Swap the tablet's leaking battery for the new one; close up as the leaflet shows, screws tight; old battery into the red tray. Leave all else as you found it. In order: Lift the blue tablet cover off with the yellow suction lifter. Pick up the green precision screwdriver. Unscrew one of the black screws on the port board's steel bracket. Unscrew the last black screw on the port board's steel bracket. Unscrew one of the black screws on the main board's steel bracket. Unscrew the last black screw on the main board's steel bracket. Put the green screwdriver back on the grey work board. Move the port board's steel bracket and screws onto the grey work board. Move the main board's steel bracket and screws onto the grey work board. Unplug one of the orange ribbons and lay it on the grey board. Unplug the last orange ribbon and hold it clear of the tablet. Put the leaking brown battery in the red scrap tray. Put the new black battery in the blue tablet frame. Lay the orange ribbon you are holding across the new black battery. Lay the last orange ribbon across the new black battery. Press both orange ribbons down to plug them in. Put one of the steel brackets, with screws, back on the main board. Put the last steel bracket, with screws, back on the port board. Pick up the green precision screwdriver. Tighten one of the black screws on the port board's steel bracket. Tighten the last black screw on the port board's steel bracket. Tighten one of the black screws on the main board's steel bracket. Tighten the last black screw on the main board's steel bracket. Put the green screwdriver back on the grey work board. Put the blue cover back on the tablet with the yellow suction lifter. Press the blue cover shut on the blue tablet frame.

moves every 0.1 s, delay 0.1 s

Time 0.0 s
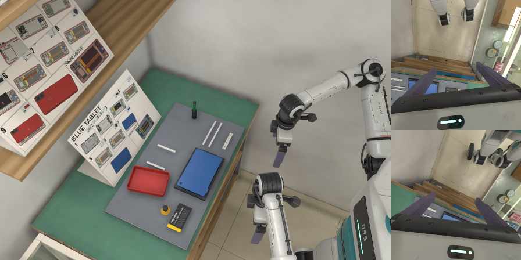C554 R578784432500600500487500401128e647711463 L550779360500600500488500401128e562729287

hold
B503500497
B511500491
B522500482
B532499473
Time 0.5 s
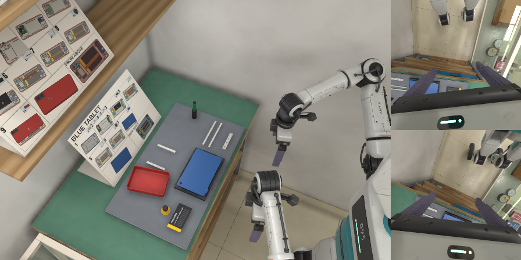C554 R577784435500600500485500401128e646711464 L547779363500600500485500401128e556729291

R499501501 B542498464
B550498458
B556498452
L499501501 B560497448
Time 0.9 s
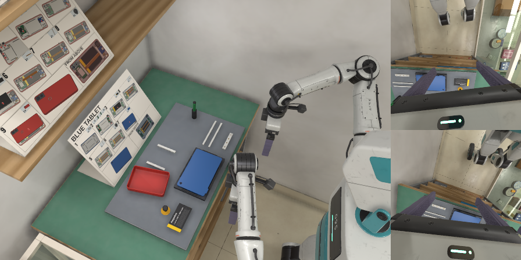C554 R570784448500600500472500404128e642712468 L530779381500600500472500404128e531729308

B563497445
B565497445
B564497445
L500500500 B562497447
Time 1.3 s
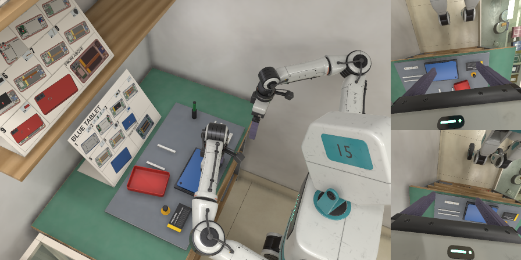C554 R562784468500600500456500410128e637712475 L512779408500600500456500410128e501729336

B558497450
R501500500 B552497455
B544498462
B535499470
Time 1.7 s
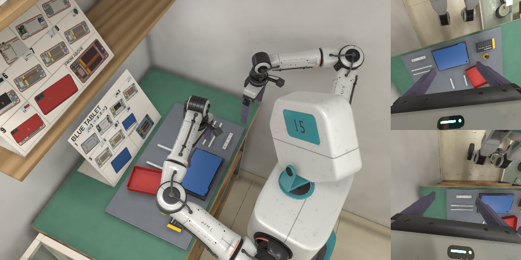C554 R559784485500600500444500417128e634712481 L501779433500600500444500417128e480729363

B526500478
B516500486
R500499499 L500499499
R500499499
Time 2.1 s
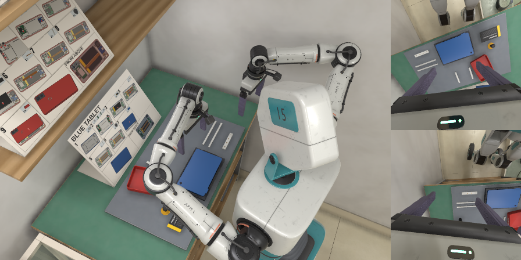C554 R559784490500600500440500420128e633711483 L498779442500600500440500420128e473729373

hold
hold
hold
hold
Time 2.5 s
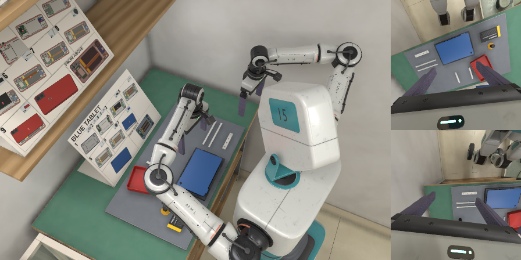C554 R559784490500600500440500420128e633711483 L498779441500600500440500420128e474729372

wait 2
L500500501500501501500
L499500502501503502500
L499499504502505503500
L499499506503508505500e502492499
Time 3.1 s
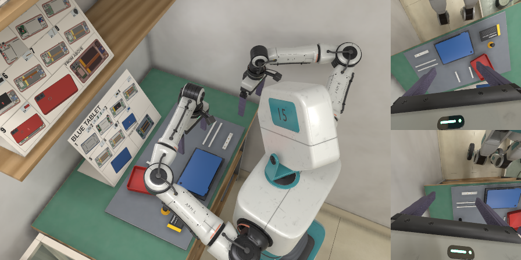C554 R559784490500600500440500420128e633711483 L498779442498600501438500422128e474728372

L498499509504512507500e503489499
L498498511505515509500e503489499
L498497512506517511500e503488498
L497496514506520513500e504486498
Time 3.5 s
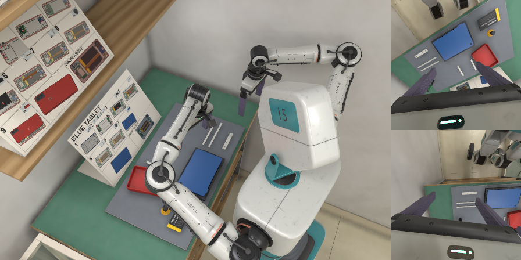C554 R559784490500600500440500420128e633711483 L497778446487599509424496435128e475723372

L497496515505523514500e505485498
L498495516504526516500e507482498
L499494517503529519500e508481497
L501493517502532521500e509480497
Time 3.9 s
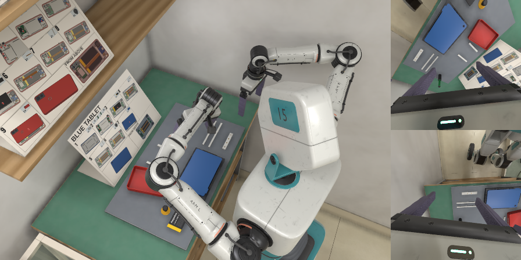C554 R559784490500600500440500420128e633711483 L496776453471592525408480467128e478715371

L503494518502533521500e509479495
L509498522504528514500e509483497
L515502527506523507500e508487498
L519504529507522504500e507489498
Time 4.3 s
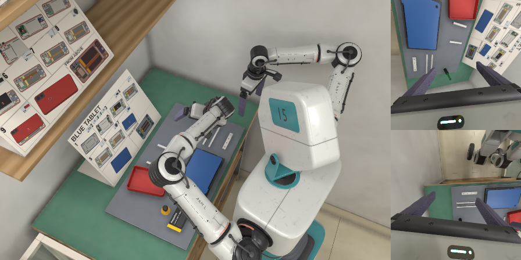C554 R559784490500600500440500420128e633711483 L500775462465582545410457508128e482708370

L522503527507524504500e507488498
L524503523507525504500e507488497
L526504520507525504500e508488496
L527504516507526504500e509488497
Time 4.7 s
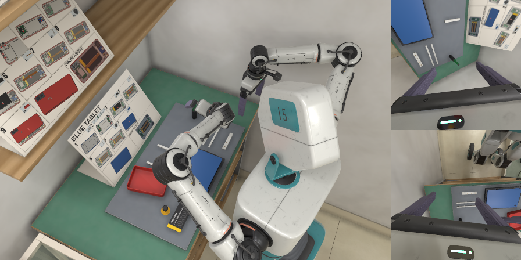C554 R559784490500600500440500420128e633711483 L510777473480574564421449535128e486703369

L529504511506527504500e509487496
L530504506505528505500e509488496
L523500502507528509500e502493495
L513491502510529516500e489502491
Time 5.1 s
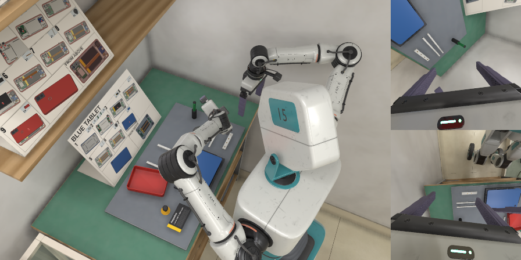C554 R559784490500600500440500420128e633711483 L522778477503567574446439558128e490698367

L507486502512529522500e481509489
L506485500514528525500e480511488
L507484498515527525500
L509485496516526525500
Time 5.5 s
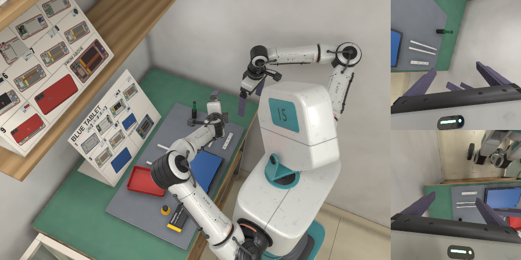C554 R559784490500600500440500420128e633711483 L526773477517555582498417556128e481702362

L509486494516525526500
L509487492516524526500
L516488487517528528500
L527491478516537534500
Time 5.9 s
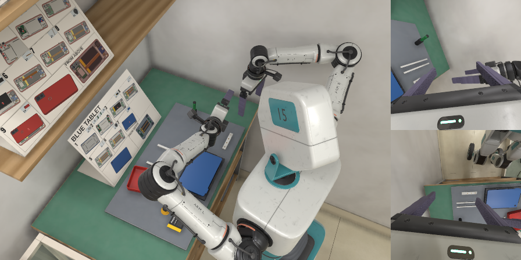C554 R559784490500600500440500420128e633711483 L530766474531543585549416524128e473707357

L531499468515543539500
L526508460513544540500
L516517455511543539500
L505523452510541537500
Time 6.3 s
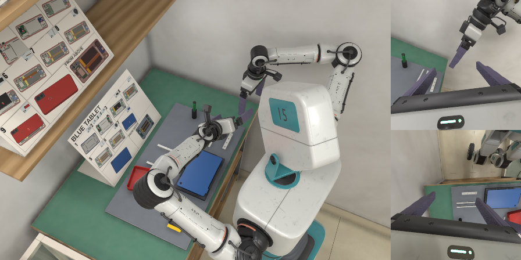C554 R559784490500600500440500420128e633711483 L542767458555550567583460462128e474703351

L495526451507540535500
L485527452505538534500
L476527455503536532500
L469525457501534530500
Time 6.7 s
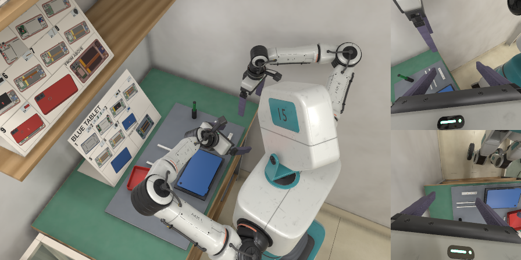C554 R559784490500600500440500420128e633711483 L537779437555573541553507416128e473700345

L464521460499531527500
L461516463497528525500
L460513467496525523500
L460509471495523521500
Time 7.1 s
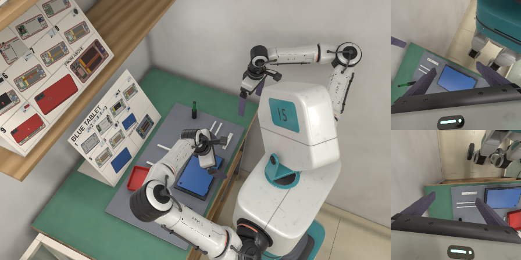C554 R559784490500600500440500420128e633711483 L520787420534592519503520402128e474697340

L462505474495520518500
L466503477495516516500
L470501481494514513500
L474499485495511511500
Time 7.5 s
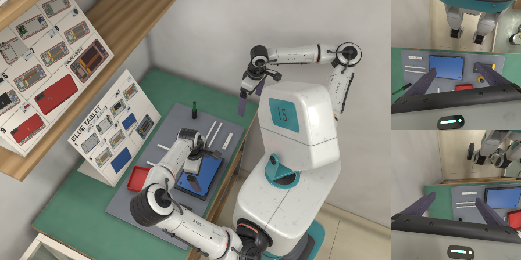C554 R559784490500600500440500420128e633711483 L504790409513599507470510405128e475696338

L479499488496508509500
L485498491497506507500
L491498494498504504500
hold
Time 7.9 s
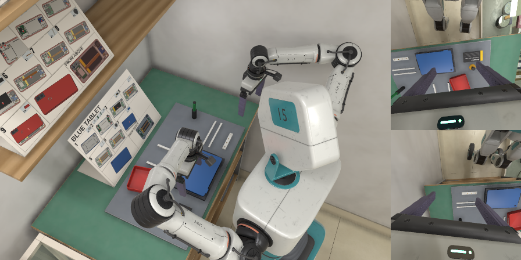C554 R559784490500600500440500420128e633711483 L495789405501600501458501409128e476694336

L499500500
hold
hold
hold
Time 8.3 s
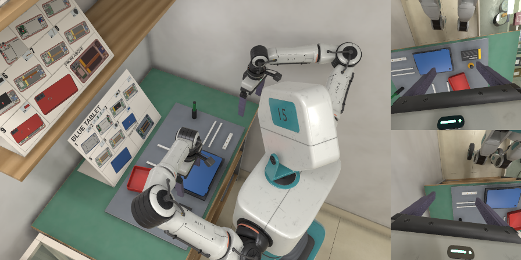C554 R559784490500600500440500420128e633711483 L495789404500600500458501409128e476694337

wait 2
R500500500500501500500
R501500501499502501500
R502500502499503502500
R503500503499505502500e507504499
R504500502498507502500
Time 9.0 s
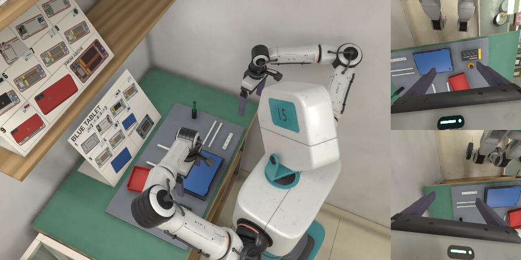C554 R559784491498600499437498422128e636713483 L495789404500600500458501409128e476694337

R504500502497508503500e509505498
R504501503496509503500e510506498
R504501503496509503500e512508498
R503502502495510504500e512512499
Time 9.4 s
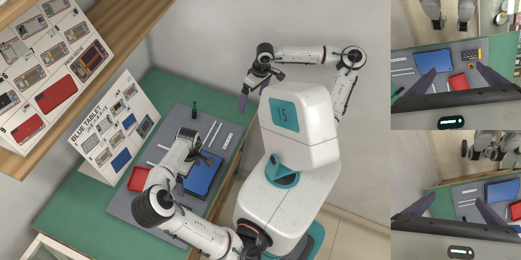C554 R561784492493600494428491431128e640716482 L495789404500600500458501409128e476694337

R502503501495511505500e513514499
R502504500494512505500
R500504498492512505500e512517499
R498505497491512505500e510516499
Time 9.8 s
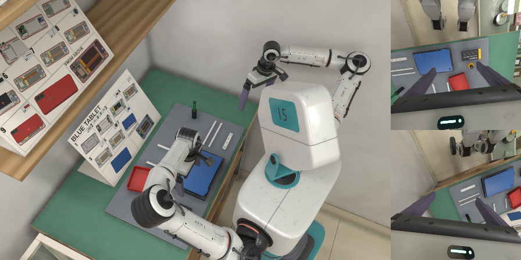C554 R562785492484598487418479446128e646724481 L495789404501600500458501409128e475694337

R495505496491512505500e508520501
R493505494490512505500e506522502
R490506491488511505500e504524503
R487506488488510505500e502527504
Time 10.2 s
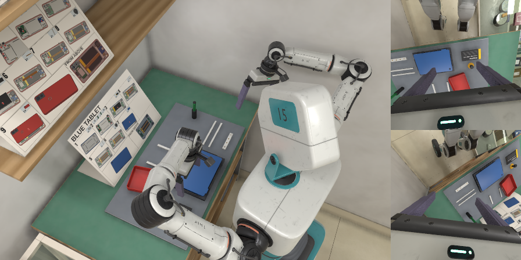C554 R559788489472593477412465466128e649734482 L495789404501600500458501409128e476694337

R483505486488508504500e497527506
R480503484487507504500e493525508
R478502481486506503500e491527508
R475500479487505503500e486524509 Le501498501
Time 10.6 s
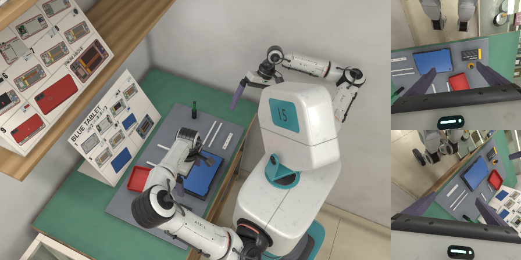C554 R551790483462585463412454485128e647746485 L495789404500600500458501409128e476694337

R473499476488504502500e482520510 L500501499
R471496473487502501500e478518511
R472495471488500499500e473513512
R473494470490500498500e471509511
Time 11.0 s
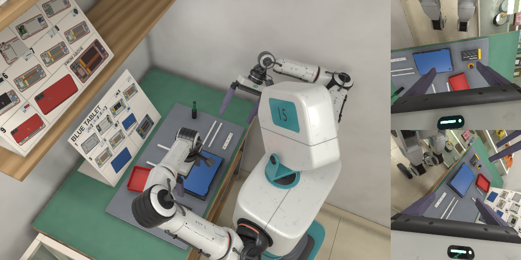C554 R539789472458576449413451499128e637754490 L495789404500600500458501409128e476694336

R475492469492499497500e471506510
R477492469493498495500e469499510
R478493470495498494500e467495509
R480493470497498493500e466490508 Le499502501
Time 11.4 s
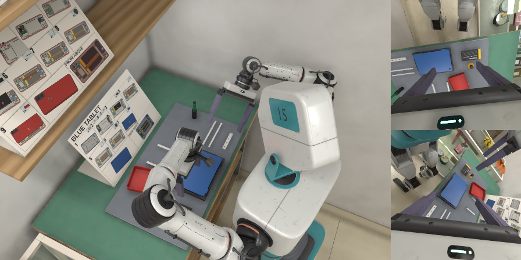C554 R527786459465572440410457502128e622754495 L495789404500600500458500409128e476694337

R483494471499498492500e468484507
R486495474501498491500e469480505 L500500500500500500500
R489496478502499491500e470477502 Le500498502
R492497481504500491500e474474500
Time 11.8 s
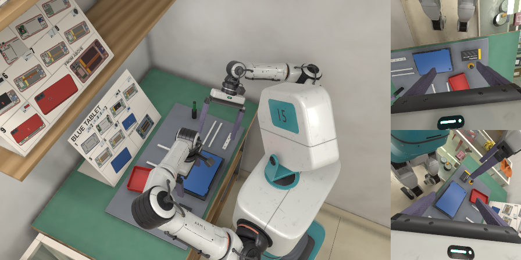C554 R520783447477575438405470500128e608745498 L495789404500600500458500409128e476694337

R493499485507501490500e475470497 Le499501501
R494500489508503490500e477467495 L500500500
R496501494509504491500e482467493 L500499500500500500500
R498500499510505492500e484467491
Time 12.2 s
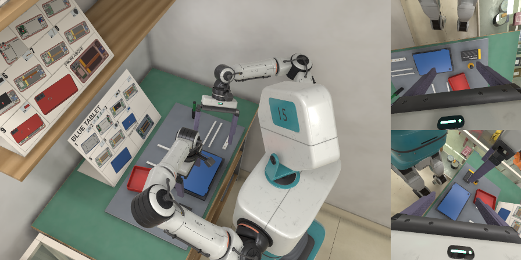C554 R517783441487584447401485501128e597731496 L495789404500600500458500409128e475695337

R499500503511506492500e485467489
R499500507512507492500e487464486
R499500510512508493500e490466485
R500498513512508494500e494469485
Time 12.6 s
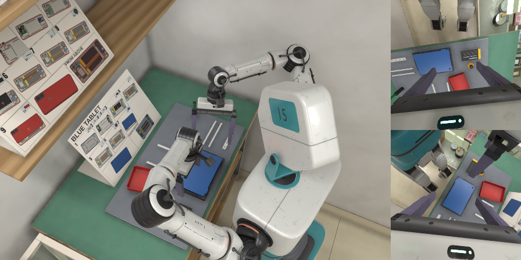C554 R516783443495593463400498509128e591716491 L495789404500600500457500410128e475695337

R500497515511509495500e496470484 L500500500
R500496516511509496500e498472484
R501495517511509497500e499474484
R502494517510508498500e501477484
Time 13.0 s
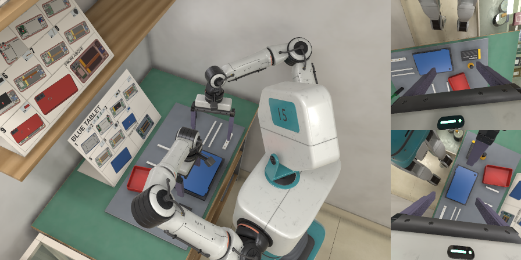C554 R517782450498598479403503523128e590704484 L495789404500600500457500410128e475695337

R502494516509508498500e501479485
R501493516508508498500e501482486
R501493514507507499500e501485487
R502494512506506500500e502487489
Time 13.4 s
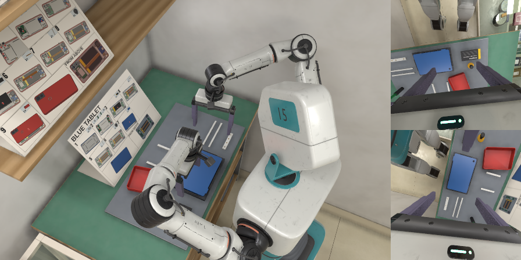C554 R518779457500600492407502535128e590696477 L495789404500600500457500409128e475695337

R502495510505505500500e502489491
R501496508504504500500e501493493
R500497506e500496495
R500498503501501500500
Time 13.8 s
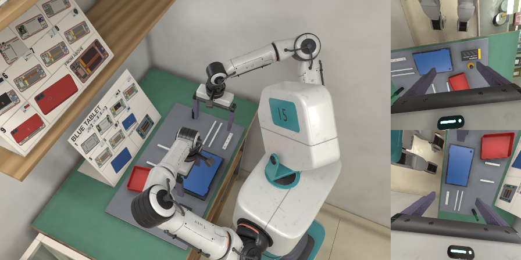C554 R518777461500600499409500542128e591692474 L495789404500600500457500409128e475695337

hold
hold
R500503500499500500500 L498501500500500500460
R498514496491500504500e509521522 L491507496500500500460
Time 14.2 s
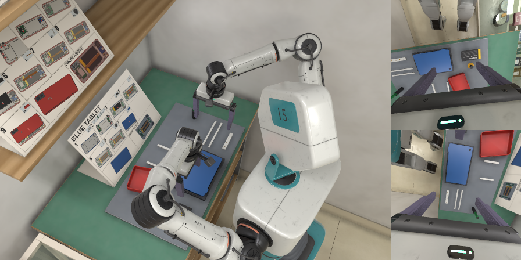C554 R518776462500600499410500543128e591692474 L495789404500600500457500410128e475695337

R496527491480500510500e521547543 L483514491500500500460
R495540488470500515500e532566549 L474522488
R494547486464499518500 L468527485
R494548485464499518500 L466531483500500500460e480526484
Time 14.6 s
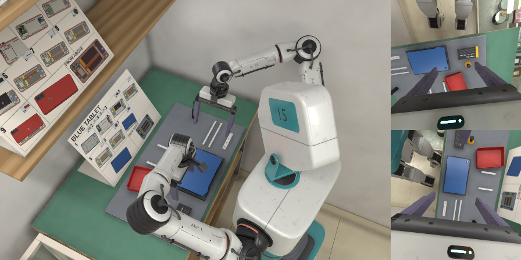C554 R517790457482592466410498543128e604719493 L486796400501600500457500410096e470700332

R495546488468499516500 L468534484500500501460e476536482
R496545491475500513500 L473536487500500501471e479536487
R497544494483500510500 L481537491e484533493
R498537496490500506500 L490531495e489525498
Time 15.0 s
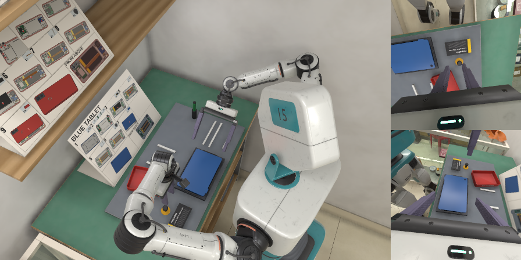C554 R514811452464563431410496543128e608743498 L472812394500600500457500410038e460716326

R499526497 L496522498e494516502
R500515498499500501500 L498512500
R500506499 L500505500
hold
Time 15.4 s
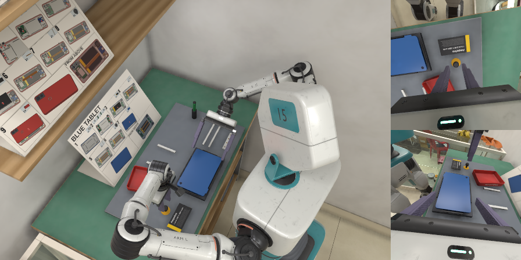C554 R514821451462557427410494543128e607748498 L471821393500600500457500410038e459720327

hold
R500500500
hold
hold
R499507498 L500513500
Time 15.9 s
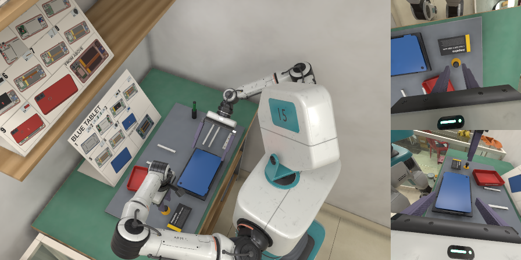C554 R514821451462557427410494543128e606748498 L471821393500600500457500410038e459720327

R498513496 L499526500e493522504
R498513496 L499527499e493524503
R499510497 L500521499
R500509499 L501511500
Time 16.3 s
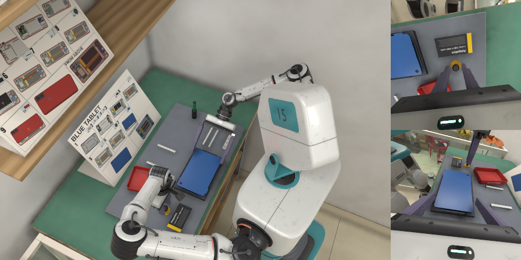C554 R513826450462557427410494543128e604750498 L470831393500600500457500410038e456728328

R500508500
R500504500
hold
hold
R500502500500500500472 L500500500500500500462
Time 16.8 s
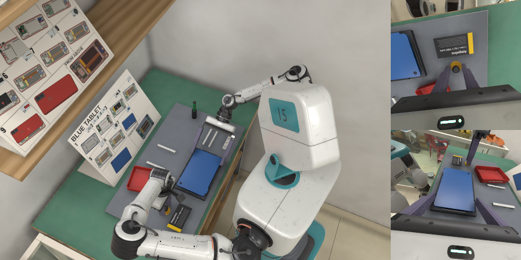C554 R513828450462557427410495543128e604752498 L471832393500600500457500410038e456729329

hold
hold
R501501500501499500500
hold
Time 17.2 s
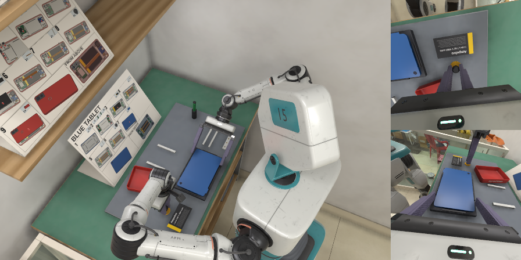C554 R513828450462557427410495543125e603752498 L471832393500600500457500410019e456729329

hold
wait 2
L500488500
L502476502
L511473512
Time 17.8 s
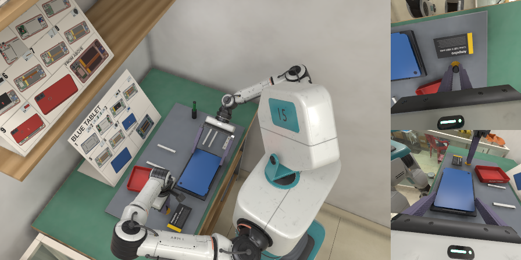C554 R513828450462557427410495543124e603752498 L471828393500600500457500410019e457726327

L522477524
L531487535
L537496541e510495550
L539500543e513497551
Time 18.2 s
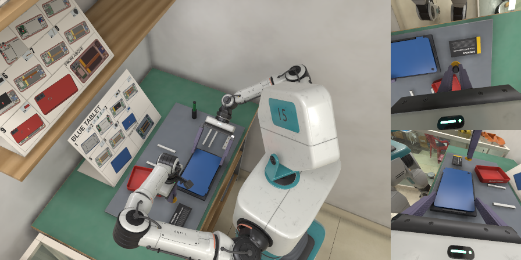C554 R513828450462557427410495543124e603752498 L482820405500600499457499410019e460722343

L539499544e516500549
L539499544e519503548
L539500543e522505546
L538500543e525507544
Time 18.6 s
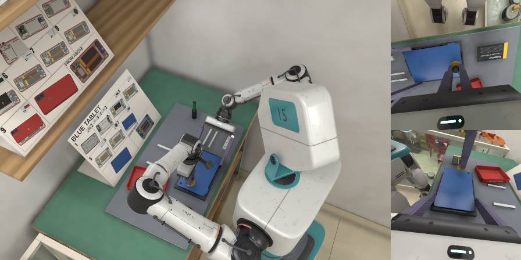C554 R513828450462557427410495543124e603751498 L500820424500600499457499410019e470723365

L538500543e528508541
L537500541e530509538
L533501537e529511533
L522509525e521512523
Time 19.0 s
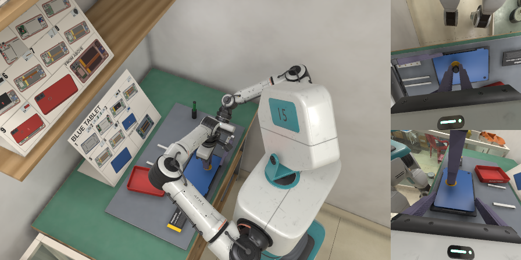C554 R513828450462557427410495543124e603751498 L518820442500600499457499410019e484728382

L511516513e512510513
L503514505e503509505
L500509501e500506502
L500506500e500503501
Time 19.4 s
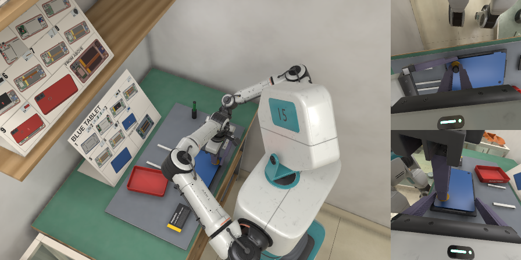C554 R513828450462557427410495543124e603751498 L522825447500600500457500410019e487732386

L500505500
L500505500
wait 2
R498501501 L500501500
R497502502501500501500 L500498500
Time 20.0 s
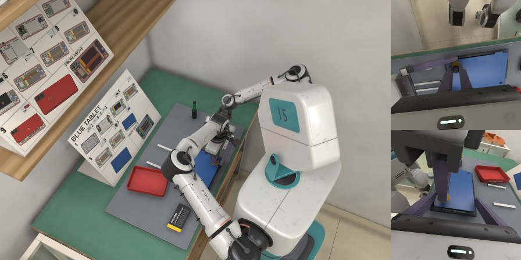C554 R513828450462557427410495543124e603751498 L522826447500600500457500410019e487732386

R497503502501500502500 L500497500
L501496500
R498504502502500503500 L501495500
hold
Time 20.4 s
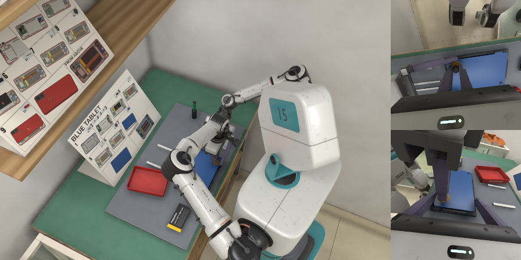C554 R513828450463557427410495542125e603752498 L522826447500600500457500410019e487732386

L501495500
R498505502503500503500
hold
hold
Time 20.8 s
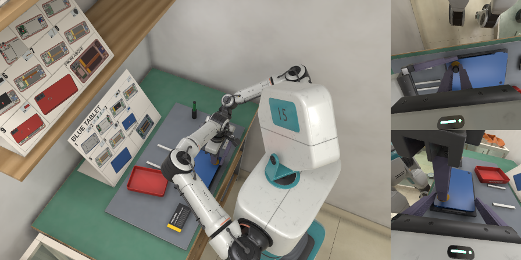C554 R513828450462556427410495542125e603752498 L522825447500600500457500410019e487731386

hold
R497505502503500503510
hold
R498504503503500502500 L500497499
R503495508503500500500 L498489493
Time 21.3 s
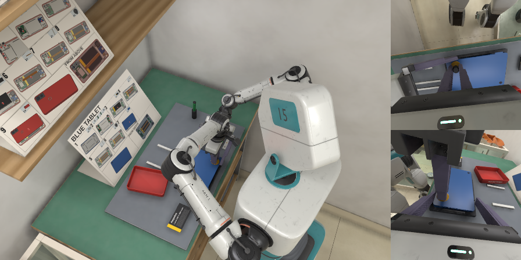C554 R513828450462557427410494542128e603752498 L522824447500600501457500410019e487731385

R506482517505502497500 L493482486
R504468528510509492500 L484479476
R501464537515517488500 L476480468
R498465541518522485500 L470487465
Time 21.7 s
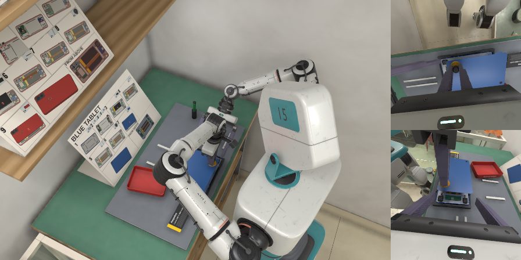C554 R515817462461571441416499554128e611740497 L515816437500600501457501410019e479724376

R497468542519525484500 L467495464e477488464
R494471544518529482500e492458491 L464499462
R491473551517536478500e475464491 L460501459
R485480557514542476500e459479493 L456503457
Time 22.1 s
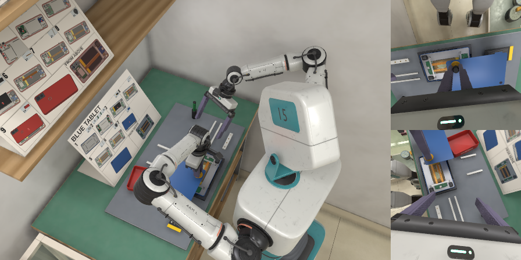C554 R514803482468592480449501586128e608722494 L499815421500600501457501410019e467720357

R477491556508547478500e446496495 L455504455
R475501550504547482500e440500491 L456503456
R476504543501542485500e439502486 L458503458
R480504535500535488500 L461506460
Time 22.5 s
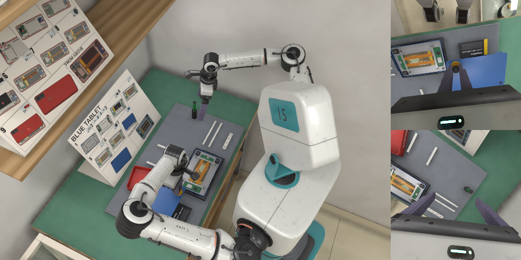C554 R504801505491600500515501599128e584721491 L479816402500600501457501410019e459721334

R485504523499525492500 L466514467
R490503514499515495500 L475522475
R495502507500508497500 L487528487
R498502502500504499500 L496528496
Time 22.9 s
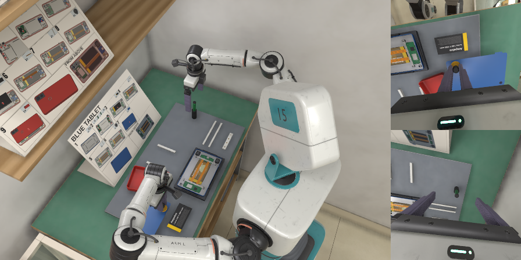C554 R500802512500600500542500591128e570725487 L467825391500600500457500410019e456727323

L500520500
L500512500
R500500500
L500501501
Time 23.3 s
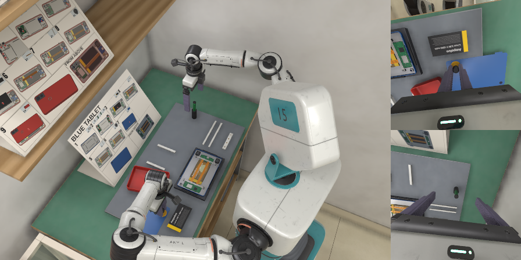C554 R500802513500600500543500590128e570725487 L467831391500600500457500410019e456730325

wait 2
R500511500500500500460 L500501500500500500526
R500523500500500500460
R500529501500500500460
R500530501
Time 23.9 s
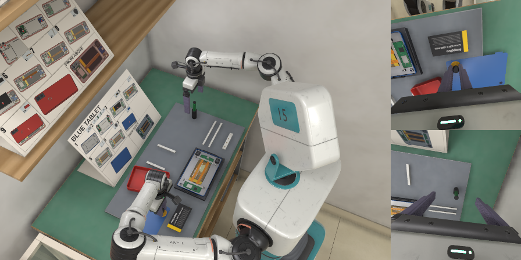C554 R500809513500600500543500590128e569729487 L467831391500600500457500410023e456730325

R500525500
R500518500500500500460
R500509500500500500460
R500502500500500500465
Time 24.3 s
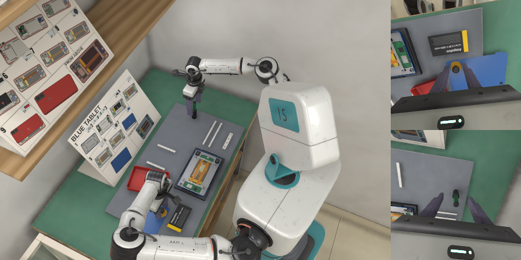C554 R500819513501600499543500590057e568733488 L467832391500600500457500410045e456730325

R500500500
hold
hold
hold
R500500500500500501468 L500487500
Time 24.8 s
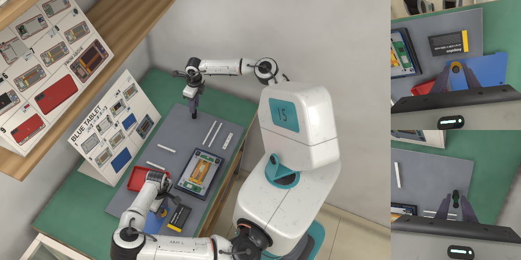C554 R500819513500600500543500590032e568733488 L467832391500600500457500410045e456730325

L501474500500498499500e504485496
L506469500498490495500
L512472500497479489500
L517483502497468483500
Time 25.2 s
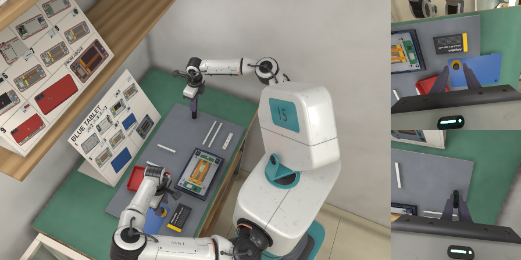C554 R500819513499600500543501590014e569733488 L469821391505600498468500405045e457725322

L522495503498461479500
L524500505502457478500e499515476
L522500507506456478500e502516464
L521499508510457479500e507517453
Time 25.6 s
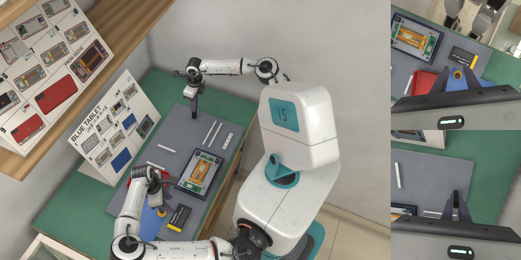C554 R500819513500600499543501590014e569733488 L479818393534593511528501404045e457731312

L518498510513458481500
L515498510514461485500
L512498508513466489500e519523452
L508498506511475492500
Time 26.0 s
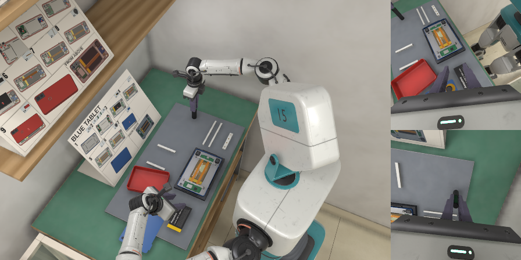C554 R500819513500600499543501590014e569733488 L486817396538577550579500439045e462740289

L504498504508484495500
L502499502504492498500
hold
hold
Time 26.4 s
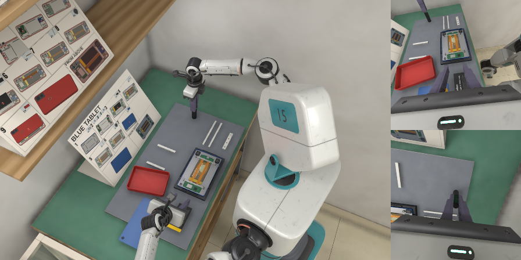C554 R500819513500600500543501590014e569733488 L488817398531569565590500457045e465743284

hold
R500486500
R500471500
R500460499
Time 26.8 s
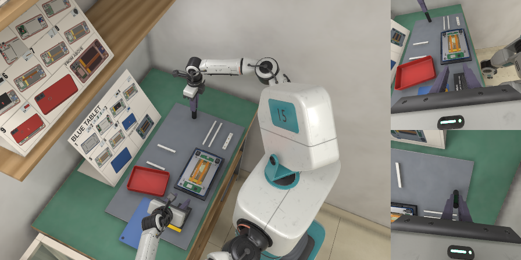C554 R500815513499600500543501590014e570731488 L488817398531569565590500457045e465743284

R500457495500503499500
R501465478500515499500
R503478459500529500500
R505491448500537500500
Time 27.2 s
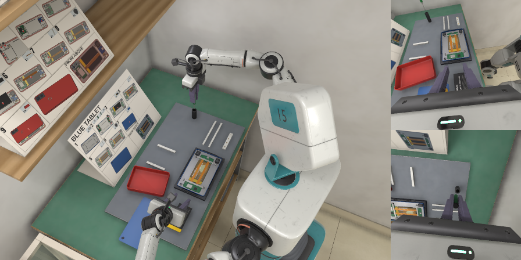C554 R500799506500600500557500582013e573721486 L488817398531569565590500457045e465743284

R505499442499542500500e505476493
R505502439499544500500 Le500502499
R505502439499544500500
R505503439499543499500
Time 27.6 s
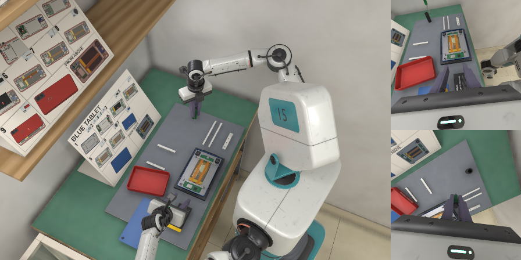C554 R502798480499600501595500532013e574710482 L488817398531570565590500457045e465743284

R505505442499542499500
R504515452499535500500e488498491
R503525465499526500500e488515502
R502525482498514500500e491516505
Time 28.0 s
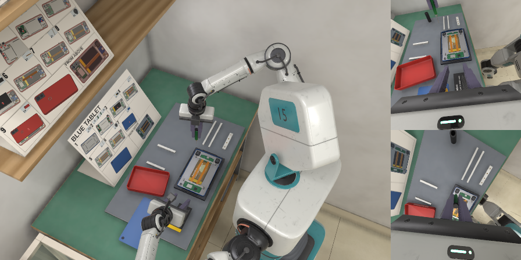C554 R503803457500600501597500476013e568708478 L488817397531569565590500457045e465743283

R500518494499505500500e495510503
R500510499
R500505500
hold
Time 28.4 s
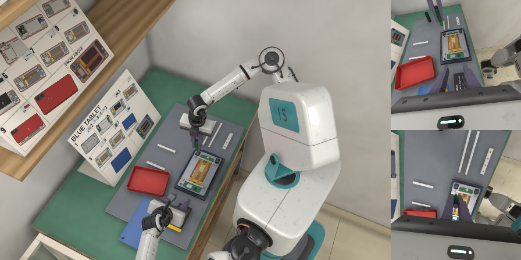C554 R503810454500600500595500467014e567711478 L488817398531570565590500457045e465743283

hold
hold
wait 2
R500506501500507500500
R500511502500512500500
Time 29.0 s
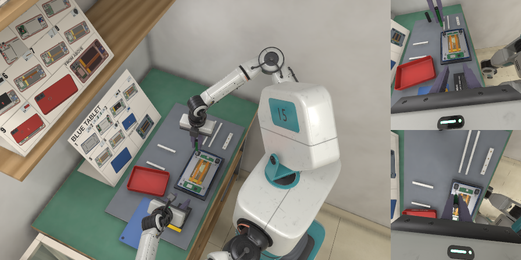C554 R503811454500600500593500463014e566711478 L488817398531569565590500457045e465743283

R500509502500509500500
R500504501
R500502500
hold
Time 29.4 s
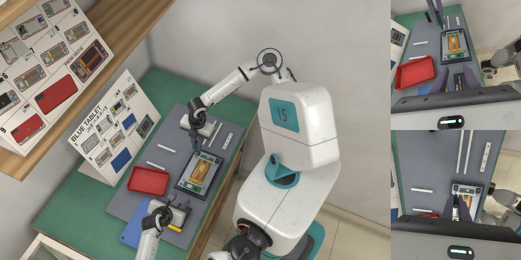C554 R503814455500600500590500456014e566712478 L488817398531569565590500457045e465743283

hold
R500501499
R500500498
R500500499
hold
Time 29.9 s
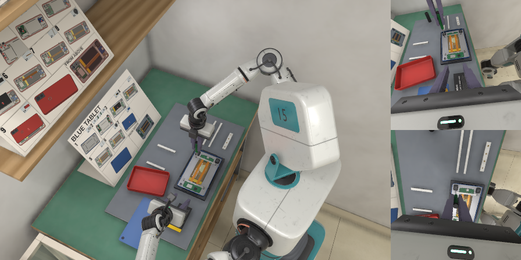C554 R503814454500600500590500456014e565712478 L488817398531570565590500457045e465743283

hold
R500501500
hold
R500500500
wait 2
R500501500500475500500
R500501500500451500500
R500502500500443500500
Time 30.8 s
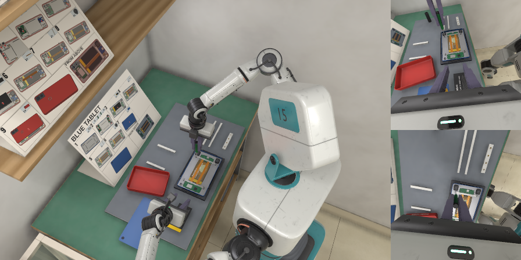C554 R503814454500600500598500481014e566715480 L488817398531569565590500457045e465743283

R500502500500442500500
R500502500499442500500e502510506
R500502500499442500500
R500502500500442500500
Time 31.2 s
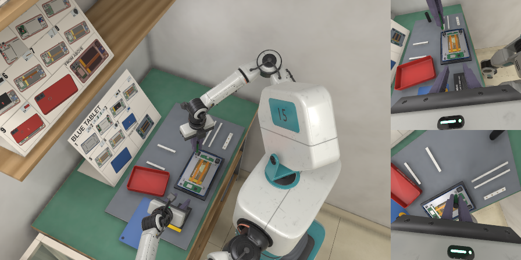C554 R503814454500600500576500565014e567719483 L488817398531569565590500457045e465743283

R500502500500442500500
R500502500500443500500
R500502500500443500500e502507504
R500502500500442500500
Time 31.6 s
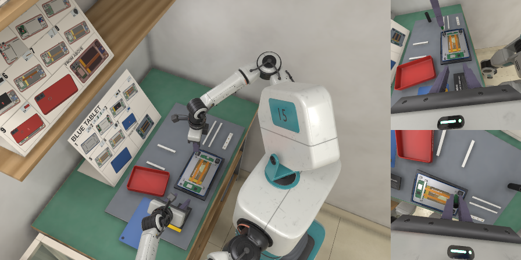C554 R503814454500600500498500600014e567724485 L488817398531569565590500457045e465743283

R500502500500442500500
R500502500500442500500
R500502500500442500500e501507503
R501502500500442500500
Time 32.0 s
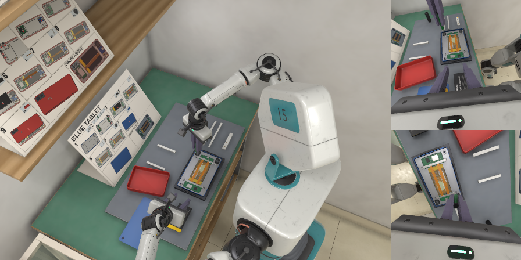C554 R503814454500600500421500561014e568727486 L488817398531569565590500457045e465743283

R500502500500442500500
R500502500500442500500
R500502500500442500500e501505502
R500502501500442500500
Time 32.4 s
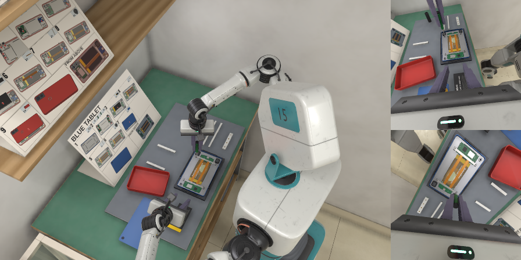C554 R503814454500600500403500477014e568730487 L488817398531569565590500457045e465743284

R500502501500442500500
R500502500500442500500
R500502500500442500500e501503501
R500502500500442500500
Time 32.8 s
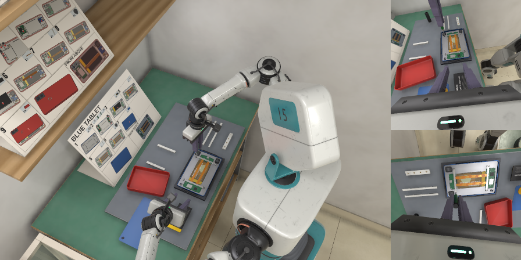C554 R503814454500600500457500410014e569732488 L488817398531570565590500457045e465743284

R500501500500446500500
R500498500500467500500
R500496500500493500500
R500497500500523500500
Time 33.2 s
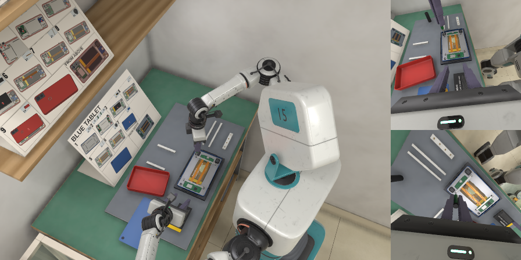C554 R503813454500600500518500402014e569733488 L488817398531570565590500457045e465743283

R500500499500545500500e500494499
R500501499500554500500
R500500500500556500500
R500500500500556500500e501494499
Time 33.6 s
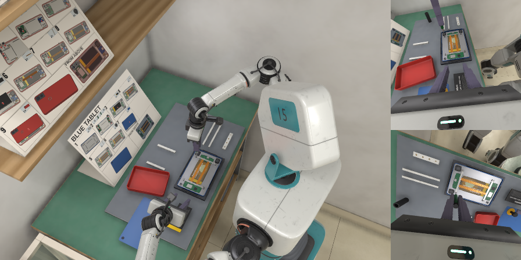C554 R503813454500600500452500412013e569732488 L488817398531569565590500457045e465743284

R500500500500556500500
R499499499499556500500
R499500500499556500500e500493498
R500500501500556500500
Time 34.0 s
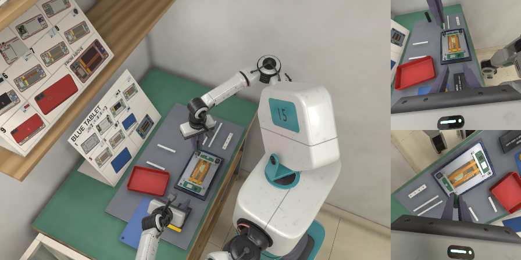C554 R503813454500600500402500479013e568729487 L488817398531569565590500457045e465743283

R500499500500556500500
R500500500500556500500
R499500500500556500500e499491497
R499500500500556500500
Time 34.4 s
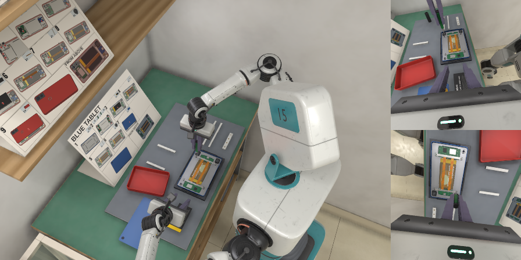C554 R503813454500600500421500561013e568726486 L488817398531569565590500457045e465743283

R500500500500556500500
R500500500500556500500
R500500500500556500500e500490496
R500500501500556500500
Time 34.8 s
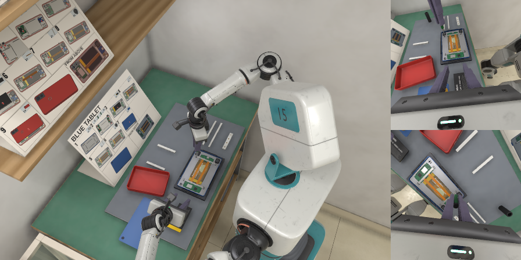C554 R503813454500600500495500600013e568722484 L488817398531570565590500457045e465743284

R500499500500556500500
R500500500500556500500
R500500500500556500500e499488494
R500500500500556500500
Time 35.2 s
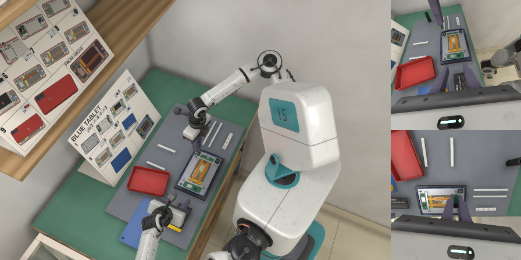C554 R503813454500600500573500569013e567718482 L488817398531570565590500457045e465743283

R500500500500552500500
R500502500500532500500
R501502500500511500500
R501502500
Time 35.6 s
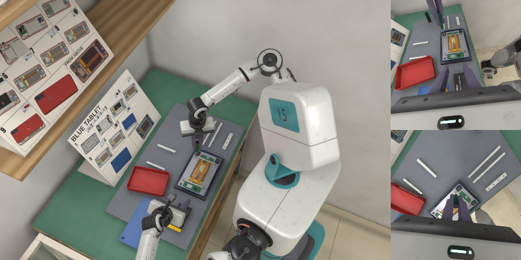C554 R503814454500600500599500515013e567715481 L488817398531569565590500457045e465743283

hold
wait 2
R501501501
hold
R500500500
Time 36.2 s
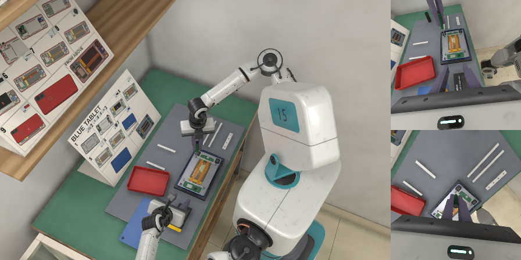C554 R503814454500600500599500515013e567716481 L488817398531569565590500457045e465743283

R500500500
hold
R500501500
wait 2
R500501500500477500500
R500501500500453500500
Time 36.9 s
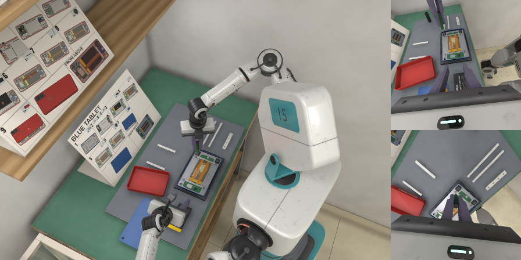C554 R503814454500600500598500520013e567717481 L488817398531569565590500457045e465743283

R500501500500444500500e501509505
R500502500500443500500
R500502500500444500500
R500502500500444500500
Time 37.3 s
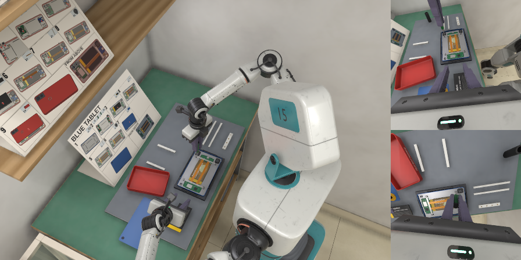C554 R503814454500600500550500586013e567721484 L488817398531569565590500457045e465743283

R500502500500444500500
R500501500500444500500e500508503
R500501500500443500500
R500502500500443500500
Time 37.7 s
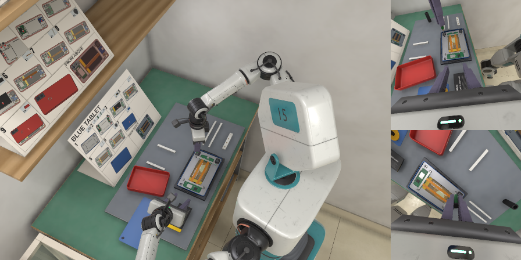C554 R503814454500600500467500594013e568725485 L488817398531569565590500457045e465743283

R500502500500444500500
R500502500500444500500e501505502
R500502500500444500500
R500502500500444500500
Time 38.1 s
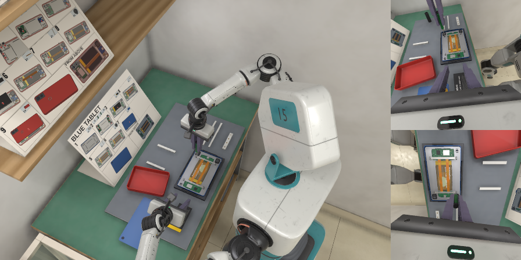C554 R503814454500600500407500536013e568728486 L488817398531570565590500457045e465743283

R500502500500444500500
R500502500500444500500e501505502
R500502500500444500500
R500502500500444500500
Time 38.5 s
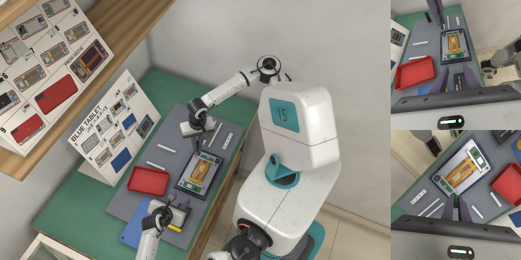C554 R503814454500600500412500453013e568730487 L488817398531569565590500457045e465743283

R500502501500444500500
R500502501500444500500e502504502
R500502500500444500500
R500501500500448500500
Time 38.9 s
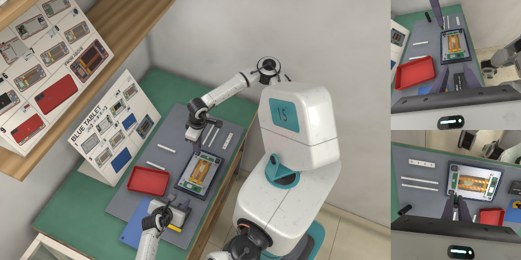C554 R503814454500600500479500402013e569733488 L488817398531569565590500457045e465743283

R500498500500467500500
R500496500500493500500
R500497500500523500500
R500499500500545500500e501492499
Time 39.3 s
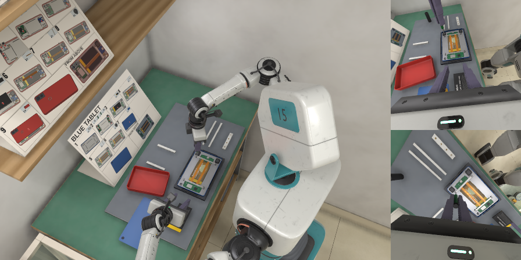C554 R503813454500600500510500401013e569733488 L488817398531569565590500457045e465743283

R499501500500554500500
R499500499500556500500
R500500500500556500500
R500500500500556500500e500492498
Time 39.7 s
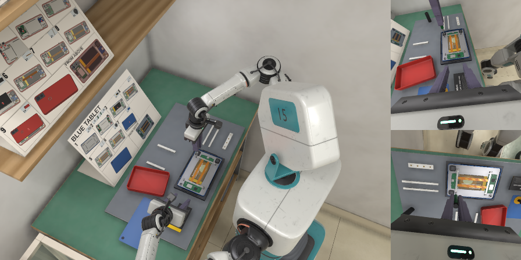C554 R503813454500600500434500425013e569731487 L488817398531569565590500457045e465743283

R500500499499556500500
R500499500500556500500
R499500501500556500500
R499500500500556500500
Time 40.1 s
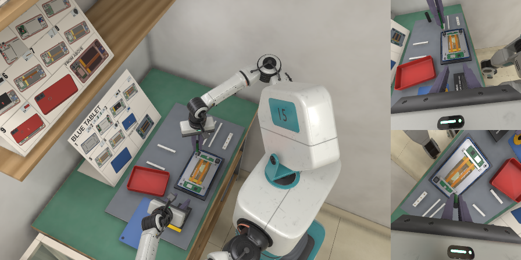C554 R503813454500600500400500501013e568728487 L488817398531570565590500457045e465743283

R500500500500556500500e500491497
R500500500500556501500
R500500500500556501500
R500500501500556500500
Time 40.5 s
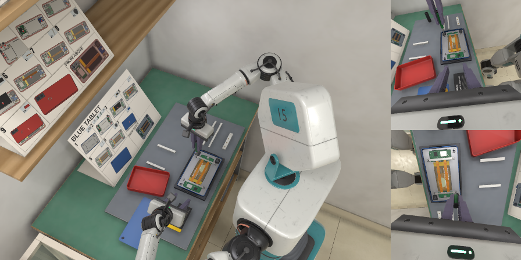C554 R503813454500600500436500577013e568725486 L488817398531569565590500457045e465744283

R500500500500556500500e499490496
R500500500500556500500
R500499500500556500500
R500500500499556500500e499490495
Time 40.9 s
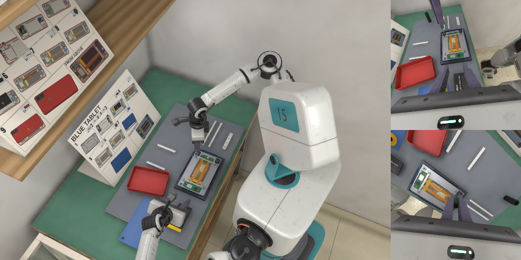C554 R503813454500600500517500599013e568721484 L488817398531569565590500457045e465743283

R500500500499556500500
R500500500500556500500
R500500501500556500500
R501501500500552499500
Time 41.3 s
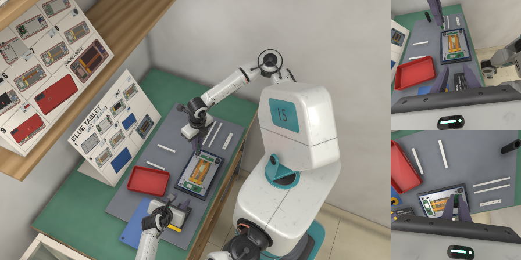C554 R503813454500600500586500551013e567717482 L488817398531570565590500457045e465743283

R500501500500532500500
R500502500500511500500
hold
hold
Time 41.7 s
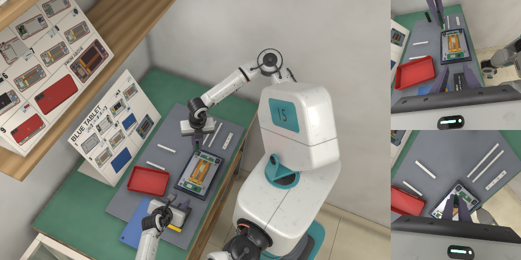C554 R503813454500600500599500514013e567715481 L488817398531569565590500457045e465743283

hold
R501501500
hold
hold
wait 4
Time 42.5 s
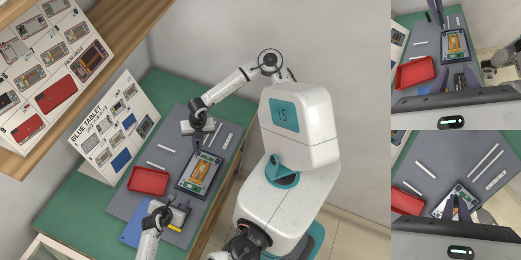C554 R503814454500600500599500514013e567715481 L488817398531569565590500457045e465743283

hold
R501500500500499500500
Re499497498
R500500500
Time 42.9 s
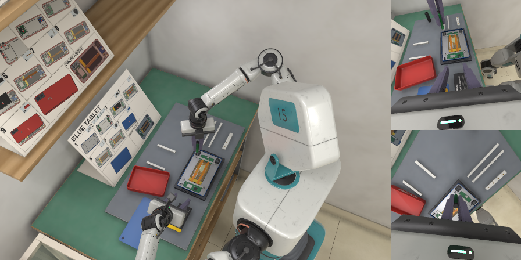C554 R503814454499600500599501515013e567715481 L488817398531569565590500457045e465743283

hold
R500501500
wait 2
R500501500500476500500
R500502500500452500500
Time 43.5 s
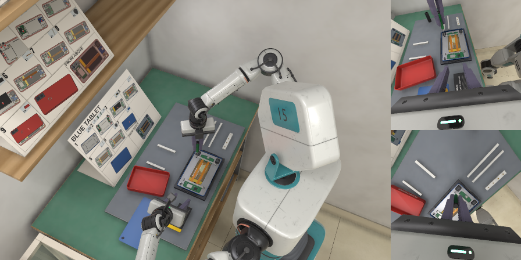C554 R503814454500600500598500520013e567716481 L488817398531569565590500457045e465743283

R500502500500445500500
R500502500500444500500
R500502500500443500500e500509504
R500502500500444500500
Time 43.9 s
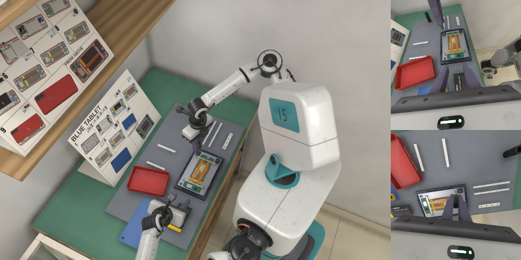C554 R503814454500600500550500587013e567720483 L488817398531569565590500457045e465743283

R500502500500444500500
R500502500500443500500
R500502500500443500500
R500502500500444500500e501507503
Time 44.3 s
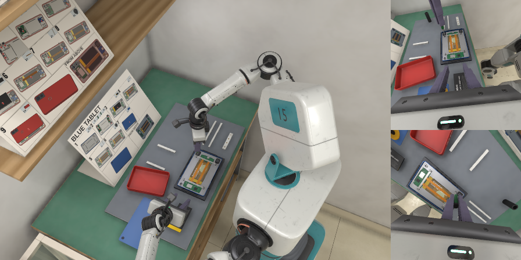C554 R503814454500600500467500594013e568725485 L488817398531569565590500457045e465743283

R500502500500444500500
R500502500500443500500
R500502500500443500500
R500502500500444500500e500507502
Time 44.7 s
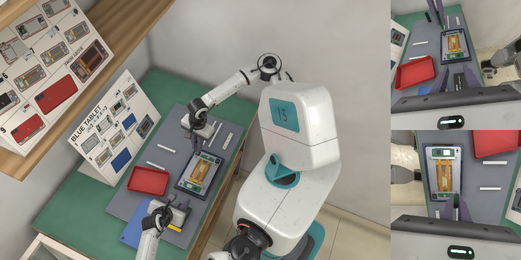C554 R503814454500600500407500536013e568728487 L488817398531569565590500457045e465743283

R500502500500444500500
R500502500500443500500
R500502500500443500500e501505502
R500502501500444500500
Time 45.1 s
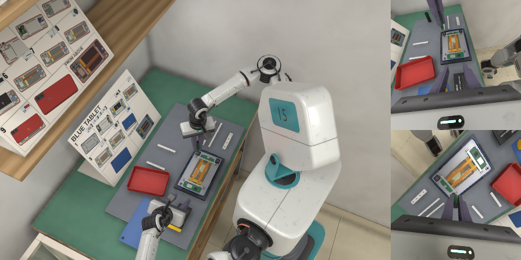C554 R503814454500600500412500452013e569730487 L488817398531569565590500457045e465743283

R500502501500444500500
R500502501500443500500
R500502500500443500500e501503501
R500501500500448500500
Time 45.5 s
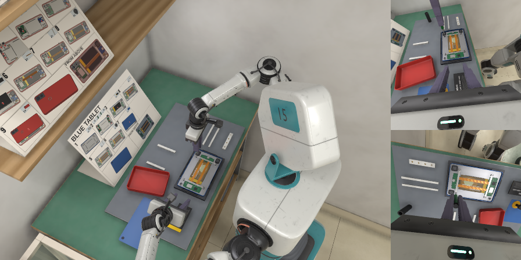C554 R503814454500600500480500402013e569732488 L488817398531570565590500457045e465743284

R500498500500468500500
R500496500500493500500
R500497500500522500500
R500500500500545500500
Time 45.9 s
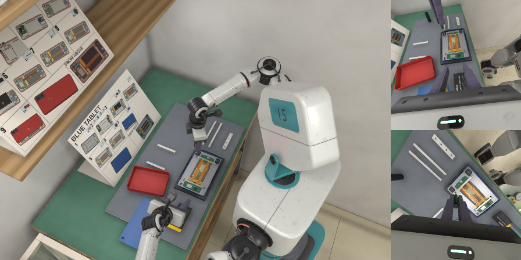C554 R503813454500600500511500401013e569732488 L488817398531570565590500457045e465743283

R499501500500554500500e499494498
R499500499500555500500
R500499499500556500500
R500500500500556500500
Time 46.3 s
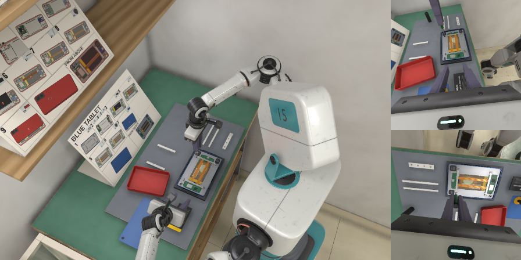C554 R503813454500600500435500424013e569730487 L488817398531569565590500457045e465744283

R500500500499556500500e500492498
R500500500499556500500
R499499500500556500500
R500500501500556500500
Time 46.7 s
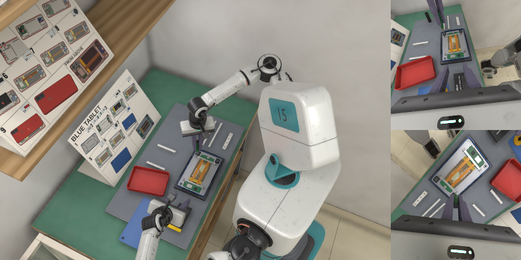C554 R503813454500600500400500500013e569727487 L488817398531569565590500457045e465743283

R500500500500556500500e499492497
R500500500500556500500
R499500500500556500500
R499500501500556500500
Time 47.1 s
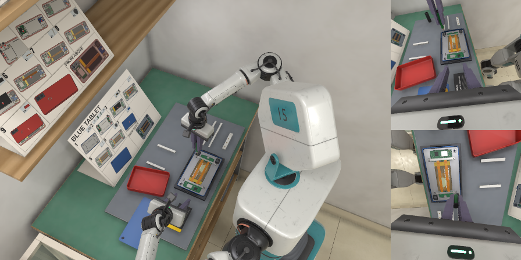C554 R503813454500600500435500576013e568724485 L488817398531569565590500457045e465743283

R500500500500556500500e499490496
R501500500500556500500
R500499500500556500500
R500500500500556500500
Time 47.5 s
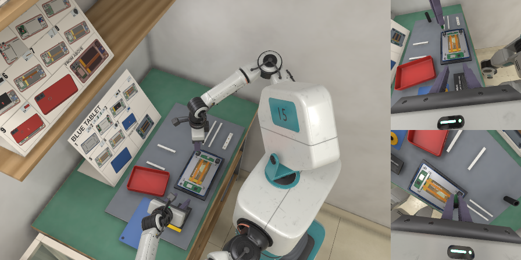C554 R503813454500600500516500599013e568721484 L488817398531569565590500457045e465743284

R500500500500556500500e498488493
R501500500500556500500
R500500501500556500500
R500501500500552500500
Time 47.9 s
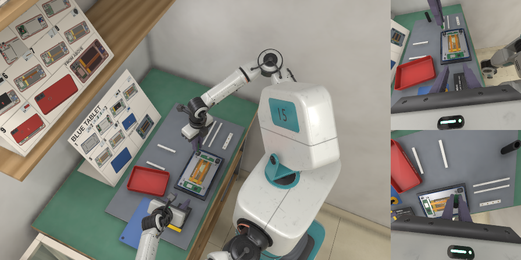C554 R503813454500600500585500552013e567716481 L488817398531570565590500457045e465743283

R500501500500532500500
R500501500500511500500
R500502500
hold
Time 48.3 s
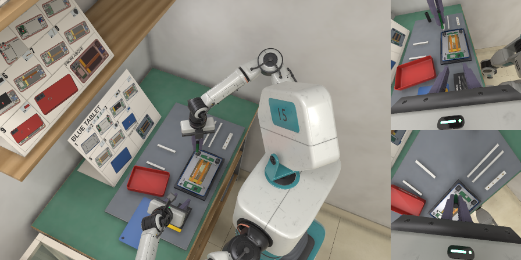C554 R503813454500600500599500515013e567715480 L488817398531569565590500457045e465743283

hold
R501501500500500499500
R501501501
R500500500500500500500
R500500500
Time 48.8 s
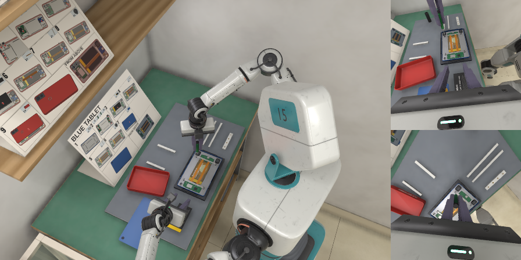C554 R503814454500600500599500514013e567715480 L488817398531569565590500457045e465743283

hold
R500501500
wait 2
R500501500500477500500
R500502500500453500500e501508505
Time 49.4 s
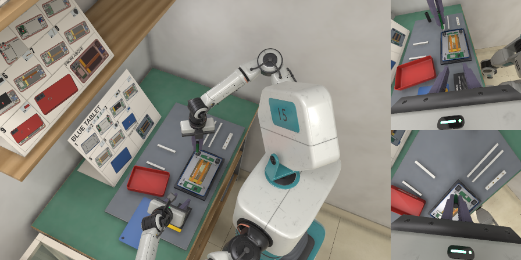C554 R503814454500600500598500519013e567716481 L488817398531569565590500457045e465743283

R500502500500445500500
R500502500500444500500
R500502500500443500500
R500502500500443500500
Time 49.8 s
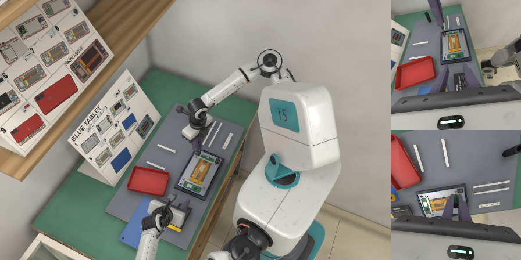C554 R503814454500600501551500586013e567720483 L488817398531569565590500457045e465743283

R500502500500444500500e501509504
R500502500500444500500
R500502500500444500500
R500502500500444500500
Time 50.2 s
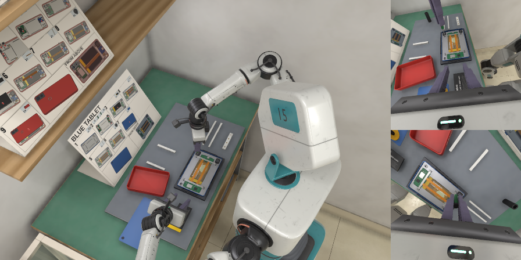C554 R503814454500600500467500595013e568724485 L488817398531569565590500457045e465743283

R500502500500444500500e501507503
R500502500500444500500
R500502500500444500500
R500502500500444500500
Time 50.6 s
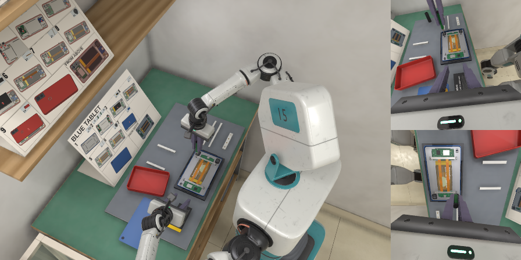C554 R503814454500600500407500537013e568727486 L488817398531569565590500457045e465743283

R500502500500444500500e501505502
R500502501500444500500
R500502501500444500500
R500502501500444500500
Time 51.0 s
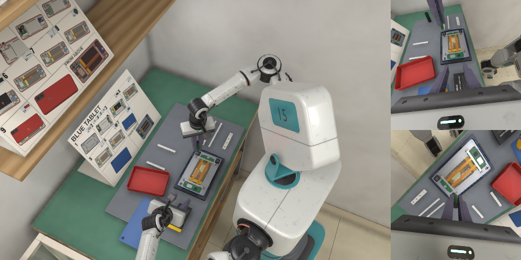C554 R503814454500600500412500453013e569730487 L488817398531569565590500457045e465743283

R500502500500444500500e500504501
R500502500500444500500
R500502500501444500500
R500501500500448500500
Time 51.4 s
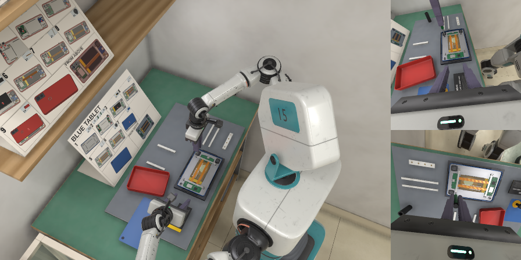C554 R503814454500600500478500402013e569732488 L488817398531569565590500457045e465743283

R500498500500468500500
R500496500500493500500
R500496500500522500500e501493499
R500499500500545500500e499493498
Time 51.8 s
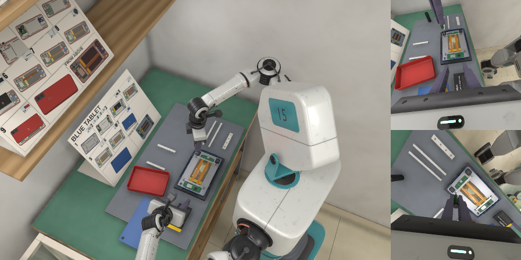C554 R503813454500600500510500400013e569732488 L488817398531570565590500457045e465743283

R500501500500554500500
R500501500500556500500
R500500500499556500500e500493498
R499500499499556501500
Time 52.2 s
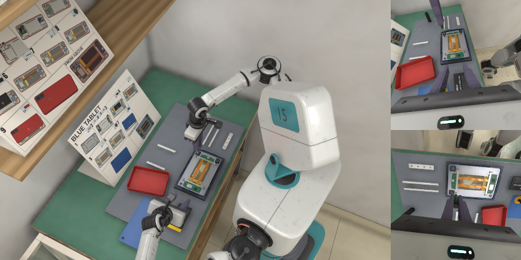C554 R504813454501600500434501425013e569730487 L488817398531570565590500457045e465743283

R499500500500556500500
R500500500500556500500
R500500500500556500500e500492498
R500500500500556500500
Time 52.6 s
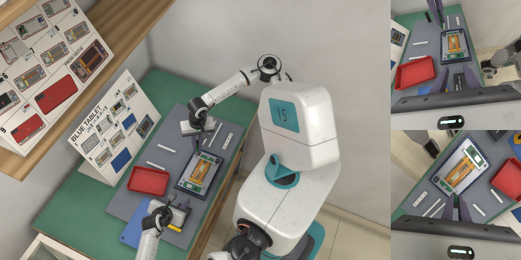C554 R503813454500600500400500502013e569727486 L488817398531569565590500457045e465743283

R499499500500556500500
R500500500499556500500e500492497
R500500500500556500500
R500499500500556500500
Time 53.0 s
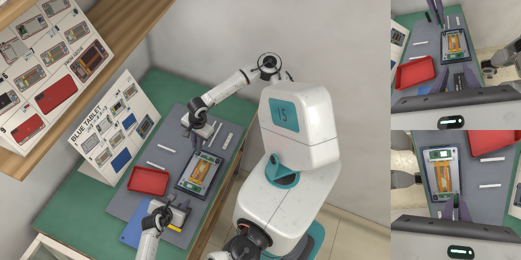C554 R503813454500600500436500577013e568724485 L488817398531570565590500457045e465744283

R500500501500556500500
R500500501500556500500e499490496
R500500500500556500500
R500500500500556500500
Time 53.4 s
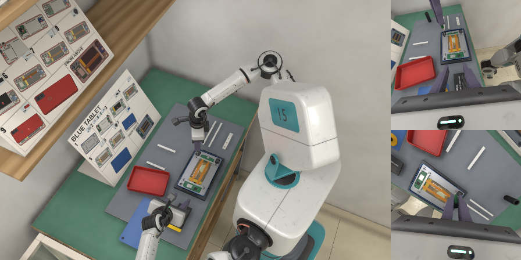C554 R503813454500600500517500598013e568720483 L488817398531569565590500457045e465743284

R500500500500556500500
R500500500500556500500e498488493
R500500500500556500500
R501500500500552500500
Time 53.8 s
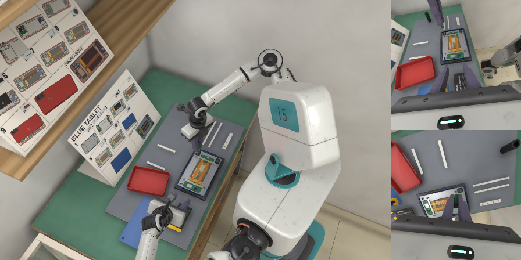C554 R503813455500600500586500551013e567715481 L488817398531570565590500457045e465743284

R501501500500532500500
R500502500500511500500
R500502500
hold
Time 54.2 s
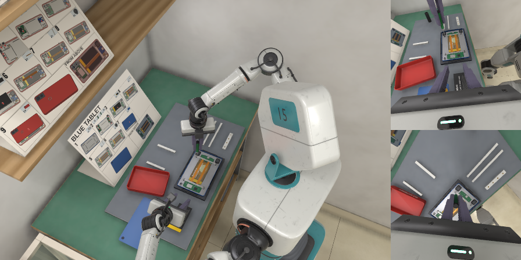C554 R503813454500600500599500513013e567714480 L488817398531570565590500457045e465743284

R500501500500500500500
hold
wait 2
R500501500500476500500
R500502500500452500500
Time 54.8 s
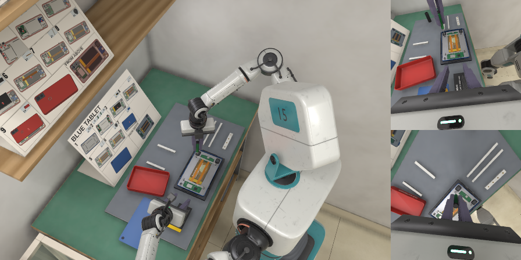C554 R503814454500600500596500528013e567715481 L488817398531569565590500457045e465743284

R500502500500444500500e501510505
R500502500500444500500
R500502500500444500500
R500502500500443500500
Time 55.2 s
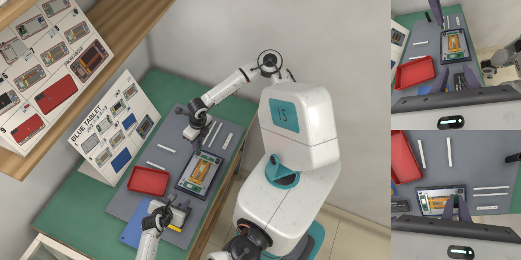C554 R503814454500600500542500591013e567720483 L488817398531569565590500457045e465743283

R500502500500443500500
R500502500500443500500e501508504
R500502500500443500500
R500502500500443500500
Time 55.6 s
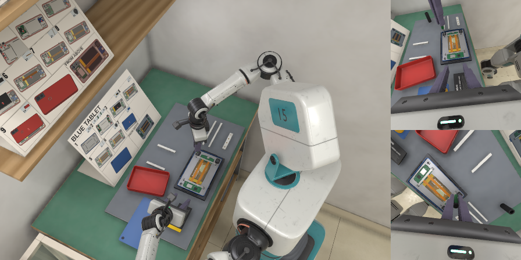C554 R503814454500600500458500591013e568723485 L488817398531569565590500457045e465743283

R500502500500444500500
R500502500500444500500e501507503
R500502500500443500500
R500502500500443500500
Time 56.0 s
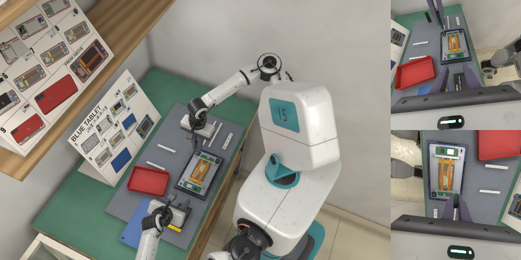C554 R503814454500600500404500527013e568727486 L488817398531569565590500457045e465743283

R500502501500443500500
R500502501500444500500e501505502
R500502501500444500500
R500502500500443500500
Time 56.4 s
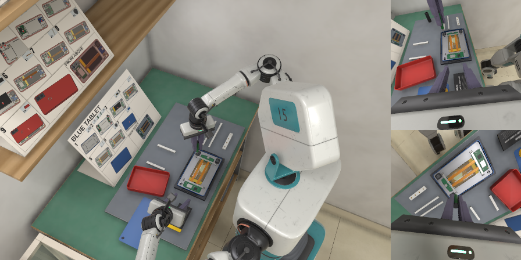C554 R503813454500600500417500444013e569730487 L488817398531569565590500457045e465743284

R500502501500443500500
R500502501500444500500e500505501
R500502500500444500500
R500501500500448500500
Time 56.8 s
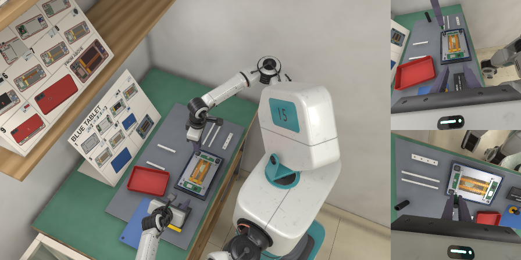C554 R503813454500600500489500401013e569732488 L488817398531570565590500457045e465743283

R500498500500468500500
R500496500500492500500
R500497500500520500500e500495499
R500500500500542500500
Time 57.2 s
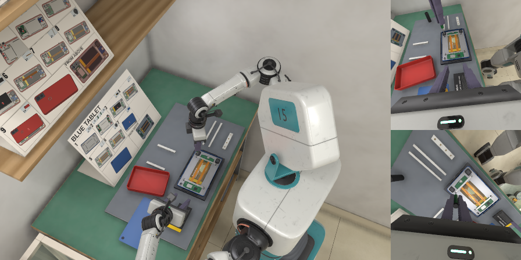C554 R503813454500600500503500400013e569732488 L488817398531569565590500457045e465743283

R500501500500550500500
R500500500500551500500e499494498
R500499500500551500500
R499499499500552501500
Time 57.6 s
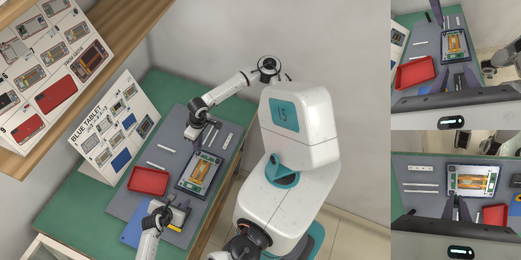C554 R503813454500600500432500426013e569730487 L488817398531569565590500457045e465743283

R500500500500552500500e501494499
R500500500499551500500
R499500500499551500500
R500501500500552500500e499492497
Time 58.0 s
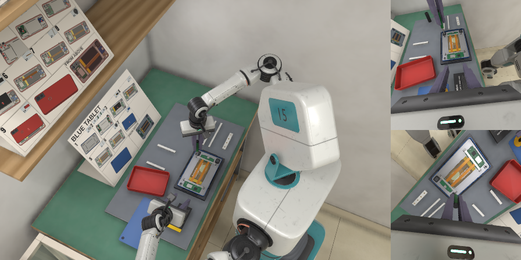C554 R503813454500600500400500497013e569728487 L488817398531569565590500457045e465743283

R500500500500552500500
R500499500500552500500
R500500500500551500500
R499500500500551500500e499491496
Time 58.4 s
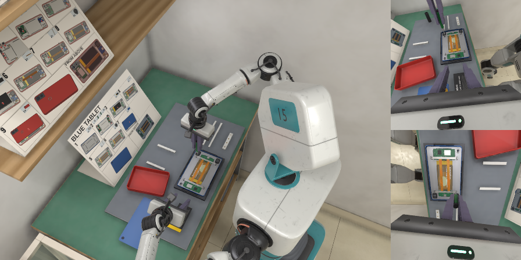C554 R503813454500600500428500569013e568725486 L488817398531570565590500457045e465743283

R500500500500552500500
R500500500500548500500
R500501500500529500500
R500502500500510500500
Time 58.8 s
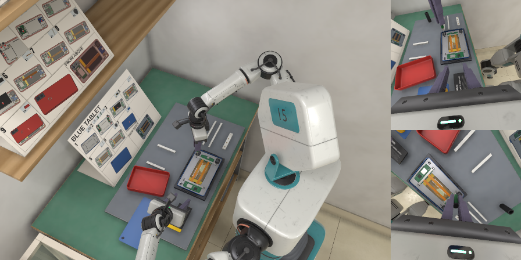C554 R503813454500600500485500599013e568722484 L488817398531569565590500457045e465743283

R500502500
R500502500
R500501500500500500500
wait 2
R500501500500479500500
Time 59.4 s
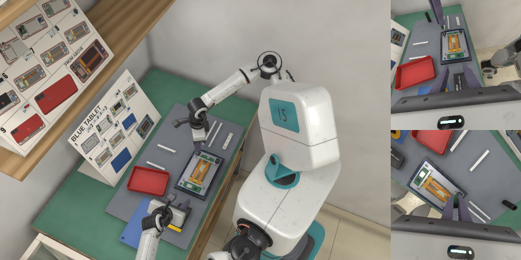C554 R503813454500600500486500599013e568722484 L488817398531569565590500457045e465743283

R500502500500457500500
R500502500500450500500e501506503
R500502500500450500500
R500502500500450500500
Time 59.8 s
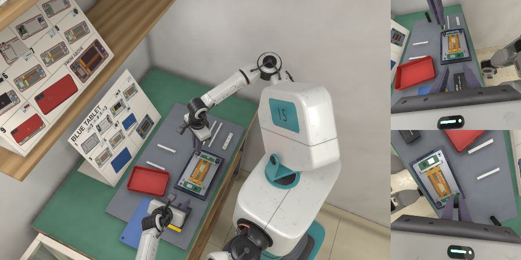C554 R503813454500600500432500573013e568725485 L488817398531569565590500457045e465743283

R501502500500450500500
R501502500500450500500e502505503
R500502500500450500500
R500502500500450500500
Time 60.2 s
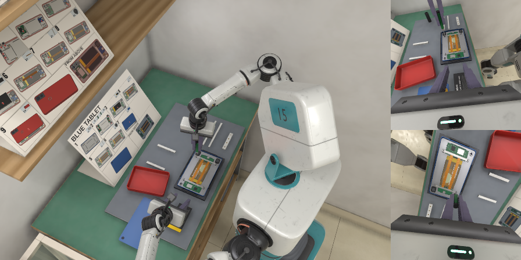C554 R503813454500600500400500506013e568728487 L488817398531569565590500457045e465743284

R500501500500453500500
R500498500500471500500
R501495500500493500500
R501493500500513500500
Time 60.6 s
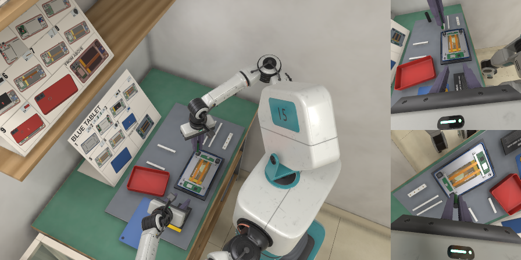C554 R503813454500600500411500454013e569729487 L488817398531570565590500457045e465743284

R502493499500529500500e502490498
R506495498500541500500e503489498
R509498496499549500500e505491500
R511500495499552500500e505491500
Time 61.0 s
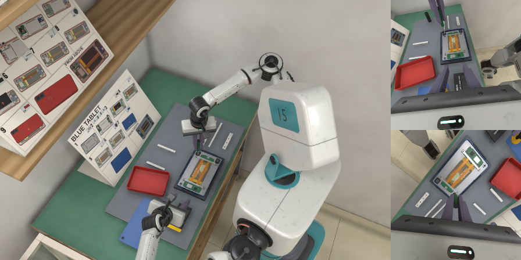C554 R505811453500600500400500502013e571725487 L488817398531569565590500457045e465743283

R511500495500553500500e505491500
R511500495500554500500e505491499
R510500496499554500500e505489498
R510500495499553500500e505491499
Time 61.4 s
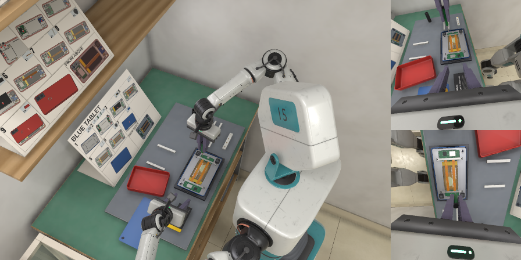C554 R510811451500600500433500574013e573720486 L488817398531570565590500457045e465743283

R511499495500553499500e505491499
R511500495500553499500e504489497
R511500495500553500500e505488497
R511500495500554500500e505488497
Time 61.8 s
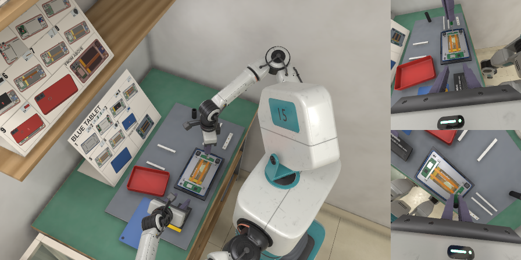C554 R515811449500600500508500600013e575716485 L488817398531569565590500457045e465743283

R511500496500554500500e504488496
R511500496500553499500e504488496
R510500495500551500500e504487495
R509500495500546500500e503488495
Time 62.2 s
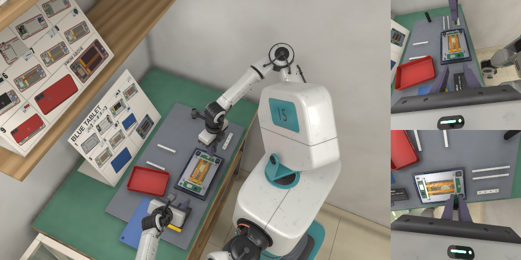C554 R520811446500600500579500562013e577710483 L488817398531569565590500457045e465743283

R508499497500538499500e502490495
R505500498500527499500e501492496
R503500498500517500500
R502500499500509500500
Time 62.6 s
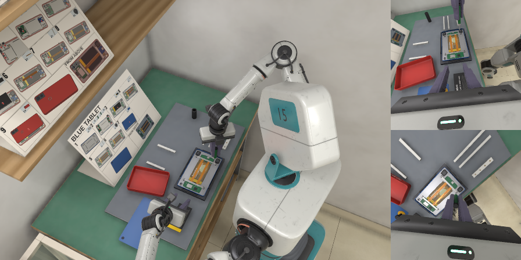C554 R522811445500600500599500515013e577707481 L488817398531569565590500457045e465743283

R501500500500504500500
hold
hold
hold
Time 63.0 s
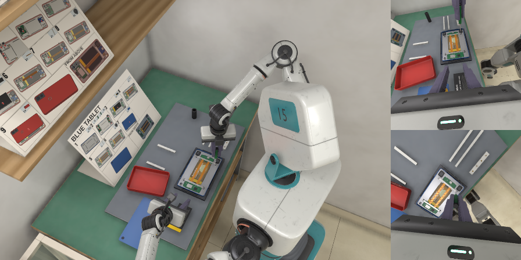C554 R523811445500600500600500509013e577707481 L488817398531569565590500457045e465743283

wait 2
R500501500500508500500
R500503500500516500500e500504503
R501503500500518500500e501508506
R501503501500519500500
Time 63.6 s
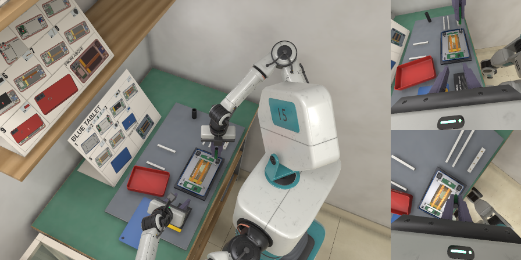C554 R523812445500600500600500490013e577708482 L488817398531569565590500457045e465743283

R500503501500519500500
R500503500500519500500
R501503500500517500500
R501503500500514500500
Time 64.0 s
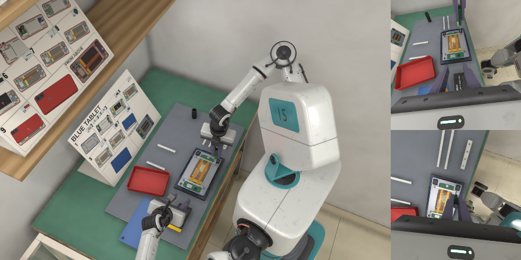C554 R523813445500600500593500462013e577708482 L488817398531569565590500457045e465743283

hold
R500502500500502500500
R500502500
hold
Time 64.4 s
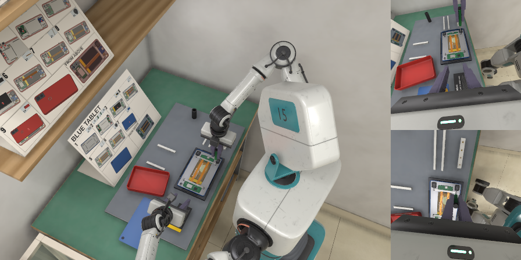C554 R523814445500600500590500456013e576708481 L488817398531569565590500457045e465743283

hold
R500501500500476500500
R500501500500452500500
R500502501500445500500
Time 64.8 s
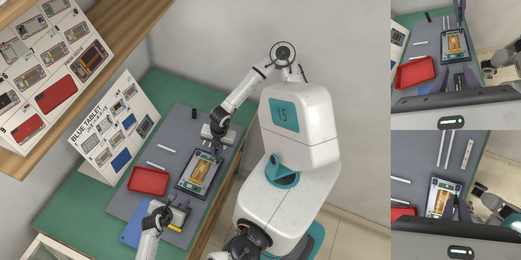C554 R523814445500600500600500490013e577710483 L488817398531569565590500457045e465743283

R500502501500444500500e502511507
R500502500500444500500
R500501500500444500500
R500501500500444500500e501509505
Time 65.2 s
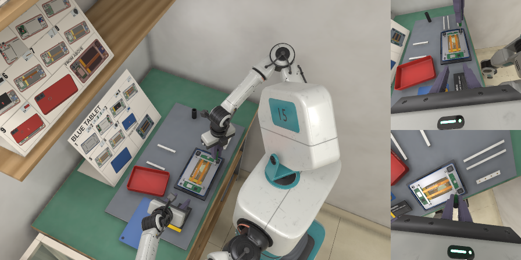C554 R523814445500600500572500569013e578715486 L488817398531569565590500457045e465743283

R500502500500444500500
R500502500500444500500
R500502500500444500500e501508504
R500502500500444500500
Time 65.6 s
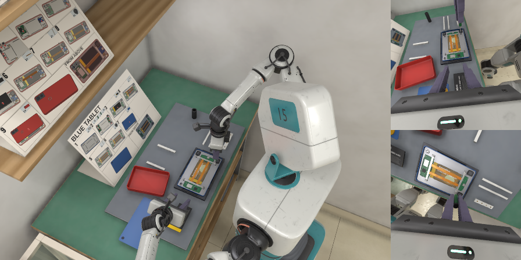C554 R523814445500600500495500600013e578718488 L488817398531569565590500457045e465743283

R500502500500444500500
R500502500500444500500e501507503
R500502500500444500500
R500502500500444500500
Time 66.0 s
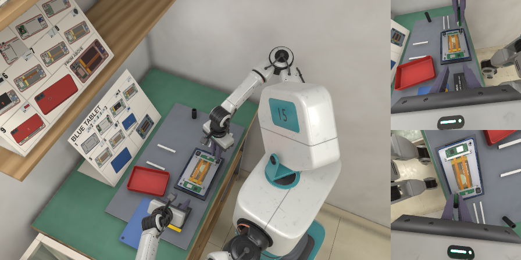C554 R523814445500600500421500561013e578722489 L488817398531569565590500457045e465743283

R501502500500444500500e501507503
R501502500500444500500
R500502500500444500500
R500502500500444500500e500506502
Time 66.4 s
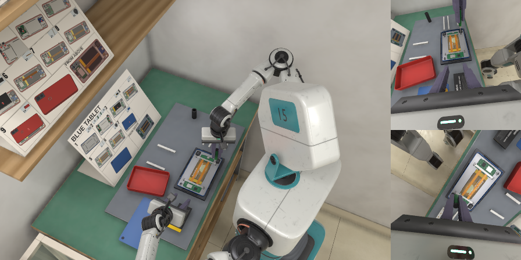C554 R523814445500600500402500479013e579725490 L488817398531569565590500457045e465743283

R500502501500444500500
R500502500500444500500
R500502501500444500500e500504501
R500502501500444500500
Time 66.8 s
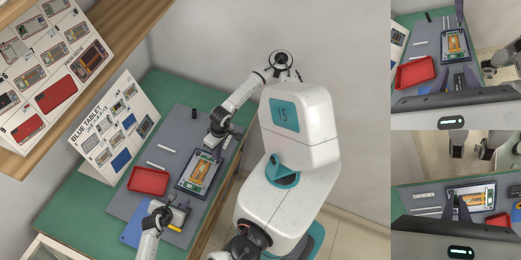C554 R523814445500600500452500412013e579727491 L488817398531569565590500457045e465743283

R500502500500444500500
R500502500501444500500
R500501501500448500500e501502501
R501498501500468500500
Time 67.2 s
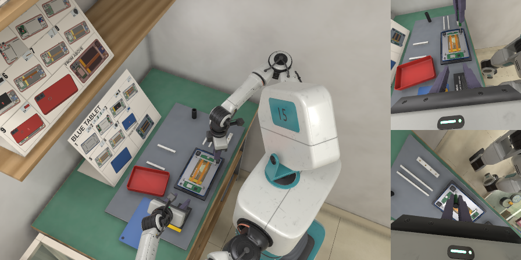C554 R523814445500600500533500406013e579729492 L488817398531570565590500457045e465743283

R501496500500493500500
R500497500500522500500
R499500499500546500500
R500501499500555500500e499494498
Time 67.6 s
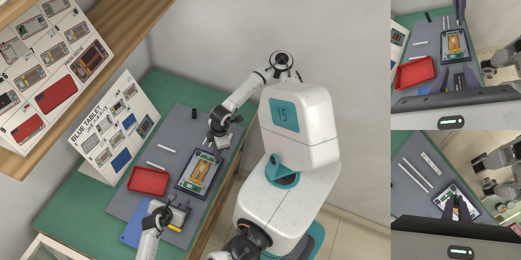C554 R523813445500600500507500400013e580728492 L488817398531570565590500457045e465743283

R500500500500555500500
R500499500500556500500
R500500499499556500500e500493498
R500500499499556500500
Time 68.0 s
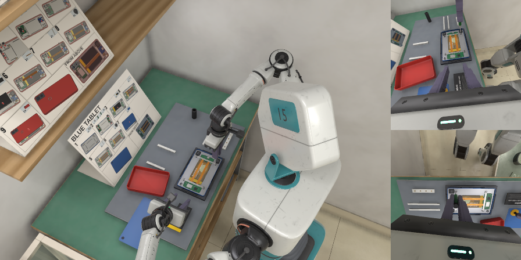C554 R523813445500600500429500430013e579725491 L488817398531569565590500457045e465743283

R500500500500556500500
R499500500500556500500
R499500500500556500500e499492497
R499500500499556500500
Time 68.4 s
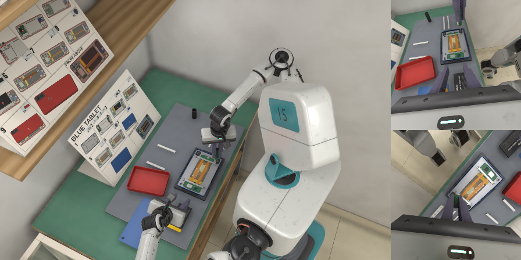C554 R523813445500600500400500508013e579723490 L488817398531570565590500457045e465743283

R500500500499556500500
R500500501500556500500e499492497
R500500501500556500500
R499499500500556500500
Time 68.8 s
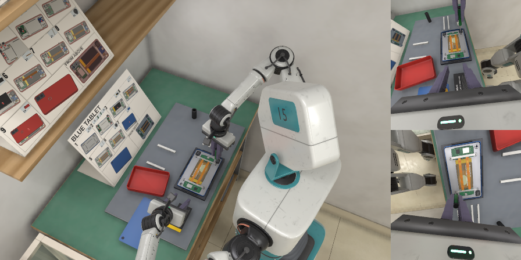C554 R523813445500600500442500581013e579720489 L488817398531569565590500457045e465743284

R500500500500556500500e498491495
R500500500500556500500
R500500500500556500500
R500500501500556500500e499490494
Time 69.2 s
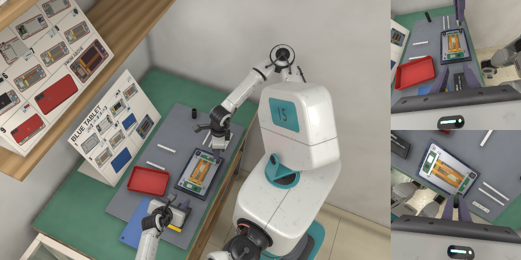C554 R523813445500600500524500597013e578716487 L488817398531570565590500457045e465743284

R500500501500556500500
R500500500500556500500
R501500500500552500500e498489494
R501501500500532500500
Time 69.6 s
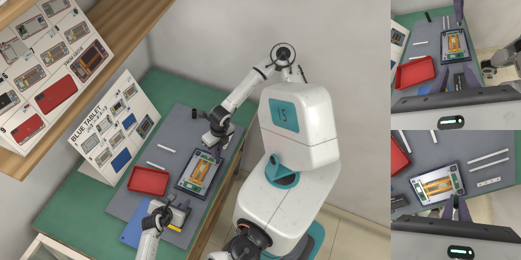C554 R523813445500600500588500547013e578712484 L488817398531569565590500457045e465743283

R500502500500511500500
R500502500
R500502500
hold
hold
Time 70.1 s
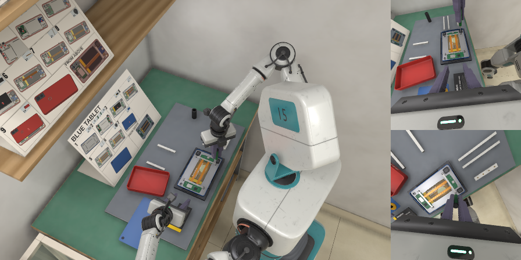C554 R523814445500600501592500538013e577711484 L488817398531569565590500457045e465743284

R499501500
hold
hold
R500501500
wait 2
R500502500
hold
R500502500499499500500
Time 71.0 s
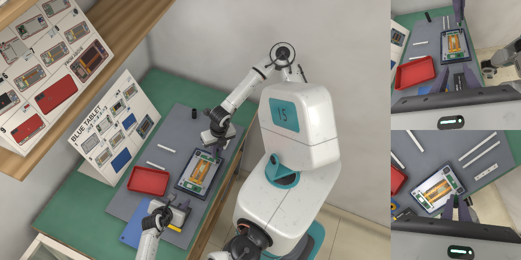C554 R523814445500600501592500538013e577711484 L488817398531569565590500457045e465743284

hold
hold
R501501499500500500500
hold
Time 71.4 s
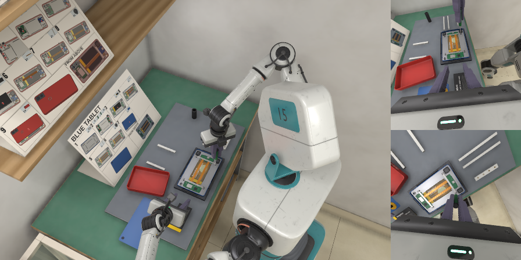C554 R523814445500600500592500539013e577711484 L488817398531569565590500457045e465743283

hold
R500500500
R500500500
R500501500
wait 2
R500501500500476500500
R500501500500452500500
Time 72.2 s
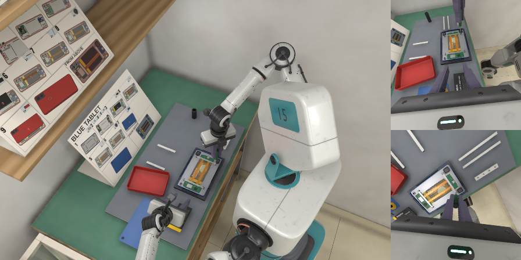C554 R523814445500600500590500543013e577712485 L488817398531569565590500457045e465743283

R500502500500445500500e501509505
R500502500500444500500
R500502500500443500500
R500502500500443500500
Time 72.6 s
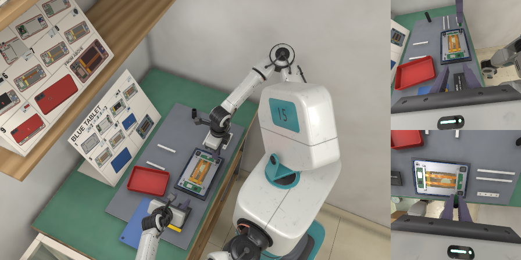C554 R523814445500600500528500596013e578717487 L488817398531569565590500457045e465743283

R500502500500444500500e501508504
R500502500500443500500
R500502500500443500500
R500502500500444500500e501507503
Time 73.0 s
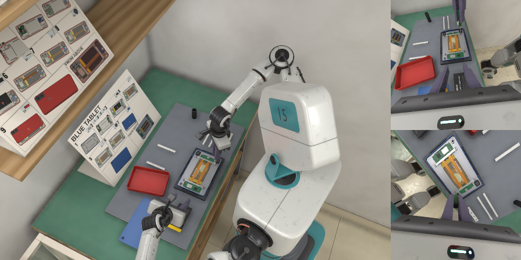C554 R523814445500600500445500583013e578720489 L488817398531569565590500457045e465743283

R500502500500443500500
R500502500500443500500
R500502500500443500500e500505502
R500502500500444500500
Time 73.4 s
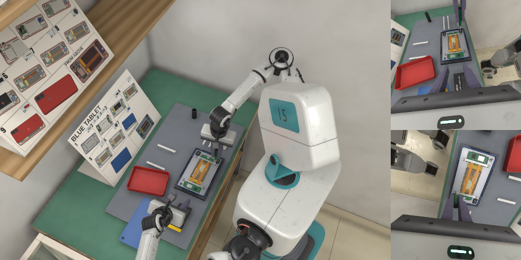C554 R523814445500600500401500512013e579723490 L488817398531569565590500457045e465743283

R500502500500444500500
R500502500500443500500
R500502501500443500500e501505502
R500502501500443500500
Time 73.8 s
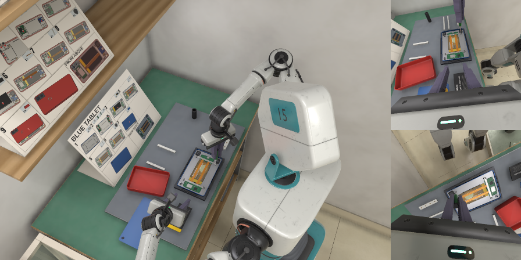C554 R523814445500600500426500432013e579726491 L488817398531569565590500457045e465743283

R500502500500443500500
R500502500500444500500e500506502
R500502500500444500500
R500501500500447500500e500504501
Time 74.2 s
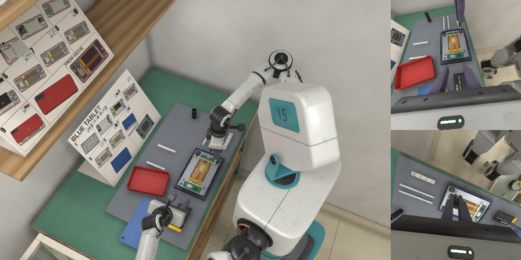C554 R523814445500600500503500400013e579728492 L488817398531569565590500457045e465743284

R500498500500467500500
R500496500500492500500
R500497500500522500500
R500500500500545500500e500496499
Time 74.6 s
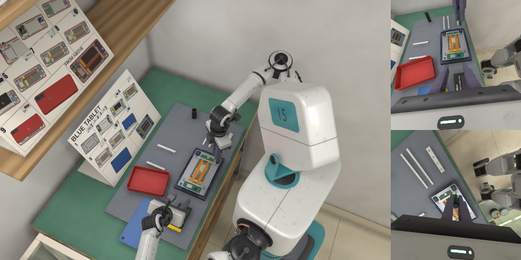C554 R523813445500600500536500407013e580728492 L488817398531570565590500457045e465743283

R500501500500554500500
R500500499500556500500e499494498
R500500499500556500500
R500500500499556500500e501493498
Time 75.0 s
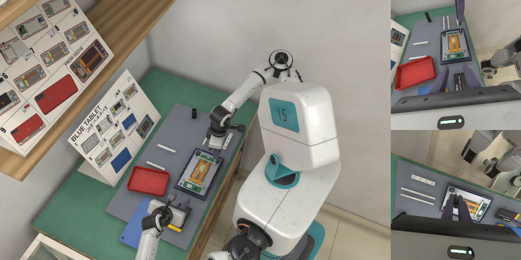C554 R523813445500600500455501411013e579726491 L488817398531569565590500457045e465743283

R499500500499556500500
R499499500500556500500
R500499500500556500500e499493497
R500500500500556500500
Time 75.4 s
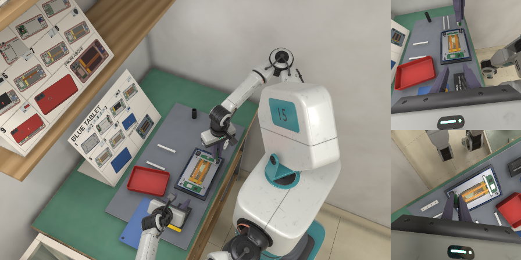C554 R523813445500600500403500476013e579723490 L488817398531570565590500457045e465743283

R500500500500556500500
R499500500500556500500e499492497
R500500500500556500500
R500500500500556500500
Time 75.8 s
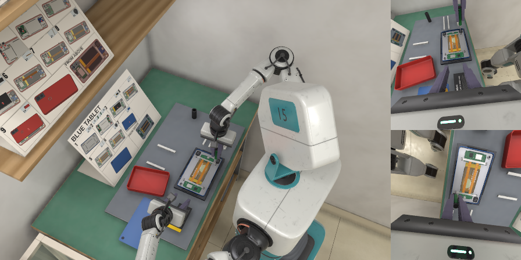C554 R523813445500600500418500558013e578720488 L488817398531569565590500457045e465743284

R500500500500556500500e500491496
R499500501500556500500
R500500501500556500500
R500500500500556500500e499489495
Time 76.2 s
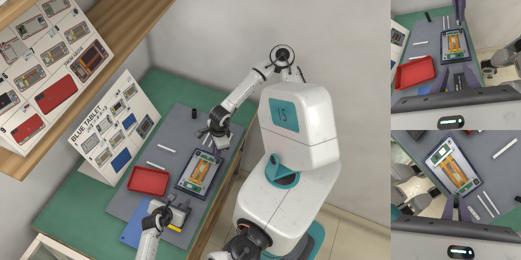C554 R523813445500600500491500600013e578717487 L488817398531570565590500457045e465743283

R500500500500556500500
R500499500500556500500
R501500500500556500500e499489494
R501501500500552500500
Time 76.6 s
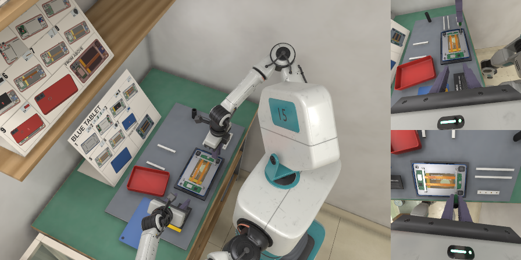C554 R523813445500600500570500571013e578712484 L488817398531569565590500457045e465743283

R500502500500532500500
R500502500500511500500
R500501500500502500500
hold
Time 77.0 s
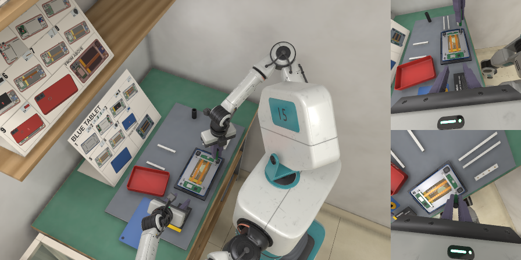C554 R523813445500600500592500539013e577710483 L488817398531570565590500457045e465743284

R500502500
hold
hold
R499501500
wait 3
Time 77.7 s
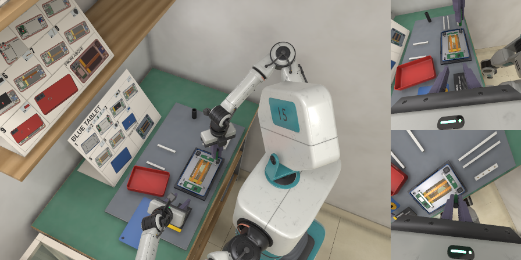C554 R523813445500600500592500538013e577710483 L488817398531569565590500457045e465743284

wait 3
R499501500
R499501500500499500500
hold
R500500500
hold
hold
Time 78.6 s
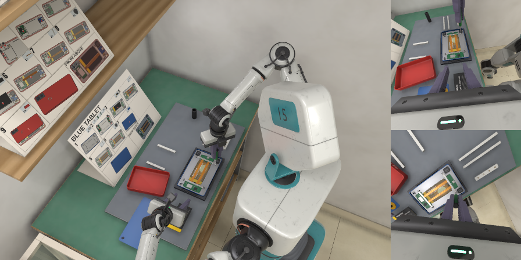C554 R523814445500600500592500539013e577710483 L488817398531569565590500457045e465743284

R500501500
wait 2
R500501500500476500500
R500501500500452500500e501509505
R500502500500445500500
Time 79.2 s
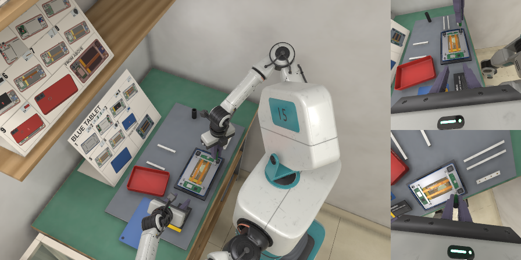C554 R523814445500600500572499569013e577712484 L488817398531570565590500457045e465743284

R500502500500444500500
R500502500500444500500e502510506
R500502500499444500500
R500502500499443500500e502509505
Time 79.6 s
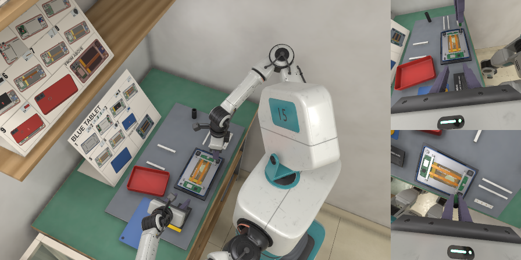C554 R523814445500600500495500600013e578717487 L488817398531569565590500457045e465743283

R500502500500443500500
R500502500500444501500
R500502500500444500500
R500502500500444500500e501507503
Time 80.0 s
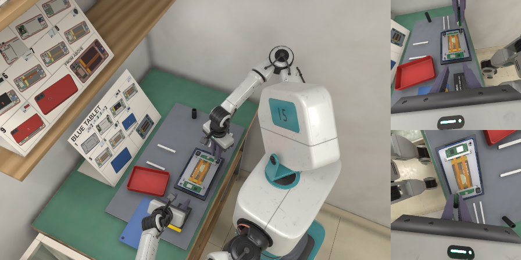C554 R523814445500600500421500561013e578721489 L488817398531569565590500457045e465743283

R500502500500444500500
R500502500500444500500
R500502501500443500500e501506503
R500502501499443500500
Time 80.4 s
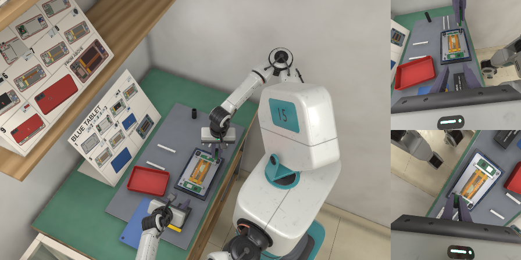C554 R523814445500600500402500479013e578723490 L488817398531569565590500457045e465743283

R500502500500444500500
R500502500500444500500e500506502
R500502501500444500500
R500502501500444501500
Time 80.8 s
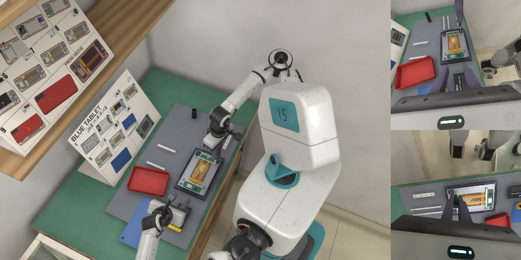C554 R523814445501600500452500412013e579726491 L488817398531569565590500457045e465743283

R500502501500444501500e502504502
R500502500500444500500
R500501500500447500500
R500498500500467500500
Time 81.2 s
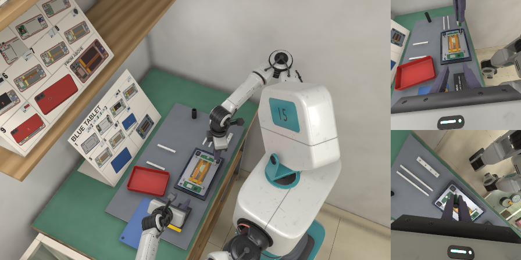C554 R523814445500600500534500406013e579728492 L488817398531569565590500457045e465743284

R500496500500493500500
R500497500500522500500e501494499
R500500500500545500500
R500501499500555500500
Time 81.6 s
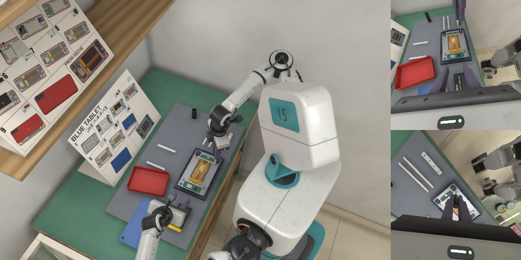C554 R523813445500600500508500400013e579727491 L488817398531569565590500457045e465743284

R500500500500556500500e500494498
R500500500499556500500
R500500499499556500500e500493498
R500500500500556500500
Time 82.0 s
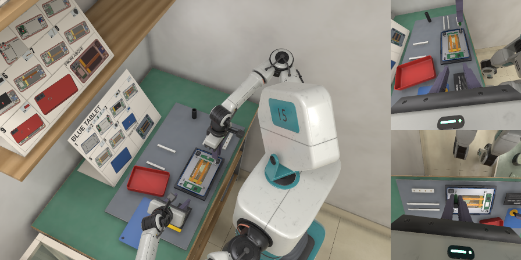C554 R523813445500600500429500429013e579724490 L488817398531569565590500457045e465743283

R499500500500556500500
R500500500499556500500e500493497
R500500500499556500500
R499499500500556500500
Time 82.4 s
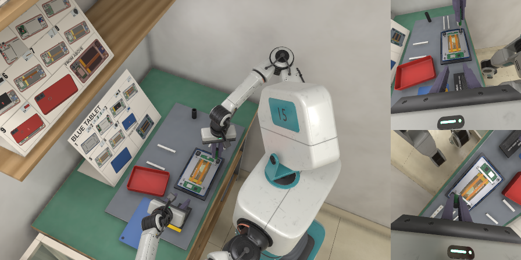C554 R523813445500600500400500508013e579721489 L488817398531570565590500457045e465743284

R499500500500556500500e498492496
R500500500500556500500
R500500500500556500500
R500500501500556500500e499490495
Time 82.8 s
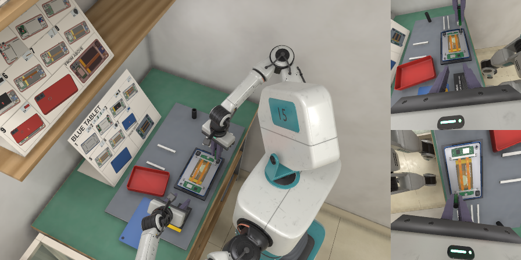C554 R523813445500600500441500581013e578718488 L488817398531569565590500457045e465743283

R500500501500556500500
R500499500500556500500
R500500500500556500500
R500500500500556500500e499489494
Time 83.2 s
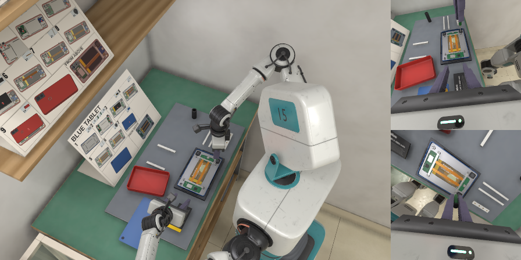C554 R523813445500600500523500597013e578714486 L488817398531570565590500457045e465743283

R500500500500556500500
R500500500500556500500
R500501500500552500500e499489494
R500501500500532500500
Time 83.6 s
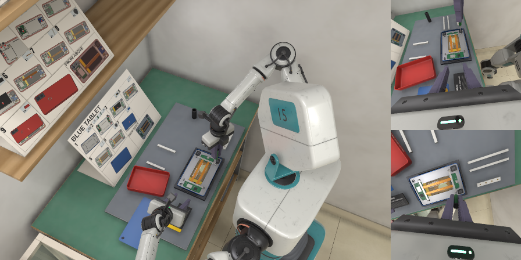C554 R523813445500600500588500547013e577710483 L488817398531570565590500457045e465743283

R500501500500511500500
R500502501
hold
R500501500
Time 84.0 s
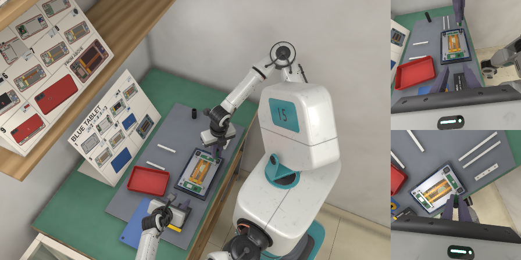C554 R523814445500600500592500539013e577709483 L488817398531569565590500457045e465743283

hold
hold
R500501500500476500500
R500502500500452500500e501509506
R500502500500444500500
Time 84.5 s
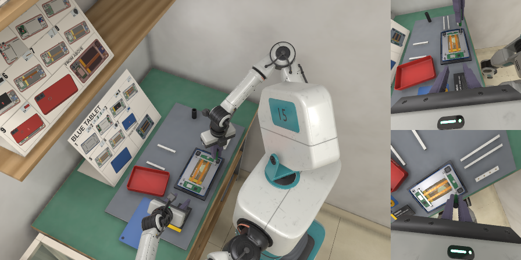C554 R523814445500600500579500561013e577711484 L488817398531569565590500457045e465743283

R500502500500444500500
R500502500500444500500
R500502500500444500500e501509505
R500502500500443500500
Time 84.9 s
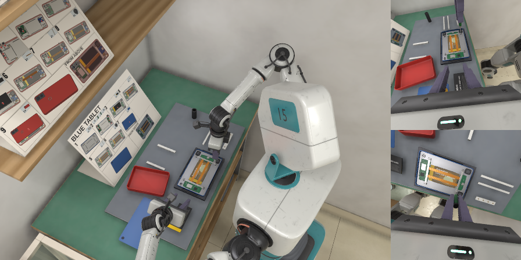C554 R523814445500600501506499600013e577716486 L488817398531569565590500457045e465743283

R500502500500443500500
R500502500500444500500e501508504
R500502500500444500500
R500502500500444500500
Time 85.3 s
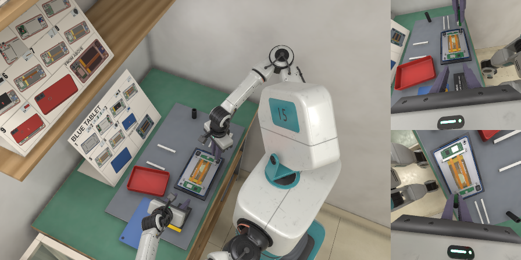C554 R523814445500600500428500569013e578719488 L488817398531569565590500457045e465743283

R500502500500444500500e502507504
R500502500500443500500
R500502500500443500500
R500502501500444500500e501507503
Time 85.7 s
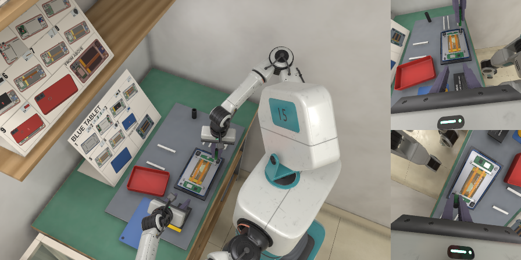C554 R523814445500600501401500490013e578723490 L488817398531569565590500457045e465743283

R500502501500444500500
R500502500500443500500
R500502500500443500500e501505502
R500502501500444500500
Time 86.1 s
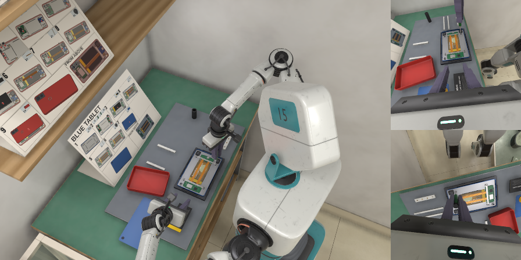C554 R523814445500600500443500418013e579725491 L488817398531569565590500457045e465743283

R500502501500444500500
R500502500500444500500e500506502
R500501500500448500500
R500498500500467500500
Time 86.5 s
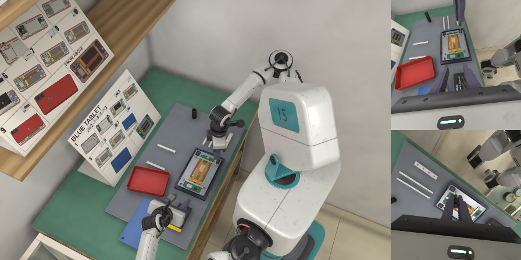C554 R523814445500600500524500403013e579728491 L488817398531569565590500457045e465743283

R500496500500492500500
R500497500500522500500e501494499
R500500500500546500500
R500501500500555500500
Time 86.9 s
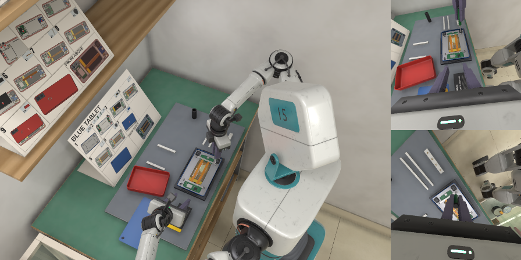C554 R523813445500600500518500402013e579726491 L488817398531569565590500457045e465743283

R500500499500556500500e500493498
R500500499500556500500
R500500500500556500500
R499500500499556500500e500493498
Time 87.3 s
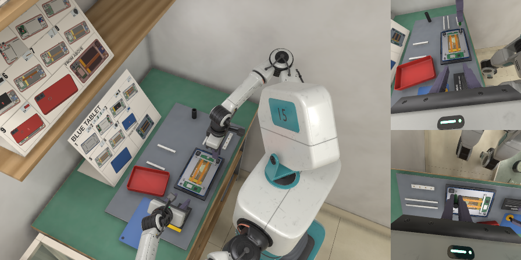C554 R523813445500600500437501422013e579724490 L488817398531569565590500457045e465743283

R499500500499556500500
R500500500500556500500
R500499500500556500500e499492496
R500500500500556500500
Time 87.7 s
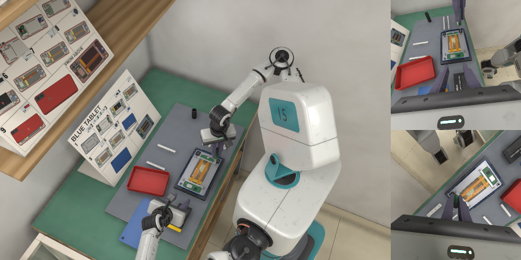C554 R523813445500600500400500497013e579721489 L488817398531569565590500457045e465743283

R500500500500556500500
R500500500500556500500e499491496
R499500500500556500500
R499499500500556500500
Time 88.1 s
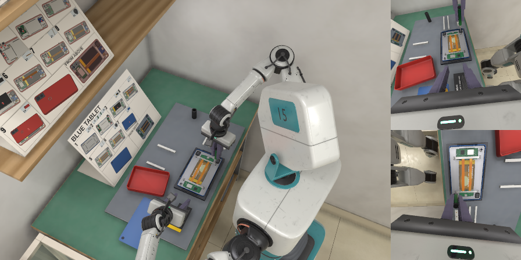C554 R523813445500600500433500574013e578717487 L488817398531570565590500457045e465743283

R500500500500556500500e500491496
R500500501500556500500
R500500500500556500500e499488494
R500500500500556500500
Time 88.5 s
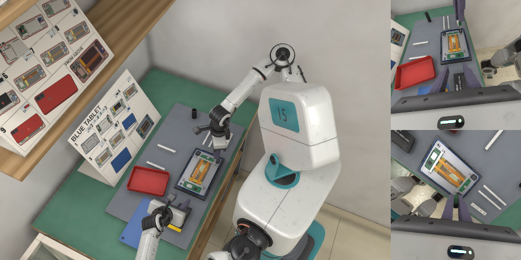C554 R523813445500600500513500599013e578713485 L488817398531570565590500457045e465743283

R500500500500556500500
R501500501500556500500e499488492
R501501501500552500500e500496498
R500501500500532500500
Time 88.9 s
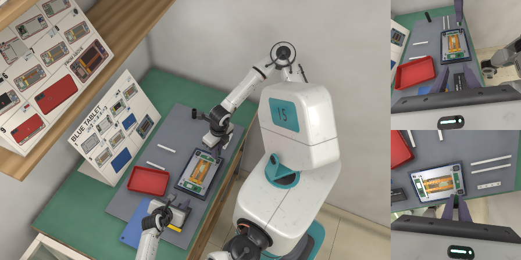C554 R523813445500600500583500555013e577709483 L488817398531570565590500457045e465743284

R500502500500511500500
hold
R500502500
hold
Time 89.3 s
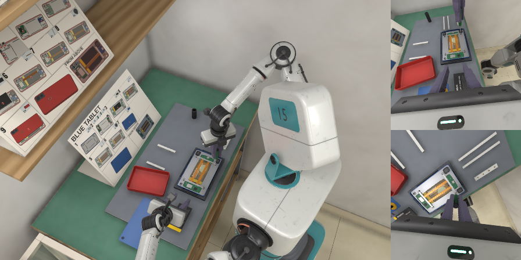C554 R523813445500600500592500538013e577710483 L488817398531569565590500457045e465743284

hold
R500501499
R500501498500501500500
R500501499
hold
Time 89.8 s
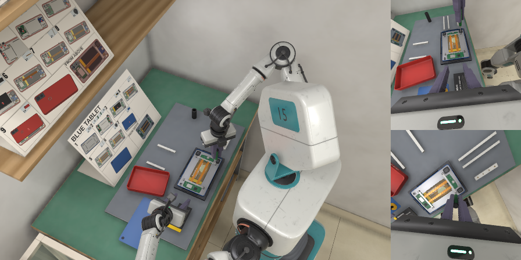C554 R523814445500600501593500537013e577710483 L488817398531570565590500457045e465743284

hold
R500501500
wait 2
R500501500500476500500
R500502500500452500500
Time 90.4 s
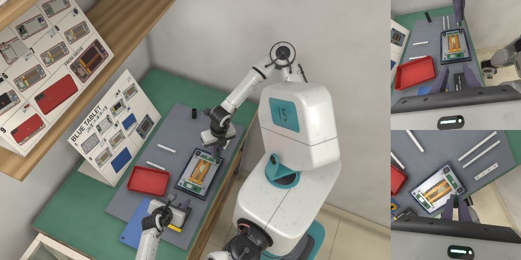C554 R523814445500600500591500542013e577711484 L488817398531569565590500457045e465743284

R500502500500444500500
R500502500500444500500
R500502500500444500500
R500502500500443500500
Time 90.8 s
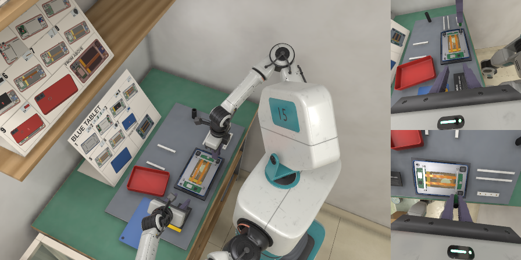C554 R523814445500600501529499596013e578716487 L488817398531569565590500457045e465743284

R500502500499443500500e501508503
R500502500500443500500
R500502500500443500500
R500502500500443500500
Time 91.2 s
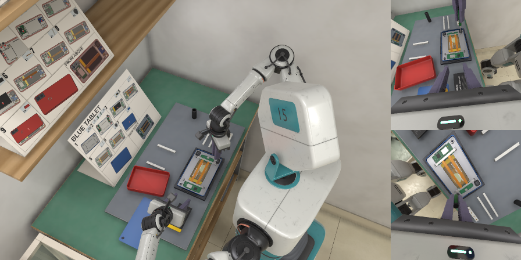C554 R523814445500600500445500584013e578720488 L488817398531569565590500457045e465743283

R500502500500444500500e500508503
R500502500500444500500
R500502500500443500500
R500502500500443500500e502505503
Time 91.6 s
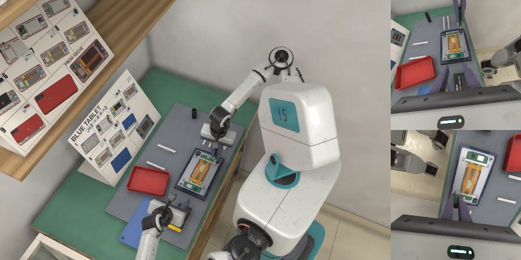C554 R523814445500600500401500513013e578723490 L488817398531569565590500457045e465743283

R500502500500444500500
R500502500500444500500
R500502501500443500500
R500502501499443500500e502504502
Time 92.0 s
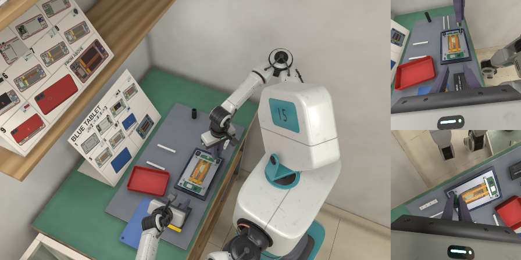C554 R523814445500600500426500433013e579726491 L488817398531569565590500457045e465743283

R500502500500443500500
R500502500500443500500
R500502500500443500500
R500501500500448500500e501504502
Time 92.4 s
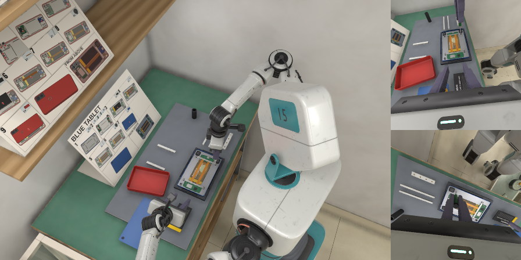C554 R523813445500600500503500400013e579728491 L488817398531569565590500457045e465743283

R500498500500468501500
R500496500500492500500
R500497500500520500500
R500500500500542500500
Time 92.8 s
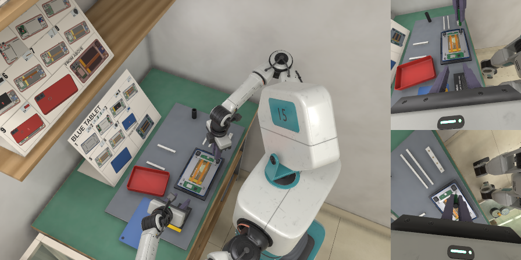C554 R523813445500600500535500406013e580728491 L488817398531569565590500457045e465743283

R500501500500551500500e499494498
R500500500499552500500
R500499500499552500500
R500500499500552500500e498493497
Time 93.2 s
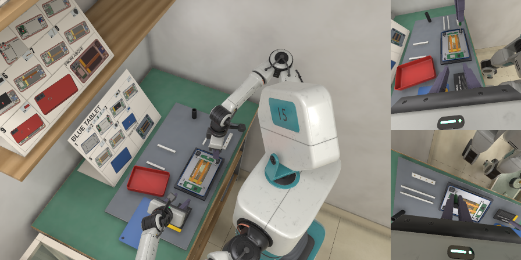C554 R523813445500600500460500408013e580726491 L488817398531569565590500457045e465743283

R499501499500552500500
R500501500500549500500
R500501500499530500500
R500502500499510500500
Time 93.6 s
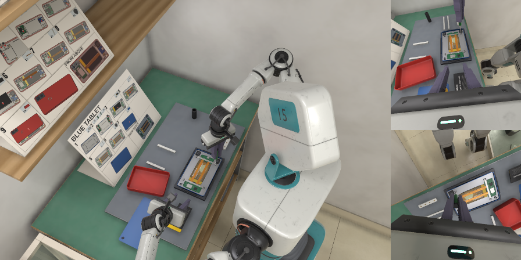C554 R523813445500600500409500459013e579724490 L488817398531569565590500457045e465743284

hold
hold
R500502500
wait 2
R500501501
hold
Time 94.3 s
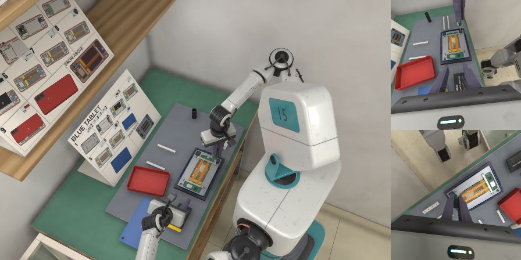C554 R523813445500600500407500462013e579724490 L488817398531569565590500457045e465743284

hold
hold
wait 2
R500501500501500500500
hold
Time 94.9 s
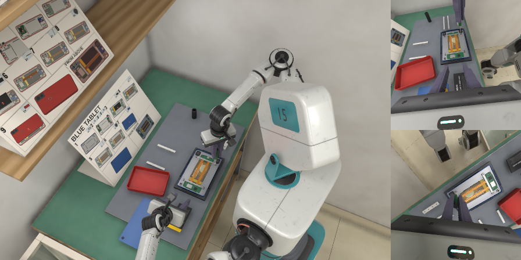C554 R523813445500600499407500462013e579724490 L488817398531569565590500457045e465743284

hold
hold
R500501501500477500500e500500500
R500502501500454500500
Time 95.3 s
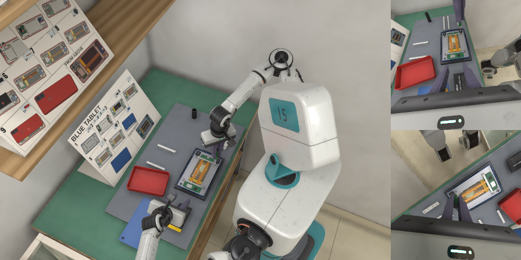C554 R523813445500600500409500458013e579724490 L488817398531569565590500457045e465743284

R500502500500447500500
R500502500501447500500e499505501
R500502500500447500500
R500502501500446500500e502503502
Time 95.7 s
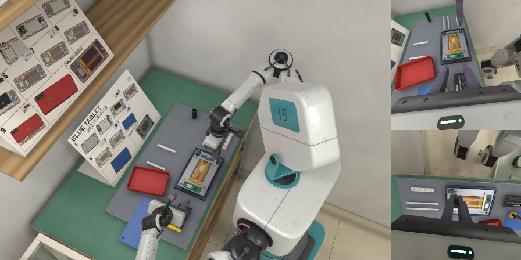C554 R523813445500600500467500405013e579727491 L488817398531570565590500457045e465743284

R500502501500446500500
R500501500500450500500
R500498500500469500500
R501495500500492500500
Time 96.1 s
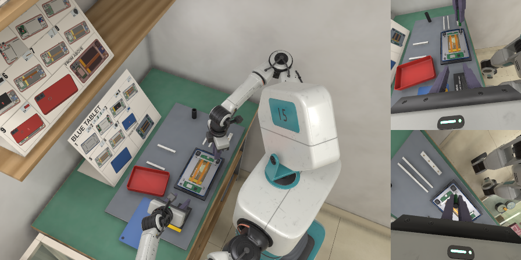C554 R523813445500600500541500409013e579728492 L488817398531569565590500457045e465743283

R500493500500513500500
R499493499500528500500e500492498
R498496495500539500500e496490496
R496498490500547500500e491492494
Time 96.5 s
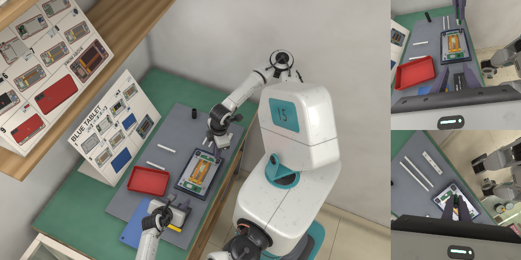C554 R523811445500600500515500401013e579725491 L488817398531569565590500457045e465743283

R495500488500552500500e488492492
R494500488500554500500e488492492
R494500488499554500500e489492492
R495500488499554500500
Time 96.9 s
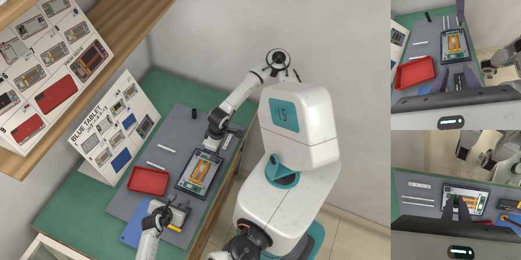C554 R521811439500600500440500420013e574722487 L488817398531570565590500457045e465743283

R495500488499554500500
R495500488500554500500
R495500488500554500500e489488488
R495500488500554500500e490486487
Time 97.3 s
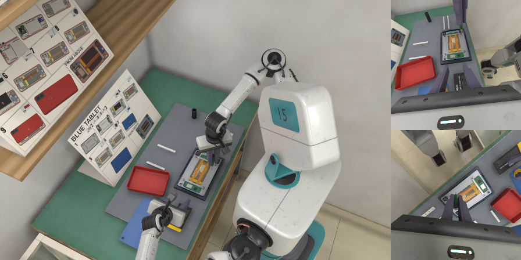C554 R518811434500600500400500491013e568718483 L488817398531570565590500457045e465743284

R494499488500554500500e490488488
R495499488499554500500e491489488
R495500488499554501500
R495500488500554500500
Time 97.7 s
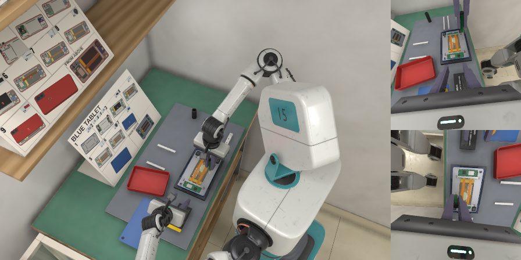C554 R516811429500600500426500567013e564713477 L488817398531569565590500457045e465743284

R494499488500554500500
R495500488500554500500e491486482
R495500489500554500500e492484480
R494500489500554500500e492485479
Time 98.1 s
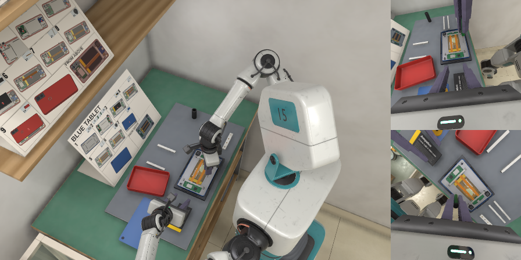C554 R513811424500600500500500600013e559707470 L488817398531570565590500457045e465743284

R495500488500553500500e492486479
R495500488500552500500e493486478
R495499490500547500500e495487479
R496500492500539500500
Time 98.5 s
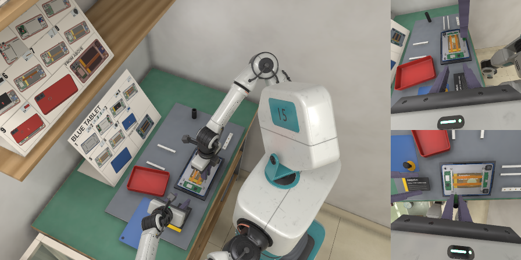C554 R511811419500600500572500569013e556701460 L488817398531570565590500457045e465743283

R498500494500527500500
R498500496499517500500
R499500498499509500500
R500500500500504500500
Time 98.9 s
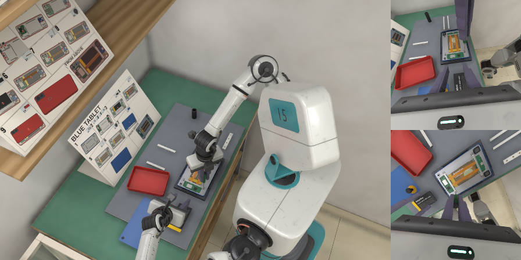C554 R509811416500600500592500538013e555699456 L488817398531569565590500457045e465743283

R500500500
hold
hold
hold
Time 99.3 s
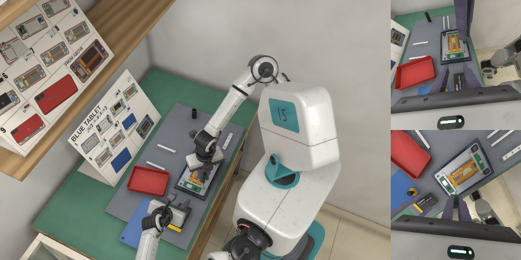C554 R509811416500600500593500536013e555699456 L488817398531569565590500457045e465743283

hold
R500500500500508500500
R500501500500515500500
R500502500500518500500
R501503500500519500500
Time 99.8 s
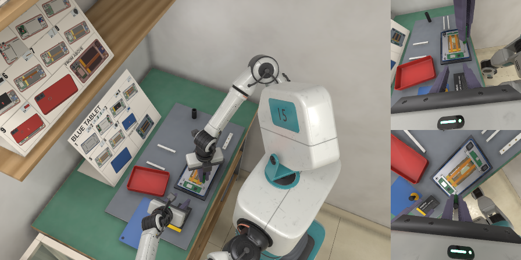C554 R509811416500600500598500518013e555697454 L488817398531569565590500457045e465744283

R501502500500519500500
R500502501500518500500
R500502500500518500500
R500502501500519500500
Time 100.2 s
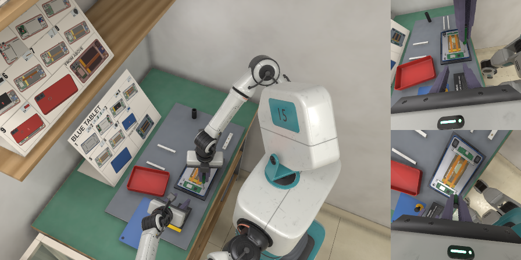C554 R510812416500600500599500489013e555695450 L488817398531570565590500457045e465744283

R500502501500519500500
R500502500500518500500
R500502500500516500500
R500501500500513500500
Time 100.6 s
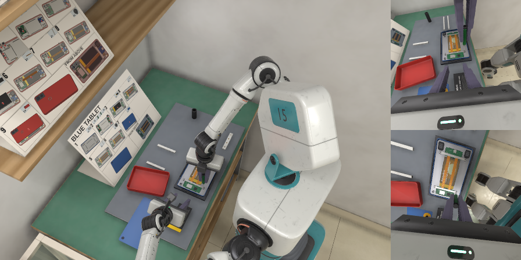C554 R510813417500600500593500462013e554693447 L488817398531569565590500457045e465744283

R500501500500507500500
R500502500
R500502500
R500501500500500500500
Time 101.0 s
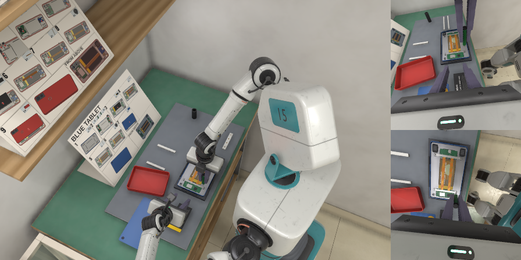C554 R510814417500600500590500456013e554693446 L488817398531570565590500457045e465743283

hold
hold
R500501500500476500500
R500501500500453500500
R500501500500445500500
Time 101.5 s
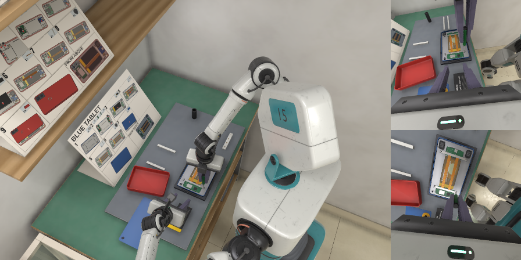C554 R510814417500600500599500490013e554696450 L488817398531569565590500457045e465743283

R500501500500444500500
R500501500500444500500
R500501500500445500500
R500502500499445500500
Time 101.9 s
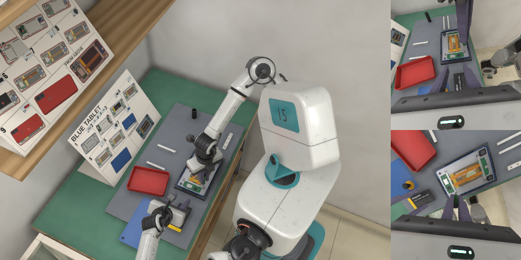C554 R509814417500600501573500569013e553703459 L488817398531569565590500457045e465744283

R500502500499444500500
R500501500500444500500
R500501499500445500500
R500501500500445500500e498514510
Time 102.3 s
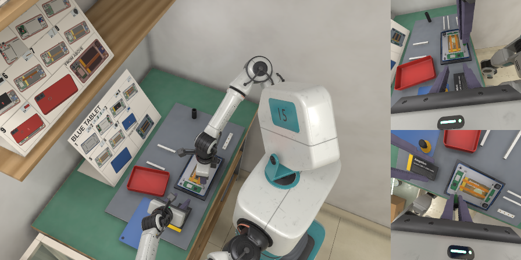C554 R509814416500600500496500600013e553710466 L488817398531569565590500457045e465744283

R500501500500445500500
R500502500500445500500
R500502500500444500500
R500501500500444500500e499512506
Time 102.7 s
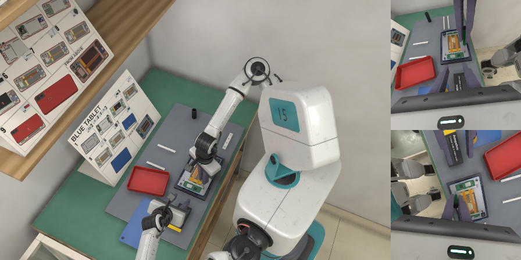C554 R509814416500600500422500562013e553716470 L488817398531569565590500457045e465743284

R500501500500445500500
R500501500500445500500
R500502500500444500500e499510504
R500502500500444500500
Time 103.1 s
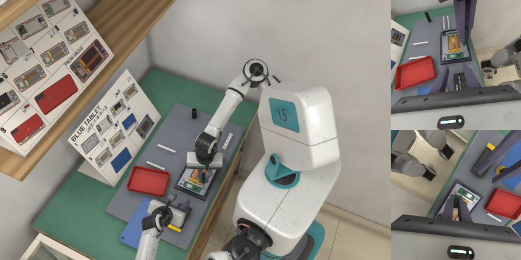C554 R510814416500600500402500481013e553721472 L488817398531570565590500457045e465743284

R500502500500445500500
R500502500500445500500
R500502500500444500500e500509504
R500502500500444500500
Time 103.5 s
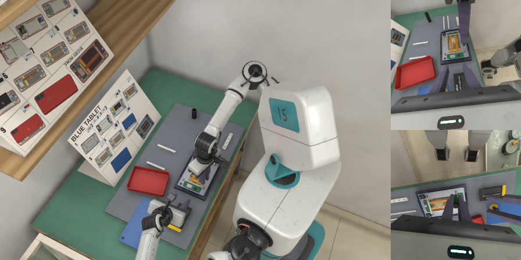C554 R510814416500600500449500414013e553725474 L488817398531570565590500457045e465743283

R500502500500444500500
R500502500500445500500e500505502
R500501500500449500500
R500498500500468500500
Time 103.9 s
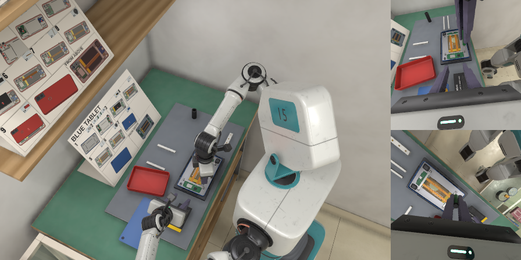C554 R510814417500600500530500404013e553728475 L488817398531569565590500457045e465743283

R500496500500493500500
R501497499500522500500
R501500499500545500500
R500501500500555500500e500491497
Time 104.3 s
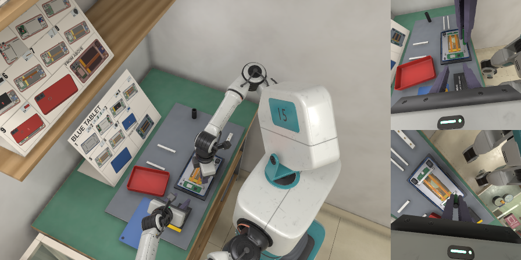C554 R510813416500600500504500400013e553727475 L488817398531569565590500457045e465743283

R499500500499556500500
R499500499499556500500
R500500499500556500500e500490495
R500499500500556500500
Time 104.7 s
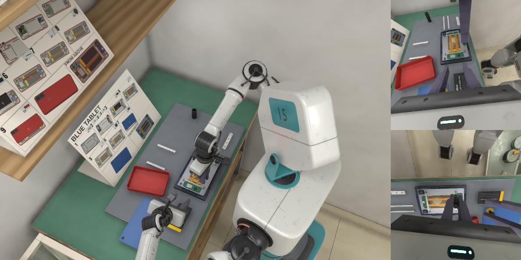C554 R510813416500600500426500432013e553723473 L488817398531570565590500457045e465743284

R500499500500556500500
R500500500499556500500e500489494
R499500500499556500500
R499500500500556500500
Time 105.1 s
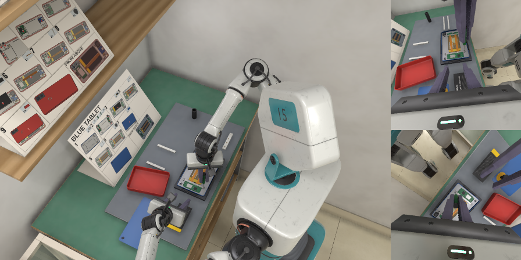C554 R509813416500600500401500512013e553718471 L488817398531569565590500457045e465743283

R500500500500556500500
R500500500500556500500e501486492
R500500500499556500500
R500500501500556500500
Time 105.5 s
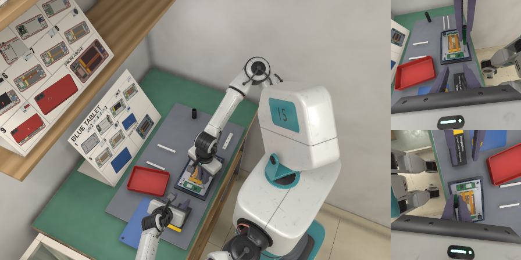C554 R509813416500600500445500583013e553713468 L488817398531569565590500457045e465743283

R500500501500556500500e501485489
R500499500500556500500
R500499500500556500500
R500500500500556500500e501484486
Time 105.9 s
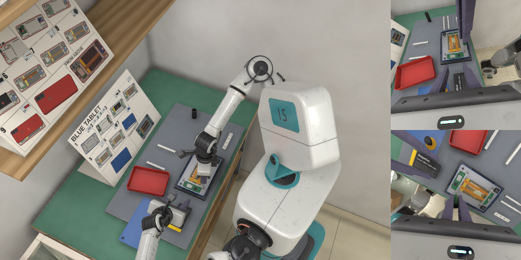C554 R509813416500600500528500596013e554706463 L488817398531570565590500457045e465743283

R500500500500556500500
R500500500500556500500
R500501501499552500500e502485483
R500502501499532500500
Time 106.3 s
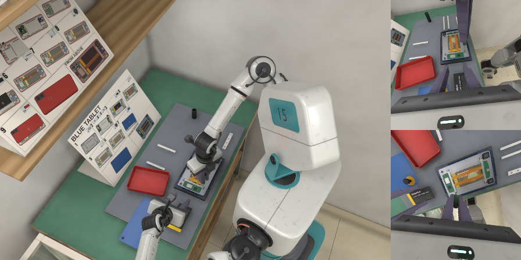C554 R509813417500600500590500543013e554699456 L488817398531569565590500457045e465743283

hold
R501501500
R500501500
hold
R500502500500500499500
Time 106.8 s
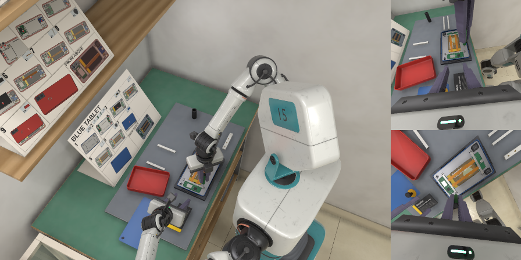C554 R509814417500600500594501535013e554699455 L488817398531569565590500457045e465743283

hold
hold
R501501500500501500500
R502500500
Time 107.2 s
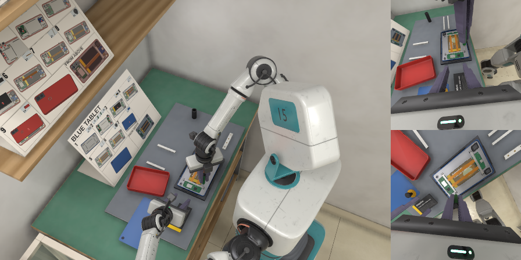C554 R509814417500600500594500535013e554699455 L488817398531569565590500457045e465743283

R501500500500501500500
hold
R499501500
hold
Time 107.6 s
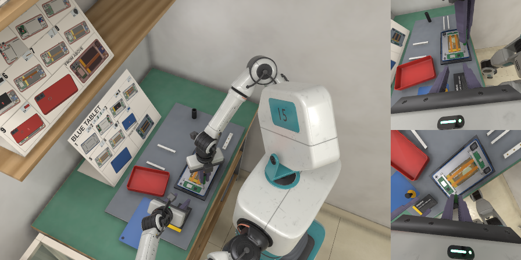C554 R510814417500600500594500533013e554699455 L488817398531569565590500457045e465743283

hold
R499501500
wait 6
R499501501
R499500501500502500500
hold
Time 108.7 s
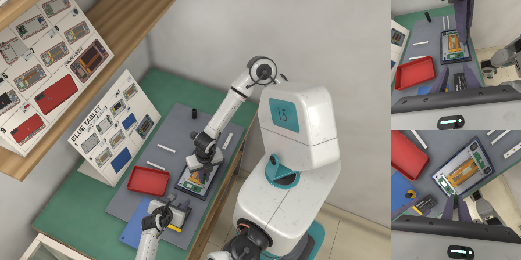C554 R509814417500600500595500532013e554699455 L488817398531569565590500457045e465743283

R500500500
R500501500
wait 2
R500501499500499500500
hold
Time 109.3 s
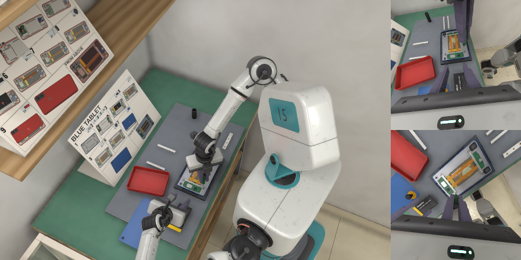C554 R509814417500600500595500532013e553699455 L488817398531569565590500457045e465743283

R500500500500499501500
hold
hold
hold
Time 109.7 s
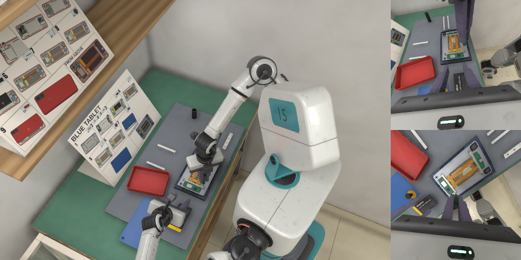C554 R509814417500600500594500533013e554699455 L488817398531569565590500457045e465743283

R500501500
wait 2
R500501500500476500500
R500501500500452500500
R500502500500445500500
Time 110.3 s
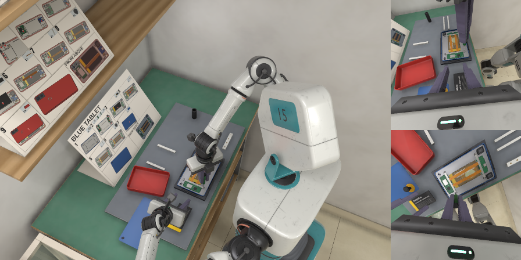C554 R509814417500600500577500564013e553702458 L488817398531569565590500457045e465743283

R500502500500444500500
R500501500500443500500
R500501500500443500500
R500502500500444500500e499514511
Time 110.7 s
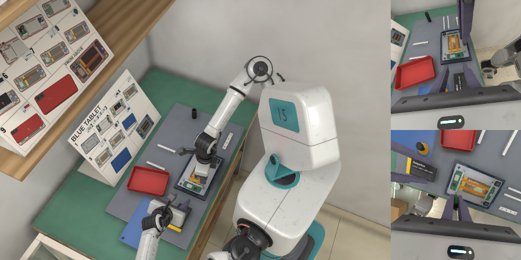C554 R509814417500600500501500600013e553709465 L488817398531569565590500457045e465743283

R500502500500444500500
R500502500500444500500
R500502500500444500500
R501502500500444500500e499512507
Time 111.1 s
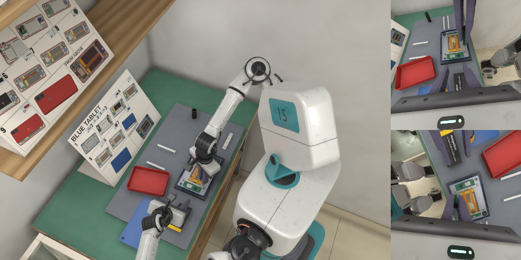C554 R509814416500600500425500566013e553715469 L488817398531569565590500457045e465743283

R501502500500444500500
R500502500500443500500
R500502500500443500500
R500502500500444500500e499510504
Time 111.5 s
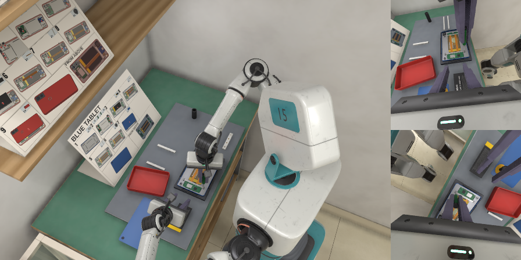C554 R510814416500600500401500485013e553721472 L488817398531569565590500457045e465743283

R500502500500444500500
R500502500500444500500
R500502500500444500500
R500502500500444500500e500507503
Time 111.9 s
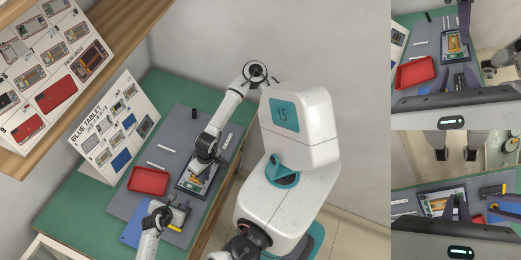C554 R510814416500600500447500415013e553725474 L488817398531570565590500457045e465743283

R500502500500444500500
R500502500500444500500
R500501500500447500500
R501498500500467500500
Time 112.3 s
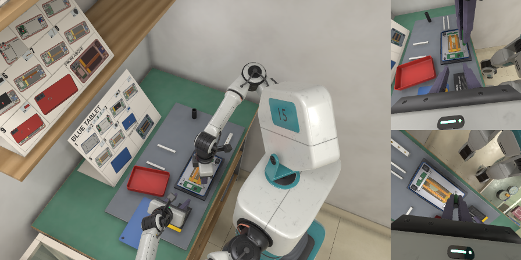C554 R510814417500600500528500404013e553728475 L488817398531570565590500457045e465743283

R501496500500493500500
R500497500500523500500e501491498
R500500500500546500500
R500500499500554500500
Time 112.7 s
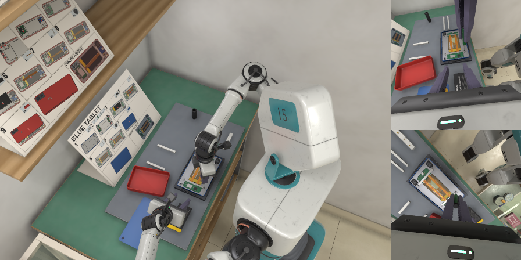C554 R510813417500600500502500400013e553726475 L488817398531569565590500457045e465743283

R500500499499555500500
R500500500499556500500e501491497
R500500500500556500500
R500500499500556500500
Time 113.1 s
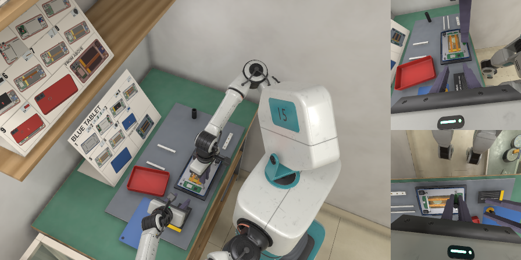C554 R510813416500600500425500433013e553722474 L488817398531569565590500457045e465743283

R499500499500556500500e500489495
R500500500499556500500
R499499500499556500500
R500500501500556499500e501488494
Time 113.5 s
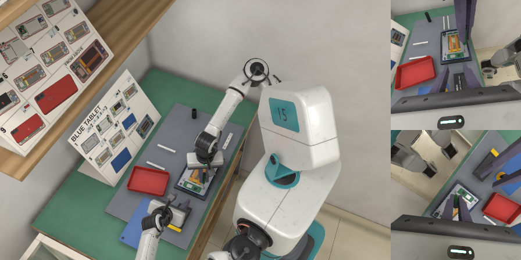C554 R510813416500600500401500513013e553718472 L488817398531569565590500457045e465743284

R499500500500556500500
R500500500500556500500
R500500500500556500500e501486491
R500500501500556500500
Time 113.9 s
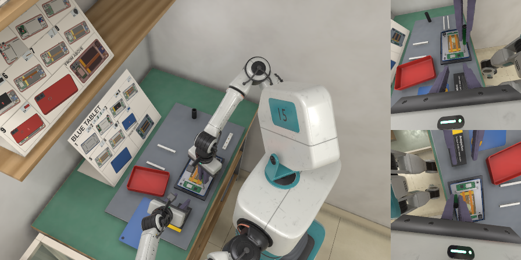C554 R509813416500600500446500584013e553712468 L488817398531570565590500457045e465743283

R500500501500556500500
R500500500500556500500e501484488
R500499500500556500500
R500499500500556500500
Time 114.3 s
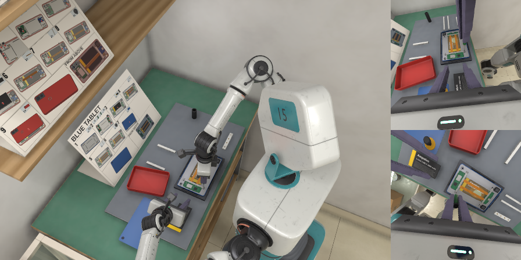C554 R509813417500600500529500596013e554705463 L488817398531569565590500457045e465743284

R500500500500556500500e502484484
R500501500500556500500
R500501500500552500500
R500501500500532500500
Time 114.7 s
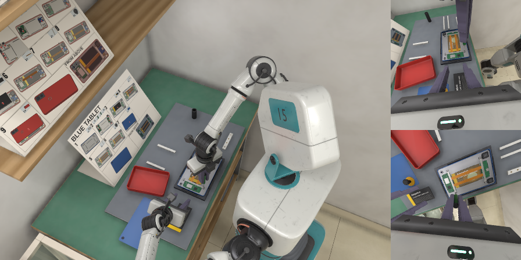C554 R509813417500600500591500542013e554699455 L488817398531569565590500457045e465743283

R500502500
hold
R500501500499500500500
hold
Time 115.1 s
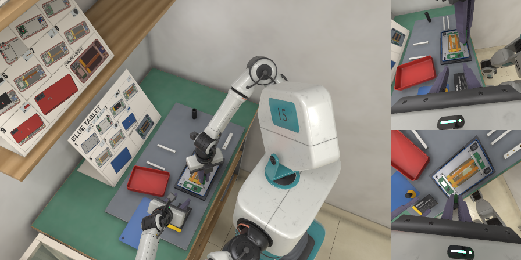C554 R509814417500600500594500534013e554699454 L488817398531569565590500457045e465743283

R500501500500500500500
hold
hold
R500501500500476500500
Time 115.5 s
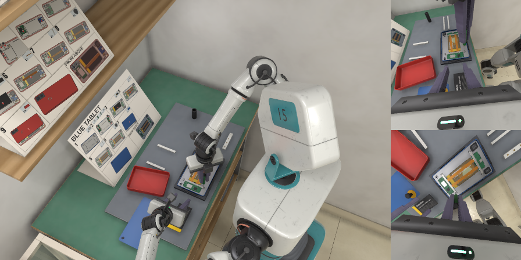C554 R509814417500600500594500533013e554698454 L488817398531569565590500457045e465743283

R500501500500452500500
R500502500500444500500e498515517
R500502500500444500500
R500502500500444500500
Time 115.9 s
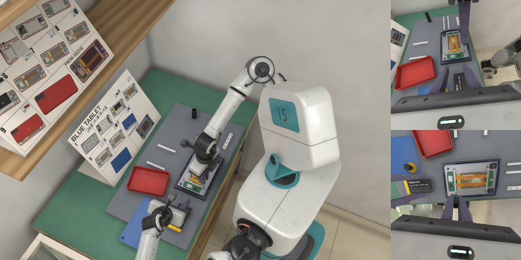C554 R509814417500600501543500590013e553705461 L488817398531569565590500457045e465743283

R500501500500443500500
R500502500500443500500
R500502500500443500500e499515511
R500502500500443500500
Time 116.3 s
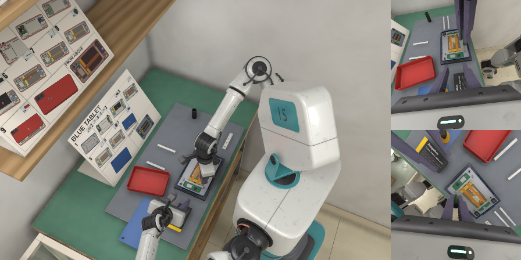C554 R509814416500600501459499591013e553711467 L488817398531570565590500457045e465743283

R500502500500444500500
R500502500500444499500
R500502500500443499500e499512507
R501502500500443500500
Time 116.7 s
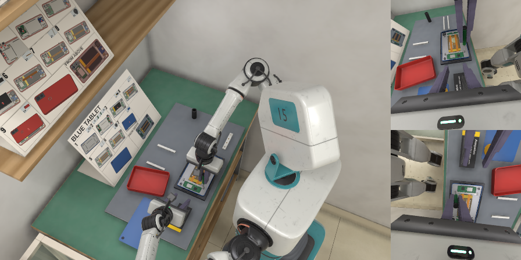C554 R509814416500600500404500528013e552717470 L488817398531569565590500457045e465743283

R501502500500443500500
R500502500500444500500
R500502501500444500500e500510505
R500502501500443500500
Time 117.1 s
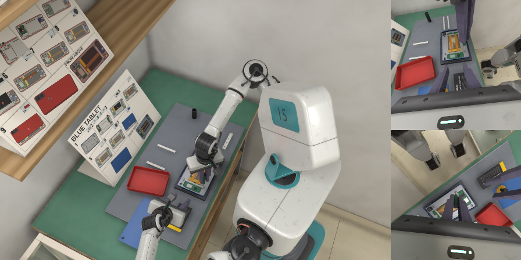C554 R510814416500600500417500445013e553722473 L488817398531569565590500457045e465743283

R500502500500443500500
R500502500500444500500
R500502500500443500500e500507503
R500502500500443500500
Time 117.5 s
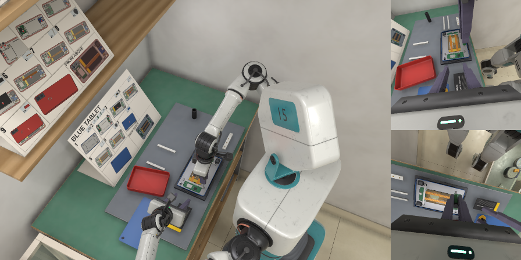C554 R510814416500600500488500401013e553726475 L488817398531570565590500457045e465743283

R500501500500448500500
R500498500500468500500
R500496500500492500500
R500497500500522500500
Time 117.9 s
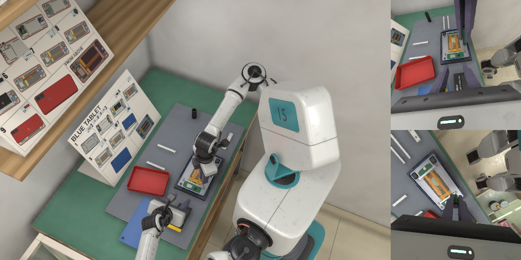C554 R510813417500600500536500407013e553728476 L488817398531570565590500457045e465743283

R500500500500545500500e501491498
R500501500500554500500
R500500499499556500500
R500500499499556500500e501491497
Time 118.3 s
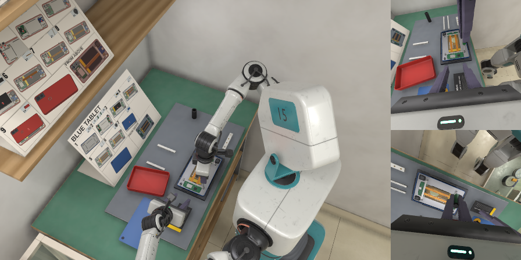C554 R510813416500600500461500408013e553725474 L488817398531569565590500457045e465743283

R500500500500556500500
R500500500500556499500
R499499499499556500500e500489494
R500500500499556500500
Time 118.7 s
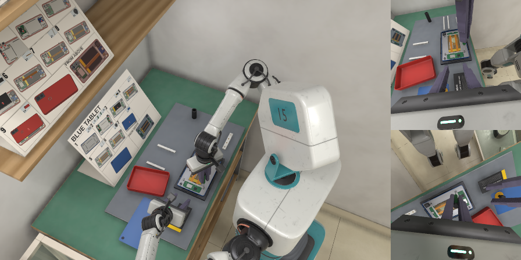C554 R510813416500600500405500470013e553720472 L488817398531570565590500457045e465743283

R500500500500556500500
R500500500500556500500e500488493
R499499500500556500500
R500500500500556500500
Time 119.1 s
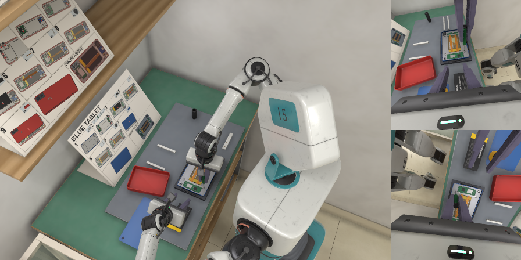C554 R509813416500600500415500553013e553715469 L488817398531569565590500457045e465743284

R500500501500556500500e501486491
R500500500499556500500
R500500500500556500500
R500500501500556500500e501483486
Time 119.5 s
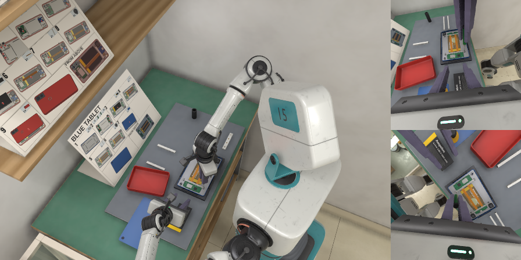C554 R510813416500600500486500599013e553709465 L488817398531570565590500457045e465743284

R500499500500556500500
R500499500500556500500
R500500501500556500500
R500501501500556500500
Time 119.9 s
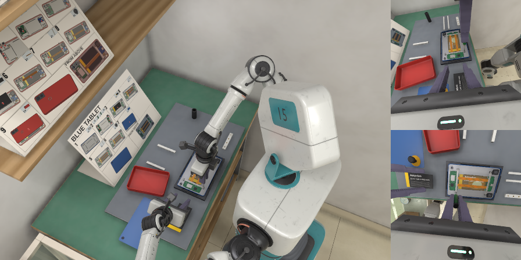C554 R509813417500600500566500575013e554701459 L488817398531569565590500457045e465743284

R501501500500552499500e501485480
R500501500500532499500
R500501500
R500502500500501500500
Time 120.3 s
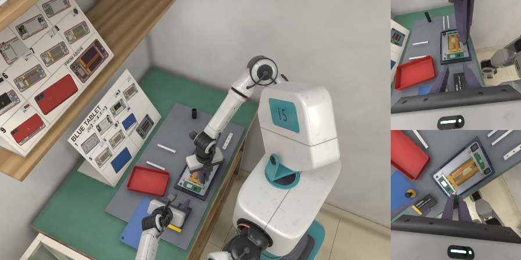C554 R509813417500600500594500534013e554697453 L488817398531569565590500457045e465743283

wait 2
R500501500500500500500
hold
R500501500500487500500
R500501500500464500500
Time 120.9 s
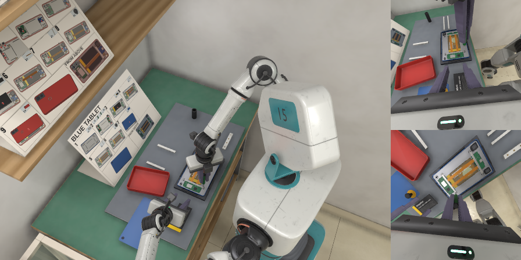C554 R509814417500600500593500536013e553698454 L488817398531569565590500457045e465743283

R500501500500449500500
R500501500499444500500
R500501500499443500500
R500501500500444500500
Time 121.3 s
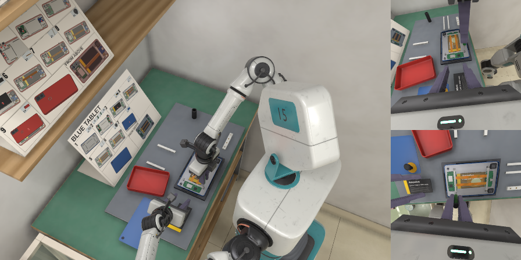C554 R509814417500600500542500591013e553705462 L488817398531569565590500457045e465743283

R500502500500444500500e499514512
R500502500500444500500
R500502500500444500500
R500502500500444500500
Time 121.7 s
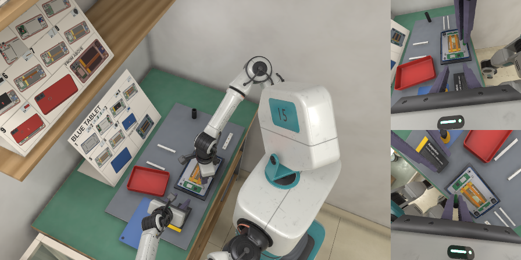C554 R509814416500600501458499591013e553712467 L488817398531569565590500457045e465743283

R500502500499444500500
R500502500499443500500e500513508
R500502500500443500500
R500502500500444500500
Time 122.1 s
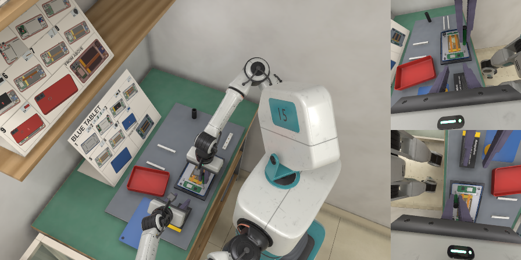C554 R509814416500600500404500527013e553717471 L488817398531570565590500457045e465744283

R500502500500444500500
R500502500500444500500e500510506
R500502500500444500500
R500502500500444500500
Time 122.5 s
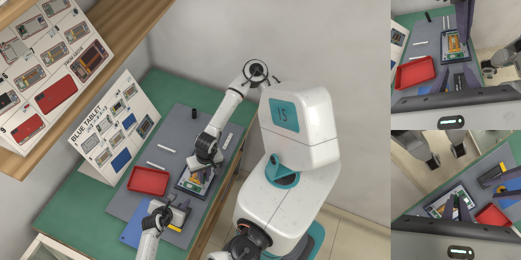C554 R510814416500600500417500444013e553722473 L488817398531569565590500457045e465743283

R500502500500444500500e500509504
R500502500500444500500
R500502500500444500500
R500502500500444500500
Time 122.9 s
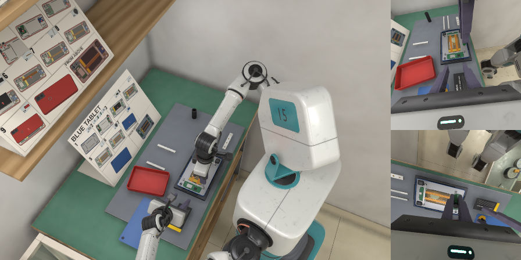C554 R510814416500600501488501401013e553726475 L488817398531570565590500457045e465743283

R500500500500456500500e501504503
R500497500499479500500
R500496500499508500500
R500498500500536500500
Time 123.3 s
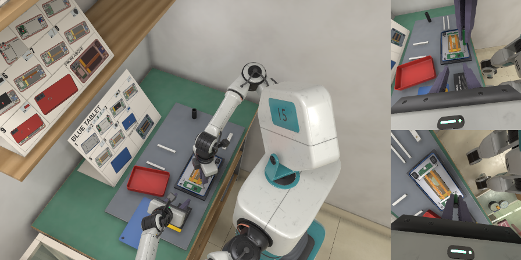C554 R510813416500600500536500407013e553727476 L488817398531569565590500457045e465743283

R500500500500552500500e499491495
R500501499500556499500
R500500500500556499500
R500500500500556500500e501490497
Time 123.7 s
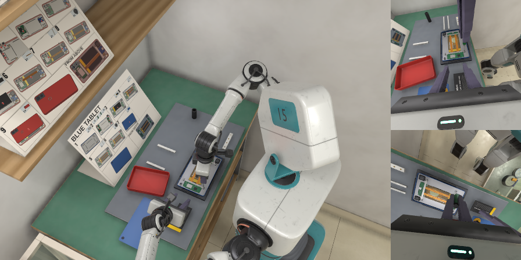C554 R510813416500600500460500408013e553724474 L488817398531569565590500457045e465743283

R500500500499556500500
R499499499499556500500
R499500500500556500500e500488494
R500500500500556500500
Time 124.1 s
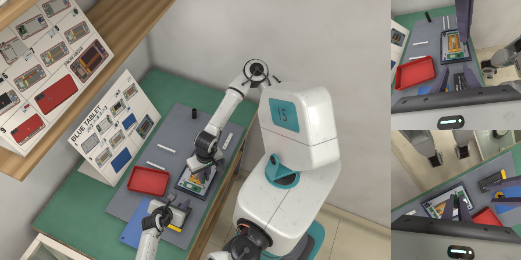C554 R510813416500600500404500471013e553719472 L488817398531570565590500457045e465743283

R500500500500556500500
R500500500500556500500e501487492
R500500500500556500500
R499499500500556500500
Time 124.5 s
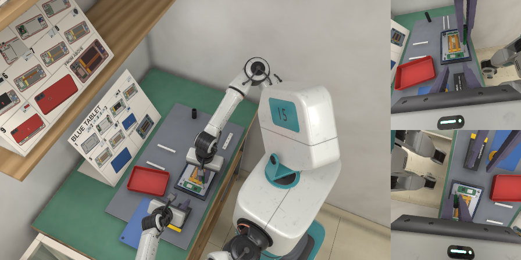C554 R509813416500600500416500554013e553714469 L488817398531570565590500457045e465744283

R499499500499556500500e501485490
R500500501500556500500
R500500501500556500500
R500500500500555500500
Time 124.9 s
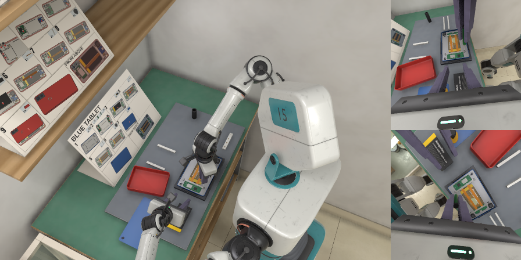C554 R509813416500600500486500599013e554707464 L488817398531569565590500457045e465743283

R500500500500555500500e501483484
R500500500500556500500
R501500500500556500500
R501500501500556500500
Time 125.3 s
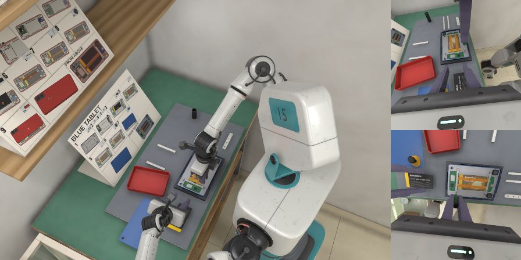C554 R509813416500600500566500575013e554700457 L488817398531569565590500457045e465743284

R500501501500543500500
R500502500500520499500
hold
R500501500500501500500
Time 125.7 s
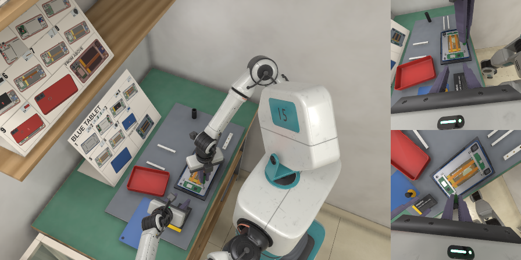C554 R509813417500600500594499534013e554697453 L488817398531569565590500457045e465743284

hold
hold
R500501499
hold
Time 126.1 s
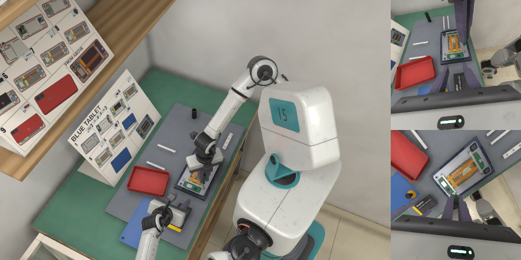C554 R509813417500600500594500533013e554697452 L488817398531569565590500457045e465743284

R500500499499499500500
hold
R500501500
hold
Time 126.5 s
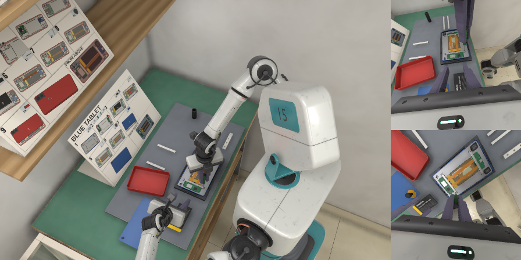C554 R509813417500600500594500534013e554697453 L488817398531570565590500457045e465743284

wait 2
R500501501
hold
R500501500
hold
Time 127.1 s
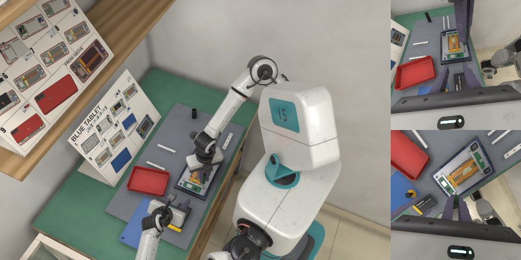C554 R509813417500600499594500534013e554697453 L488817398531569565590500457045e465743283

hold
hold
R500501501500501500500
hold
hold
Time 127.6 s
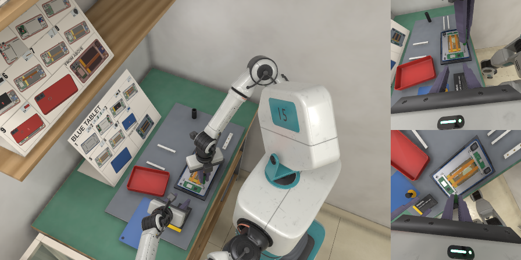C554 R509813417500600499594500533013e554697453 L488817398531569565590500457045e465743283

R500501500
hold
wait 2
R500501501
R500501501500499500500
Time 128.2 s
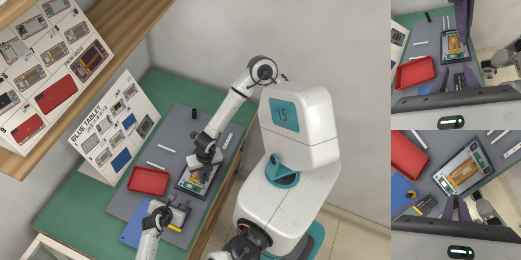C554 R509813417500600499594500533013e554697453 L488817398531569565590500457045e465743284

hold
R500501500501499500500
hold
hold
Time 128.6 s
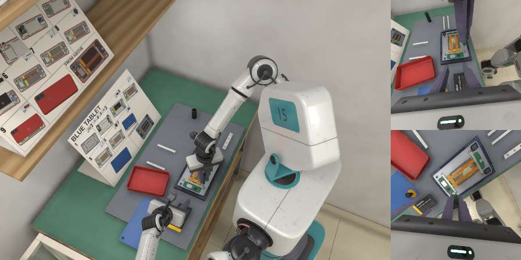C554 R509813417500600500594500534013e554697453 L488817398531569565590500457045e465743284

hold
R500497500
R500493500
R500493500
R500495500
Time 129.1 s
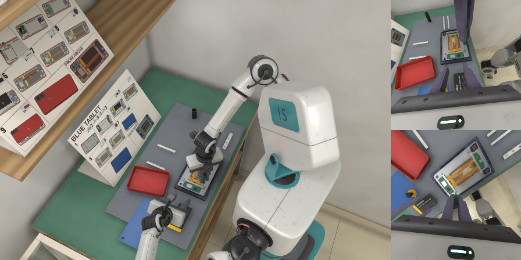C554 R509812417500600500594500534013e555696453 L488817398531569565590500457045e465743284

R500497500
hold
hold
hold
hold
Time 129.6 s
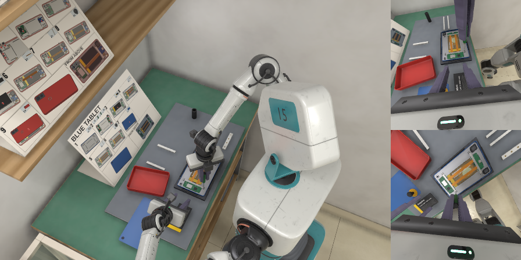C554 R510811417500600500594500534013e555696453 L488817398531569565590500457045e465743283

R500505500500506500500
R500509500500510500500
R500507500500506500500
R500503500500502500500
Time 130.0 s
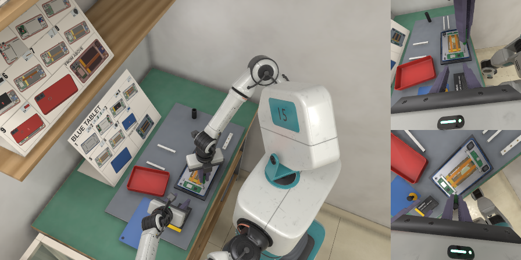C554 R509813417500600500597500526013e554696452 L488817398531569565590500457045e465743283

R500502500
hold
hold
R500501500500476500500
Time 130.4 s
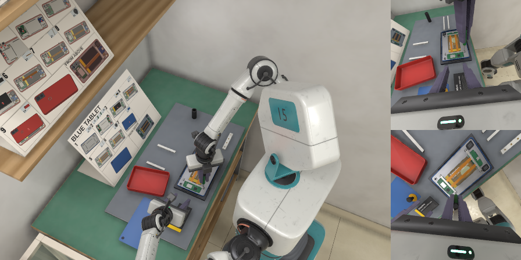C554 R509814417500600500597500525013e554697452 L488817398531569565590500457045e465743284

R500501500500452500500
R500502500499444500500
R500501499499444500500e499516518
R500501499500444500500
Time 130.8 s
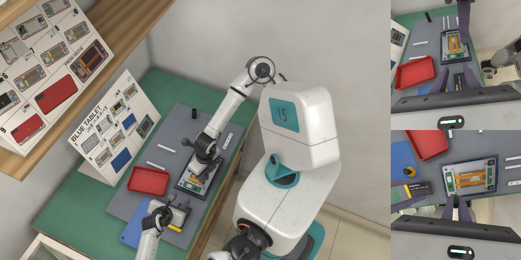C554 R509814417500600500550500586013e553703459 L488817398531570565590500457045e465743283

R500502499500443500500
R500502500499444500500
R500502500499444500500
R500502500499444500500e500514512
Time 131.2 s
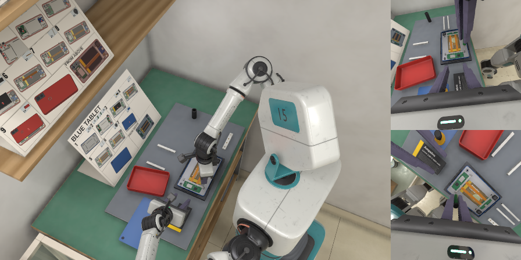C554 R509814416500600500467500594013e553710466 L488817398531570565590500457045e465743283

R500502499500444500500
R500502499500444500500
R500502500499443500500
R500502500499443500500e500513508
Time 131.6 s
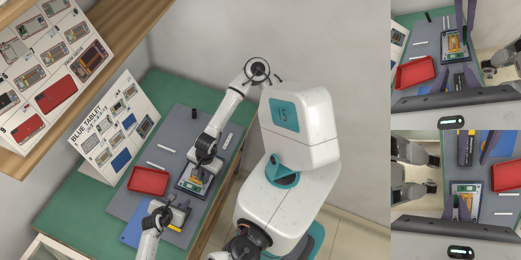C554 R509814416500600500406500535013e553716470 L488817398531569565590500457045e465743283

R500502500500444500500
R500502499500444500500
R500502500500444500500
R500502500499444500500e500510505
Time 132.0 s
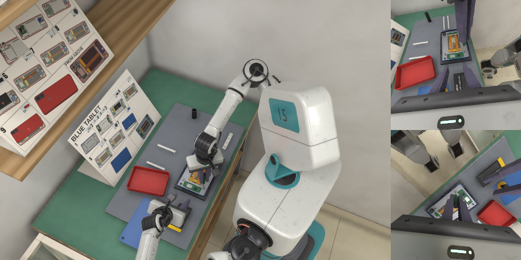C554 R510814416500600501412500452013e552721472 L488817398531570565590500457045e465743283

R500502500499444500500
R500502500500444500500
R500502500500443500500
R500502500500444500500e500508503
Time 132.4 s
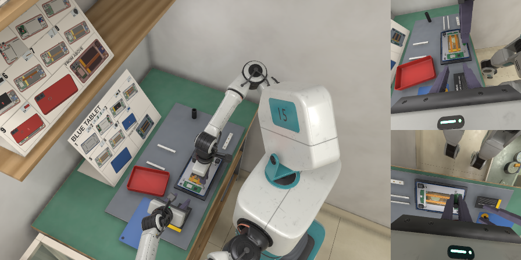C554 R510813416500600500480500402013e553726474 L488817398531569565590500457045e465743283

R500501500500448500500
R500498500500467500500
R500496500499492500500
R501497499500521500500
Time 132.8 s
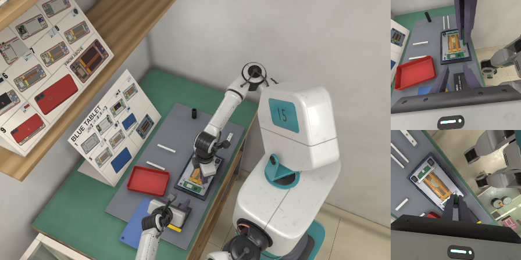C554 R510813416500600500528500404013e553727475 L488817398531569565590500457045e465744283

R500500499500543500500
R499501499500551500500e500490497
R500500500500552500500
R500499500500552500500
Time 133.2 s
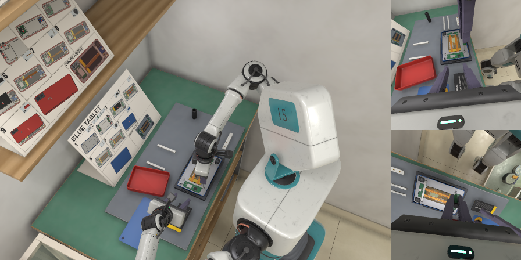C554 R510813416500600500457500409013e553723474 L488817398531569565590500457045e465743284

R500500500499552500500e501491496
R499501500499552500500
R500501499500549500500
R500501500500530500500
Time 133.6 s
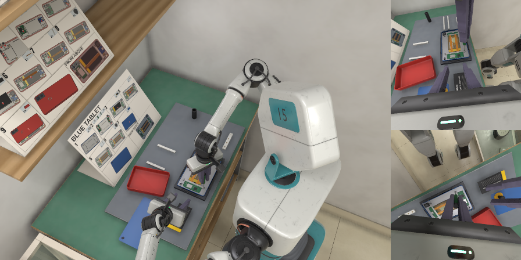C554 R510813416500600500406500466013e553720472 L488817398531570565590500457045e465743283

R500502500500510500500
hold
hold
R500502500
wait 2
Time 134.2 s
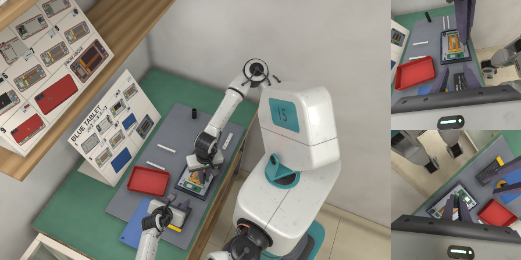C554 R510813416500600500403500475013e553719472 L488817398531569565590500457045e465743283

R500501501
R500500502
hold
R500501500
hold
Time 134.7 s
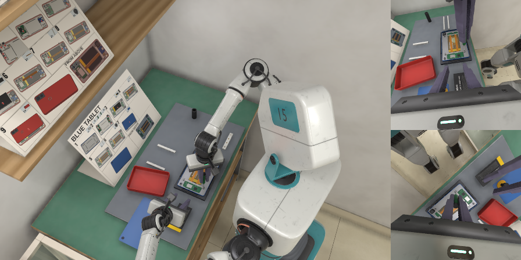C554 R510813416500600500403500474013e553720472 L488817398531570565590500457045e465743283

R500501500
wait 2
R500501500500477500500
R500501500500454500500e499508503
R500502500500446500500
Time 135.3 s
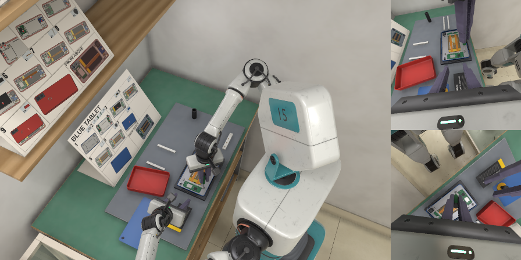C554 R510813416500600500412500452013e553721473 L488817398531569565590500457045e465743283

R500502500500445500500
R500502500500445500500e500508504
R500502500500446500500
R500502500500446500500
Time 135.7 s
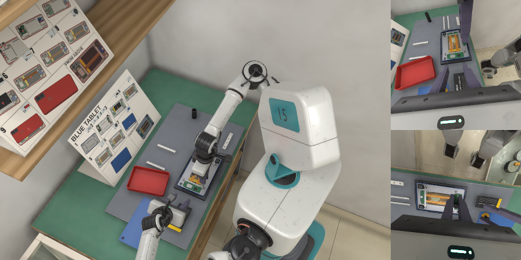C554 R510813416500600500477500403013e553725474 L488817398531569565590500457045e465743284

R500501500500449500500
R500498500500468500500
R500495500500491500500
R500493500500513500500e502492499
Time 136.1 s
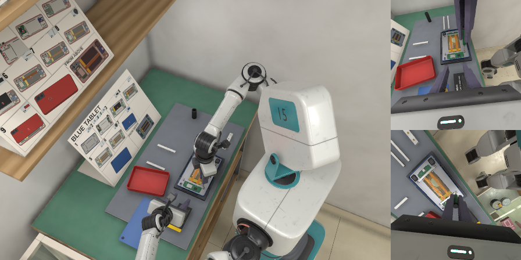C554 R510813417500600500534500406013e553727475 L488817398531570565590500457045e465743284

R499493500500529500500e503489499
R497495501499541500500e501491497
R493498503499550500500e500492496
R492500503500554500500e499492495
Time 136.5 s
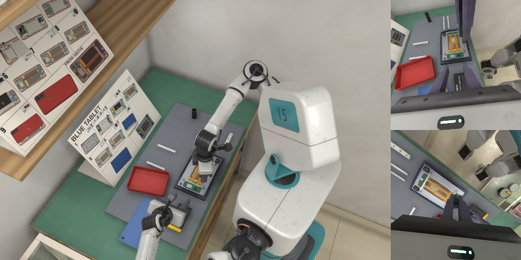C554 R509810417500600500485500401013e553723474 L488817398531569565590500457045e465743283

R492500503500555500500e498492494
R491500503500555500500e499492495
R492500504499556500500e499492495
R492500504499556500500e499491494
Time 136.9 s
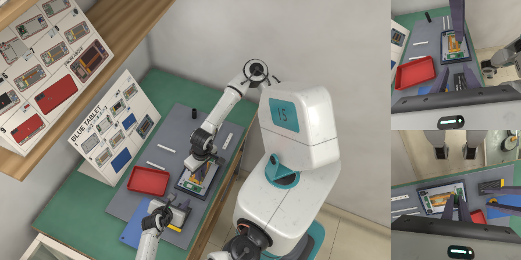C554 R505811419500600500416500446013e553719472 L488817398531570565590500457045e465743283

R492500503500556500500
R491500503500556500500
R491499503500556500500
R492499504500556500500e499488490
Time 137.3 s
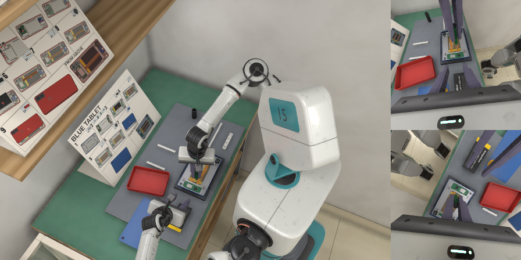C554 R501811420500600500404500529013e552716469 L488817398531570565590500457045e465743283

R492500504500556501500e499486489
R492500503500556501500e498488489
R492500503500556500500e497490488
R491500504500556500500e498490487
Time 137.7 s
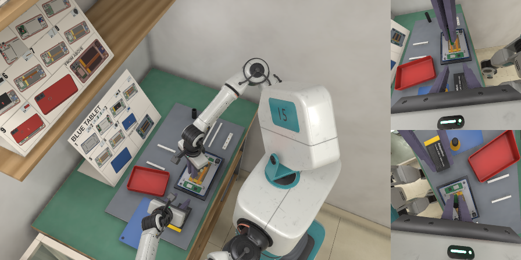C554 R498811422500600500460500592013e551710464 L488817398531569565590500457045e465743284

R492500503500555500500e498489487
R492499503500555500500e498489486
R491500503500556500500e498489485
R492500504500556500500e498490484
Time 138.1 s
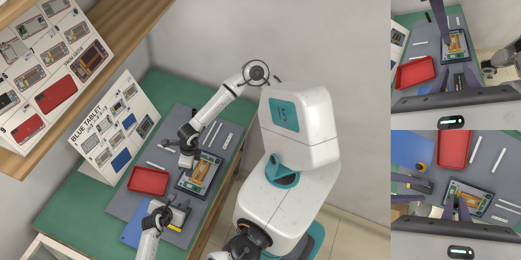C554 R494811424500600500543500590013e549706457 L488817398531570565590500457045e465743283

R492499504500555500500e498490483
R493500503500549500500
R493500503500541500500e497498494
R496500502500529500500e498502500
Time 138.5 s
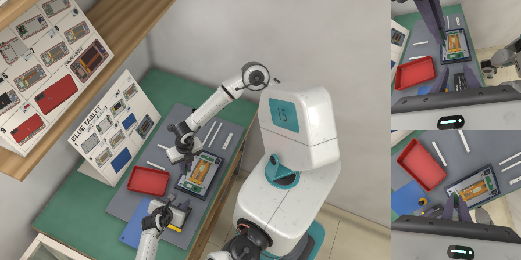C554 R491811425500600500595500533013e548703452 L488817398531569565590500457045e465743283

R498500501500518500500
R499500500500509500500
R499500500500504500500
hold
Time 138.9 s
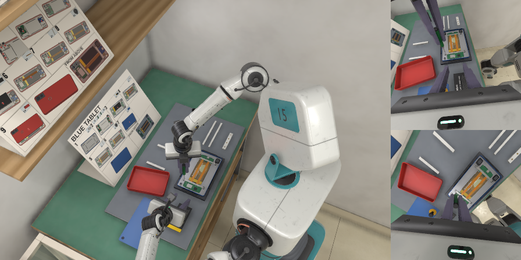C554 R490811426500600500600500508013e548703451 L488817398531569565590500457045e465743283

R500500500
R500500500500500500500
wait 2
R500501500500508500500e500502503
R500502500500515500500e499503504
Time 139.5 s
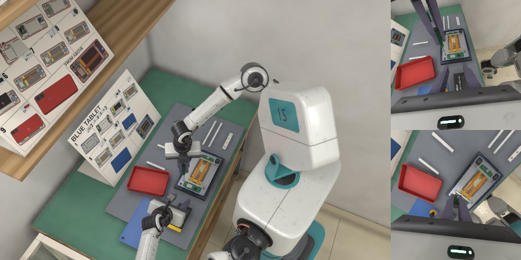C554 R489811426500600500600500502013e548704452 L488817398531569565590500457045e465743283

R501503500500518500500
R501504500500519500500e499503502
R500504500500519500500e499505505
R500503501500518500500
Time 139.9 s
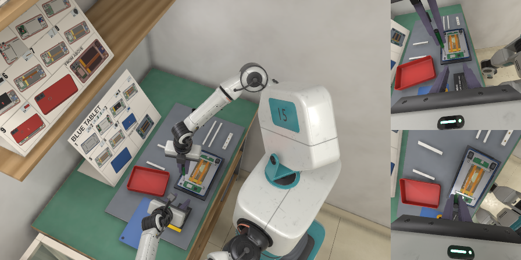C554 R490812426500600500596500474013e547705453 L488817398531570565590500457045e465743283

R500502501500516500500
R501502500500513500500
R500502500500507500500
R500502501500502500500
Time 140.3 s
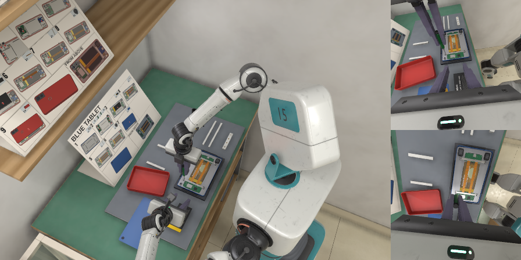C554 R490813426500600500590500456013e547704451 L488817398531569565590500457045e465743284

R500502500
R500501500
hold
hold
R500501500500477500500
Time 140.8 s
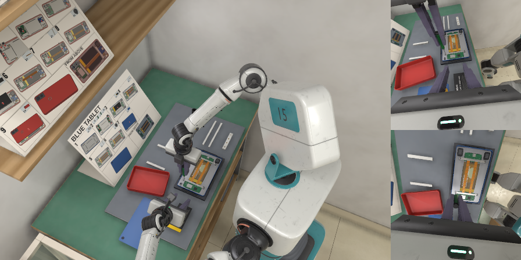C554 R490814426500600500590500456013e547704451 L488817398531569565590500457045e465743284

R500501500500454500500
R500501500500447500500
R500501500499446500500
R500501500499446500500
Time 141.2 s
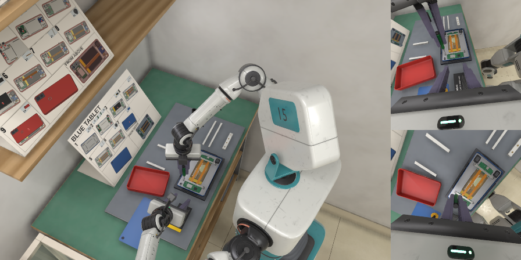C554 R490814426500600500598500520013e547710458 L488817398531569565590500457045e465743284

R500501500500446500500
R500501500500446500500
R500501500500446500500
R500501500500446500500
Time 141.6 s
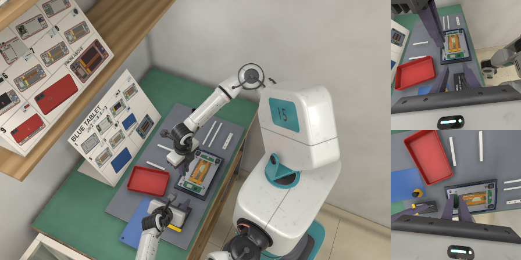C554 R490814426500600500551500586013e547716463 L488817398531569565590500457045e465743284

R500501500500446500500
R500501500500446500500e500510506
R500501500500446500500
R500501500500447500500
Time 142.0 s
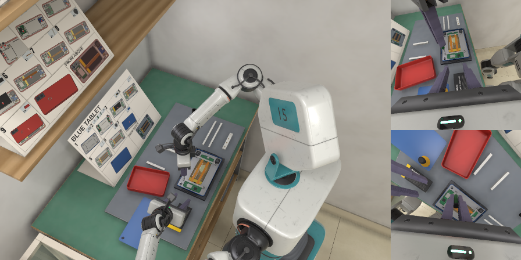C554 R490814426500600500471500596013e547721467 L488817398531570565590500457045e465743283

R500502500500447500500
R500502500500446500500
R500502500500446500500e500508504
R500502500500446500500
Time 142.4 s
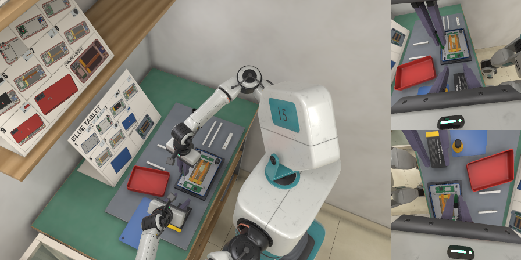C554 R490814426500600500410500543013e547725469 L488817398531569565590500457045e465743283

R500501500500446500500
R500501500500446500500
R500502500500446500500
R500502500500446500500e500506502
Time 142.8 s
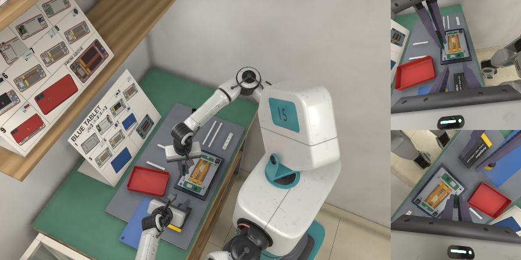C554 R490814426500600500407500462013e548730471 L488817398531569565590500457045e465743284

R500502500500446500500
R500502500500446500500
R500502500500446500500
R500502500500446500500
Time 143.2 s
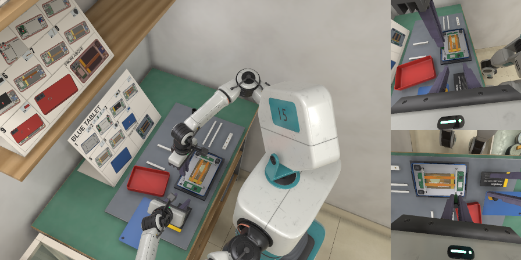C554 R490814426500600500465500406013e548732472 L488817398531570565590500457045e465743284

R500501500500450501500e501503502
R501498500500469500500
R500496500500493500500
R500497500500523500500
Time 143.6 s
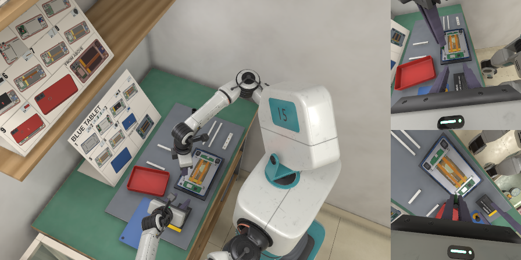C554 R490813426500600500522500403013e548733472 L488817398531570565590500457045e465743284

R500499499500546500500
R500501499500554500500
R500500500500555500500e500491497
R500500500499556500500
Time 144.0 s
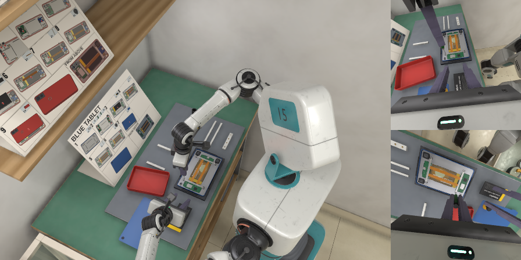C554 R490813426500600500457500410013e548730471 L488817398531569565590500457045e465743283

R500500499499556500500
R499500500500556500500
R499499500500556500500e500490496
R500500500499556500500
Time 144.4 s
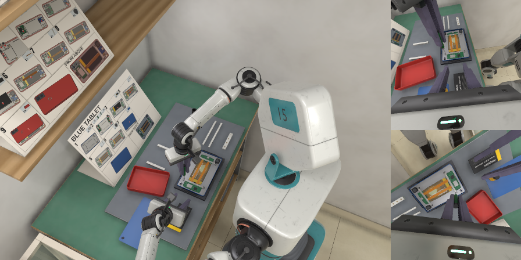C554 R490813426500600500403500474013e548727470 L488817398531570565590500457045e465743283

R500500500499556500500
R500500500500556500500
R499499500500556500500e499488493
R500500500500556500500
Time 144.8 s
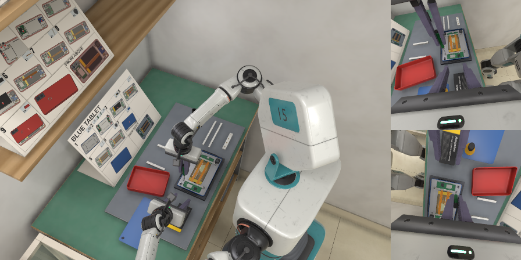C554 R490813426500600500418500557013e548723468 L488817398531570565590500457045e465743283

R500500500500556500500
R500500500500556500500
R499499501500556500500e500487492
R500500501500556500500
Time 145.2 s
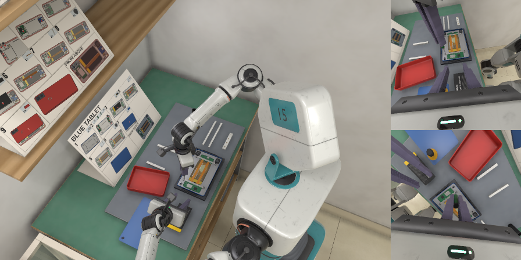C554 R489813426500600500490500599013e547718465 L488817398531570565590500457045e465743283

R500500500500556500500
R501500500499556500500
R501500500500556500500e501485489
R500500500500556500500
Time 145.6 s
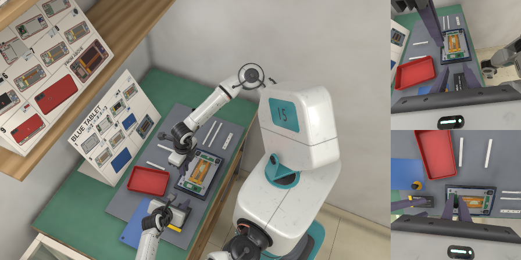C554 R490813426500600500569500572013e548712461 L488817398531570565590500457045e465743284

R500500500500552500500
R500501500500532500500
R500502500500511500500
R500502500
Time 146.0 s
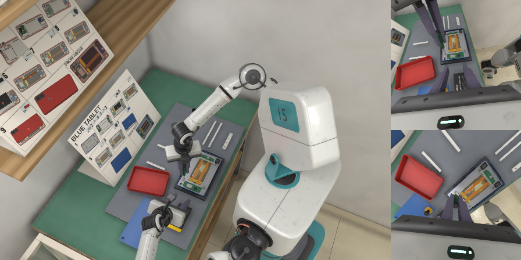C554 R490813426500600500598500520013e547709457 L488817398531569565590500457045e465743284

hold
hold
R501501501
R501500501
hold
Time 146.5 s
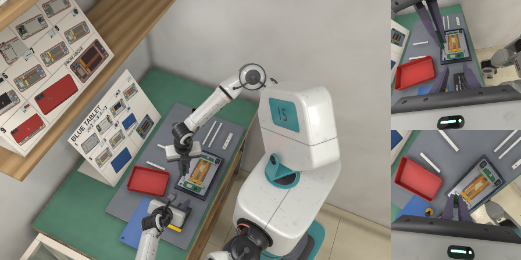C554 R490814426499600500598501519013e547709458 L488817398531569565590500457045e465743284

R500500500
hold
R500501500
hold
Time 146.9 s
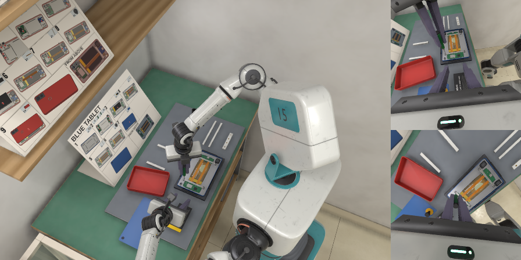C554 R490814426500600500598500519013e547709458 L488817398531569565590500457045e465743284

hold
R500501500500476499500
R500501500500452499500
R500501500500445500500
R500501500500444500500e501511510
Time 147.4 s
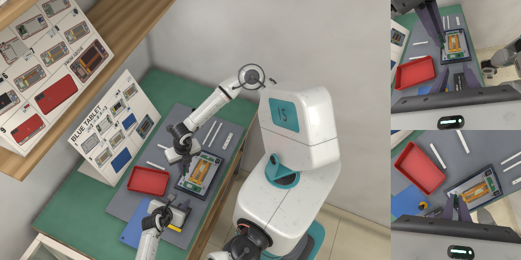C554 R490814426500600500579500561013e547713461 L488817398531569565590500457045e465743283

R500501500500443500500
R500501500500443500500
R500501500500444500500
R500501500500444500500
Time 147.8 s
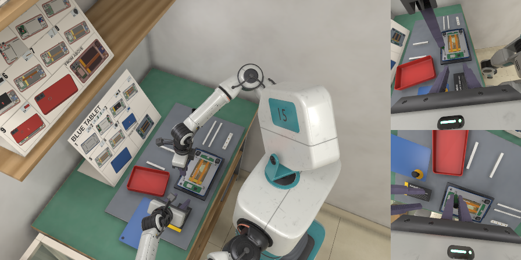C554 R490814426500600500504500600013e547719465 L488817398531569565590500457045e465743283

R500501500500444500500
R500502500500444500500e500510506
R500501500500444500500
R500501500500444500500
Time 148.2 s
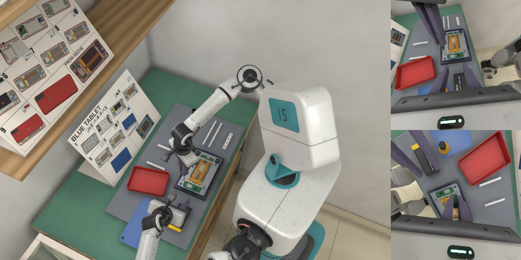C554 R490814426500600500427500568013e547724468 L488817398531569565590500457045e465743284

R500501500500444500500
R500501500500444500500
R500502500500444500500e500508503
R500502500500444500500
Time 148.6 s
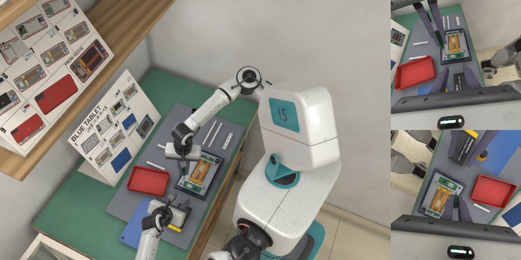C554 R490814426500600500401500488013e548728470 L488817398531570565590500457045e465743284

R500501500500443500500
R500501500500443500500
R500501500500444500500e500506502
R500501500500444500500
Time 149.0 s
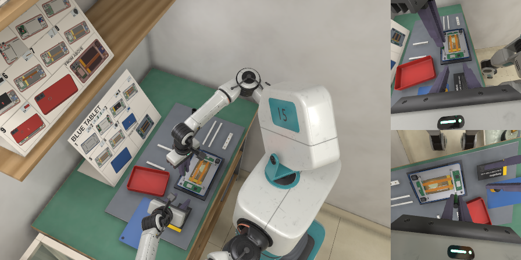C554 R490814426500600500445500416013e548731471 L488817398531570565590500457045e465743283

R500502500500444500500
R500501500500448500500
R500498500500468500500
R500496500500493500500
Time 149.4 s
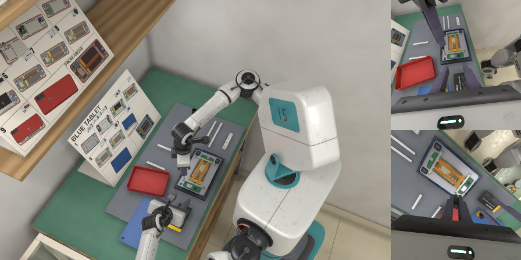C554 R490814426500600500520500402013e548734472 L488817398531569565590500457045e465743283

R500496500500522500500e500492498
R500499499500545500500e500490497
R500501499500555500500
R500501500500556500500
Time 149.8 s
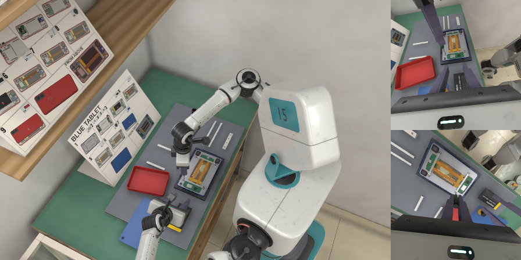C554 R490813426500600500478500402013e548731471 L488817398531570565590500457045e465743283

R500500499499556500500
R500500500499556500500
R499499500500556500500e500490496
R499499500500556500500
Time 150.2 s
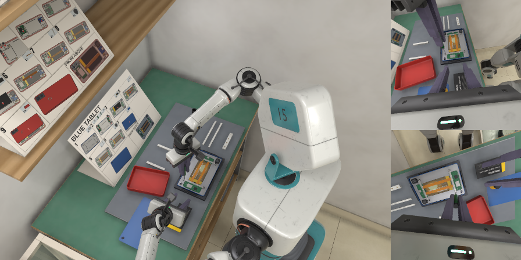C554 R490813426500600500411500453013e548728470 L488817398531570565590500457045e465743283

R500500500500556500500
R500500500499556500500
R500500500499556500500e500489495
R500500500500556500500
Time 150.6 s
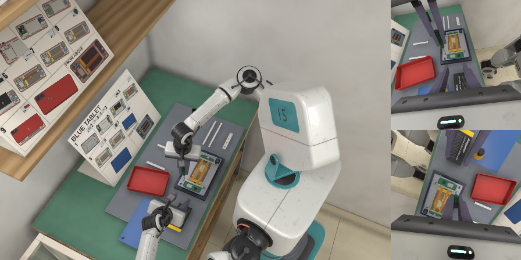C554 R490813426500600500407500537013e548724469 L488817398531570565590500457045e465743283

R500500500500556500500
R499500501500556500500
R500500501500556500500
R500499500500556500500e500486492
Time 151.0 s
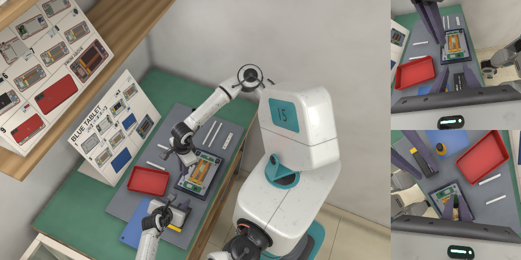C554 R489813426500600500468500595013e548720466 L488817398531570565590500457045e465743283

R501500500500556500500
R500500500500556500500
R500500500500556500500
R500499500500556500500
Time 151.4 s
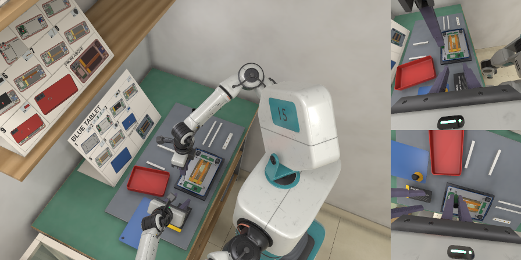C554 R490813426500600500551500586013e547714462 L488817398531569565590500457045e465743284

R500500500500556500500e501485487
R501501500500552500500
R500501500500532500500
R500502500
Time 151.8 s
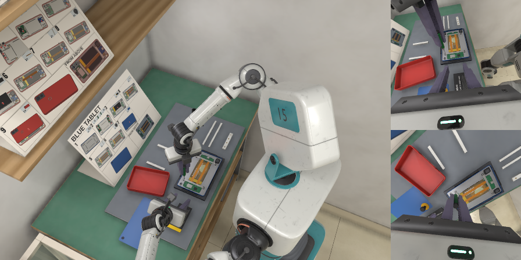C554 R490813426500600500597500524013e547709457 L488817398531569565590500457045e465743283

hold
R500501500500500500500
R500501500
hold
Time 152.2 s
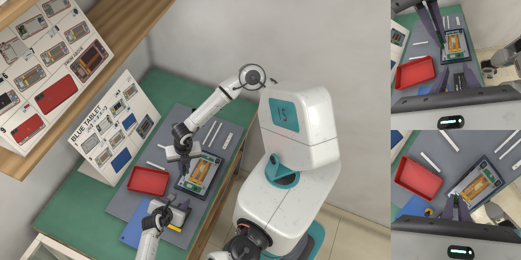C554 R490814426500600500598500520013e547709457 L488817398531569565590500457045e465743283

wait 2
R500501500500476500500
R500501500500452500500
R500501500500445500500
R500501500499444500500
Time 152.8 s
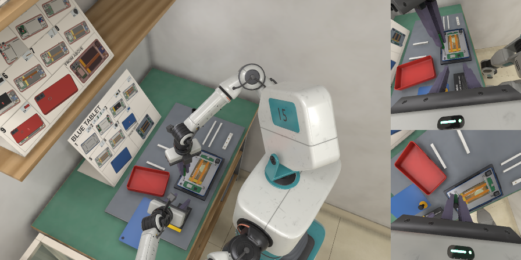C554 R490814426500600501578500562013e547713461 L488817398531569565590500457045e465743283

R500501500500443500500e500513510
R500501500500444500500
R500501500500444500500
R500501500500444500500
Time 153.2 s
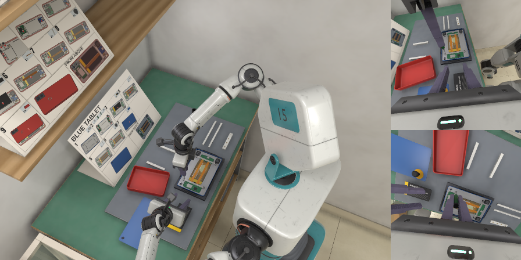C554 R490814426500600500504500600013e548719465 L488817398531569565590500457045e465743283

R500501500500444500500e499511506
R500501500500444500500
R500501500500444500500
R500501500500444500500
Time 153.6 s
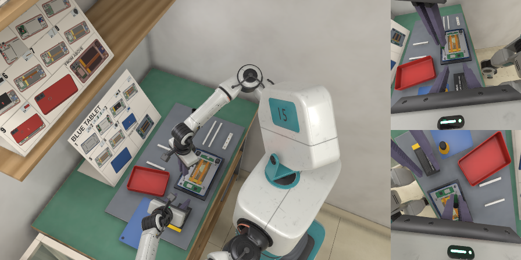C554 R490814426500600500426500567013e548724468 L488817398531569565590500457045e465743283

R500501500500444500500
R500501500500444500500e500507503
R500501500500444500500
R500501500500444500500
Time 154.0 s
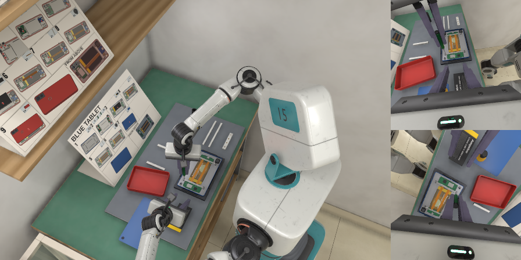C554 R490814426500600500401500488013e548728470 L488817398531569565590500457045e465743283

R500501500500444500500
R500501500500444500500
R500501500500444500500e500506502
R500502500500444500500
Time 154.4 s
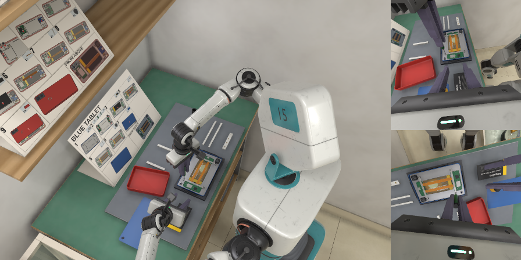C554 R490814426500600500445500417013e548731471 L488817398531570565590500457045e465743284

R500502500500444500500
R500501500500447501500
R501498500500467500500
R500496500500493500500
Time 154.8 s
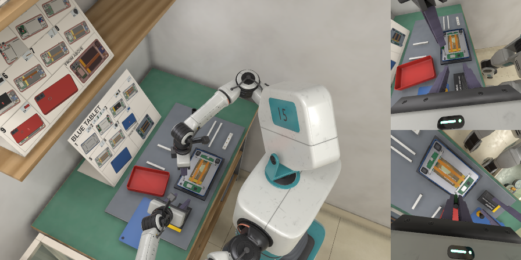C554 R490814426500600500521500402013e548734472 L488817398531569565590500457045e465743284

R500497500500523500500e500492498
R500499499500546500500
R500500499500554500500
R500500500500555500500
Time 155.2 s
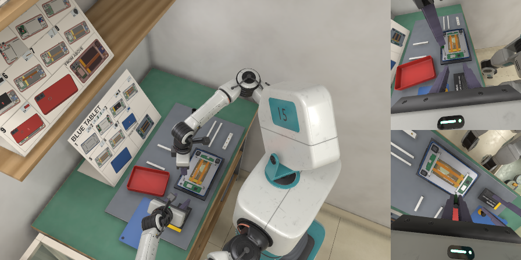C554 R490813426500600500478500402013e548731471 L488817398531569565590500457045e465743284

R500500499499556500500
R500500499499556500500e500492497
R499500500500556500500
R499500500500556500500
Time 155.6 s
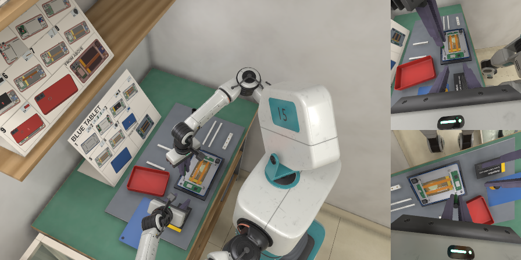C554 R490813426500600500412500453013e548728470 L488817398531570565590500457045e465743284

R500500501499556500500e500490496
R500499500499556500500
R500500500500556500500
R499500500500556500500
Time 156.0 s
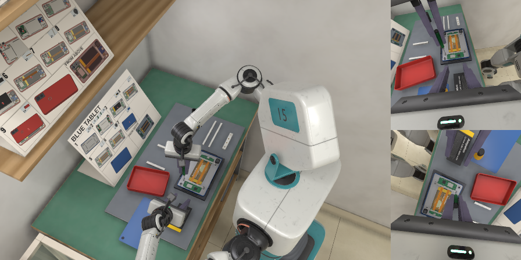C554 R490813426500600500407500537013e548724468 L488817398531570565590500457045e465743283

R500500500500556500500
R500500501500556500500e500487493
R500500500500556500500
R500499500500556500500
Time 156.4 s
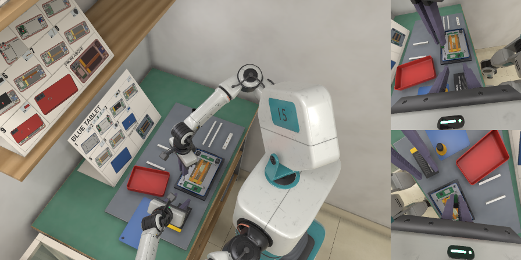C554 R489813426500600500468500595013e548719466 L488817398531569565590500457045e465743283

R500500500500556500500
R500500501500556500500
R500500500500556500500e501486490
R501500500500556500500
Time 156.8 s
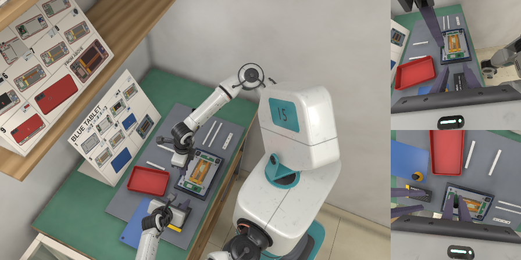C554 R490813426500600500551500586013e547714462 L488817398531570565590500457045e465743283

R500500500500556500500
R500500500500552500500
R500501501500532500500
R501502500500511500500
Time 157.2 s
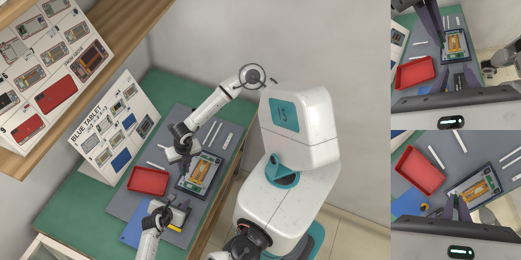C554 R490813426500600500597500524013e547709458 L488817398531570565590500457045e465743283

R500502500
R500501500
hold
hold
R500501500500476500500e499505504
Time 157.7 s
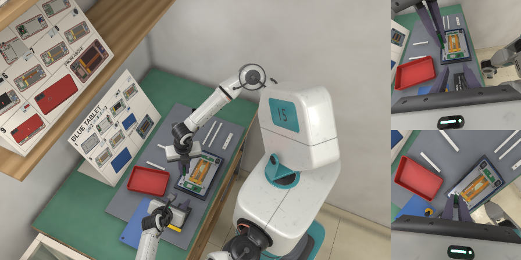C554 R490814426500600500598500520013e547709458 L488817398531569565590500457045e465743283

R500501500500452500500
R500501500500445500500
R500501500500444500500
R500501500500444499500
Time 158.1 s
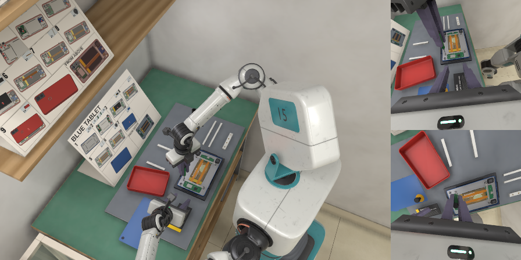C554 R490814426500600500563500578013e547714462 L488817398531569565590500457045e465743283

R500501500500444499500
R500501500500444500500e500512508
R500501500500444500500
R500501500500444500500
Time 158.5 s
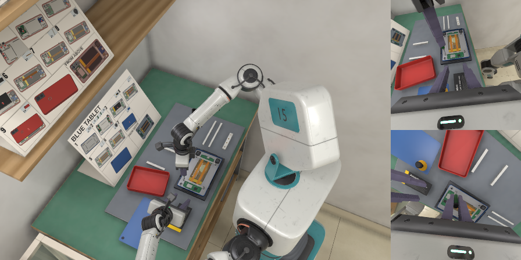C554 R490814426500600501482499598013e547720466 L488817398531570565590500457045e465743283

R500501500500444500500e500510506
R500501500500444500500
R500501500500444500500
R500501500500444500500
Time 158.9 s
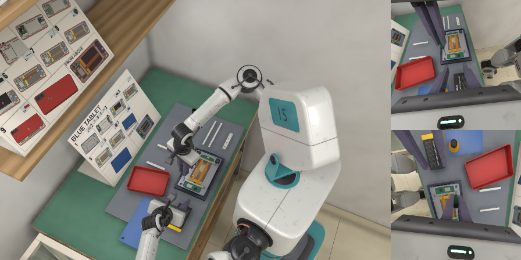C554 R490814426500600501413500550013e547725469 L488817398531569565590500457045e465743283

R500502500500444500500e500509504
R500502500500444500500
R500502500500444500500
R500502500500444500500
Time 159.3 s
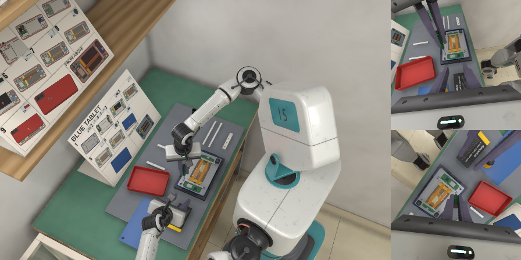C554 R490814426500600500406500467013e548729470 L488817398531569565590500457045e465743284

R500501500500444500500e500506502
R500501500500444500500
R500502500500444500500
R500502500500444500500
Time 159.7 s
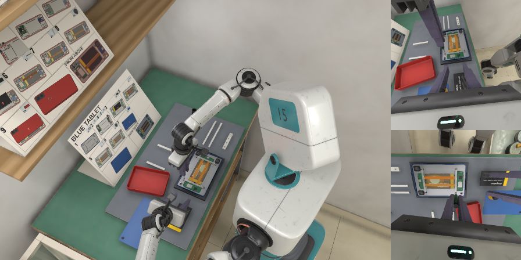C554 R490814426500600500464500407013e548732472 L488817398531570565590500457045e465743283

R500501500500448500500
R500498500500468500500
R500496500500493500500
R500496500500522500500e500492498
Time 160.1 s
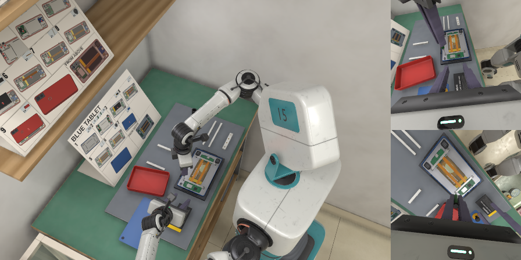C554 R490813426500600500523500403013e548733472 L488817398531569565590500457045e465743283

R500499499500545500500e500490497
R500501499500554500500
R500501499499556500500
R499500499499556500500
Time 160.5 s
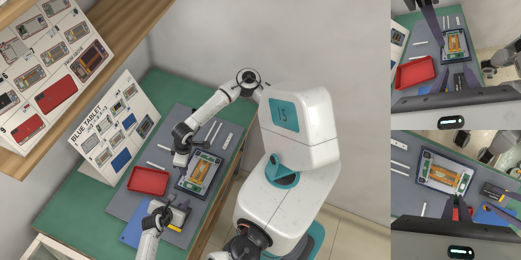C554 R490813426500600500458500409013e548730471 L488817398531569565590500457045e465743283

R500500500500556500500
R500500500500556500500e500490496
R500499500499556500500
R499499501499556500500
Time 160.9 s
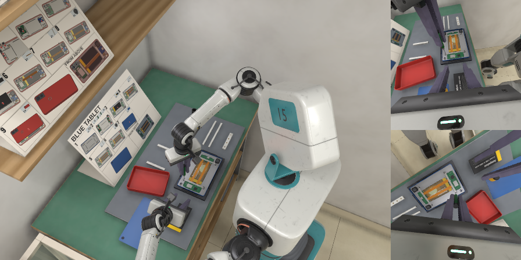C554 R490813426500600500404500473013e548727470 L488817398531570565590500457045e465744283

R499500501500556500500
R500500500500556500500e499489494
R500500499500556500500
R500500500500556500500
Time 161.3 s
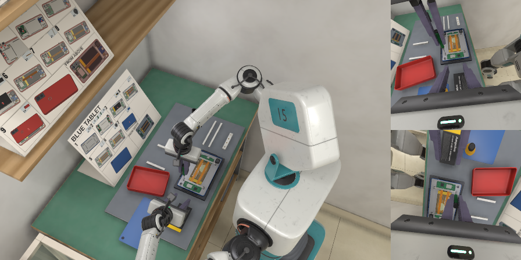C554 R489813426500600500417500556013e548722468 L488817398531569565590500457045e465743283

R500500501499556500500e500488494
R500500501499556500500
R500499500500556500500
R500500500500556500500
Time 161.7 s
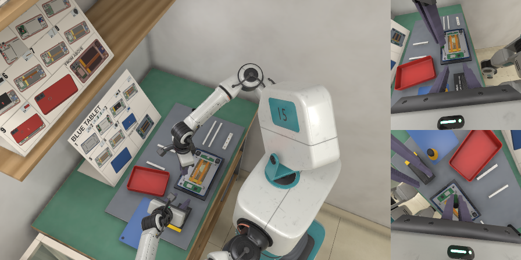C554 R490813426500600500489500599013e548717465 L488817398531569565590500457045e465743284

R500500500500556500500
R500500500500556500500e500486488
R501500500500556499500
R501500500500556499500
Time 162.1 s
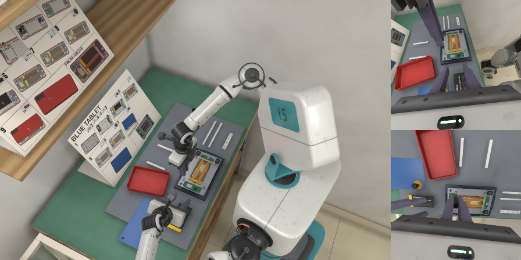C554 R490813426500600500568500573013e548712460 L488817398531570565590500457045e465743283

R500500500500552500500
R500501500500532500500
R500502500
R500502500500502500500
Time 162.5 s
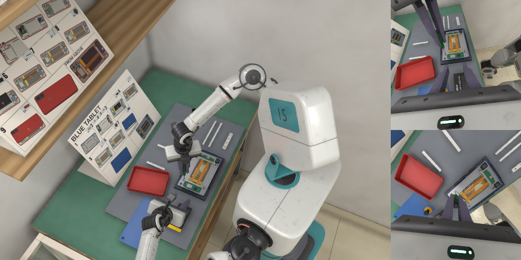C554 R490813426500600500598500521013e547709457 L488817398531569565590500457045e465743283

hold
hold
hold
R500501501500501500500
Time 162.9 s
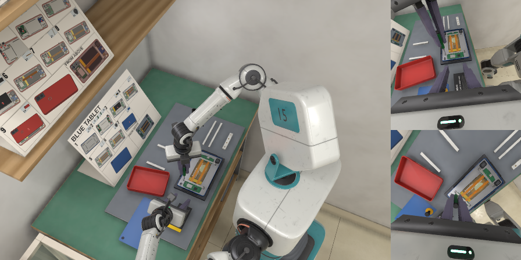C554 R490813426500600500598500520013e547709457 L488817398531569565590500457045e465743283

R499500502500503500500
R500500501
R500501500
hold
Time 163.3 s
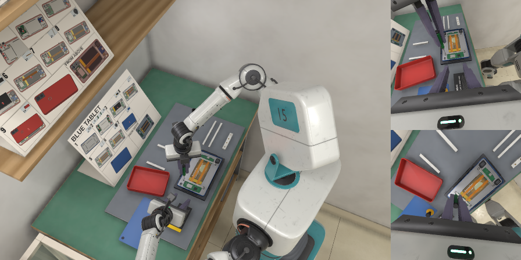C554 R490813426500600500599500517013e547709457 L488817398531570565590500457045e465743283

R500501500500500500500
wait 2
R500501499
R501500499
hold
R500500500
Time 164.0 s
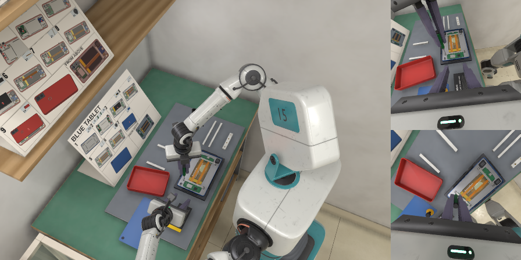C554 R490813426500600500599500517013e547708457 L488817398531569565590500457045e465743283

R500501500
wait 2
R500501501
R499500501500499500500
R500500500
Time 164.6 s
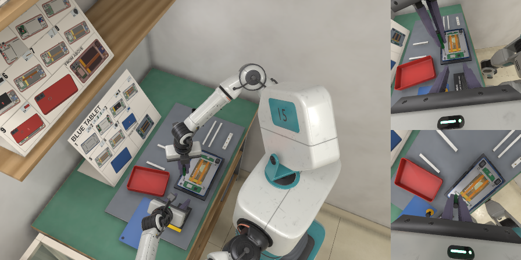C554 R490813426500600500598500518013e547709457 L488817398531569565590500457045e465743283

hold
hold
R500501500
hold
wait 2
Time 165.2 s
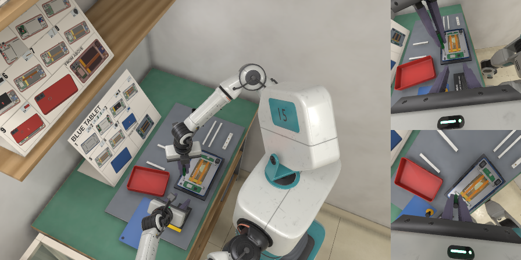C554 R490814426500600500598500518013e547709457 L488817398531569565590500457045e465743283

R500501500500476500500
R500501500500452500500
R500501500500444500500
R500501500500444500500e500513511
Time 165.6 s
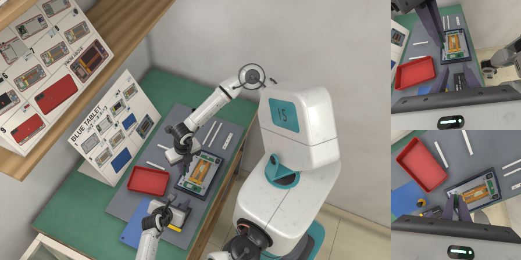C554 R490814426500600500573500569013e547713461 L488817398531569565590500457045e465743283

R500501500500444500500
R500501500500444500500
R500502500500444500500
R500502500500444500500e499511507
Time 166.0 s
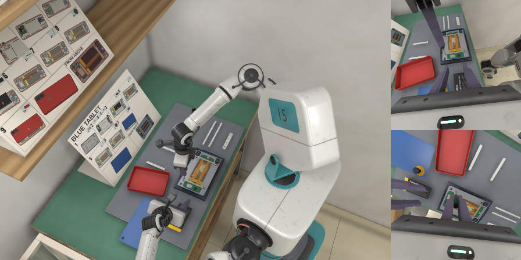C554 R490814426500600500495500600013e548719465 L488817398531569565590500457045e465744283

R500501500500444500500
R500501500500444500500
R500501500500444500500
R500501500500444500500
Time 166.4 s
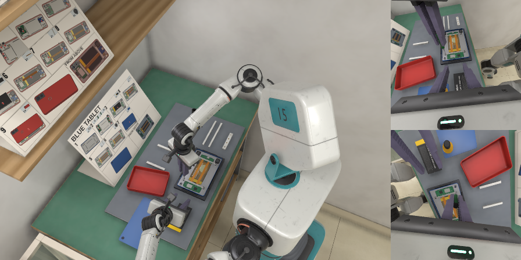C554 R490813426500600500421500561013e548723468 L488817398531569565590500457045e465743284

R500502500500444500500e500509504
R500502500500444500500
R500502500500444500500
R500502500500444500500
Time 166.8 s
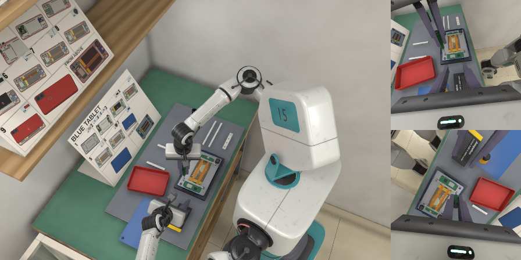C554 R490813426500600500402500479013e548727470 L488817398531570565590500457045e465743283

R500502500500444500500
R500501500500444500500e500506502
R500502500500444500500
R500502500500444500500
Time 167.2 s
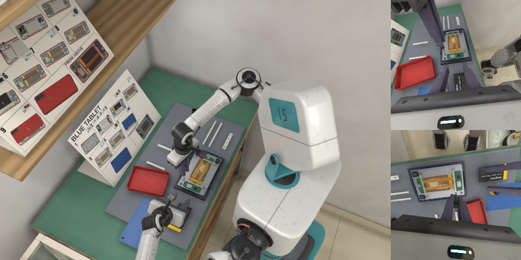C554 R490813426500600500452500412013e548731471 L488817398531569565590500457045e465743283

R500502500500444500500
R500501500500448500500
R500498500500468500500
R500496500500493500500
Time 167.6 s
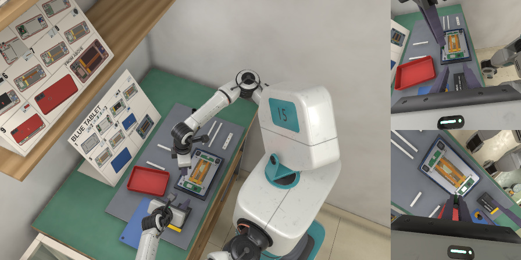C554 R490813426500600500520500402013e548734472 L488817398531569565590500457045e465743283

R500497500500520500500e500492498
R500499499500542500500
R500500499500550500500
R500500500500551500500
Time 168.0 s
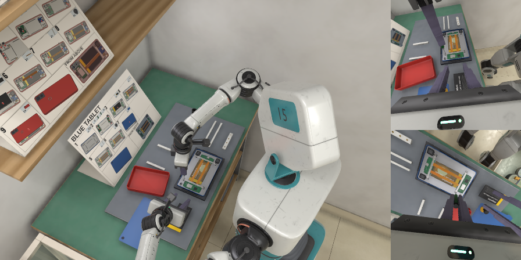C554 R490813426500600500469500405013e548731471 L488817398531569565590500457045e465743283

R500500499500551500500
R500500499499551500500e500492497
R499500500499552500500
R499500500500552500500
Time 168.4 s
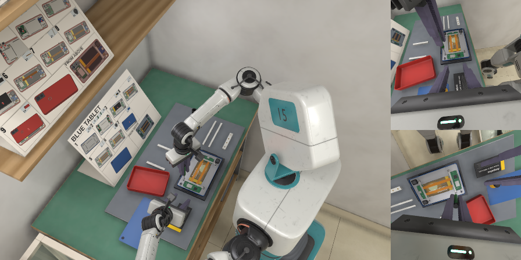C554 R490813426500600500411500455013e548728470 L488817398531570565590500457045e465743283

R500500501500551500500
R500499500500551500500
R500500500500552500500e500489495
R499500500500552500500
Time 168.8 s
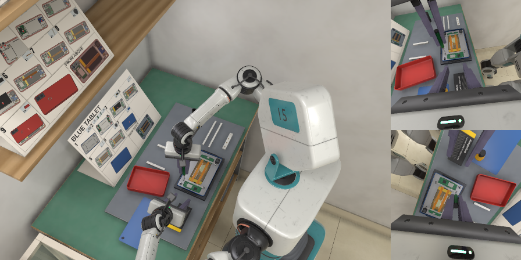C554 R490813426500600500405500533013e548724469 L488817398531570565590500457045e465743283

R500500500500552500500
R500500501500552500500
R500500501500551500500e501489495
R500501500499547500500
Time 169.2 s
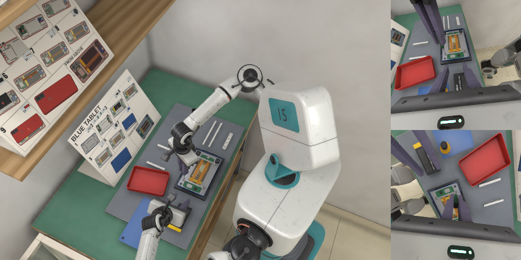C554 R490813426500600500457500590013e548720466 L488817398531570565590500457045e465743283

R499501500500529501500
R500502500500510500500
R500501500500502500500
R500501500
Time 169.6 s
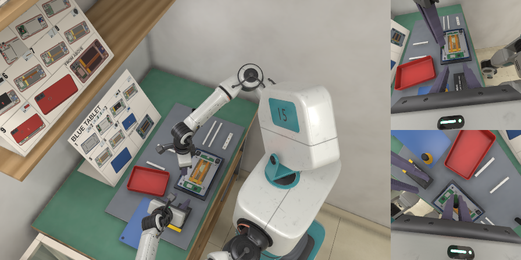C554 R489813426500600500483500598013e548719466 L488817398531569565590500457045e465743283

hold
R500502500
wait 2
R501501500
R501500499
hold
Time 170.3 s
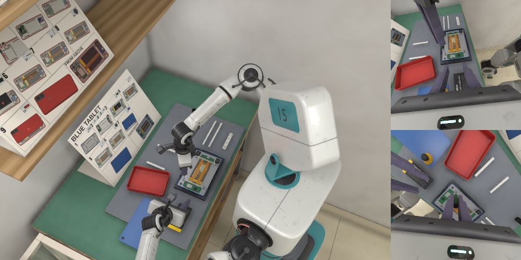C554 R490813426500600500483500598013e548719466 L488817398531569565590500457045e465743283

R500500500
R500501500
hold
R500501500
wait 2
R500501500500479500500
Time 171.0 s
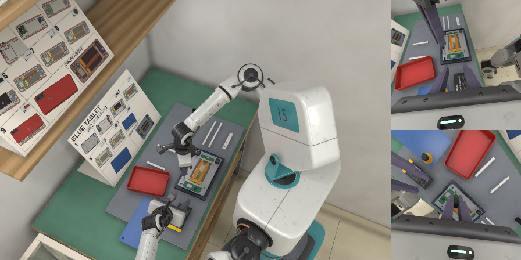C554 R490813426500600500482500598013e548719466 L488817398531569565590500457045e465743283

R500501500500459500500
R500501500500453500500
R500501500500452500500e500508504
R500501500500452500500
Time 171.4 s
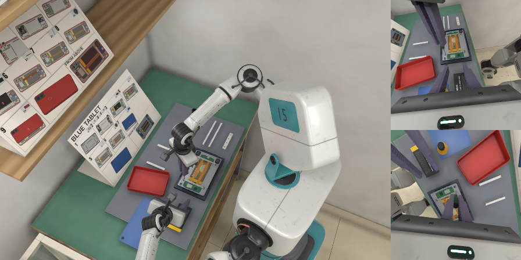C554 R490813426500600500431500572013e548723468 L488817398531570565590500457045e465743283

R500502500500452500500
R500502500500452500500
R500502500500452500500
R500502500500452500500e500506503
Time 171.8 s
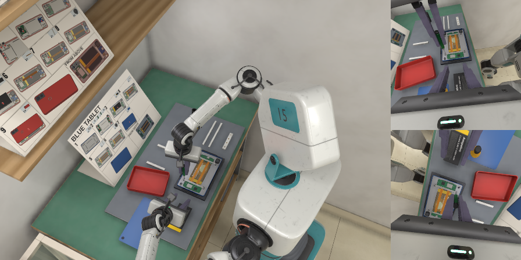C554 R490813426500600500400500507013e548727470 L488817398531569565590500457045e465743283

R500501500500456500500
R500498500500473500500
R500493502500491500500
R501481511500498500500
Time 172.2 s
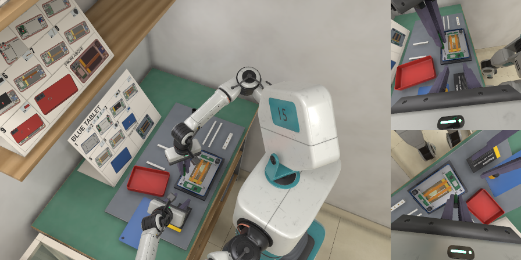C554 R490813426500600500410500456013e548727470 L488817398531569565590500457045e465743284

R502472524500499500500
R504475540500498500500
R505482554500498500500
R505490560500497499500
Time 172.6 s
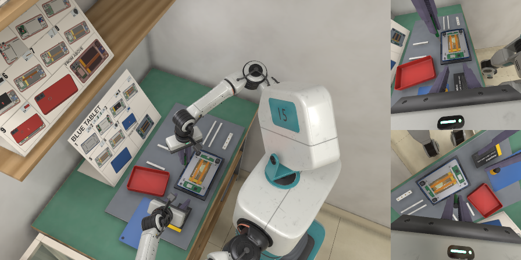C554 R491803439499600500411499454013e558724478 L488817398531569565590500457045e465743283

R505495562501497499500e524502519
R505498562501497500500e524502517
R505497562501497500500e520504514
R506498562501497500500e518505512
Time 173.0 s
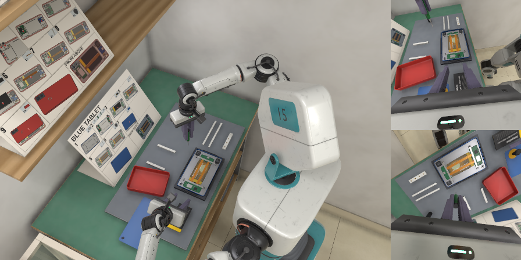C554 R495800467500600499414499450013e568726486 L488817398531569565590500457045e465743283

R505498562501497500500
R505497562501497500500
R505497561501497500500
R505498557501497500500
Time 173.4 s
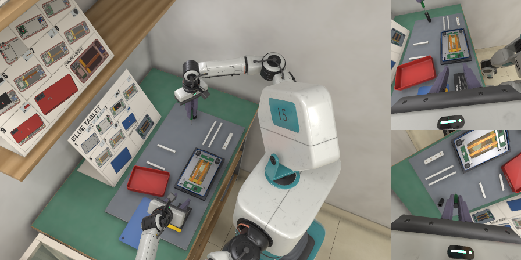C554 R498799494500600499416500446013e573729489 L488817398531569565590500457045e465743283

R504501549501497500500
R502506531
R500511513
R499509504
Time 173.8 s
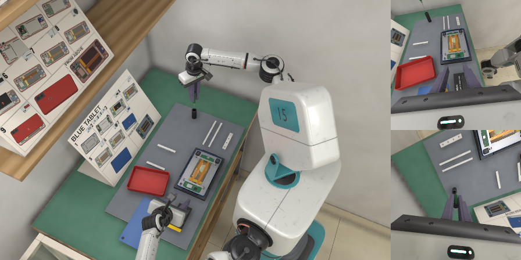C554 R500801512500600499418500443013e572733489 L488817398531570565590500457045e465743283

R500505501
R500502500
hold
hold
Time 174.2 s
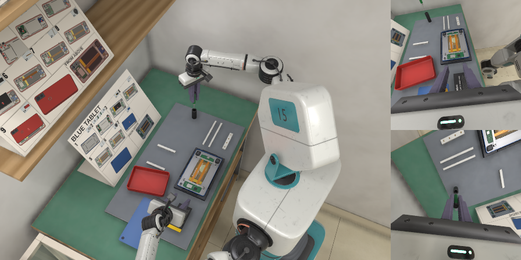C554 R500803513500600500418500443013e572733490 L488817398531569565590500457045e465743283

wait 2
R500510500
R500521500
R500525500
R500522500
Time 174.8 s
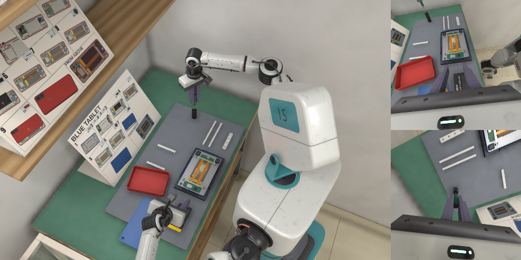C554 R500809512500600500418500443013e572737490 L488817398531570565590500457045e465743283

R500515500
R500509500
R500507500
R500508500
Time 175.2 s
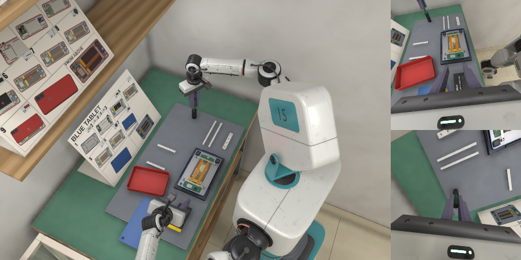C554 R500815512500600500418500443013e571739490 L488817398531570565590500457045e465743283

R500509500
R500510500
R500506500
R500502500
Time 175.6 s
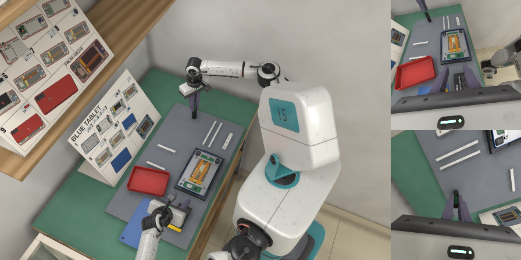C554 R500819512500600500418500443013e571741490 L488817398531570565590500457045e465743283

hold
hold
R500500500500500500523
hold
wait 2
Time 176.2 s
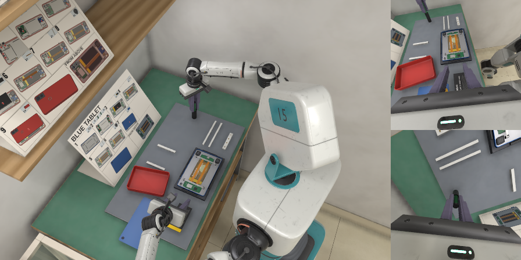C554 R500819512500600500418500443035e571741490 L488817398531569565590500457045e465743283

hold
hold
R500493500
R500480500e502487499
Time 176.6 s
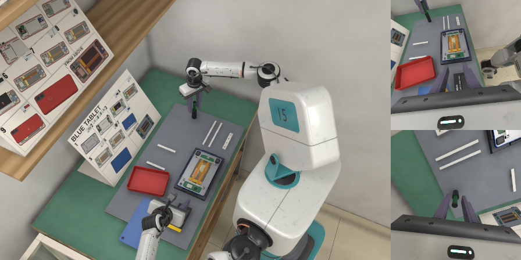C554 R500819512500600500418500443036e571740490 L488817398531570565590500457045e465743283

R500464499
R500450498500499500500
R503457483497495498500
R508481460494489494500
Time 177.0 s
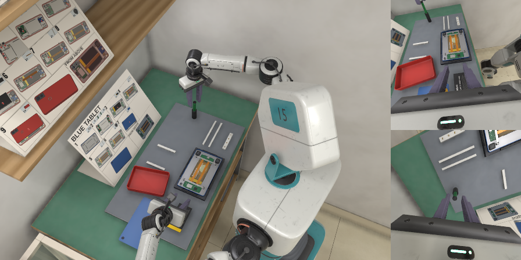C554 R500801511500600500419500442036e573731490 L488817398531569565590500457045e465743284

R512501444492485492500
R513510439491483491500
R514512439491483490500
R514512439492483489500e482503491
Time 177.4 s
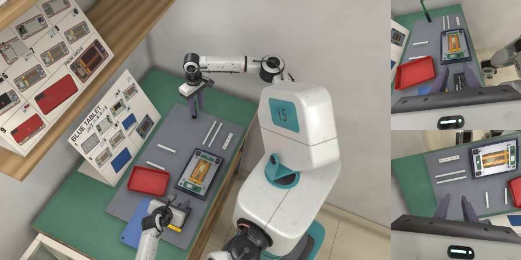C554 R505802487513599489434500424036e570732489 L488817398531570565590500457045e465743284

R513516441493484489500
R510521444494486490500
R505528452495489492500
R500535464497493495500
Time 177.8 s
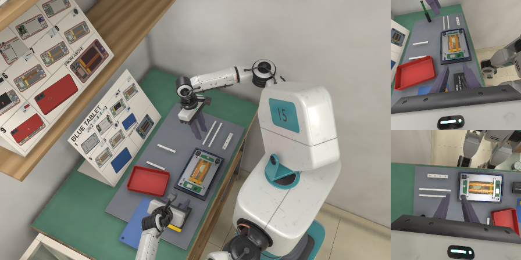C554 R509809461531594485454501411036e560737483 L488817398531570565590500457045e465743283

R497533477
R497523487499500500500
R497514494
R498507498
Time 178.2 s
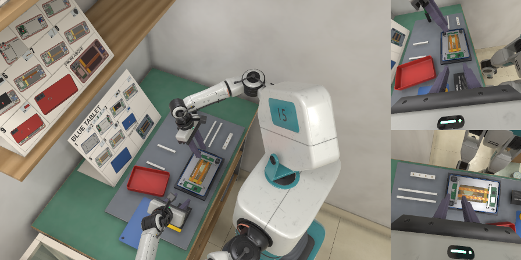C554 R508822452534593484457500410036e555743481 L488817398531570565590500457045e465743283

R499503499
hold
hold
hold
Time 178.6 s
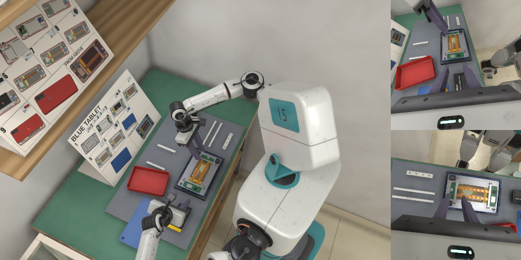C554 R507823452534593484457500410036e555743480 L488817398531569565590500457045e465743283

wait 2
R501508501500500500479
R501516501
R501516501
R500510500
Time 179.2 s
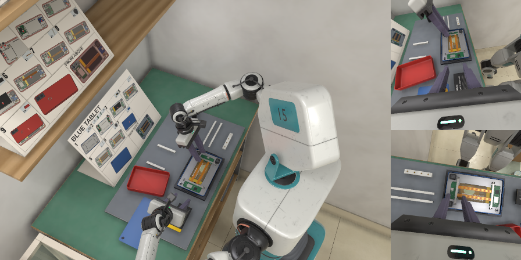C554 R507828452534593484457500410017e555746480 L488817398531570565590500457045e465743283

R500505500
hold
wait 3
R499500500500500500493
hold
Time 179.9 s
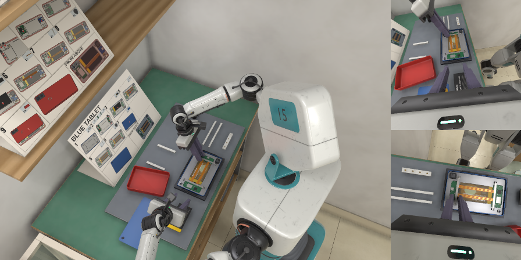C554 R507829452534593484457500410015e555747480 L488817398531569565590500457045e465743283

hold
hold
hold
R500500500500500500497
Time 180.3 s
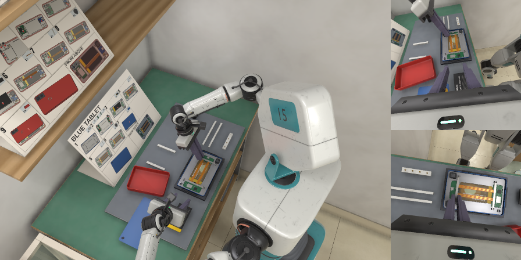C554 R507829452534593484457500410007e555747480 L488817398531569565590500457045e465743283

hold
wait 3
R500498500
R500496500
R500493500e500494500
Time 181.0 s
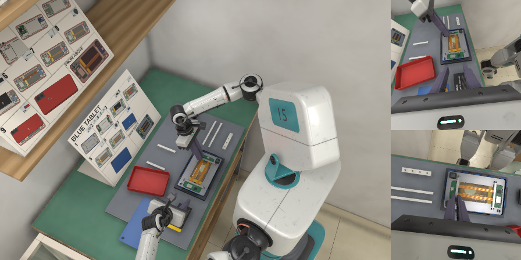C554 R507829452534593484457500410006e555746480 L488817398531569565590500457045e465743283

R500491500e500493500
R500494500e500496500
R501498500e500497500
Re500498500
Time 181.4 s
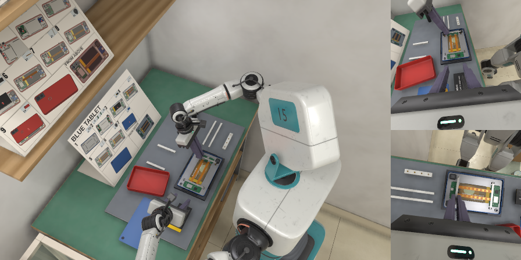C554 R507826452534593484457500410006e555744480 L488817398531570565590500457045e465743283

hold
hold
hold
R507494510
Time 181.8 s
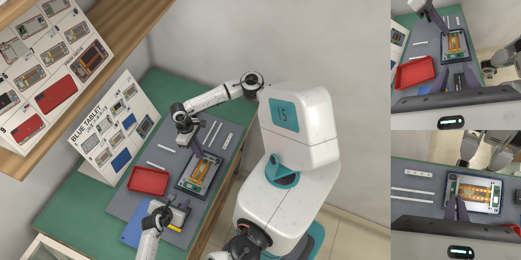C554 R507826452534593484457500410006e555744480 L488817398531570565590500457045e465743283

R516490523
R527493535500500501500
R537499543
R541502545500500500500
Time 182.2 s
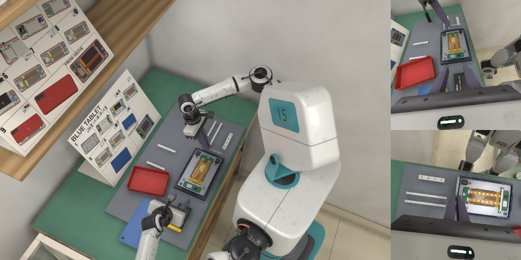C554 R519823466532593484457500410006e569742489 L488817398531569565590500457045e465743283

R539504543501500500500
R528512530501500500500e527501511
R516520517e514505505
R506520508e502507501
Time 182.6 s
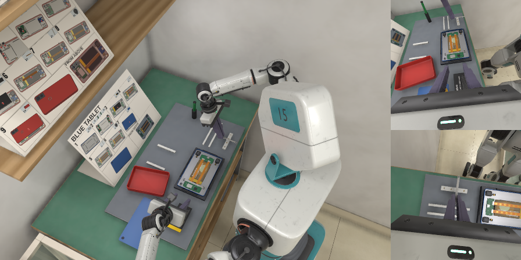C554 R532829479532593485457500410006e582743495 L488817398531569565590500457045e465743283

R501515502
R500507500
R500502500500500501500
hold
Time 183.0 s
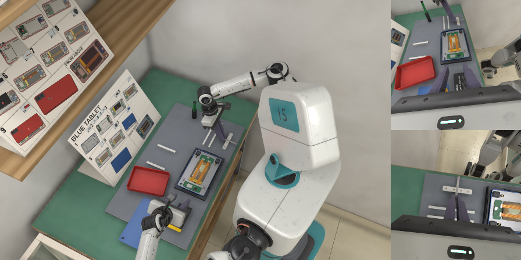C554 R533832480532594485457500410006e582744495 L488817398531569565590500457045e465743283

hold
R500500500500500500510
R500500500500500500509
hold
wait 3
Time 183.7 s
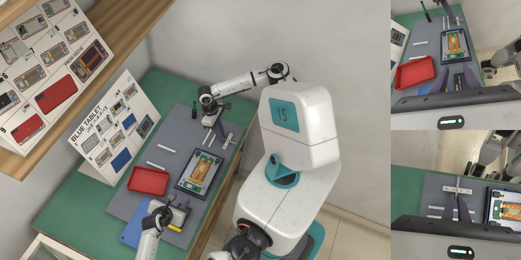C554 R533832480532594485457500410015e582744495 L488817398531569565590500457045e465743284

R500493499
R499480499
R492475488
R481480470
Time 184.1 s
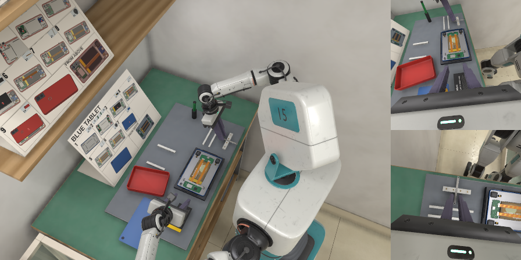C554 R532827479531594485457500410015e582742495 L488817398531570565590500457045e465743284

R472489457500500499500
R468496451e459498481
R467500449e457501477
R467500449499500500500e458504474
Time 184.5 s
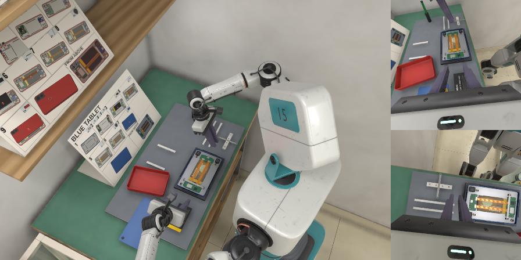C554 R519823460533593485457501410015e565741487 L488817398531570565590500457045e465743284

R468500448e460504471
R468501448499500500500
R469501451
R471500456500500500500
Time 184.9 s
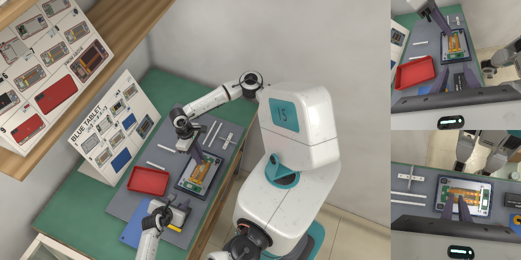C554 R504823438534593484457500410015e547743473 L488817398531570565590500457045e465743284

R477500465
R485500477
R492501488
R496501494
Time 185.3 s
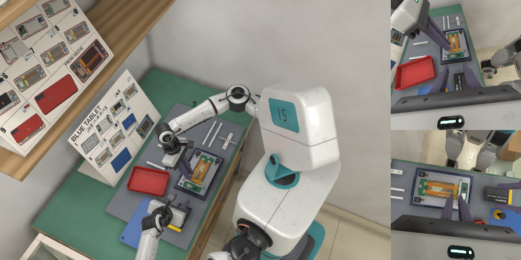C554 R495823425534593484457500409015e539745463 L488817398531570565590500457045e465743283

hold
hold
R500500500
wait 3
R500508500
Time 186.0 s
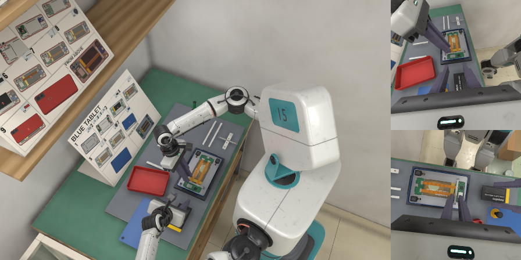C554 R494823424534593484457500410015e539745463 L488817398531569565590500457045e465743283

R499516500
R499516500
R500511500
R500505500
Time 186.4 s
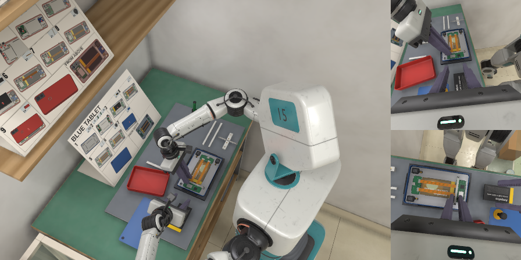C554 R494829424534593484457500410015e539749462 L488817398531570565590500457045e465743283

hold
R500500500
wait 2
R500500501
hold
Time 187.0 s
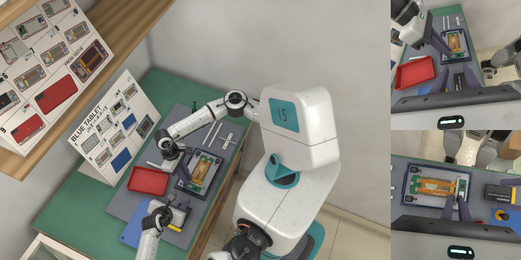C554 R494829424534593484457500410015e539749462 L488817398531569565590500457045e465743283

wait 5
R500500500500500500493
hold
hold
hold
hold
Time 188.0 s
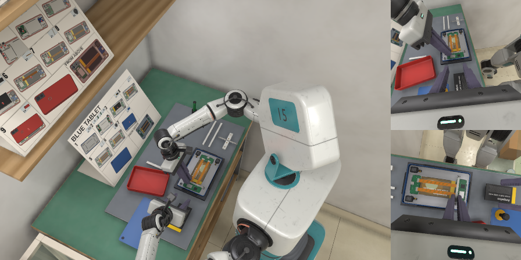C554 R494829424534593484457500410007e539749462 L488817398531569565590500457045e465743283

R500500500500500500497
hold
hold
R500498500
R500496500
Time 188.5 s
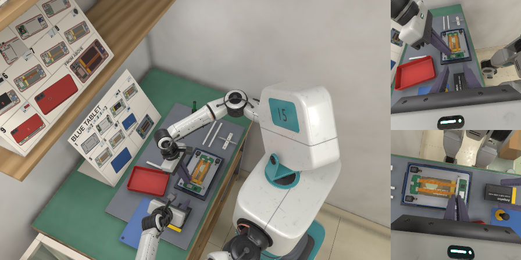C554 R494829424534593484457500410006e539749462 L488817398531569565590500457045e465743283

R500493500
R500491500
R500493500
hold
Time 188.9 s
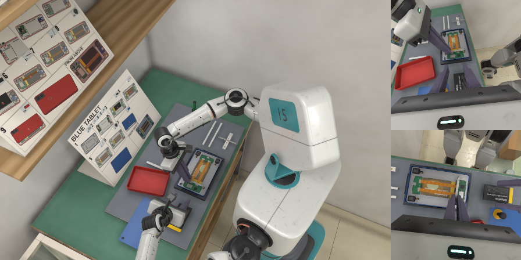C554 R494826424534593484457500410006e539747463 L488817398531569565590500457045e465743283

hold
hold
hold
R506495510 L500500500500500500540
R513490523e513489520 L501501502499500500540
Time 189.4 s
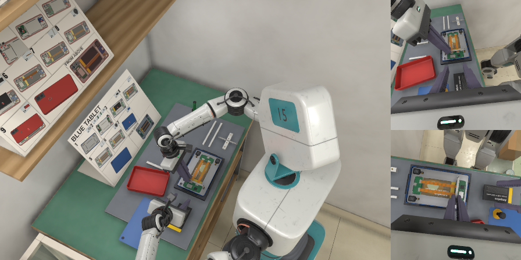C554 R495825425534593484457500409006e540746464 L488817398531569565590500457045e465743283

R522492536e523488531 L505502511497500501540
R530498545e531492537 L509504521494500503540e482492532
R533501550e535495537 L512507528491500504535e478489549
R534501551e537495533 L514508533490499505500
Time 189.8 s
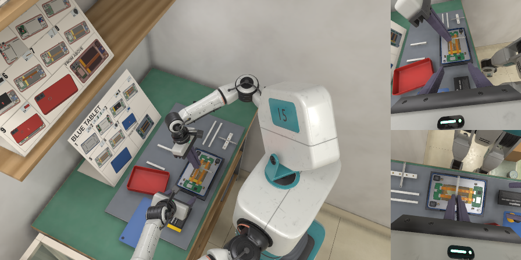C554 R507823444533593484457500410006e554742479 L492819406528576559590500457090e459740297

R535501550 L515507535489499505500
R534501550 L515507534489500504500
R533502549 L514507533490500504500
R530503544 L513507531491500505500
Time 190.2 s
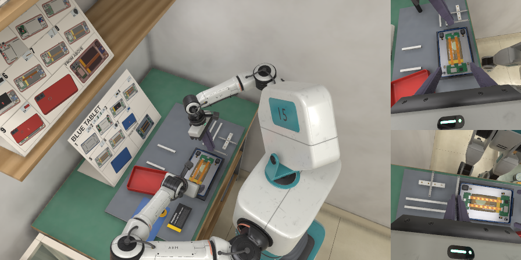C554 R523824465533593484457499410006e572741491 L499822421522586545590499457090e455734328

R521512530 L511505525493500504500
R511520516 L508503517495499502500
R504519506 L503502507
R501513502
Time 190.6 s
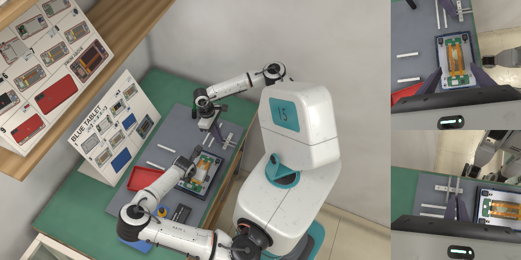C554 R530831474534593484457500410006e578745493 L503824429518591538591500458090e458732342

R500507500
L500500500
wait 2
R500500500500500500511
hold
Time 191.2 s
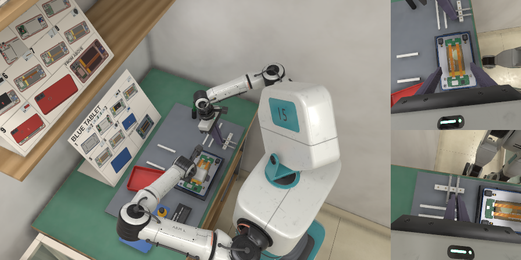C554 R530832474534593484457500410006e578746493 L503824429518590539591500458090e458732342

hold
hold
R499493499
R499480499500501500500e501487500
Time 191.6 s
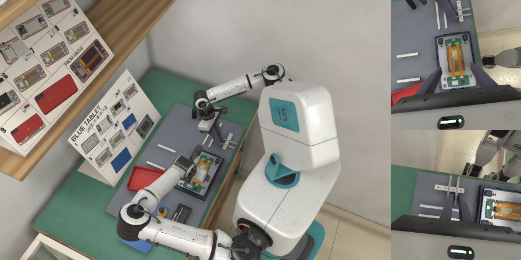C554 R530832474534593484457500410017e578745493 L503824429518590539591500458090e457732342

R495475493500512500500
R488480482500530500500 L500499500
R482489473500543500500
R479496470499548500500
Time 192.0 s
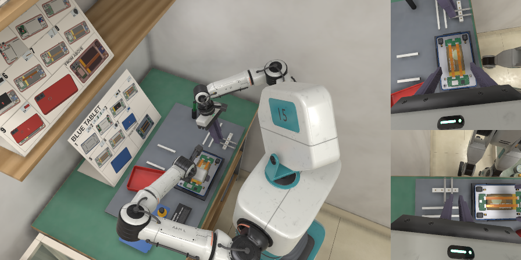C554 R526823469527593475432500427017e580741494 L503824429518590539591500458090e457732342

R478500470499550500500e512499504
R478501472499551500500e514495504
R478501474499548500500e515494504
R480501477499544501500
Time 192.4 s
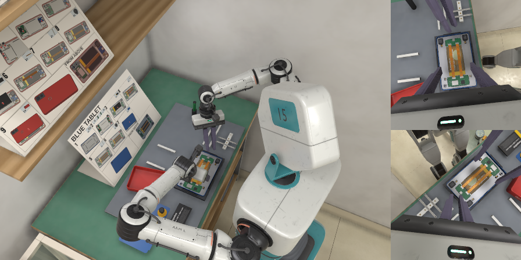C554 R516823456503593463400500494017e586740495 L503824429518590539591500458090e458732342

R484500482500535501500
R489500488499523500500
R494500493499513500500
R497500497500507500500
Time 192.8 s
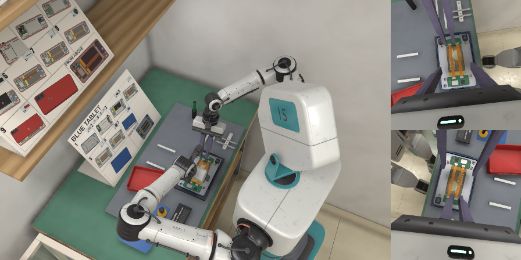C554 R509823449486593465408500539017e587738496 L503824429518590539591500458090e457732342

hold
hold
hold
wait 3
R500508500 L500510500
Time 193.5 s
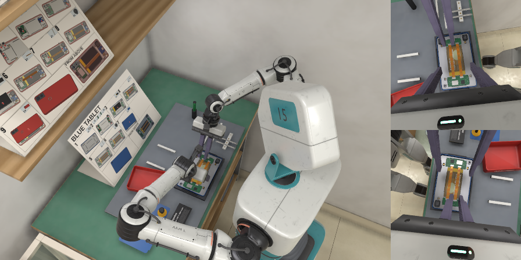C554 R509823449484593466410500543017e587738496 L503824429518590539591500458090e458732342

R501515500 L501519501e501508509
R501515500 L501518501
R500510500 L501512500
R500505500 L500507499
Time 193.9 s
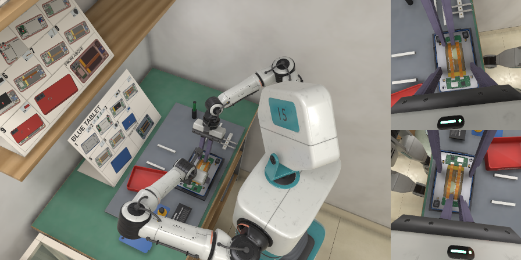C554 R509829449484593466410500543017e586740496 L503830429518590539591500458090e458735344

hold
hold
hold
R500500500500500500494
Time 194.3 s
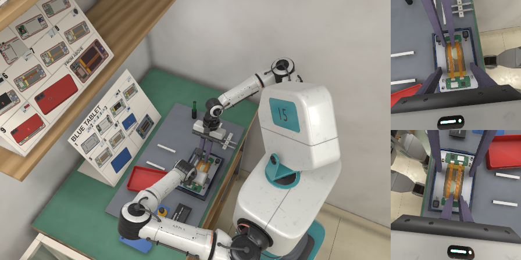C554 R509829449484593466409500543017e586741496 L503830429518590539591500458090e457736344

hold
hold
R500500500500500500496
hold
R500500500500500500496
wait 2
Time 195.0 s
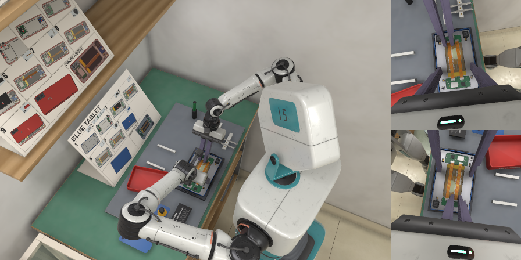C554 R509829449484593467410500543012e586741496 L503830429518590539591500458090e457736344

R500499500
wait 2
R500498500
hold
R500498501
R499498500
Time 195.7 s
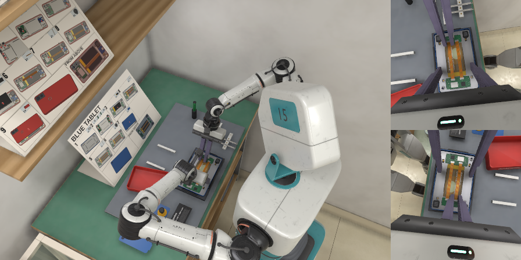C554 R509829449484593467409500543012e587740496 L503830429518590539591500458090e458736344

R499498500
R499496501
R500494501
R500492500
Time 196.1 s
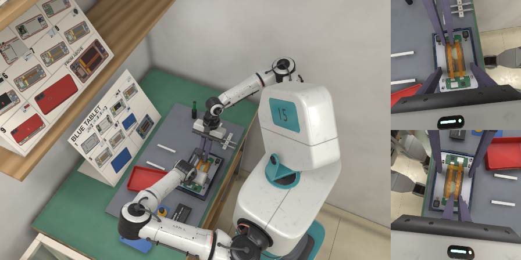C554 R509827449484593466409500542012e587739496 L503830429518590539591500458090e458736344

R499491500
R500493501
R500496501
hold
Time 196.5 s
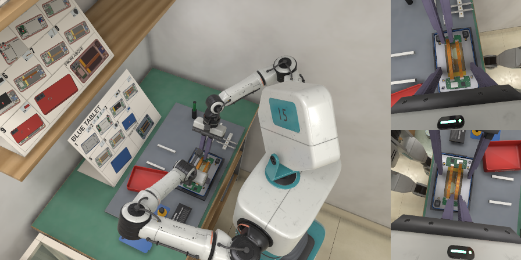C554 R509823449484593467409500543012e588738496 L503830429518590539591500458090e458736344

hold
R500500500
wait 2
R504499511499500500500
R508497523e515499503
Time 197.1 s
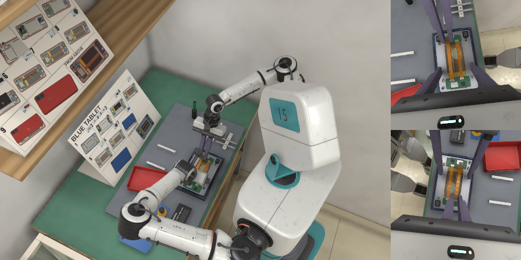C554 R510823451484593466409500542012e589738496 L503830429518590539591500458090e457736344

R504496533499500500500
R493495537499500500500
R473496530
R455498521
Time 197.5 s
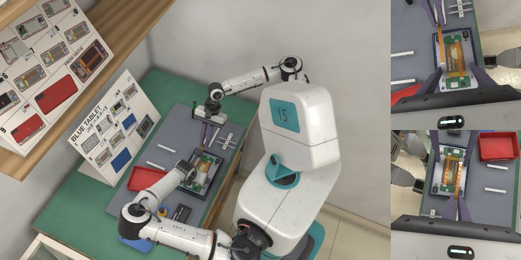C554 R507821465483592464409500543012e590740496 L503830429518590539591500458090e457736344

R445501510
R444503502
R449508499
R456513498501500501500
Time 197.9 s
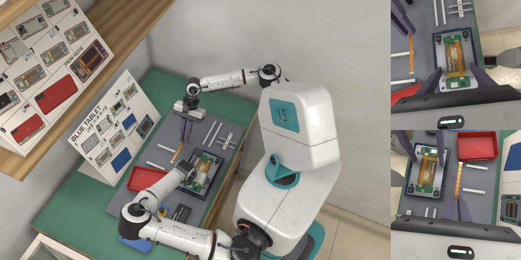C554 R484822468484592464409501542012e567744489 L503830429518590539591500458090e458736344

R473519498
R489523499e489511492
R497520501e497506497
R499513500
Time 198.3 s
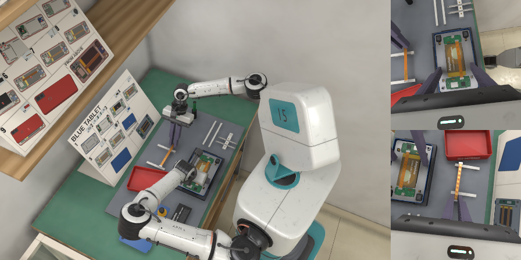C554 R476830468484592464409500542012e560749484 L503830429518590539591500458090e458736344

R499506500
hold
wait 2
R500501500500500500510
R500500500500500500505
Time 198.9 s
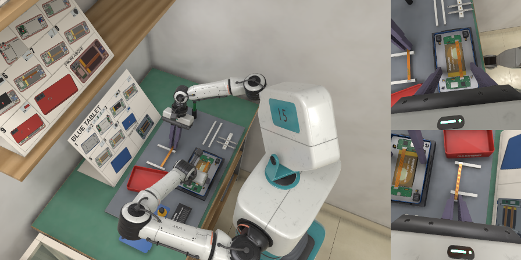C554 R476832468484592465409500542012e559750484 L503830429518590539591500458090e458736344

hold
hold
hold
hold
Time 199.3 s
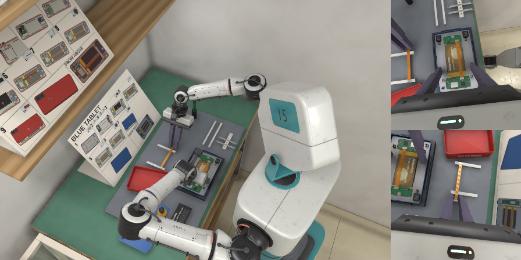C554 R476832468483592465409500542017e559750484 L503830429518590539591500458090e458736344

R500493500
R501479499
R513474494
R532482484
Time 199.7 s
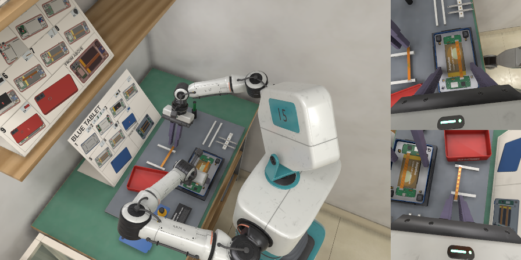C554 R479824467483592465409500542017e563745486 L503830429518590539591500458090e458736344

R547491476
R554498472500500499500
R555502471e540487515
R552503472e536489511
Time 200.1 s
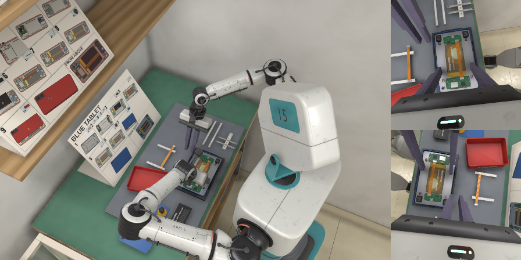C554 R501823454483593466409499542017e582738494 L503830429518590539591500458090e457736344

R543502477500500499500
R529502485
R516502492
R508501496
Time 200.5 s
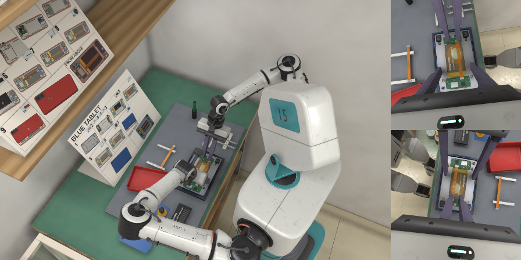C554 R514823447483593467410499543017e591736496 L503830429518590539591500458090e457736344

R504501498
hold
hold
hold
hold
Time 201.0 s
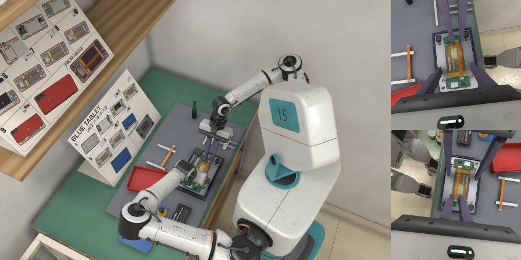C554 R516823446484593466409500543017e592736496 L503830429518590539591500458090e457736344

hold
R499508500
R499515500
R500515501
R500510501
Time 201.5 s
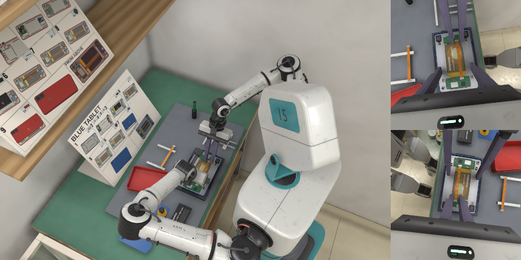C554 R515827446484593466409500542017e591738496 L503830429518590539591500458090e457736344

R500505500
hold
hold
R500500501500500500494
hold
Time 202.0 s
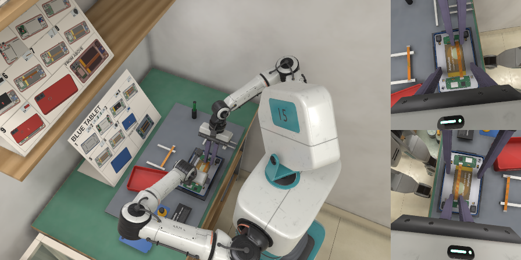C554 R515829446484593466409500542017e590739496 L503830429518590539591500458090e457736344

hold
R500501500500500500496
hold
R500500500500500500496
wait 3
R500499500
hold
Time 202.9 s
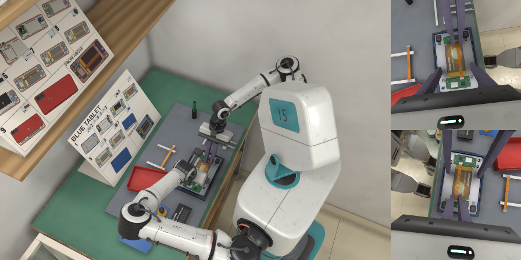C554 R515829446484593467409500543012e591739496 L503830429518590539591500458090e457736344

hold
R499499500
hold
R500499501
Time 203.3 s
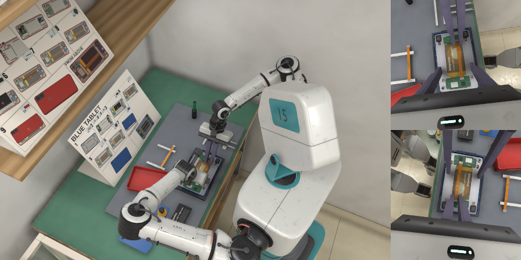C554 R515829446484593466409500542012e591739496 L503830429518590539591500458090e457736344

R500498501
R500496500
R500494500
R500492500
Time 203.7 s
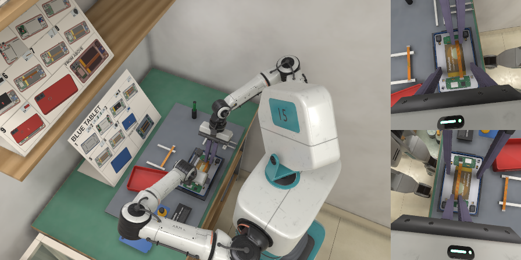C554 R515827446484593467409499542012e591738496 L503830429518590539591500458090e457736344

R499491500
R499493500
R500495501
hold
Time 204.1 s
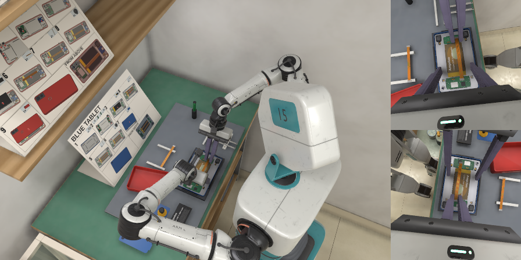C554 R515824446484593466409500542012e592737496 L503830429518590539591500458090e457736344

R499500500
hold
hold
hold
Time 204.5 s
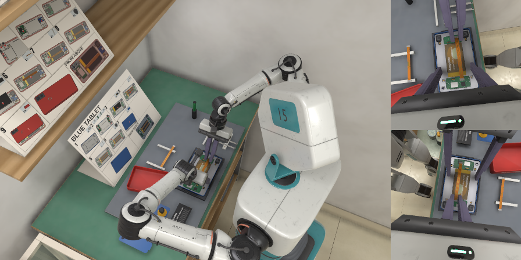C554 R515823446484593466409500542012e592737496 L503830429518590539591500458090e457736344

R505499512498500500500 L499496497492500503476
R511498526e526502505 L497489495486500506500
R517497539497500501500e532503504 L498487496485501507500
R520497546498500501500 L499491494486501506500
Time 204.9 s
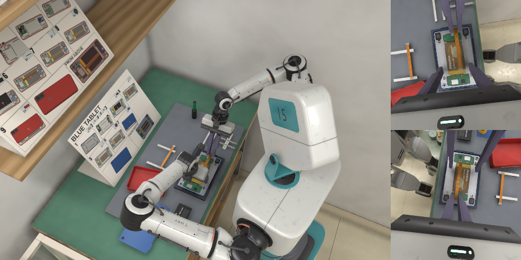C554 R520822456483592464409500543012e601738497 L502826427511596524590500457066e461730352

R520499546 L499496496491500504500
R519501542500499500500 L499499499496500502500
R514501532
R509500521
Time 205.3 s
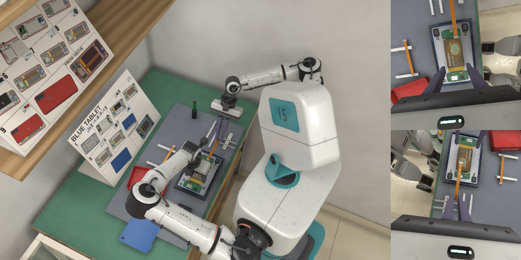C554 R529822474482591462409500542012e613741497 L501825426508599515590500457066e464728356

R504500510
R501501503 L500500500
hold
hold
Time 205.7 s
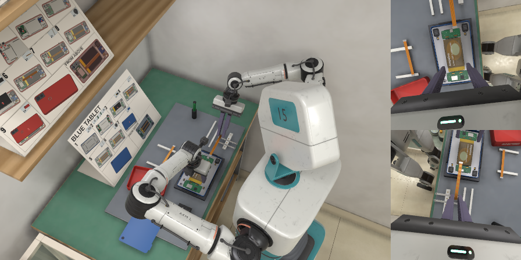C554 R530822476483591463409500542012e614741497 L502825426508599515590500457066e464728356

L500506500
L500512500
L500512500500499500500
L500509499
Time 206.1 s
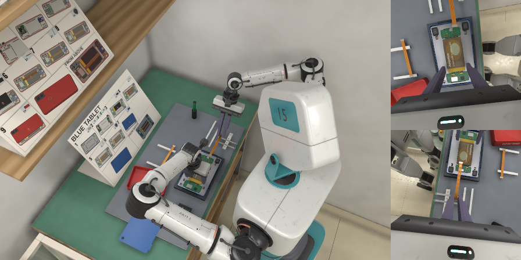C554 R530822476483591463409500542012e614741497 L502829426507599515590500457066e463730357

L500505499
hold
hold
L500500500500500500493
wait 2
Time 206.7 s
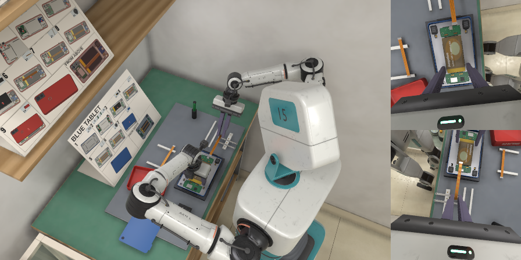C554 R530822476483591463409500542012e614741497 L502830426507599515591500458066e463730357

hold
L500500501500500500493
hold
L500500500
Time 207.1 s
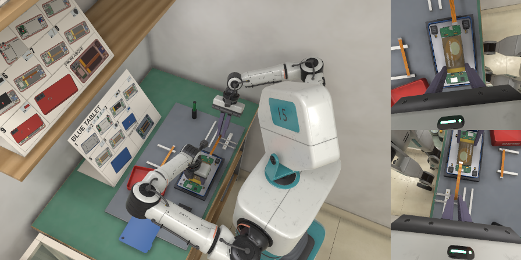C554 R530822476483591463409500542012e614741497 L502830426507599515591500458057e463730357

hold
L500500500500500500493
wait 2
L500495500
L500490500
L500489500
L500492500
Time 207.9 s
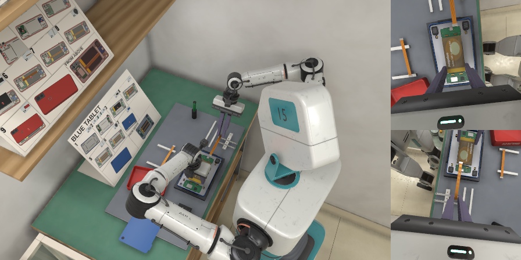C554 R530822476483591463409500542012e614741497 L501828426507599516591500458057e463729356

L500495500
hold
hold
hold
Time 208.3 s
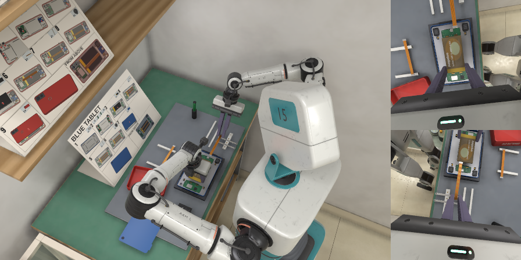C554 R530822476483591463409500542012e614741497 L501826426507599515591500458057e463728356

hold
L490490499500503500500
L478481497500509500500
L462485498501521500500e488517477
L450495499500533500500e485539477
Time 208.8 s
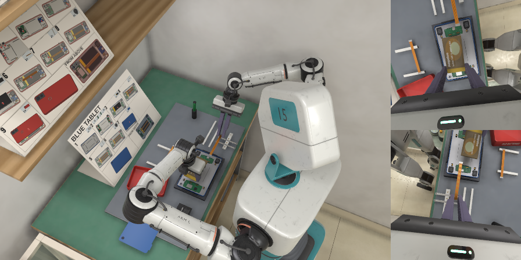C554 R530822476482591463409500542012e614741497 L492820426510598515582500443057e460730349

L443501499500538500500e490541488
L442502499500540500500e497525499
L443501499500540501500e502513510
Re498498500 L443500500500540502500
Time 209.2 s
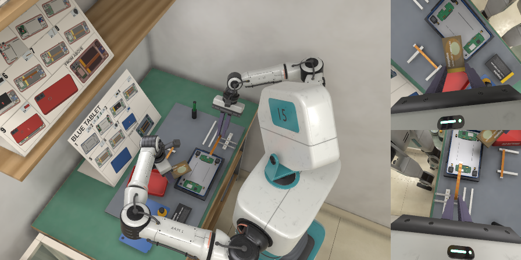C554 R530822476483591463409500542012e614741497 L467820426517598506536499407057e458743348

L444503500500539501500
L449507500501535501500
L459514500501529502500
L476521500500517502500
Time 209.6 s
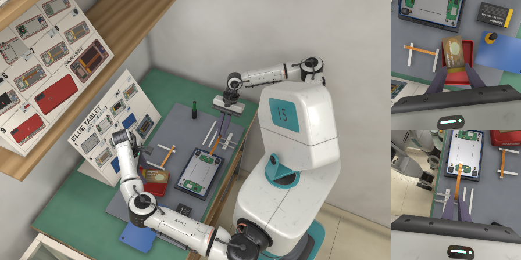C554 R530822476483591463409500542012e614740497 L445824426518598497484500401057e463748360

L492526501500506502500
L498522501
L499513501
L500506501500500500500
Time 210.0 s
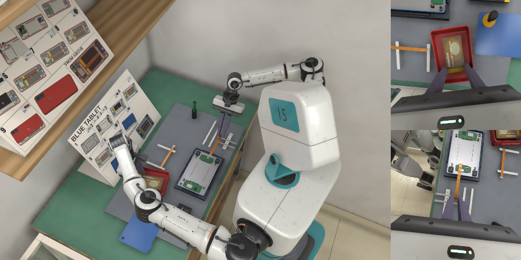C554 R530822476483591463409500542012e614740497 L443833426517599496479500402057e465753363

hold
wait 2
L500500500500500500510
L500500500500500500507
hold
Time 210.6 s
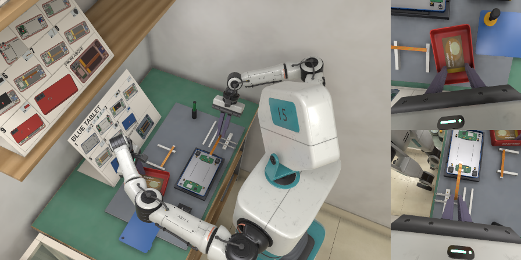C554 R530822476483591463409500542012e614740497 L443833427517599496479500402057e465753363

hold
L500495500
L500483500
L503473497500497500500
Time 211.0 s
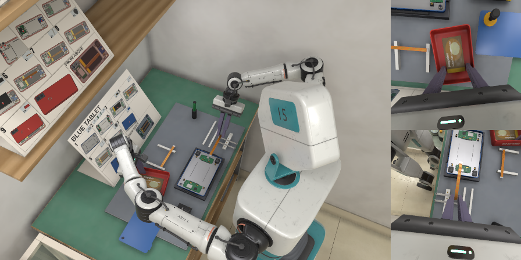C554 R530822476483591463409500542012e614740497 L443832427517598496479500402064e465751363

L511473487500490500500
L518478477500483500500
L524486470500477499500
L530494465500472499500
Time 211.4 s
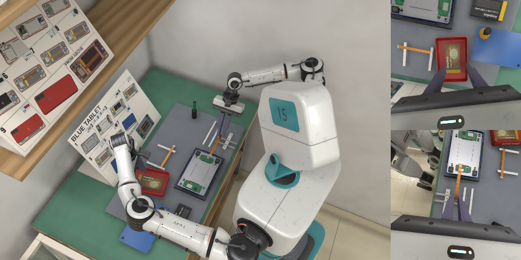C554 R530822476483591462409500542012e614740497 L448821419516599500498500400064e457744345

L534498460500469499500
L538499456500466499500
L540500453500463498500
L540500451500462498500e508495442
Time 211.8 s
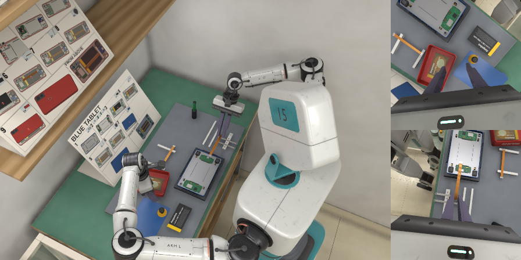C554 R530822476482591462409500542012e614741497 L463820401514599508545501411064e454742317

L539501452499463499500e512496446
L536503456499465499500e514501452
L530507463500471498500e514503462
L518512478500483499500e508504479
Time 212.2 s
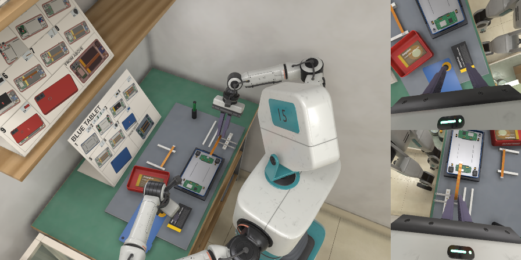C554 R530822476482591463409500542012e614740497 L478820380508598515585501447064e460741295

L508515490499493499500e503507494
Re500504500 L503510497
L501503499e500503500
L500501499500500500500e500501500
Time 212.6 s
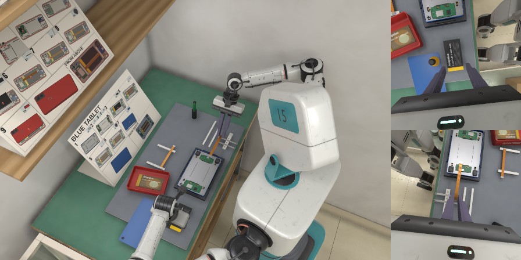C554 R530822477483591462409500542012e614741497 L482824376507598516590500457064e460743294

L500501500e500502500
L500499501
hold
hold
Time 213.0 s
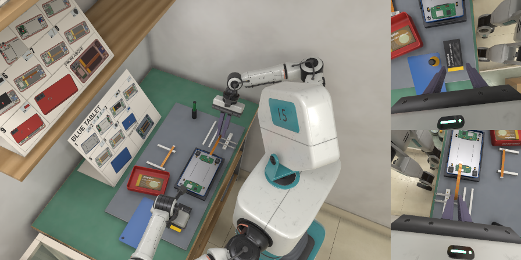C554 R530822476483591463409500542012e614741497 L482825376507598516590500457064e460743293

hold
L499510500500500500504
L497519500
L498518500
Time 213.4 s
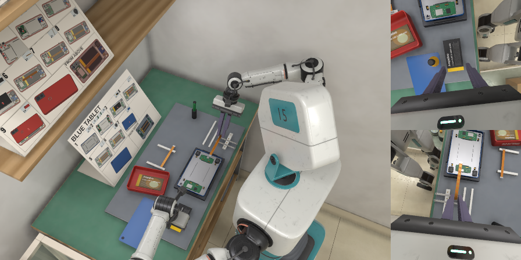C554 R530822476483591463409500542012e614741497 L481829376507598516590500457068e460745294

L499512500
L500506499
hold
L500500500
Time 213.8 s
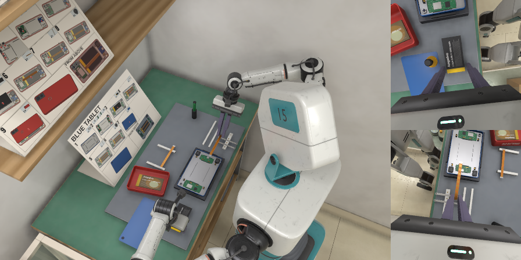C554 R530822476483591463409500542012e614741497 L481833376507598516590500457068e460746294

hold
L500500501500500500493
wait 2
L499500499500500500493
hold
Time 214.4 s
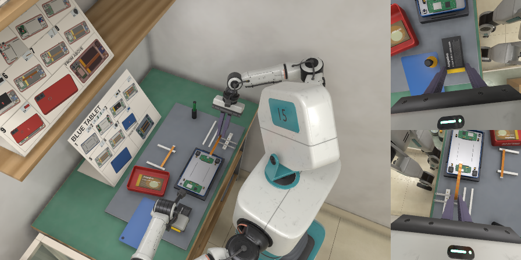C554 R530822476483591463409500542012e614741497 L481833376507598516590500457058e460746294

L500500500500500500493
hold
L500500500500500500493
L500500500
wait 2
L500495500
L500490500
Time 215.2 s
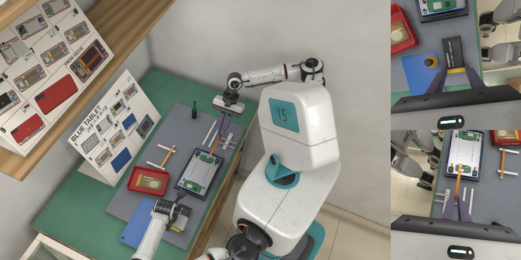C554 R530822476483591463409500542012e614741497 L481832376507598516590500457057e460746294

L500489500
L500492500
L500495500
hold
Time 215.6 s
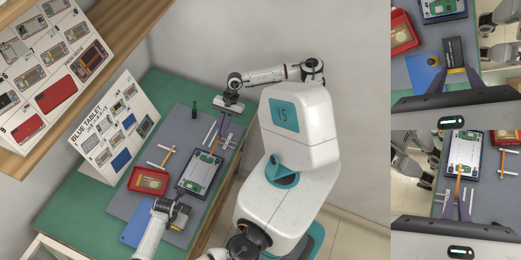C554 R530822476483591463409500542012e614741497 L481828376507598516590500457057e460745294

hold
hold
hold
L505493511
L510487523
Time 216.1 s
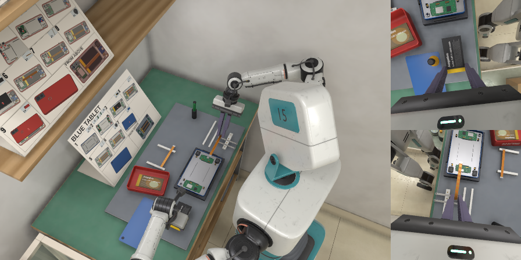C554 R530822476483591463409500542012e614741497 L482827378508598516590500457057e459744296

L513490535e486491543
R500500500 L516496545e486493556
L518499549e489498558
L519501550e495500559
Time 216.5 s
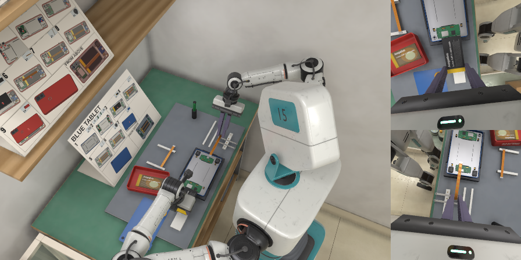C554 R530822476483591463409500542012e614741497 L489824396507599515590500457057e454742319

L518501550
L518500549
L518501547
L516502543
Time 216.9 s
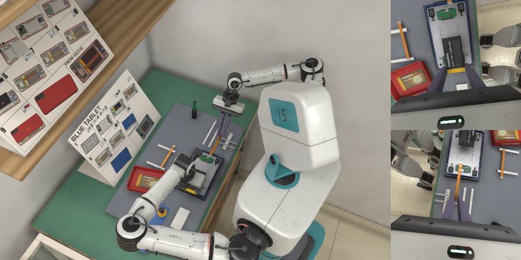C554 R530822476483591463409500542012e614741497 L498825417507599515590500457057e457743343

L510505530
L505509515
L501507506
L500503502
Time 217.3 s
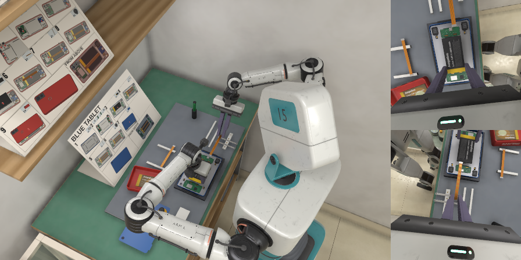C554 R530822476483591463409500542012e614741497 L502827426507598516590500457057e459745352

L500501501
L500501500
hold
hold
hold
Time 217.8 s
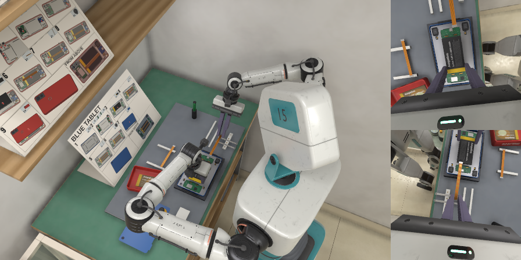C554 R530822476483591463409500542012e614741497 L502828426507598516590500457057e459745352

L500503500
L500506500
L500506500
L499504500
hold
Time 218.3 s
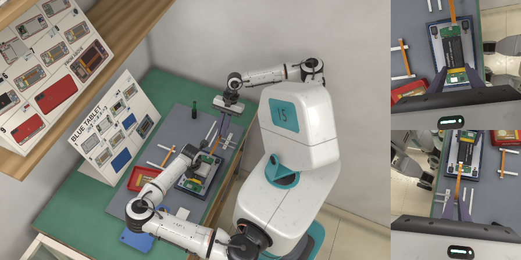C554 R530822476483591463409500542012e614741497 L502830426507598516590500457057e459747352

hold
R495501488 L500500500500500500511
R488502473e486496501 L500498500
R482502459e475493500 L500489499
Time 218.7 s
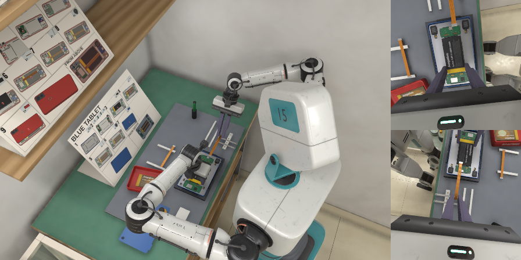C554 R528822473483591463409500542012e611740497 L502830426507598516590500457058e459746352

R479503450 L498480496502500499500e497488490
R479503450 L492480483510500495500
R481502456 L486484469518500492500
R487505470 L484489460522500490500e494508399
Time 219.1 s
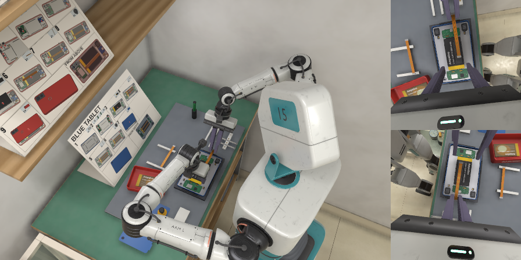C554 R518824453483591463409500542012e596737497 L499823421512596526590500457068e455745333

R494507486 L485490460523500489500
R498506495 L486491463521500490500
R499503497 L486492466519500491500
R500502499 L488494474515499494500
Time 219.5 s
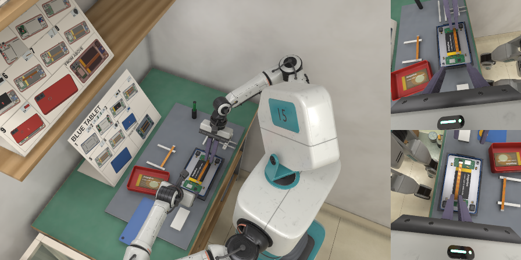C554 R515826446483591463409500542012e593738497 L492818404527579555590500457068e462750291

L491496483510499496500
L496498491
L499500497501501499500
hold
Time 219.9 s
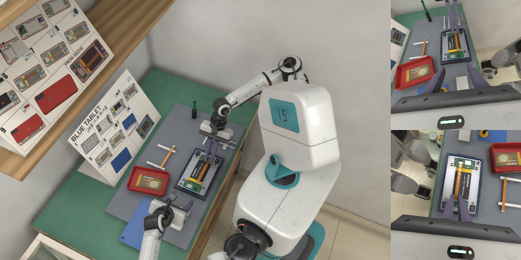C554 R515827446483591463409500542012e593739497 L488817398530570565591500458068e467751281

hold
R499503500503500498500
R499506500506500497500
R499506500505500498500
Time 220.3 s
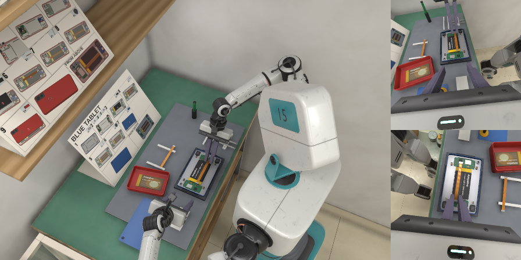C554 R515828446484593465409500542012e590737496 L488817398531569565590500457068e467751281

R500504500
L500500500
hold
hold
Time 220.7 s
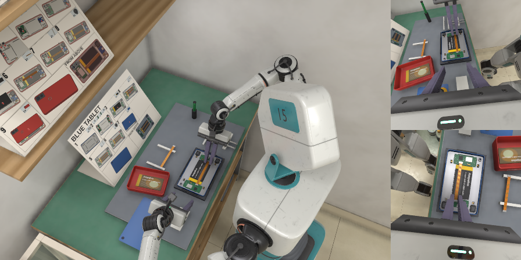C554 R515829446485594468409500542012e589737496 L488817398531569565590500457068e467751281

R500500500500500500510
R500500500500500500505
hold
hold
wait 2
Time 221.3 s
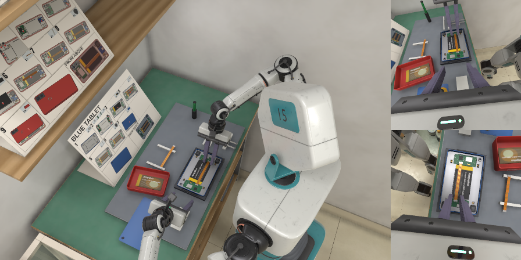C554 R515829446485594468409500542017e589737496 L488817398531569565590500457068e467751281

hold
hold
R497494501
R493483504
R480483511
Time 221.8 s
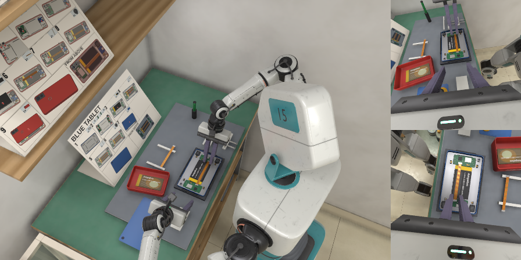C554 R514826447485594468409500542017e589736496 L488817398531570565590500457068e467751281

R461493520
R449502525499500500500
R446505527e463512487
R448505527499500501500e460513483
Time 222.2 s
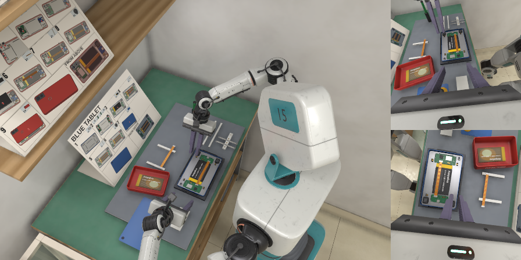C554 R494825458486593467409501542017e575740492 L488817398531570565590500457068e467751281

R452504525
R462503519500501501500
R475502513 L500499500
R486502508
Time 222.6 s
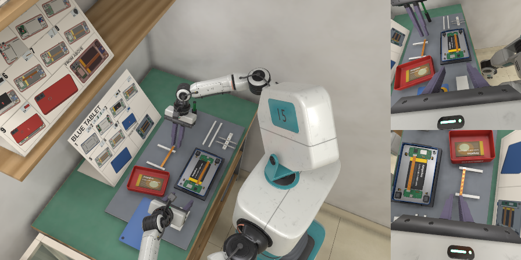C554 R478826467485593465409501542017e561746485 L488817398531570565590500457068e467752281

R493501504
R497501502
hold
hold
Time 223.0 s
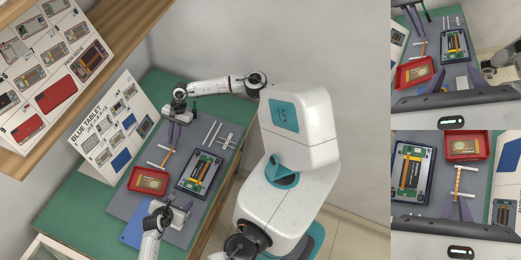C554 R476826468485593466409500542017e559746484 L488817398531569565590500457068e467752281

hold
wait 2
R500508500
R501515500
R501514500
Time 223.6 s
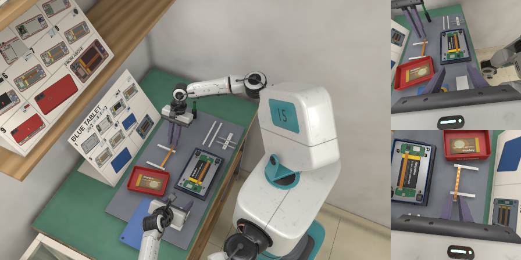C554 R476829468485593466409500542017e559748483 L488817398531570565590500457068e467752281

R500509500
R500505500
hold
hold
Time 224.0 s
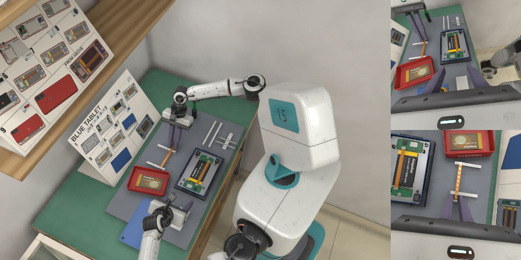C554 R476832468485593466409500542017e559750483 L488817398531569565590500457068e467752281

R500500500500500500495
hold
hold
R500500500500500500496
hold
R500500500500500500496
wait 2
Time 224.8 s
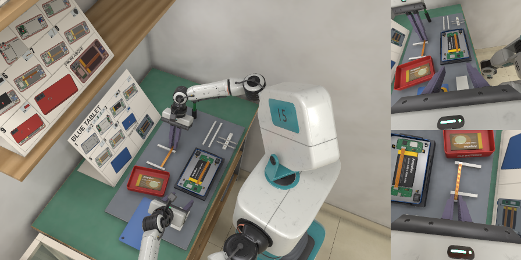C554 R476832468485593466409500542012e559750483 L488817398531569565590500457068e467752281

R501487500
R504476498
R520478489
R538488479e535479521
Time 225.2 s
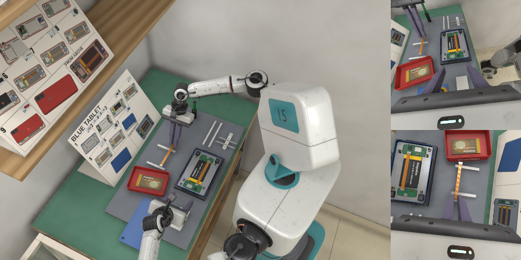C554 R480825466484593467409500542012e564744486 L488817398531569565590500457068e467752281

R548495474500500500500
R551500473500499499500
R548502474
R541502478
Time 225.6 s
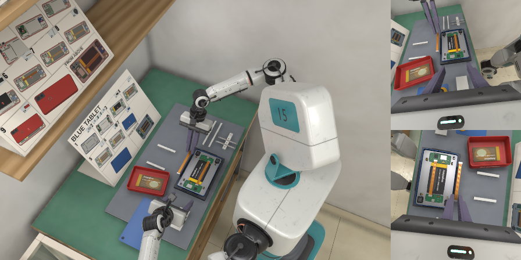C554 R501824454484593468409499542012e581738494 L488817398531569565590500457068e467751281

R527506485
R513508492
R506507497
R503504499500500499500
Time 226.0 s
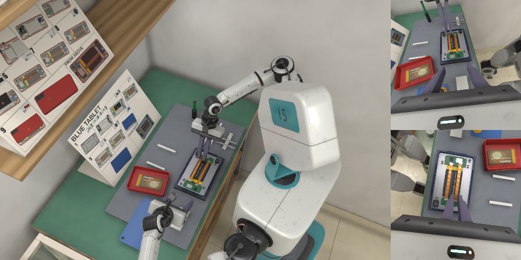C554 R508826449485593467409500542012e585738495 L488817398531569565590500457068e467751281

hold
hold
hold
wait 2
R500503500501500500500e495497498
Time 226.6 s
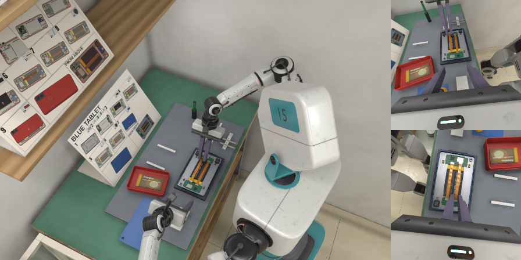C554 R509827449486593467409501542012e585738495 L488817398531569565590500457068e467751281

R500506500502501499500
R499505499502501500500
R500504500
hold
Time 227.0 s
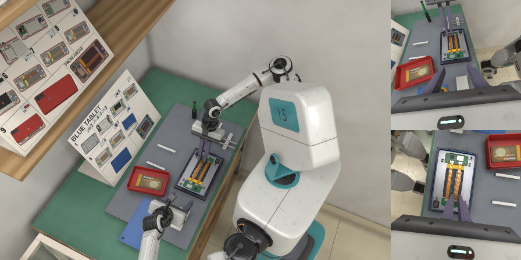C554 R509829449486594469409500542012e583737495 L488817398531570565590500457068e467751281

hold
hold
R500500500500500500510
R500500500500500500505
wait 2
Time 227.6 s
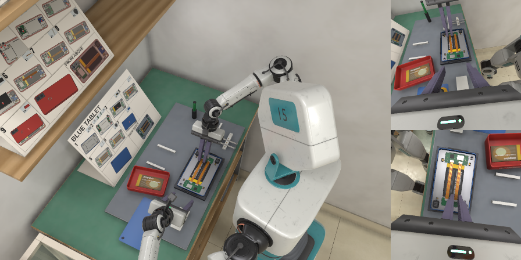C554 R509829449486594469409500543022e584738495 L488817398531570565590500457068e467751281

R500499499
R499493493
R497488485499500500500
R495492473498500501500
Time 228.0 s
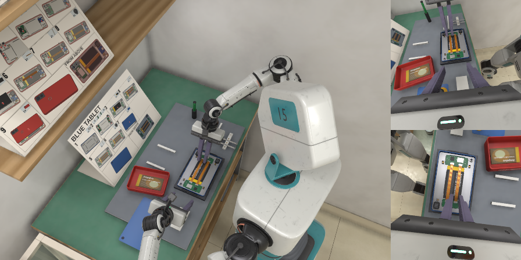C554 R508826446485594469410500543017e582736494 L488817398531570565590500457068e467751281

R494499465498499501500
R494501471498499501500
R496500482
R498500490
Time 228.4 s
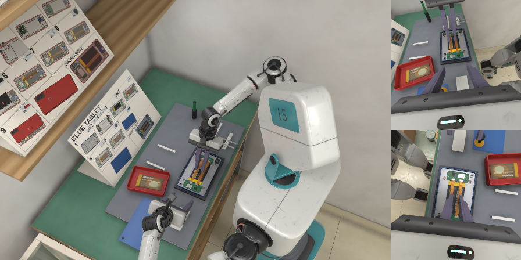C554 R505826434485593467409500542017e576736492 L488817398531570565590500457068e467751281

hold
R500500499499500500500
hold
hold
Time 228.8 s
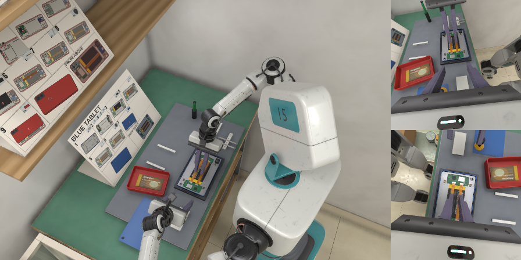C554 R505826433484593466409500542017e576736492 L488817398531570565590500457068e467751281

hold
hold
R500505500
R500510500
R500511500
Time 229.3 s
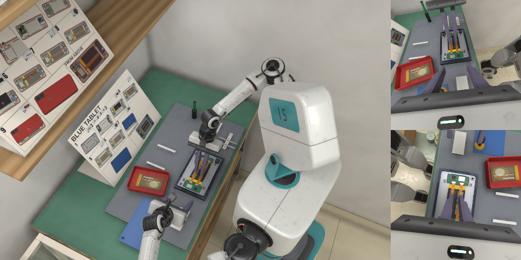C554 R505828433485593466409500542017e575738492 L488817398531570565590500457068e467751281

R500509500
R500510500e497502499
R500513500e497502499
hold
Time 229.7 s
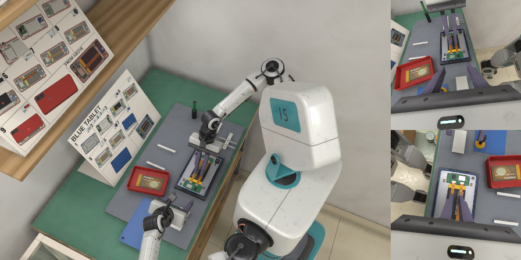C554 R505829433484592466409500542017e575737492 L489817398531570565590500457068e467751281

R500513500
hold
hold
R500499500
R502486502500498500500
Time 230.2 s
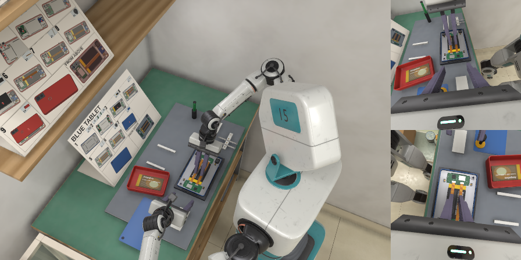C554 R505829433484593466409500542017e575737492 L489817398531569565590500457068e467751281

R508480514500484501500
R517484528501468501500
R523494538500457500500e510518506
R525502545500451499500
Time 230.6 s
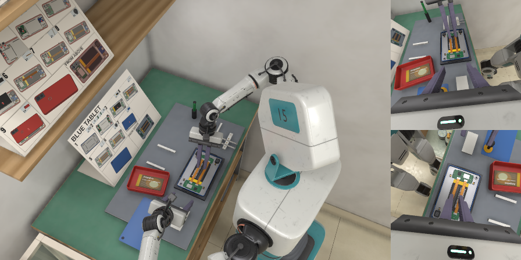C554 R510822441496593463400499510017e581740494 L488817398531569565590500457068e467751281

R528506548500448499500
R527506548501448500500
R525505547501451500500
R522505543501456499500
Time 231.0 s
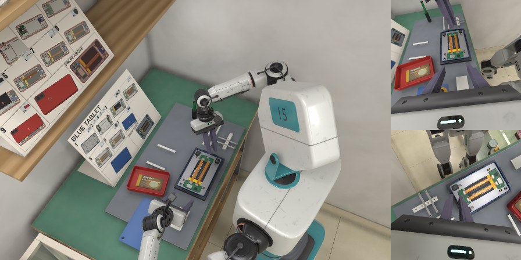C554 R523824462523593470422499437017e579744494 L488817398531570565590500457068e467751281

R516504532501468499500e495496498
R509503520501480499500e499495499
R504501511501489500500
R502501505501495500500
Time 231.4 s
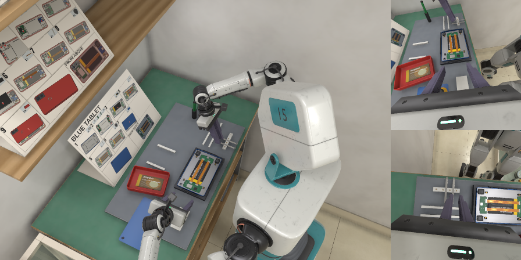C554 R529826473533593482455499411017e579743494 L488817398531569565590500457068e467751281

R501500502
hold
hold
hold
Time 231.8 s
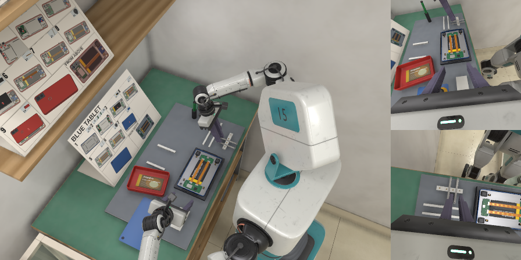C554 R530826474534593484457500410017e579743494 L488817398531570565590500457068e467751281

hold
R501509500500500500497
R501517500500500500497
R501516500
R500510500
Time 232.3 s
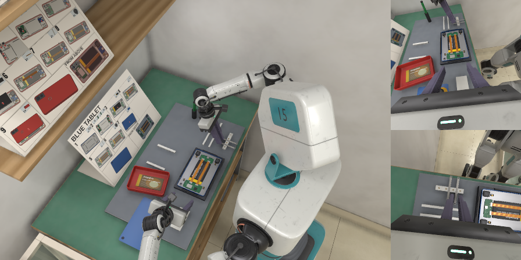C554 R530831474534593484457500410014e578746493 L488817398531570565590500457068e467751281

R501505500
R500502500
hold
R500500500
hold
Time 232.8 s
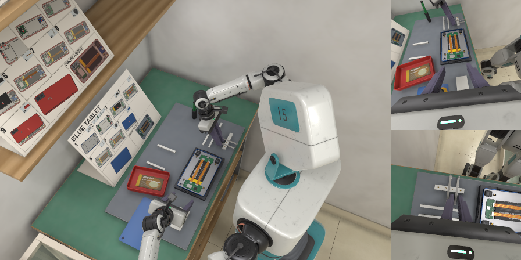C554 R530832474534593484457500410014e578746493 L488817398531569565590500457068e467751281

hold
R500500500500500500494
hold
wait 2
R500500500500500500497
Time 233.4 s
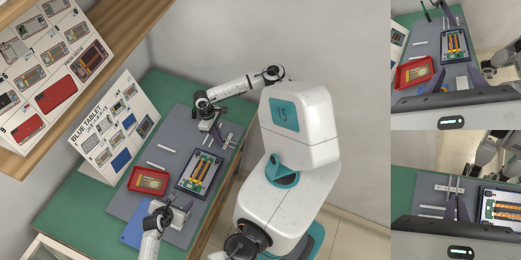C554 R530832474534593484457500410007e578746493 L488817398531569565590500457068e467751281

hold
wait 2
R500497500
R500492500
R499482498
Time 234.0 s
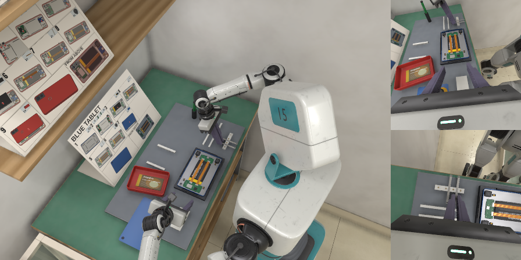C554 R530831474534593484457500410006e578746494 L488817398531569565590500457068e467751281

R495475493
R485481478
R476493463
R471499456e465498482
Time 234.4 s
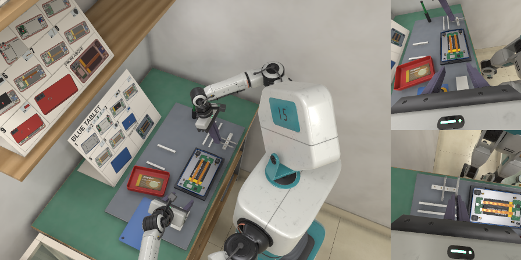C554 R524823465534593484458500409006e572743491 L488817398531570565590500457068e467751281

R469501455
R469501454
R470502454
R470502454
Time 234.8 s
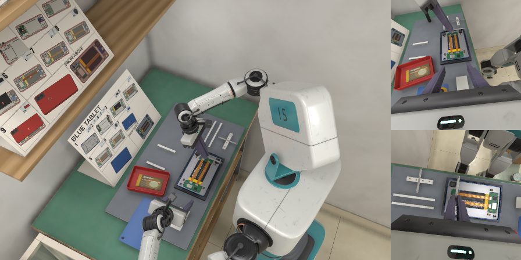C554 R509824445535592484458500409006e555744480 L488817398531570565590500457068e467751281

R470501455
R472501458
R475502463
R483505475
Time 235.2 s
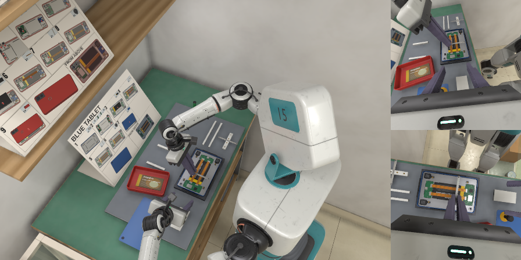C554 R496824427535592484458500409006e541747466 L488817398531570565590500457068e467751281

R492508488
R497506496
R498503498
hold
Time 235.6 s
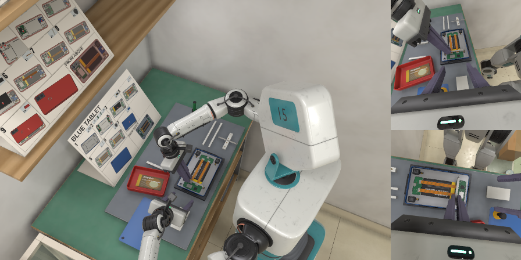C554 R494827424534593484457500410006e539749463 L488817398531570565590500457068e467751281

hold
hold
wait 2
R500503501500499500500
R501506501
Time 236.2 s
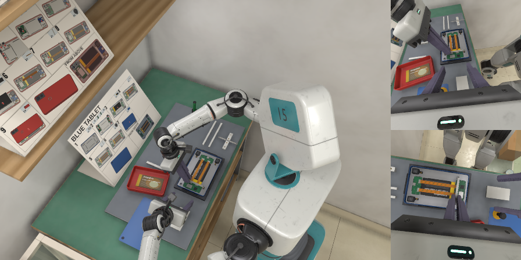C554 R494827424534593484458500409006e539749462 L488817398531569565590500457068e467751281

R501506500
R500504500
hold
R500502500
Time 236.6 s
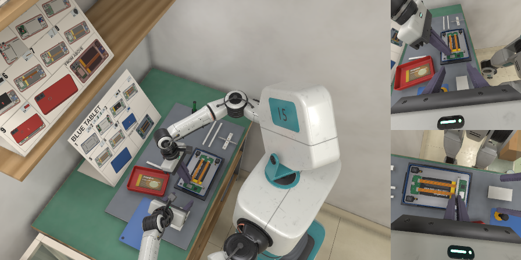C554 R494829424534593484458500409006e539750462 L488817398531570565590500457068e467751281

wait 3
R500500500500500500510
R500500500500500500509
hold
hold
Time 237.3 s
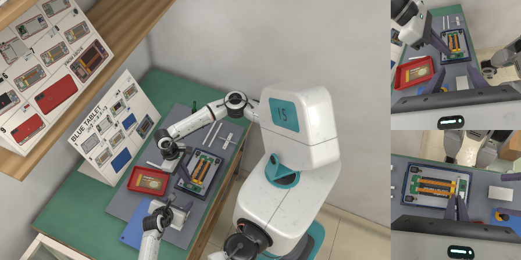C554 R494829424534593484458500409006e539751462 L488817398531569565590500457068e467751281

hold
hold
R501493501
R502481503e502486505
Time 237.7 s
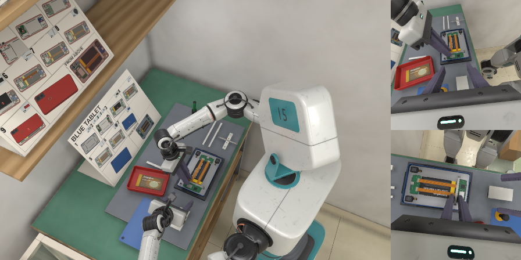C554 R494828424534593484458500409015e539750463 L488817398531569565590500457068e467751281

R509480515e509484515
R521489534e522490531
R529498546e531495539
R532502550e534495537
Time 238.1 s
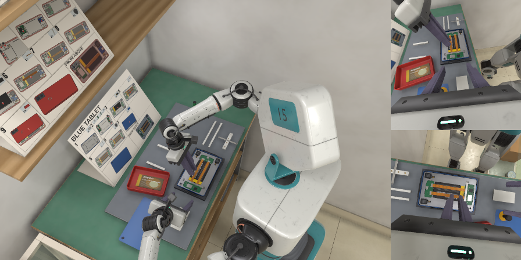C554 R503823437533593484458500409015e548745474 L488817398531569565590500457068e467751281

R532503550
R531503550
R531503551
R532504550
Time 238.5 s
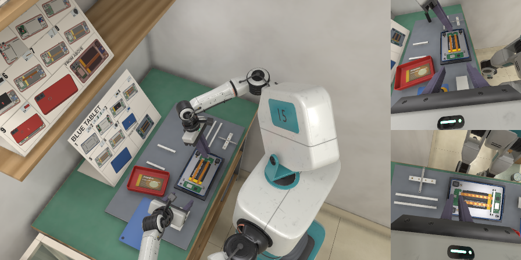C554 R517824459533593484458499409015e566744488 L488817398531569565590500457068e467752281

R531504547
R527503543e531496514
R521502534
R514501522
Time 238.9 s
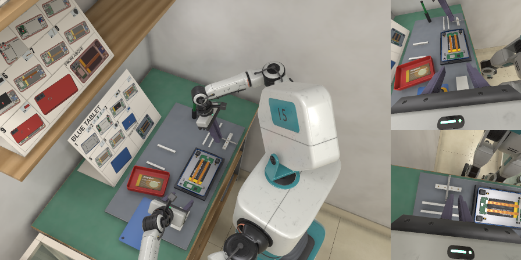C554 R530826477534593483458499409015e579743494 L488817398531569565590500457068e467751281

R508501512
R503500506
R501500503
hold
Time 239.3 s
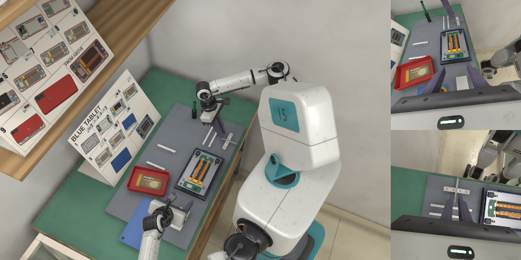C554 R532826480534593484458499409015e582743495 L488817398531569565590500457068e467751281

hold
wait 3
R501509499500501500500
R502516499
R502516499
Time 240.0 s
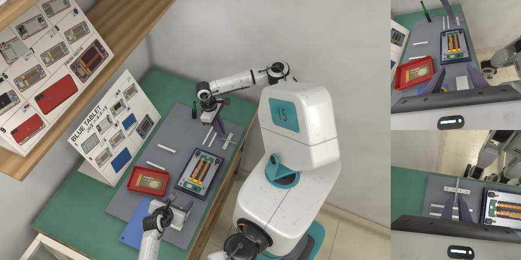C554 R533829480534593484457500410015e582745495 L488817398531569565590500457068e467751281

R501510500
R500505500
R500502500
hold
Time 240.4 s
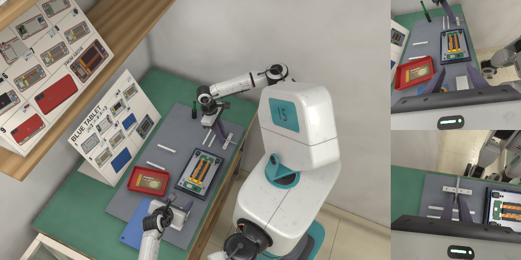C554 R533832480534593484457500410015e581746495 L488817398531570565590500457068e467751281

hold
hold
R500500500500500500493
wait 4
R500500500500500500497
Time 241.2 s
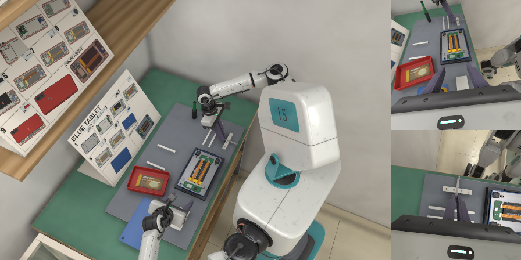C554 R533832480534593484457500410007e581746495 L488817398531569565590500457068e467751281

hold
hold
R500497500
R499492500
R498482498
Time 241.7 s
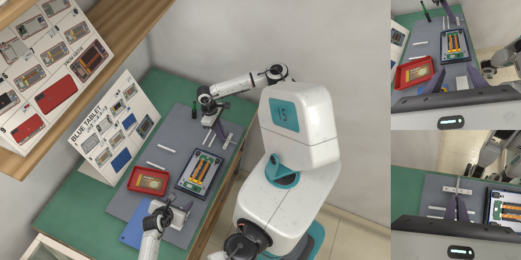C554 R533831480534593484457500410006e582746495 L488817398531570565590500457068e467751281

R495475494
R483481480
R471493466e469495487
R465500460
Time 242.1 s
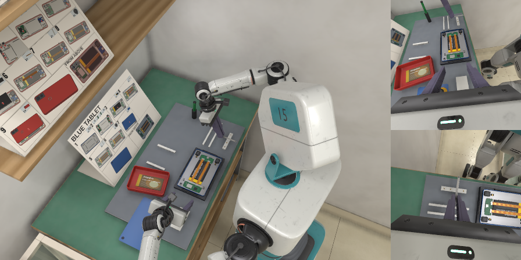C554 R527823474534593484457500410006e575742492 L488817398531570565590500457068e467751281

R464501459
R467502461
R471503467
R481506478
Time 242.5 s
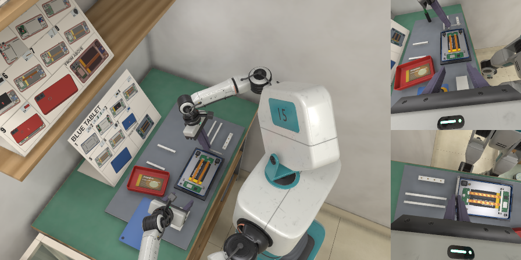C554 R512824457535592484458500409006e558745483 L488817398531570565590500457068e467751281

R490508488
R496506495
R498503499
R499501500
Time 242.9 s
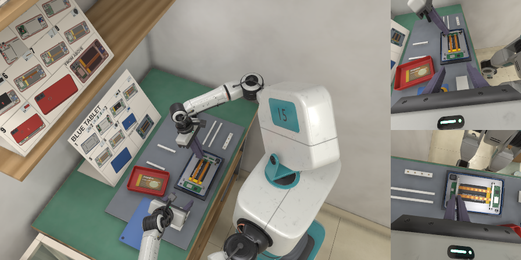C554 R507827452534593484457500410006e555746481 L488817398531570565590500457068e467751281

R500501500500499500500
hold
hold
hold
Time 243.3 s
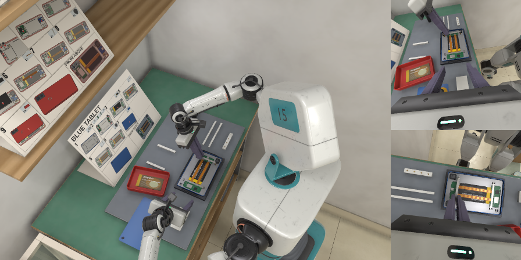C554 R507827452534593484458500409006e555747480 L488817398531569565590500457068e467751281

R500503500
R501505500500499500500
R501505500
R500503499
R500503499
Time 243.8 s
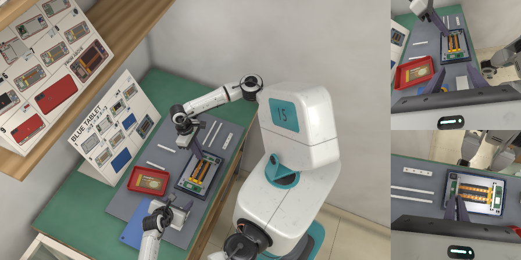C554 R507829452534593484459500409006e555747480 L488817398531570565590500457068e467751281

hold
R500501500
hold
hold
R500501500500500500510
R500501500500500500509
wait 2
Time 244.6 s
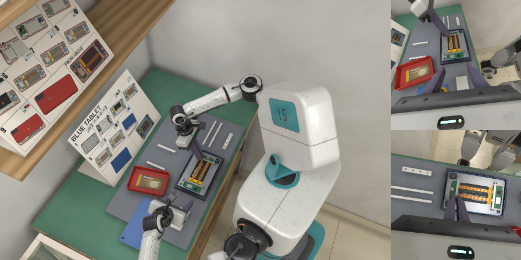C554 R507829452534593484459500409006e555748480 L488817398531569565590500457068e467751281

hold
hold
R500493501
R500481502500500501500
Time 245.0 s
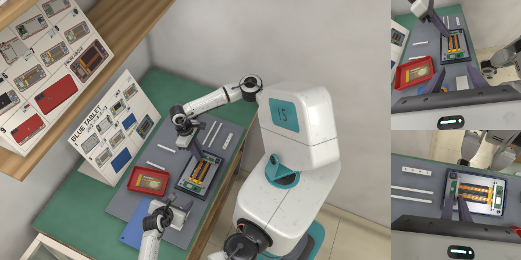C554 R507829452535593484459500409015e555747480 L488817398531569565590500457068e467751281

R497470511502502505500
R493464527505506510500e523474516
R491464540507509514500e531471519
R490466546507510515500
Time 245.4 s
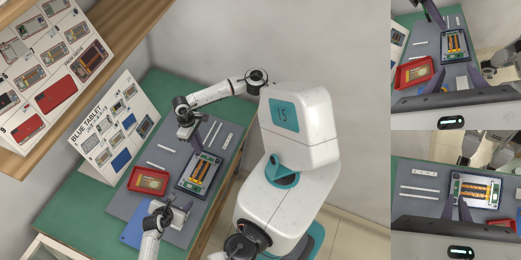C554 R506816460523597488453500412015e564737486 L488817398531569565590500457068e467751281

R490472551507512513500
R491480554506513509500
R491487557505514506500
R491493558503516503500
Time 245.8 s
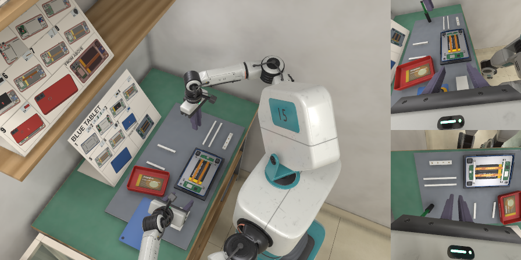C554 R502805484505600496438499422015e574733491 L488817398531569565590500457068e467751281

R493496555502515502500
R494498550503513502500
R494498539503511502500
R496498525502507501500
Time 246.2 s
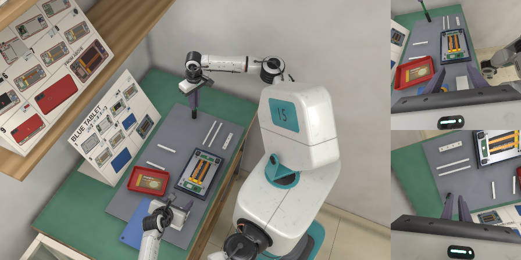C554 R500803507501600498422499437015e572734490 L488817398531570565590500457068e467751281

R498499514502504500500
R499500507
hold
hold
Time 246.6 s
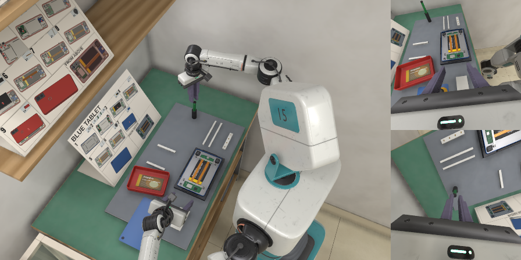C554 R499802513500600500419500442015e571735489 L488817398531570565590500457068e467751281

R499500500
hold
hold
hold
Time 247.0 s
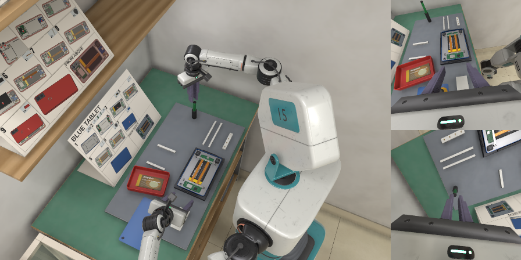C554 R499802513500600500419500442015e570735489 L488817398531569565590500457068e467751281

R500500500500500500517
hold
hold
hold
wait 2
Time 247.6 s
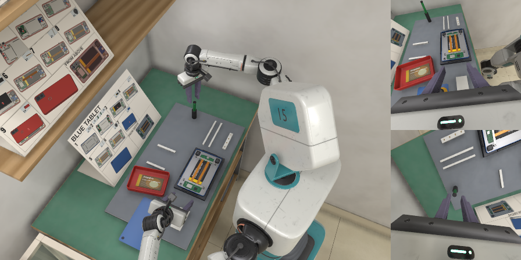C554 R499802513500600500419500442032e570735489 L488817398531569565590500457068e467751281

R501506500
R502517500
R502526501
R502530501
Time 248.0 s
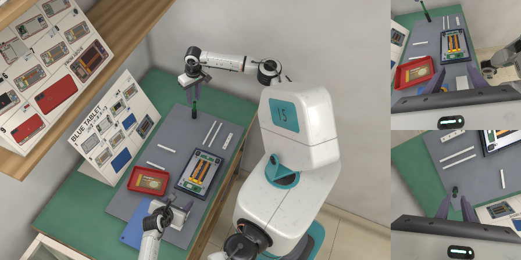C554 R500807513500600500419500442032e571738490 L488817398531569565590500457068e467751281

R502528501
R502521500
R502513500
R501506500
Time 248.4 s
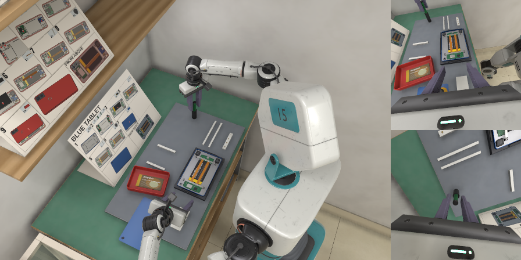C554 R500818513500600500419500442032e572742491 L488817398531570565590500457068e467751281

hold
hold
R500500500500500500468
hold
hold
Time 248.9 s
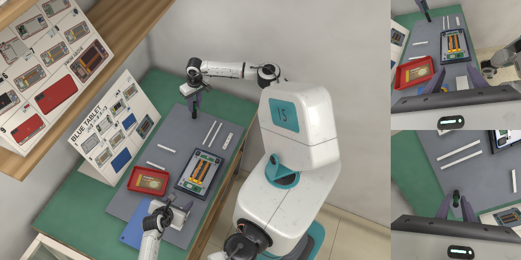C554 R501819513500600500419500442032e572742491 L488817398531569565590500457068e467751281

hold
hold
hold
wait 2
R500486501e501491499
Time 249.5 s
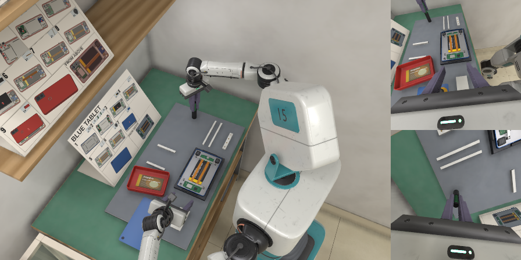C554 R500819513500600500419500442014e572742491 L488817398531569565590500457068e467751281

R500471501e502482498
R501460500500500500500
R500457495500499500500
R501465478500494500500
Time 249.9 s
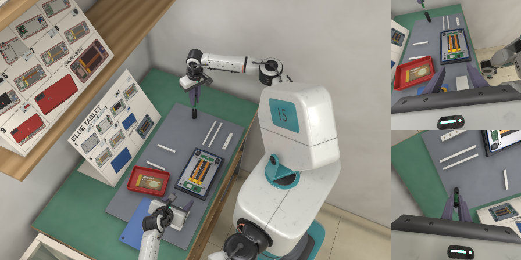C554 R501803512500600500419500441014e573734490 L488817398531569565590500457068e467751281

R503477459500489500500
R504490447500486500500
R504499441499485499500
R504502439499484499500
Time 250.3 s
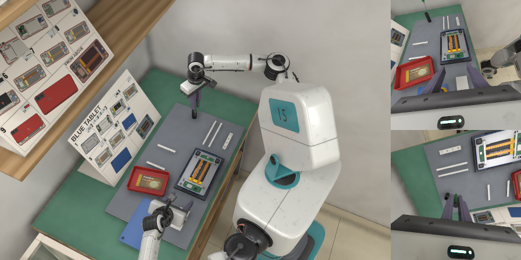C554 R502797491500600501432501426014e577729491 L488817398531569565590500457068e467751281

R504502438499483500500
R504503438499483500500
R504506440499484499500e487495493
R504516451498487499500
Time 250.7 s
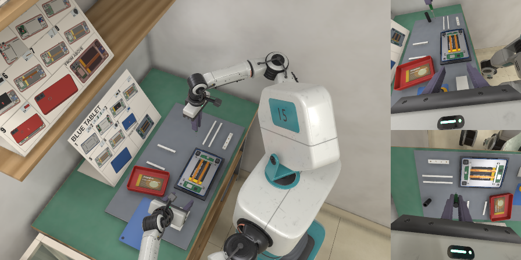C554 R503799464500600501453501412014e573728489 L488817398531570565590500457068e467751281

R503525465499491500500
R501525481499495500500
R500518493
R500511499
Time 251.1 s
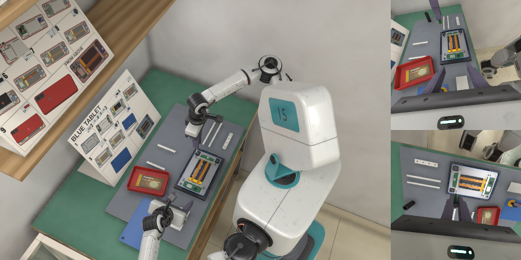C554 R503809454500600500461500408014e569731488 L488817398531570565590500457068e467751281

R500505500
R500502500
hold
hold
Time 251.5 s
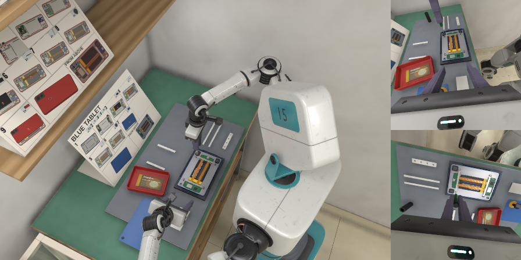C554 R503810454500600500461500408014e569732488 L488817398531569565590500457068e467751281

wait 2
R500501500500507500500
R500502500500515500500
R500502500500518500500
R500502500500519500500
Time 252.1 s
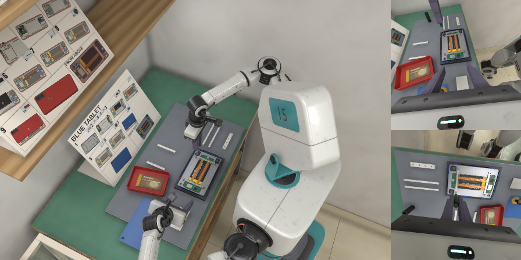C554 R503811454500600500448500415014e569732488 L488817398531570565590500457068e467751281

R500503500500519500500
R500503500500519500500e501498500
R501503500500519500500
R500502500500519500500
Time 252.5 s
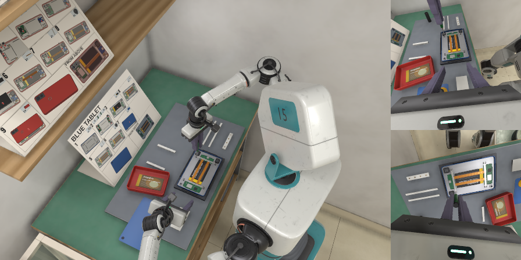C554 R503812454500600500425500434014e569732488 L488817398531570565590500457068e467751281

R500502500500516501500
R500502500500513500500
R500502500500508500500
R500502500
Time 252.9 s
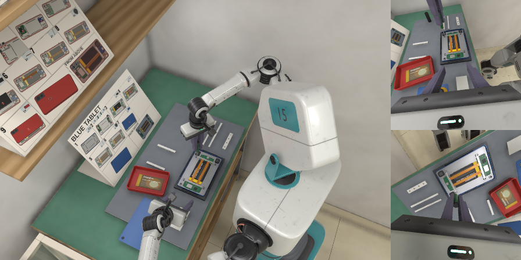C554 R503813454500600500412500453014e569732488 L488817398531570565590500457068e467751281

hold
hold
R500501500
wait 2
R500501500500524500500e500495499
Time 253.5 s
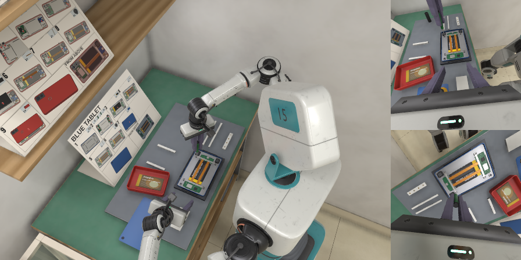C554 R503813454500600500411500454014e569732488 L488817398531569565590500457068e467751281

R500501500500549500500
R500501500500556500500
R500501500499557500500
R500501500499557500500e500493498
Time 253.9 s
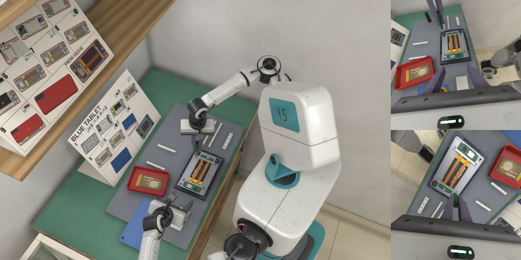C554 R503813454500600500402500521014e569730487 L488817398531569565590500457068e467751281

R500501500500557500500
R500501500500557500500
R500501500500558500500
R500501500500558500500e499492497
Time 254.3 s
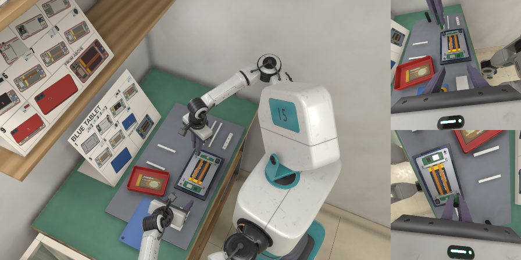C554 R503813454500600500454500589014e568727486 L488817398531569565590500457068e467751281

R500501500500557500500
R501501500500557500500
R501501500500557500500e499491496
R500501500500557500500
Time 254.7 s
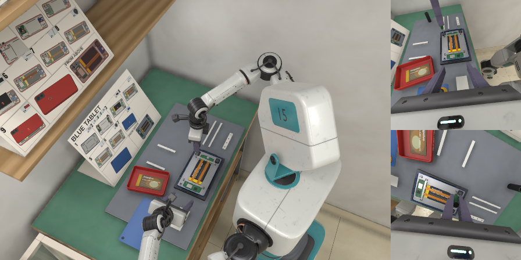C554 R503813454499600500540500592014e568723485 L488817398531569565590500457068e467751281

R500501500500557499500
R500501500499557499500e498490495
R501501500499557500500
R501501500500557500500
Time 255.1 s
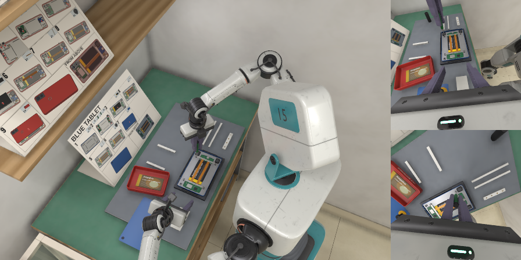C554 R503813454500600499596500528014e568719483 L488817398531569565590500457068e467751281

R500501500500557499500
R500501500500557499500
R500501500500553499500e497488491
R500498500500533500500
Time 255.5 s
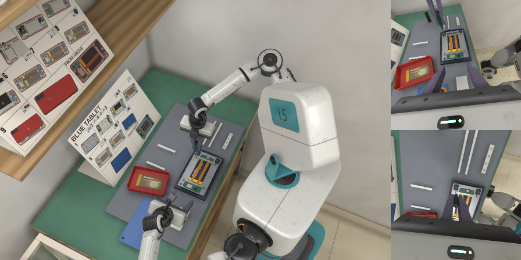C554 R503813454500600500583500445014e566714480 L488817398531570565590500457068e467751281

R501495500500508500500
R500496500500478500500
R499500500500454500500
R499502500500445500500
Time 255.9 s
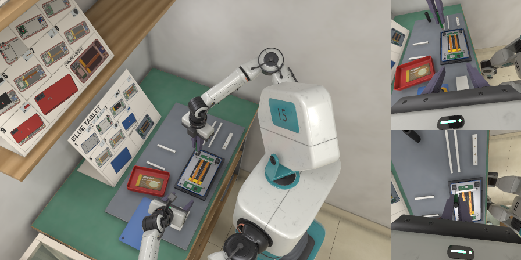C554 R503812454500600500586500450014e567716481 L488817398531569565590500457068e467751281

R500500501500445500500
R500499501501445501500
R500500500500444501500e501507504
R500500499500444500500
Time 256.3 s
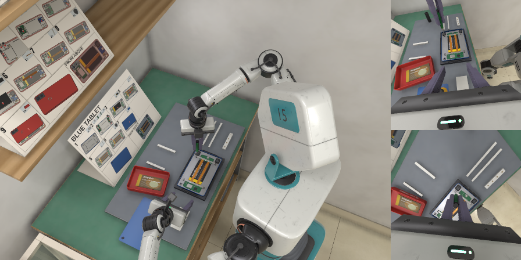C554 R503813454500600500595500532014e568720484 L488817398531569565590500457068e467751281

R499500500500444500500
R500500500500444500500
R500500500500444500500
R500500500500444501500e501506503
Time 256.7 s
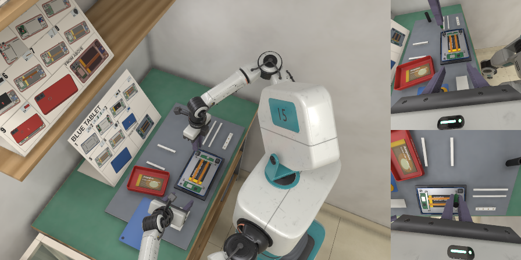C554 R503813454500600500537500593014e568725486 L488817398531570565590500457068e467751281

R500500500500444501500
R500500500501444500500
R500500500500444500500
R500500500500444500500
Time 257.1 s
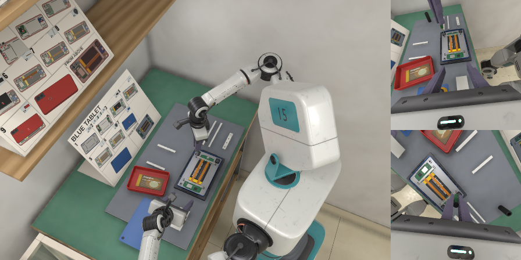C554 R503813454500600500453500588014e569728487 L488817398531570565590500457068e467751281

R500500500500444500500e500504501
R500500499500444500500
R500500500500444500500
R501500500501444500500
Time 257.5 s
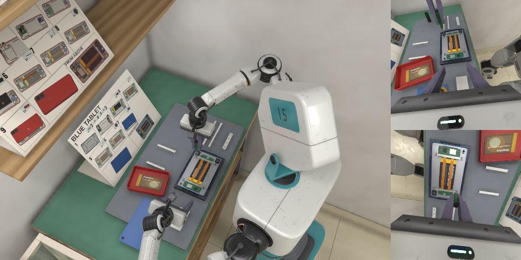C554 R503812454500600500402500522014e569730488 L488817398531569565590500457068e467751281

R500500500501444500500e500504501
R500501500500444500500
R500501500500447500500
R500502500500468500500
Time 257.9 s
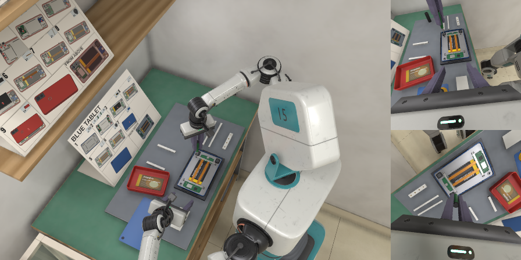C554 R503813454500600500420500441014e569733488 L488817398531569565590500457068e467751281

R500502500500489500500
hold
R500501500
hold
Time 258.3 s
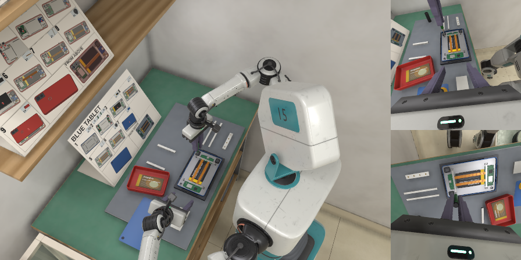C554 R503813454500600500433500426014e569734488 L488817398531569565590500457068e467751281

hold
hold
R500501500500524500500e499494498
R500501500500548499500
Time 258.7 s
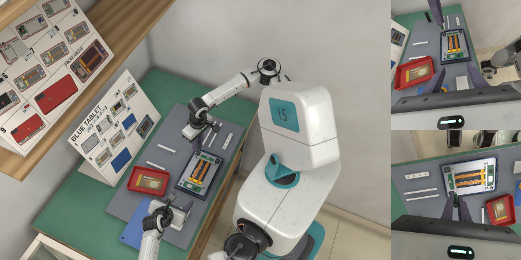C554 R503813454500600500422500437014e569732488 L488817398531570565590500457068e467751281

R500501500500555499500
R500501500500556500500
R500501500500556500500
R500501500500556500500e501493499
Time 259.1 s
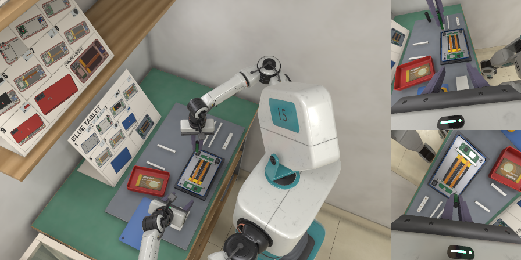C554 R503813454500600500402500518014e569731488 L488817398531569565590500457068e467751281

R500501500500556500500
R500501500500556500500
R500501500500556500500
R500501500500556500500e500492498
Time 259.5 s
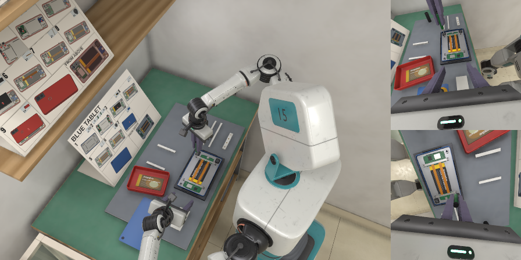C554 R503813454500600500450500586014e568728487 L488817398531569565590500457068e467751281

R500501500500556500500
R500501500500556500500
R500501500500556500500e500492497
R500501500500556500500
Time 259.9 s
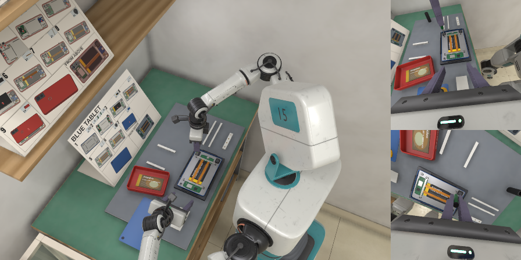C554 R503813454500600500533500594014e568725486 L488817398531570565590500457068e467751281

R500501500500556500500
R500501500500556500500
R500501500500556500500e498490495
R500501500500556500500
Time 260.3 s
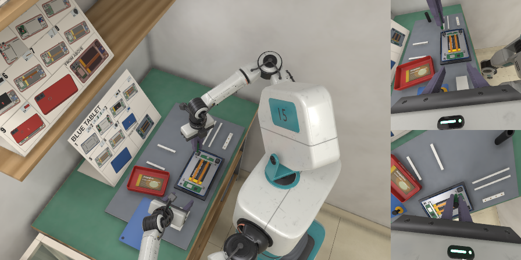C554 R503814454500600500593500536014e568721484 L488817398531569565590500457068e467751281

R500501500500556500500
R500501500500556499500
R500501500499556499500e497489493
R500501500500552500500
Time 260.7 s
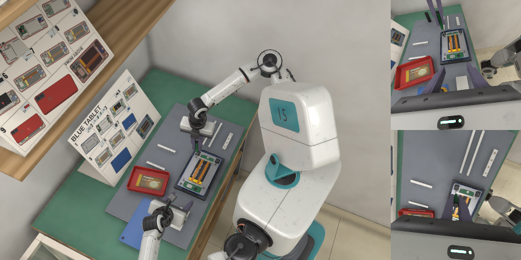C554 R503814454500600500588500453014e567717482 L488817398531570565590500457068e467751281

R500498500500532500500
R500495500500507500500
R500496500500478500500
R500500500500455500500
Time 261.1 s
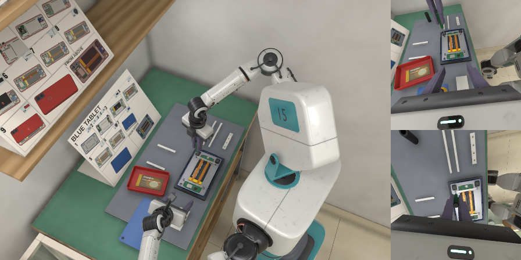C554 R503812454500600500581500442014e567715481 L488817398531569565590500457068e467751281

R500501501500446500500
R500500501500444500500
R500500500500444501500
R500500500500444501500e502507504
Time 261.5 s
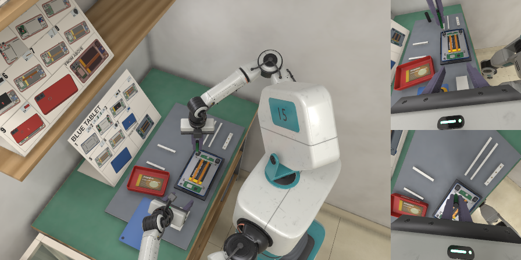C554 R503813454500600500598500522014e568721484 L488817398531569565590500457068e467751281

R500500500501444500500
R499500500501444500500
R500501500500444500500
R500500500500444500500
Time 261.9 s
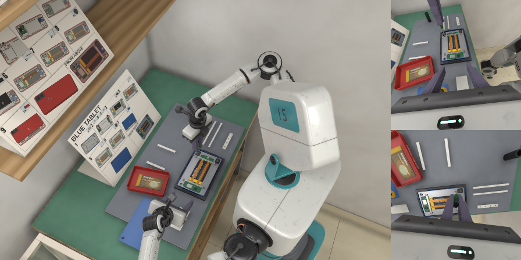C554 R503813454500600500546500589014e568724485 L488817398531569565590500457068e467751281

R500500499500444500500e500506502
R500500500500444500500
R500500500500444500500
R500500500500444500500
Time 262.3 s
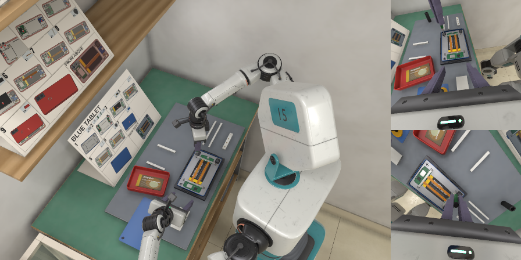C554 R503813454500600500463500593014e569728487 L488817398531569565590500457068e467751281

R500500500500444500500e501505502
R500500500500444500500
R500500500500444500500
R500500500500444500500
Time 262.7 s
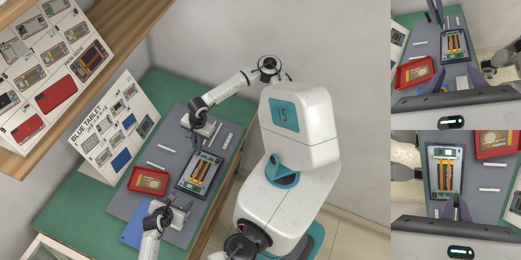C554 R503813454500600500405500532014e569730488 L488817398531569565590500457068e467751281

R500500500500444500500e501502501
R500500500500444500500
R500500499501444500500
R500501500501448500500
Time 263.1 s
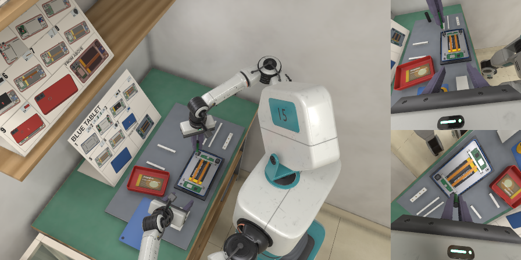C554 R503813454500600500414500449014e569732488 L488817398531569565590500457068e467751281

R500502500500467500500
R500502500
R500501500
R500501500500500500500
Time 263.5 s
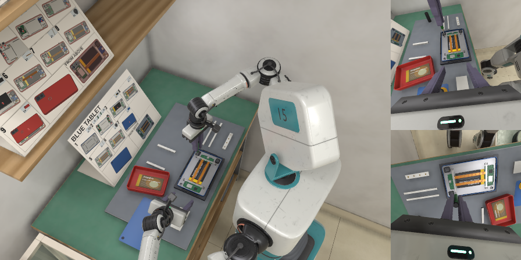C554 R503813454500600500433500426014e569734488 L488817398531569565590500457068e467751281

hold
hold
R500501500500524500500
R500501500500548500500e499493498
R500501500500555500500
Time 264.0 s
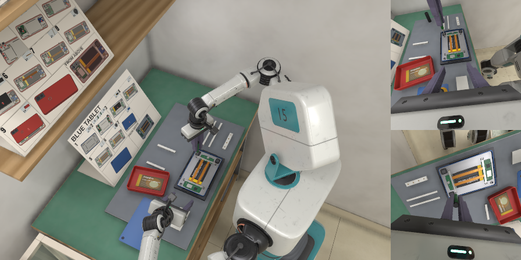C554 R503814454500600500411500455014e569733488 L488817398531570565590500457068e467751281

R500501500500555500500
R500501500500555500500
R500501500500556500500
R500501501500556500500e499494498
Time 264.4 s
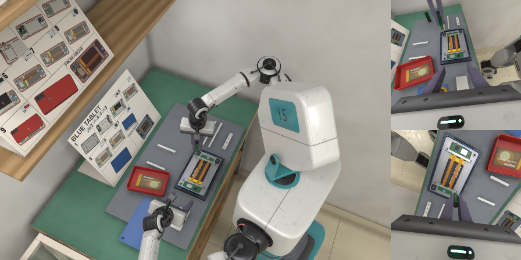C554 R503814454500600500407500538014e569731488 L488817398531569565590500457068e467751281

R500501501499556500500
R500501500500556500500
R500501500500556500500e500493498
R500501500500555500500
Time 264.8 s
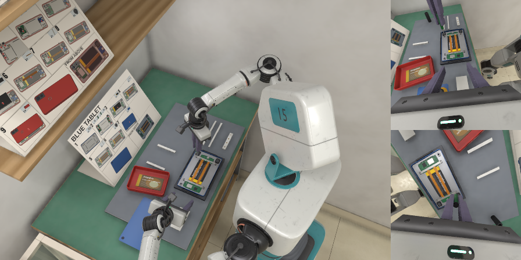C554 R503814454500600500468500595014e569728487 L488817398531570565590500457068e467751281

R500501500500555500500
R500501500500556500500e499492497
R500501500500556500500
R500501500500556500500
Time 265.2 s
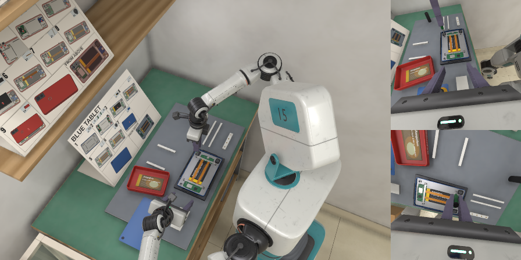C554 R503814454500600500551500586014e568725486 L488817398531569565590500457068e467751281

R500501500500555500500
R500501500500555500500e498490495
R500501500500556499500
R500501500500556499500
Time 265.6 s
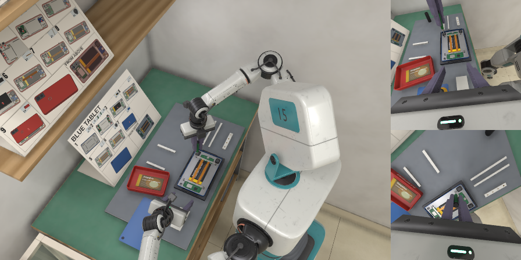C554 R503814454500600500598500518014e568721484 L488817398531569565590500457068e467751281

R500501500500556500500
R500501500500556500500
R500501500500552500500e497489493
R500498500500531499500
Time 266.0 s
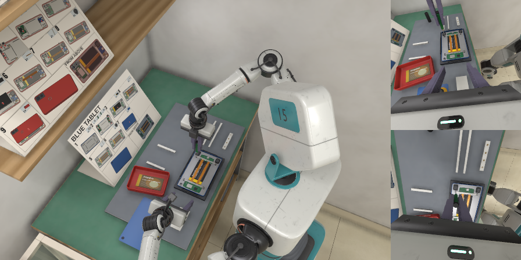C554 R503814454500600500579500439014e567717482 L488817398531570565590500457068e467751281

R500495500500506500500
R500496500500478500500
R500500500500455500500
R500502501500445500500
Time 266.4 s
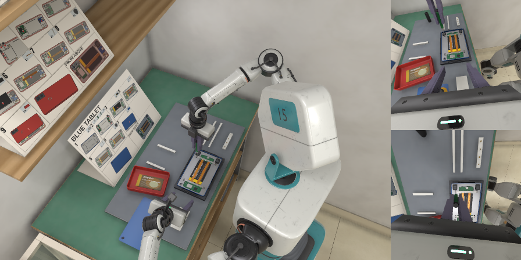C554 R503813454500600500592500462014e567718483 L488817398531569565590500457068e467751281

R500500500500444500500
R500499500500444501500
R500500500501444501500e501506503
R500501500501444500500
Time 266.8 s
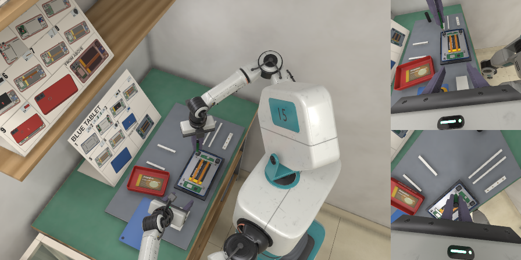C554 R503813454500600500589500546014e568722485 L488817398531570565590500457068e467751281

R499500500500444500500
R500500501500445500500
R500500500500444500500
R500500499500444500500e501505502
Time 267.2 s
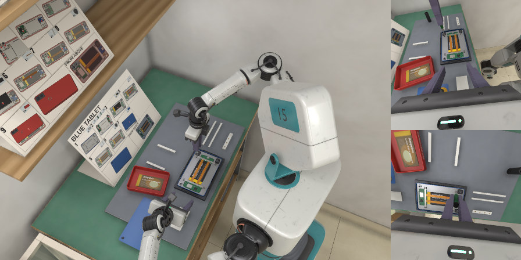C554 R503813454500600500523500597014e569726486 L488817398531570565590500457068e467751281

R500500500500444500500
R500500500500444500500
R500500500500444500500
R500500500500444500500e500504501
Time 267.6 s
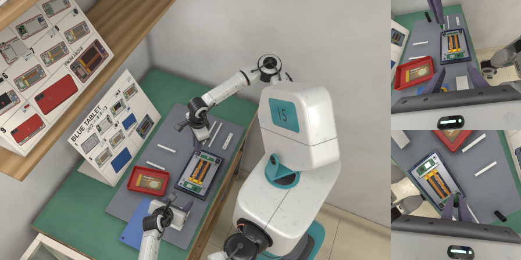C554 R503813454500600500441500581014e569729487 L488817398531569565590500457068e467751281

R500500500500444500500
R500500500500444500500
R500500500500444500500
R500500500500444500500e500503501
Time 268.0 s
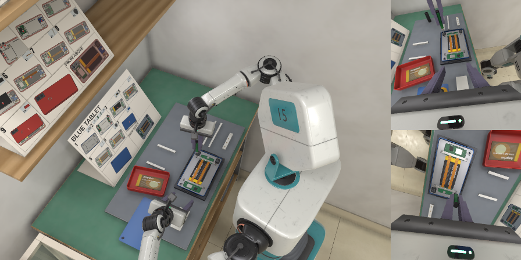C554 R503813454500600500400500508014e569732488 L488817398531570565590500457068e467751281

R500500500501444500500
R500501500501444500500
R500501500500448500500
R500501500500468500500
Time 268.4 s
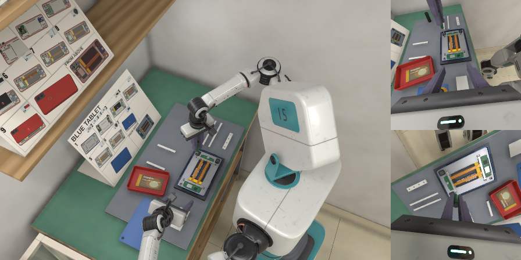C554 R503813454500600500428500431014e569734489 L488817398531570565590500457068e467751281

R500502500500489500500
hold
R500501500
R500501500500500500500
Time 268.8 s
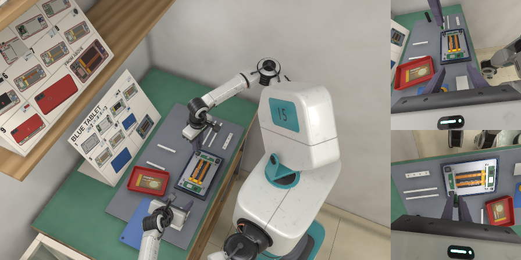C554 R503814454500600500435500424014e569735489 L488817398531570565590500457068e467751281

hold
hold
R500501500500524500500e500496499
R500501500500548500500
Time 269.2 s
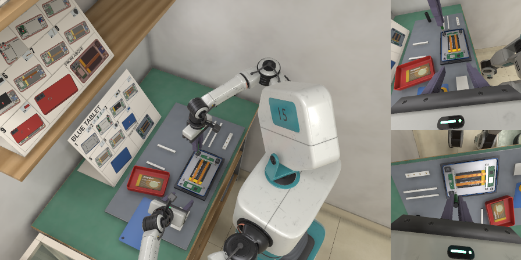C554 R503814454500600500424500435014e569734488 L488817398531570565590500457068e467751281

R500501500500556500500
R500501500500556500500
R500501500500556500500e500494499
R500501500500556500500
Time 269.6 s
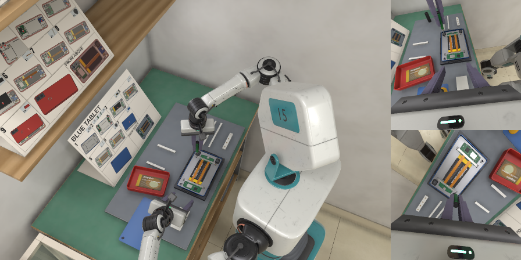C554 R503814454500600500401500515014e569732488 L488817398531569565590500457068e467751281

R500501500500556500500
R500501501500557500500e501494499
R500501501500557500500
R500501500500556500500
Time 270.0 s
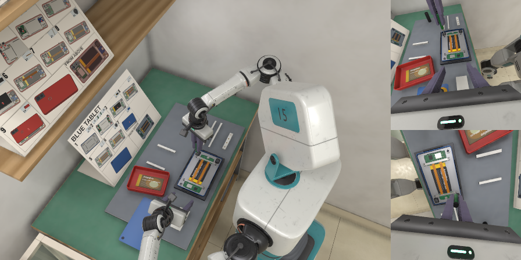C554 R503814454500600500448500585014e569730487 L488817398531569565590500457068e467751281

R500501500500556500500e500493498
R500501500500556500500
R500501500500556500500
R500501500500556500500e499492497
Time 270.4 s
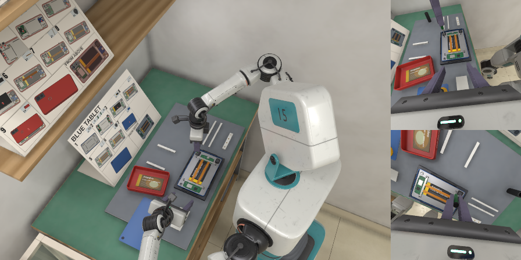C554 R503814454500600500531500595014e569727486 L488817398531569565590500457068e467751281

R500501500500557500500
R500501500500557500500
R500501500500556500500
R500501500500556499500e497491495
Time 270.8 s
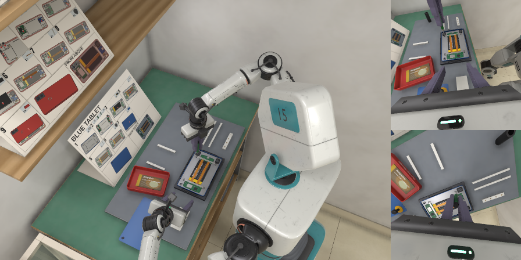C554 R503814454500600500593501537014e568724485 L488817398531569565590500457068e467751281

R500501500500556499500
R500501500500556500500
R500501500500556500500
R500501500500552500500e497489493
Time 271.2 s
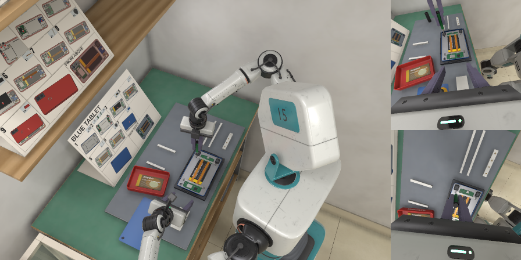C554 R503814454500600500589500454014e568720483 L488817398531570565590500457068e467751281

R500498500500533499500
R500495500500507500500
R500496500500477500500
R500500500500454500500
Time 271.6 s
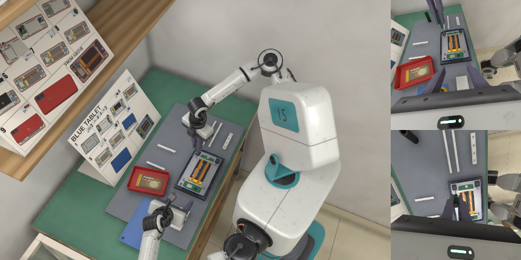C554 R503812454500600500582500443014e568718482 L488817398531569565590500457068e467751281

R500502500500446500500
R500500501501445500500
R500500500501444501500
R500500500500444501500e502507504
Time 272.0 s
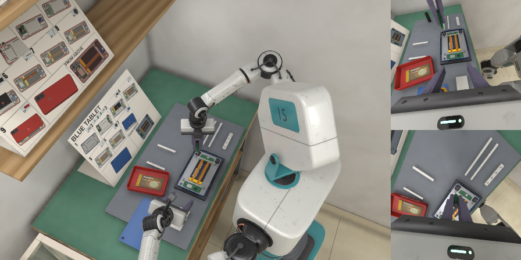C554 R503813454500600500597500523014e568723485 L488817398531569565590500457068e467751281

R500500500500444500500
R499499500500444500500
R500500500500444500500
R500500501500444500500
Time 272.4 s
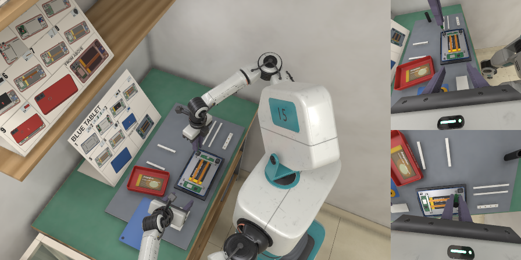C554 R503813454500600500545500589014e569726486 L488817398531569565590500457068e467751281

R500500500500444500500e501505502
R500500500500444500500
R500500500500444500500
R500501500500444500500
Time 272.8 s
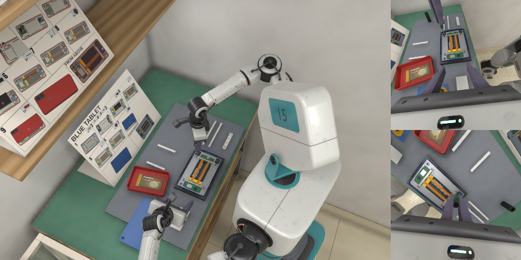C554 R503813454500600500462500592014e569729487 L488817398531569565590500457068e467751281

R499500500500444500500e500504501
R500500500500444500500
R500500500500444500500
R500500500500444500500
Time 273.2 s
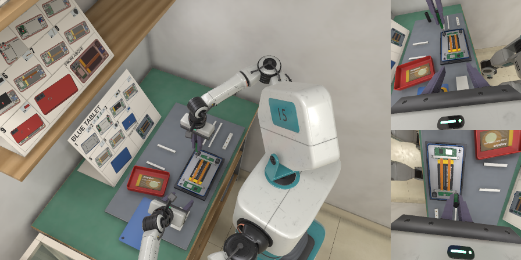C554 R503813454500600500405500531014e569732488 L488817398531569565590500457068e467751281

R500500500500444500500e501502501
R500500499500444500500
R500500499501444500500
R500501500501448500500
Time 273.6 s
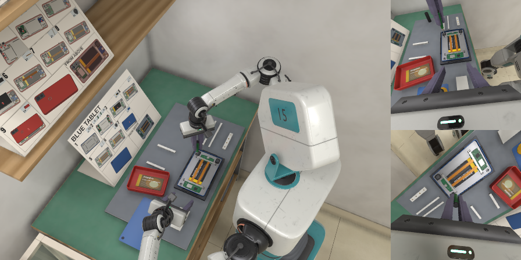C554 R503813454500600500415500448014e569734488 L488817398531569565590500457068e467751281

R500502500500468500500
R500502500500489500500
R500502500500498500500
hold
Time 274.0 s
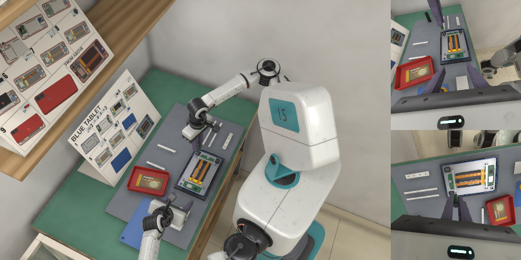C554 R503814454500600500433500425014e569735488 L488817398531569565590500457068e467751281

hold
hold
R500501500500524500500e501496500
R500501500500548500500
R500501500500556500500
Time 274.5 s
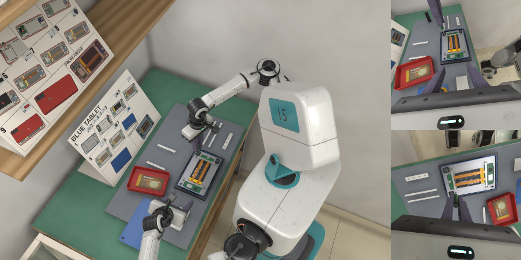C554 R503814454500600500417500445014e569734488 L488817398531569565590500457068e467751281

R500501500499556500500
R500501501499556500500e501494499
R500501500500556500500
R500501500500556500500
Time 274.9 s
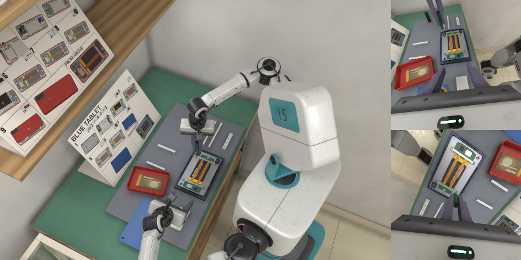C554 R503814454500600499404500527014e569732488 L488817398531570565590500457068e467751281

R500501500500556500500
R500501500500556500500
R500501500500556500500e500492498
R500501500500557500500
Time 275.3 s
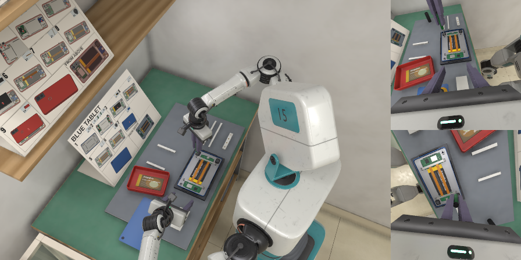C554 R503814454500600500458500591014e569729487 L488817398531569565590500457068e467751281

R500501500500557500500
R500501500500556500500
R500501500500556500500e499491497
R500501500500556500500
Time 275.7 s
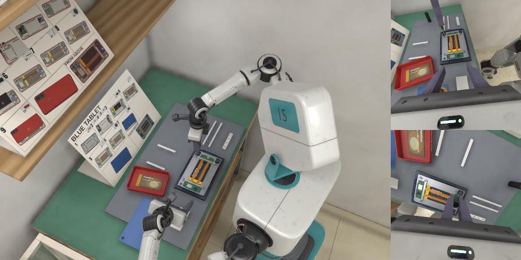C554 R503814454500600500543500590014e569726486 L488817398531569565590500457068e467751281

R500501500500556500500
R500501500500556500500
R500501500500556500500
R500501500500556499500e498490495
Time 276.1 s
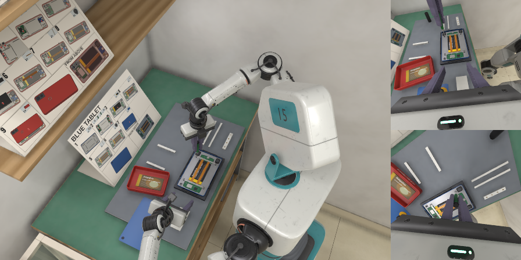C554 R503814454500600500597500526014e568723485 L488817398531570565590500457068e467751281

R500501500500556499500
R500501500500556500500
R500501500500552500500
R500498500500532500500
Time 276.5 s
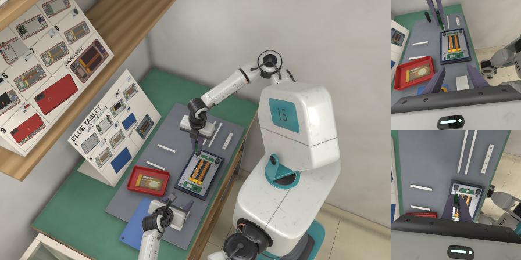C554 R503814454499600500583500444014e568719483 L488817398531569565590500457068e467751281

R500495500500507499500
R500496500500478500500
R500500500500455500500
R500501501500445500500
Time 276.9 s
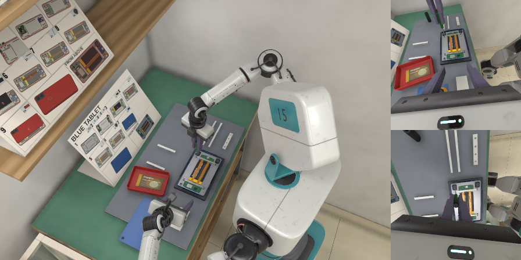C554 R503813454500600500586500450014e568721484 L488817398531569565590500457068e467751281

R500500500500444500500e502507504
R500500500500444501500
R500500500500444501500
R500500500501444500500
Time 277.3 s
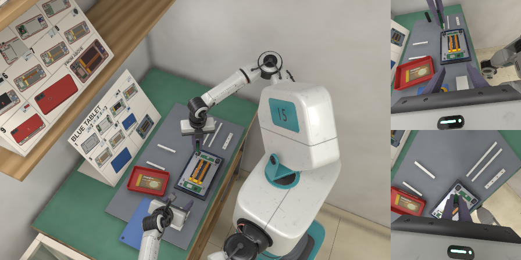C554 R503813454500600500594500533014e569724486 L488817398531569565590500457068e467751281

R500500500501444500500
R500500500500444500500e500506502
R500500500500444500500
R499500500500444500500
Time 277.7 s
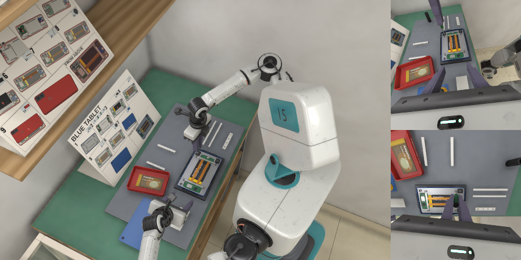C554 R503813454500600500536500593014e569727487 L488817398531569565590500457068e467751281

R500500500500444500500e501505502
R500501500500444500500
R500500500500444500500
R500500500500444500500
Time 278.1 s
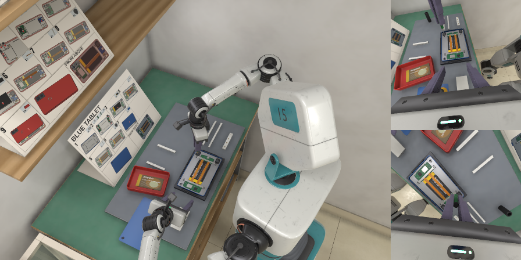C554 R503813454500600500452500588014e569730488 L488817398531570565590500457068e467751281

R500500500500444500500e500504501
R500500500500444500500
R500500500500444500500
R500500500500444500500
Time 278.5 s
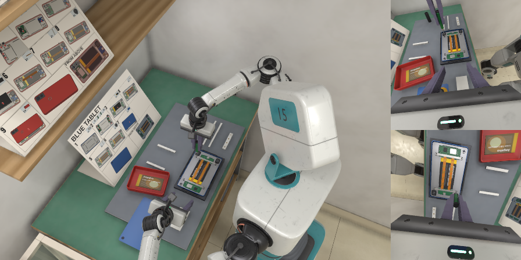C554 R503813454500600500402500521014e569733488 L488817398531569565590500457068e467751281

R500500500500444500500e499503500
R500500500500444500500
R500501500501448500500
R500502500501468500500
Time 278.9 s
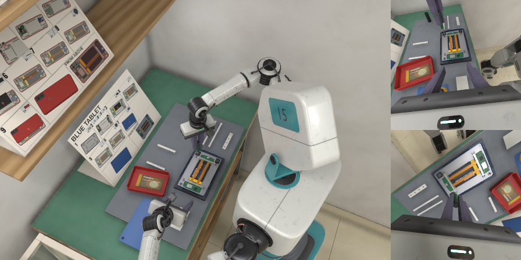C554 R503813454500600500420500440014e569735489 L488817398531569565590500457068e467751281

R500502500500489500500
R500501500
R500501500500500500500
hold
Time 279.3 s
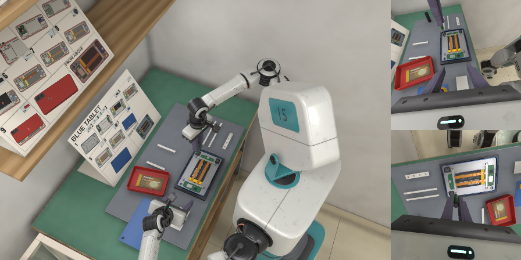C554 R503814454500600500433500426014e569735489 L488817398531569565590500457068e467751281

hold
R500501500500520500500
R500501500500540500500e500495499
R500501500500546500500
R500501500500547500500
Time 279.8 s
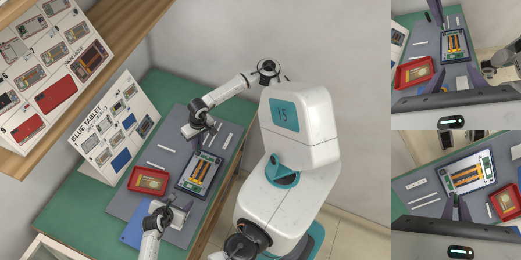C554 R503814454500600500410500457014e569734488 L488817398531570565590500457068e467751281

R500501500500547500500
R500501501500546500500
R500501501500546500500e500495499
R500501500500543500500
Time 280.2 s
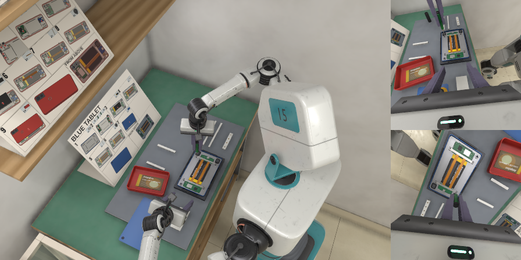C554 R503814454500600500404500527014e569733488 L488817398531569565590500457068e467751281

R500498500500525500500
R500496500500502500500
R500496500500476500500
R500499500500457500500
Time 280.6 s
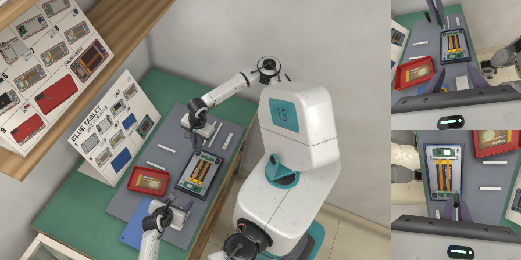C554 R503813454500600500412500548014e569732488 L488817398531569565590500457068e467751281

R500501500500451500500e501502501
R500501500500450500500
R500500500500449500500
R500500500500449500500
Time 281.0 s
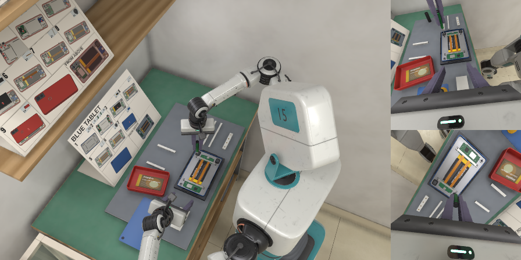C554 R503813454500600500403500475014e569734488 L488817398531569565590500457068e467751281

R499500500500449500500
R500501500500453500500e501502501
R500502500500471500500
hold
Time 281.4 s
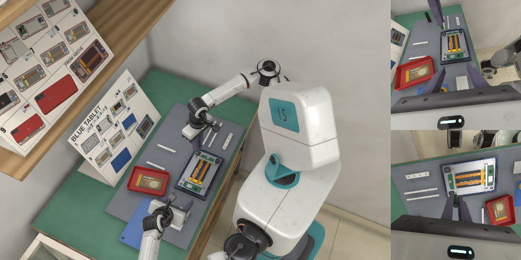C554 R503813454500600500443500418014e569735489 L488817398531569565590500457068e467751281

R500501500
R500501500500500500500
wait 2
R499501501500499500500
R499500501500497500500
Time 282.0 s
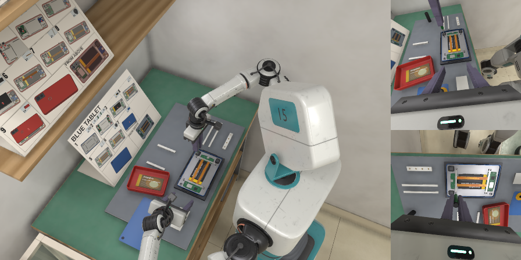C554 R503814454500600500446500416014e569735489 L488817398531569565590500457068e467751281

hold
R500500500
hold
R500501500
hold
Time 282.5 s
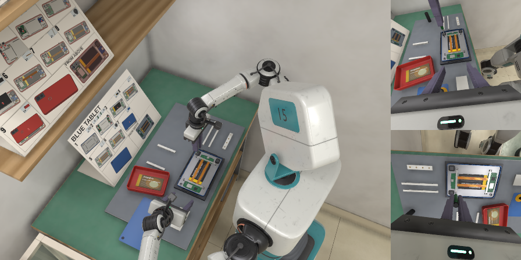C554 R503814454500600500448500414014e569736489 L488817398531569565590500457068e467751281

hold
R500501500500524500500
R500501500500548500500
R500501500500555500500e500495499
R500502500500556500500
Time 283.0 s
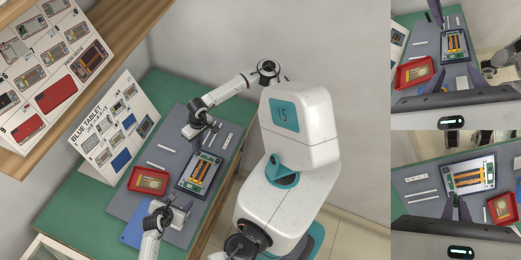C554 R503814454500600500415500447014e569734488 L488817398531569565590500457068e467751281

R500502500500556500500
R500502500500556500500
R500502500500556500500e500494499
R500502500500556500500
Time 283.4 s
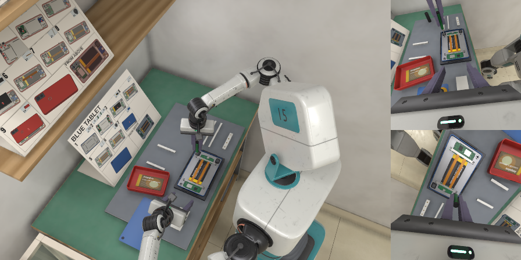C554 R503814454500600500404500530014e569733488 L488817398531569565590500457068e467751281

R500502500500557500500
R500501500500557500500
R500501500500556500500e500493498
R500501500500556500500
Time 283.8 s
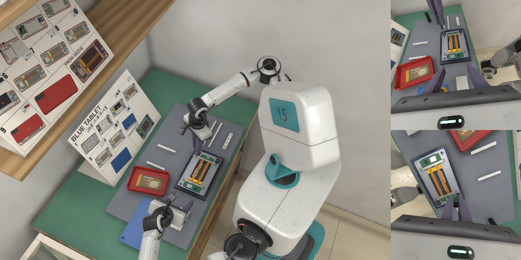C554 R503814454500600500461500592014e569730487 L488817398531570565590500457068e467751281

R500501500500556500500
R500501500500553500500
R500501500500533500500
R500501500501511500500
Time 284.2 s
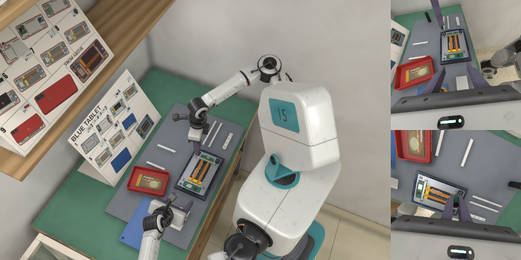C554 R503814454500600500537500593014e569729487 L488817398531569565590500457068e467751281

hold
R500501500500501500500
hold
hold
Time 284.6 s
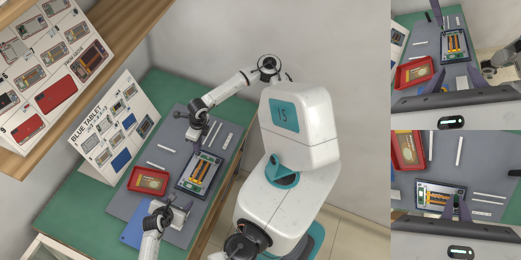C554 R503814454500600500541500591014e569728487 L488817398531569565590500457068e467751281

R500502500500517500500
R500502501500532500500e499495498
R500502501500523500500
R500501500500508500500
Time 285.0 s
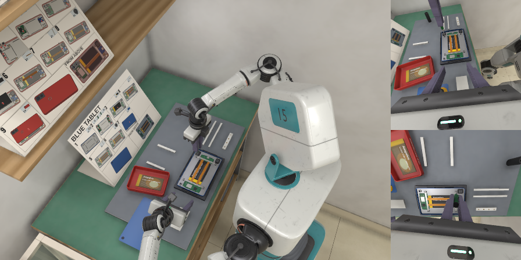C554 R503814454500600500565500576014e569727486 L488817398531569565590500457068e467751281

hold
hold
hold
R500501500500495500500
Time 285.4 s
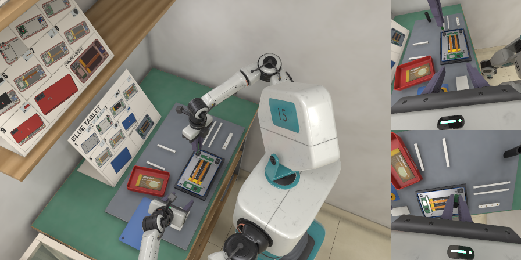C554 R503814454500600500567500574014e569727486 L488817398531569565590500457068e467751281

R500501501500491500500
R500498501500493500500
R500495500500494500500
R500491500500483500500
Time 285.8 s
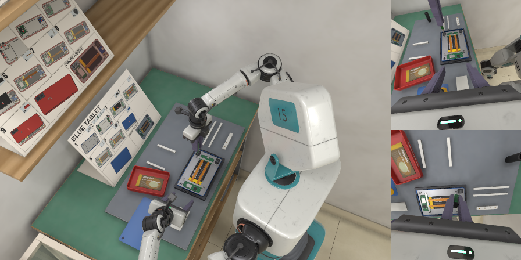C554 R503813454500600500559500581014e569727487 L488817398531570565590500457068e467751281

R502489499500469500500
R506492497500458500500
R510498496500451500500
R511500495500448500500e506502504
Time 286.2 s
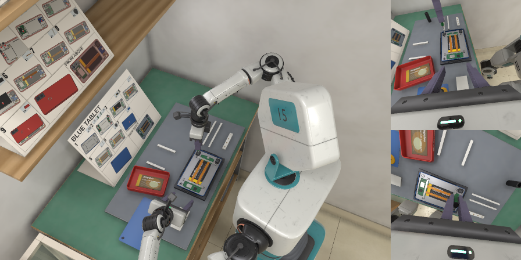C554 R506810453500600500502500600014e571728488 L488817398531569565590500457068e467751281

R511500495500447500500e505501503
R511500495500446500500
R511500495500446500500
R511500495500447500500
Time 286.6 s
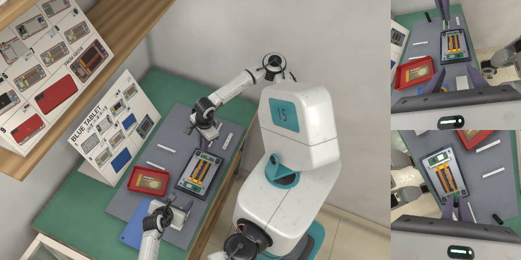C554 R511810451500600500428500569014e574729490 L488817398531569565590500457068e467751281

R512500495500447499500
R511500496500446499500e506500503
R511500495500446500500
R511500495500446500500
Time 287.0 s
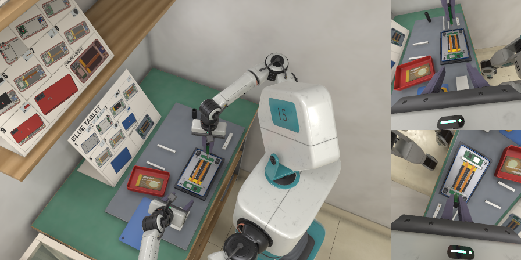C554 R515810449500600500400500493014e577731491 L488817398531569565590500457068e467751281

R511500495500446500500
R511500495500447500500
R511500495500448500500e506501503
R510500496500454500500e504498501
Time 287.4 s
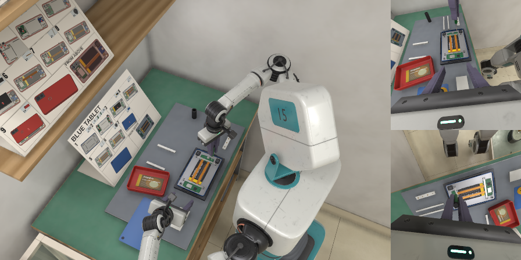C554 R520810446500600500437500423014e579733492 L488817398531569565590500457068e467751281

R508500497500462500500e504501502
R505500498500473500500
R504500498501483500500
R502500499501491500500
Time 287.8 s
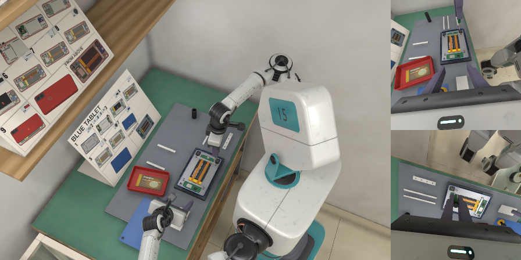C554 R523810445500600500476500403014e580733493 L488817398531570565590500457068e467751281

R501500500500496500500
R500500500
hold
hold
hold
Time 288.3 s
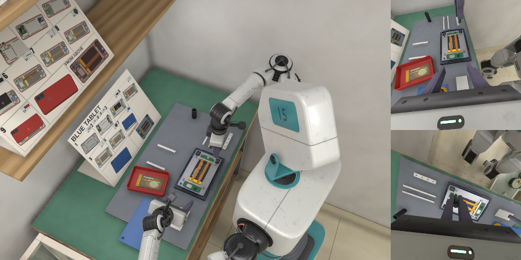C554 R523810445500600500479500402014e580733493 L488817398531569565590500457068e467751281

hold
R500501500500507500500
R500502500500514500500
R500503500500517500500
R500502500500518500500
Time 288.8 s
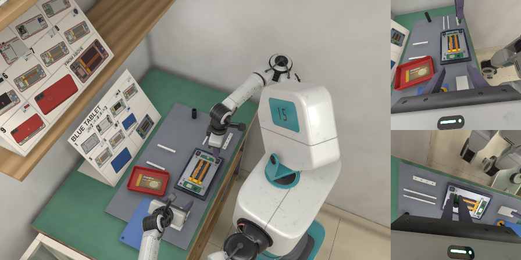C554 R523810445500600500466500406014e580734493 L488817398531569565590500457068e467751281

R500502499500519500500
R500502499500519500500
R500503500500518500500e499498499
R499503500500518500500
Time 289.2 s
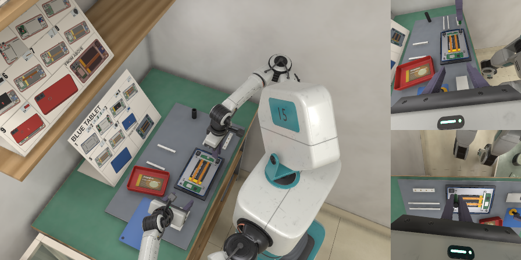C554 R523811445500600500440500420014e580734493 L488817398531569565590500457068e467751281

R499502500500519500500
R500502500500518500500
R500502500500516500500
R500502500500513500500
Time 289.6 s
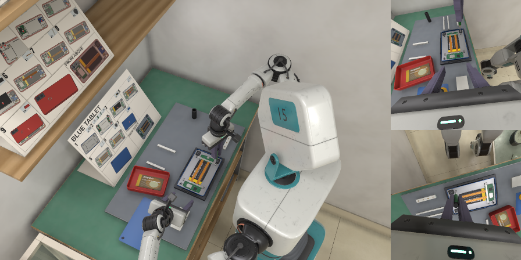C554 R523813445500600500420500440014e579734493 L488817398531570565590500457068e467751281

R500502500500507500500
hold
R500501500
R500501500
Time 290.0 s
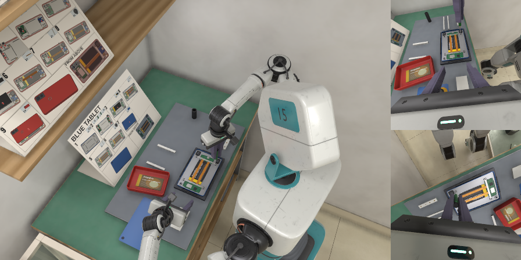C554 R523813445500600500415500447014e579734493 L488817398531569565590500457068e467751281

hold
hold
R501501499
R501500499
hold
R500500500
R500501500
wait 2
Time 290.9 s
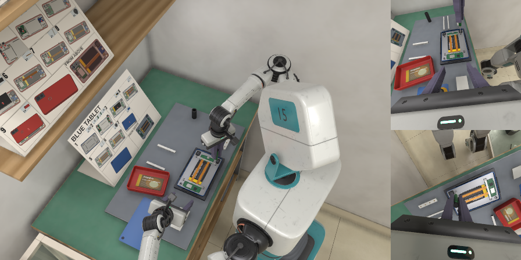C554 R523813445500600500415500447014e579734493 L488817398531569565590500457068e467751281

hold
R500501500499523500500e500497499
R500501500499547500500
R500501500500555500500
R500501500500555500500
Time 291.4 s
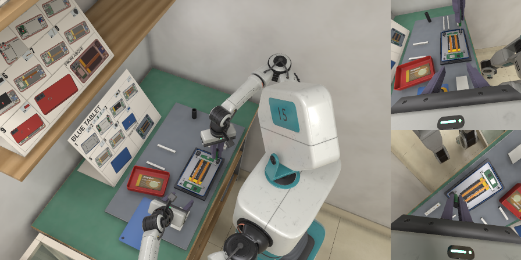C554 R523813445500600500400500490014e579733493 L488817398531569565590500457068e467751281

R500501500500555500500e500495499
R500501500500555500500
R500501500500555500500
R500501500499555500500e500496499
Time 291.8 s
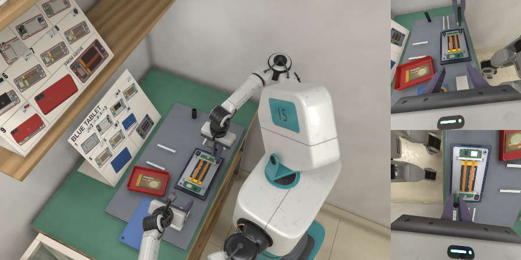C554 R523813445500600500427500568014e579731492 L488817398531569565590500457068e467751281

R500501501499555500500
R500501500500555500500
R500501500500555500500
R500501500500555500500e499495498
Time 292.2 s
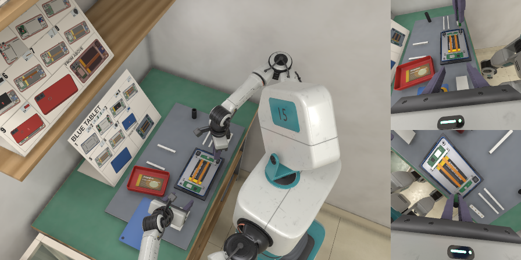C554 R523813445500600500503500600014e579730492 L488817398531569565590500457068e467751281

R500501500500555500500
R500501500500555500500
R500501500499555500500e501495499
R500501500499555500500
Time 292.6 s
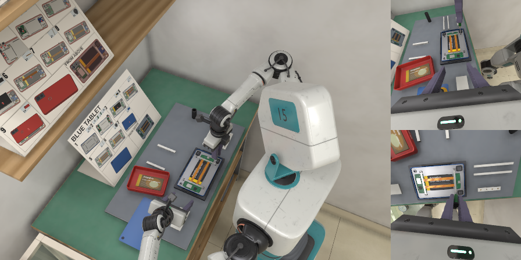C554 R523813445500600500577500564014e579727491 L488817398531569565590500457068e467751281

R500501500500555499500
R500501500500555499500
R500501500500555500500e499494498
R501501500500551500500
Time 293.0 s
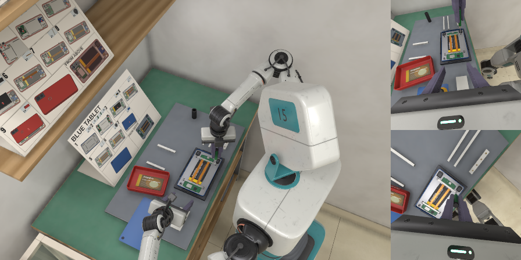C554 R523813445500600500599500484014e579725491 L488817398531569565590500457068e467751281

R500498500500532500500
R500495500500507500500
R500496500500478500500
R500500500500455500500
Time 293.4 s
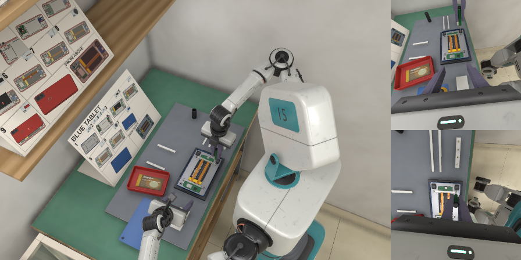C554 R523812445500600500589500454014e580725491 L488817398531569565590500457068e467751281

R499502500500445500500e499504501
R499500500500444500500
R500499500501444501500
R500500500500444501500
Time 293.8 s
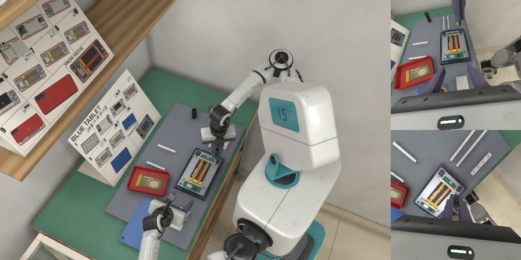C554 R523813445500600500594500534014e579727491 L488817398531569565590500457068e467751281

R500500500500444500500
R499500500500444500500e499503500
R499500500500444500500
R500500500500444500500
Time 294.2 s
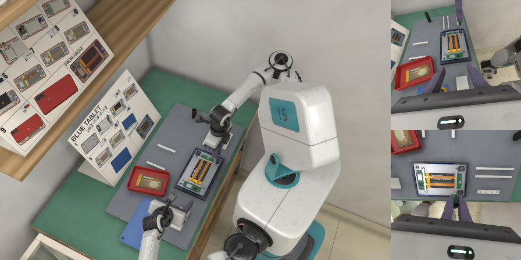C554 R523813445500600500535500594014e579729492 L488817398531570565590500457068e467751281

R500500500500444501500
R500500500500444501500e500503500
R500500500500444500500
R500500499500444500500
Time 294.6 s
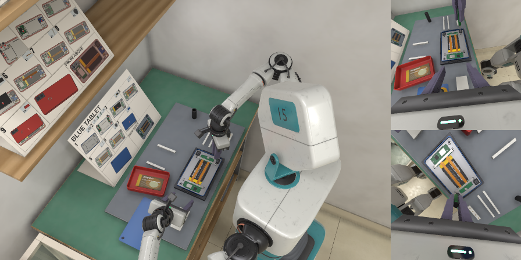C554 R523813445500600500451500587014e580731492 L488817398531570565590500457068e467751281

R500500500500444500500e499502500
R501500500501444500500
R500500500501444500500
R500500500500444500500
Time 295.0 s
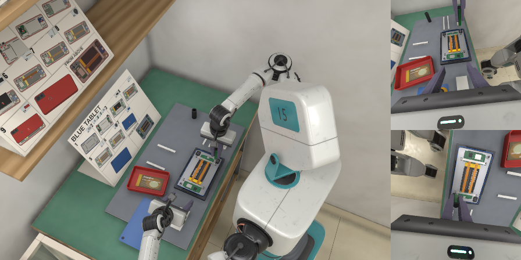C554 R523813445500600500402500520014e579733493 L488817398531569565590500457068e467751281

R500500500500444500500e500502500
R501501500500444500500
R501500500500444500500
R500501500500448500500
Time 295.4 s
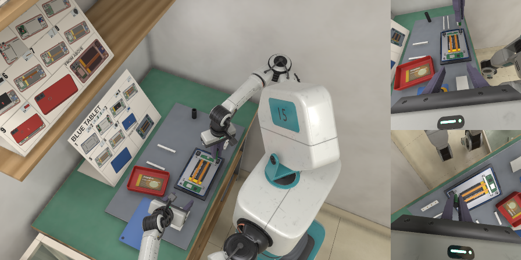C554 R523813445500600500421500438014e580735493 L488817398531569565590500457068e467751281

R500502500500468500500
R500502500501489500500
R500501500
R500501500500500500500
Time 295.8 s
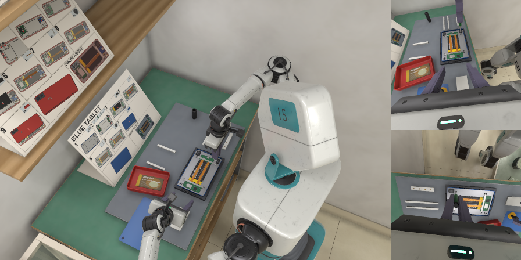C554 R523813445500600500451500413014e580736493 L488817398531569565590500457068e467751281

R500501500
hold
hold
R500501500500524500500e499497499
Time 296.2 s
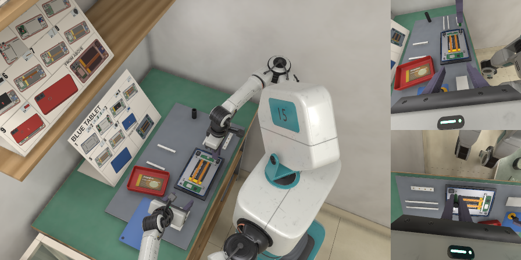C554 R523813445500600500451500413014e580736493 L488817398531569565590500457068e467751281

R500501500500548500500
R500501500500555500500e499497499
R500501500500555500500
R500501500499556500500e499496498
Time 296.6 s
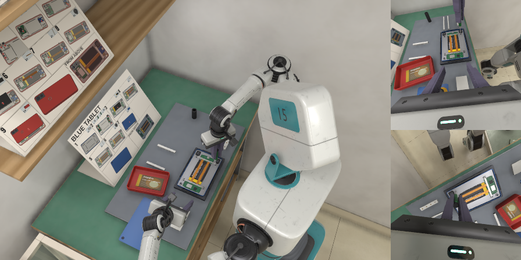C554 R523813445500600500404500473014e579734493 L488817398531569565590500457068e467751281

R500501500499557500500
R500501500500556500500
R500501500500556500500
R500501500500556500500e501496500
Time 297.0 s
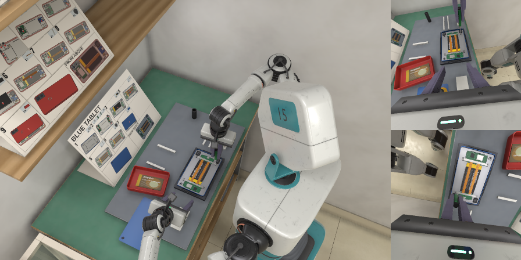C554 R523814445500600500417500556014e579733493 L488817398531569565590500457068e467751281

R500501500500556500500
R500501500500556500500
R500501500499556500500e501494499
R500501501499556500500
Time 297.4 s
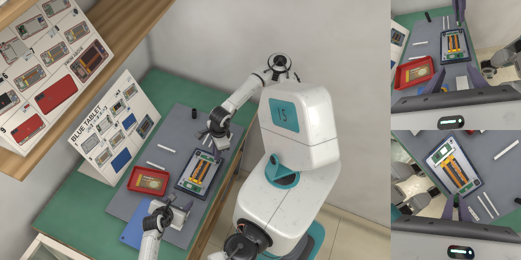C554 R523814445500600500488500599014e579731492 L488817398531569565590500457068e467751281

R500501500500557500500
R500501500500557500500
R500501500500556500500
R500501500500556500500e500494499
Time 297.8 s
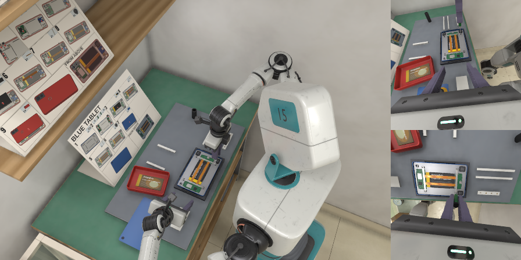C554 R523814445500600500569500573014e579730492 L488817398531569565590500457068e467751281

R500501500500556500500
R500501500500556500500
R500501500500556500500
R500501500499556500500e500494498
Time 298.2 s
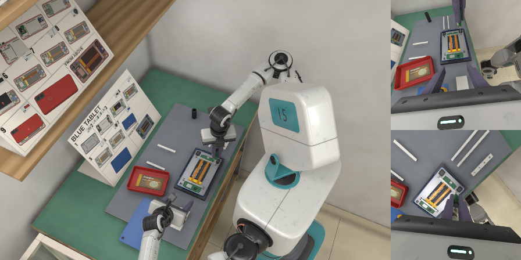C554 R523814445500600500600500495014e579728491 L488817398531569565590500457068e467751281

R500501500499552500500
R500498500500532500500
R500495500500507500500
R500497500500477500500
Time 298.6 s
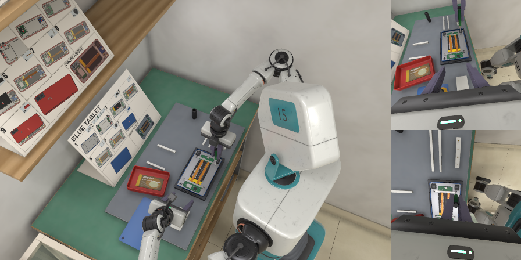C554 R523813445500600500586500449014e580725491 L488817398531569565590500457068e467751281

R500500500500454500500
R499501500500446500500
R499500500501445500500e499503501
R500500500501444501500
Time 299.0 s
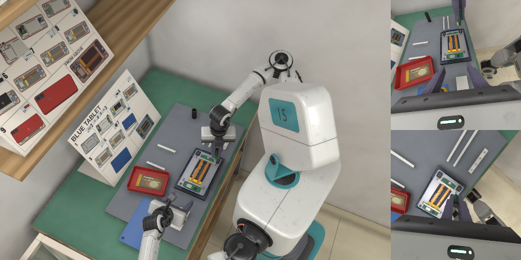C554 R523813445500600500597500524014e579728491 L488817398531570565590500457068e467751281

R500500500500444500500
R500500500500444500500e501502501
R499500500500444500500
R500500500500444500500
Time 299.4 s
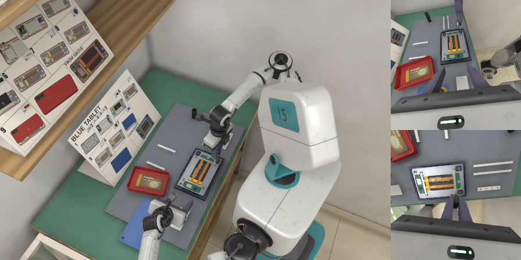C554 R523813445500600500545500589014e579729492 L488817398531570565590500457068e467751281

R500500500500444500500
R500500500500444500500
R500500499500444500500e500502501
R500500500500444500500
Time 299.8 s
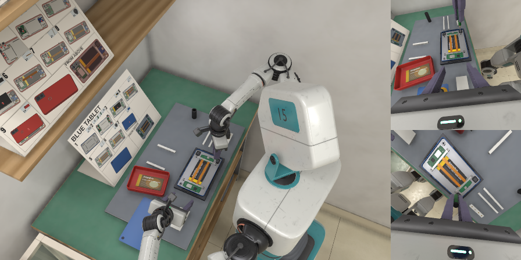C554 R523813445500600500461500592014e579732492 L488817398531569565590500457068e467751281

R500500500500444500500
R500500500500444500500
R500500500500444500500e500501500
R501500500500444500500
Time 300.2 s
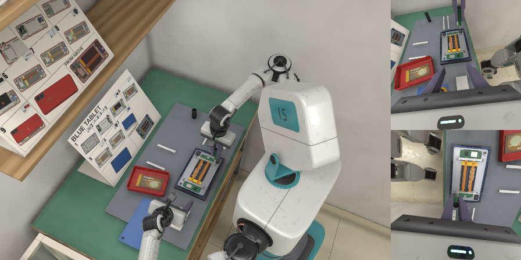C554 R523813445500600500405500531014e579733493 L488817398531570565590500457068e467751281

R500500499500444500500
R500500500500444500500
R500500500500444500500e500501500
R501501500500444500500
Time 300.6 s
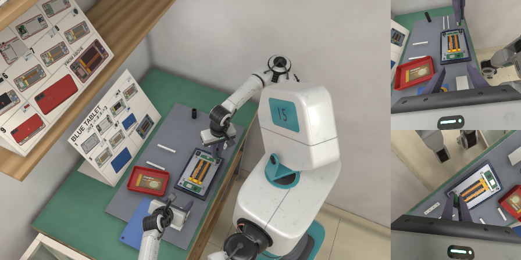C554 R523813445500600500415500448014e580735493 L488817398531570565590500457068e467751281

R501501500500447500500
R500501500500467500500
R500502500
hold
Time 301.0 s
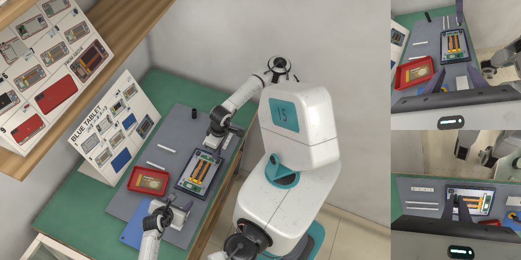C554 R523813445500600500451500413014e580736493 L488817398531569565590500457068e467751281

R500501500
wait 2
R499501501
R499500501500501500500
hold
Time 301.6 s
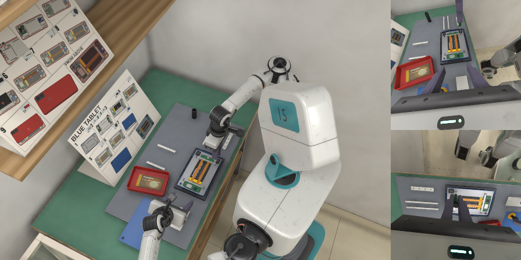C554 R523813445500600500451500413014e580736493 L488817398531570565590500457068e467751281

R500500500
R500501500
hold
hold
hold
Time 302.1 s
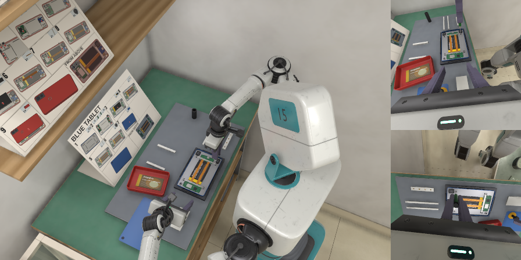C554 R523814445500600500450500413014e580736493 L488817398531569565590500457068e467751281

R500501500500524500500
R500501499500548500500e499496499
R500501499500555500500
R500501500500556500500
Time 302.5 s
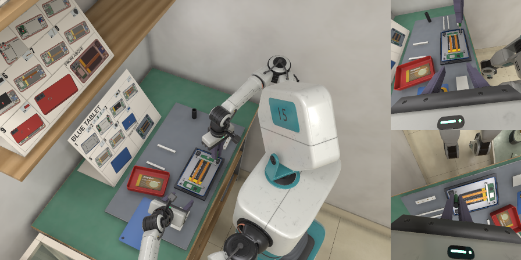C554 R523814445500600500411500454014e579735493 L488817398531569565590500457068e467751281

R500501500500556500500e499498499
R500501500500556500500
R500501500500556500500e501496500
R500501500500556500500
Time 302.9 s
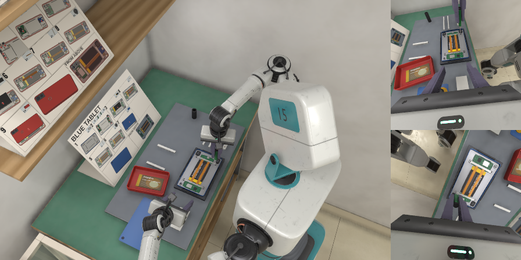C554 R523814445500600500407500538014e579734493 L488817398531570565590500457068e467751281

R500501500500556500500
R500501500500556500500e502496501
R500501501500556500500
R500501500500556500500
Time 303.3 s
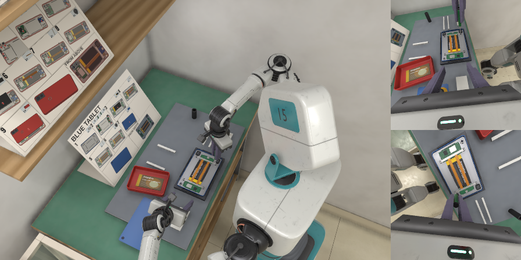C554 R523814445500600500469500595014e579732492 L488817398531569565590500457068e467751281

R500501500500556500500e501496500
R500501500500556500500
R500501500500556500500
R500501500500556500500e500495499
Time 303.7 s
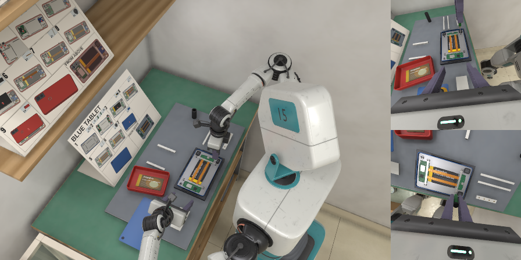C554 R523814445500600500552500586014e579731492 L488817398531569565590500457068e467751281

R500501500500556500500
R500501500500556500500
R500501500500556500500
R500501500500556500500e500494499
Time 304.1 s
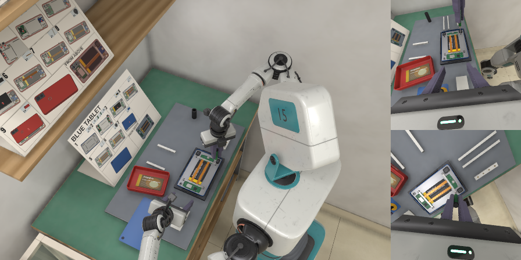C554 R523814445500600500599500516014e579729492 L488817398531569565590500457068e467751281

R500501500500556500500
R500501500500552500500
R500498500500532500500
R500495500500507500500
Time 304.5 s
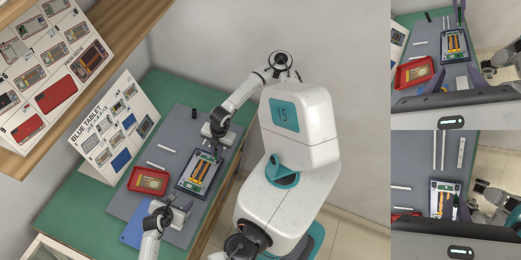C554 R523813445500600500586500448014e579727491 L488817398531570565590500457068e467751281

R500496500500478500500
R500500500500455500500e501502501
R500502500500445500500
R499500500500444500500
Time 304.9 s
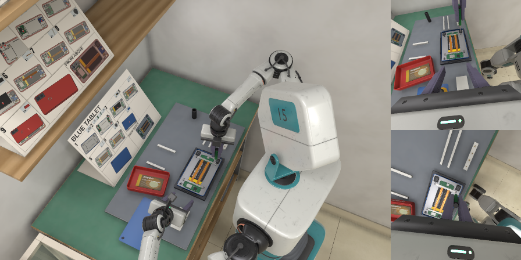C554 R523813445500600500600500502014e579728492 L488817398531570565590500457068e467751281

R499500500500444500500
R500500501500444501500e502501501
R500500501500444501500
R500500500500444500500
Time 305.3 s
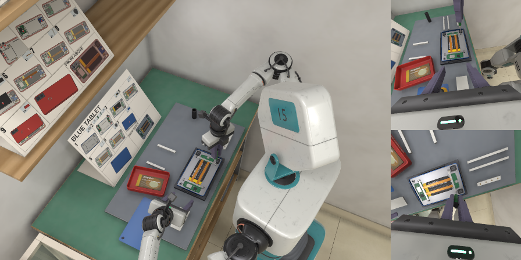C554 R523813445500600500563500577014e580730492 L488817398531569565590500457068e467751281

R500500499500444500500
R499500499500444500500
R500500500500444500500e499503500
R500500500500444500500
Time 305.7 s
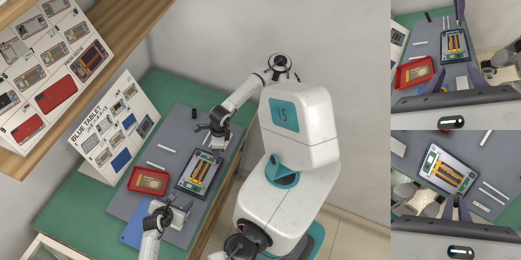C554 R523813445500600500482500598014e579732492 L488817398531570565590500457068e467751281

R500500500500444501500
R500500500500444501500e500503500
R500500500500444500500
R500500499500444500500
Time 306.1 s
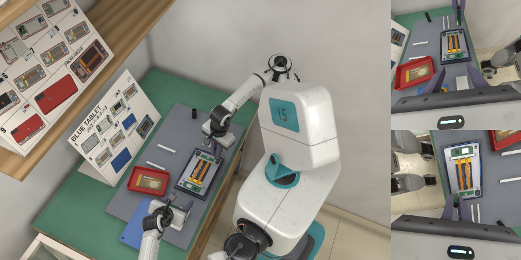C554 R523813445500600500414500551014e580734493 L488817398531569565590500457068e467751281

R501500500501444500500e498502499
R501500500501444500500
R500500500500444500500
R500500500500444500500e500502500
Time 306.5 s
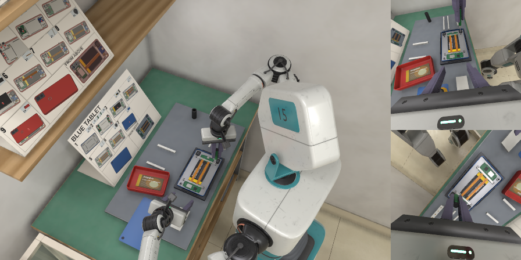C554 R523813445500600500406500467014e580736493 L488817398531569565590500457068e467751281

R500500500500444500500
R500501500500448500500
R500502500500468500500
R500502500501489500500
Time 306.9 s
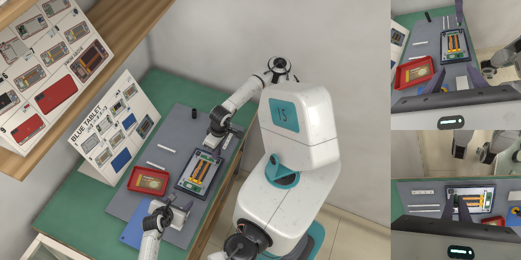C554 R523813445500600499449499414014e580737493 L488817398531570565590500457068e467751281

hold
R501501500500500500500
hold
hold
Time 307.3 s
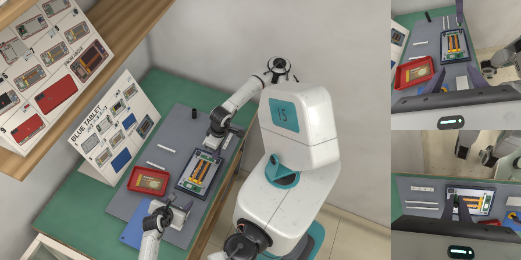C554 R523813445500600500451500413014e580737493 L488817398531569565590500457068e467751281

hold
R501501501
R501500501
hold
R500500500
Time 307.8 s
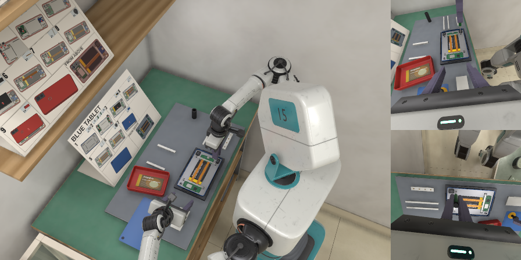C554 R523814445500600500451500413014e580737493 L488817398531569565590500457068e467751281

R500501500
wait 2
R500500500
R499500500
hold
R500500500500499500500
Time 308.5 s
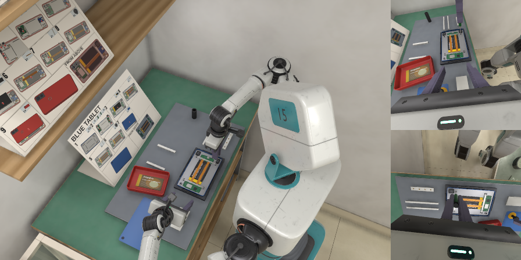C554 R523814445500600500450500413014e580737493 L488817398531569565590500457068e467751281

hold
hold
hold
R500501500500524500500e499497499
R500501500500548500500
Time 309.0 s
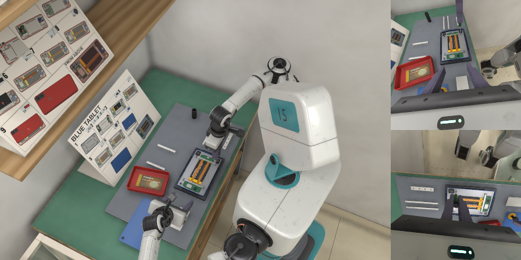C554 R523814445500600500447500415014e580737493 L488817398531569565590500457068e467751281

R500501500500556500500
R499501500500556500500e500497500
R499501500500556500500
R499501500500556500500
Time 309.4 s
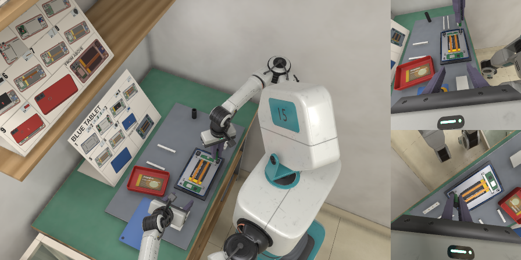C554 R523814445500600500401500484014e579735493 L488817398531570565590500457068e467751281

R500501500500556500500e502496501
R500501501500556500500
R500501501500556500500
R500501501500556500500e501496500
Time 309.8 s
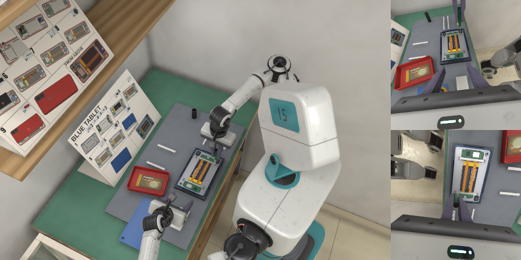C554 R523814445500600500424500565014e579734493 L488817398531569565590500457068e467751281

R500501500500556500500
R500501500500556500500
R500501500500556500500
R500501500500556500500e500495499
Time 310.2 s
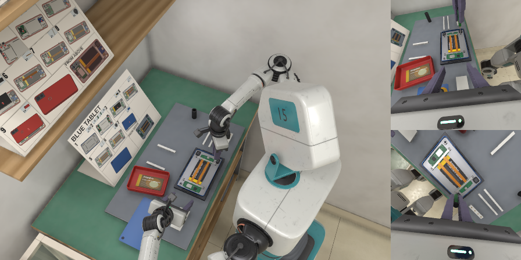C554 R523814445500600500500500600014e580733493 L488817398531569565590500457068e467751281

R500501500500556500500
R500501500500556500500
R500501500500556500500
R500501500500556500500e499496499
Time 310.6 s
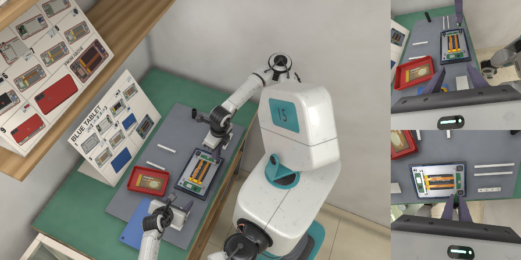C554 R523814445500600500576500565014e580732492 L488817398531569565590500457068e467751281

R500501500500556500500
R500501500500556500500e498496498
R500501500499556500500
R500501500499552500500e501494499
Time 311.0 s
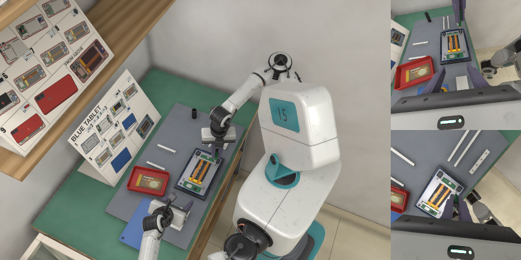C554 R523814445500600500599500485014e580730492 L488817398531569565590500457068e467751281

R500498500500532500500
R500495500500507500500
R500496500500478500500
R500500500500455500500
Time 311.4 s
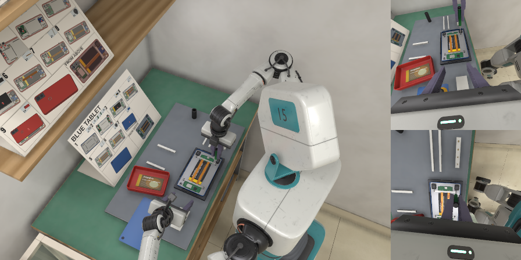C554 R523812445500600500589500454014e580728492 L488817398531569565590500457068e467751281

R499502501500446500500
R499500501501444500500
R500500500501444500500e499502500
R500500499500444500500
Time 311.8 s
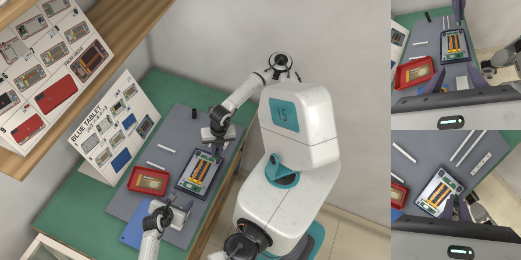C554 R523813445500600500594500534014e579731492 L488817398531570565590500457068e467751281

R499500500500444500500
R499500500500444501500e501503501
R500500500500444500500
R501500500500444500500
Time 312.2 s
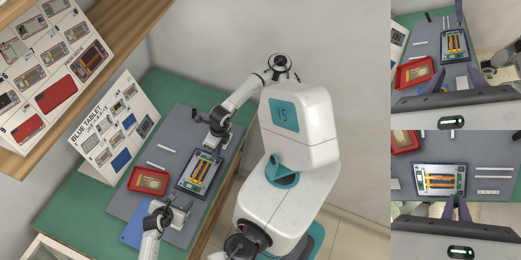C554 R523813445500600500535500594014e580732492 L488817398531569565590500457068e467751281

R500500500500444500500
R500500500500444500500e500500500
R500500499500444500500
R500500499500444500500
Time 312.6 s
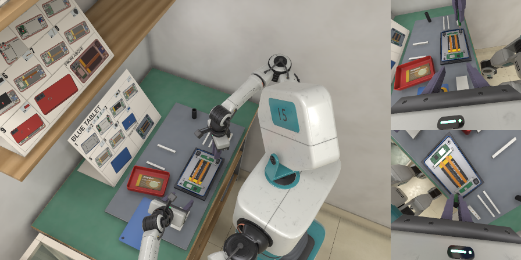C554 R523813445500600500452500588014e580734493 L488817398531569565590500457068e467751281

R500500500500444500500
R500500500500444500500
R500500500500444500500e500501500
R501500500500444500500
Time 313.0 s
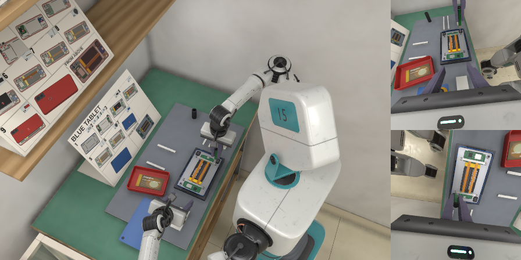C554 R523813445500600500402500520014e580735493 L488817398531570565590500457068e467751281

R500500500500444500500
R500500500500444500500
R500500500501444500500e499500500
R501501500501448500500
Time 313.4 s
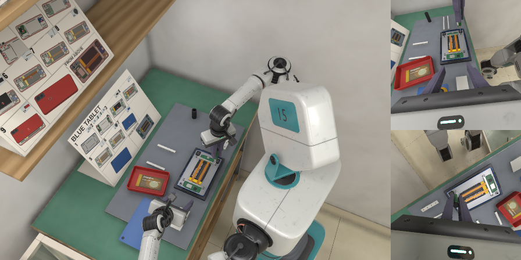C554 R523813445500600500421500439014e580737493 L488817398531570565590500457068e467751281

R500502500500467500500
R500502500
hold
R500501500
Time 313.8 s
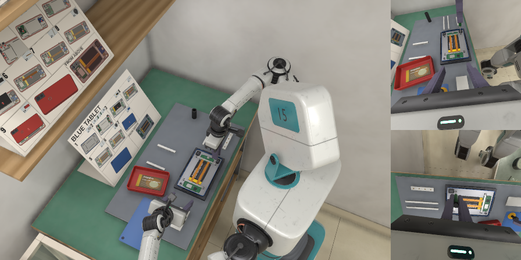C554 R523814445500600500451500413014e580737493 L488817398531570565590500457068e467751281

R500501500500500500500
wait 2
R500501500500524500500
R500501500500548500500
R500501500500555500500e499497499
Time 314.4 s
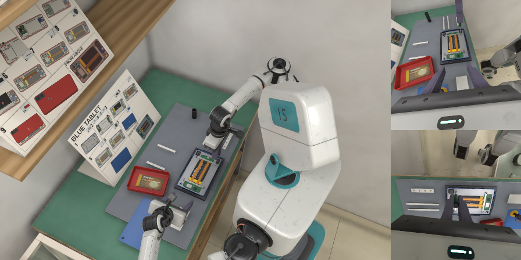C554 R523814445500600500431500428014e580738493 L488817398531569565590500457068e467751281

R500501500500556500500
R500501500500556500500
R500501500500556500500e499496499
R500501501500556500500
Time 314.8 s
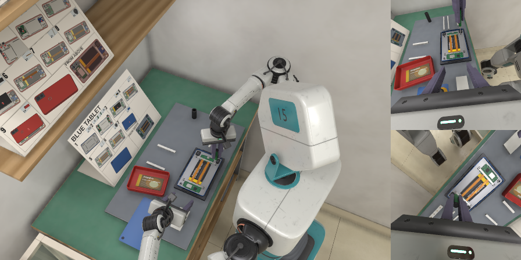C554 R523814445500600500400500506014e579736493 L488817398531569565590500457068e467751281

R500501501500556500500
R500501501500556500500
R500501501500556500500e500496499
R500501501500556500500
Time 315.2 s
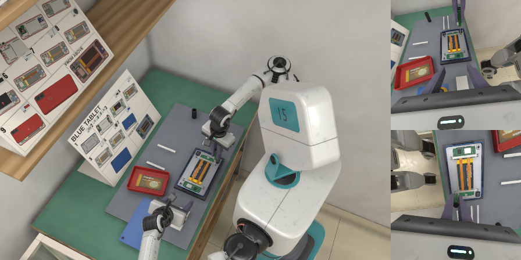C554 R523814445500600500439500579014e580735493 L488817398531570565590500457068e467751281

R500501500500556500500
R500501500500556500500e499496499
R500501500500556500500
R500501501500556500500
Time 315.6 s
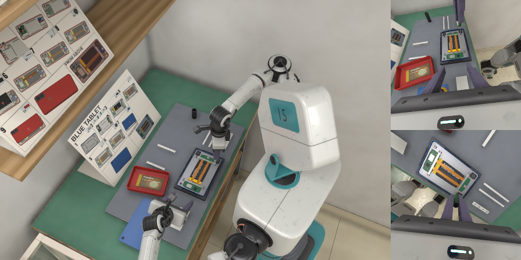C554 R523814445500600500521500598014e580733493 L488817398531569565590500457068e467751281

R500501501500556500500
R500501500500556500500e500494499
R500501500500556500500
R500501500500556499500
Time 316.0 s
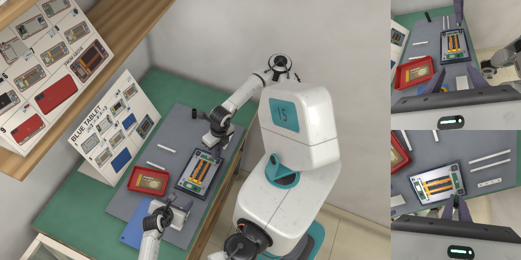C554 R523814445500600500588500548014e580732492 L488817398531570565590500457068e467751281

R500501500500556499500
R500501500500556500500e499497499
R500501500500552500500
R500498500500532500500
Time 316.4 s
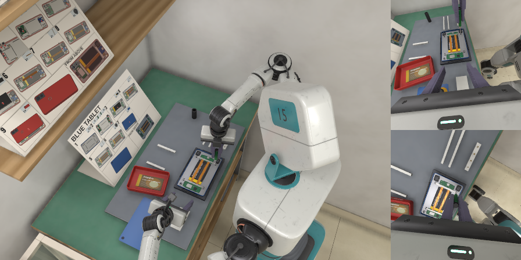C554 R523814445500600500594500465014e579731492 L488817398531569565590500457068e467751281

R500495501500507500500
R500496501500478500500
R500500500500455500500e500501500
R499501500500446500500
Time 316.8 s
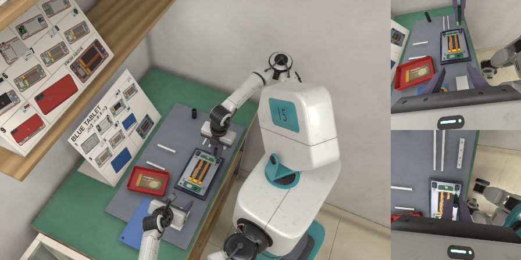C554 R523813445500600500596500471014e580731492 L488817398531569565590500457068e467751281

R499500500500444500500
R500500500500444501500
R500500500500444501500e500502500
R500500500500444500500
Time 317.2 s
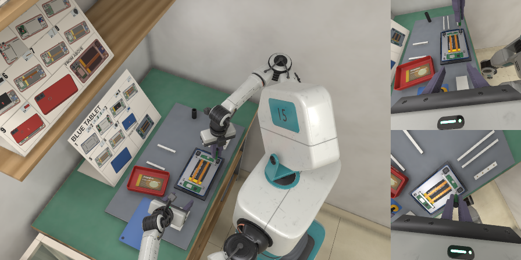C554 R523813445500600500584500554014e580732493 L488817398531569565590500457068e467751281

R499500500500444500500
R500500500500444500500
R500500500500444500500e501501501
R500500499500444501500
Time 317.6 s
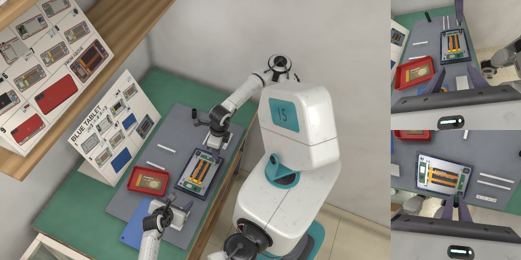C554 R523813445500600500514500599014e580734493 L488817398531570565590500457068e467751281

R500500499500444501500
R500500500500444500500
R500500500501444500500e499501500
R500500500501444500500
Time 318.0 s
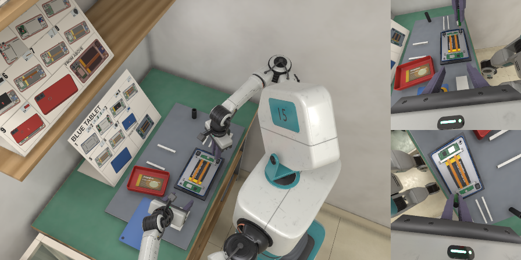C554 R523813445500600500434500575014e580735493 L488817398531570565590500457068e467751281

R500500499500444500500
R501500500500444500500
R500500501500444500500e500501500
R500500500500444500500
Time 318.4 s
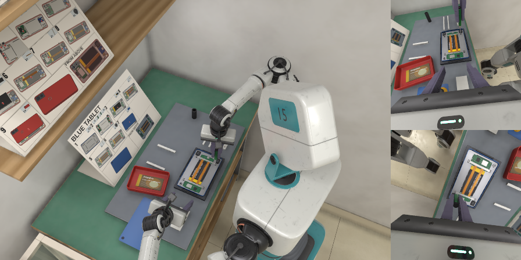C554 R523813445500600500400500498014e580737493 L488817398531570565590500457068e467751281

R500500500501444500500
R501501500501444500500
R501501500500448500500e499501499
R500501500500468500500
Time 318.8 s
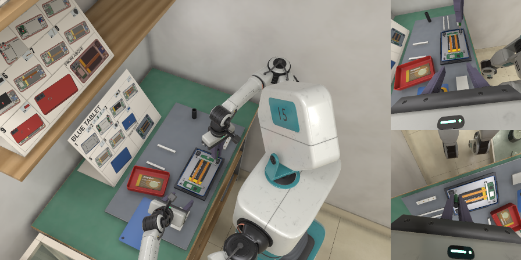C554 R523813445500600500436500423014e580738494 L488817398531570565590500457068e467751281

R500501500500489500500
R500502500
hold
R500501500500500500500
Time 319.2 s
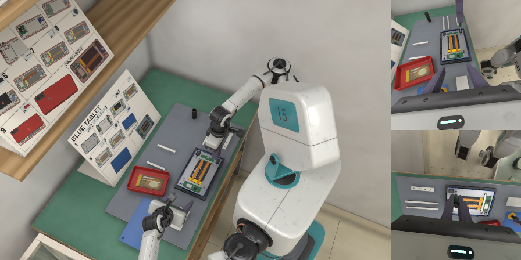C554 R523814445500600500451500413014e580738494 L488817398531569565590500457068e467751281

hold
hold
R500501500500521500500
R500501500500543500500
R500501500500550500500
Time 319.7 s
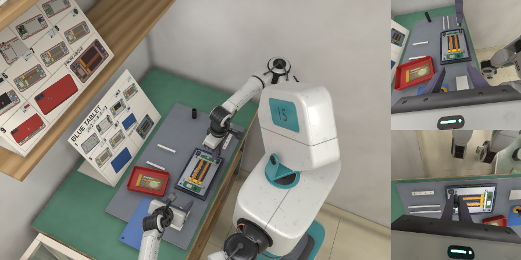C554 R523814445500600500426500433014e580738494 L488817398531569565590500457068e467751281

R500501500500550500500e499496499
R500501500500550500500
R500501500500550500500
R500501500500550500500
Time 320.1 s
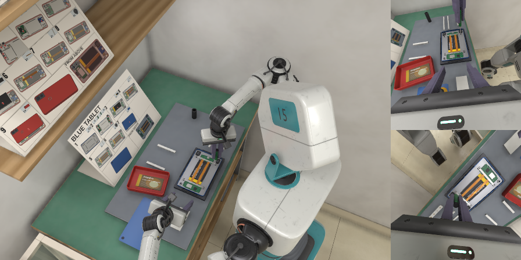C554 R523814445500600500400500503014e580737493 L488817398531569565590500457068e467751281

R500501501500550500500e501496500
R500501501500550500500
R500501501500546500500
R500498500500526500500
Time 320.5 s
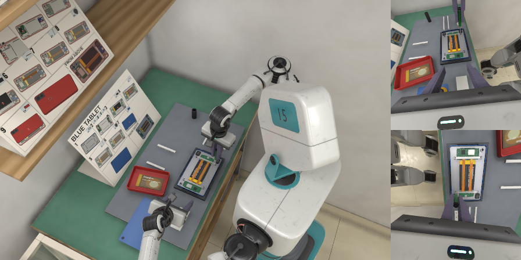C554 R523814445500600500429500570014e580736493 L488817398531569565590500457068e467751281

R500495500500502500500
R500496500500477500500
R500500500500458500500
R500501500500450500500e498501499
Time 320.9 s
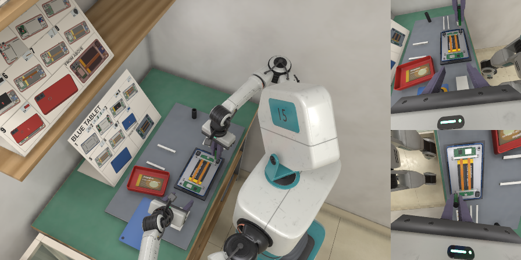C554 R523813445500600500412500548014e580737493 L488817398531569565590500457068e467751281

R500500500500449500500
R500500500500449500500
R500500500500449500500
R500501500501449500500e499501500
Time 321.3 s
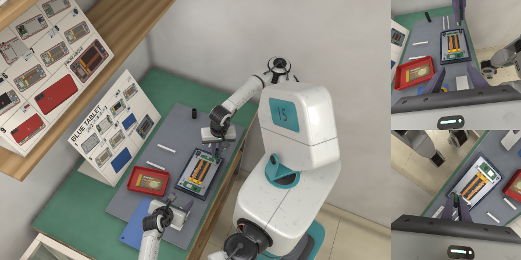C554 R523813445500600500404500471014e580738493 L488817398531570565590500457068e467751281

R500501500501453500500
R500501500500471500500
R500502500
hold
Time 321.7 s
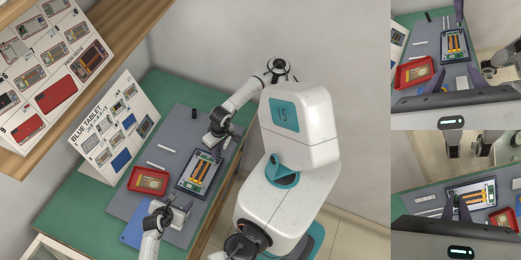C554 R523814445500600500427500432014e580738493 L488817398531570565590500457068e467751281

R500501500500500500500
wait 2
R500501500500524500500
R500501500500547500500e499497499
R500501500500555500500
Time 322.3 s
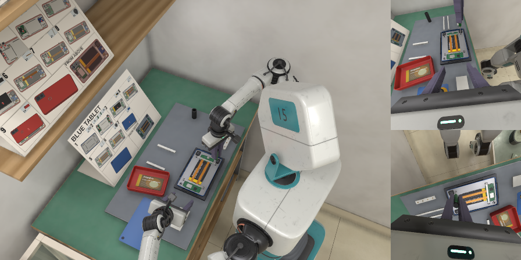C554 R523814445500600500412500453014e580738493 L488817398531569565590500457068e467751281

R500501500500556500500
R500501500500555500500e499498499
R500501501500555500500
R500501501500556500500
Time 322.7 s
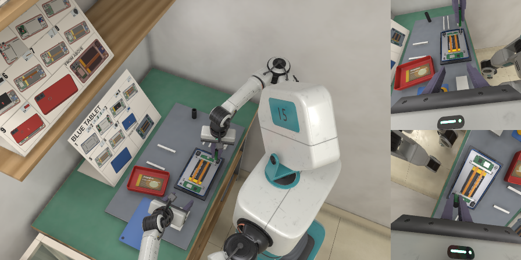C554 R523814445500600500406500535014e580737493 L488817398531570565590500457068e467751281

R500501501500556500500e501496500
R500501501500556500500
R500501500500556500500
R500501501500556500500
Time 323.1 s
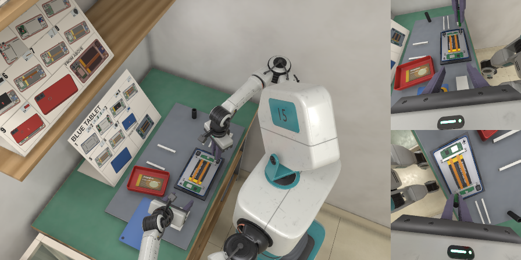C554 R523814445500600500465500594014e580736493 L488817398531569565590500457068e467751281

R500501501500556500500e498496498
R500501500500556500500
R500501500500552500500
R500501500500533500500
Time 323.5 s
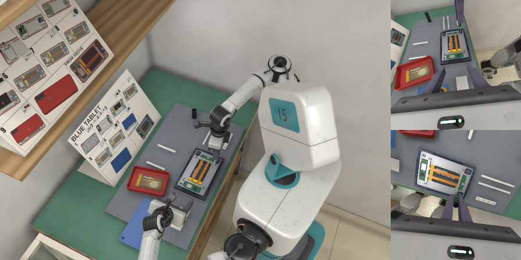C554 R523814445500600500547500589014e580735493 L488817398531569565590500457068e467751281

hold
hold
hold
hold
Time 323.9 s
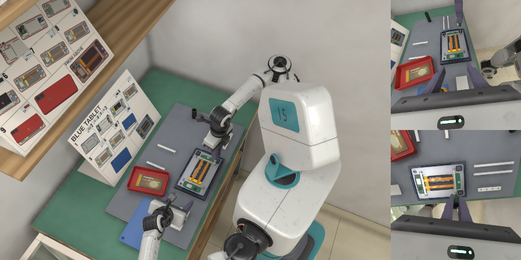C554 R523814445500600500563500578014e580735493 L488817398531569565590500457068e467751281

R500501500500495500500
R500501501500491500500
R500498501500493500500
R499495500500493500500
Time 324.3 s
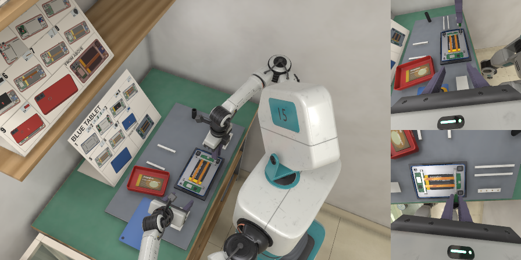C554 R523814445500600500557501582014e580735493 L488817398531569565590500457068e467751281

R499491498501482500500
R498489496501468500500
R496492491500455500500e492496496
R495497487500447500500e489497495
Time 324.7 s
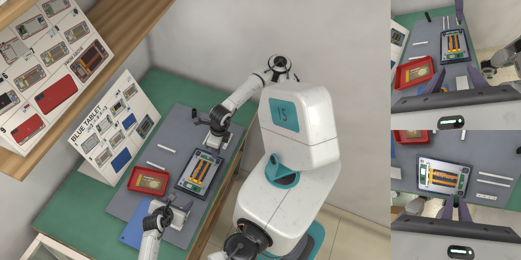C554 R522810444500600500523500597014e578733492 L488817398531569565590500457068e467751281

R494500485500445500500
R494500484500444500500
R494500484500443500500
R493500484500443500500
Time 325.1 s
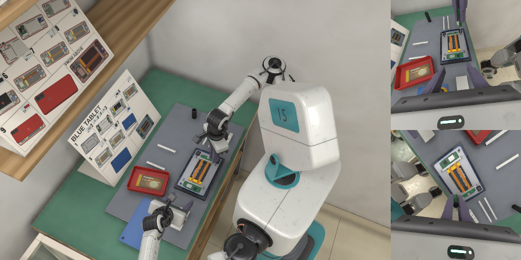C554 R519810437500600500442500581014e571735490 L488817398531570565590500457068e467751281

R493500484500444500500e485501492
R494500484500444500500e486500492
R494500484500443500500e486503492
R494500484500443500500e486504492
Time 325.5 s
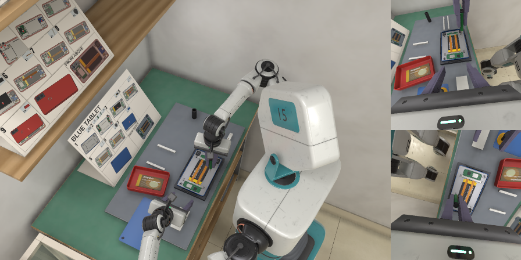C554 R516810430500600500400500508014e564736486 L488817398531570565590500457068e467751281

R494500485500443500500e486504491
R493500485500443501500e487504491
R493500484500443501500e487505491
R494500484500445500500e487503490
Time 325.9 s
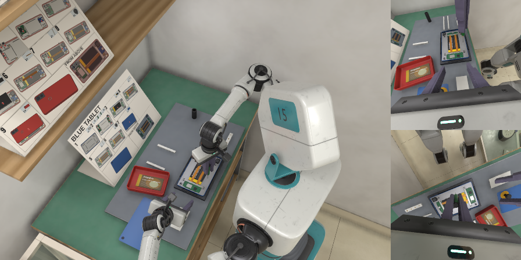C554 R513810423500600500431500428014e558738482 L488817398531570565590500457068e467751281

R495500486500450500500
R495500489500458500500
R497500492500470500500
R498500495500481500500
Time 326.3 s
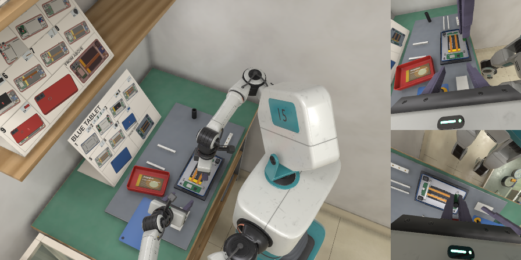C554 R511810417500600500494500400014e554739479 L488817398531570565590500457068e467751281

R499500497500490501500
R500500499500496500500
R500500500
R500500500500500500500
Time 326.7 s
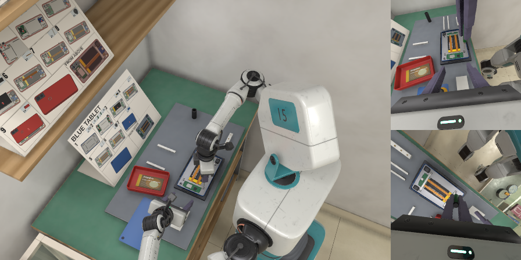C554 R510810416500600500508500400014e553739478 L488817398531570565590500457068e467751281

hold
R500500500
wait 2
R500498500
R500496500
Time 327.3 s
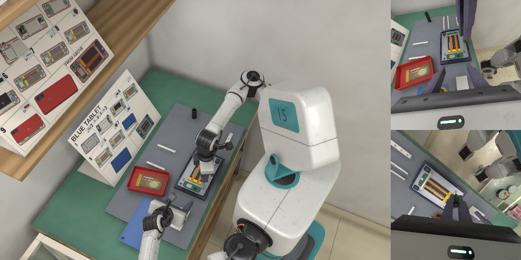C554 R510810416500600500508500400014e553739478 L488817398531569565590500457068e467751281

R500496500
hold
hold
hold
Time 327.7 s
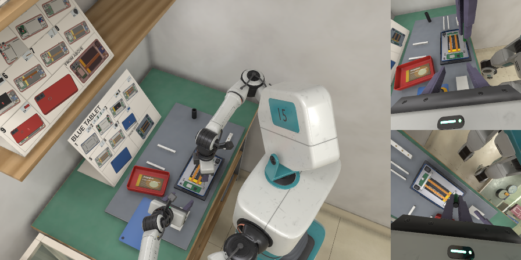C554 R510809416500600500508500400014e553738478 L488817398531569565590500457068e467751281

hold
R499508500500494500500
R497516501500490500500
R498513501500493500500
R499505500
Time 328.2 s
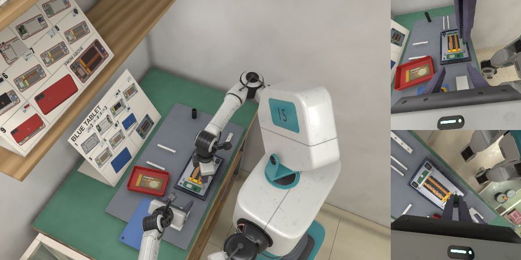C554 R510813417500600500517500402014e553741478 L488817398531570565590500457068e467751281

hold
R500501500
hold
hold
R500501500500524500500
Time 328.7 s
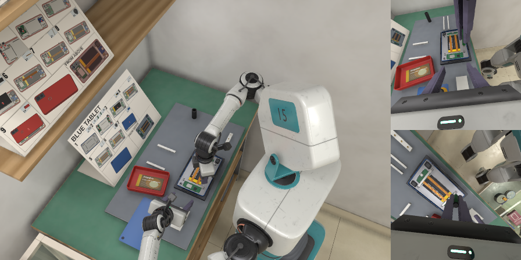C554 R509813417500600500518500402014e553741478 L488817398531569565590500457068e467751281

R500501500500548500500
R500501500500556500500e500496500
R500501500500556500500
R500501500500556500500
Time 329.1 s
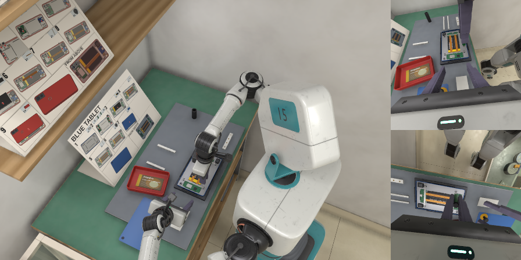C554 R510813416500600500442500418014e553740478 L488817398531569565590500457068e467751281

R499501500500556500500
R499501500500556500500e500497500
R499501500500556500500
R499501500500556500500
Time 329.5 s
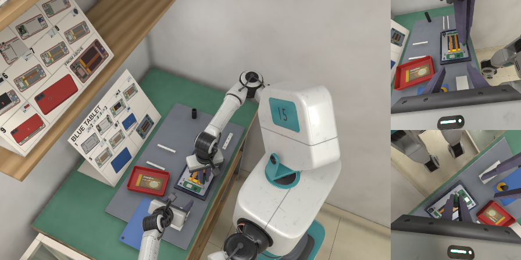C554 R509813416500600500400500491014e552739477 L488817398531570565590500457068e467751281

R499501500500556500500e501497501
R500501500500556500500
R500501500500556500500
R500501501500556500500e501494500
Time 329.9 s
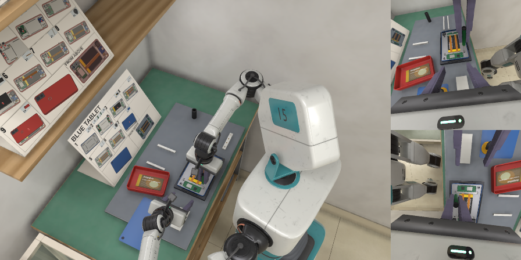C554 R509813416500600500428500570014e552738477 L488817398531569565590500457068e467751281

R500501501500556500500
R500501500500556500500
R500501500500556500500
R500501500500556500500
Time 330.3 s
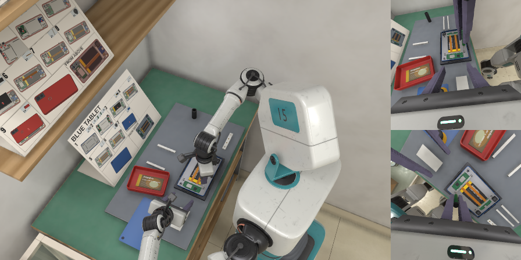C554 R509813416500600500507500600014e553736477 L488817398531569565590500457068e467751281

R500501500500556500500
R500501500500556500500
R500501500500556500500e500494499
R500501500500556500500
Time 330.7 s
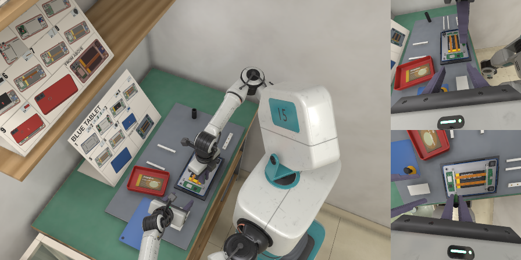C554 R509814417500600500580500560014e553734477 L488817398531569565590500457068e467751281

R500501500500556500500
R500501500500556500500
R500501500500552500500e500492498
R500498500500532500500
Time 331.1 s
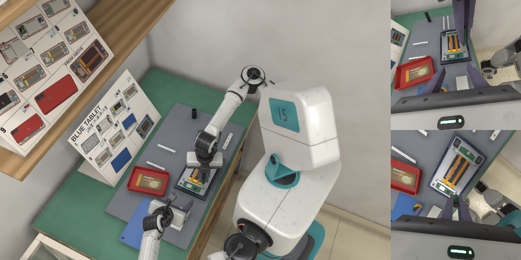C554 R509814417500600500598500480014e553731476 L488817398531570565590500457068e467751281

R500495500500507500500
R500496500500478500500
R500500500500455500500
R499502500500446500500
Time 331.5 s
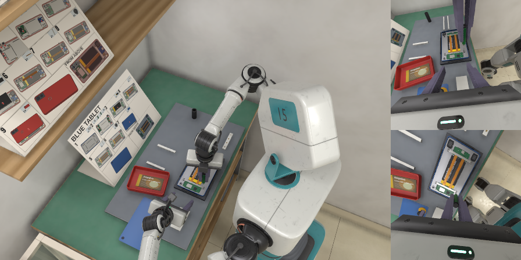C554 R509813417500600500600500506014e553732477 L488817398531569565590500457068e467751281

R499500500500444500500
R499500500500444500500
R499500500500444501500
R500500500500444501500
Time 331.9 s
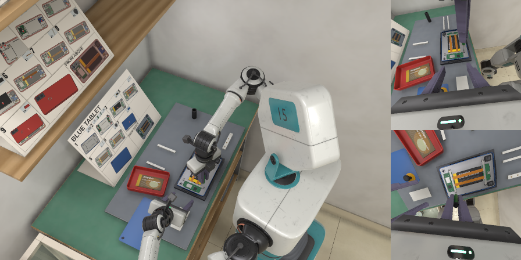C554 R509813417500600500560500580014e553735477 L488817398531569565590500457068e467751281

R500500499501444500500
R500500499501444500500
R500500499500444500500e500501500
R500500500499444500500
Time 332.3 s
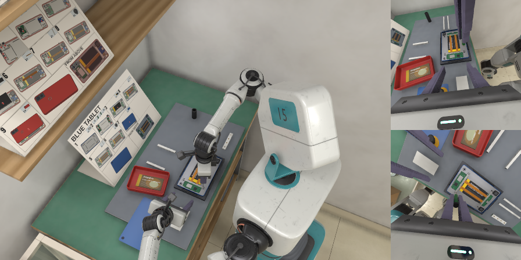C554 R509813416500600500479500598014e552736477 L488817398531570565590500457068e467751281

R500500500500444500500
R500500500500444500500
R501500499500444500500
R501500500500444500500
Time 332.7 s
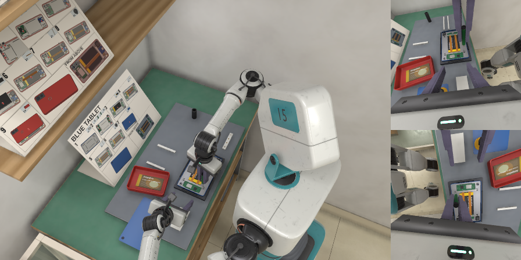C554 R509813416500600500412500547014e552739478 L488817398531569565590500457068e467751281

R501500500500444500500
R500500500500444500500e500499500
R500500500500444500500
R500500500500444500500
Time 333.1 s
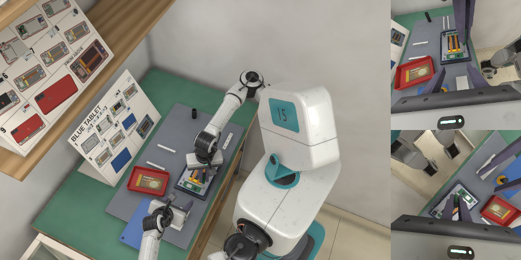C554 R509813416500600500407500464014e552739478 L488817398531569565590500457068e467751281

R500500500500444501500
R501500501500444501500
R501501501501448500500
R500502500501468500500
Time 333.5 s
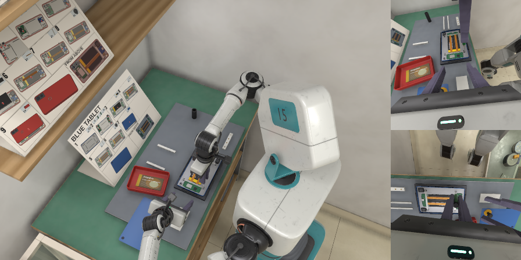C554 R510813416500600500465500406014e553741478 L488817398531570565590500457068e467751281

R500502500500489500500
R500501500500498500500
R500501500
hold
hold
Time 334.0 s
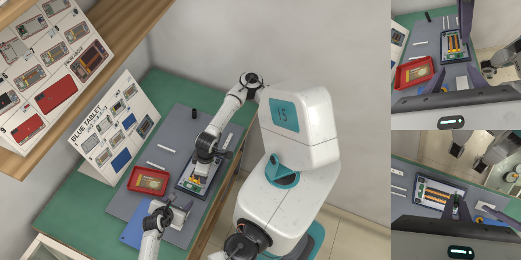C554 R510814416500600500474500403014e552741478 L488817398531569565590500457068e467751281

R500501500500524500500
R500501500500548500500
R500501500500555500500
R499501500499556500500e500495499
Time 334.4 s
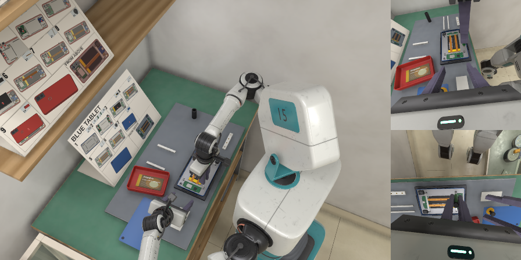C554 R509814416500600500426500433014e552741478 L488817398531569565590500457068e467751281

R499501500499556500500
R499501500500556500500
R499501500500556500500
R500501500500556500500
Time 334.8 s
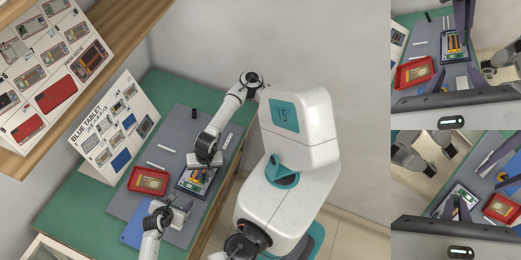C554 R509814416500600500401500513014e552740478 L488817398531569565590500457068e467751281

R500501500500556500500
R500501500500556500500
R499501501500556500500
R500501501500556500500
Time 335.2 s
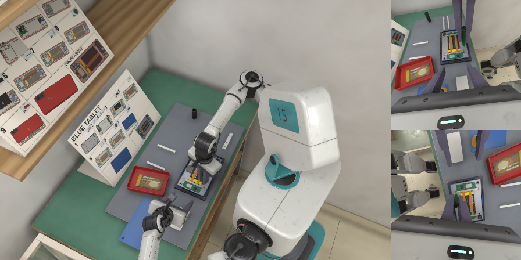C554 R509814416500600500445500584014e552739477 L488817398531569565590500457068e467751281

R500501501500556500500e500493499
R500501501500556500500
R500501500500556500500
R500501500500556500500
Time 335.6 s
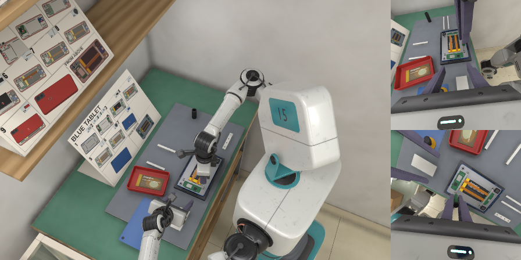C554 R509814417500600500528500596014e553737477 L488817398531570565590500457068e467751281

R500501500500556500500
R500501500500556500500
R500501500500556500500
R500501500500556500500
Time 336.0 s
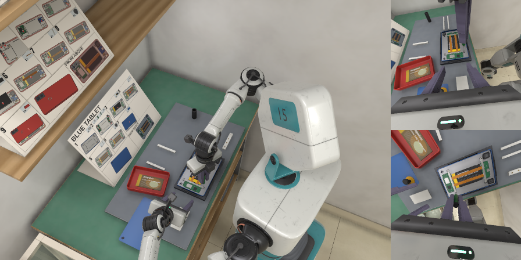C554 R509814417500600500591500541014e553735477 L488817398531569565590500457068e467751281

R500501500500556500500e499493497
R500501500500552500500
R500498500500532500500
R500495500500507500500
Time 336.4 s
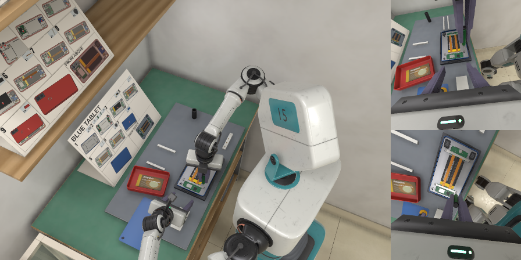C554 R509813417500600500596500472014e553733477 L488817398531569565590500457068e467751281

R500496500500478500500
R499500500500454500500
R499502500500445500500
R499501500500445500500
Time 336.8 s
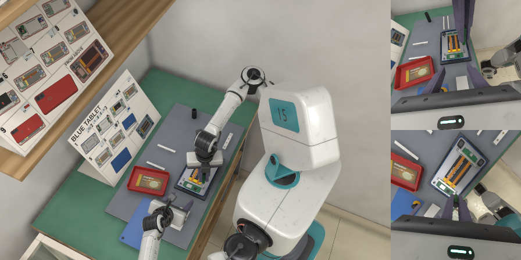C554 R509813417500600500596500528014e553735477 L488817398531569565590500457068e467751281

R500499500500444500500
R500500500500444501500
R499500500500444501500
R500500499500444500500e499500499
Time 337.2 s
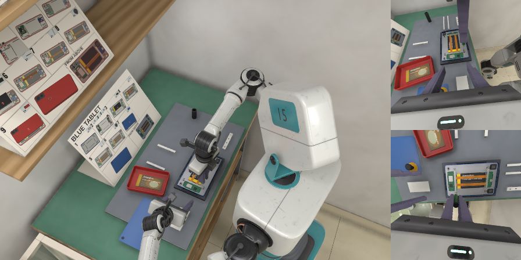C554 R509813417500600500541500591014e553737478 L488817398531570565590500457068e467751281

R500500499500444500500
R500500499500444501500
R500500500500444500500
R500500500500444500500
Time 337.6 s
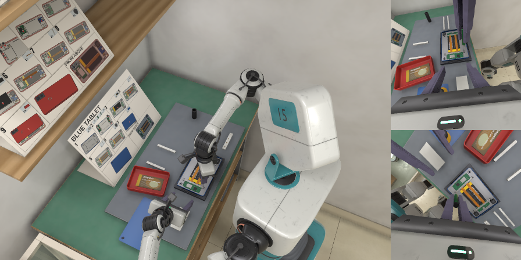C554 R509813416500600500458500591014e552738478 L488817398531570565590500457068e467751281

R500500499500444500500
R501500500500444501500
R501500500500444500500
R501500500501444500500
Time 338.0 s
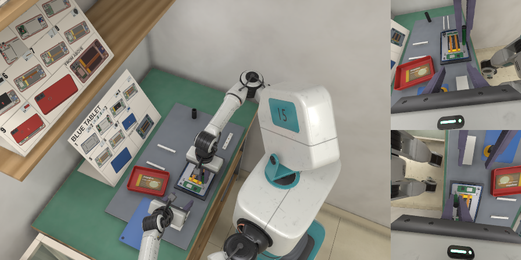C554 R509813416500600500404500527014e553740478 L488817398531570565590500457068e467751281

R500500500501444500500
R500500500500444500500e500500500
R500500500500444500500
R501500501500444500500
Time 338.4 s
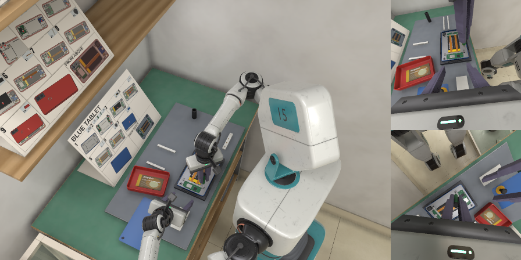C554 R509813416500600500417500444014e552741478 L488817398531569565590500457068e467751281

R501500501500444500500
R500501500500448500500
R500502500501468500500
R500502500501489500500
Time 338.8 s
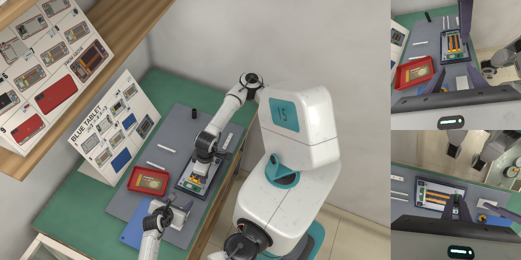C554 R510813416500600500473500404014e552742478 L488817398531570565590500457068e467751281

R500501500500498500500
R500501500
hold
hold
R499501499
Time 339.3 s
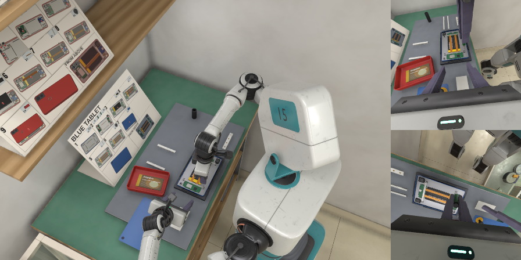C554 R510813417500600500475500403014e552742478 L488817398531569565590500457068e467751281

R499500499500499500500
hold
R500500500
hold
R500501500
hold
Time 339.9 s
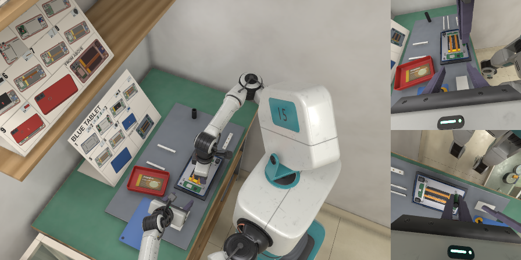C554 R509814416500600500476500403014e552742478 L488817398531569565590500457068e467751281

hold
R500501500500524500500
R500501500500548500500
R500501500500555500500e501497501
R500501500499556500500
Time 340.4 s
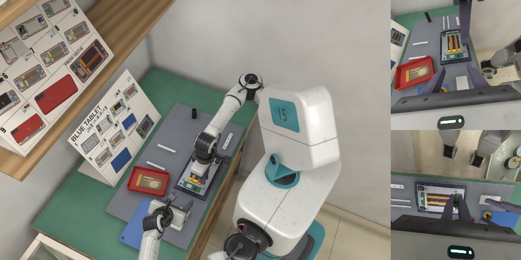C554 R509814416500600500435500424014e552742478 L488817398531569565590500457068e467751281

R500501500500556500500
R499501500500556500500
R499501500500556500500
R499501500500556500500e501495501
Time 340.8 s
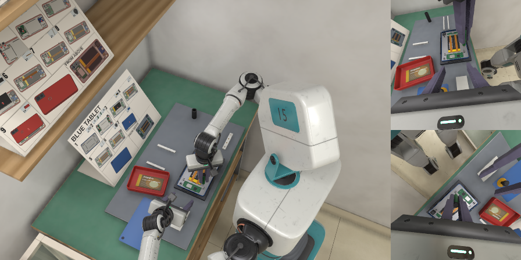C554 R509814416500600500400500501014e552741478 L488817398531569565590500457068e467751281

R500501500500556500500
R500501500500556501500
R500501500500556501500
R499501501499556500500
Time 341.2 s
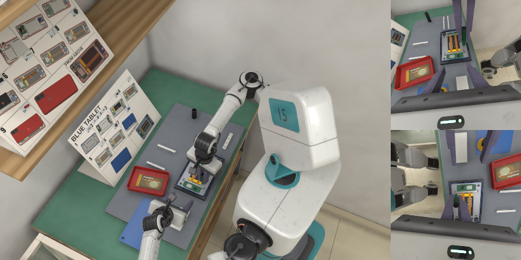C554 R509814416500600500435499576014e552739478 L488817398531569565590500457068e467751281

R499501501499556500500
R500501500500556500500
R500501500500556500500e499496498
R500501500500556500500
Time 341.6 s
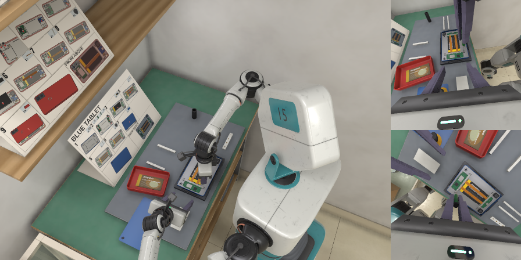C554 R509814416500600500516500599014e552738478 L488817398531570565590500457068e467751281

R500501500500556500500
R500501500500556500500
R500501500500556500500
R500501500500556500500e500494499
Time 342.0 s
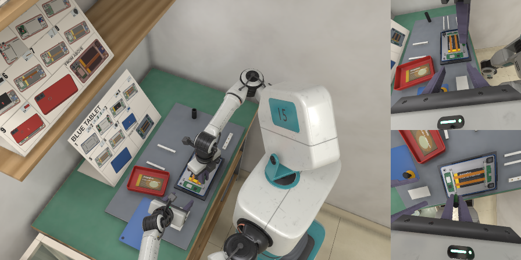C554 R509814417500600500585500552014e552737477 L488817398531569565590500457068e467751281

R500501500500556500500
R500501500500552500500
R500498500500532500500
R500495500500507500500
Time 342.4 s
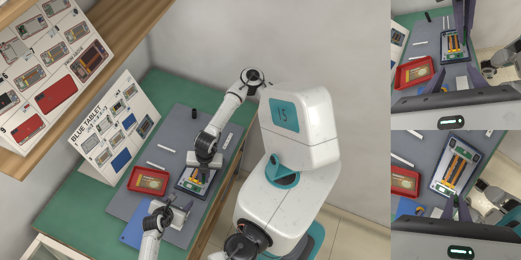C554 R509814417500600500597500476014e552735477 L488817398531569565590500457068e467751281

R500496500500478500500
R499500500500455500500
R499502501500446500500
R499501500500444500500
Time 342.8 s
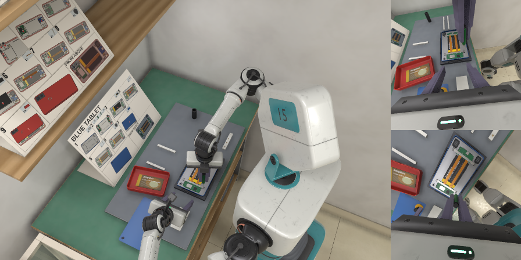C554 R509813417500600500598500518014e553737477 L488817398531569565590500457068e467751281

R500500500500444501500
R500500499500444501500
R500500499500444500500
R499500500500444500500e499501499
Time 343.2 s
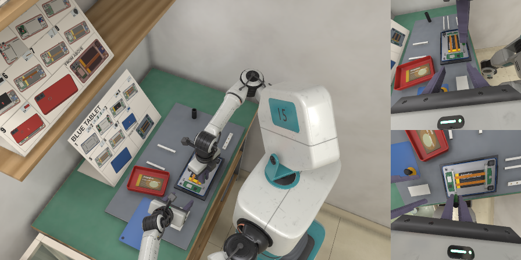C554 R509813416500600500550500587014e552739478 L488817398531570565590500457068e467751281

R499500500500444500500
R500499500500444500500
R501500499500444500500
R501500499500444501500
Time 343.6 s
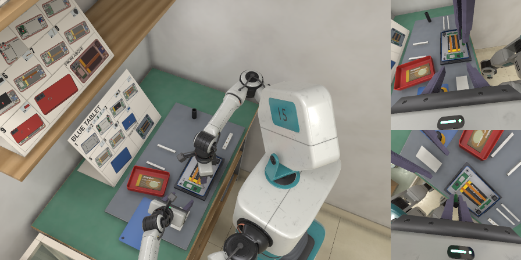C554 R509813416500600500467500594014e552740478 L488817398531570565590500457068e467751281

R500500499500444500500
R500500500500444500500
R500500500500444500500
R501500500500444500500
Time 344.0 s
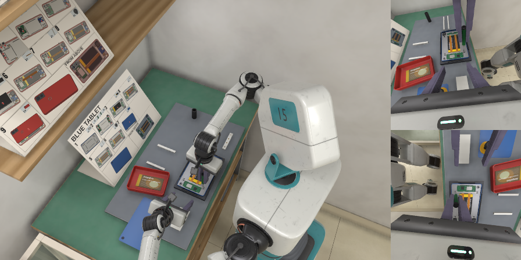C554 R509813416500600500407500536014e552741478 L488817398531569565590500457068e467751281

R501500500500444500500e501499501
R500500500500444500500
R500500501501444500500
R501500500501444500500
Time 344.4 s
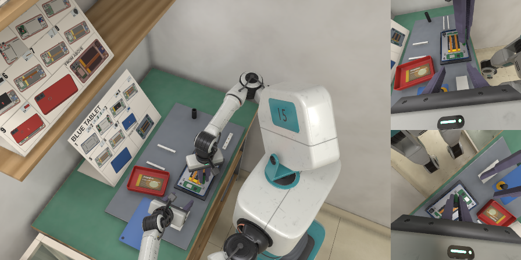C554 R509813416500600500412500452014e552742478 L488817398531569565590500457068e467751281

R501500500500444500500
R500501500500448500500
R500502501500468500500
R500502501500489500500
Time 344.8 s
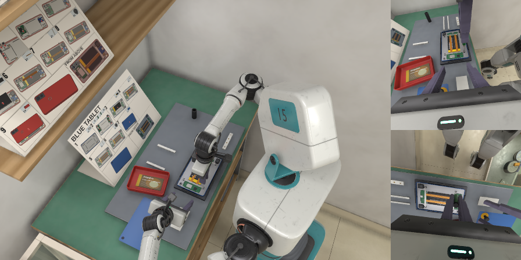C554 R509813416500600500472500404014e552743478 L488817398531569565590500457068e467751281

R500501500500498500500
R500501500
hold
hold
R500501500500524500500
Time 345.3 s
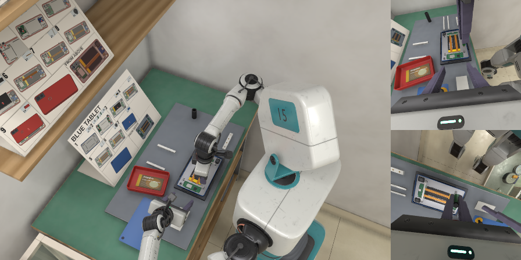C554 R509814416500600500476500403014e552743478 L488817398531569565590500457068e467751281

R500501500500548500500
R499501500500555500500e500497500
R499501500500556500500
R499501500500556500500
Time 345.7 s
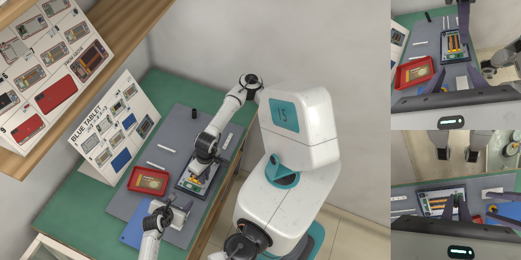C554 R509814416500600500420500440014e552742478 L488817398531569565590500457068e467751281

R499501500500556500500
R499501500500556500500
R499501500500556500500e501496501
R500501500500556501500
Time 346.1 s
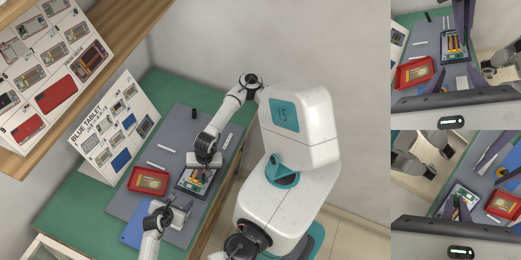C554 R509814416501600500402501522014e552742478 L488817398531570565590500457068e467751281

R500501500500556501500
R499501500500556500500
R499501500500556499500
R499501500500556500500
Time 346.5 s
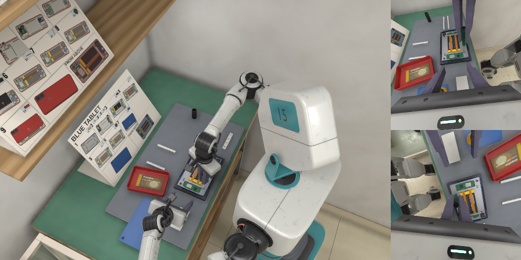C554 R509814416500600500453500588014e552741478 L488817398531570565590500457068e467751281

R500501500500556501500
R500501501500556501500e501495500
R500501501500556500500
R500501500500556500500
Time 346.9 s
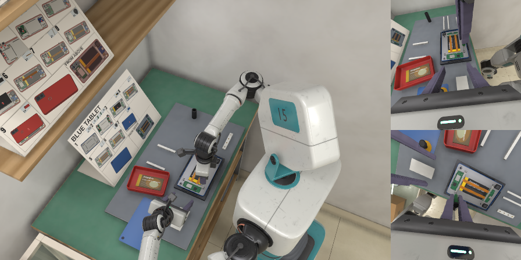C554 R509814417500600500537500593014e552739478 L488817398531570565590500457068e467751281

R500501500500556500500
R500501500500556500500
R500501500500556500500
R500501500500556500500
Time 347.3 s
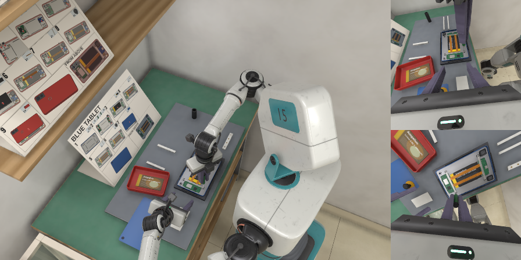C554 R509814417500600500595500532014e552738478 L488817398531569565590500457068e467751281

R500501500500552500500
R500498500500532500500
R500495500500507500500
R500496500500477500500
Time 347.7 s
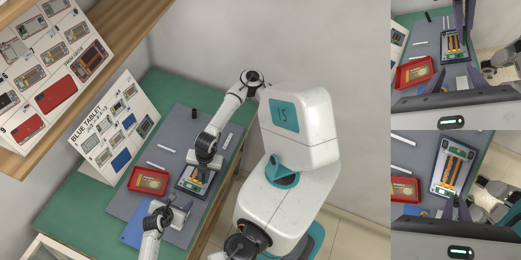C554 R509813417500600500596500473014e553737478 L488817398531569565590500457068e467751281

R500500500500454500500e499500499
R499502500500446500500
R499501500500444500500
R499500500500444501500
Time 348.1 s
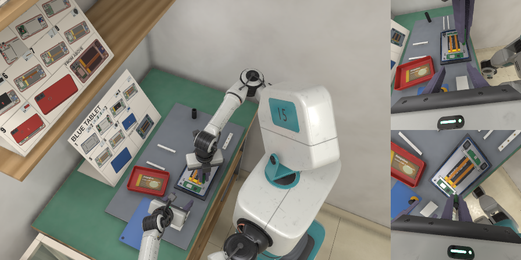C554 R509813417500600500592500539014e552738478 L488817398531569565590500457068e467751281

R499500500500444501500
R500500500500444500500
R500500499500444500500
R500500499500444500500
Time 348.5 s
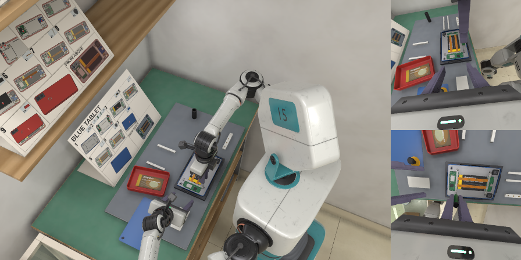C554 R509813417500600500530500595014e552740478 L488817398531570565590500457068e467751281

R500500499500444500500
R500500500500444500500
R501500500500444500500
R501499499500444500500e500499500
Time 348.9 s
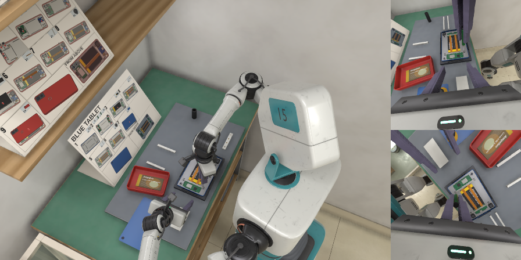C554 R509813416500600500447500585014e552742478 L488817398531569565590500457068e467751281

R500500499500444501500
R500500500500444500500
R500500500500444500500
R500500500500444500500
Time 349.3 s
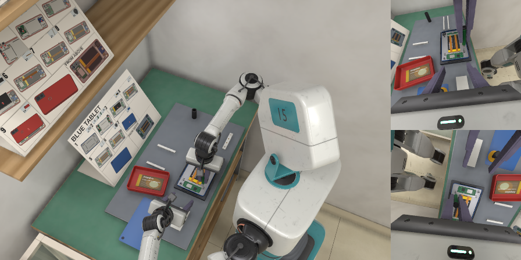C554 R509813416500600500401500515014e552742478 L488817398531570565590500457068e467751281

R501500500500444500500
R501500500500444500500
R500500501501444500500
R500500501501444500500
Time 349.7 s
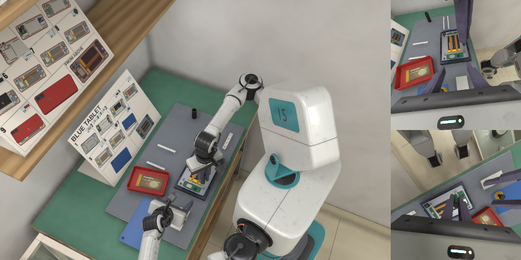C554 R509813416500600500425500434014e552743478 L488817398531569565590500457068e467751281

R500501500500448500500e500499500
R501502500500468500500
R501502501500489500500
R500502500
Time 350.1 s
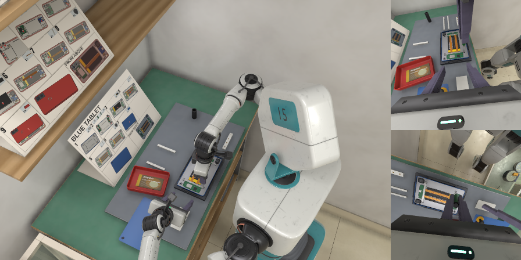C554 R510813416500600500476500403014e552743478 L488817398531570565590500457068e467751281

R500501500500500500500
hold
hold
R500501500500524500500
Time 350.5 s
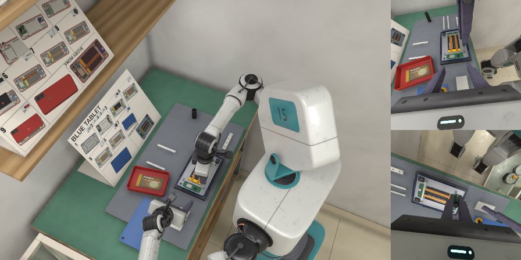C554 R509814416500600500477500403014e552743478 L488817398531569565590500457068e467751281

R499501500500548500500
R499501500500555500500
R499501500500556500500
R499501500500556500500
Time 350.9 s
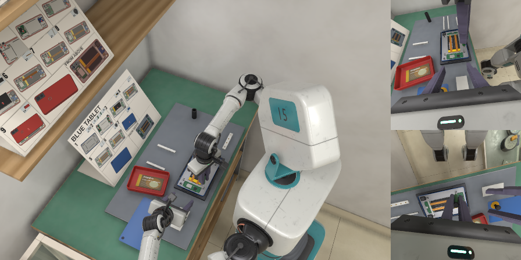C554 R509814416500600500414500448014e552743478 L488817398531569565590500457068e467751281

R499501500500556500500e500498500
R499501500500556501500
R499501500500556501500
R499501500500557500500
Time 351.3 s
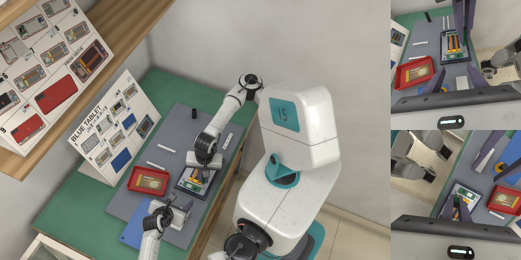C554 R509814416500600500405500532014e552743478 L488817398531569565590500457068e467751281

R499501500500557500500
R500501500500556501500e500496499
R500501500500556501500
R499501501500556500500
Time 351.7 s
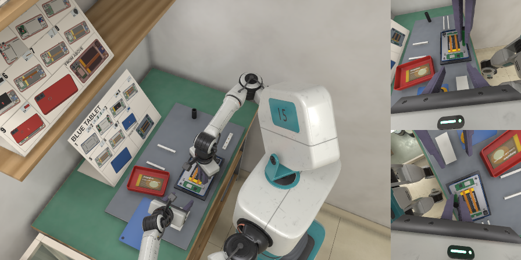C554 R509814416500600500463500593014e552742478 L488817398531570565590500457068e467752281

R499501501500556500500
R500501500500556500500
R500501500500556500500
R500501500500556500500
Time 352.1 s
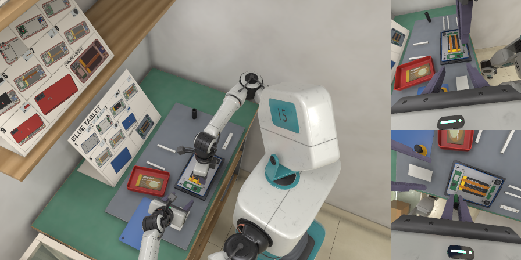C554 R509814417500600500547500588014e552741478 L488817398531569565590500457068e467751281

R500501500500556500500
R500501500500556500500e501496501
R500501500500556500500
R500501500500556500500
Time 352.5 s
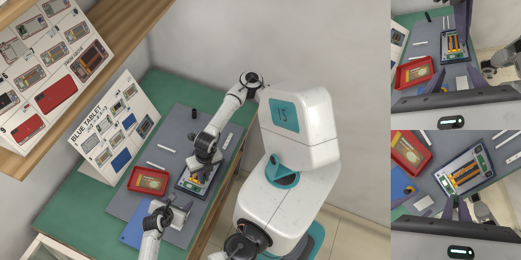C554 R509814417500600500598500522014e552740478 L488817398531569565590500457068e467751281

R500501500500552500500
R500498500500532500500
R500495500500507500500
R500496500500478500500
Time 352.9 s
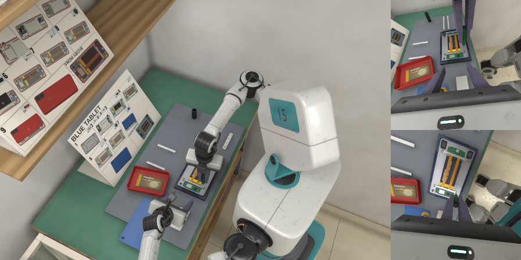C554 R509813417500600500597500474014e553739478 L488817398531570565590500457068e467751281

R499500500500455501500
R499501500500446501500
R500501500500444500500
R500500500500444500500e500499500
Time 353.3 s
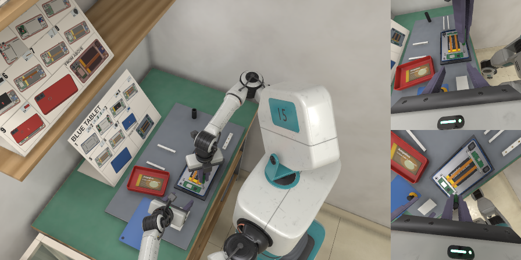C554 R509813417500600500588500548014e553741478 L488817398531569565590500457068e467751281

R499500500500444501500
R499500499500444501500
R500500499500444500500
R500500500501444500500
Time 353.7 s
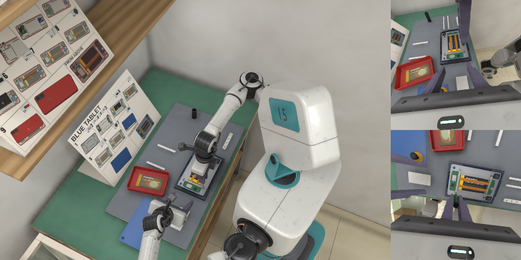C554 R509813417500600500520500598014e552741478 L488817398531570565590500457068e467751281

R500500500500444500500
R500500499500444500500
R500500499500444500500
R501500499500444500500
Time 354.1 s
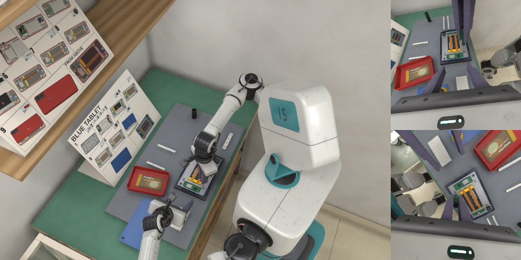C554 R509813416500600500439500579014e552742478 L488817398531570565590500457068e467751281

R501500500500444500500
R500500500500444500500
R500500500500444500500
R501500500500444500500
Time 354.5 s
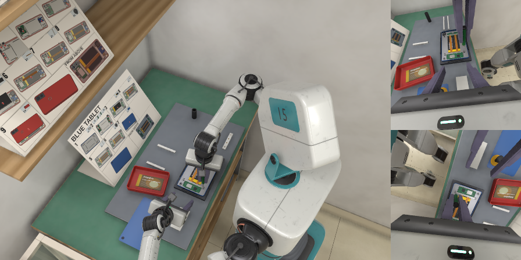C554 R509813416500600500400500505014e552743478 L488817398531569565590500457068e467751281

R501500500500444500500
R501500500500444500500
R500500500500444500500e501497501
R500500501500444500500
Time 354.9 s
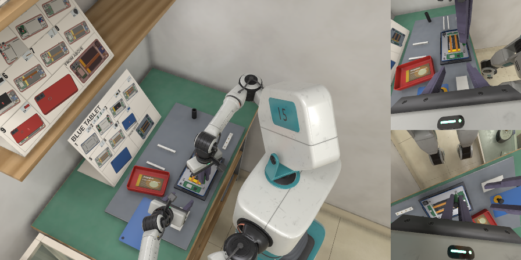C554 R509813416500600500432500427014e552744478 L488817398531570565590500457068e467751281

R500500501500447500500
R500501500500467500500
R500502500
R500502500
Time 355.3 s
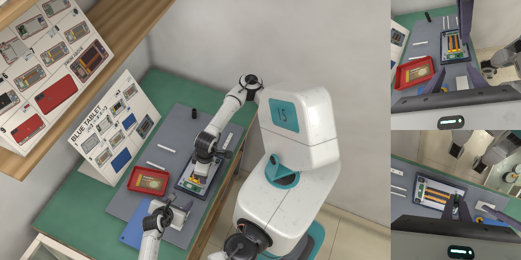C554 R509814416500600500476500403014e552744478 L488817398531569565590500457068e467751281

hold
R500501500
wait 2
R500501500500524500500
R500501500500548500500
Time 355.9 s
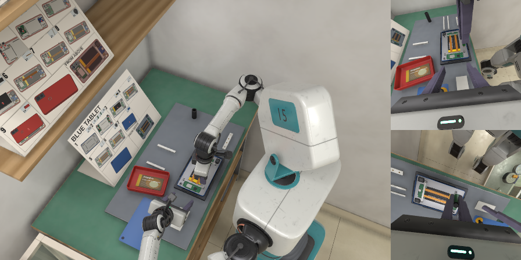C554 R509814416500600500470500405014e552744478 L488817398531569565590500457068e467751281

R500501500500556500500
R500501500500557500500
R499501500500558500500
R499501500500558500500
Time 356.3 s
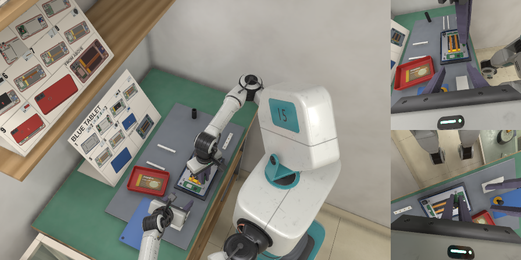C554 R509814416500600500408500460014e552744478 L488817398531569565590500457068e467751281

R499501500500557500500
R499501500500557500500
R500501500500557500500e500498500
R500501500500557501500
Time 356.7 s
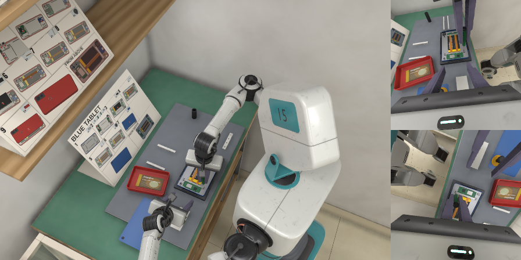C554 R509814416501600500411501546014e552744478 L488817398531569565590500457068e467751281

R500501501500558500500
R499501501500558500500
R499501501500558500500e501497501
R500501501500557500500
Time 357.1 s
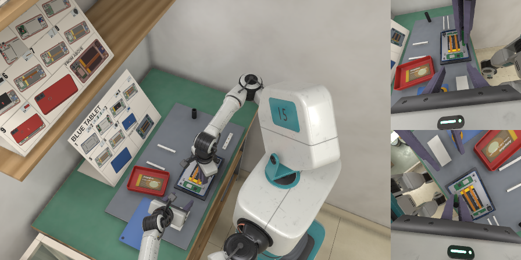C554 R509814416500600500479500598014e552743478 L488817398531570565590500457068e467751281

R500501501500557500500
R500501500500558500500
R500501500500558500500
R500502500500554500500
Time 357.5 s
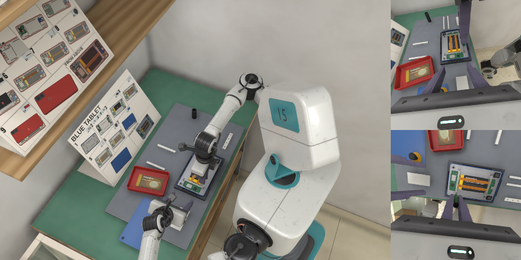C554 R509814417500600500561500579014e553742478 L488817398531569565590500457068e467751281

R500502500500534500500
R500502500500512500500
hold
hold
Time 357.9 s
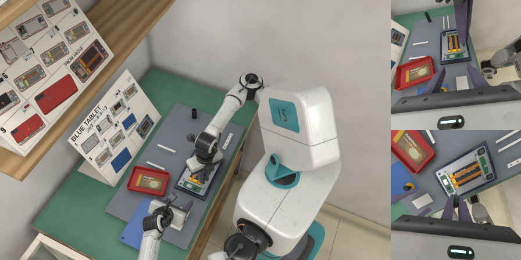C554 R509814417500600500588500548014e552742478 L488817398531569565590500457068e467751281

hold
R500502500500518500500
R500502501500532499500e500497500
R500502501499523499500
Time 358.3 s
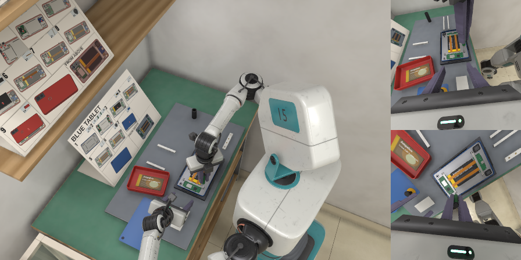C554 R509814417500600500597500526014e552742478 L488817398531569565590500457068e467751281

R500502500500509500500
hold
hold
hold
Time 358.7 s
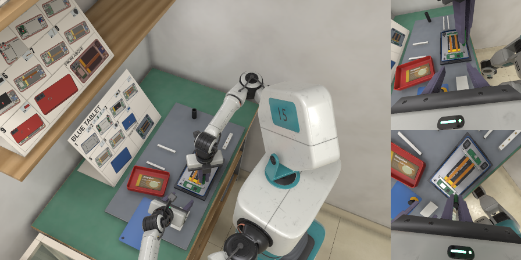C554 R509814417500600500598500518014e552741478 L488817398531569565590500457068e467751281

R500502501500517500500
R500502501500532500500
R500502501500524500500
hold
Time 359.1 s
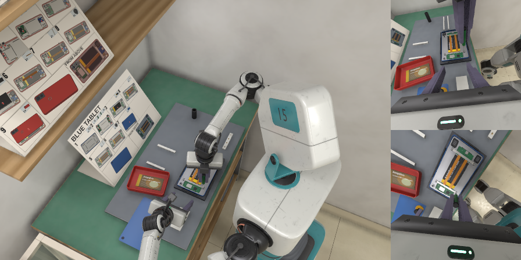C554 R509814417500600500599500488014e553741478 L488817398531569565590500457068e467751281

hold
hold
hold
R499501500500495500500
R499501501500491500500
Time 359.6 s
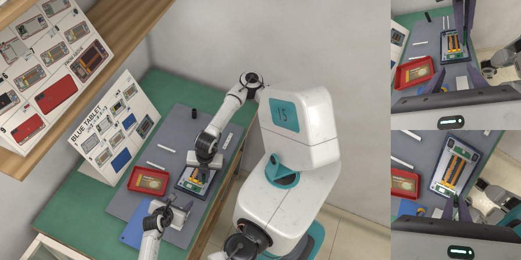C554 R509814417500600500599500488014e553741478 L488817398531569565590500457068e467751281

R500498501500493500500
R500495501500494500500
R499491500500483500500
R498489500500470500500
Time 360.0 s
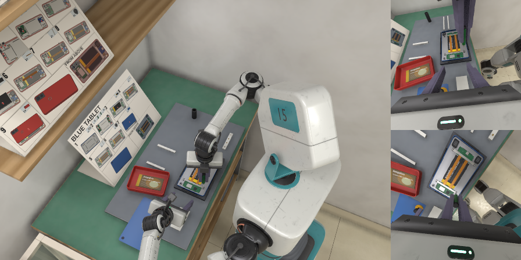C554 R509812417500600500600500502014e553740478 L488817398531570565590500457068e467751281

R496492502500458500500
R493497503500450500500
R492500503500446500500
R491500503500444501500
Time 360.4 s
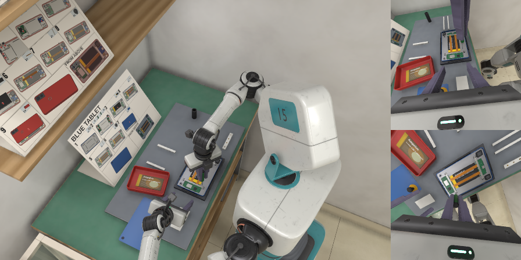C554 R507810418501600500577500564014e552741478 L488817398531570565590500457068e467751281

R491500503500444501500
R491500504500444501500
R492500504500444501500
R492500504500444500500
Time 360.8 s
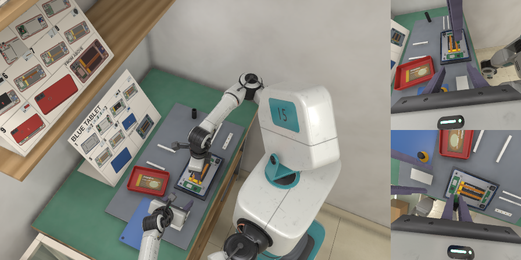C554 R503810420500600500502500600014e552743477 L488817398531570565590500457068e467751281

R492500503501444500500
R491500503501444501500
R491500504500444501500
R491500504500445500500
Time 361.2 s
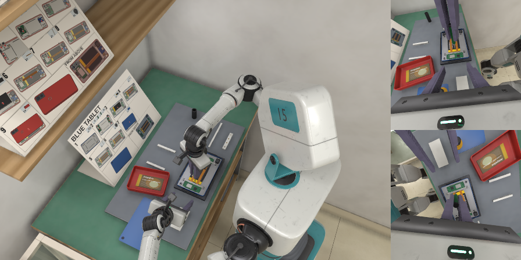C554 R499810421499600500425499566014e551744477 L488817398531569565590500457068e467751281

R492500503500444500500
R492500503501444500500
R492500503501444500500
R491500503500444500500
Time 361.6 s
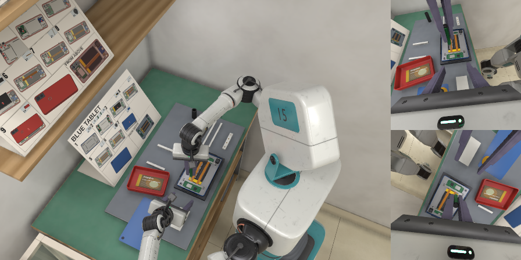C554 R496810423500600500401500487014e549744475 L488817398531570565590500457068e467751281

R491500504500444500500
R492500504501446500500
R493500503501451500500
R494500503500459500500
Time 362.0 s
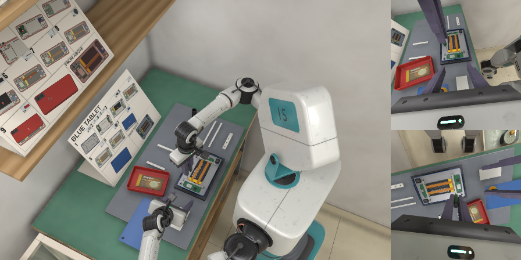C554 R492810425500600500443500418014e548745474 L488817398531570565590500457068e467751281

R495500502500471501500
R497500501500482501500
R499500501500490500500
R499500500500495500500
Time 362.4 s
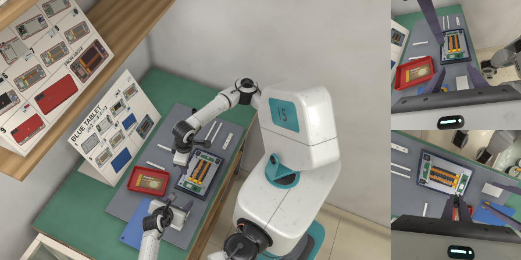C554 R490810425500600500479500402014e548745474 L488817398531569565590500457068e467751281

hold
R500500500
hold
hold
hold
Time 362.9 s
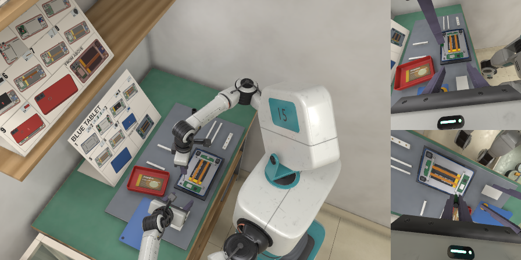C554 R490810425500600500482500402014e548745474 L488817398531570565590500457068e467751281

R500502501500494500500
R499504501500487500500
R499505501500484500500
R499505501500484500500
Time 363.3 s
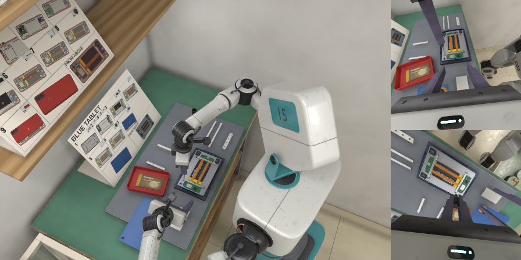C554 R490811426500600500498500400014e548746474 L488817398531570565590500457068e467751281

R500505501500486500500
R500504501500489500500
R500503500500494500500
hold
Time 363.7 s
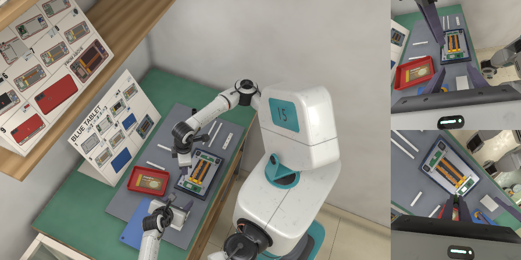C554 R490813426500600500515500401014e548747474 L488817398531570565590500457068e467751281

R499501500
R499501500
R500501500
hold
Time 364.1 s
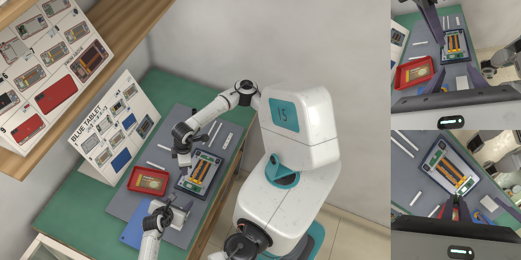C554 R490813426500600500515500401014e548747474 L488817398531569565590500457068e467751281

hold
R500501500500523500500
R500501500500546500500
R500501499500554500500
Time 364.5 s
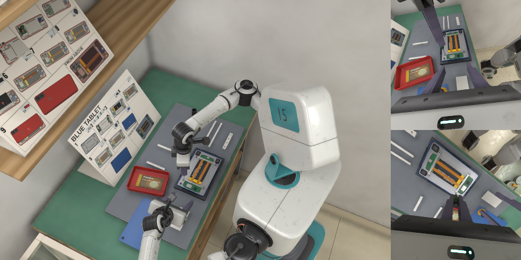C554 R490813426500600500480500402014e548747474 L488817398531569565590500457068e467751281

R499501500500554499500e498497499
R499501500500554499500
R499501500500555500500
R500501500500554501500
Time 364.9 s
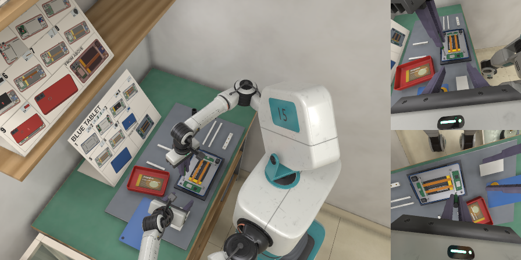C554 R490813426500600500414500449014e548746473 L488817398531569565590500457068e467751281

R499501500500554500500
R499501500500554500500
R499501500500554500500
R499501501500554501500
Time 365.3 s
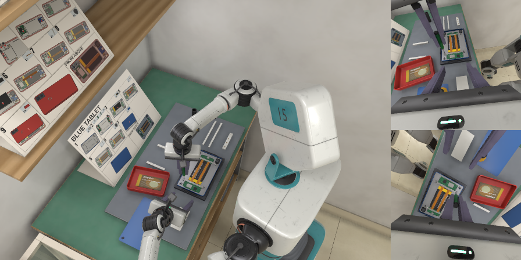C554 R489813426500600500404500530014e547746473 L488817398531569565590500457068e467751281

R499501501500555500500
R499501501500555500500
R500501501500554500500
R500501501500554501500
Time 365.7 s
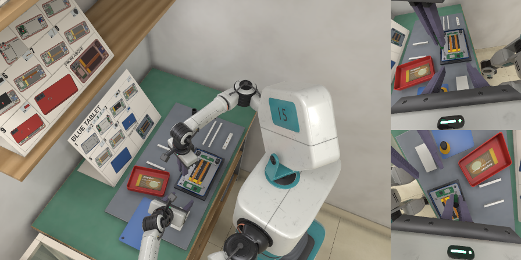C554 R489813426500600500458500591014e548747473 L488817398531569565590500457068e467751281

R500501501500554500500
R500501501500554500500
R500501501500554500500
R500501501500554500500
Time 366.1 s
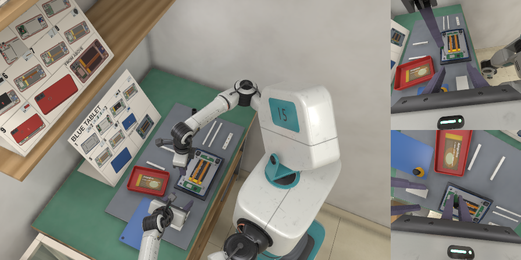C554 R489814426500600499539501592014e548747474 L488817398531569565590500457068e467751281

R500501501500554500500e499498500
R500501500501555499500
R500501500500555499500
R501501500500554500500
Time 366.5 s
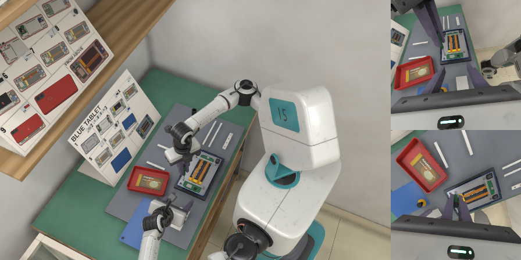C554 R489814426500600500595500532014e548746474 L488817398531569565590500457068e467751281

R501501500500554500500
R501501500500554500500
R500501500500550500500
R500498500500531500500
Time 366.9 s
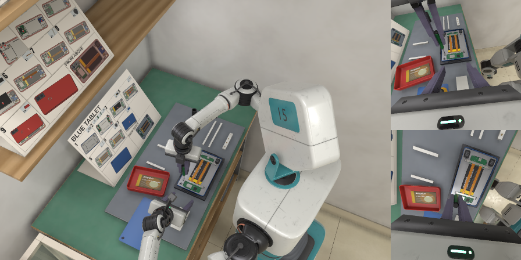C554 R490814426500600500589500454014e548747474 L488817398531569565590500457068e467751281

R500495500500507500500
R500496501500478500500
R500500500500454500500
R499501500500445500500
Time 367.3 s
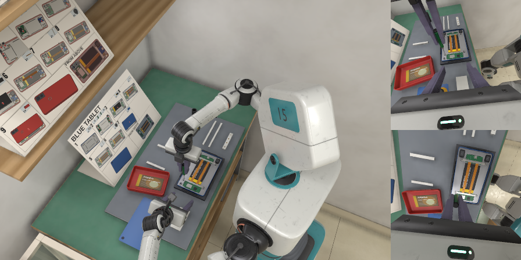C554 R490813427500600500598500479014e548746474 L488817398531569565590500457068e467751281

R499500500501444500500
R499500499500444500500
R499500499500444501500
R499500500500444501500
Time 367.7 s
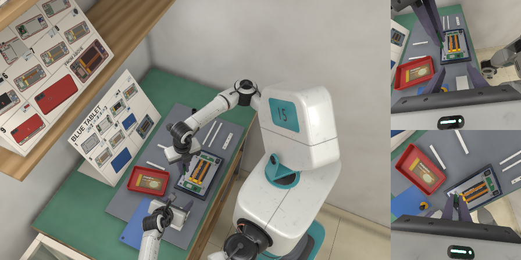C554 R489813426500600500579500561014e548746474 L488817398531569565590500457068e467751281

R500500500500444500500
R500500499500444500500
R500500499500444500500
R500500499500444500500
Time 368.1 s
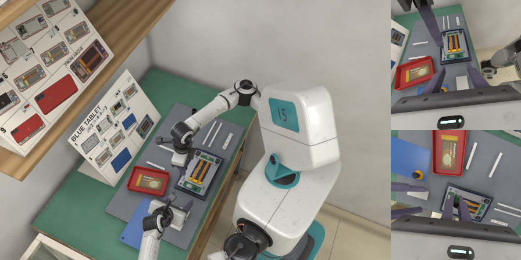C554 R489813426500600500505500600014e548746474 L488817398531569565590500457068e467751281

R500500499500444500500
R500500500500444500500
R500500500500444500500
R500500500500444500500
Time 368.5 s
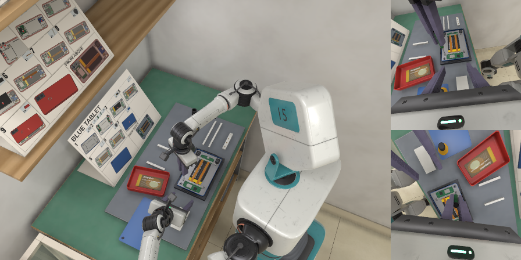C554 R489813426500600500428500569014e547747473 L488817398531569565590500457068e467751281

R501500499500444500500
R501500499500444500500
R501500500500444500500
R501500501500444500500
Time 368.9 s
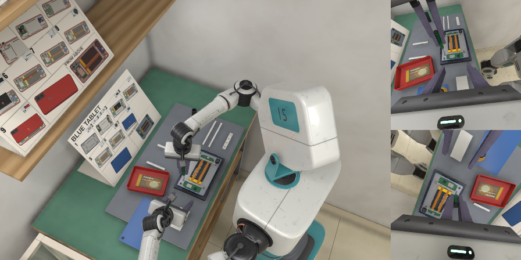C554 R489813426500600500401500490014e548747473 L488817398531569565590500457068e467751281

R501500501500444500500
R501500500500444500500
R500501500500448500500
R500501500501468500500
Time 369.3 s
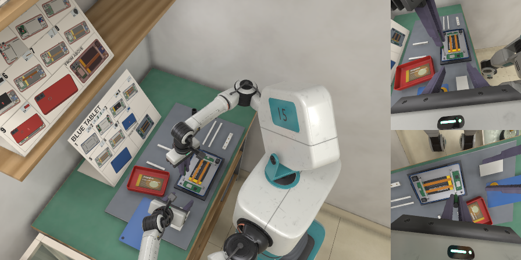C554 R490813426500600500441500419014e548747474 L488817398531569565590500457068e467751281

R500502500501489500500
hold
R500501500
hold
hold
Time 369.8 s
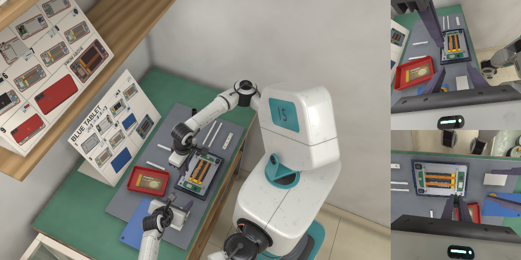C554 R490814426500600500449500414014e548747473 L488817398531569565590500457068e467751281

hold
R500501500500524500500
R500501500500548500500
R499501500500555500500
R499501500500555500500
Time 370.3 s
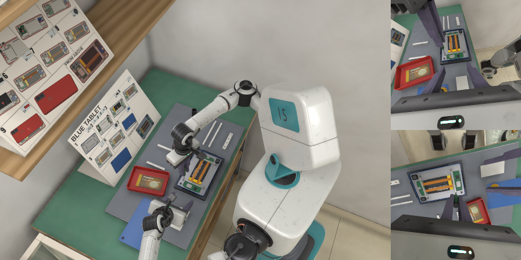C554 R490814426500600500416500446014e547747473 L488817398531569565590500457068e467751281

R499501500500556500500
R499501501500556500500
R499501501500556500500
R500501501500556501500e500497501
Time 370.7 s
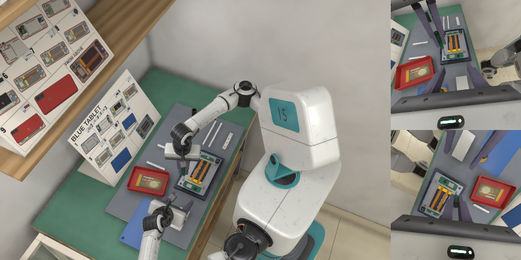C554 R489814426501600500404501528014e547748473 L488817398531569565590500457068e467751281

R500501501500556501500
R499501501500556500500
R499501501500556500500
R500501501500556500500
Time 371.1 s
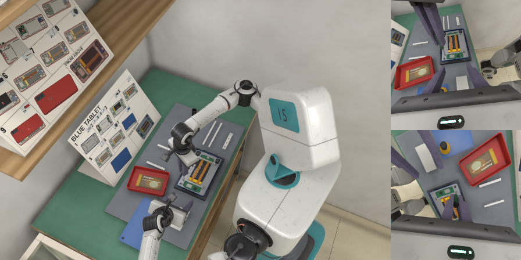C554 R489814426500600500459500591014e548747473 L488817398531569565590500457068e467751281

R500501501500556500500
R500501501500556500500
R500501501501556500500
R500501501501556500500
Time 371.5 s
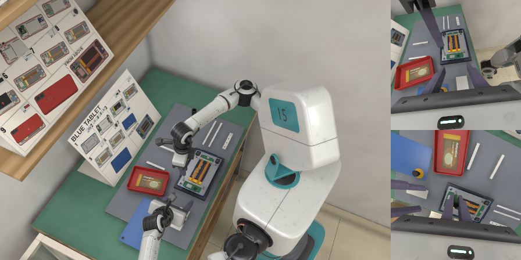C554 R489814426500600500543501590014e548747474 L488817398531569565590500457068e467751281

R500501501500556500500
R500501501500556500500
R500501500500556500500
R500501500500556500500
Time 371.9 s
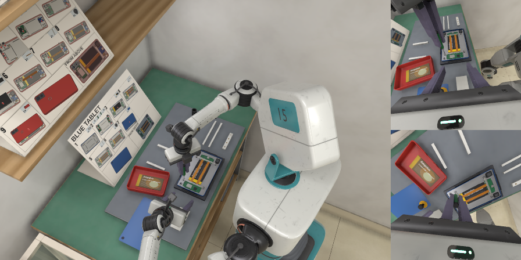C554 R489814426500600500597500526014e548747474 L488817398531569565590500457068e467751281

R500501500500556500500
R500501500500552500500
R500498500500532500500
R500495500500507500500
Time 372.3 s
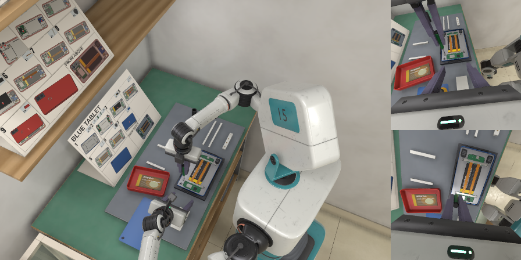C554 R490814426500600500587500450014e548748474 L488817398531569565590500457068e467751281

R500496500500477500500
R500500500500454500500
R499501500500446500500
R499501500501445500500
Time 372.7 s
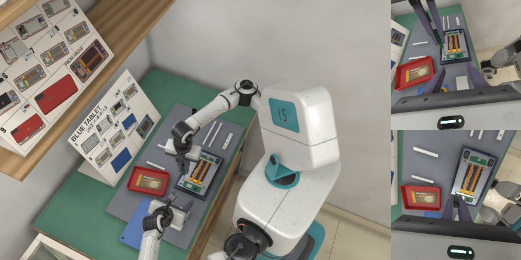C554 R490813426500600500600500491014e548747474 L488817398531569565590500457068e467751281

R499500500501444501500
R499499500500444501500
R500500500500444500500
R500500499500444500500
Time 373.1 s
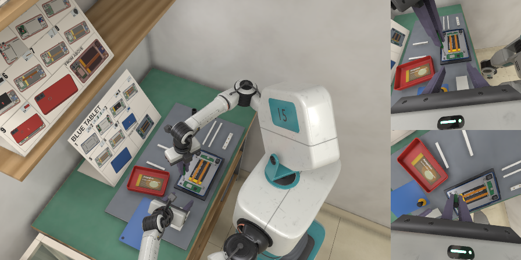C554 R489813426500600500572500569014e548747474 L488817398531570565590500457068e467751281

R500500499500444500500
R499500499500444500500
R500500500500444500500
R500500500500444500500
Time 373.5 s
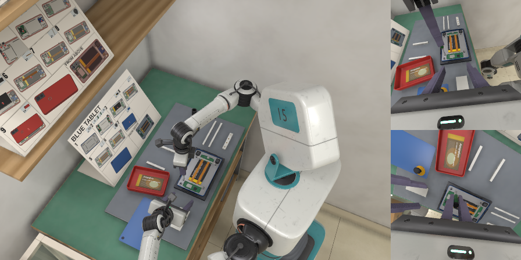C554 R489813426500600500494500600014e548747473 L488817398531570565590500457068e467751281

R500500499500444500500
R500500499500444500500
R501500500500444500500
R501500500500444500500
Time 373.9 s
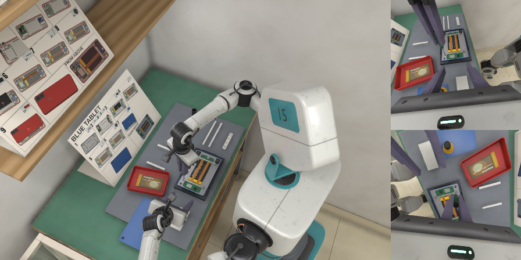C554 R489813426500600500420500560014e548747473 L488817398531569565590500457068e467751281

R501500500500444500500
R501500500500444500500
R501500500500444500500
R501500500500444500500
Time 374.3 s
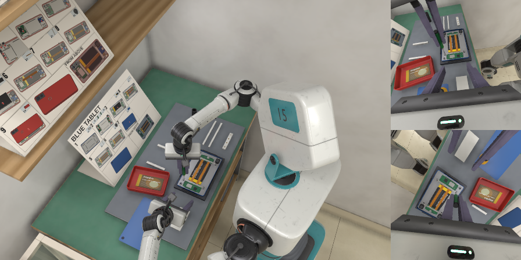C554 R490813426500600500402500478014e548747474 L488817398531569565590500457068e467751281

R500500500500444500500
R500501500501447500500
R500502500501467500500
hold
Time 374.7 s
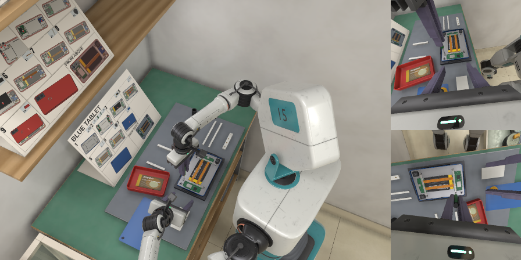C554 R490813426500600500447500415014e548747473 L488817398531569565590500457068e467751281

R500501500
R500501500500500500500
hold
hold
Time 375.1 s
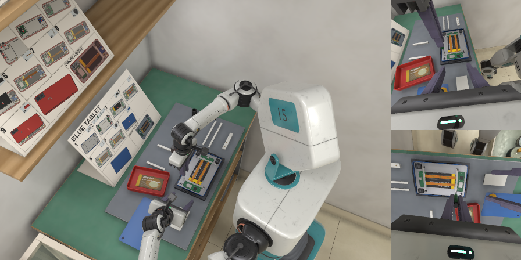C554 R490814426500600500450501413014e547747473 L488817398531569565590500457068e467751281

hold
R500501500500524501500
R500501500500548501500
R499501500499555500500
R499501500499555500500
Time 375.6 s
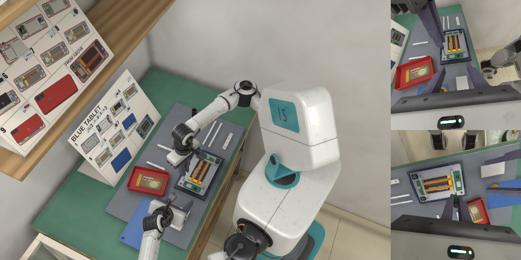C554 R490814426500600500416500445014e548748474 L488817398531569565590500457068e467751281

R499501500500556500500
R499501500500556500500
R499501501500556500500
R500501501500556500500e500496501
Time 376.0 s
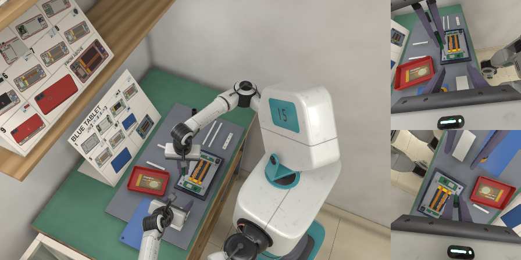C554 R489814426500600500404500527014e547748473 L488817398531569565590500457068e467751281

R500501501500556500500
R500501501500556500500
R500501501500556500500
R500501501500556500500
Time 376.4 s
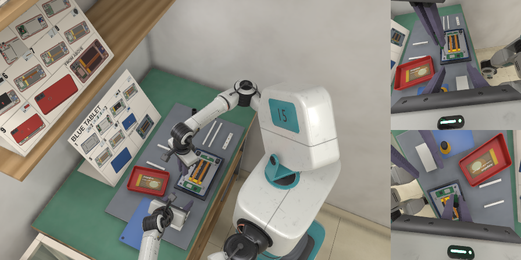C554 R489814426500600500458500591014e548747474 L488817398531569565590500457068e467751281

R500501501500556500500
R500501500500556499500
R500501500501556499500
R500501500501556500500
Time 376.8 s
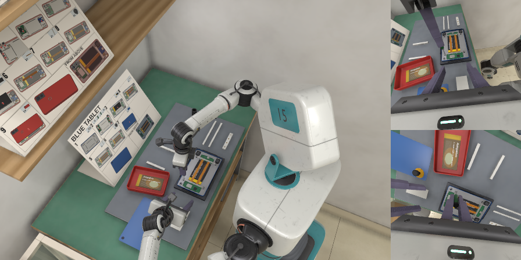C554 R489814426500600500542500591014e548747473 L488817398531569565590500457068e467751281

R501501501500556500500
R500501501499556500500
R500501500500556500500
R500501500500556500500
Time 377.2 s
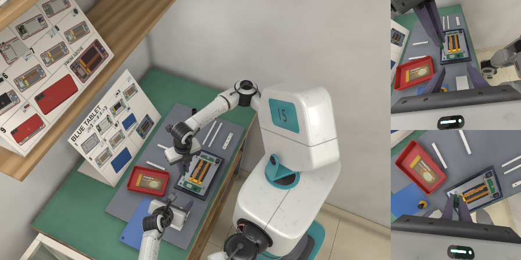C554 R489814426500600499596500527014e548747474 L488817398531570565590500457068e467751281

R500501500500555500500
R500501500500552500500
R500498500500532500500
R500495500500507500500
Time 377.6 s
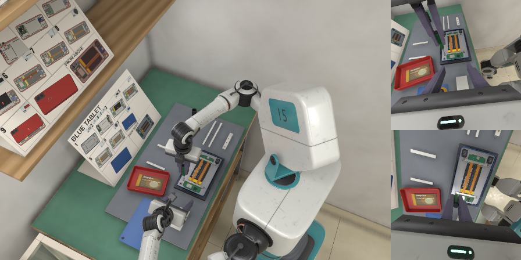C554 R490814426500600500587500451014e548748474 L488817398531569565590500457068e467751281

R500496500500478500500
R500500500500454500500
R499501500501445500500
R499500500501444500500
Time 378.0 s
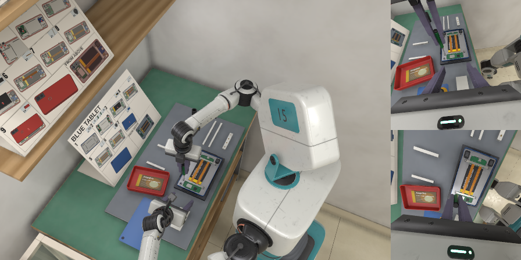C554 R490813426500600500600500492014e548747474 L488817398531570565590500457068e467751281

R499500500500444500500
R499500500500444500500
R500500499500444501500
R500500499500444501500
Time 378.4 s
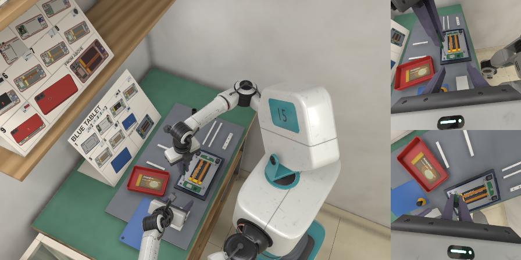C554 R489813426500600500571500571014e548747474 L488817398531570565590500457068e467751281

R500500500500444500500
R499500500500444500500
R500500499500444500500
R500500499500444500500
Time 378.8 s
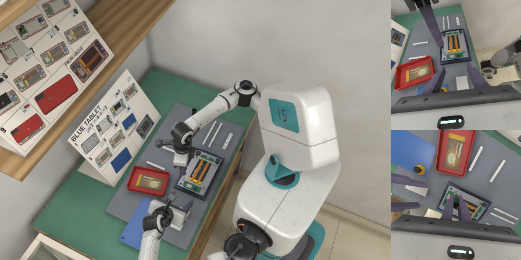C554 R489813426500600500492500600014e548747474 L488817398531569565590500457068e467751281

R500500499500444500500
R500500499500444500500
R501500500500444500500
R501500500500444500500
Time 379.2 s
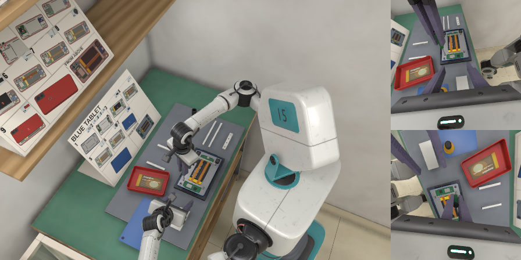C554 R489813426500600500419500559014e548747473 L488817398531569565590500457068e467751281

R501500500500444500500
R501500500500444500500
R501500500501444500500
R501500500501444500500
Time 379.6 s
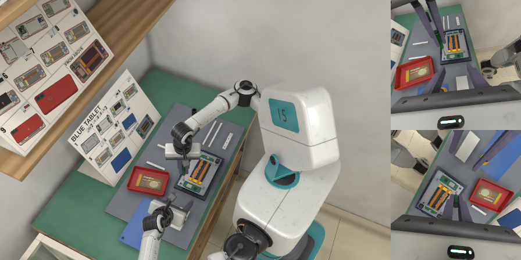C554 R490813426500600500403500477014e548747474 L488817398531569565590500457068e467751281

R500500500500444500500
R500501501500448500500
R500501501500468500500
R500502500500489500500
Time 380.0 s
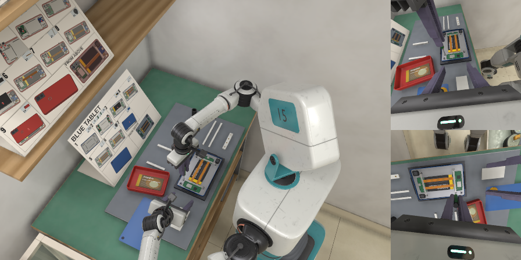C554 R490813426500600500448500415014e548747474 L488817398531569565590500457068e467751281

hold
R500501500
hold
hold
R500501500500524500500
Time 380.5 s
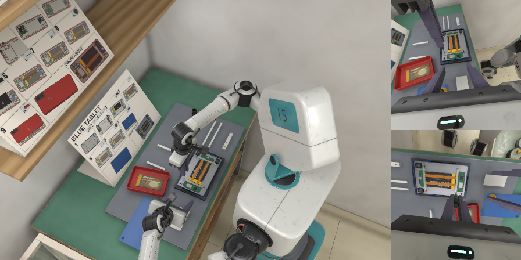C554 R490814426500600500451500413014e548748474 L488817398531569565590500457068e467751281

R500501500500548500500
R499501500500555500500
R499501500500556500500
R499501500500556500500
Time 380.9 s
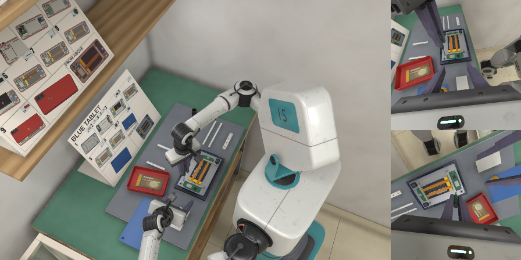C554 R490814426500600500407500463014e548748473 L488817398531569565590500457068e467751281

R499501500500556500500
R499501500500557500500
R500501501500557500500
R500501501500556500500
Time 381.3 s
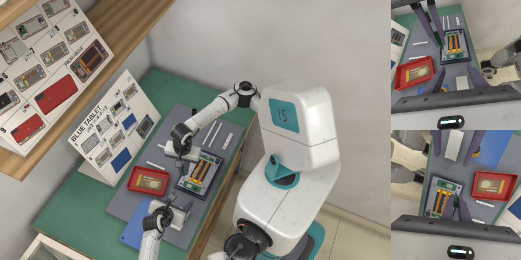C554 R489814426500600500412500547014e547748473 L488817398531569565590500457068e467751281

R500501501500556500500
R500501501500556500500
R500501501500556500500
R500501501500556500500
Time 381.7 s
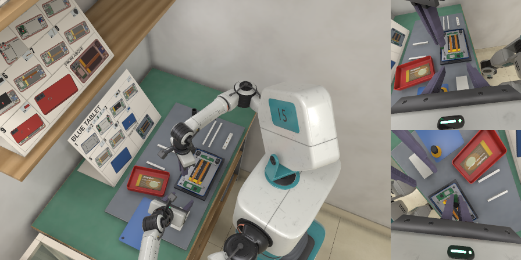C554 R489814426500600500478500598014e548749474 L488817398531569565590500457068e467751281

R500501501500557500500
R500501500500557500500
R500501500500556499500
R500501500500556499500
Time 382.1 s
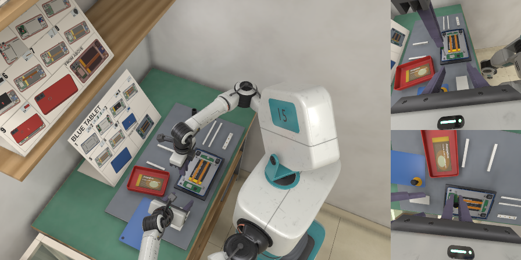C554 R489814426500600500561500579014e548749474 L488817398531569565590500457068e467751281

R501501500500556500500
R501501500500556500500
R500501500500556500500
R500501500500556499500
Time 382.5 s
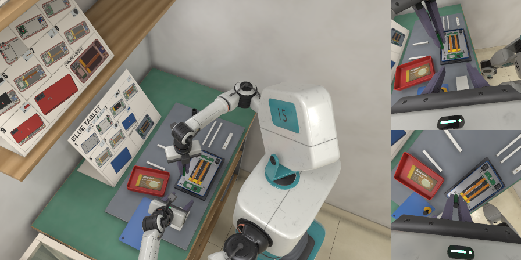C554 R490814426500600500600500505014e548750474 L488817398531569565590500457068e467751281

R500501500500552500500
R500498500500533500500
R500495500500507500500
R500496500500477500500
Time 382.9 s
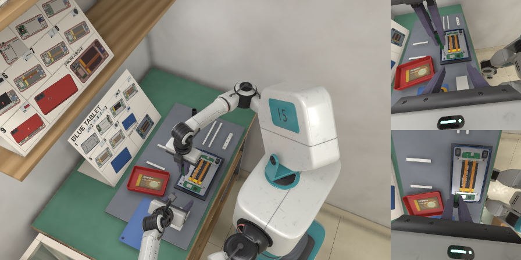C554 R490813426500600500585500447014e548750474 L488817398531570565590500457068e467751281

R500500500500454500500
R499501500500446500500
R499500500500445500500
R499500500500444501500
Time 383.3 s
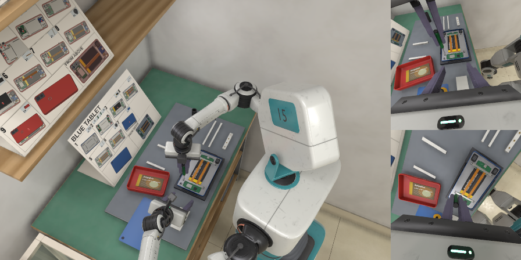C554 R489813426500600500599500512014e548749474 L488817398531570565590500457068e467751281

R499500500500444501500
R500500500500444500500
R500500499500444500500
R499500499500444501500
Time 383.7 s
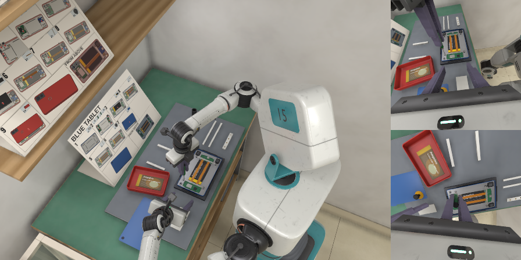C554 R489813426500600500555500583014e548749474 L488817398531569565590500457068e467751281

R499500499500444501500
R500500499500444500500
R501500499500444500500
R501500500501444500500
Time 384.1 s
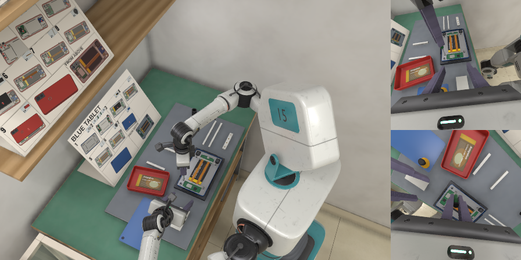C554 R489813426500600500472500596014e548749473 L488817398531569565590500457068e467751281

R500500500500444500500
R500500499500444500500
R500500500500444500500
R501500500500444500500
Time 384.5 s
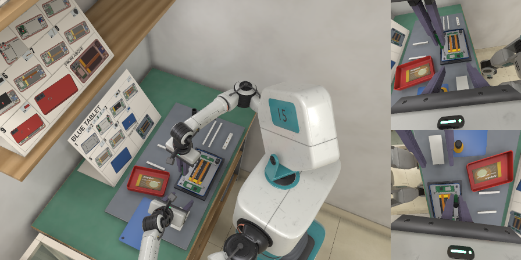C554 R489813426500600500409500542014e547748473 L488817398531569565590500457068e467751281

R501499500500444500500
R501500500500444500500
R501500500500444500500
R501500501500444500500
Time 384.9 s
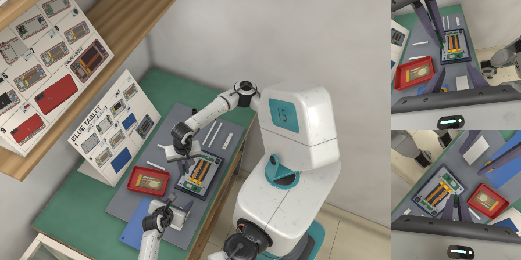C554 R490813426500600500409500458014e548748474 L488817398531569565590500457068e467751281

R500501501501448500500
R500502500501468500500
R500502500500489500500
hold
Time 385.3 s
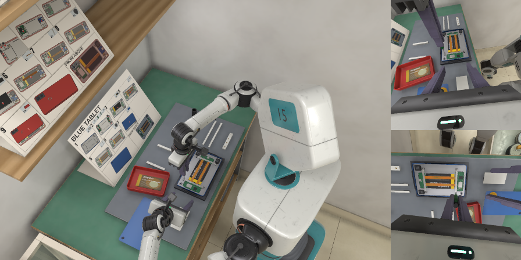C554 R490813426500600500450500414014e548748474 L488817398531569565590500457068e467751281

R500501500
R500501500500500500500
hold
hold
R500501500500524500500
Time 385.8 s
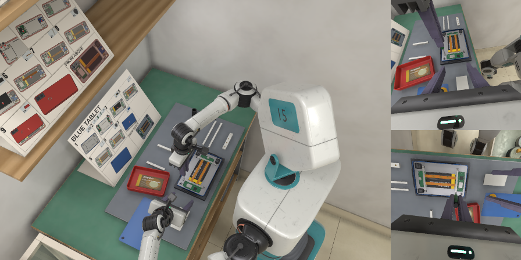C554 R490814426500600500450500413014e548748474 L488817398531569565590500457068e467751281

R500501500500548500500
R499501500500555500500
R499501500500555500500
R499501500500556500500
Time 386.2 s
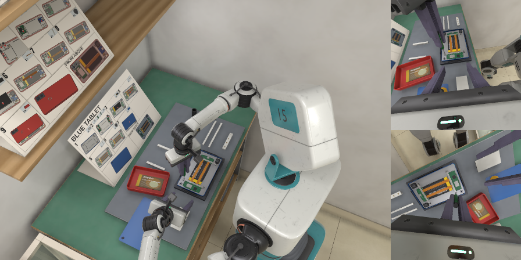C554 R490814426500600500407500464014e548749473 L488817398531569565590500457068e467751281

R499501500500556500500
R499501501500556500500
R500501501500556500500
R500501501500556500500e500499500
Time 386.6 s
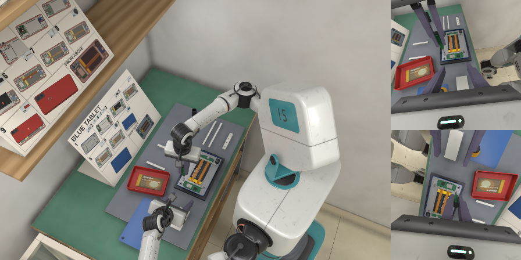C554 R489814426500600500412500547014e548749473 L488817398531569565590500457068e467751281

R500501501500556500500
R500501501500556500500
R500501501500556500500
R500501501500555499500
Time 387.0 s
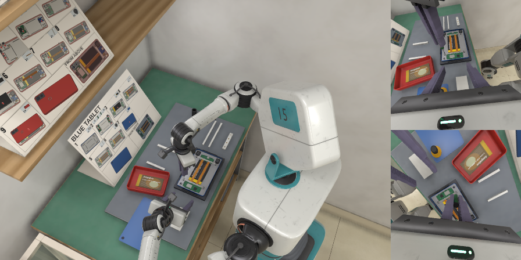C554 R489814426500600500479500598014e548749474 L488817398531570565590500457068e467751281

R500501501500555499500
R500501500501556500500
R500501500501556500500
R500501500500556500500
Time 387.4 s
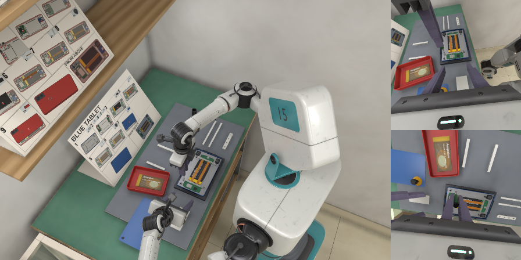C554 R489814426500600500560500580014e548750473 L488817398531570565590500457068e467751281

R500501501500556500500
R501501500500556500500e501500501
R501501500500556500500
R500501500500556500500
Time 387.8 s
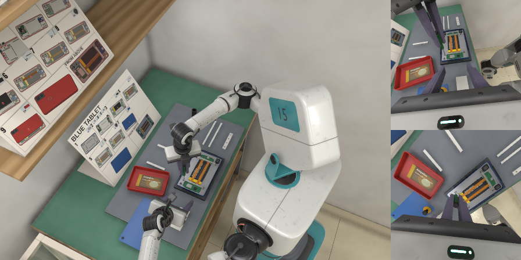C554 R490814426500600500600500507014e548750474 L488817398531569565590500457068e467751281

R500501500500552500500
R500498500500532500500
R500495500500507500500
R500496501500477500500
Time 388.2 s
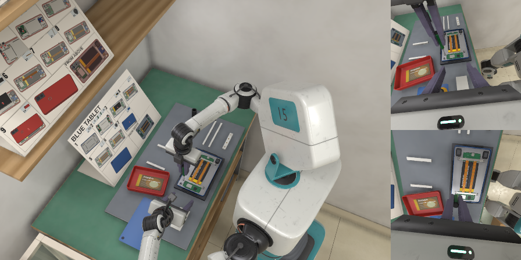C554 R490813426500600500586500449014e548750474 L488817398531569565590500457068e467751281

R499500500500454500500
R499501500500446500500
R499500500500444500500
R499500500500444500500
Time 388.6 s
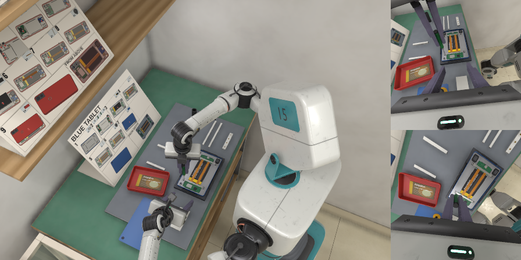C554 R489813426500600500599500514014e548750474 L488817398531570565590500457068e467751281

R499500499500444500500
R500500499500444501500
R500500500500444501500
R500500500500444500500
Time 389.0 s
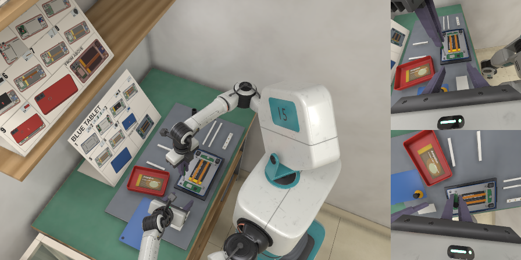C554 R489813426500600500553500585014e548749474 L488817398531569565590500457068e467751281

R499500499500444500500
R500500499500444500500
R500499500500444500500
R500499500500444500500
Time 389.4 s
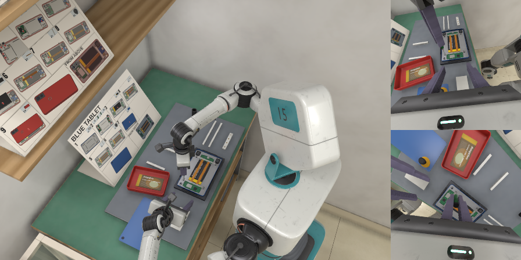C554 R489813426500600500470500595014e548748473 L488817398531569565590500457068e467751281

R500500499500444500500
R501500499500444500500
R501500499500444500500
R501500500500444500500
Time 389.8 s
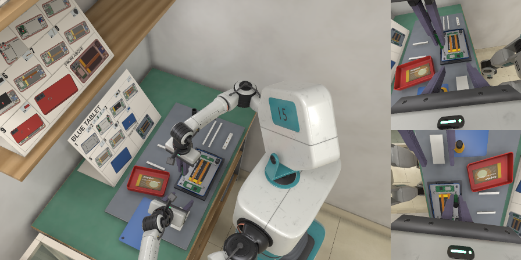C554 R489813426500600500408500539014e548748473 L488817398531569565590500457068e467751281

R501500500500444500500
R501500500500444500500
R501500501500444500500
R500501501501444500500
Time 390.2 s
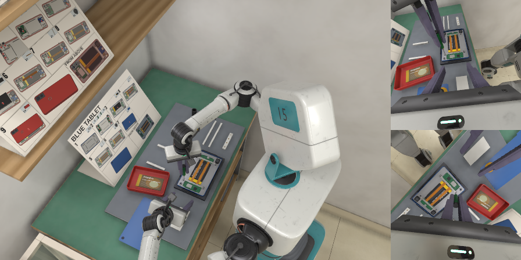C554 R490813426500600500410500456014e548748474 L488817398531569565590500457068e467751281

R500501500501448500500
R500501500500468500500
R500502500500489500500
R501502500500498500500
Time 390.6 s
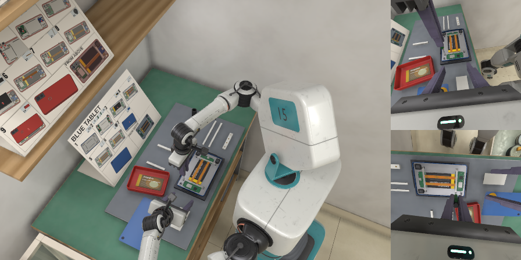C554 R490813426500600500452500413014e548748474 L488817398531569565590500457068e467751281

R500501500
R500501500
hold
hold
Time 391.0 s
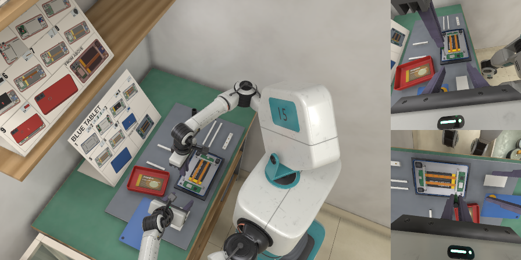C554 R490814426500600500452500412014e548748474 L488817398531570565590500457068e467751281

R500501500500523500500
R500501500500546500500
R499501500500553500500
R499501500500553500500
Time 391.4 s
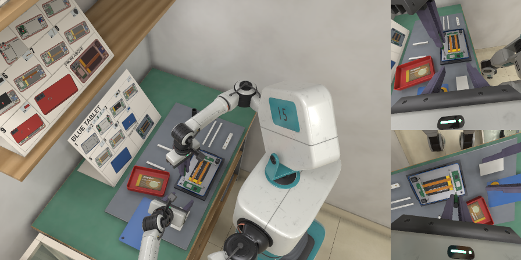C554 R490814426500600500413500450014e548748473 L488817398531569565590500457068e467751281

R499501500500554500500
R499501501500554500500
R499501501500554500500
R500501501500554501500
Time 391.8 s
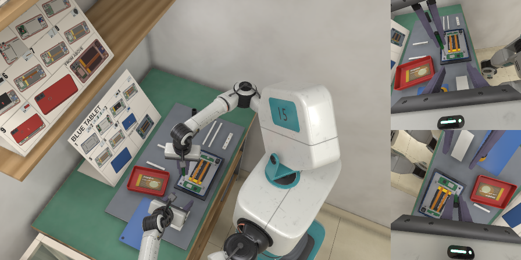C554 R489814426501600500405501530014e547749473 L488817398531569565590500457068e467751281

R500501501500554501500
R499501501500554500500
R499501501500554499500
R500501501500554500500
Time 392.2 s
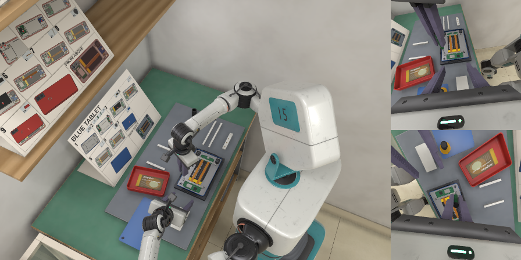C554 R489814426500600500458500591014e547749473 L488817398531569565590500457068e467751281

R500501501500554500500
R500501501500554500500
R500501501500554500500
R500501501500554500500
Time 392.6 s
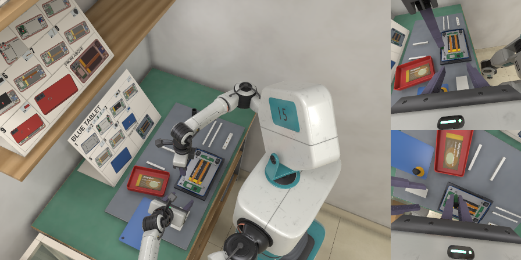C554 R489814426500600500538500593014e548750474 L488817398531569565590500457068e467751281

R500501501500555500500
R500501500500551500500
R500501500500531500500
R500501500500511500500
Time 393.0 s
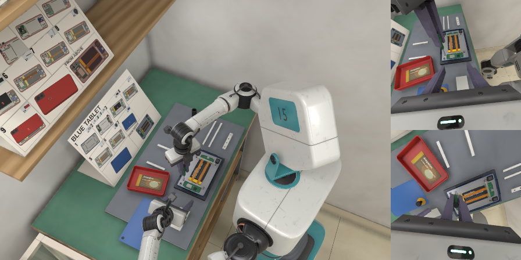C554 R489814426500600500587500549014e548751474 L488817398531569565590500457068e467751281

hold
hold
hold
R500501500500495500500
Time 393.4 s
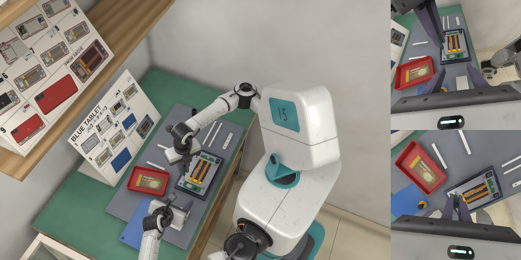C554 R489814426500600500588500547014e548751474 L488817398531569565590500457068e467751281

R499500500500491500500
R499498500500492500500
R500494502500495500500
R501481511
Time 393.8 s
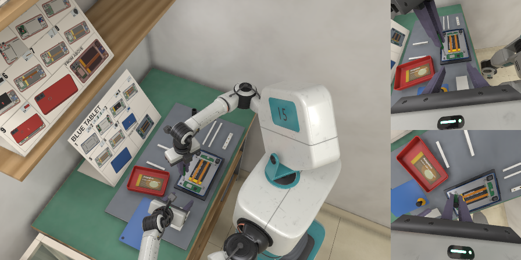C554 R489813427500600500583500556014e548750474 L488817398531569565590500457068e467751281

R502471523
R503473539
R505480553
R506488560
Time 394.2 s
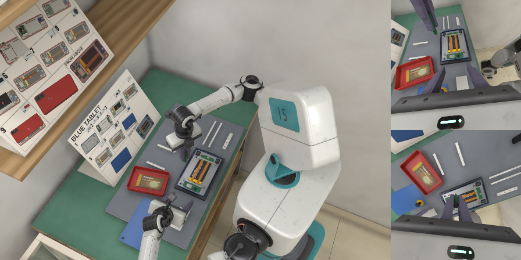C554 R491802443500600500583500556014e556745481 L488817398531569565590500457068e467751281

R506495562
R506497562501501500500
R506497562
R506497563
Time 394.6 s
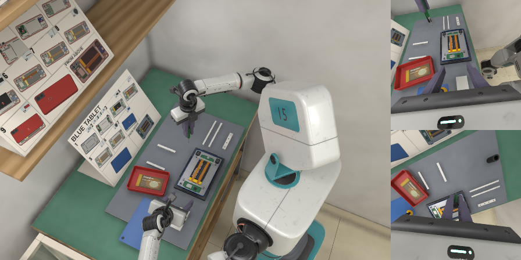C554 R495800471500600500583500555014e567744489 L488817398531569565590500457068e467751281

R506497563
R505497562502500501500
R505497561
R506498557
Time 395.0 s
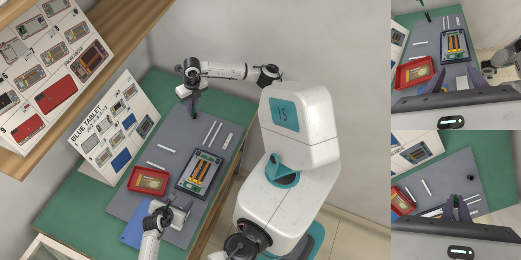C554 R498798498499600500583501555014e573743491 L488817398531569565590500457068e467751281

R505501550
R503507532
R500512513
R499510504
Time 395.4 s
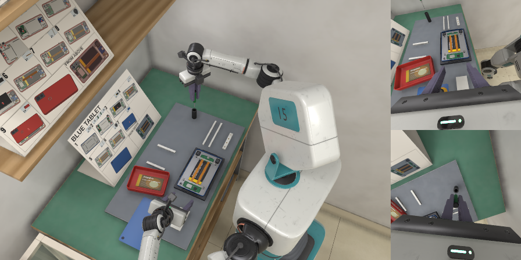C554 R500801513499600501583500555014e573744491 L488817398531570565590500457068e467751281

R499505501
R500501500
hold
hold
hold
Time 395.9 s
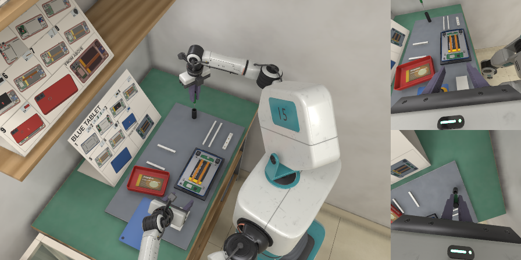C554 R500802513499600501583500555014e573744491 L488817398531569565590500457068e467751281

hold
R500511499
R499521499
R499525500
R500522499
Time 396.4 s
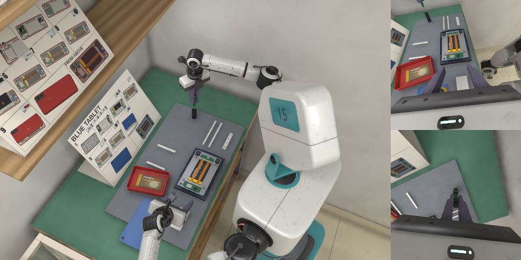C554 R500810513499600501583500555014e573747491 L488817398531570565590500457068e467751281

R500516499
R500509500
R500507500
R501508500
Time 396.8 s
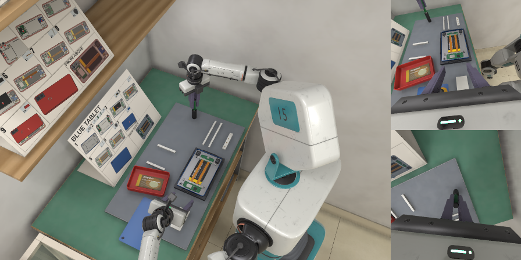C554 R500815513499600501583500555014e573750491 L488817398531569565590500457068e467751281

R500509500
R500510500
R500507500
R500502500
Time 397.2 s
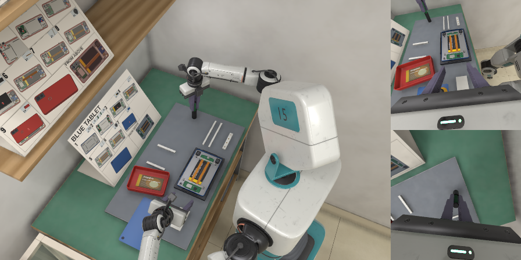C554 R500819513499600501583500555014e573752491 L488817398531570565590500457068e467751281

hold
hold
R500500500500500500522 L500500500500500500493
hold
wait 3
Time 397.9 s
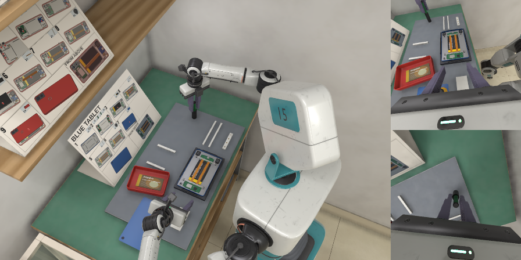C554 R500819513499600501583500555036e573752491 L488817398531569565590500457061e467751281

L500500500500500500493
hold
L500500500500500500493
hold
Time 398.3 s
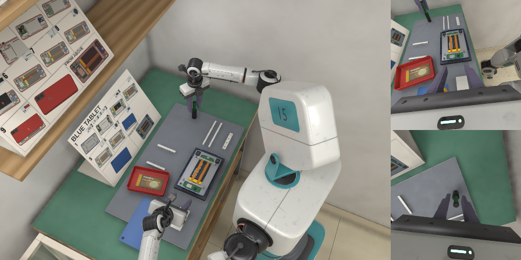C554 R500819513499600501583500555036e573752491 L488817398531569565590500457047e467751281

L500500500500500500493
hold
hold
R500492500 L498501499497505502500
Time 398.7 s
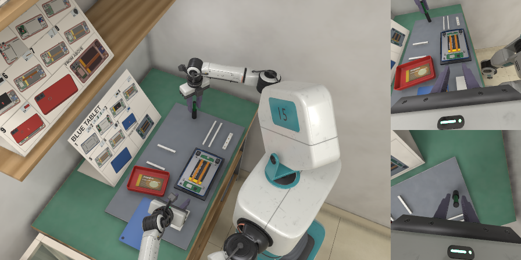C554 R500819513499600501583500555036e573752491 L488817398531570565590500457040e467751281

R500479500 L495501496493515504500
R500464500500499500500 L492500494489527507500
R500450499500498500500 L488501491485537512497
R502454497501487500500 L484500489485543517500e475487556
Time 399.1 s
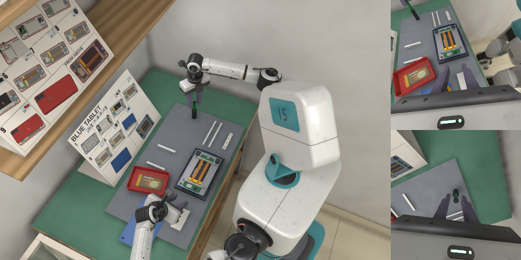C554 R500807513499600501583500556036e573745491 L485817396541580545574501432040e460749295

R504472492502468501500 L481499489487545520500e481483557
R506488489502455502500 L478499491490545523500e488482548
R507495487501450503500e518496507 L476499492494546524500e492485538
R507498487500450502500e517498507 L475500494497544523500e497488525
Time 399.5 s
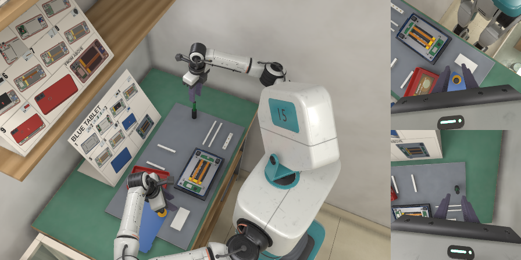C554 R502796509495600503544500590036e579742494 L477817392529596505513501401037e455743315

R506498486500450503500e515501505 L477501497501539521500e499489512
R507500486499450503500 L483506498503529516500e501495502
R507498486499450503500 L491511500502516509500
R510504482498450504500 L496512500501507504500
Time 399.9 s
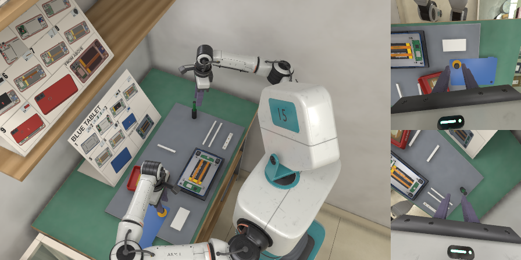C554 R505795503490599497468500595036e585743495 L468818391502600499462500408037e455740318

R515515478495452505500 L499508500
R519526475492459506500 L500503500500501500500
R520532475491471506500
R518530479492482505500
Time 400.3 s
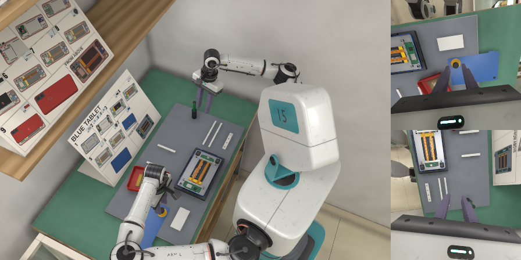C554 R511803493488598482416500555036e595751497 L467821391500600500457500410037e455741318

R513522486494489503500e517510501
R507512492496494501500e508504500
R502505496498498500500e502501500
hold
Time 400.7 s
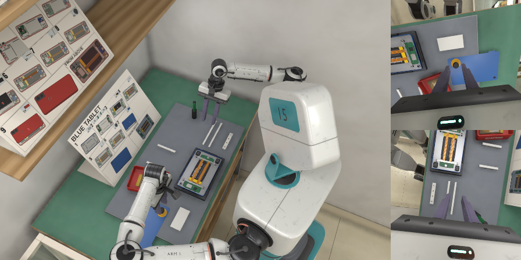C554 R516811487487595472409500541036e599754497 L467821391500600500457500410037e454741318

R500500500
hold
hold
hold
L501513501
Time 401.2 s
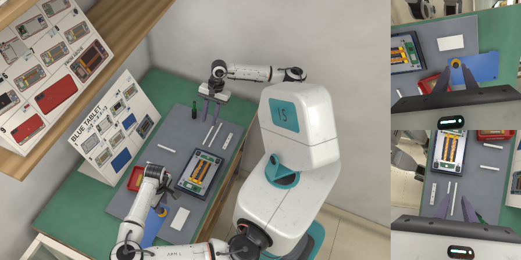C554 R516812487487595472409500542036e599754497 L467821391500600500457500410037e454741318

L502524501
L501524500
L500517500
L501509500
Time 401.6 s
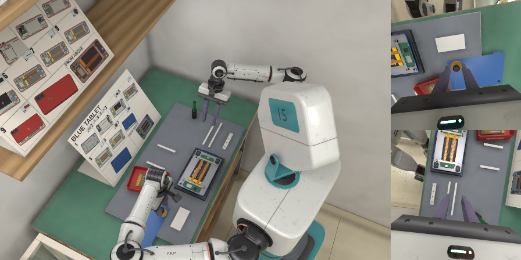C554 R516812487487595472409500542036e599754497 L468830391500600499457500410037e454745320

hold
hold
L500500500
L500500500500500500463
hold
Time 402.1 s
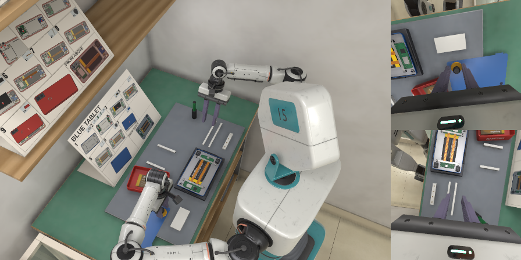C554 R516812487487595472409500542036e599754497 L468831391500600500457500410037e454745320

hold
hold
hold
hold
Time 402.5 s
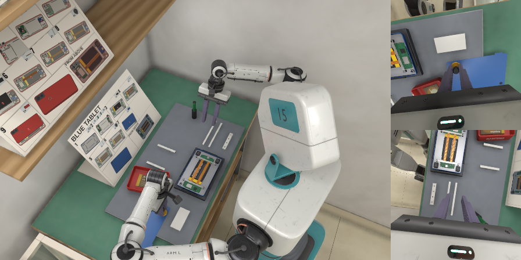C554 R516812487487595472409500542036e599754497 L468831391500600500457500410019e454745320

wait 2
L500487500
L500474501
L503467505
L509467511500500500500
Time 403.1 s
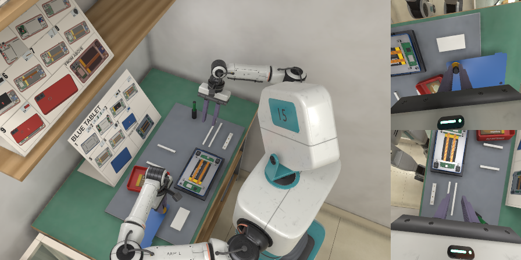C554 R516812487487595472409500542036e599754497 L469822392500600500458500409019e454742319

L520478524
L530491537
R500500501 L534498543
L534499544e508496554
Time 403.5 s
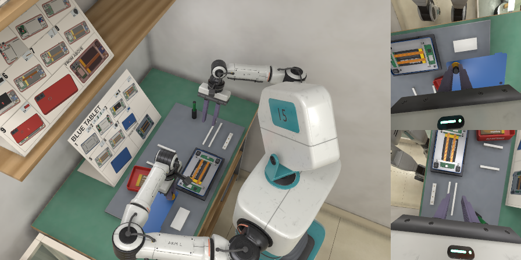C554 R516812487487595472409500542036e599754497 L481816406500600499457499410019e455739336

L535500544
L535500544
L535500544
L534500543
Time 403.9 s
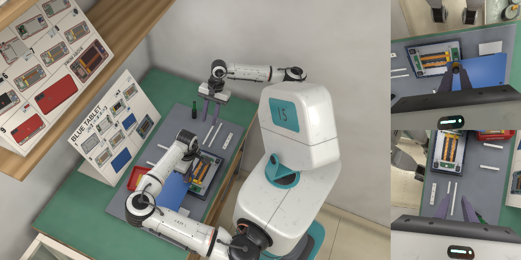C554 R516812487487595472409500542036e599753497 L497816425500600499457499409019e463739359

L532502539
L529505534
L522508523
L513508512
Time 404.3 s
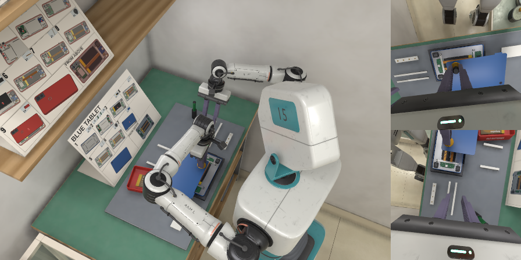C554 R516812487487595472409500542036e599753497 L510818439500600499458499409019e473741375

L506506505
L502503502500500500500
L501501501
hold
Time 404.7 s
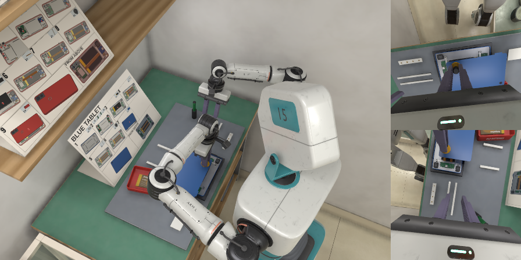C554 R516812487487595472409500542036e599753497 L512820441500600500457500410019e475742376

hold
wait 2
L508502505
L517505510499501500500
L522507513499501501500
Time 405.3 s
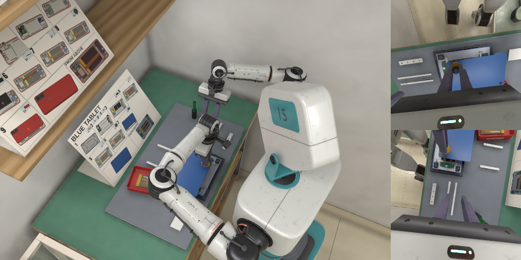C554 R516811487487595472409500542036e599753497 L515820442500600499457500410019e478743380

L522507513500501501500
L515508509500501501500
L507509504
L502507501
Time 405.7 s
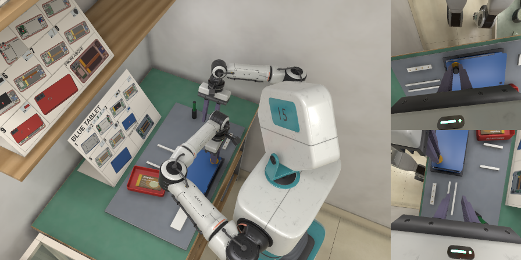C554 R516812487487595472409500542036e599753497 L523824446499600498456498410019e484745385

L500504501
L500502500
L500502500
hold
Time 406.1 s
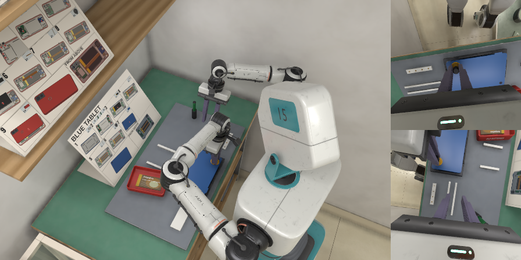C554 R516812487487595472409500542036e599753497 L523826446499600498456498410019e484746385

hold
hold
L500500500503500498500
L500500499507500497500
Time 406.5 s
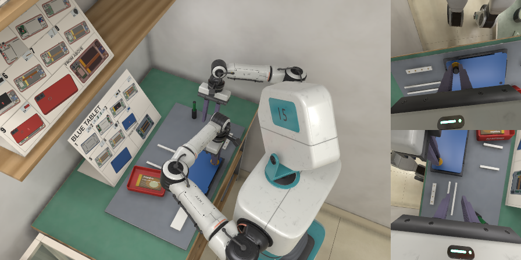C554 R516812487487595472409500542036e599753497 L523826447500600500456500410019e483746384

L499500499509500497500
L499500499509500496500
L499500499509500495500
L499500499509500496500
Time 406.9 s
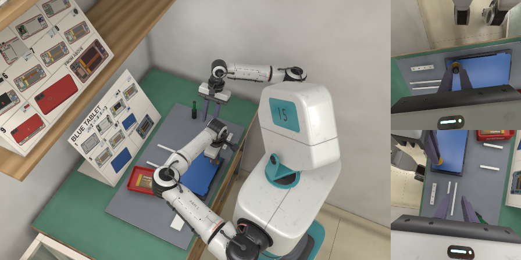C554 R516812487487595472409500542036e599753497 L523825446506599512456514411019e475746377

L499500499509500496500
L499500498508500496500e486500483
L499500498505500497500
L499498499
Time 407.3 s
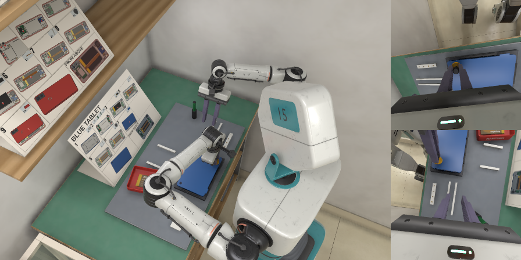C554 R516812487487595472409500542036e599754497 L523824446511597522457525413019e471746372

L499492497
L498486496501499500500
L497485495
L498488495
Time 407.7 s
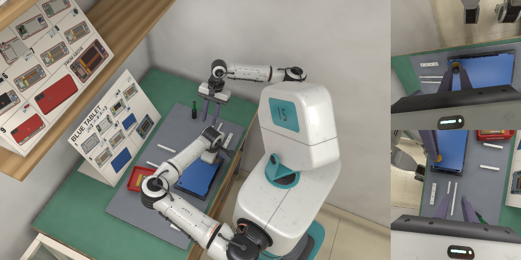C554 R516812487487595472409500542036e599754497 L522819445511596525458527414019e469744370

L498494496
hold
L499500498
hold
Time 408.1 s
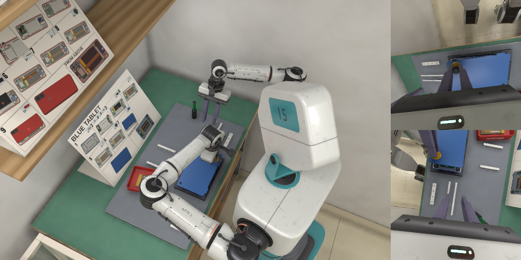C554 R516812487487595472409500542036e599754497 L522817445511596524458527413019e469743369

hold
R498502487499500500482 L489501488498500501500
R495504472499500501500 L478502476497500501500
R492505458499500501500 L462506460494499503500
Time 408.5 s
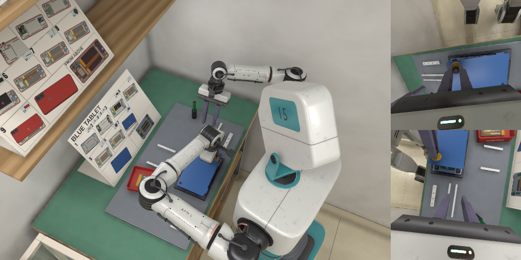C554 R515813481487595471409500542034e599754497 L518818440511597523457525413019e466743365

R490506449498500501500 L459501457495500502500
R492508447 L459501455495500502500
R492508446498500501500 L459502454495500502500
R491507445497499501500 L458501454495500502500
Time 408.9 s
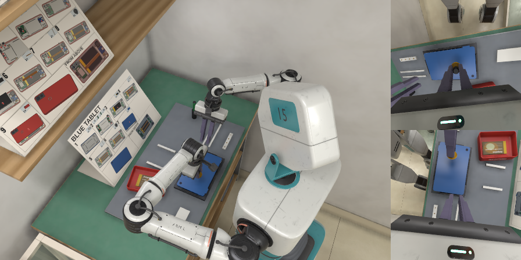C554 R510816458485594470409499542018e593757496 L499818421508598517457519412019e457742345

R491507446 L457501455495500502500
R492507451498500501500e477504493 L457502455495500502500e496496453
R493507457498500501500 L459503455495500502500e499496456
R495510472 L464508461496500502500
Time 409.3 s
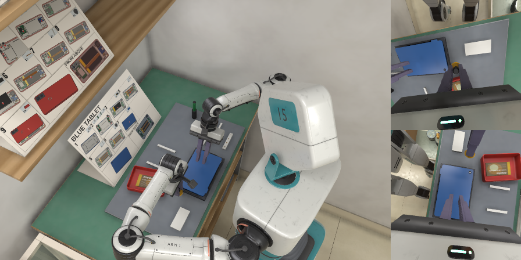C554 R506819436485593467409500541018e583760494 L479819402505599511457512411019e454741324

R498513487499500500500 L471517469496500501500
R500509496 L483524483
L494526494
L499521500
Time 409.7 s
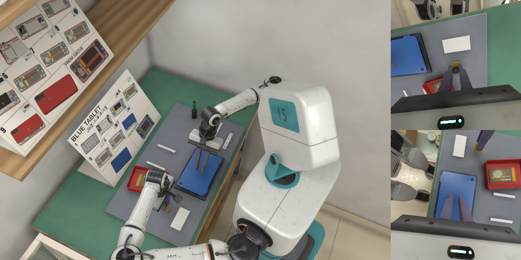C554 R505823433485593466409500541018e581762493 L471828394504600507456508410019e454745317

L500513501
L501506500
hold
hold
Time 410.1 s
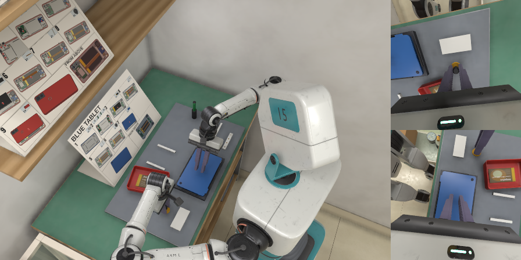C554 R505823433485593466409500541018e581762493 L471832394503600507456508410019e454747317

L500501500500500500521
hold
hold
hold
hold
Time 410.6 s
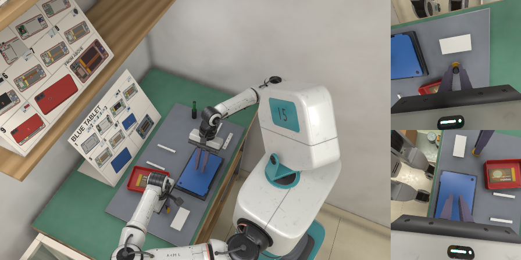C554 R505823433485593466409500541018e581762493 L471832394503600507456507410038e454747317

hold
L500493500
L500481500
L500469500
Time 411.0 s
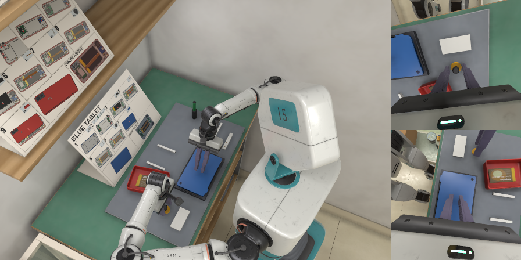C554 R505823433485593466409500541018e581762493 L471828394503600507456508410040e454745317

L500459500e502479496
L500454500
R500500500 L501456500
L500464500
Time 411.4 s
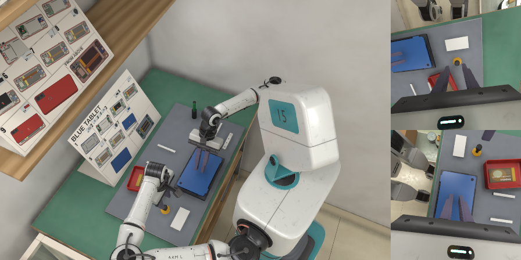C554 R505822433485593466409500541018e581763493 L471809394503600508456508410040e455736315

L500476500
L500487500
L500494501
L500499500
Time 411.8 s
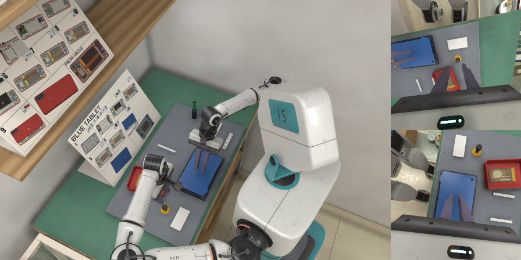C554 R505823433485593466409500541018e581763493 L471802394503600507456508410040e456734315

hold
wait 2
R500507500
R500514500
R500514500
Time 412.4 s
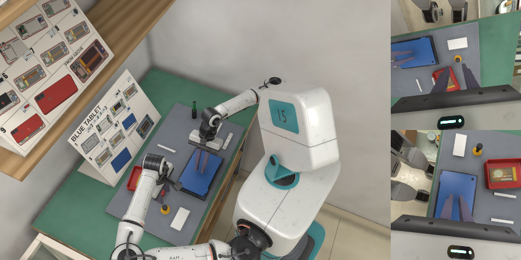C554 R505826433485593466409500541018e581764493 L471802394503600507456508410040e456734315

R500510500
R500508500
R500509500
R500512500
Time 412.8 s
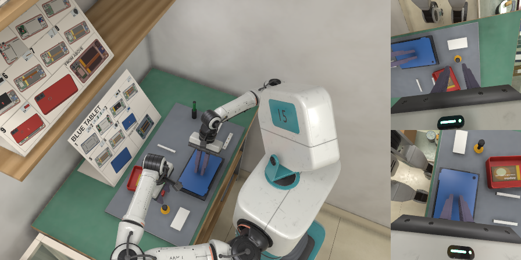C554 R505828433484593466409500541018e582765492 L471802394503600507456508410040e456734315

R500514500
R500514500
hold
R500514500
hold
R500512500500500500533
R500499500
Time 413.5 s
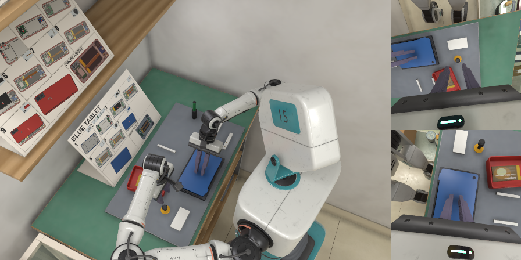C554 R505828433484593466409500541018e582766492 L471802393503600507456508410040e456734315

R500484501
R503465508
R508454518
R512457528
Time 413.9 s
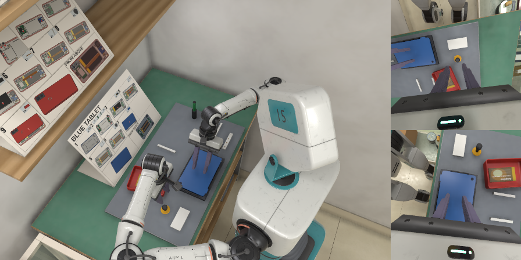C554 R507818435484593466409500541051e584760494 L471802394503600507456508410040e456734315

R513464533
R511474527500500499500
R508484517
R504493508
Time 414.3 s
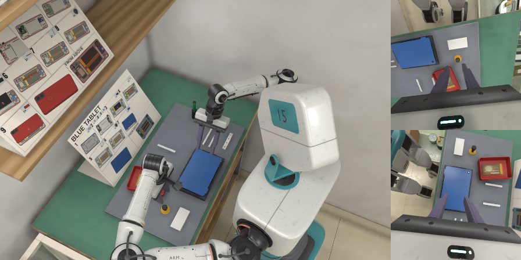C554 R512804447484593466409500541051e592754497 L471802394503600507456508410040e456734315

R501498503
hold
hold
hold
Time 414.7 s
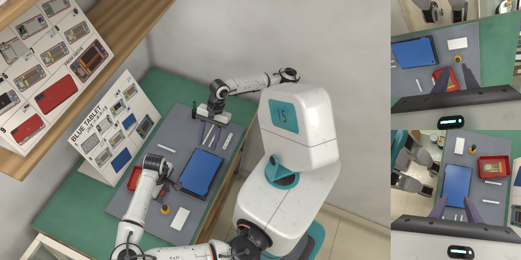C554 R513802449485593466409500541051e593754497 L471802394503600507456508410040e456734315

hold
hold
hold
hold
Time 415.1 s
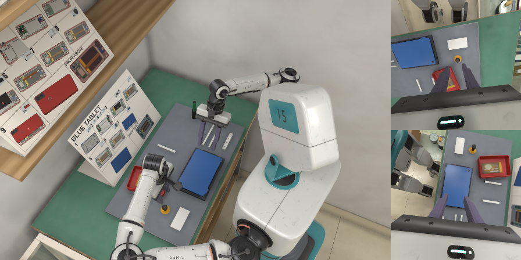C554 R513803449485593466409500541051e593754497 L471802394503600507456508410040e456734315

hold
hold
hold
hold
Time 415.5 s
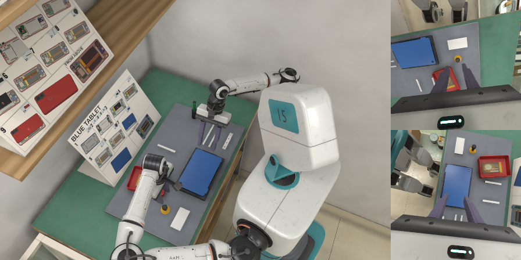C554 R513803449485593466409500541051e593754497 L471802394503600507456508410040e456734315

done
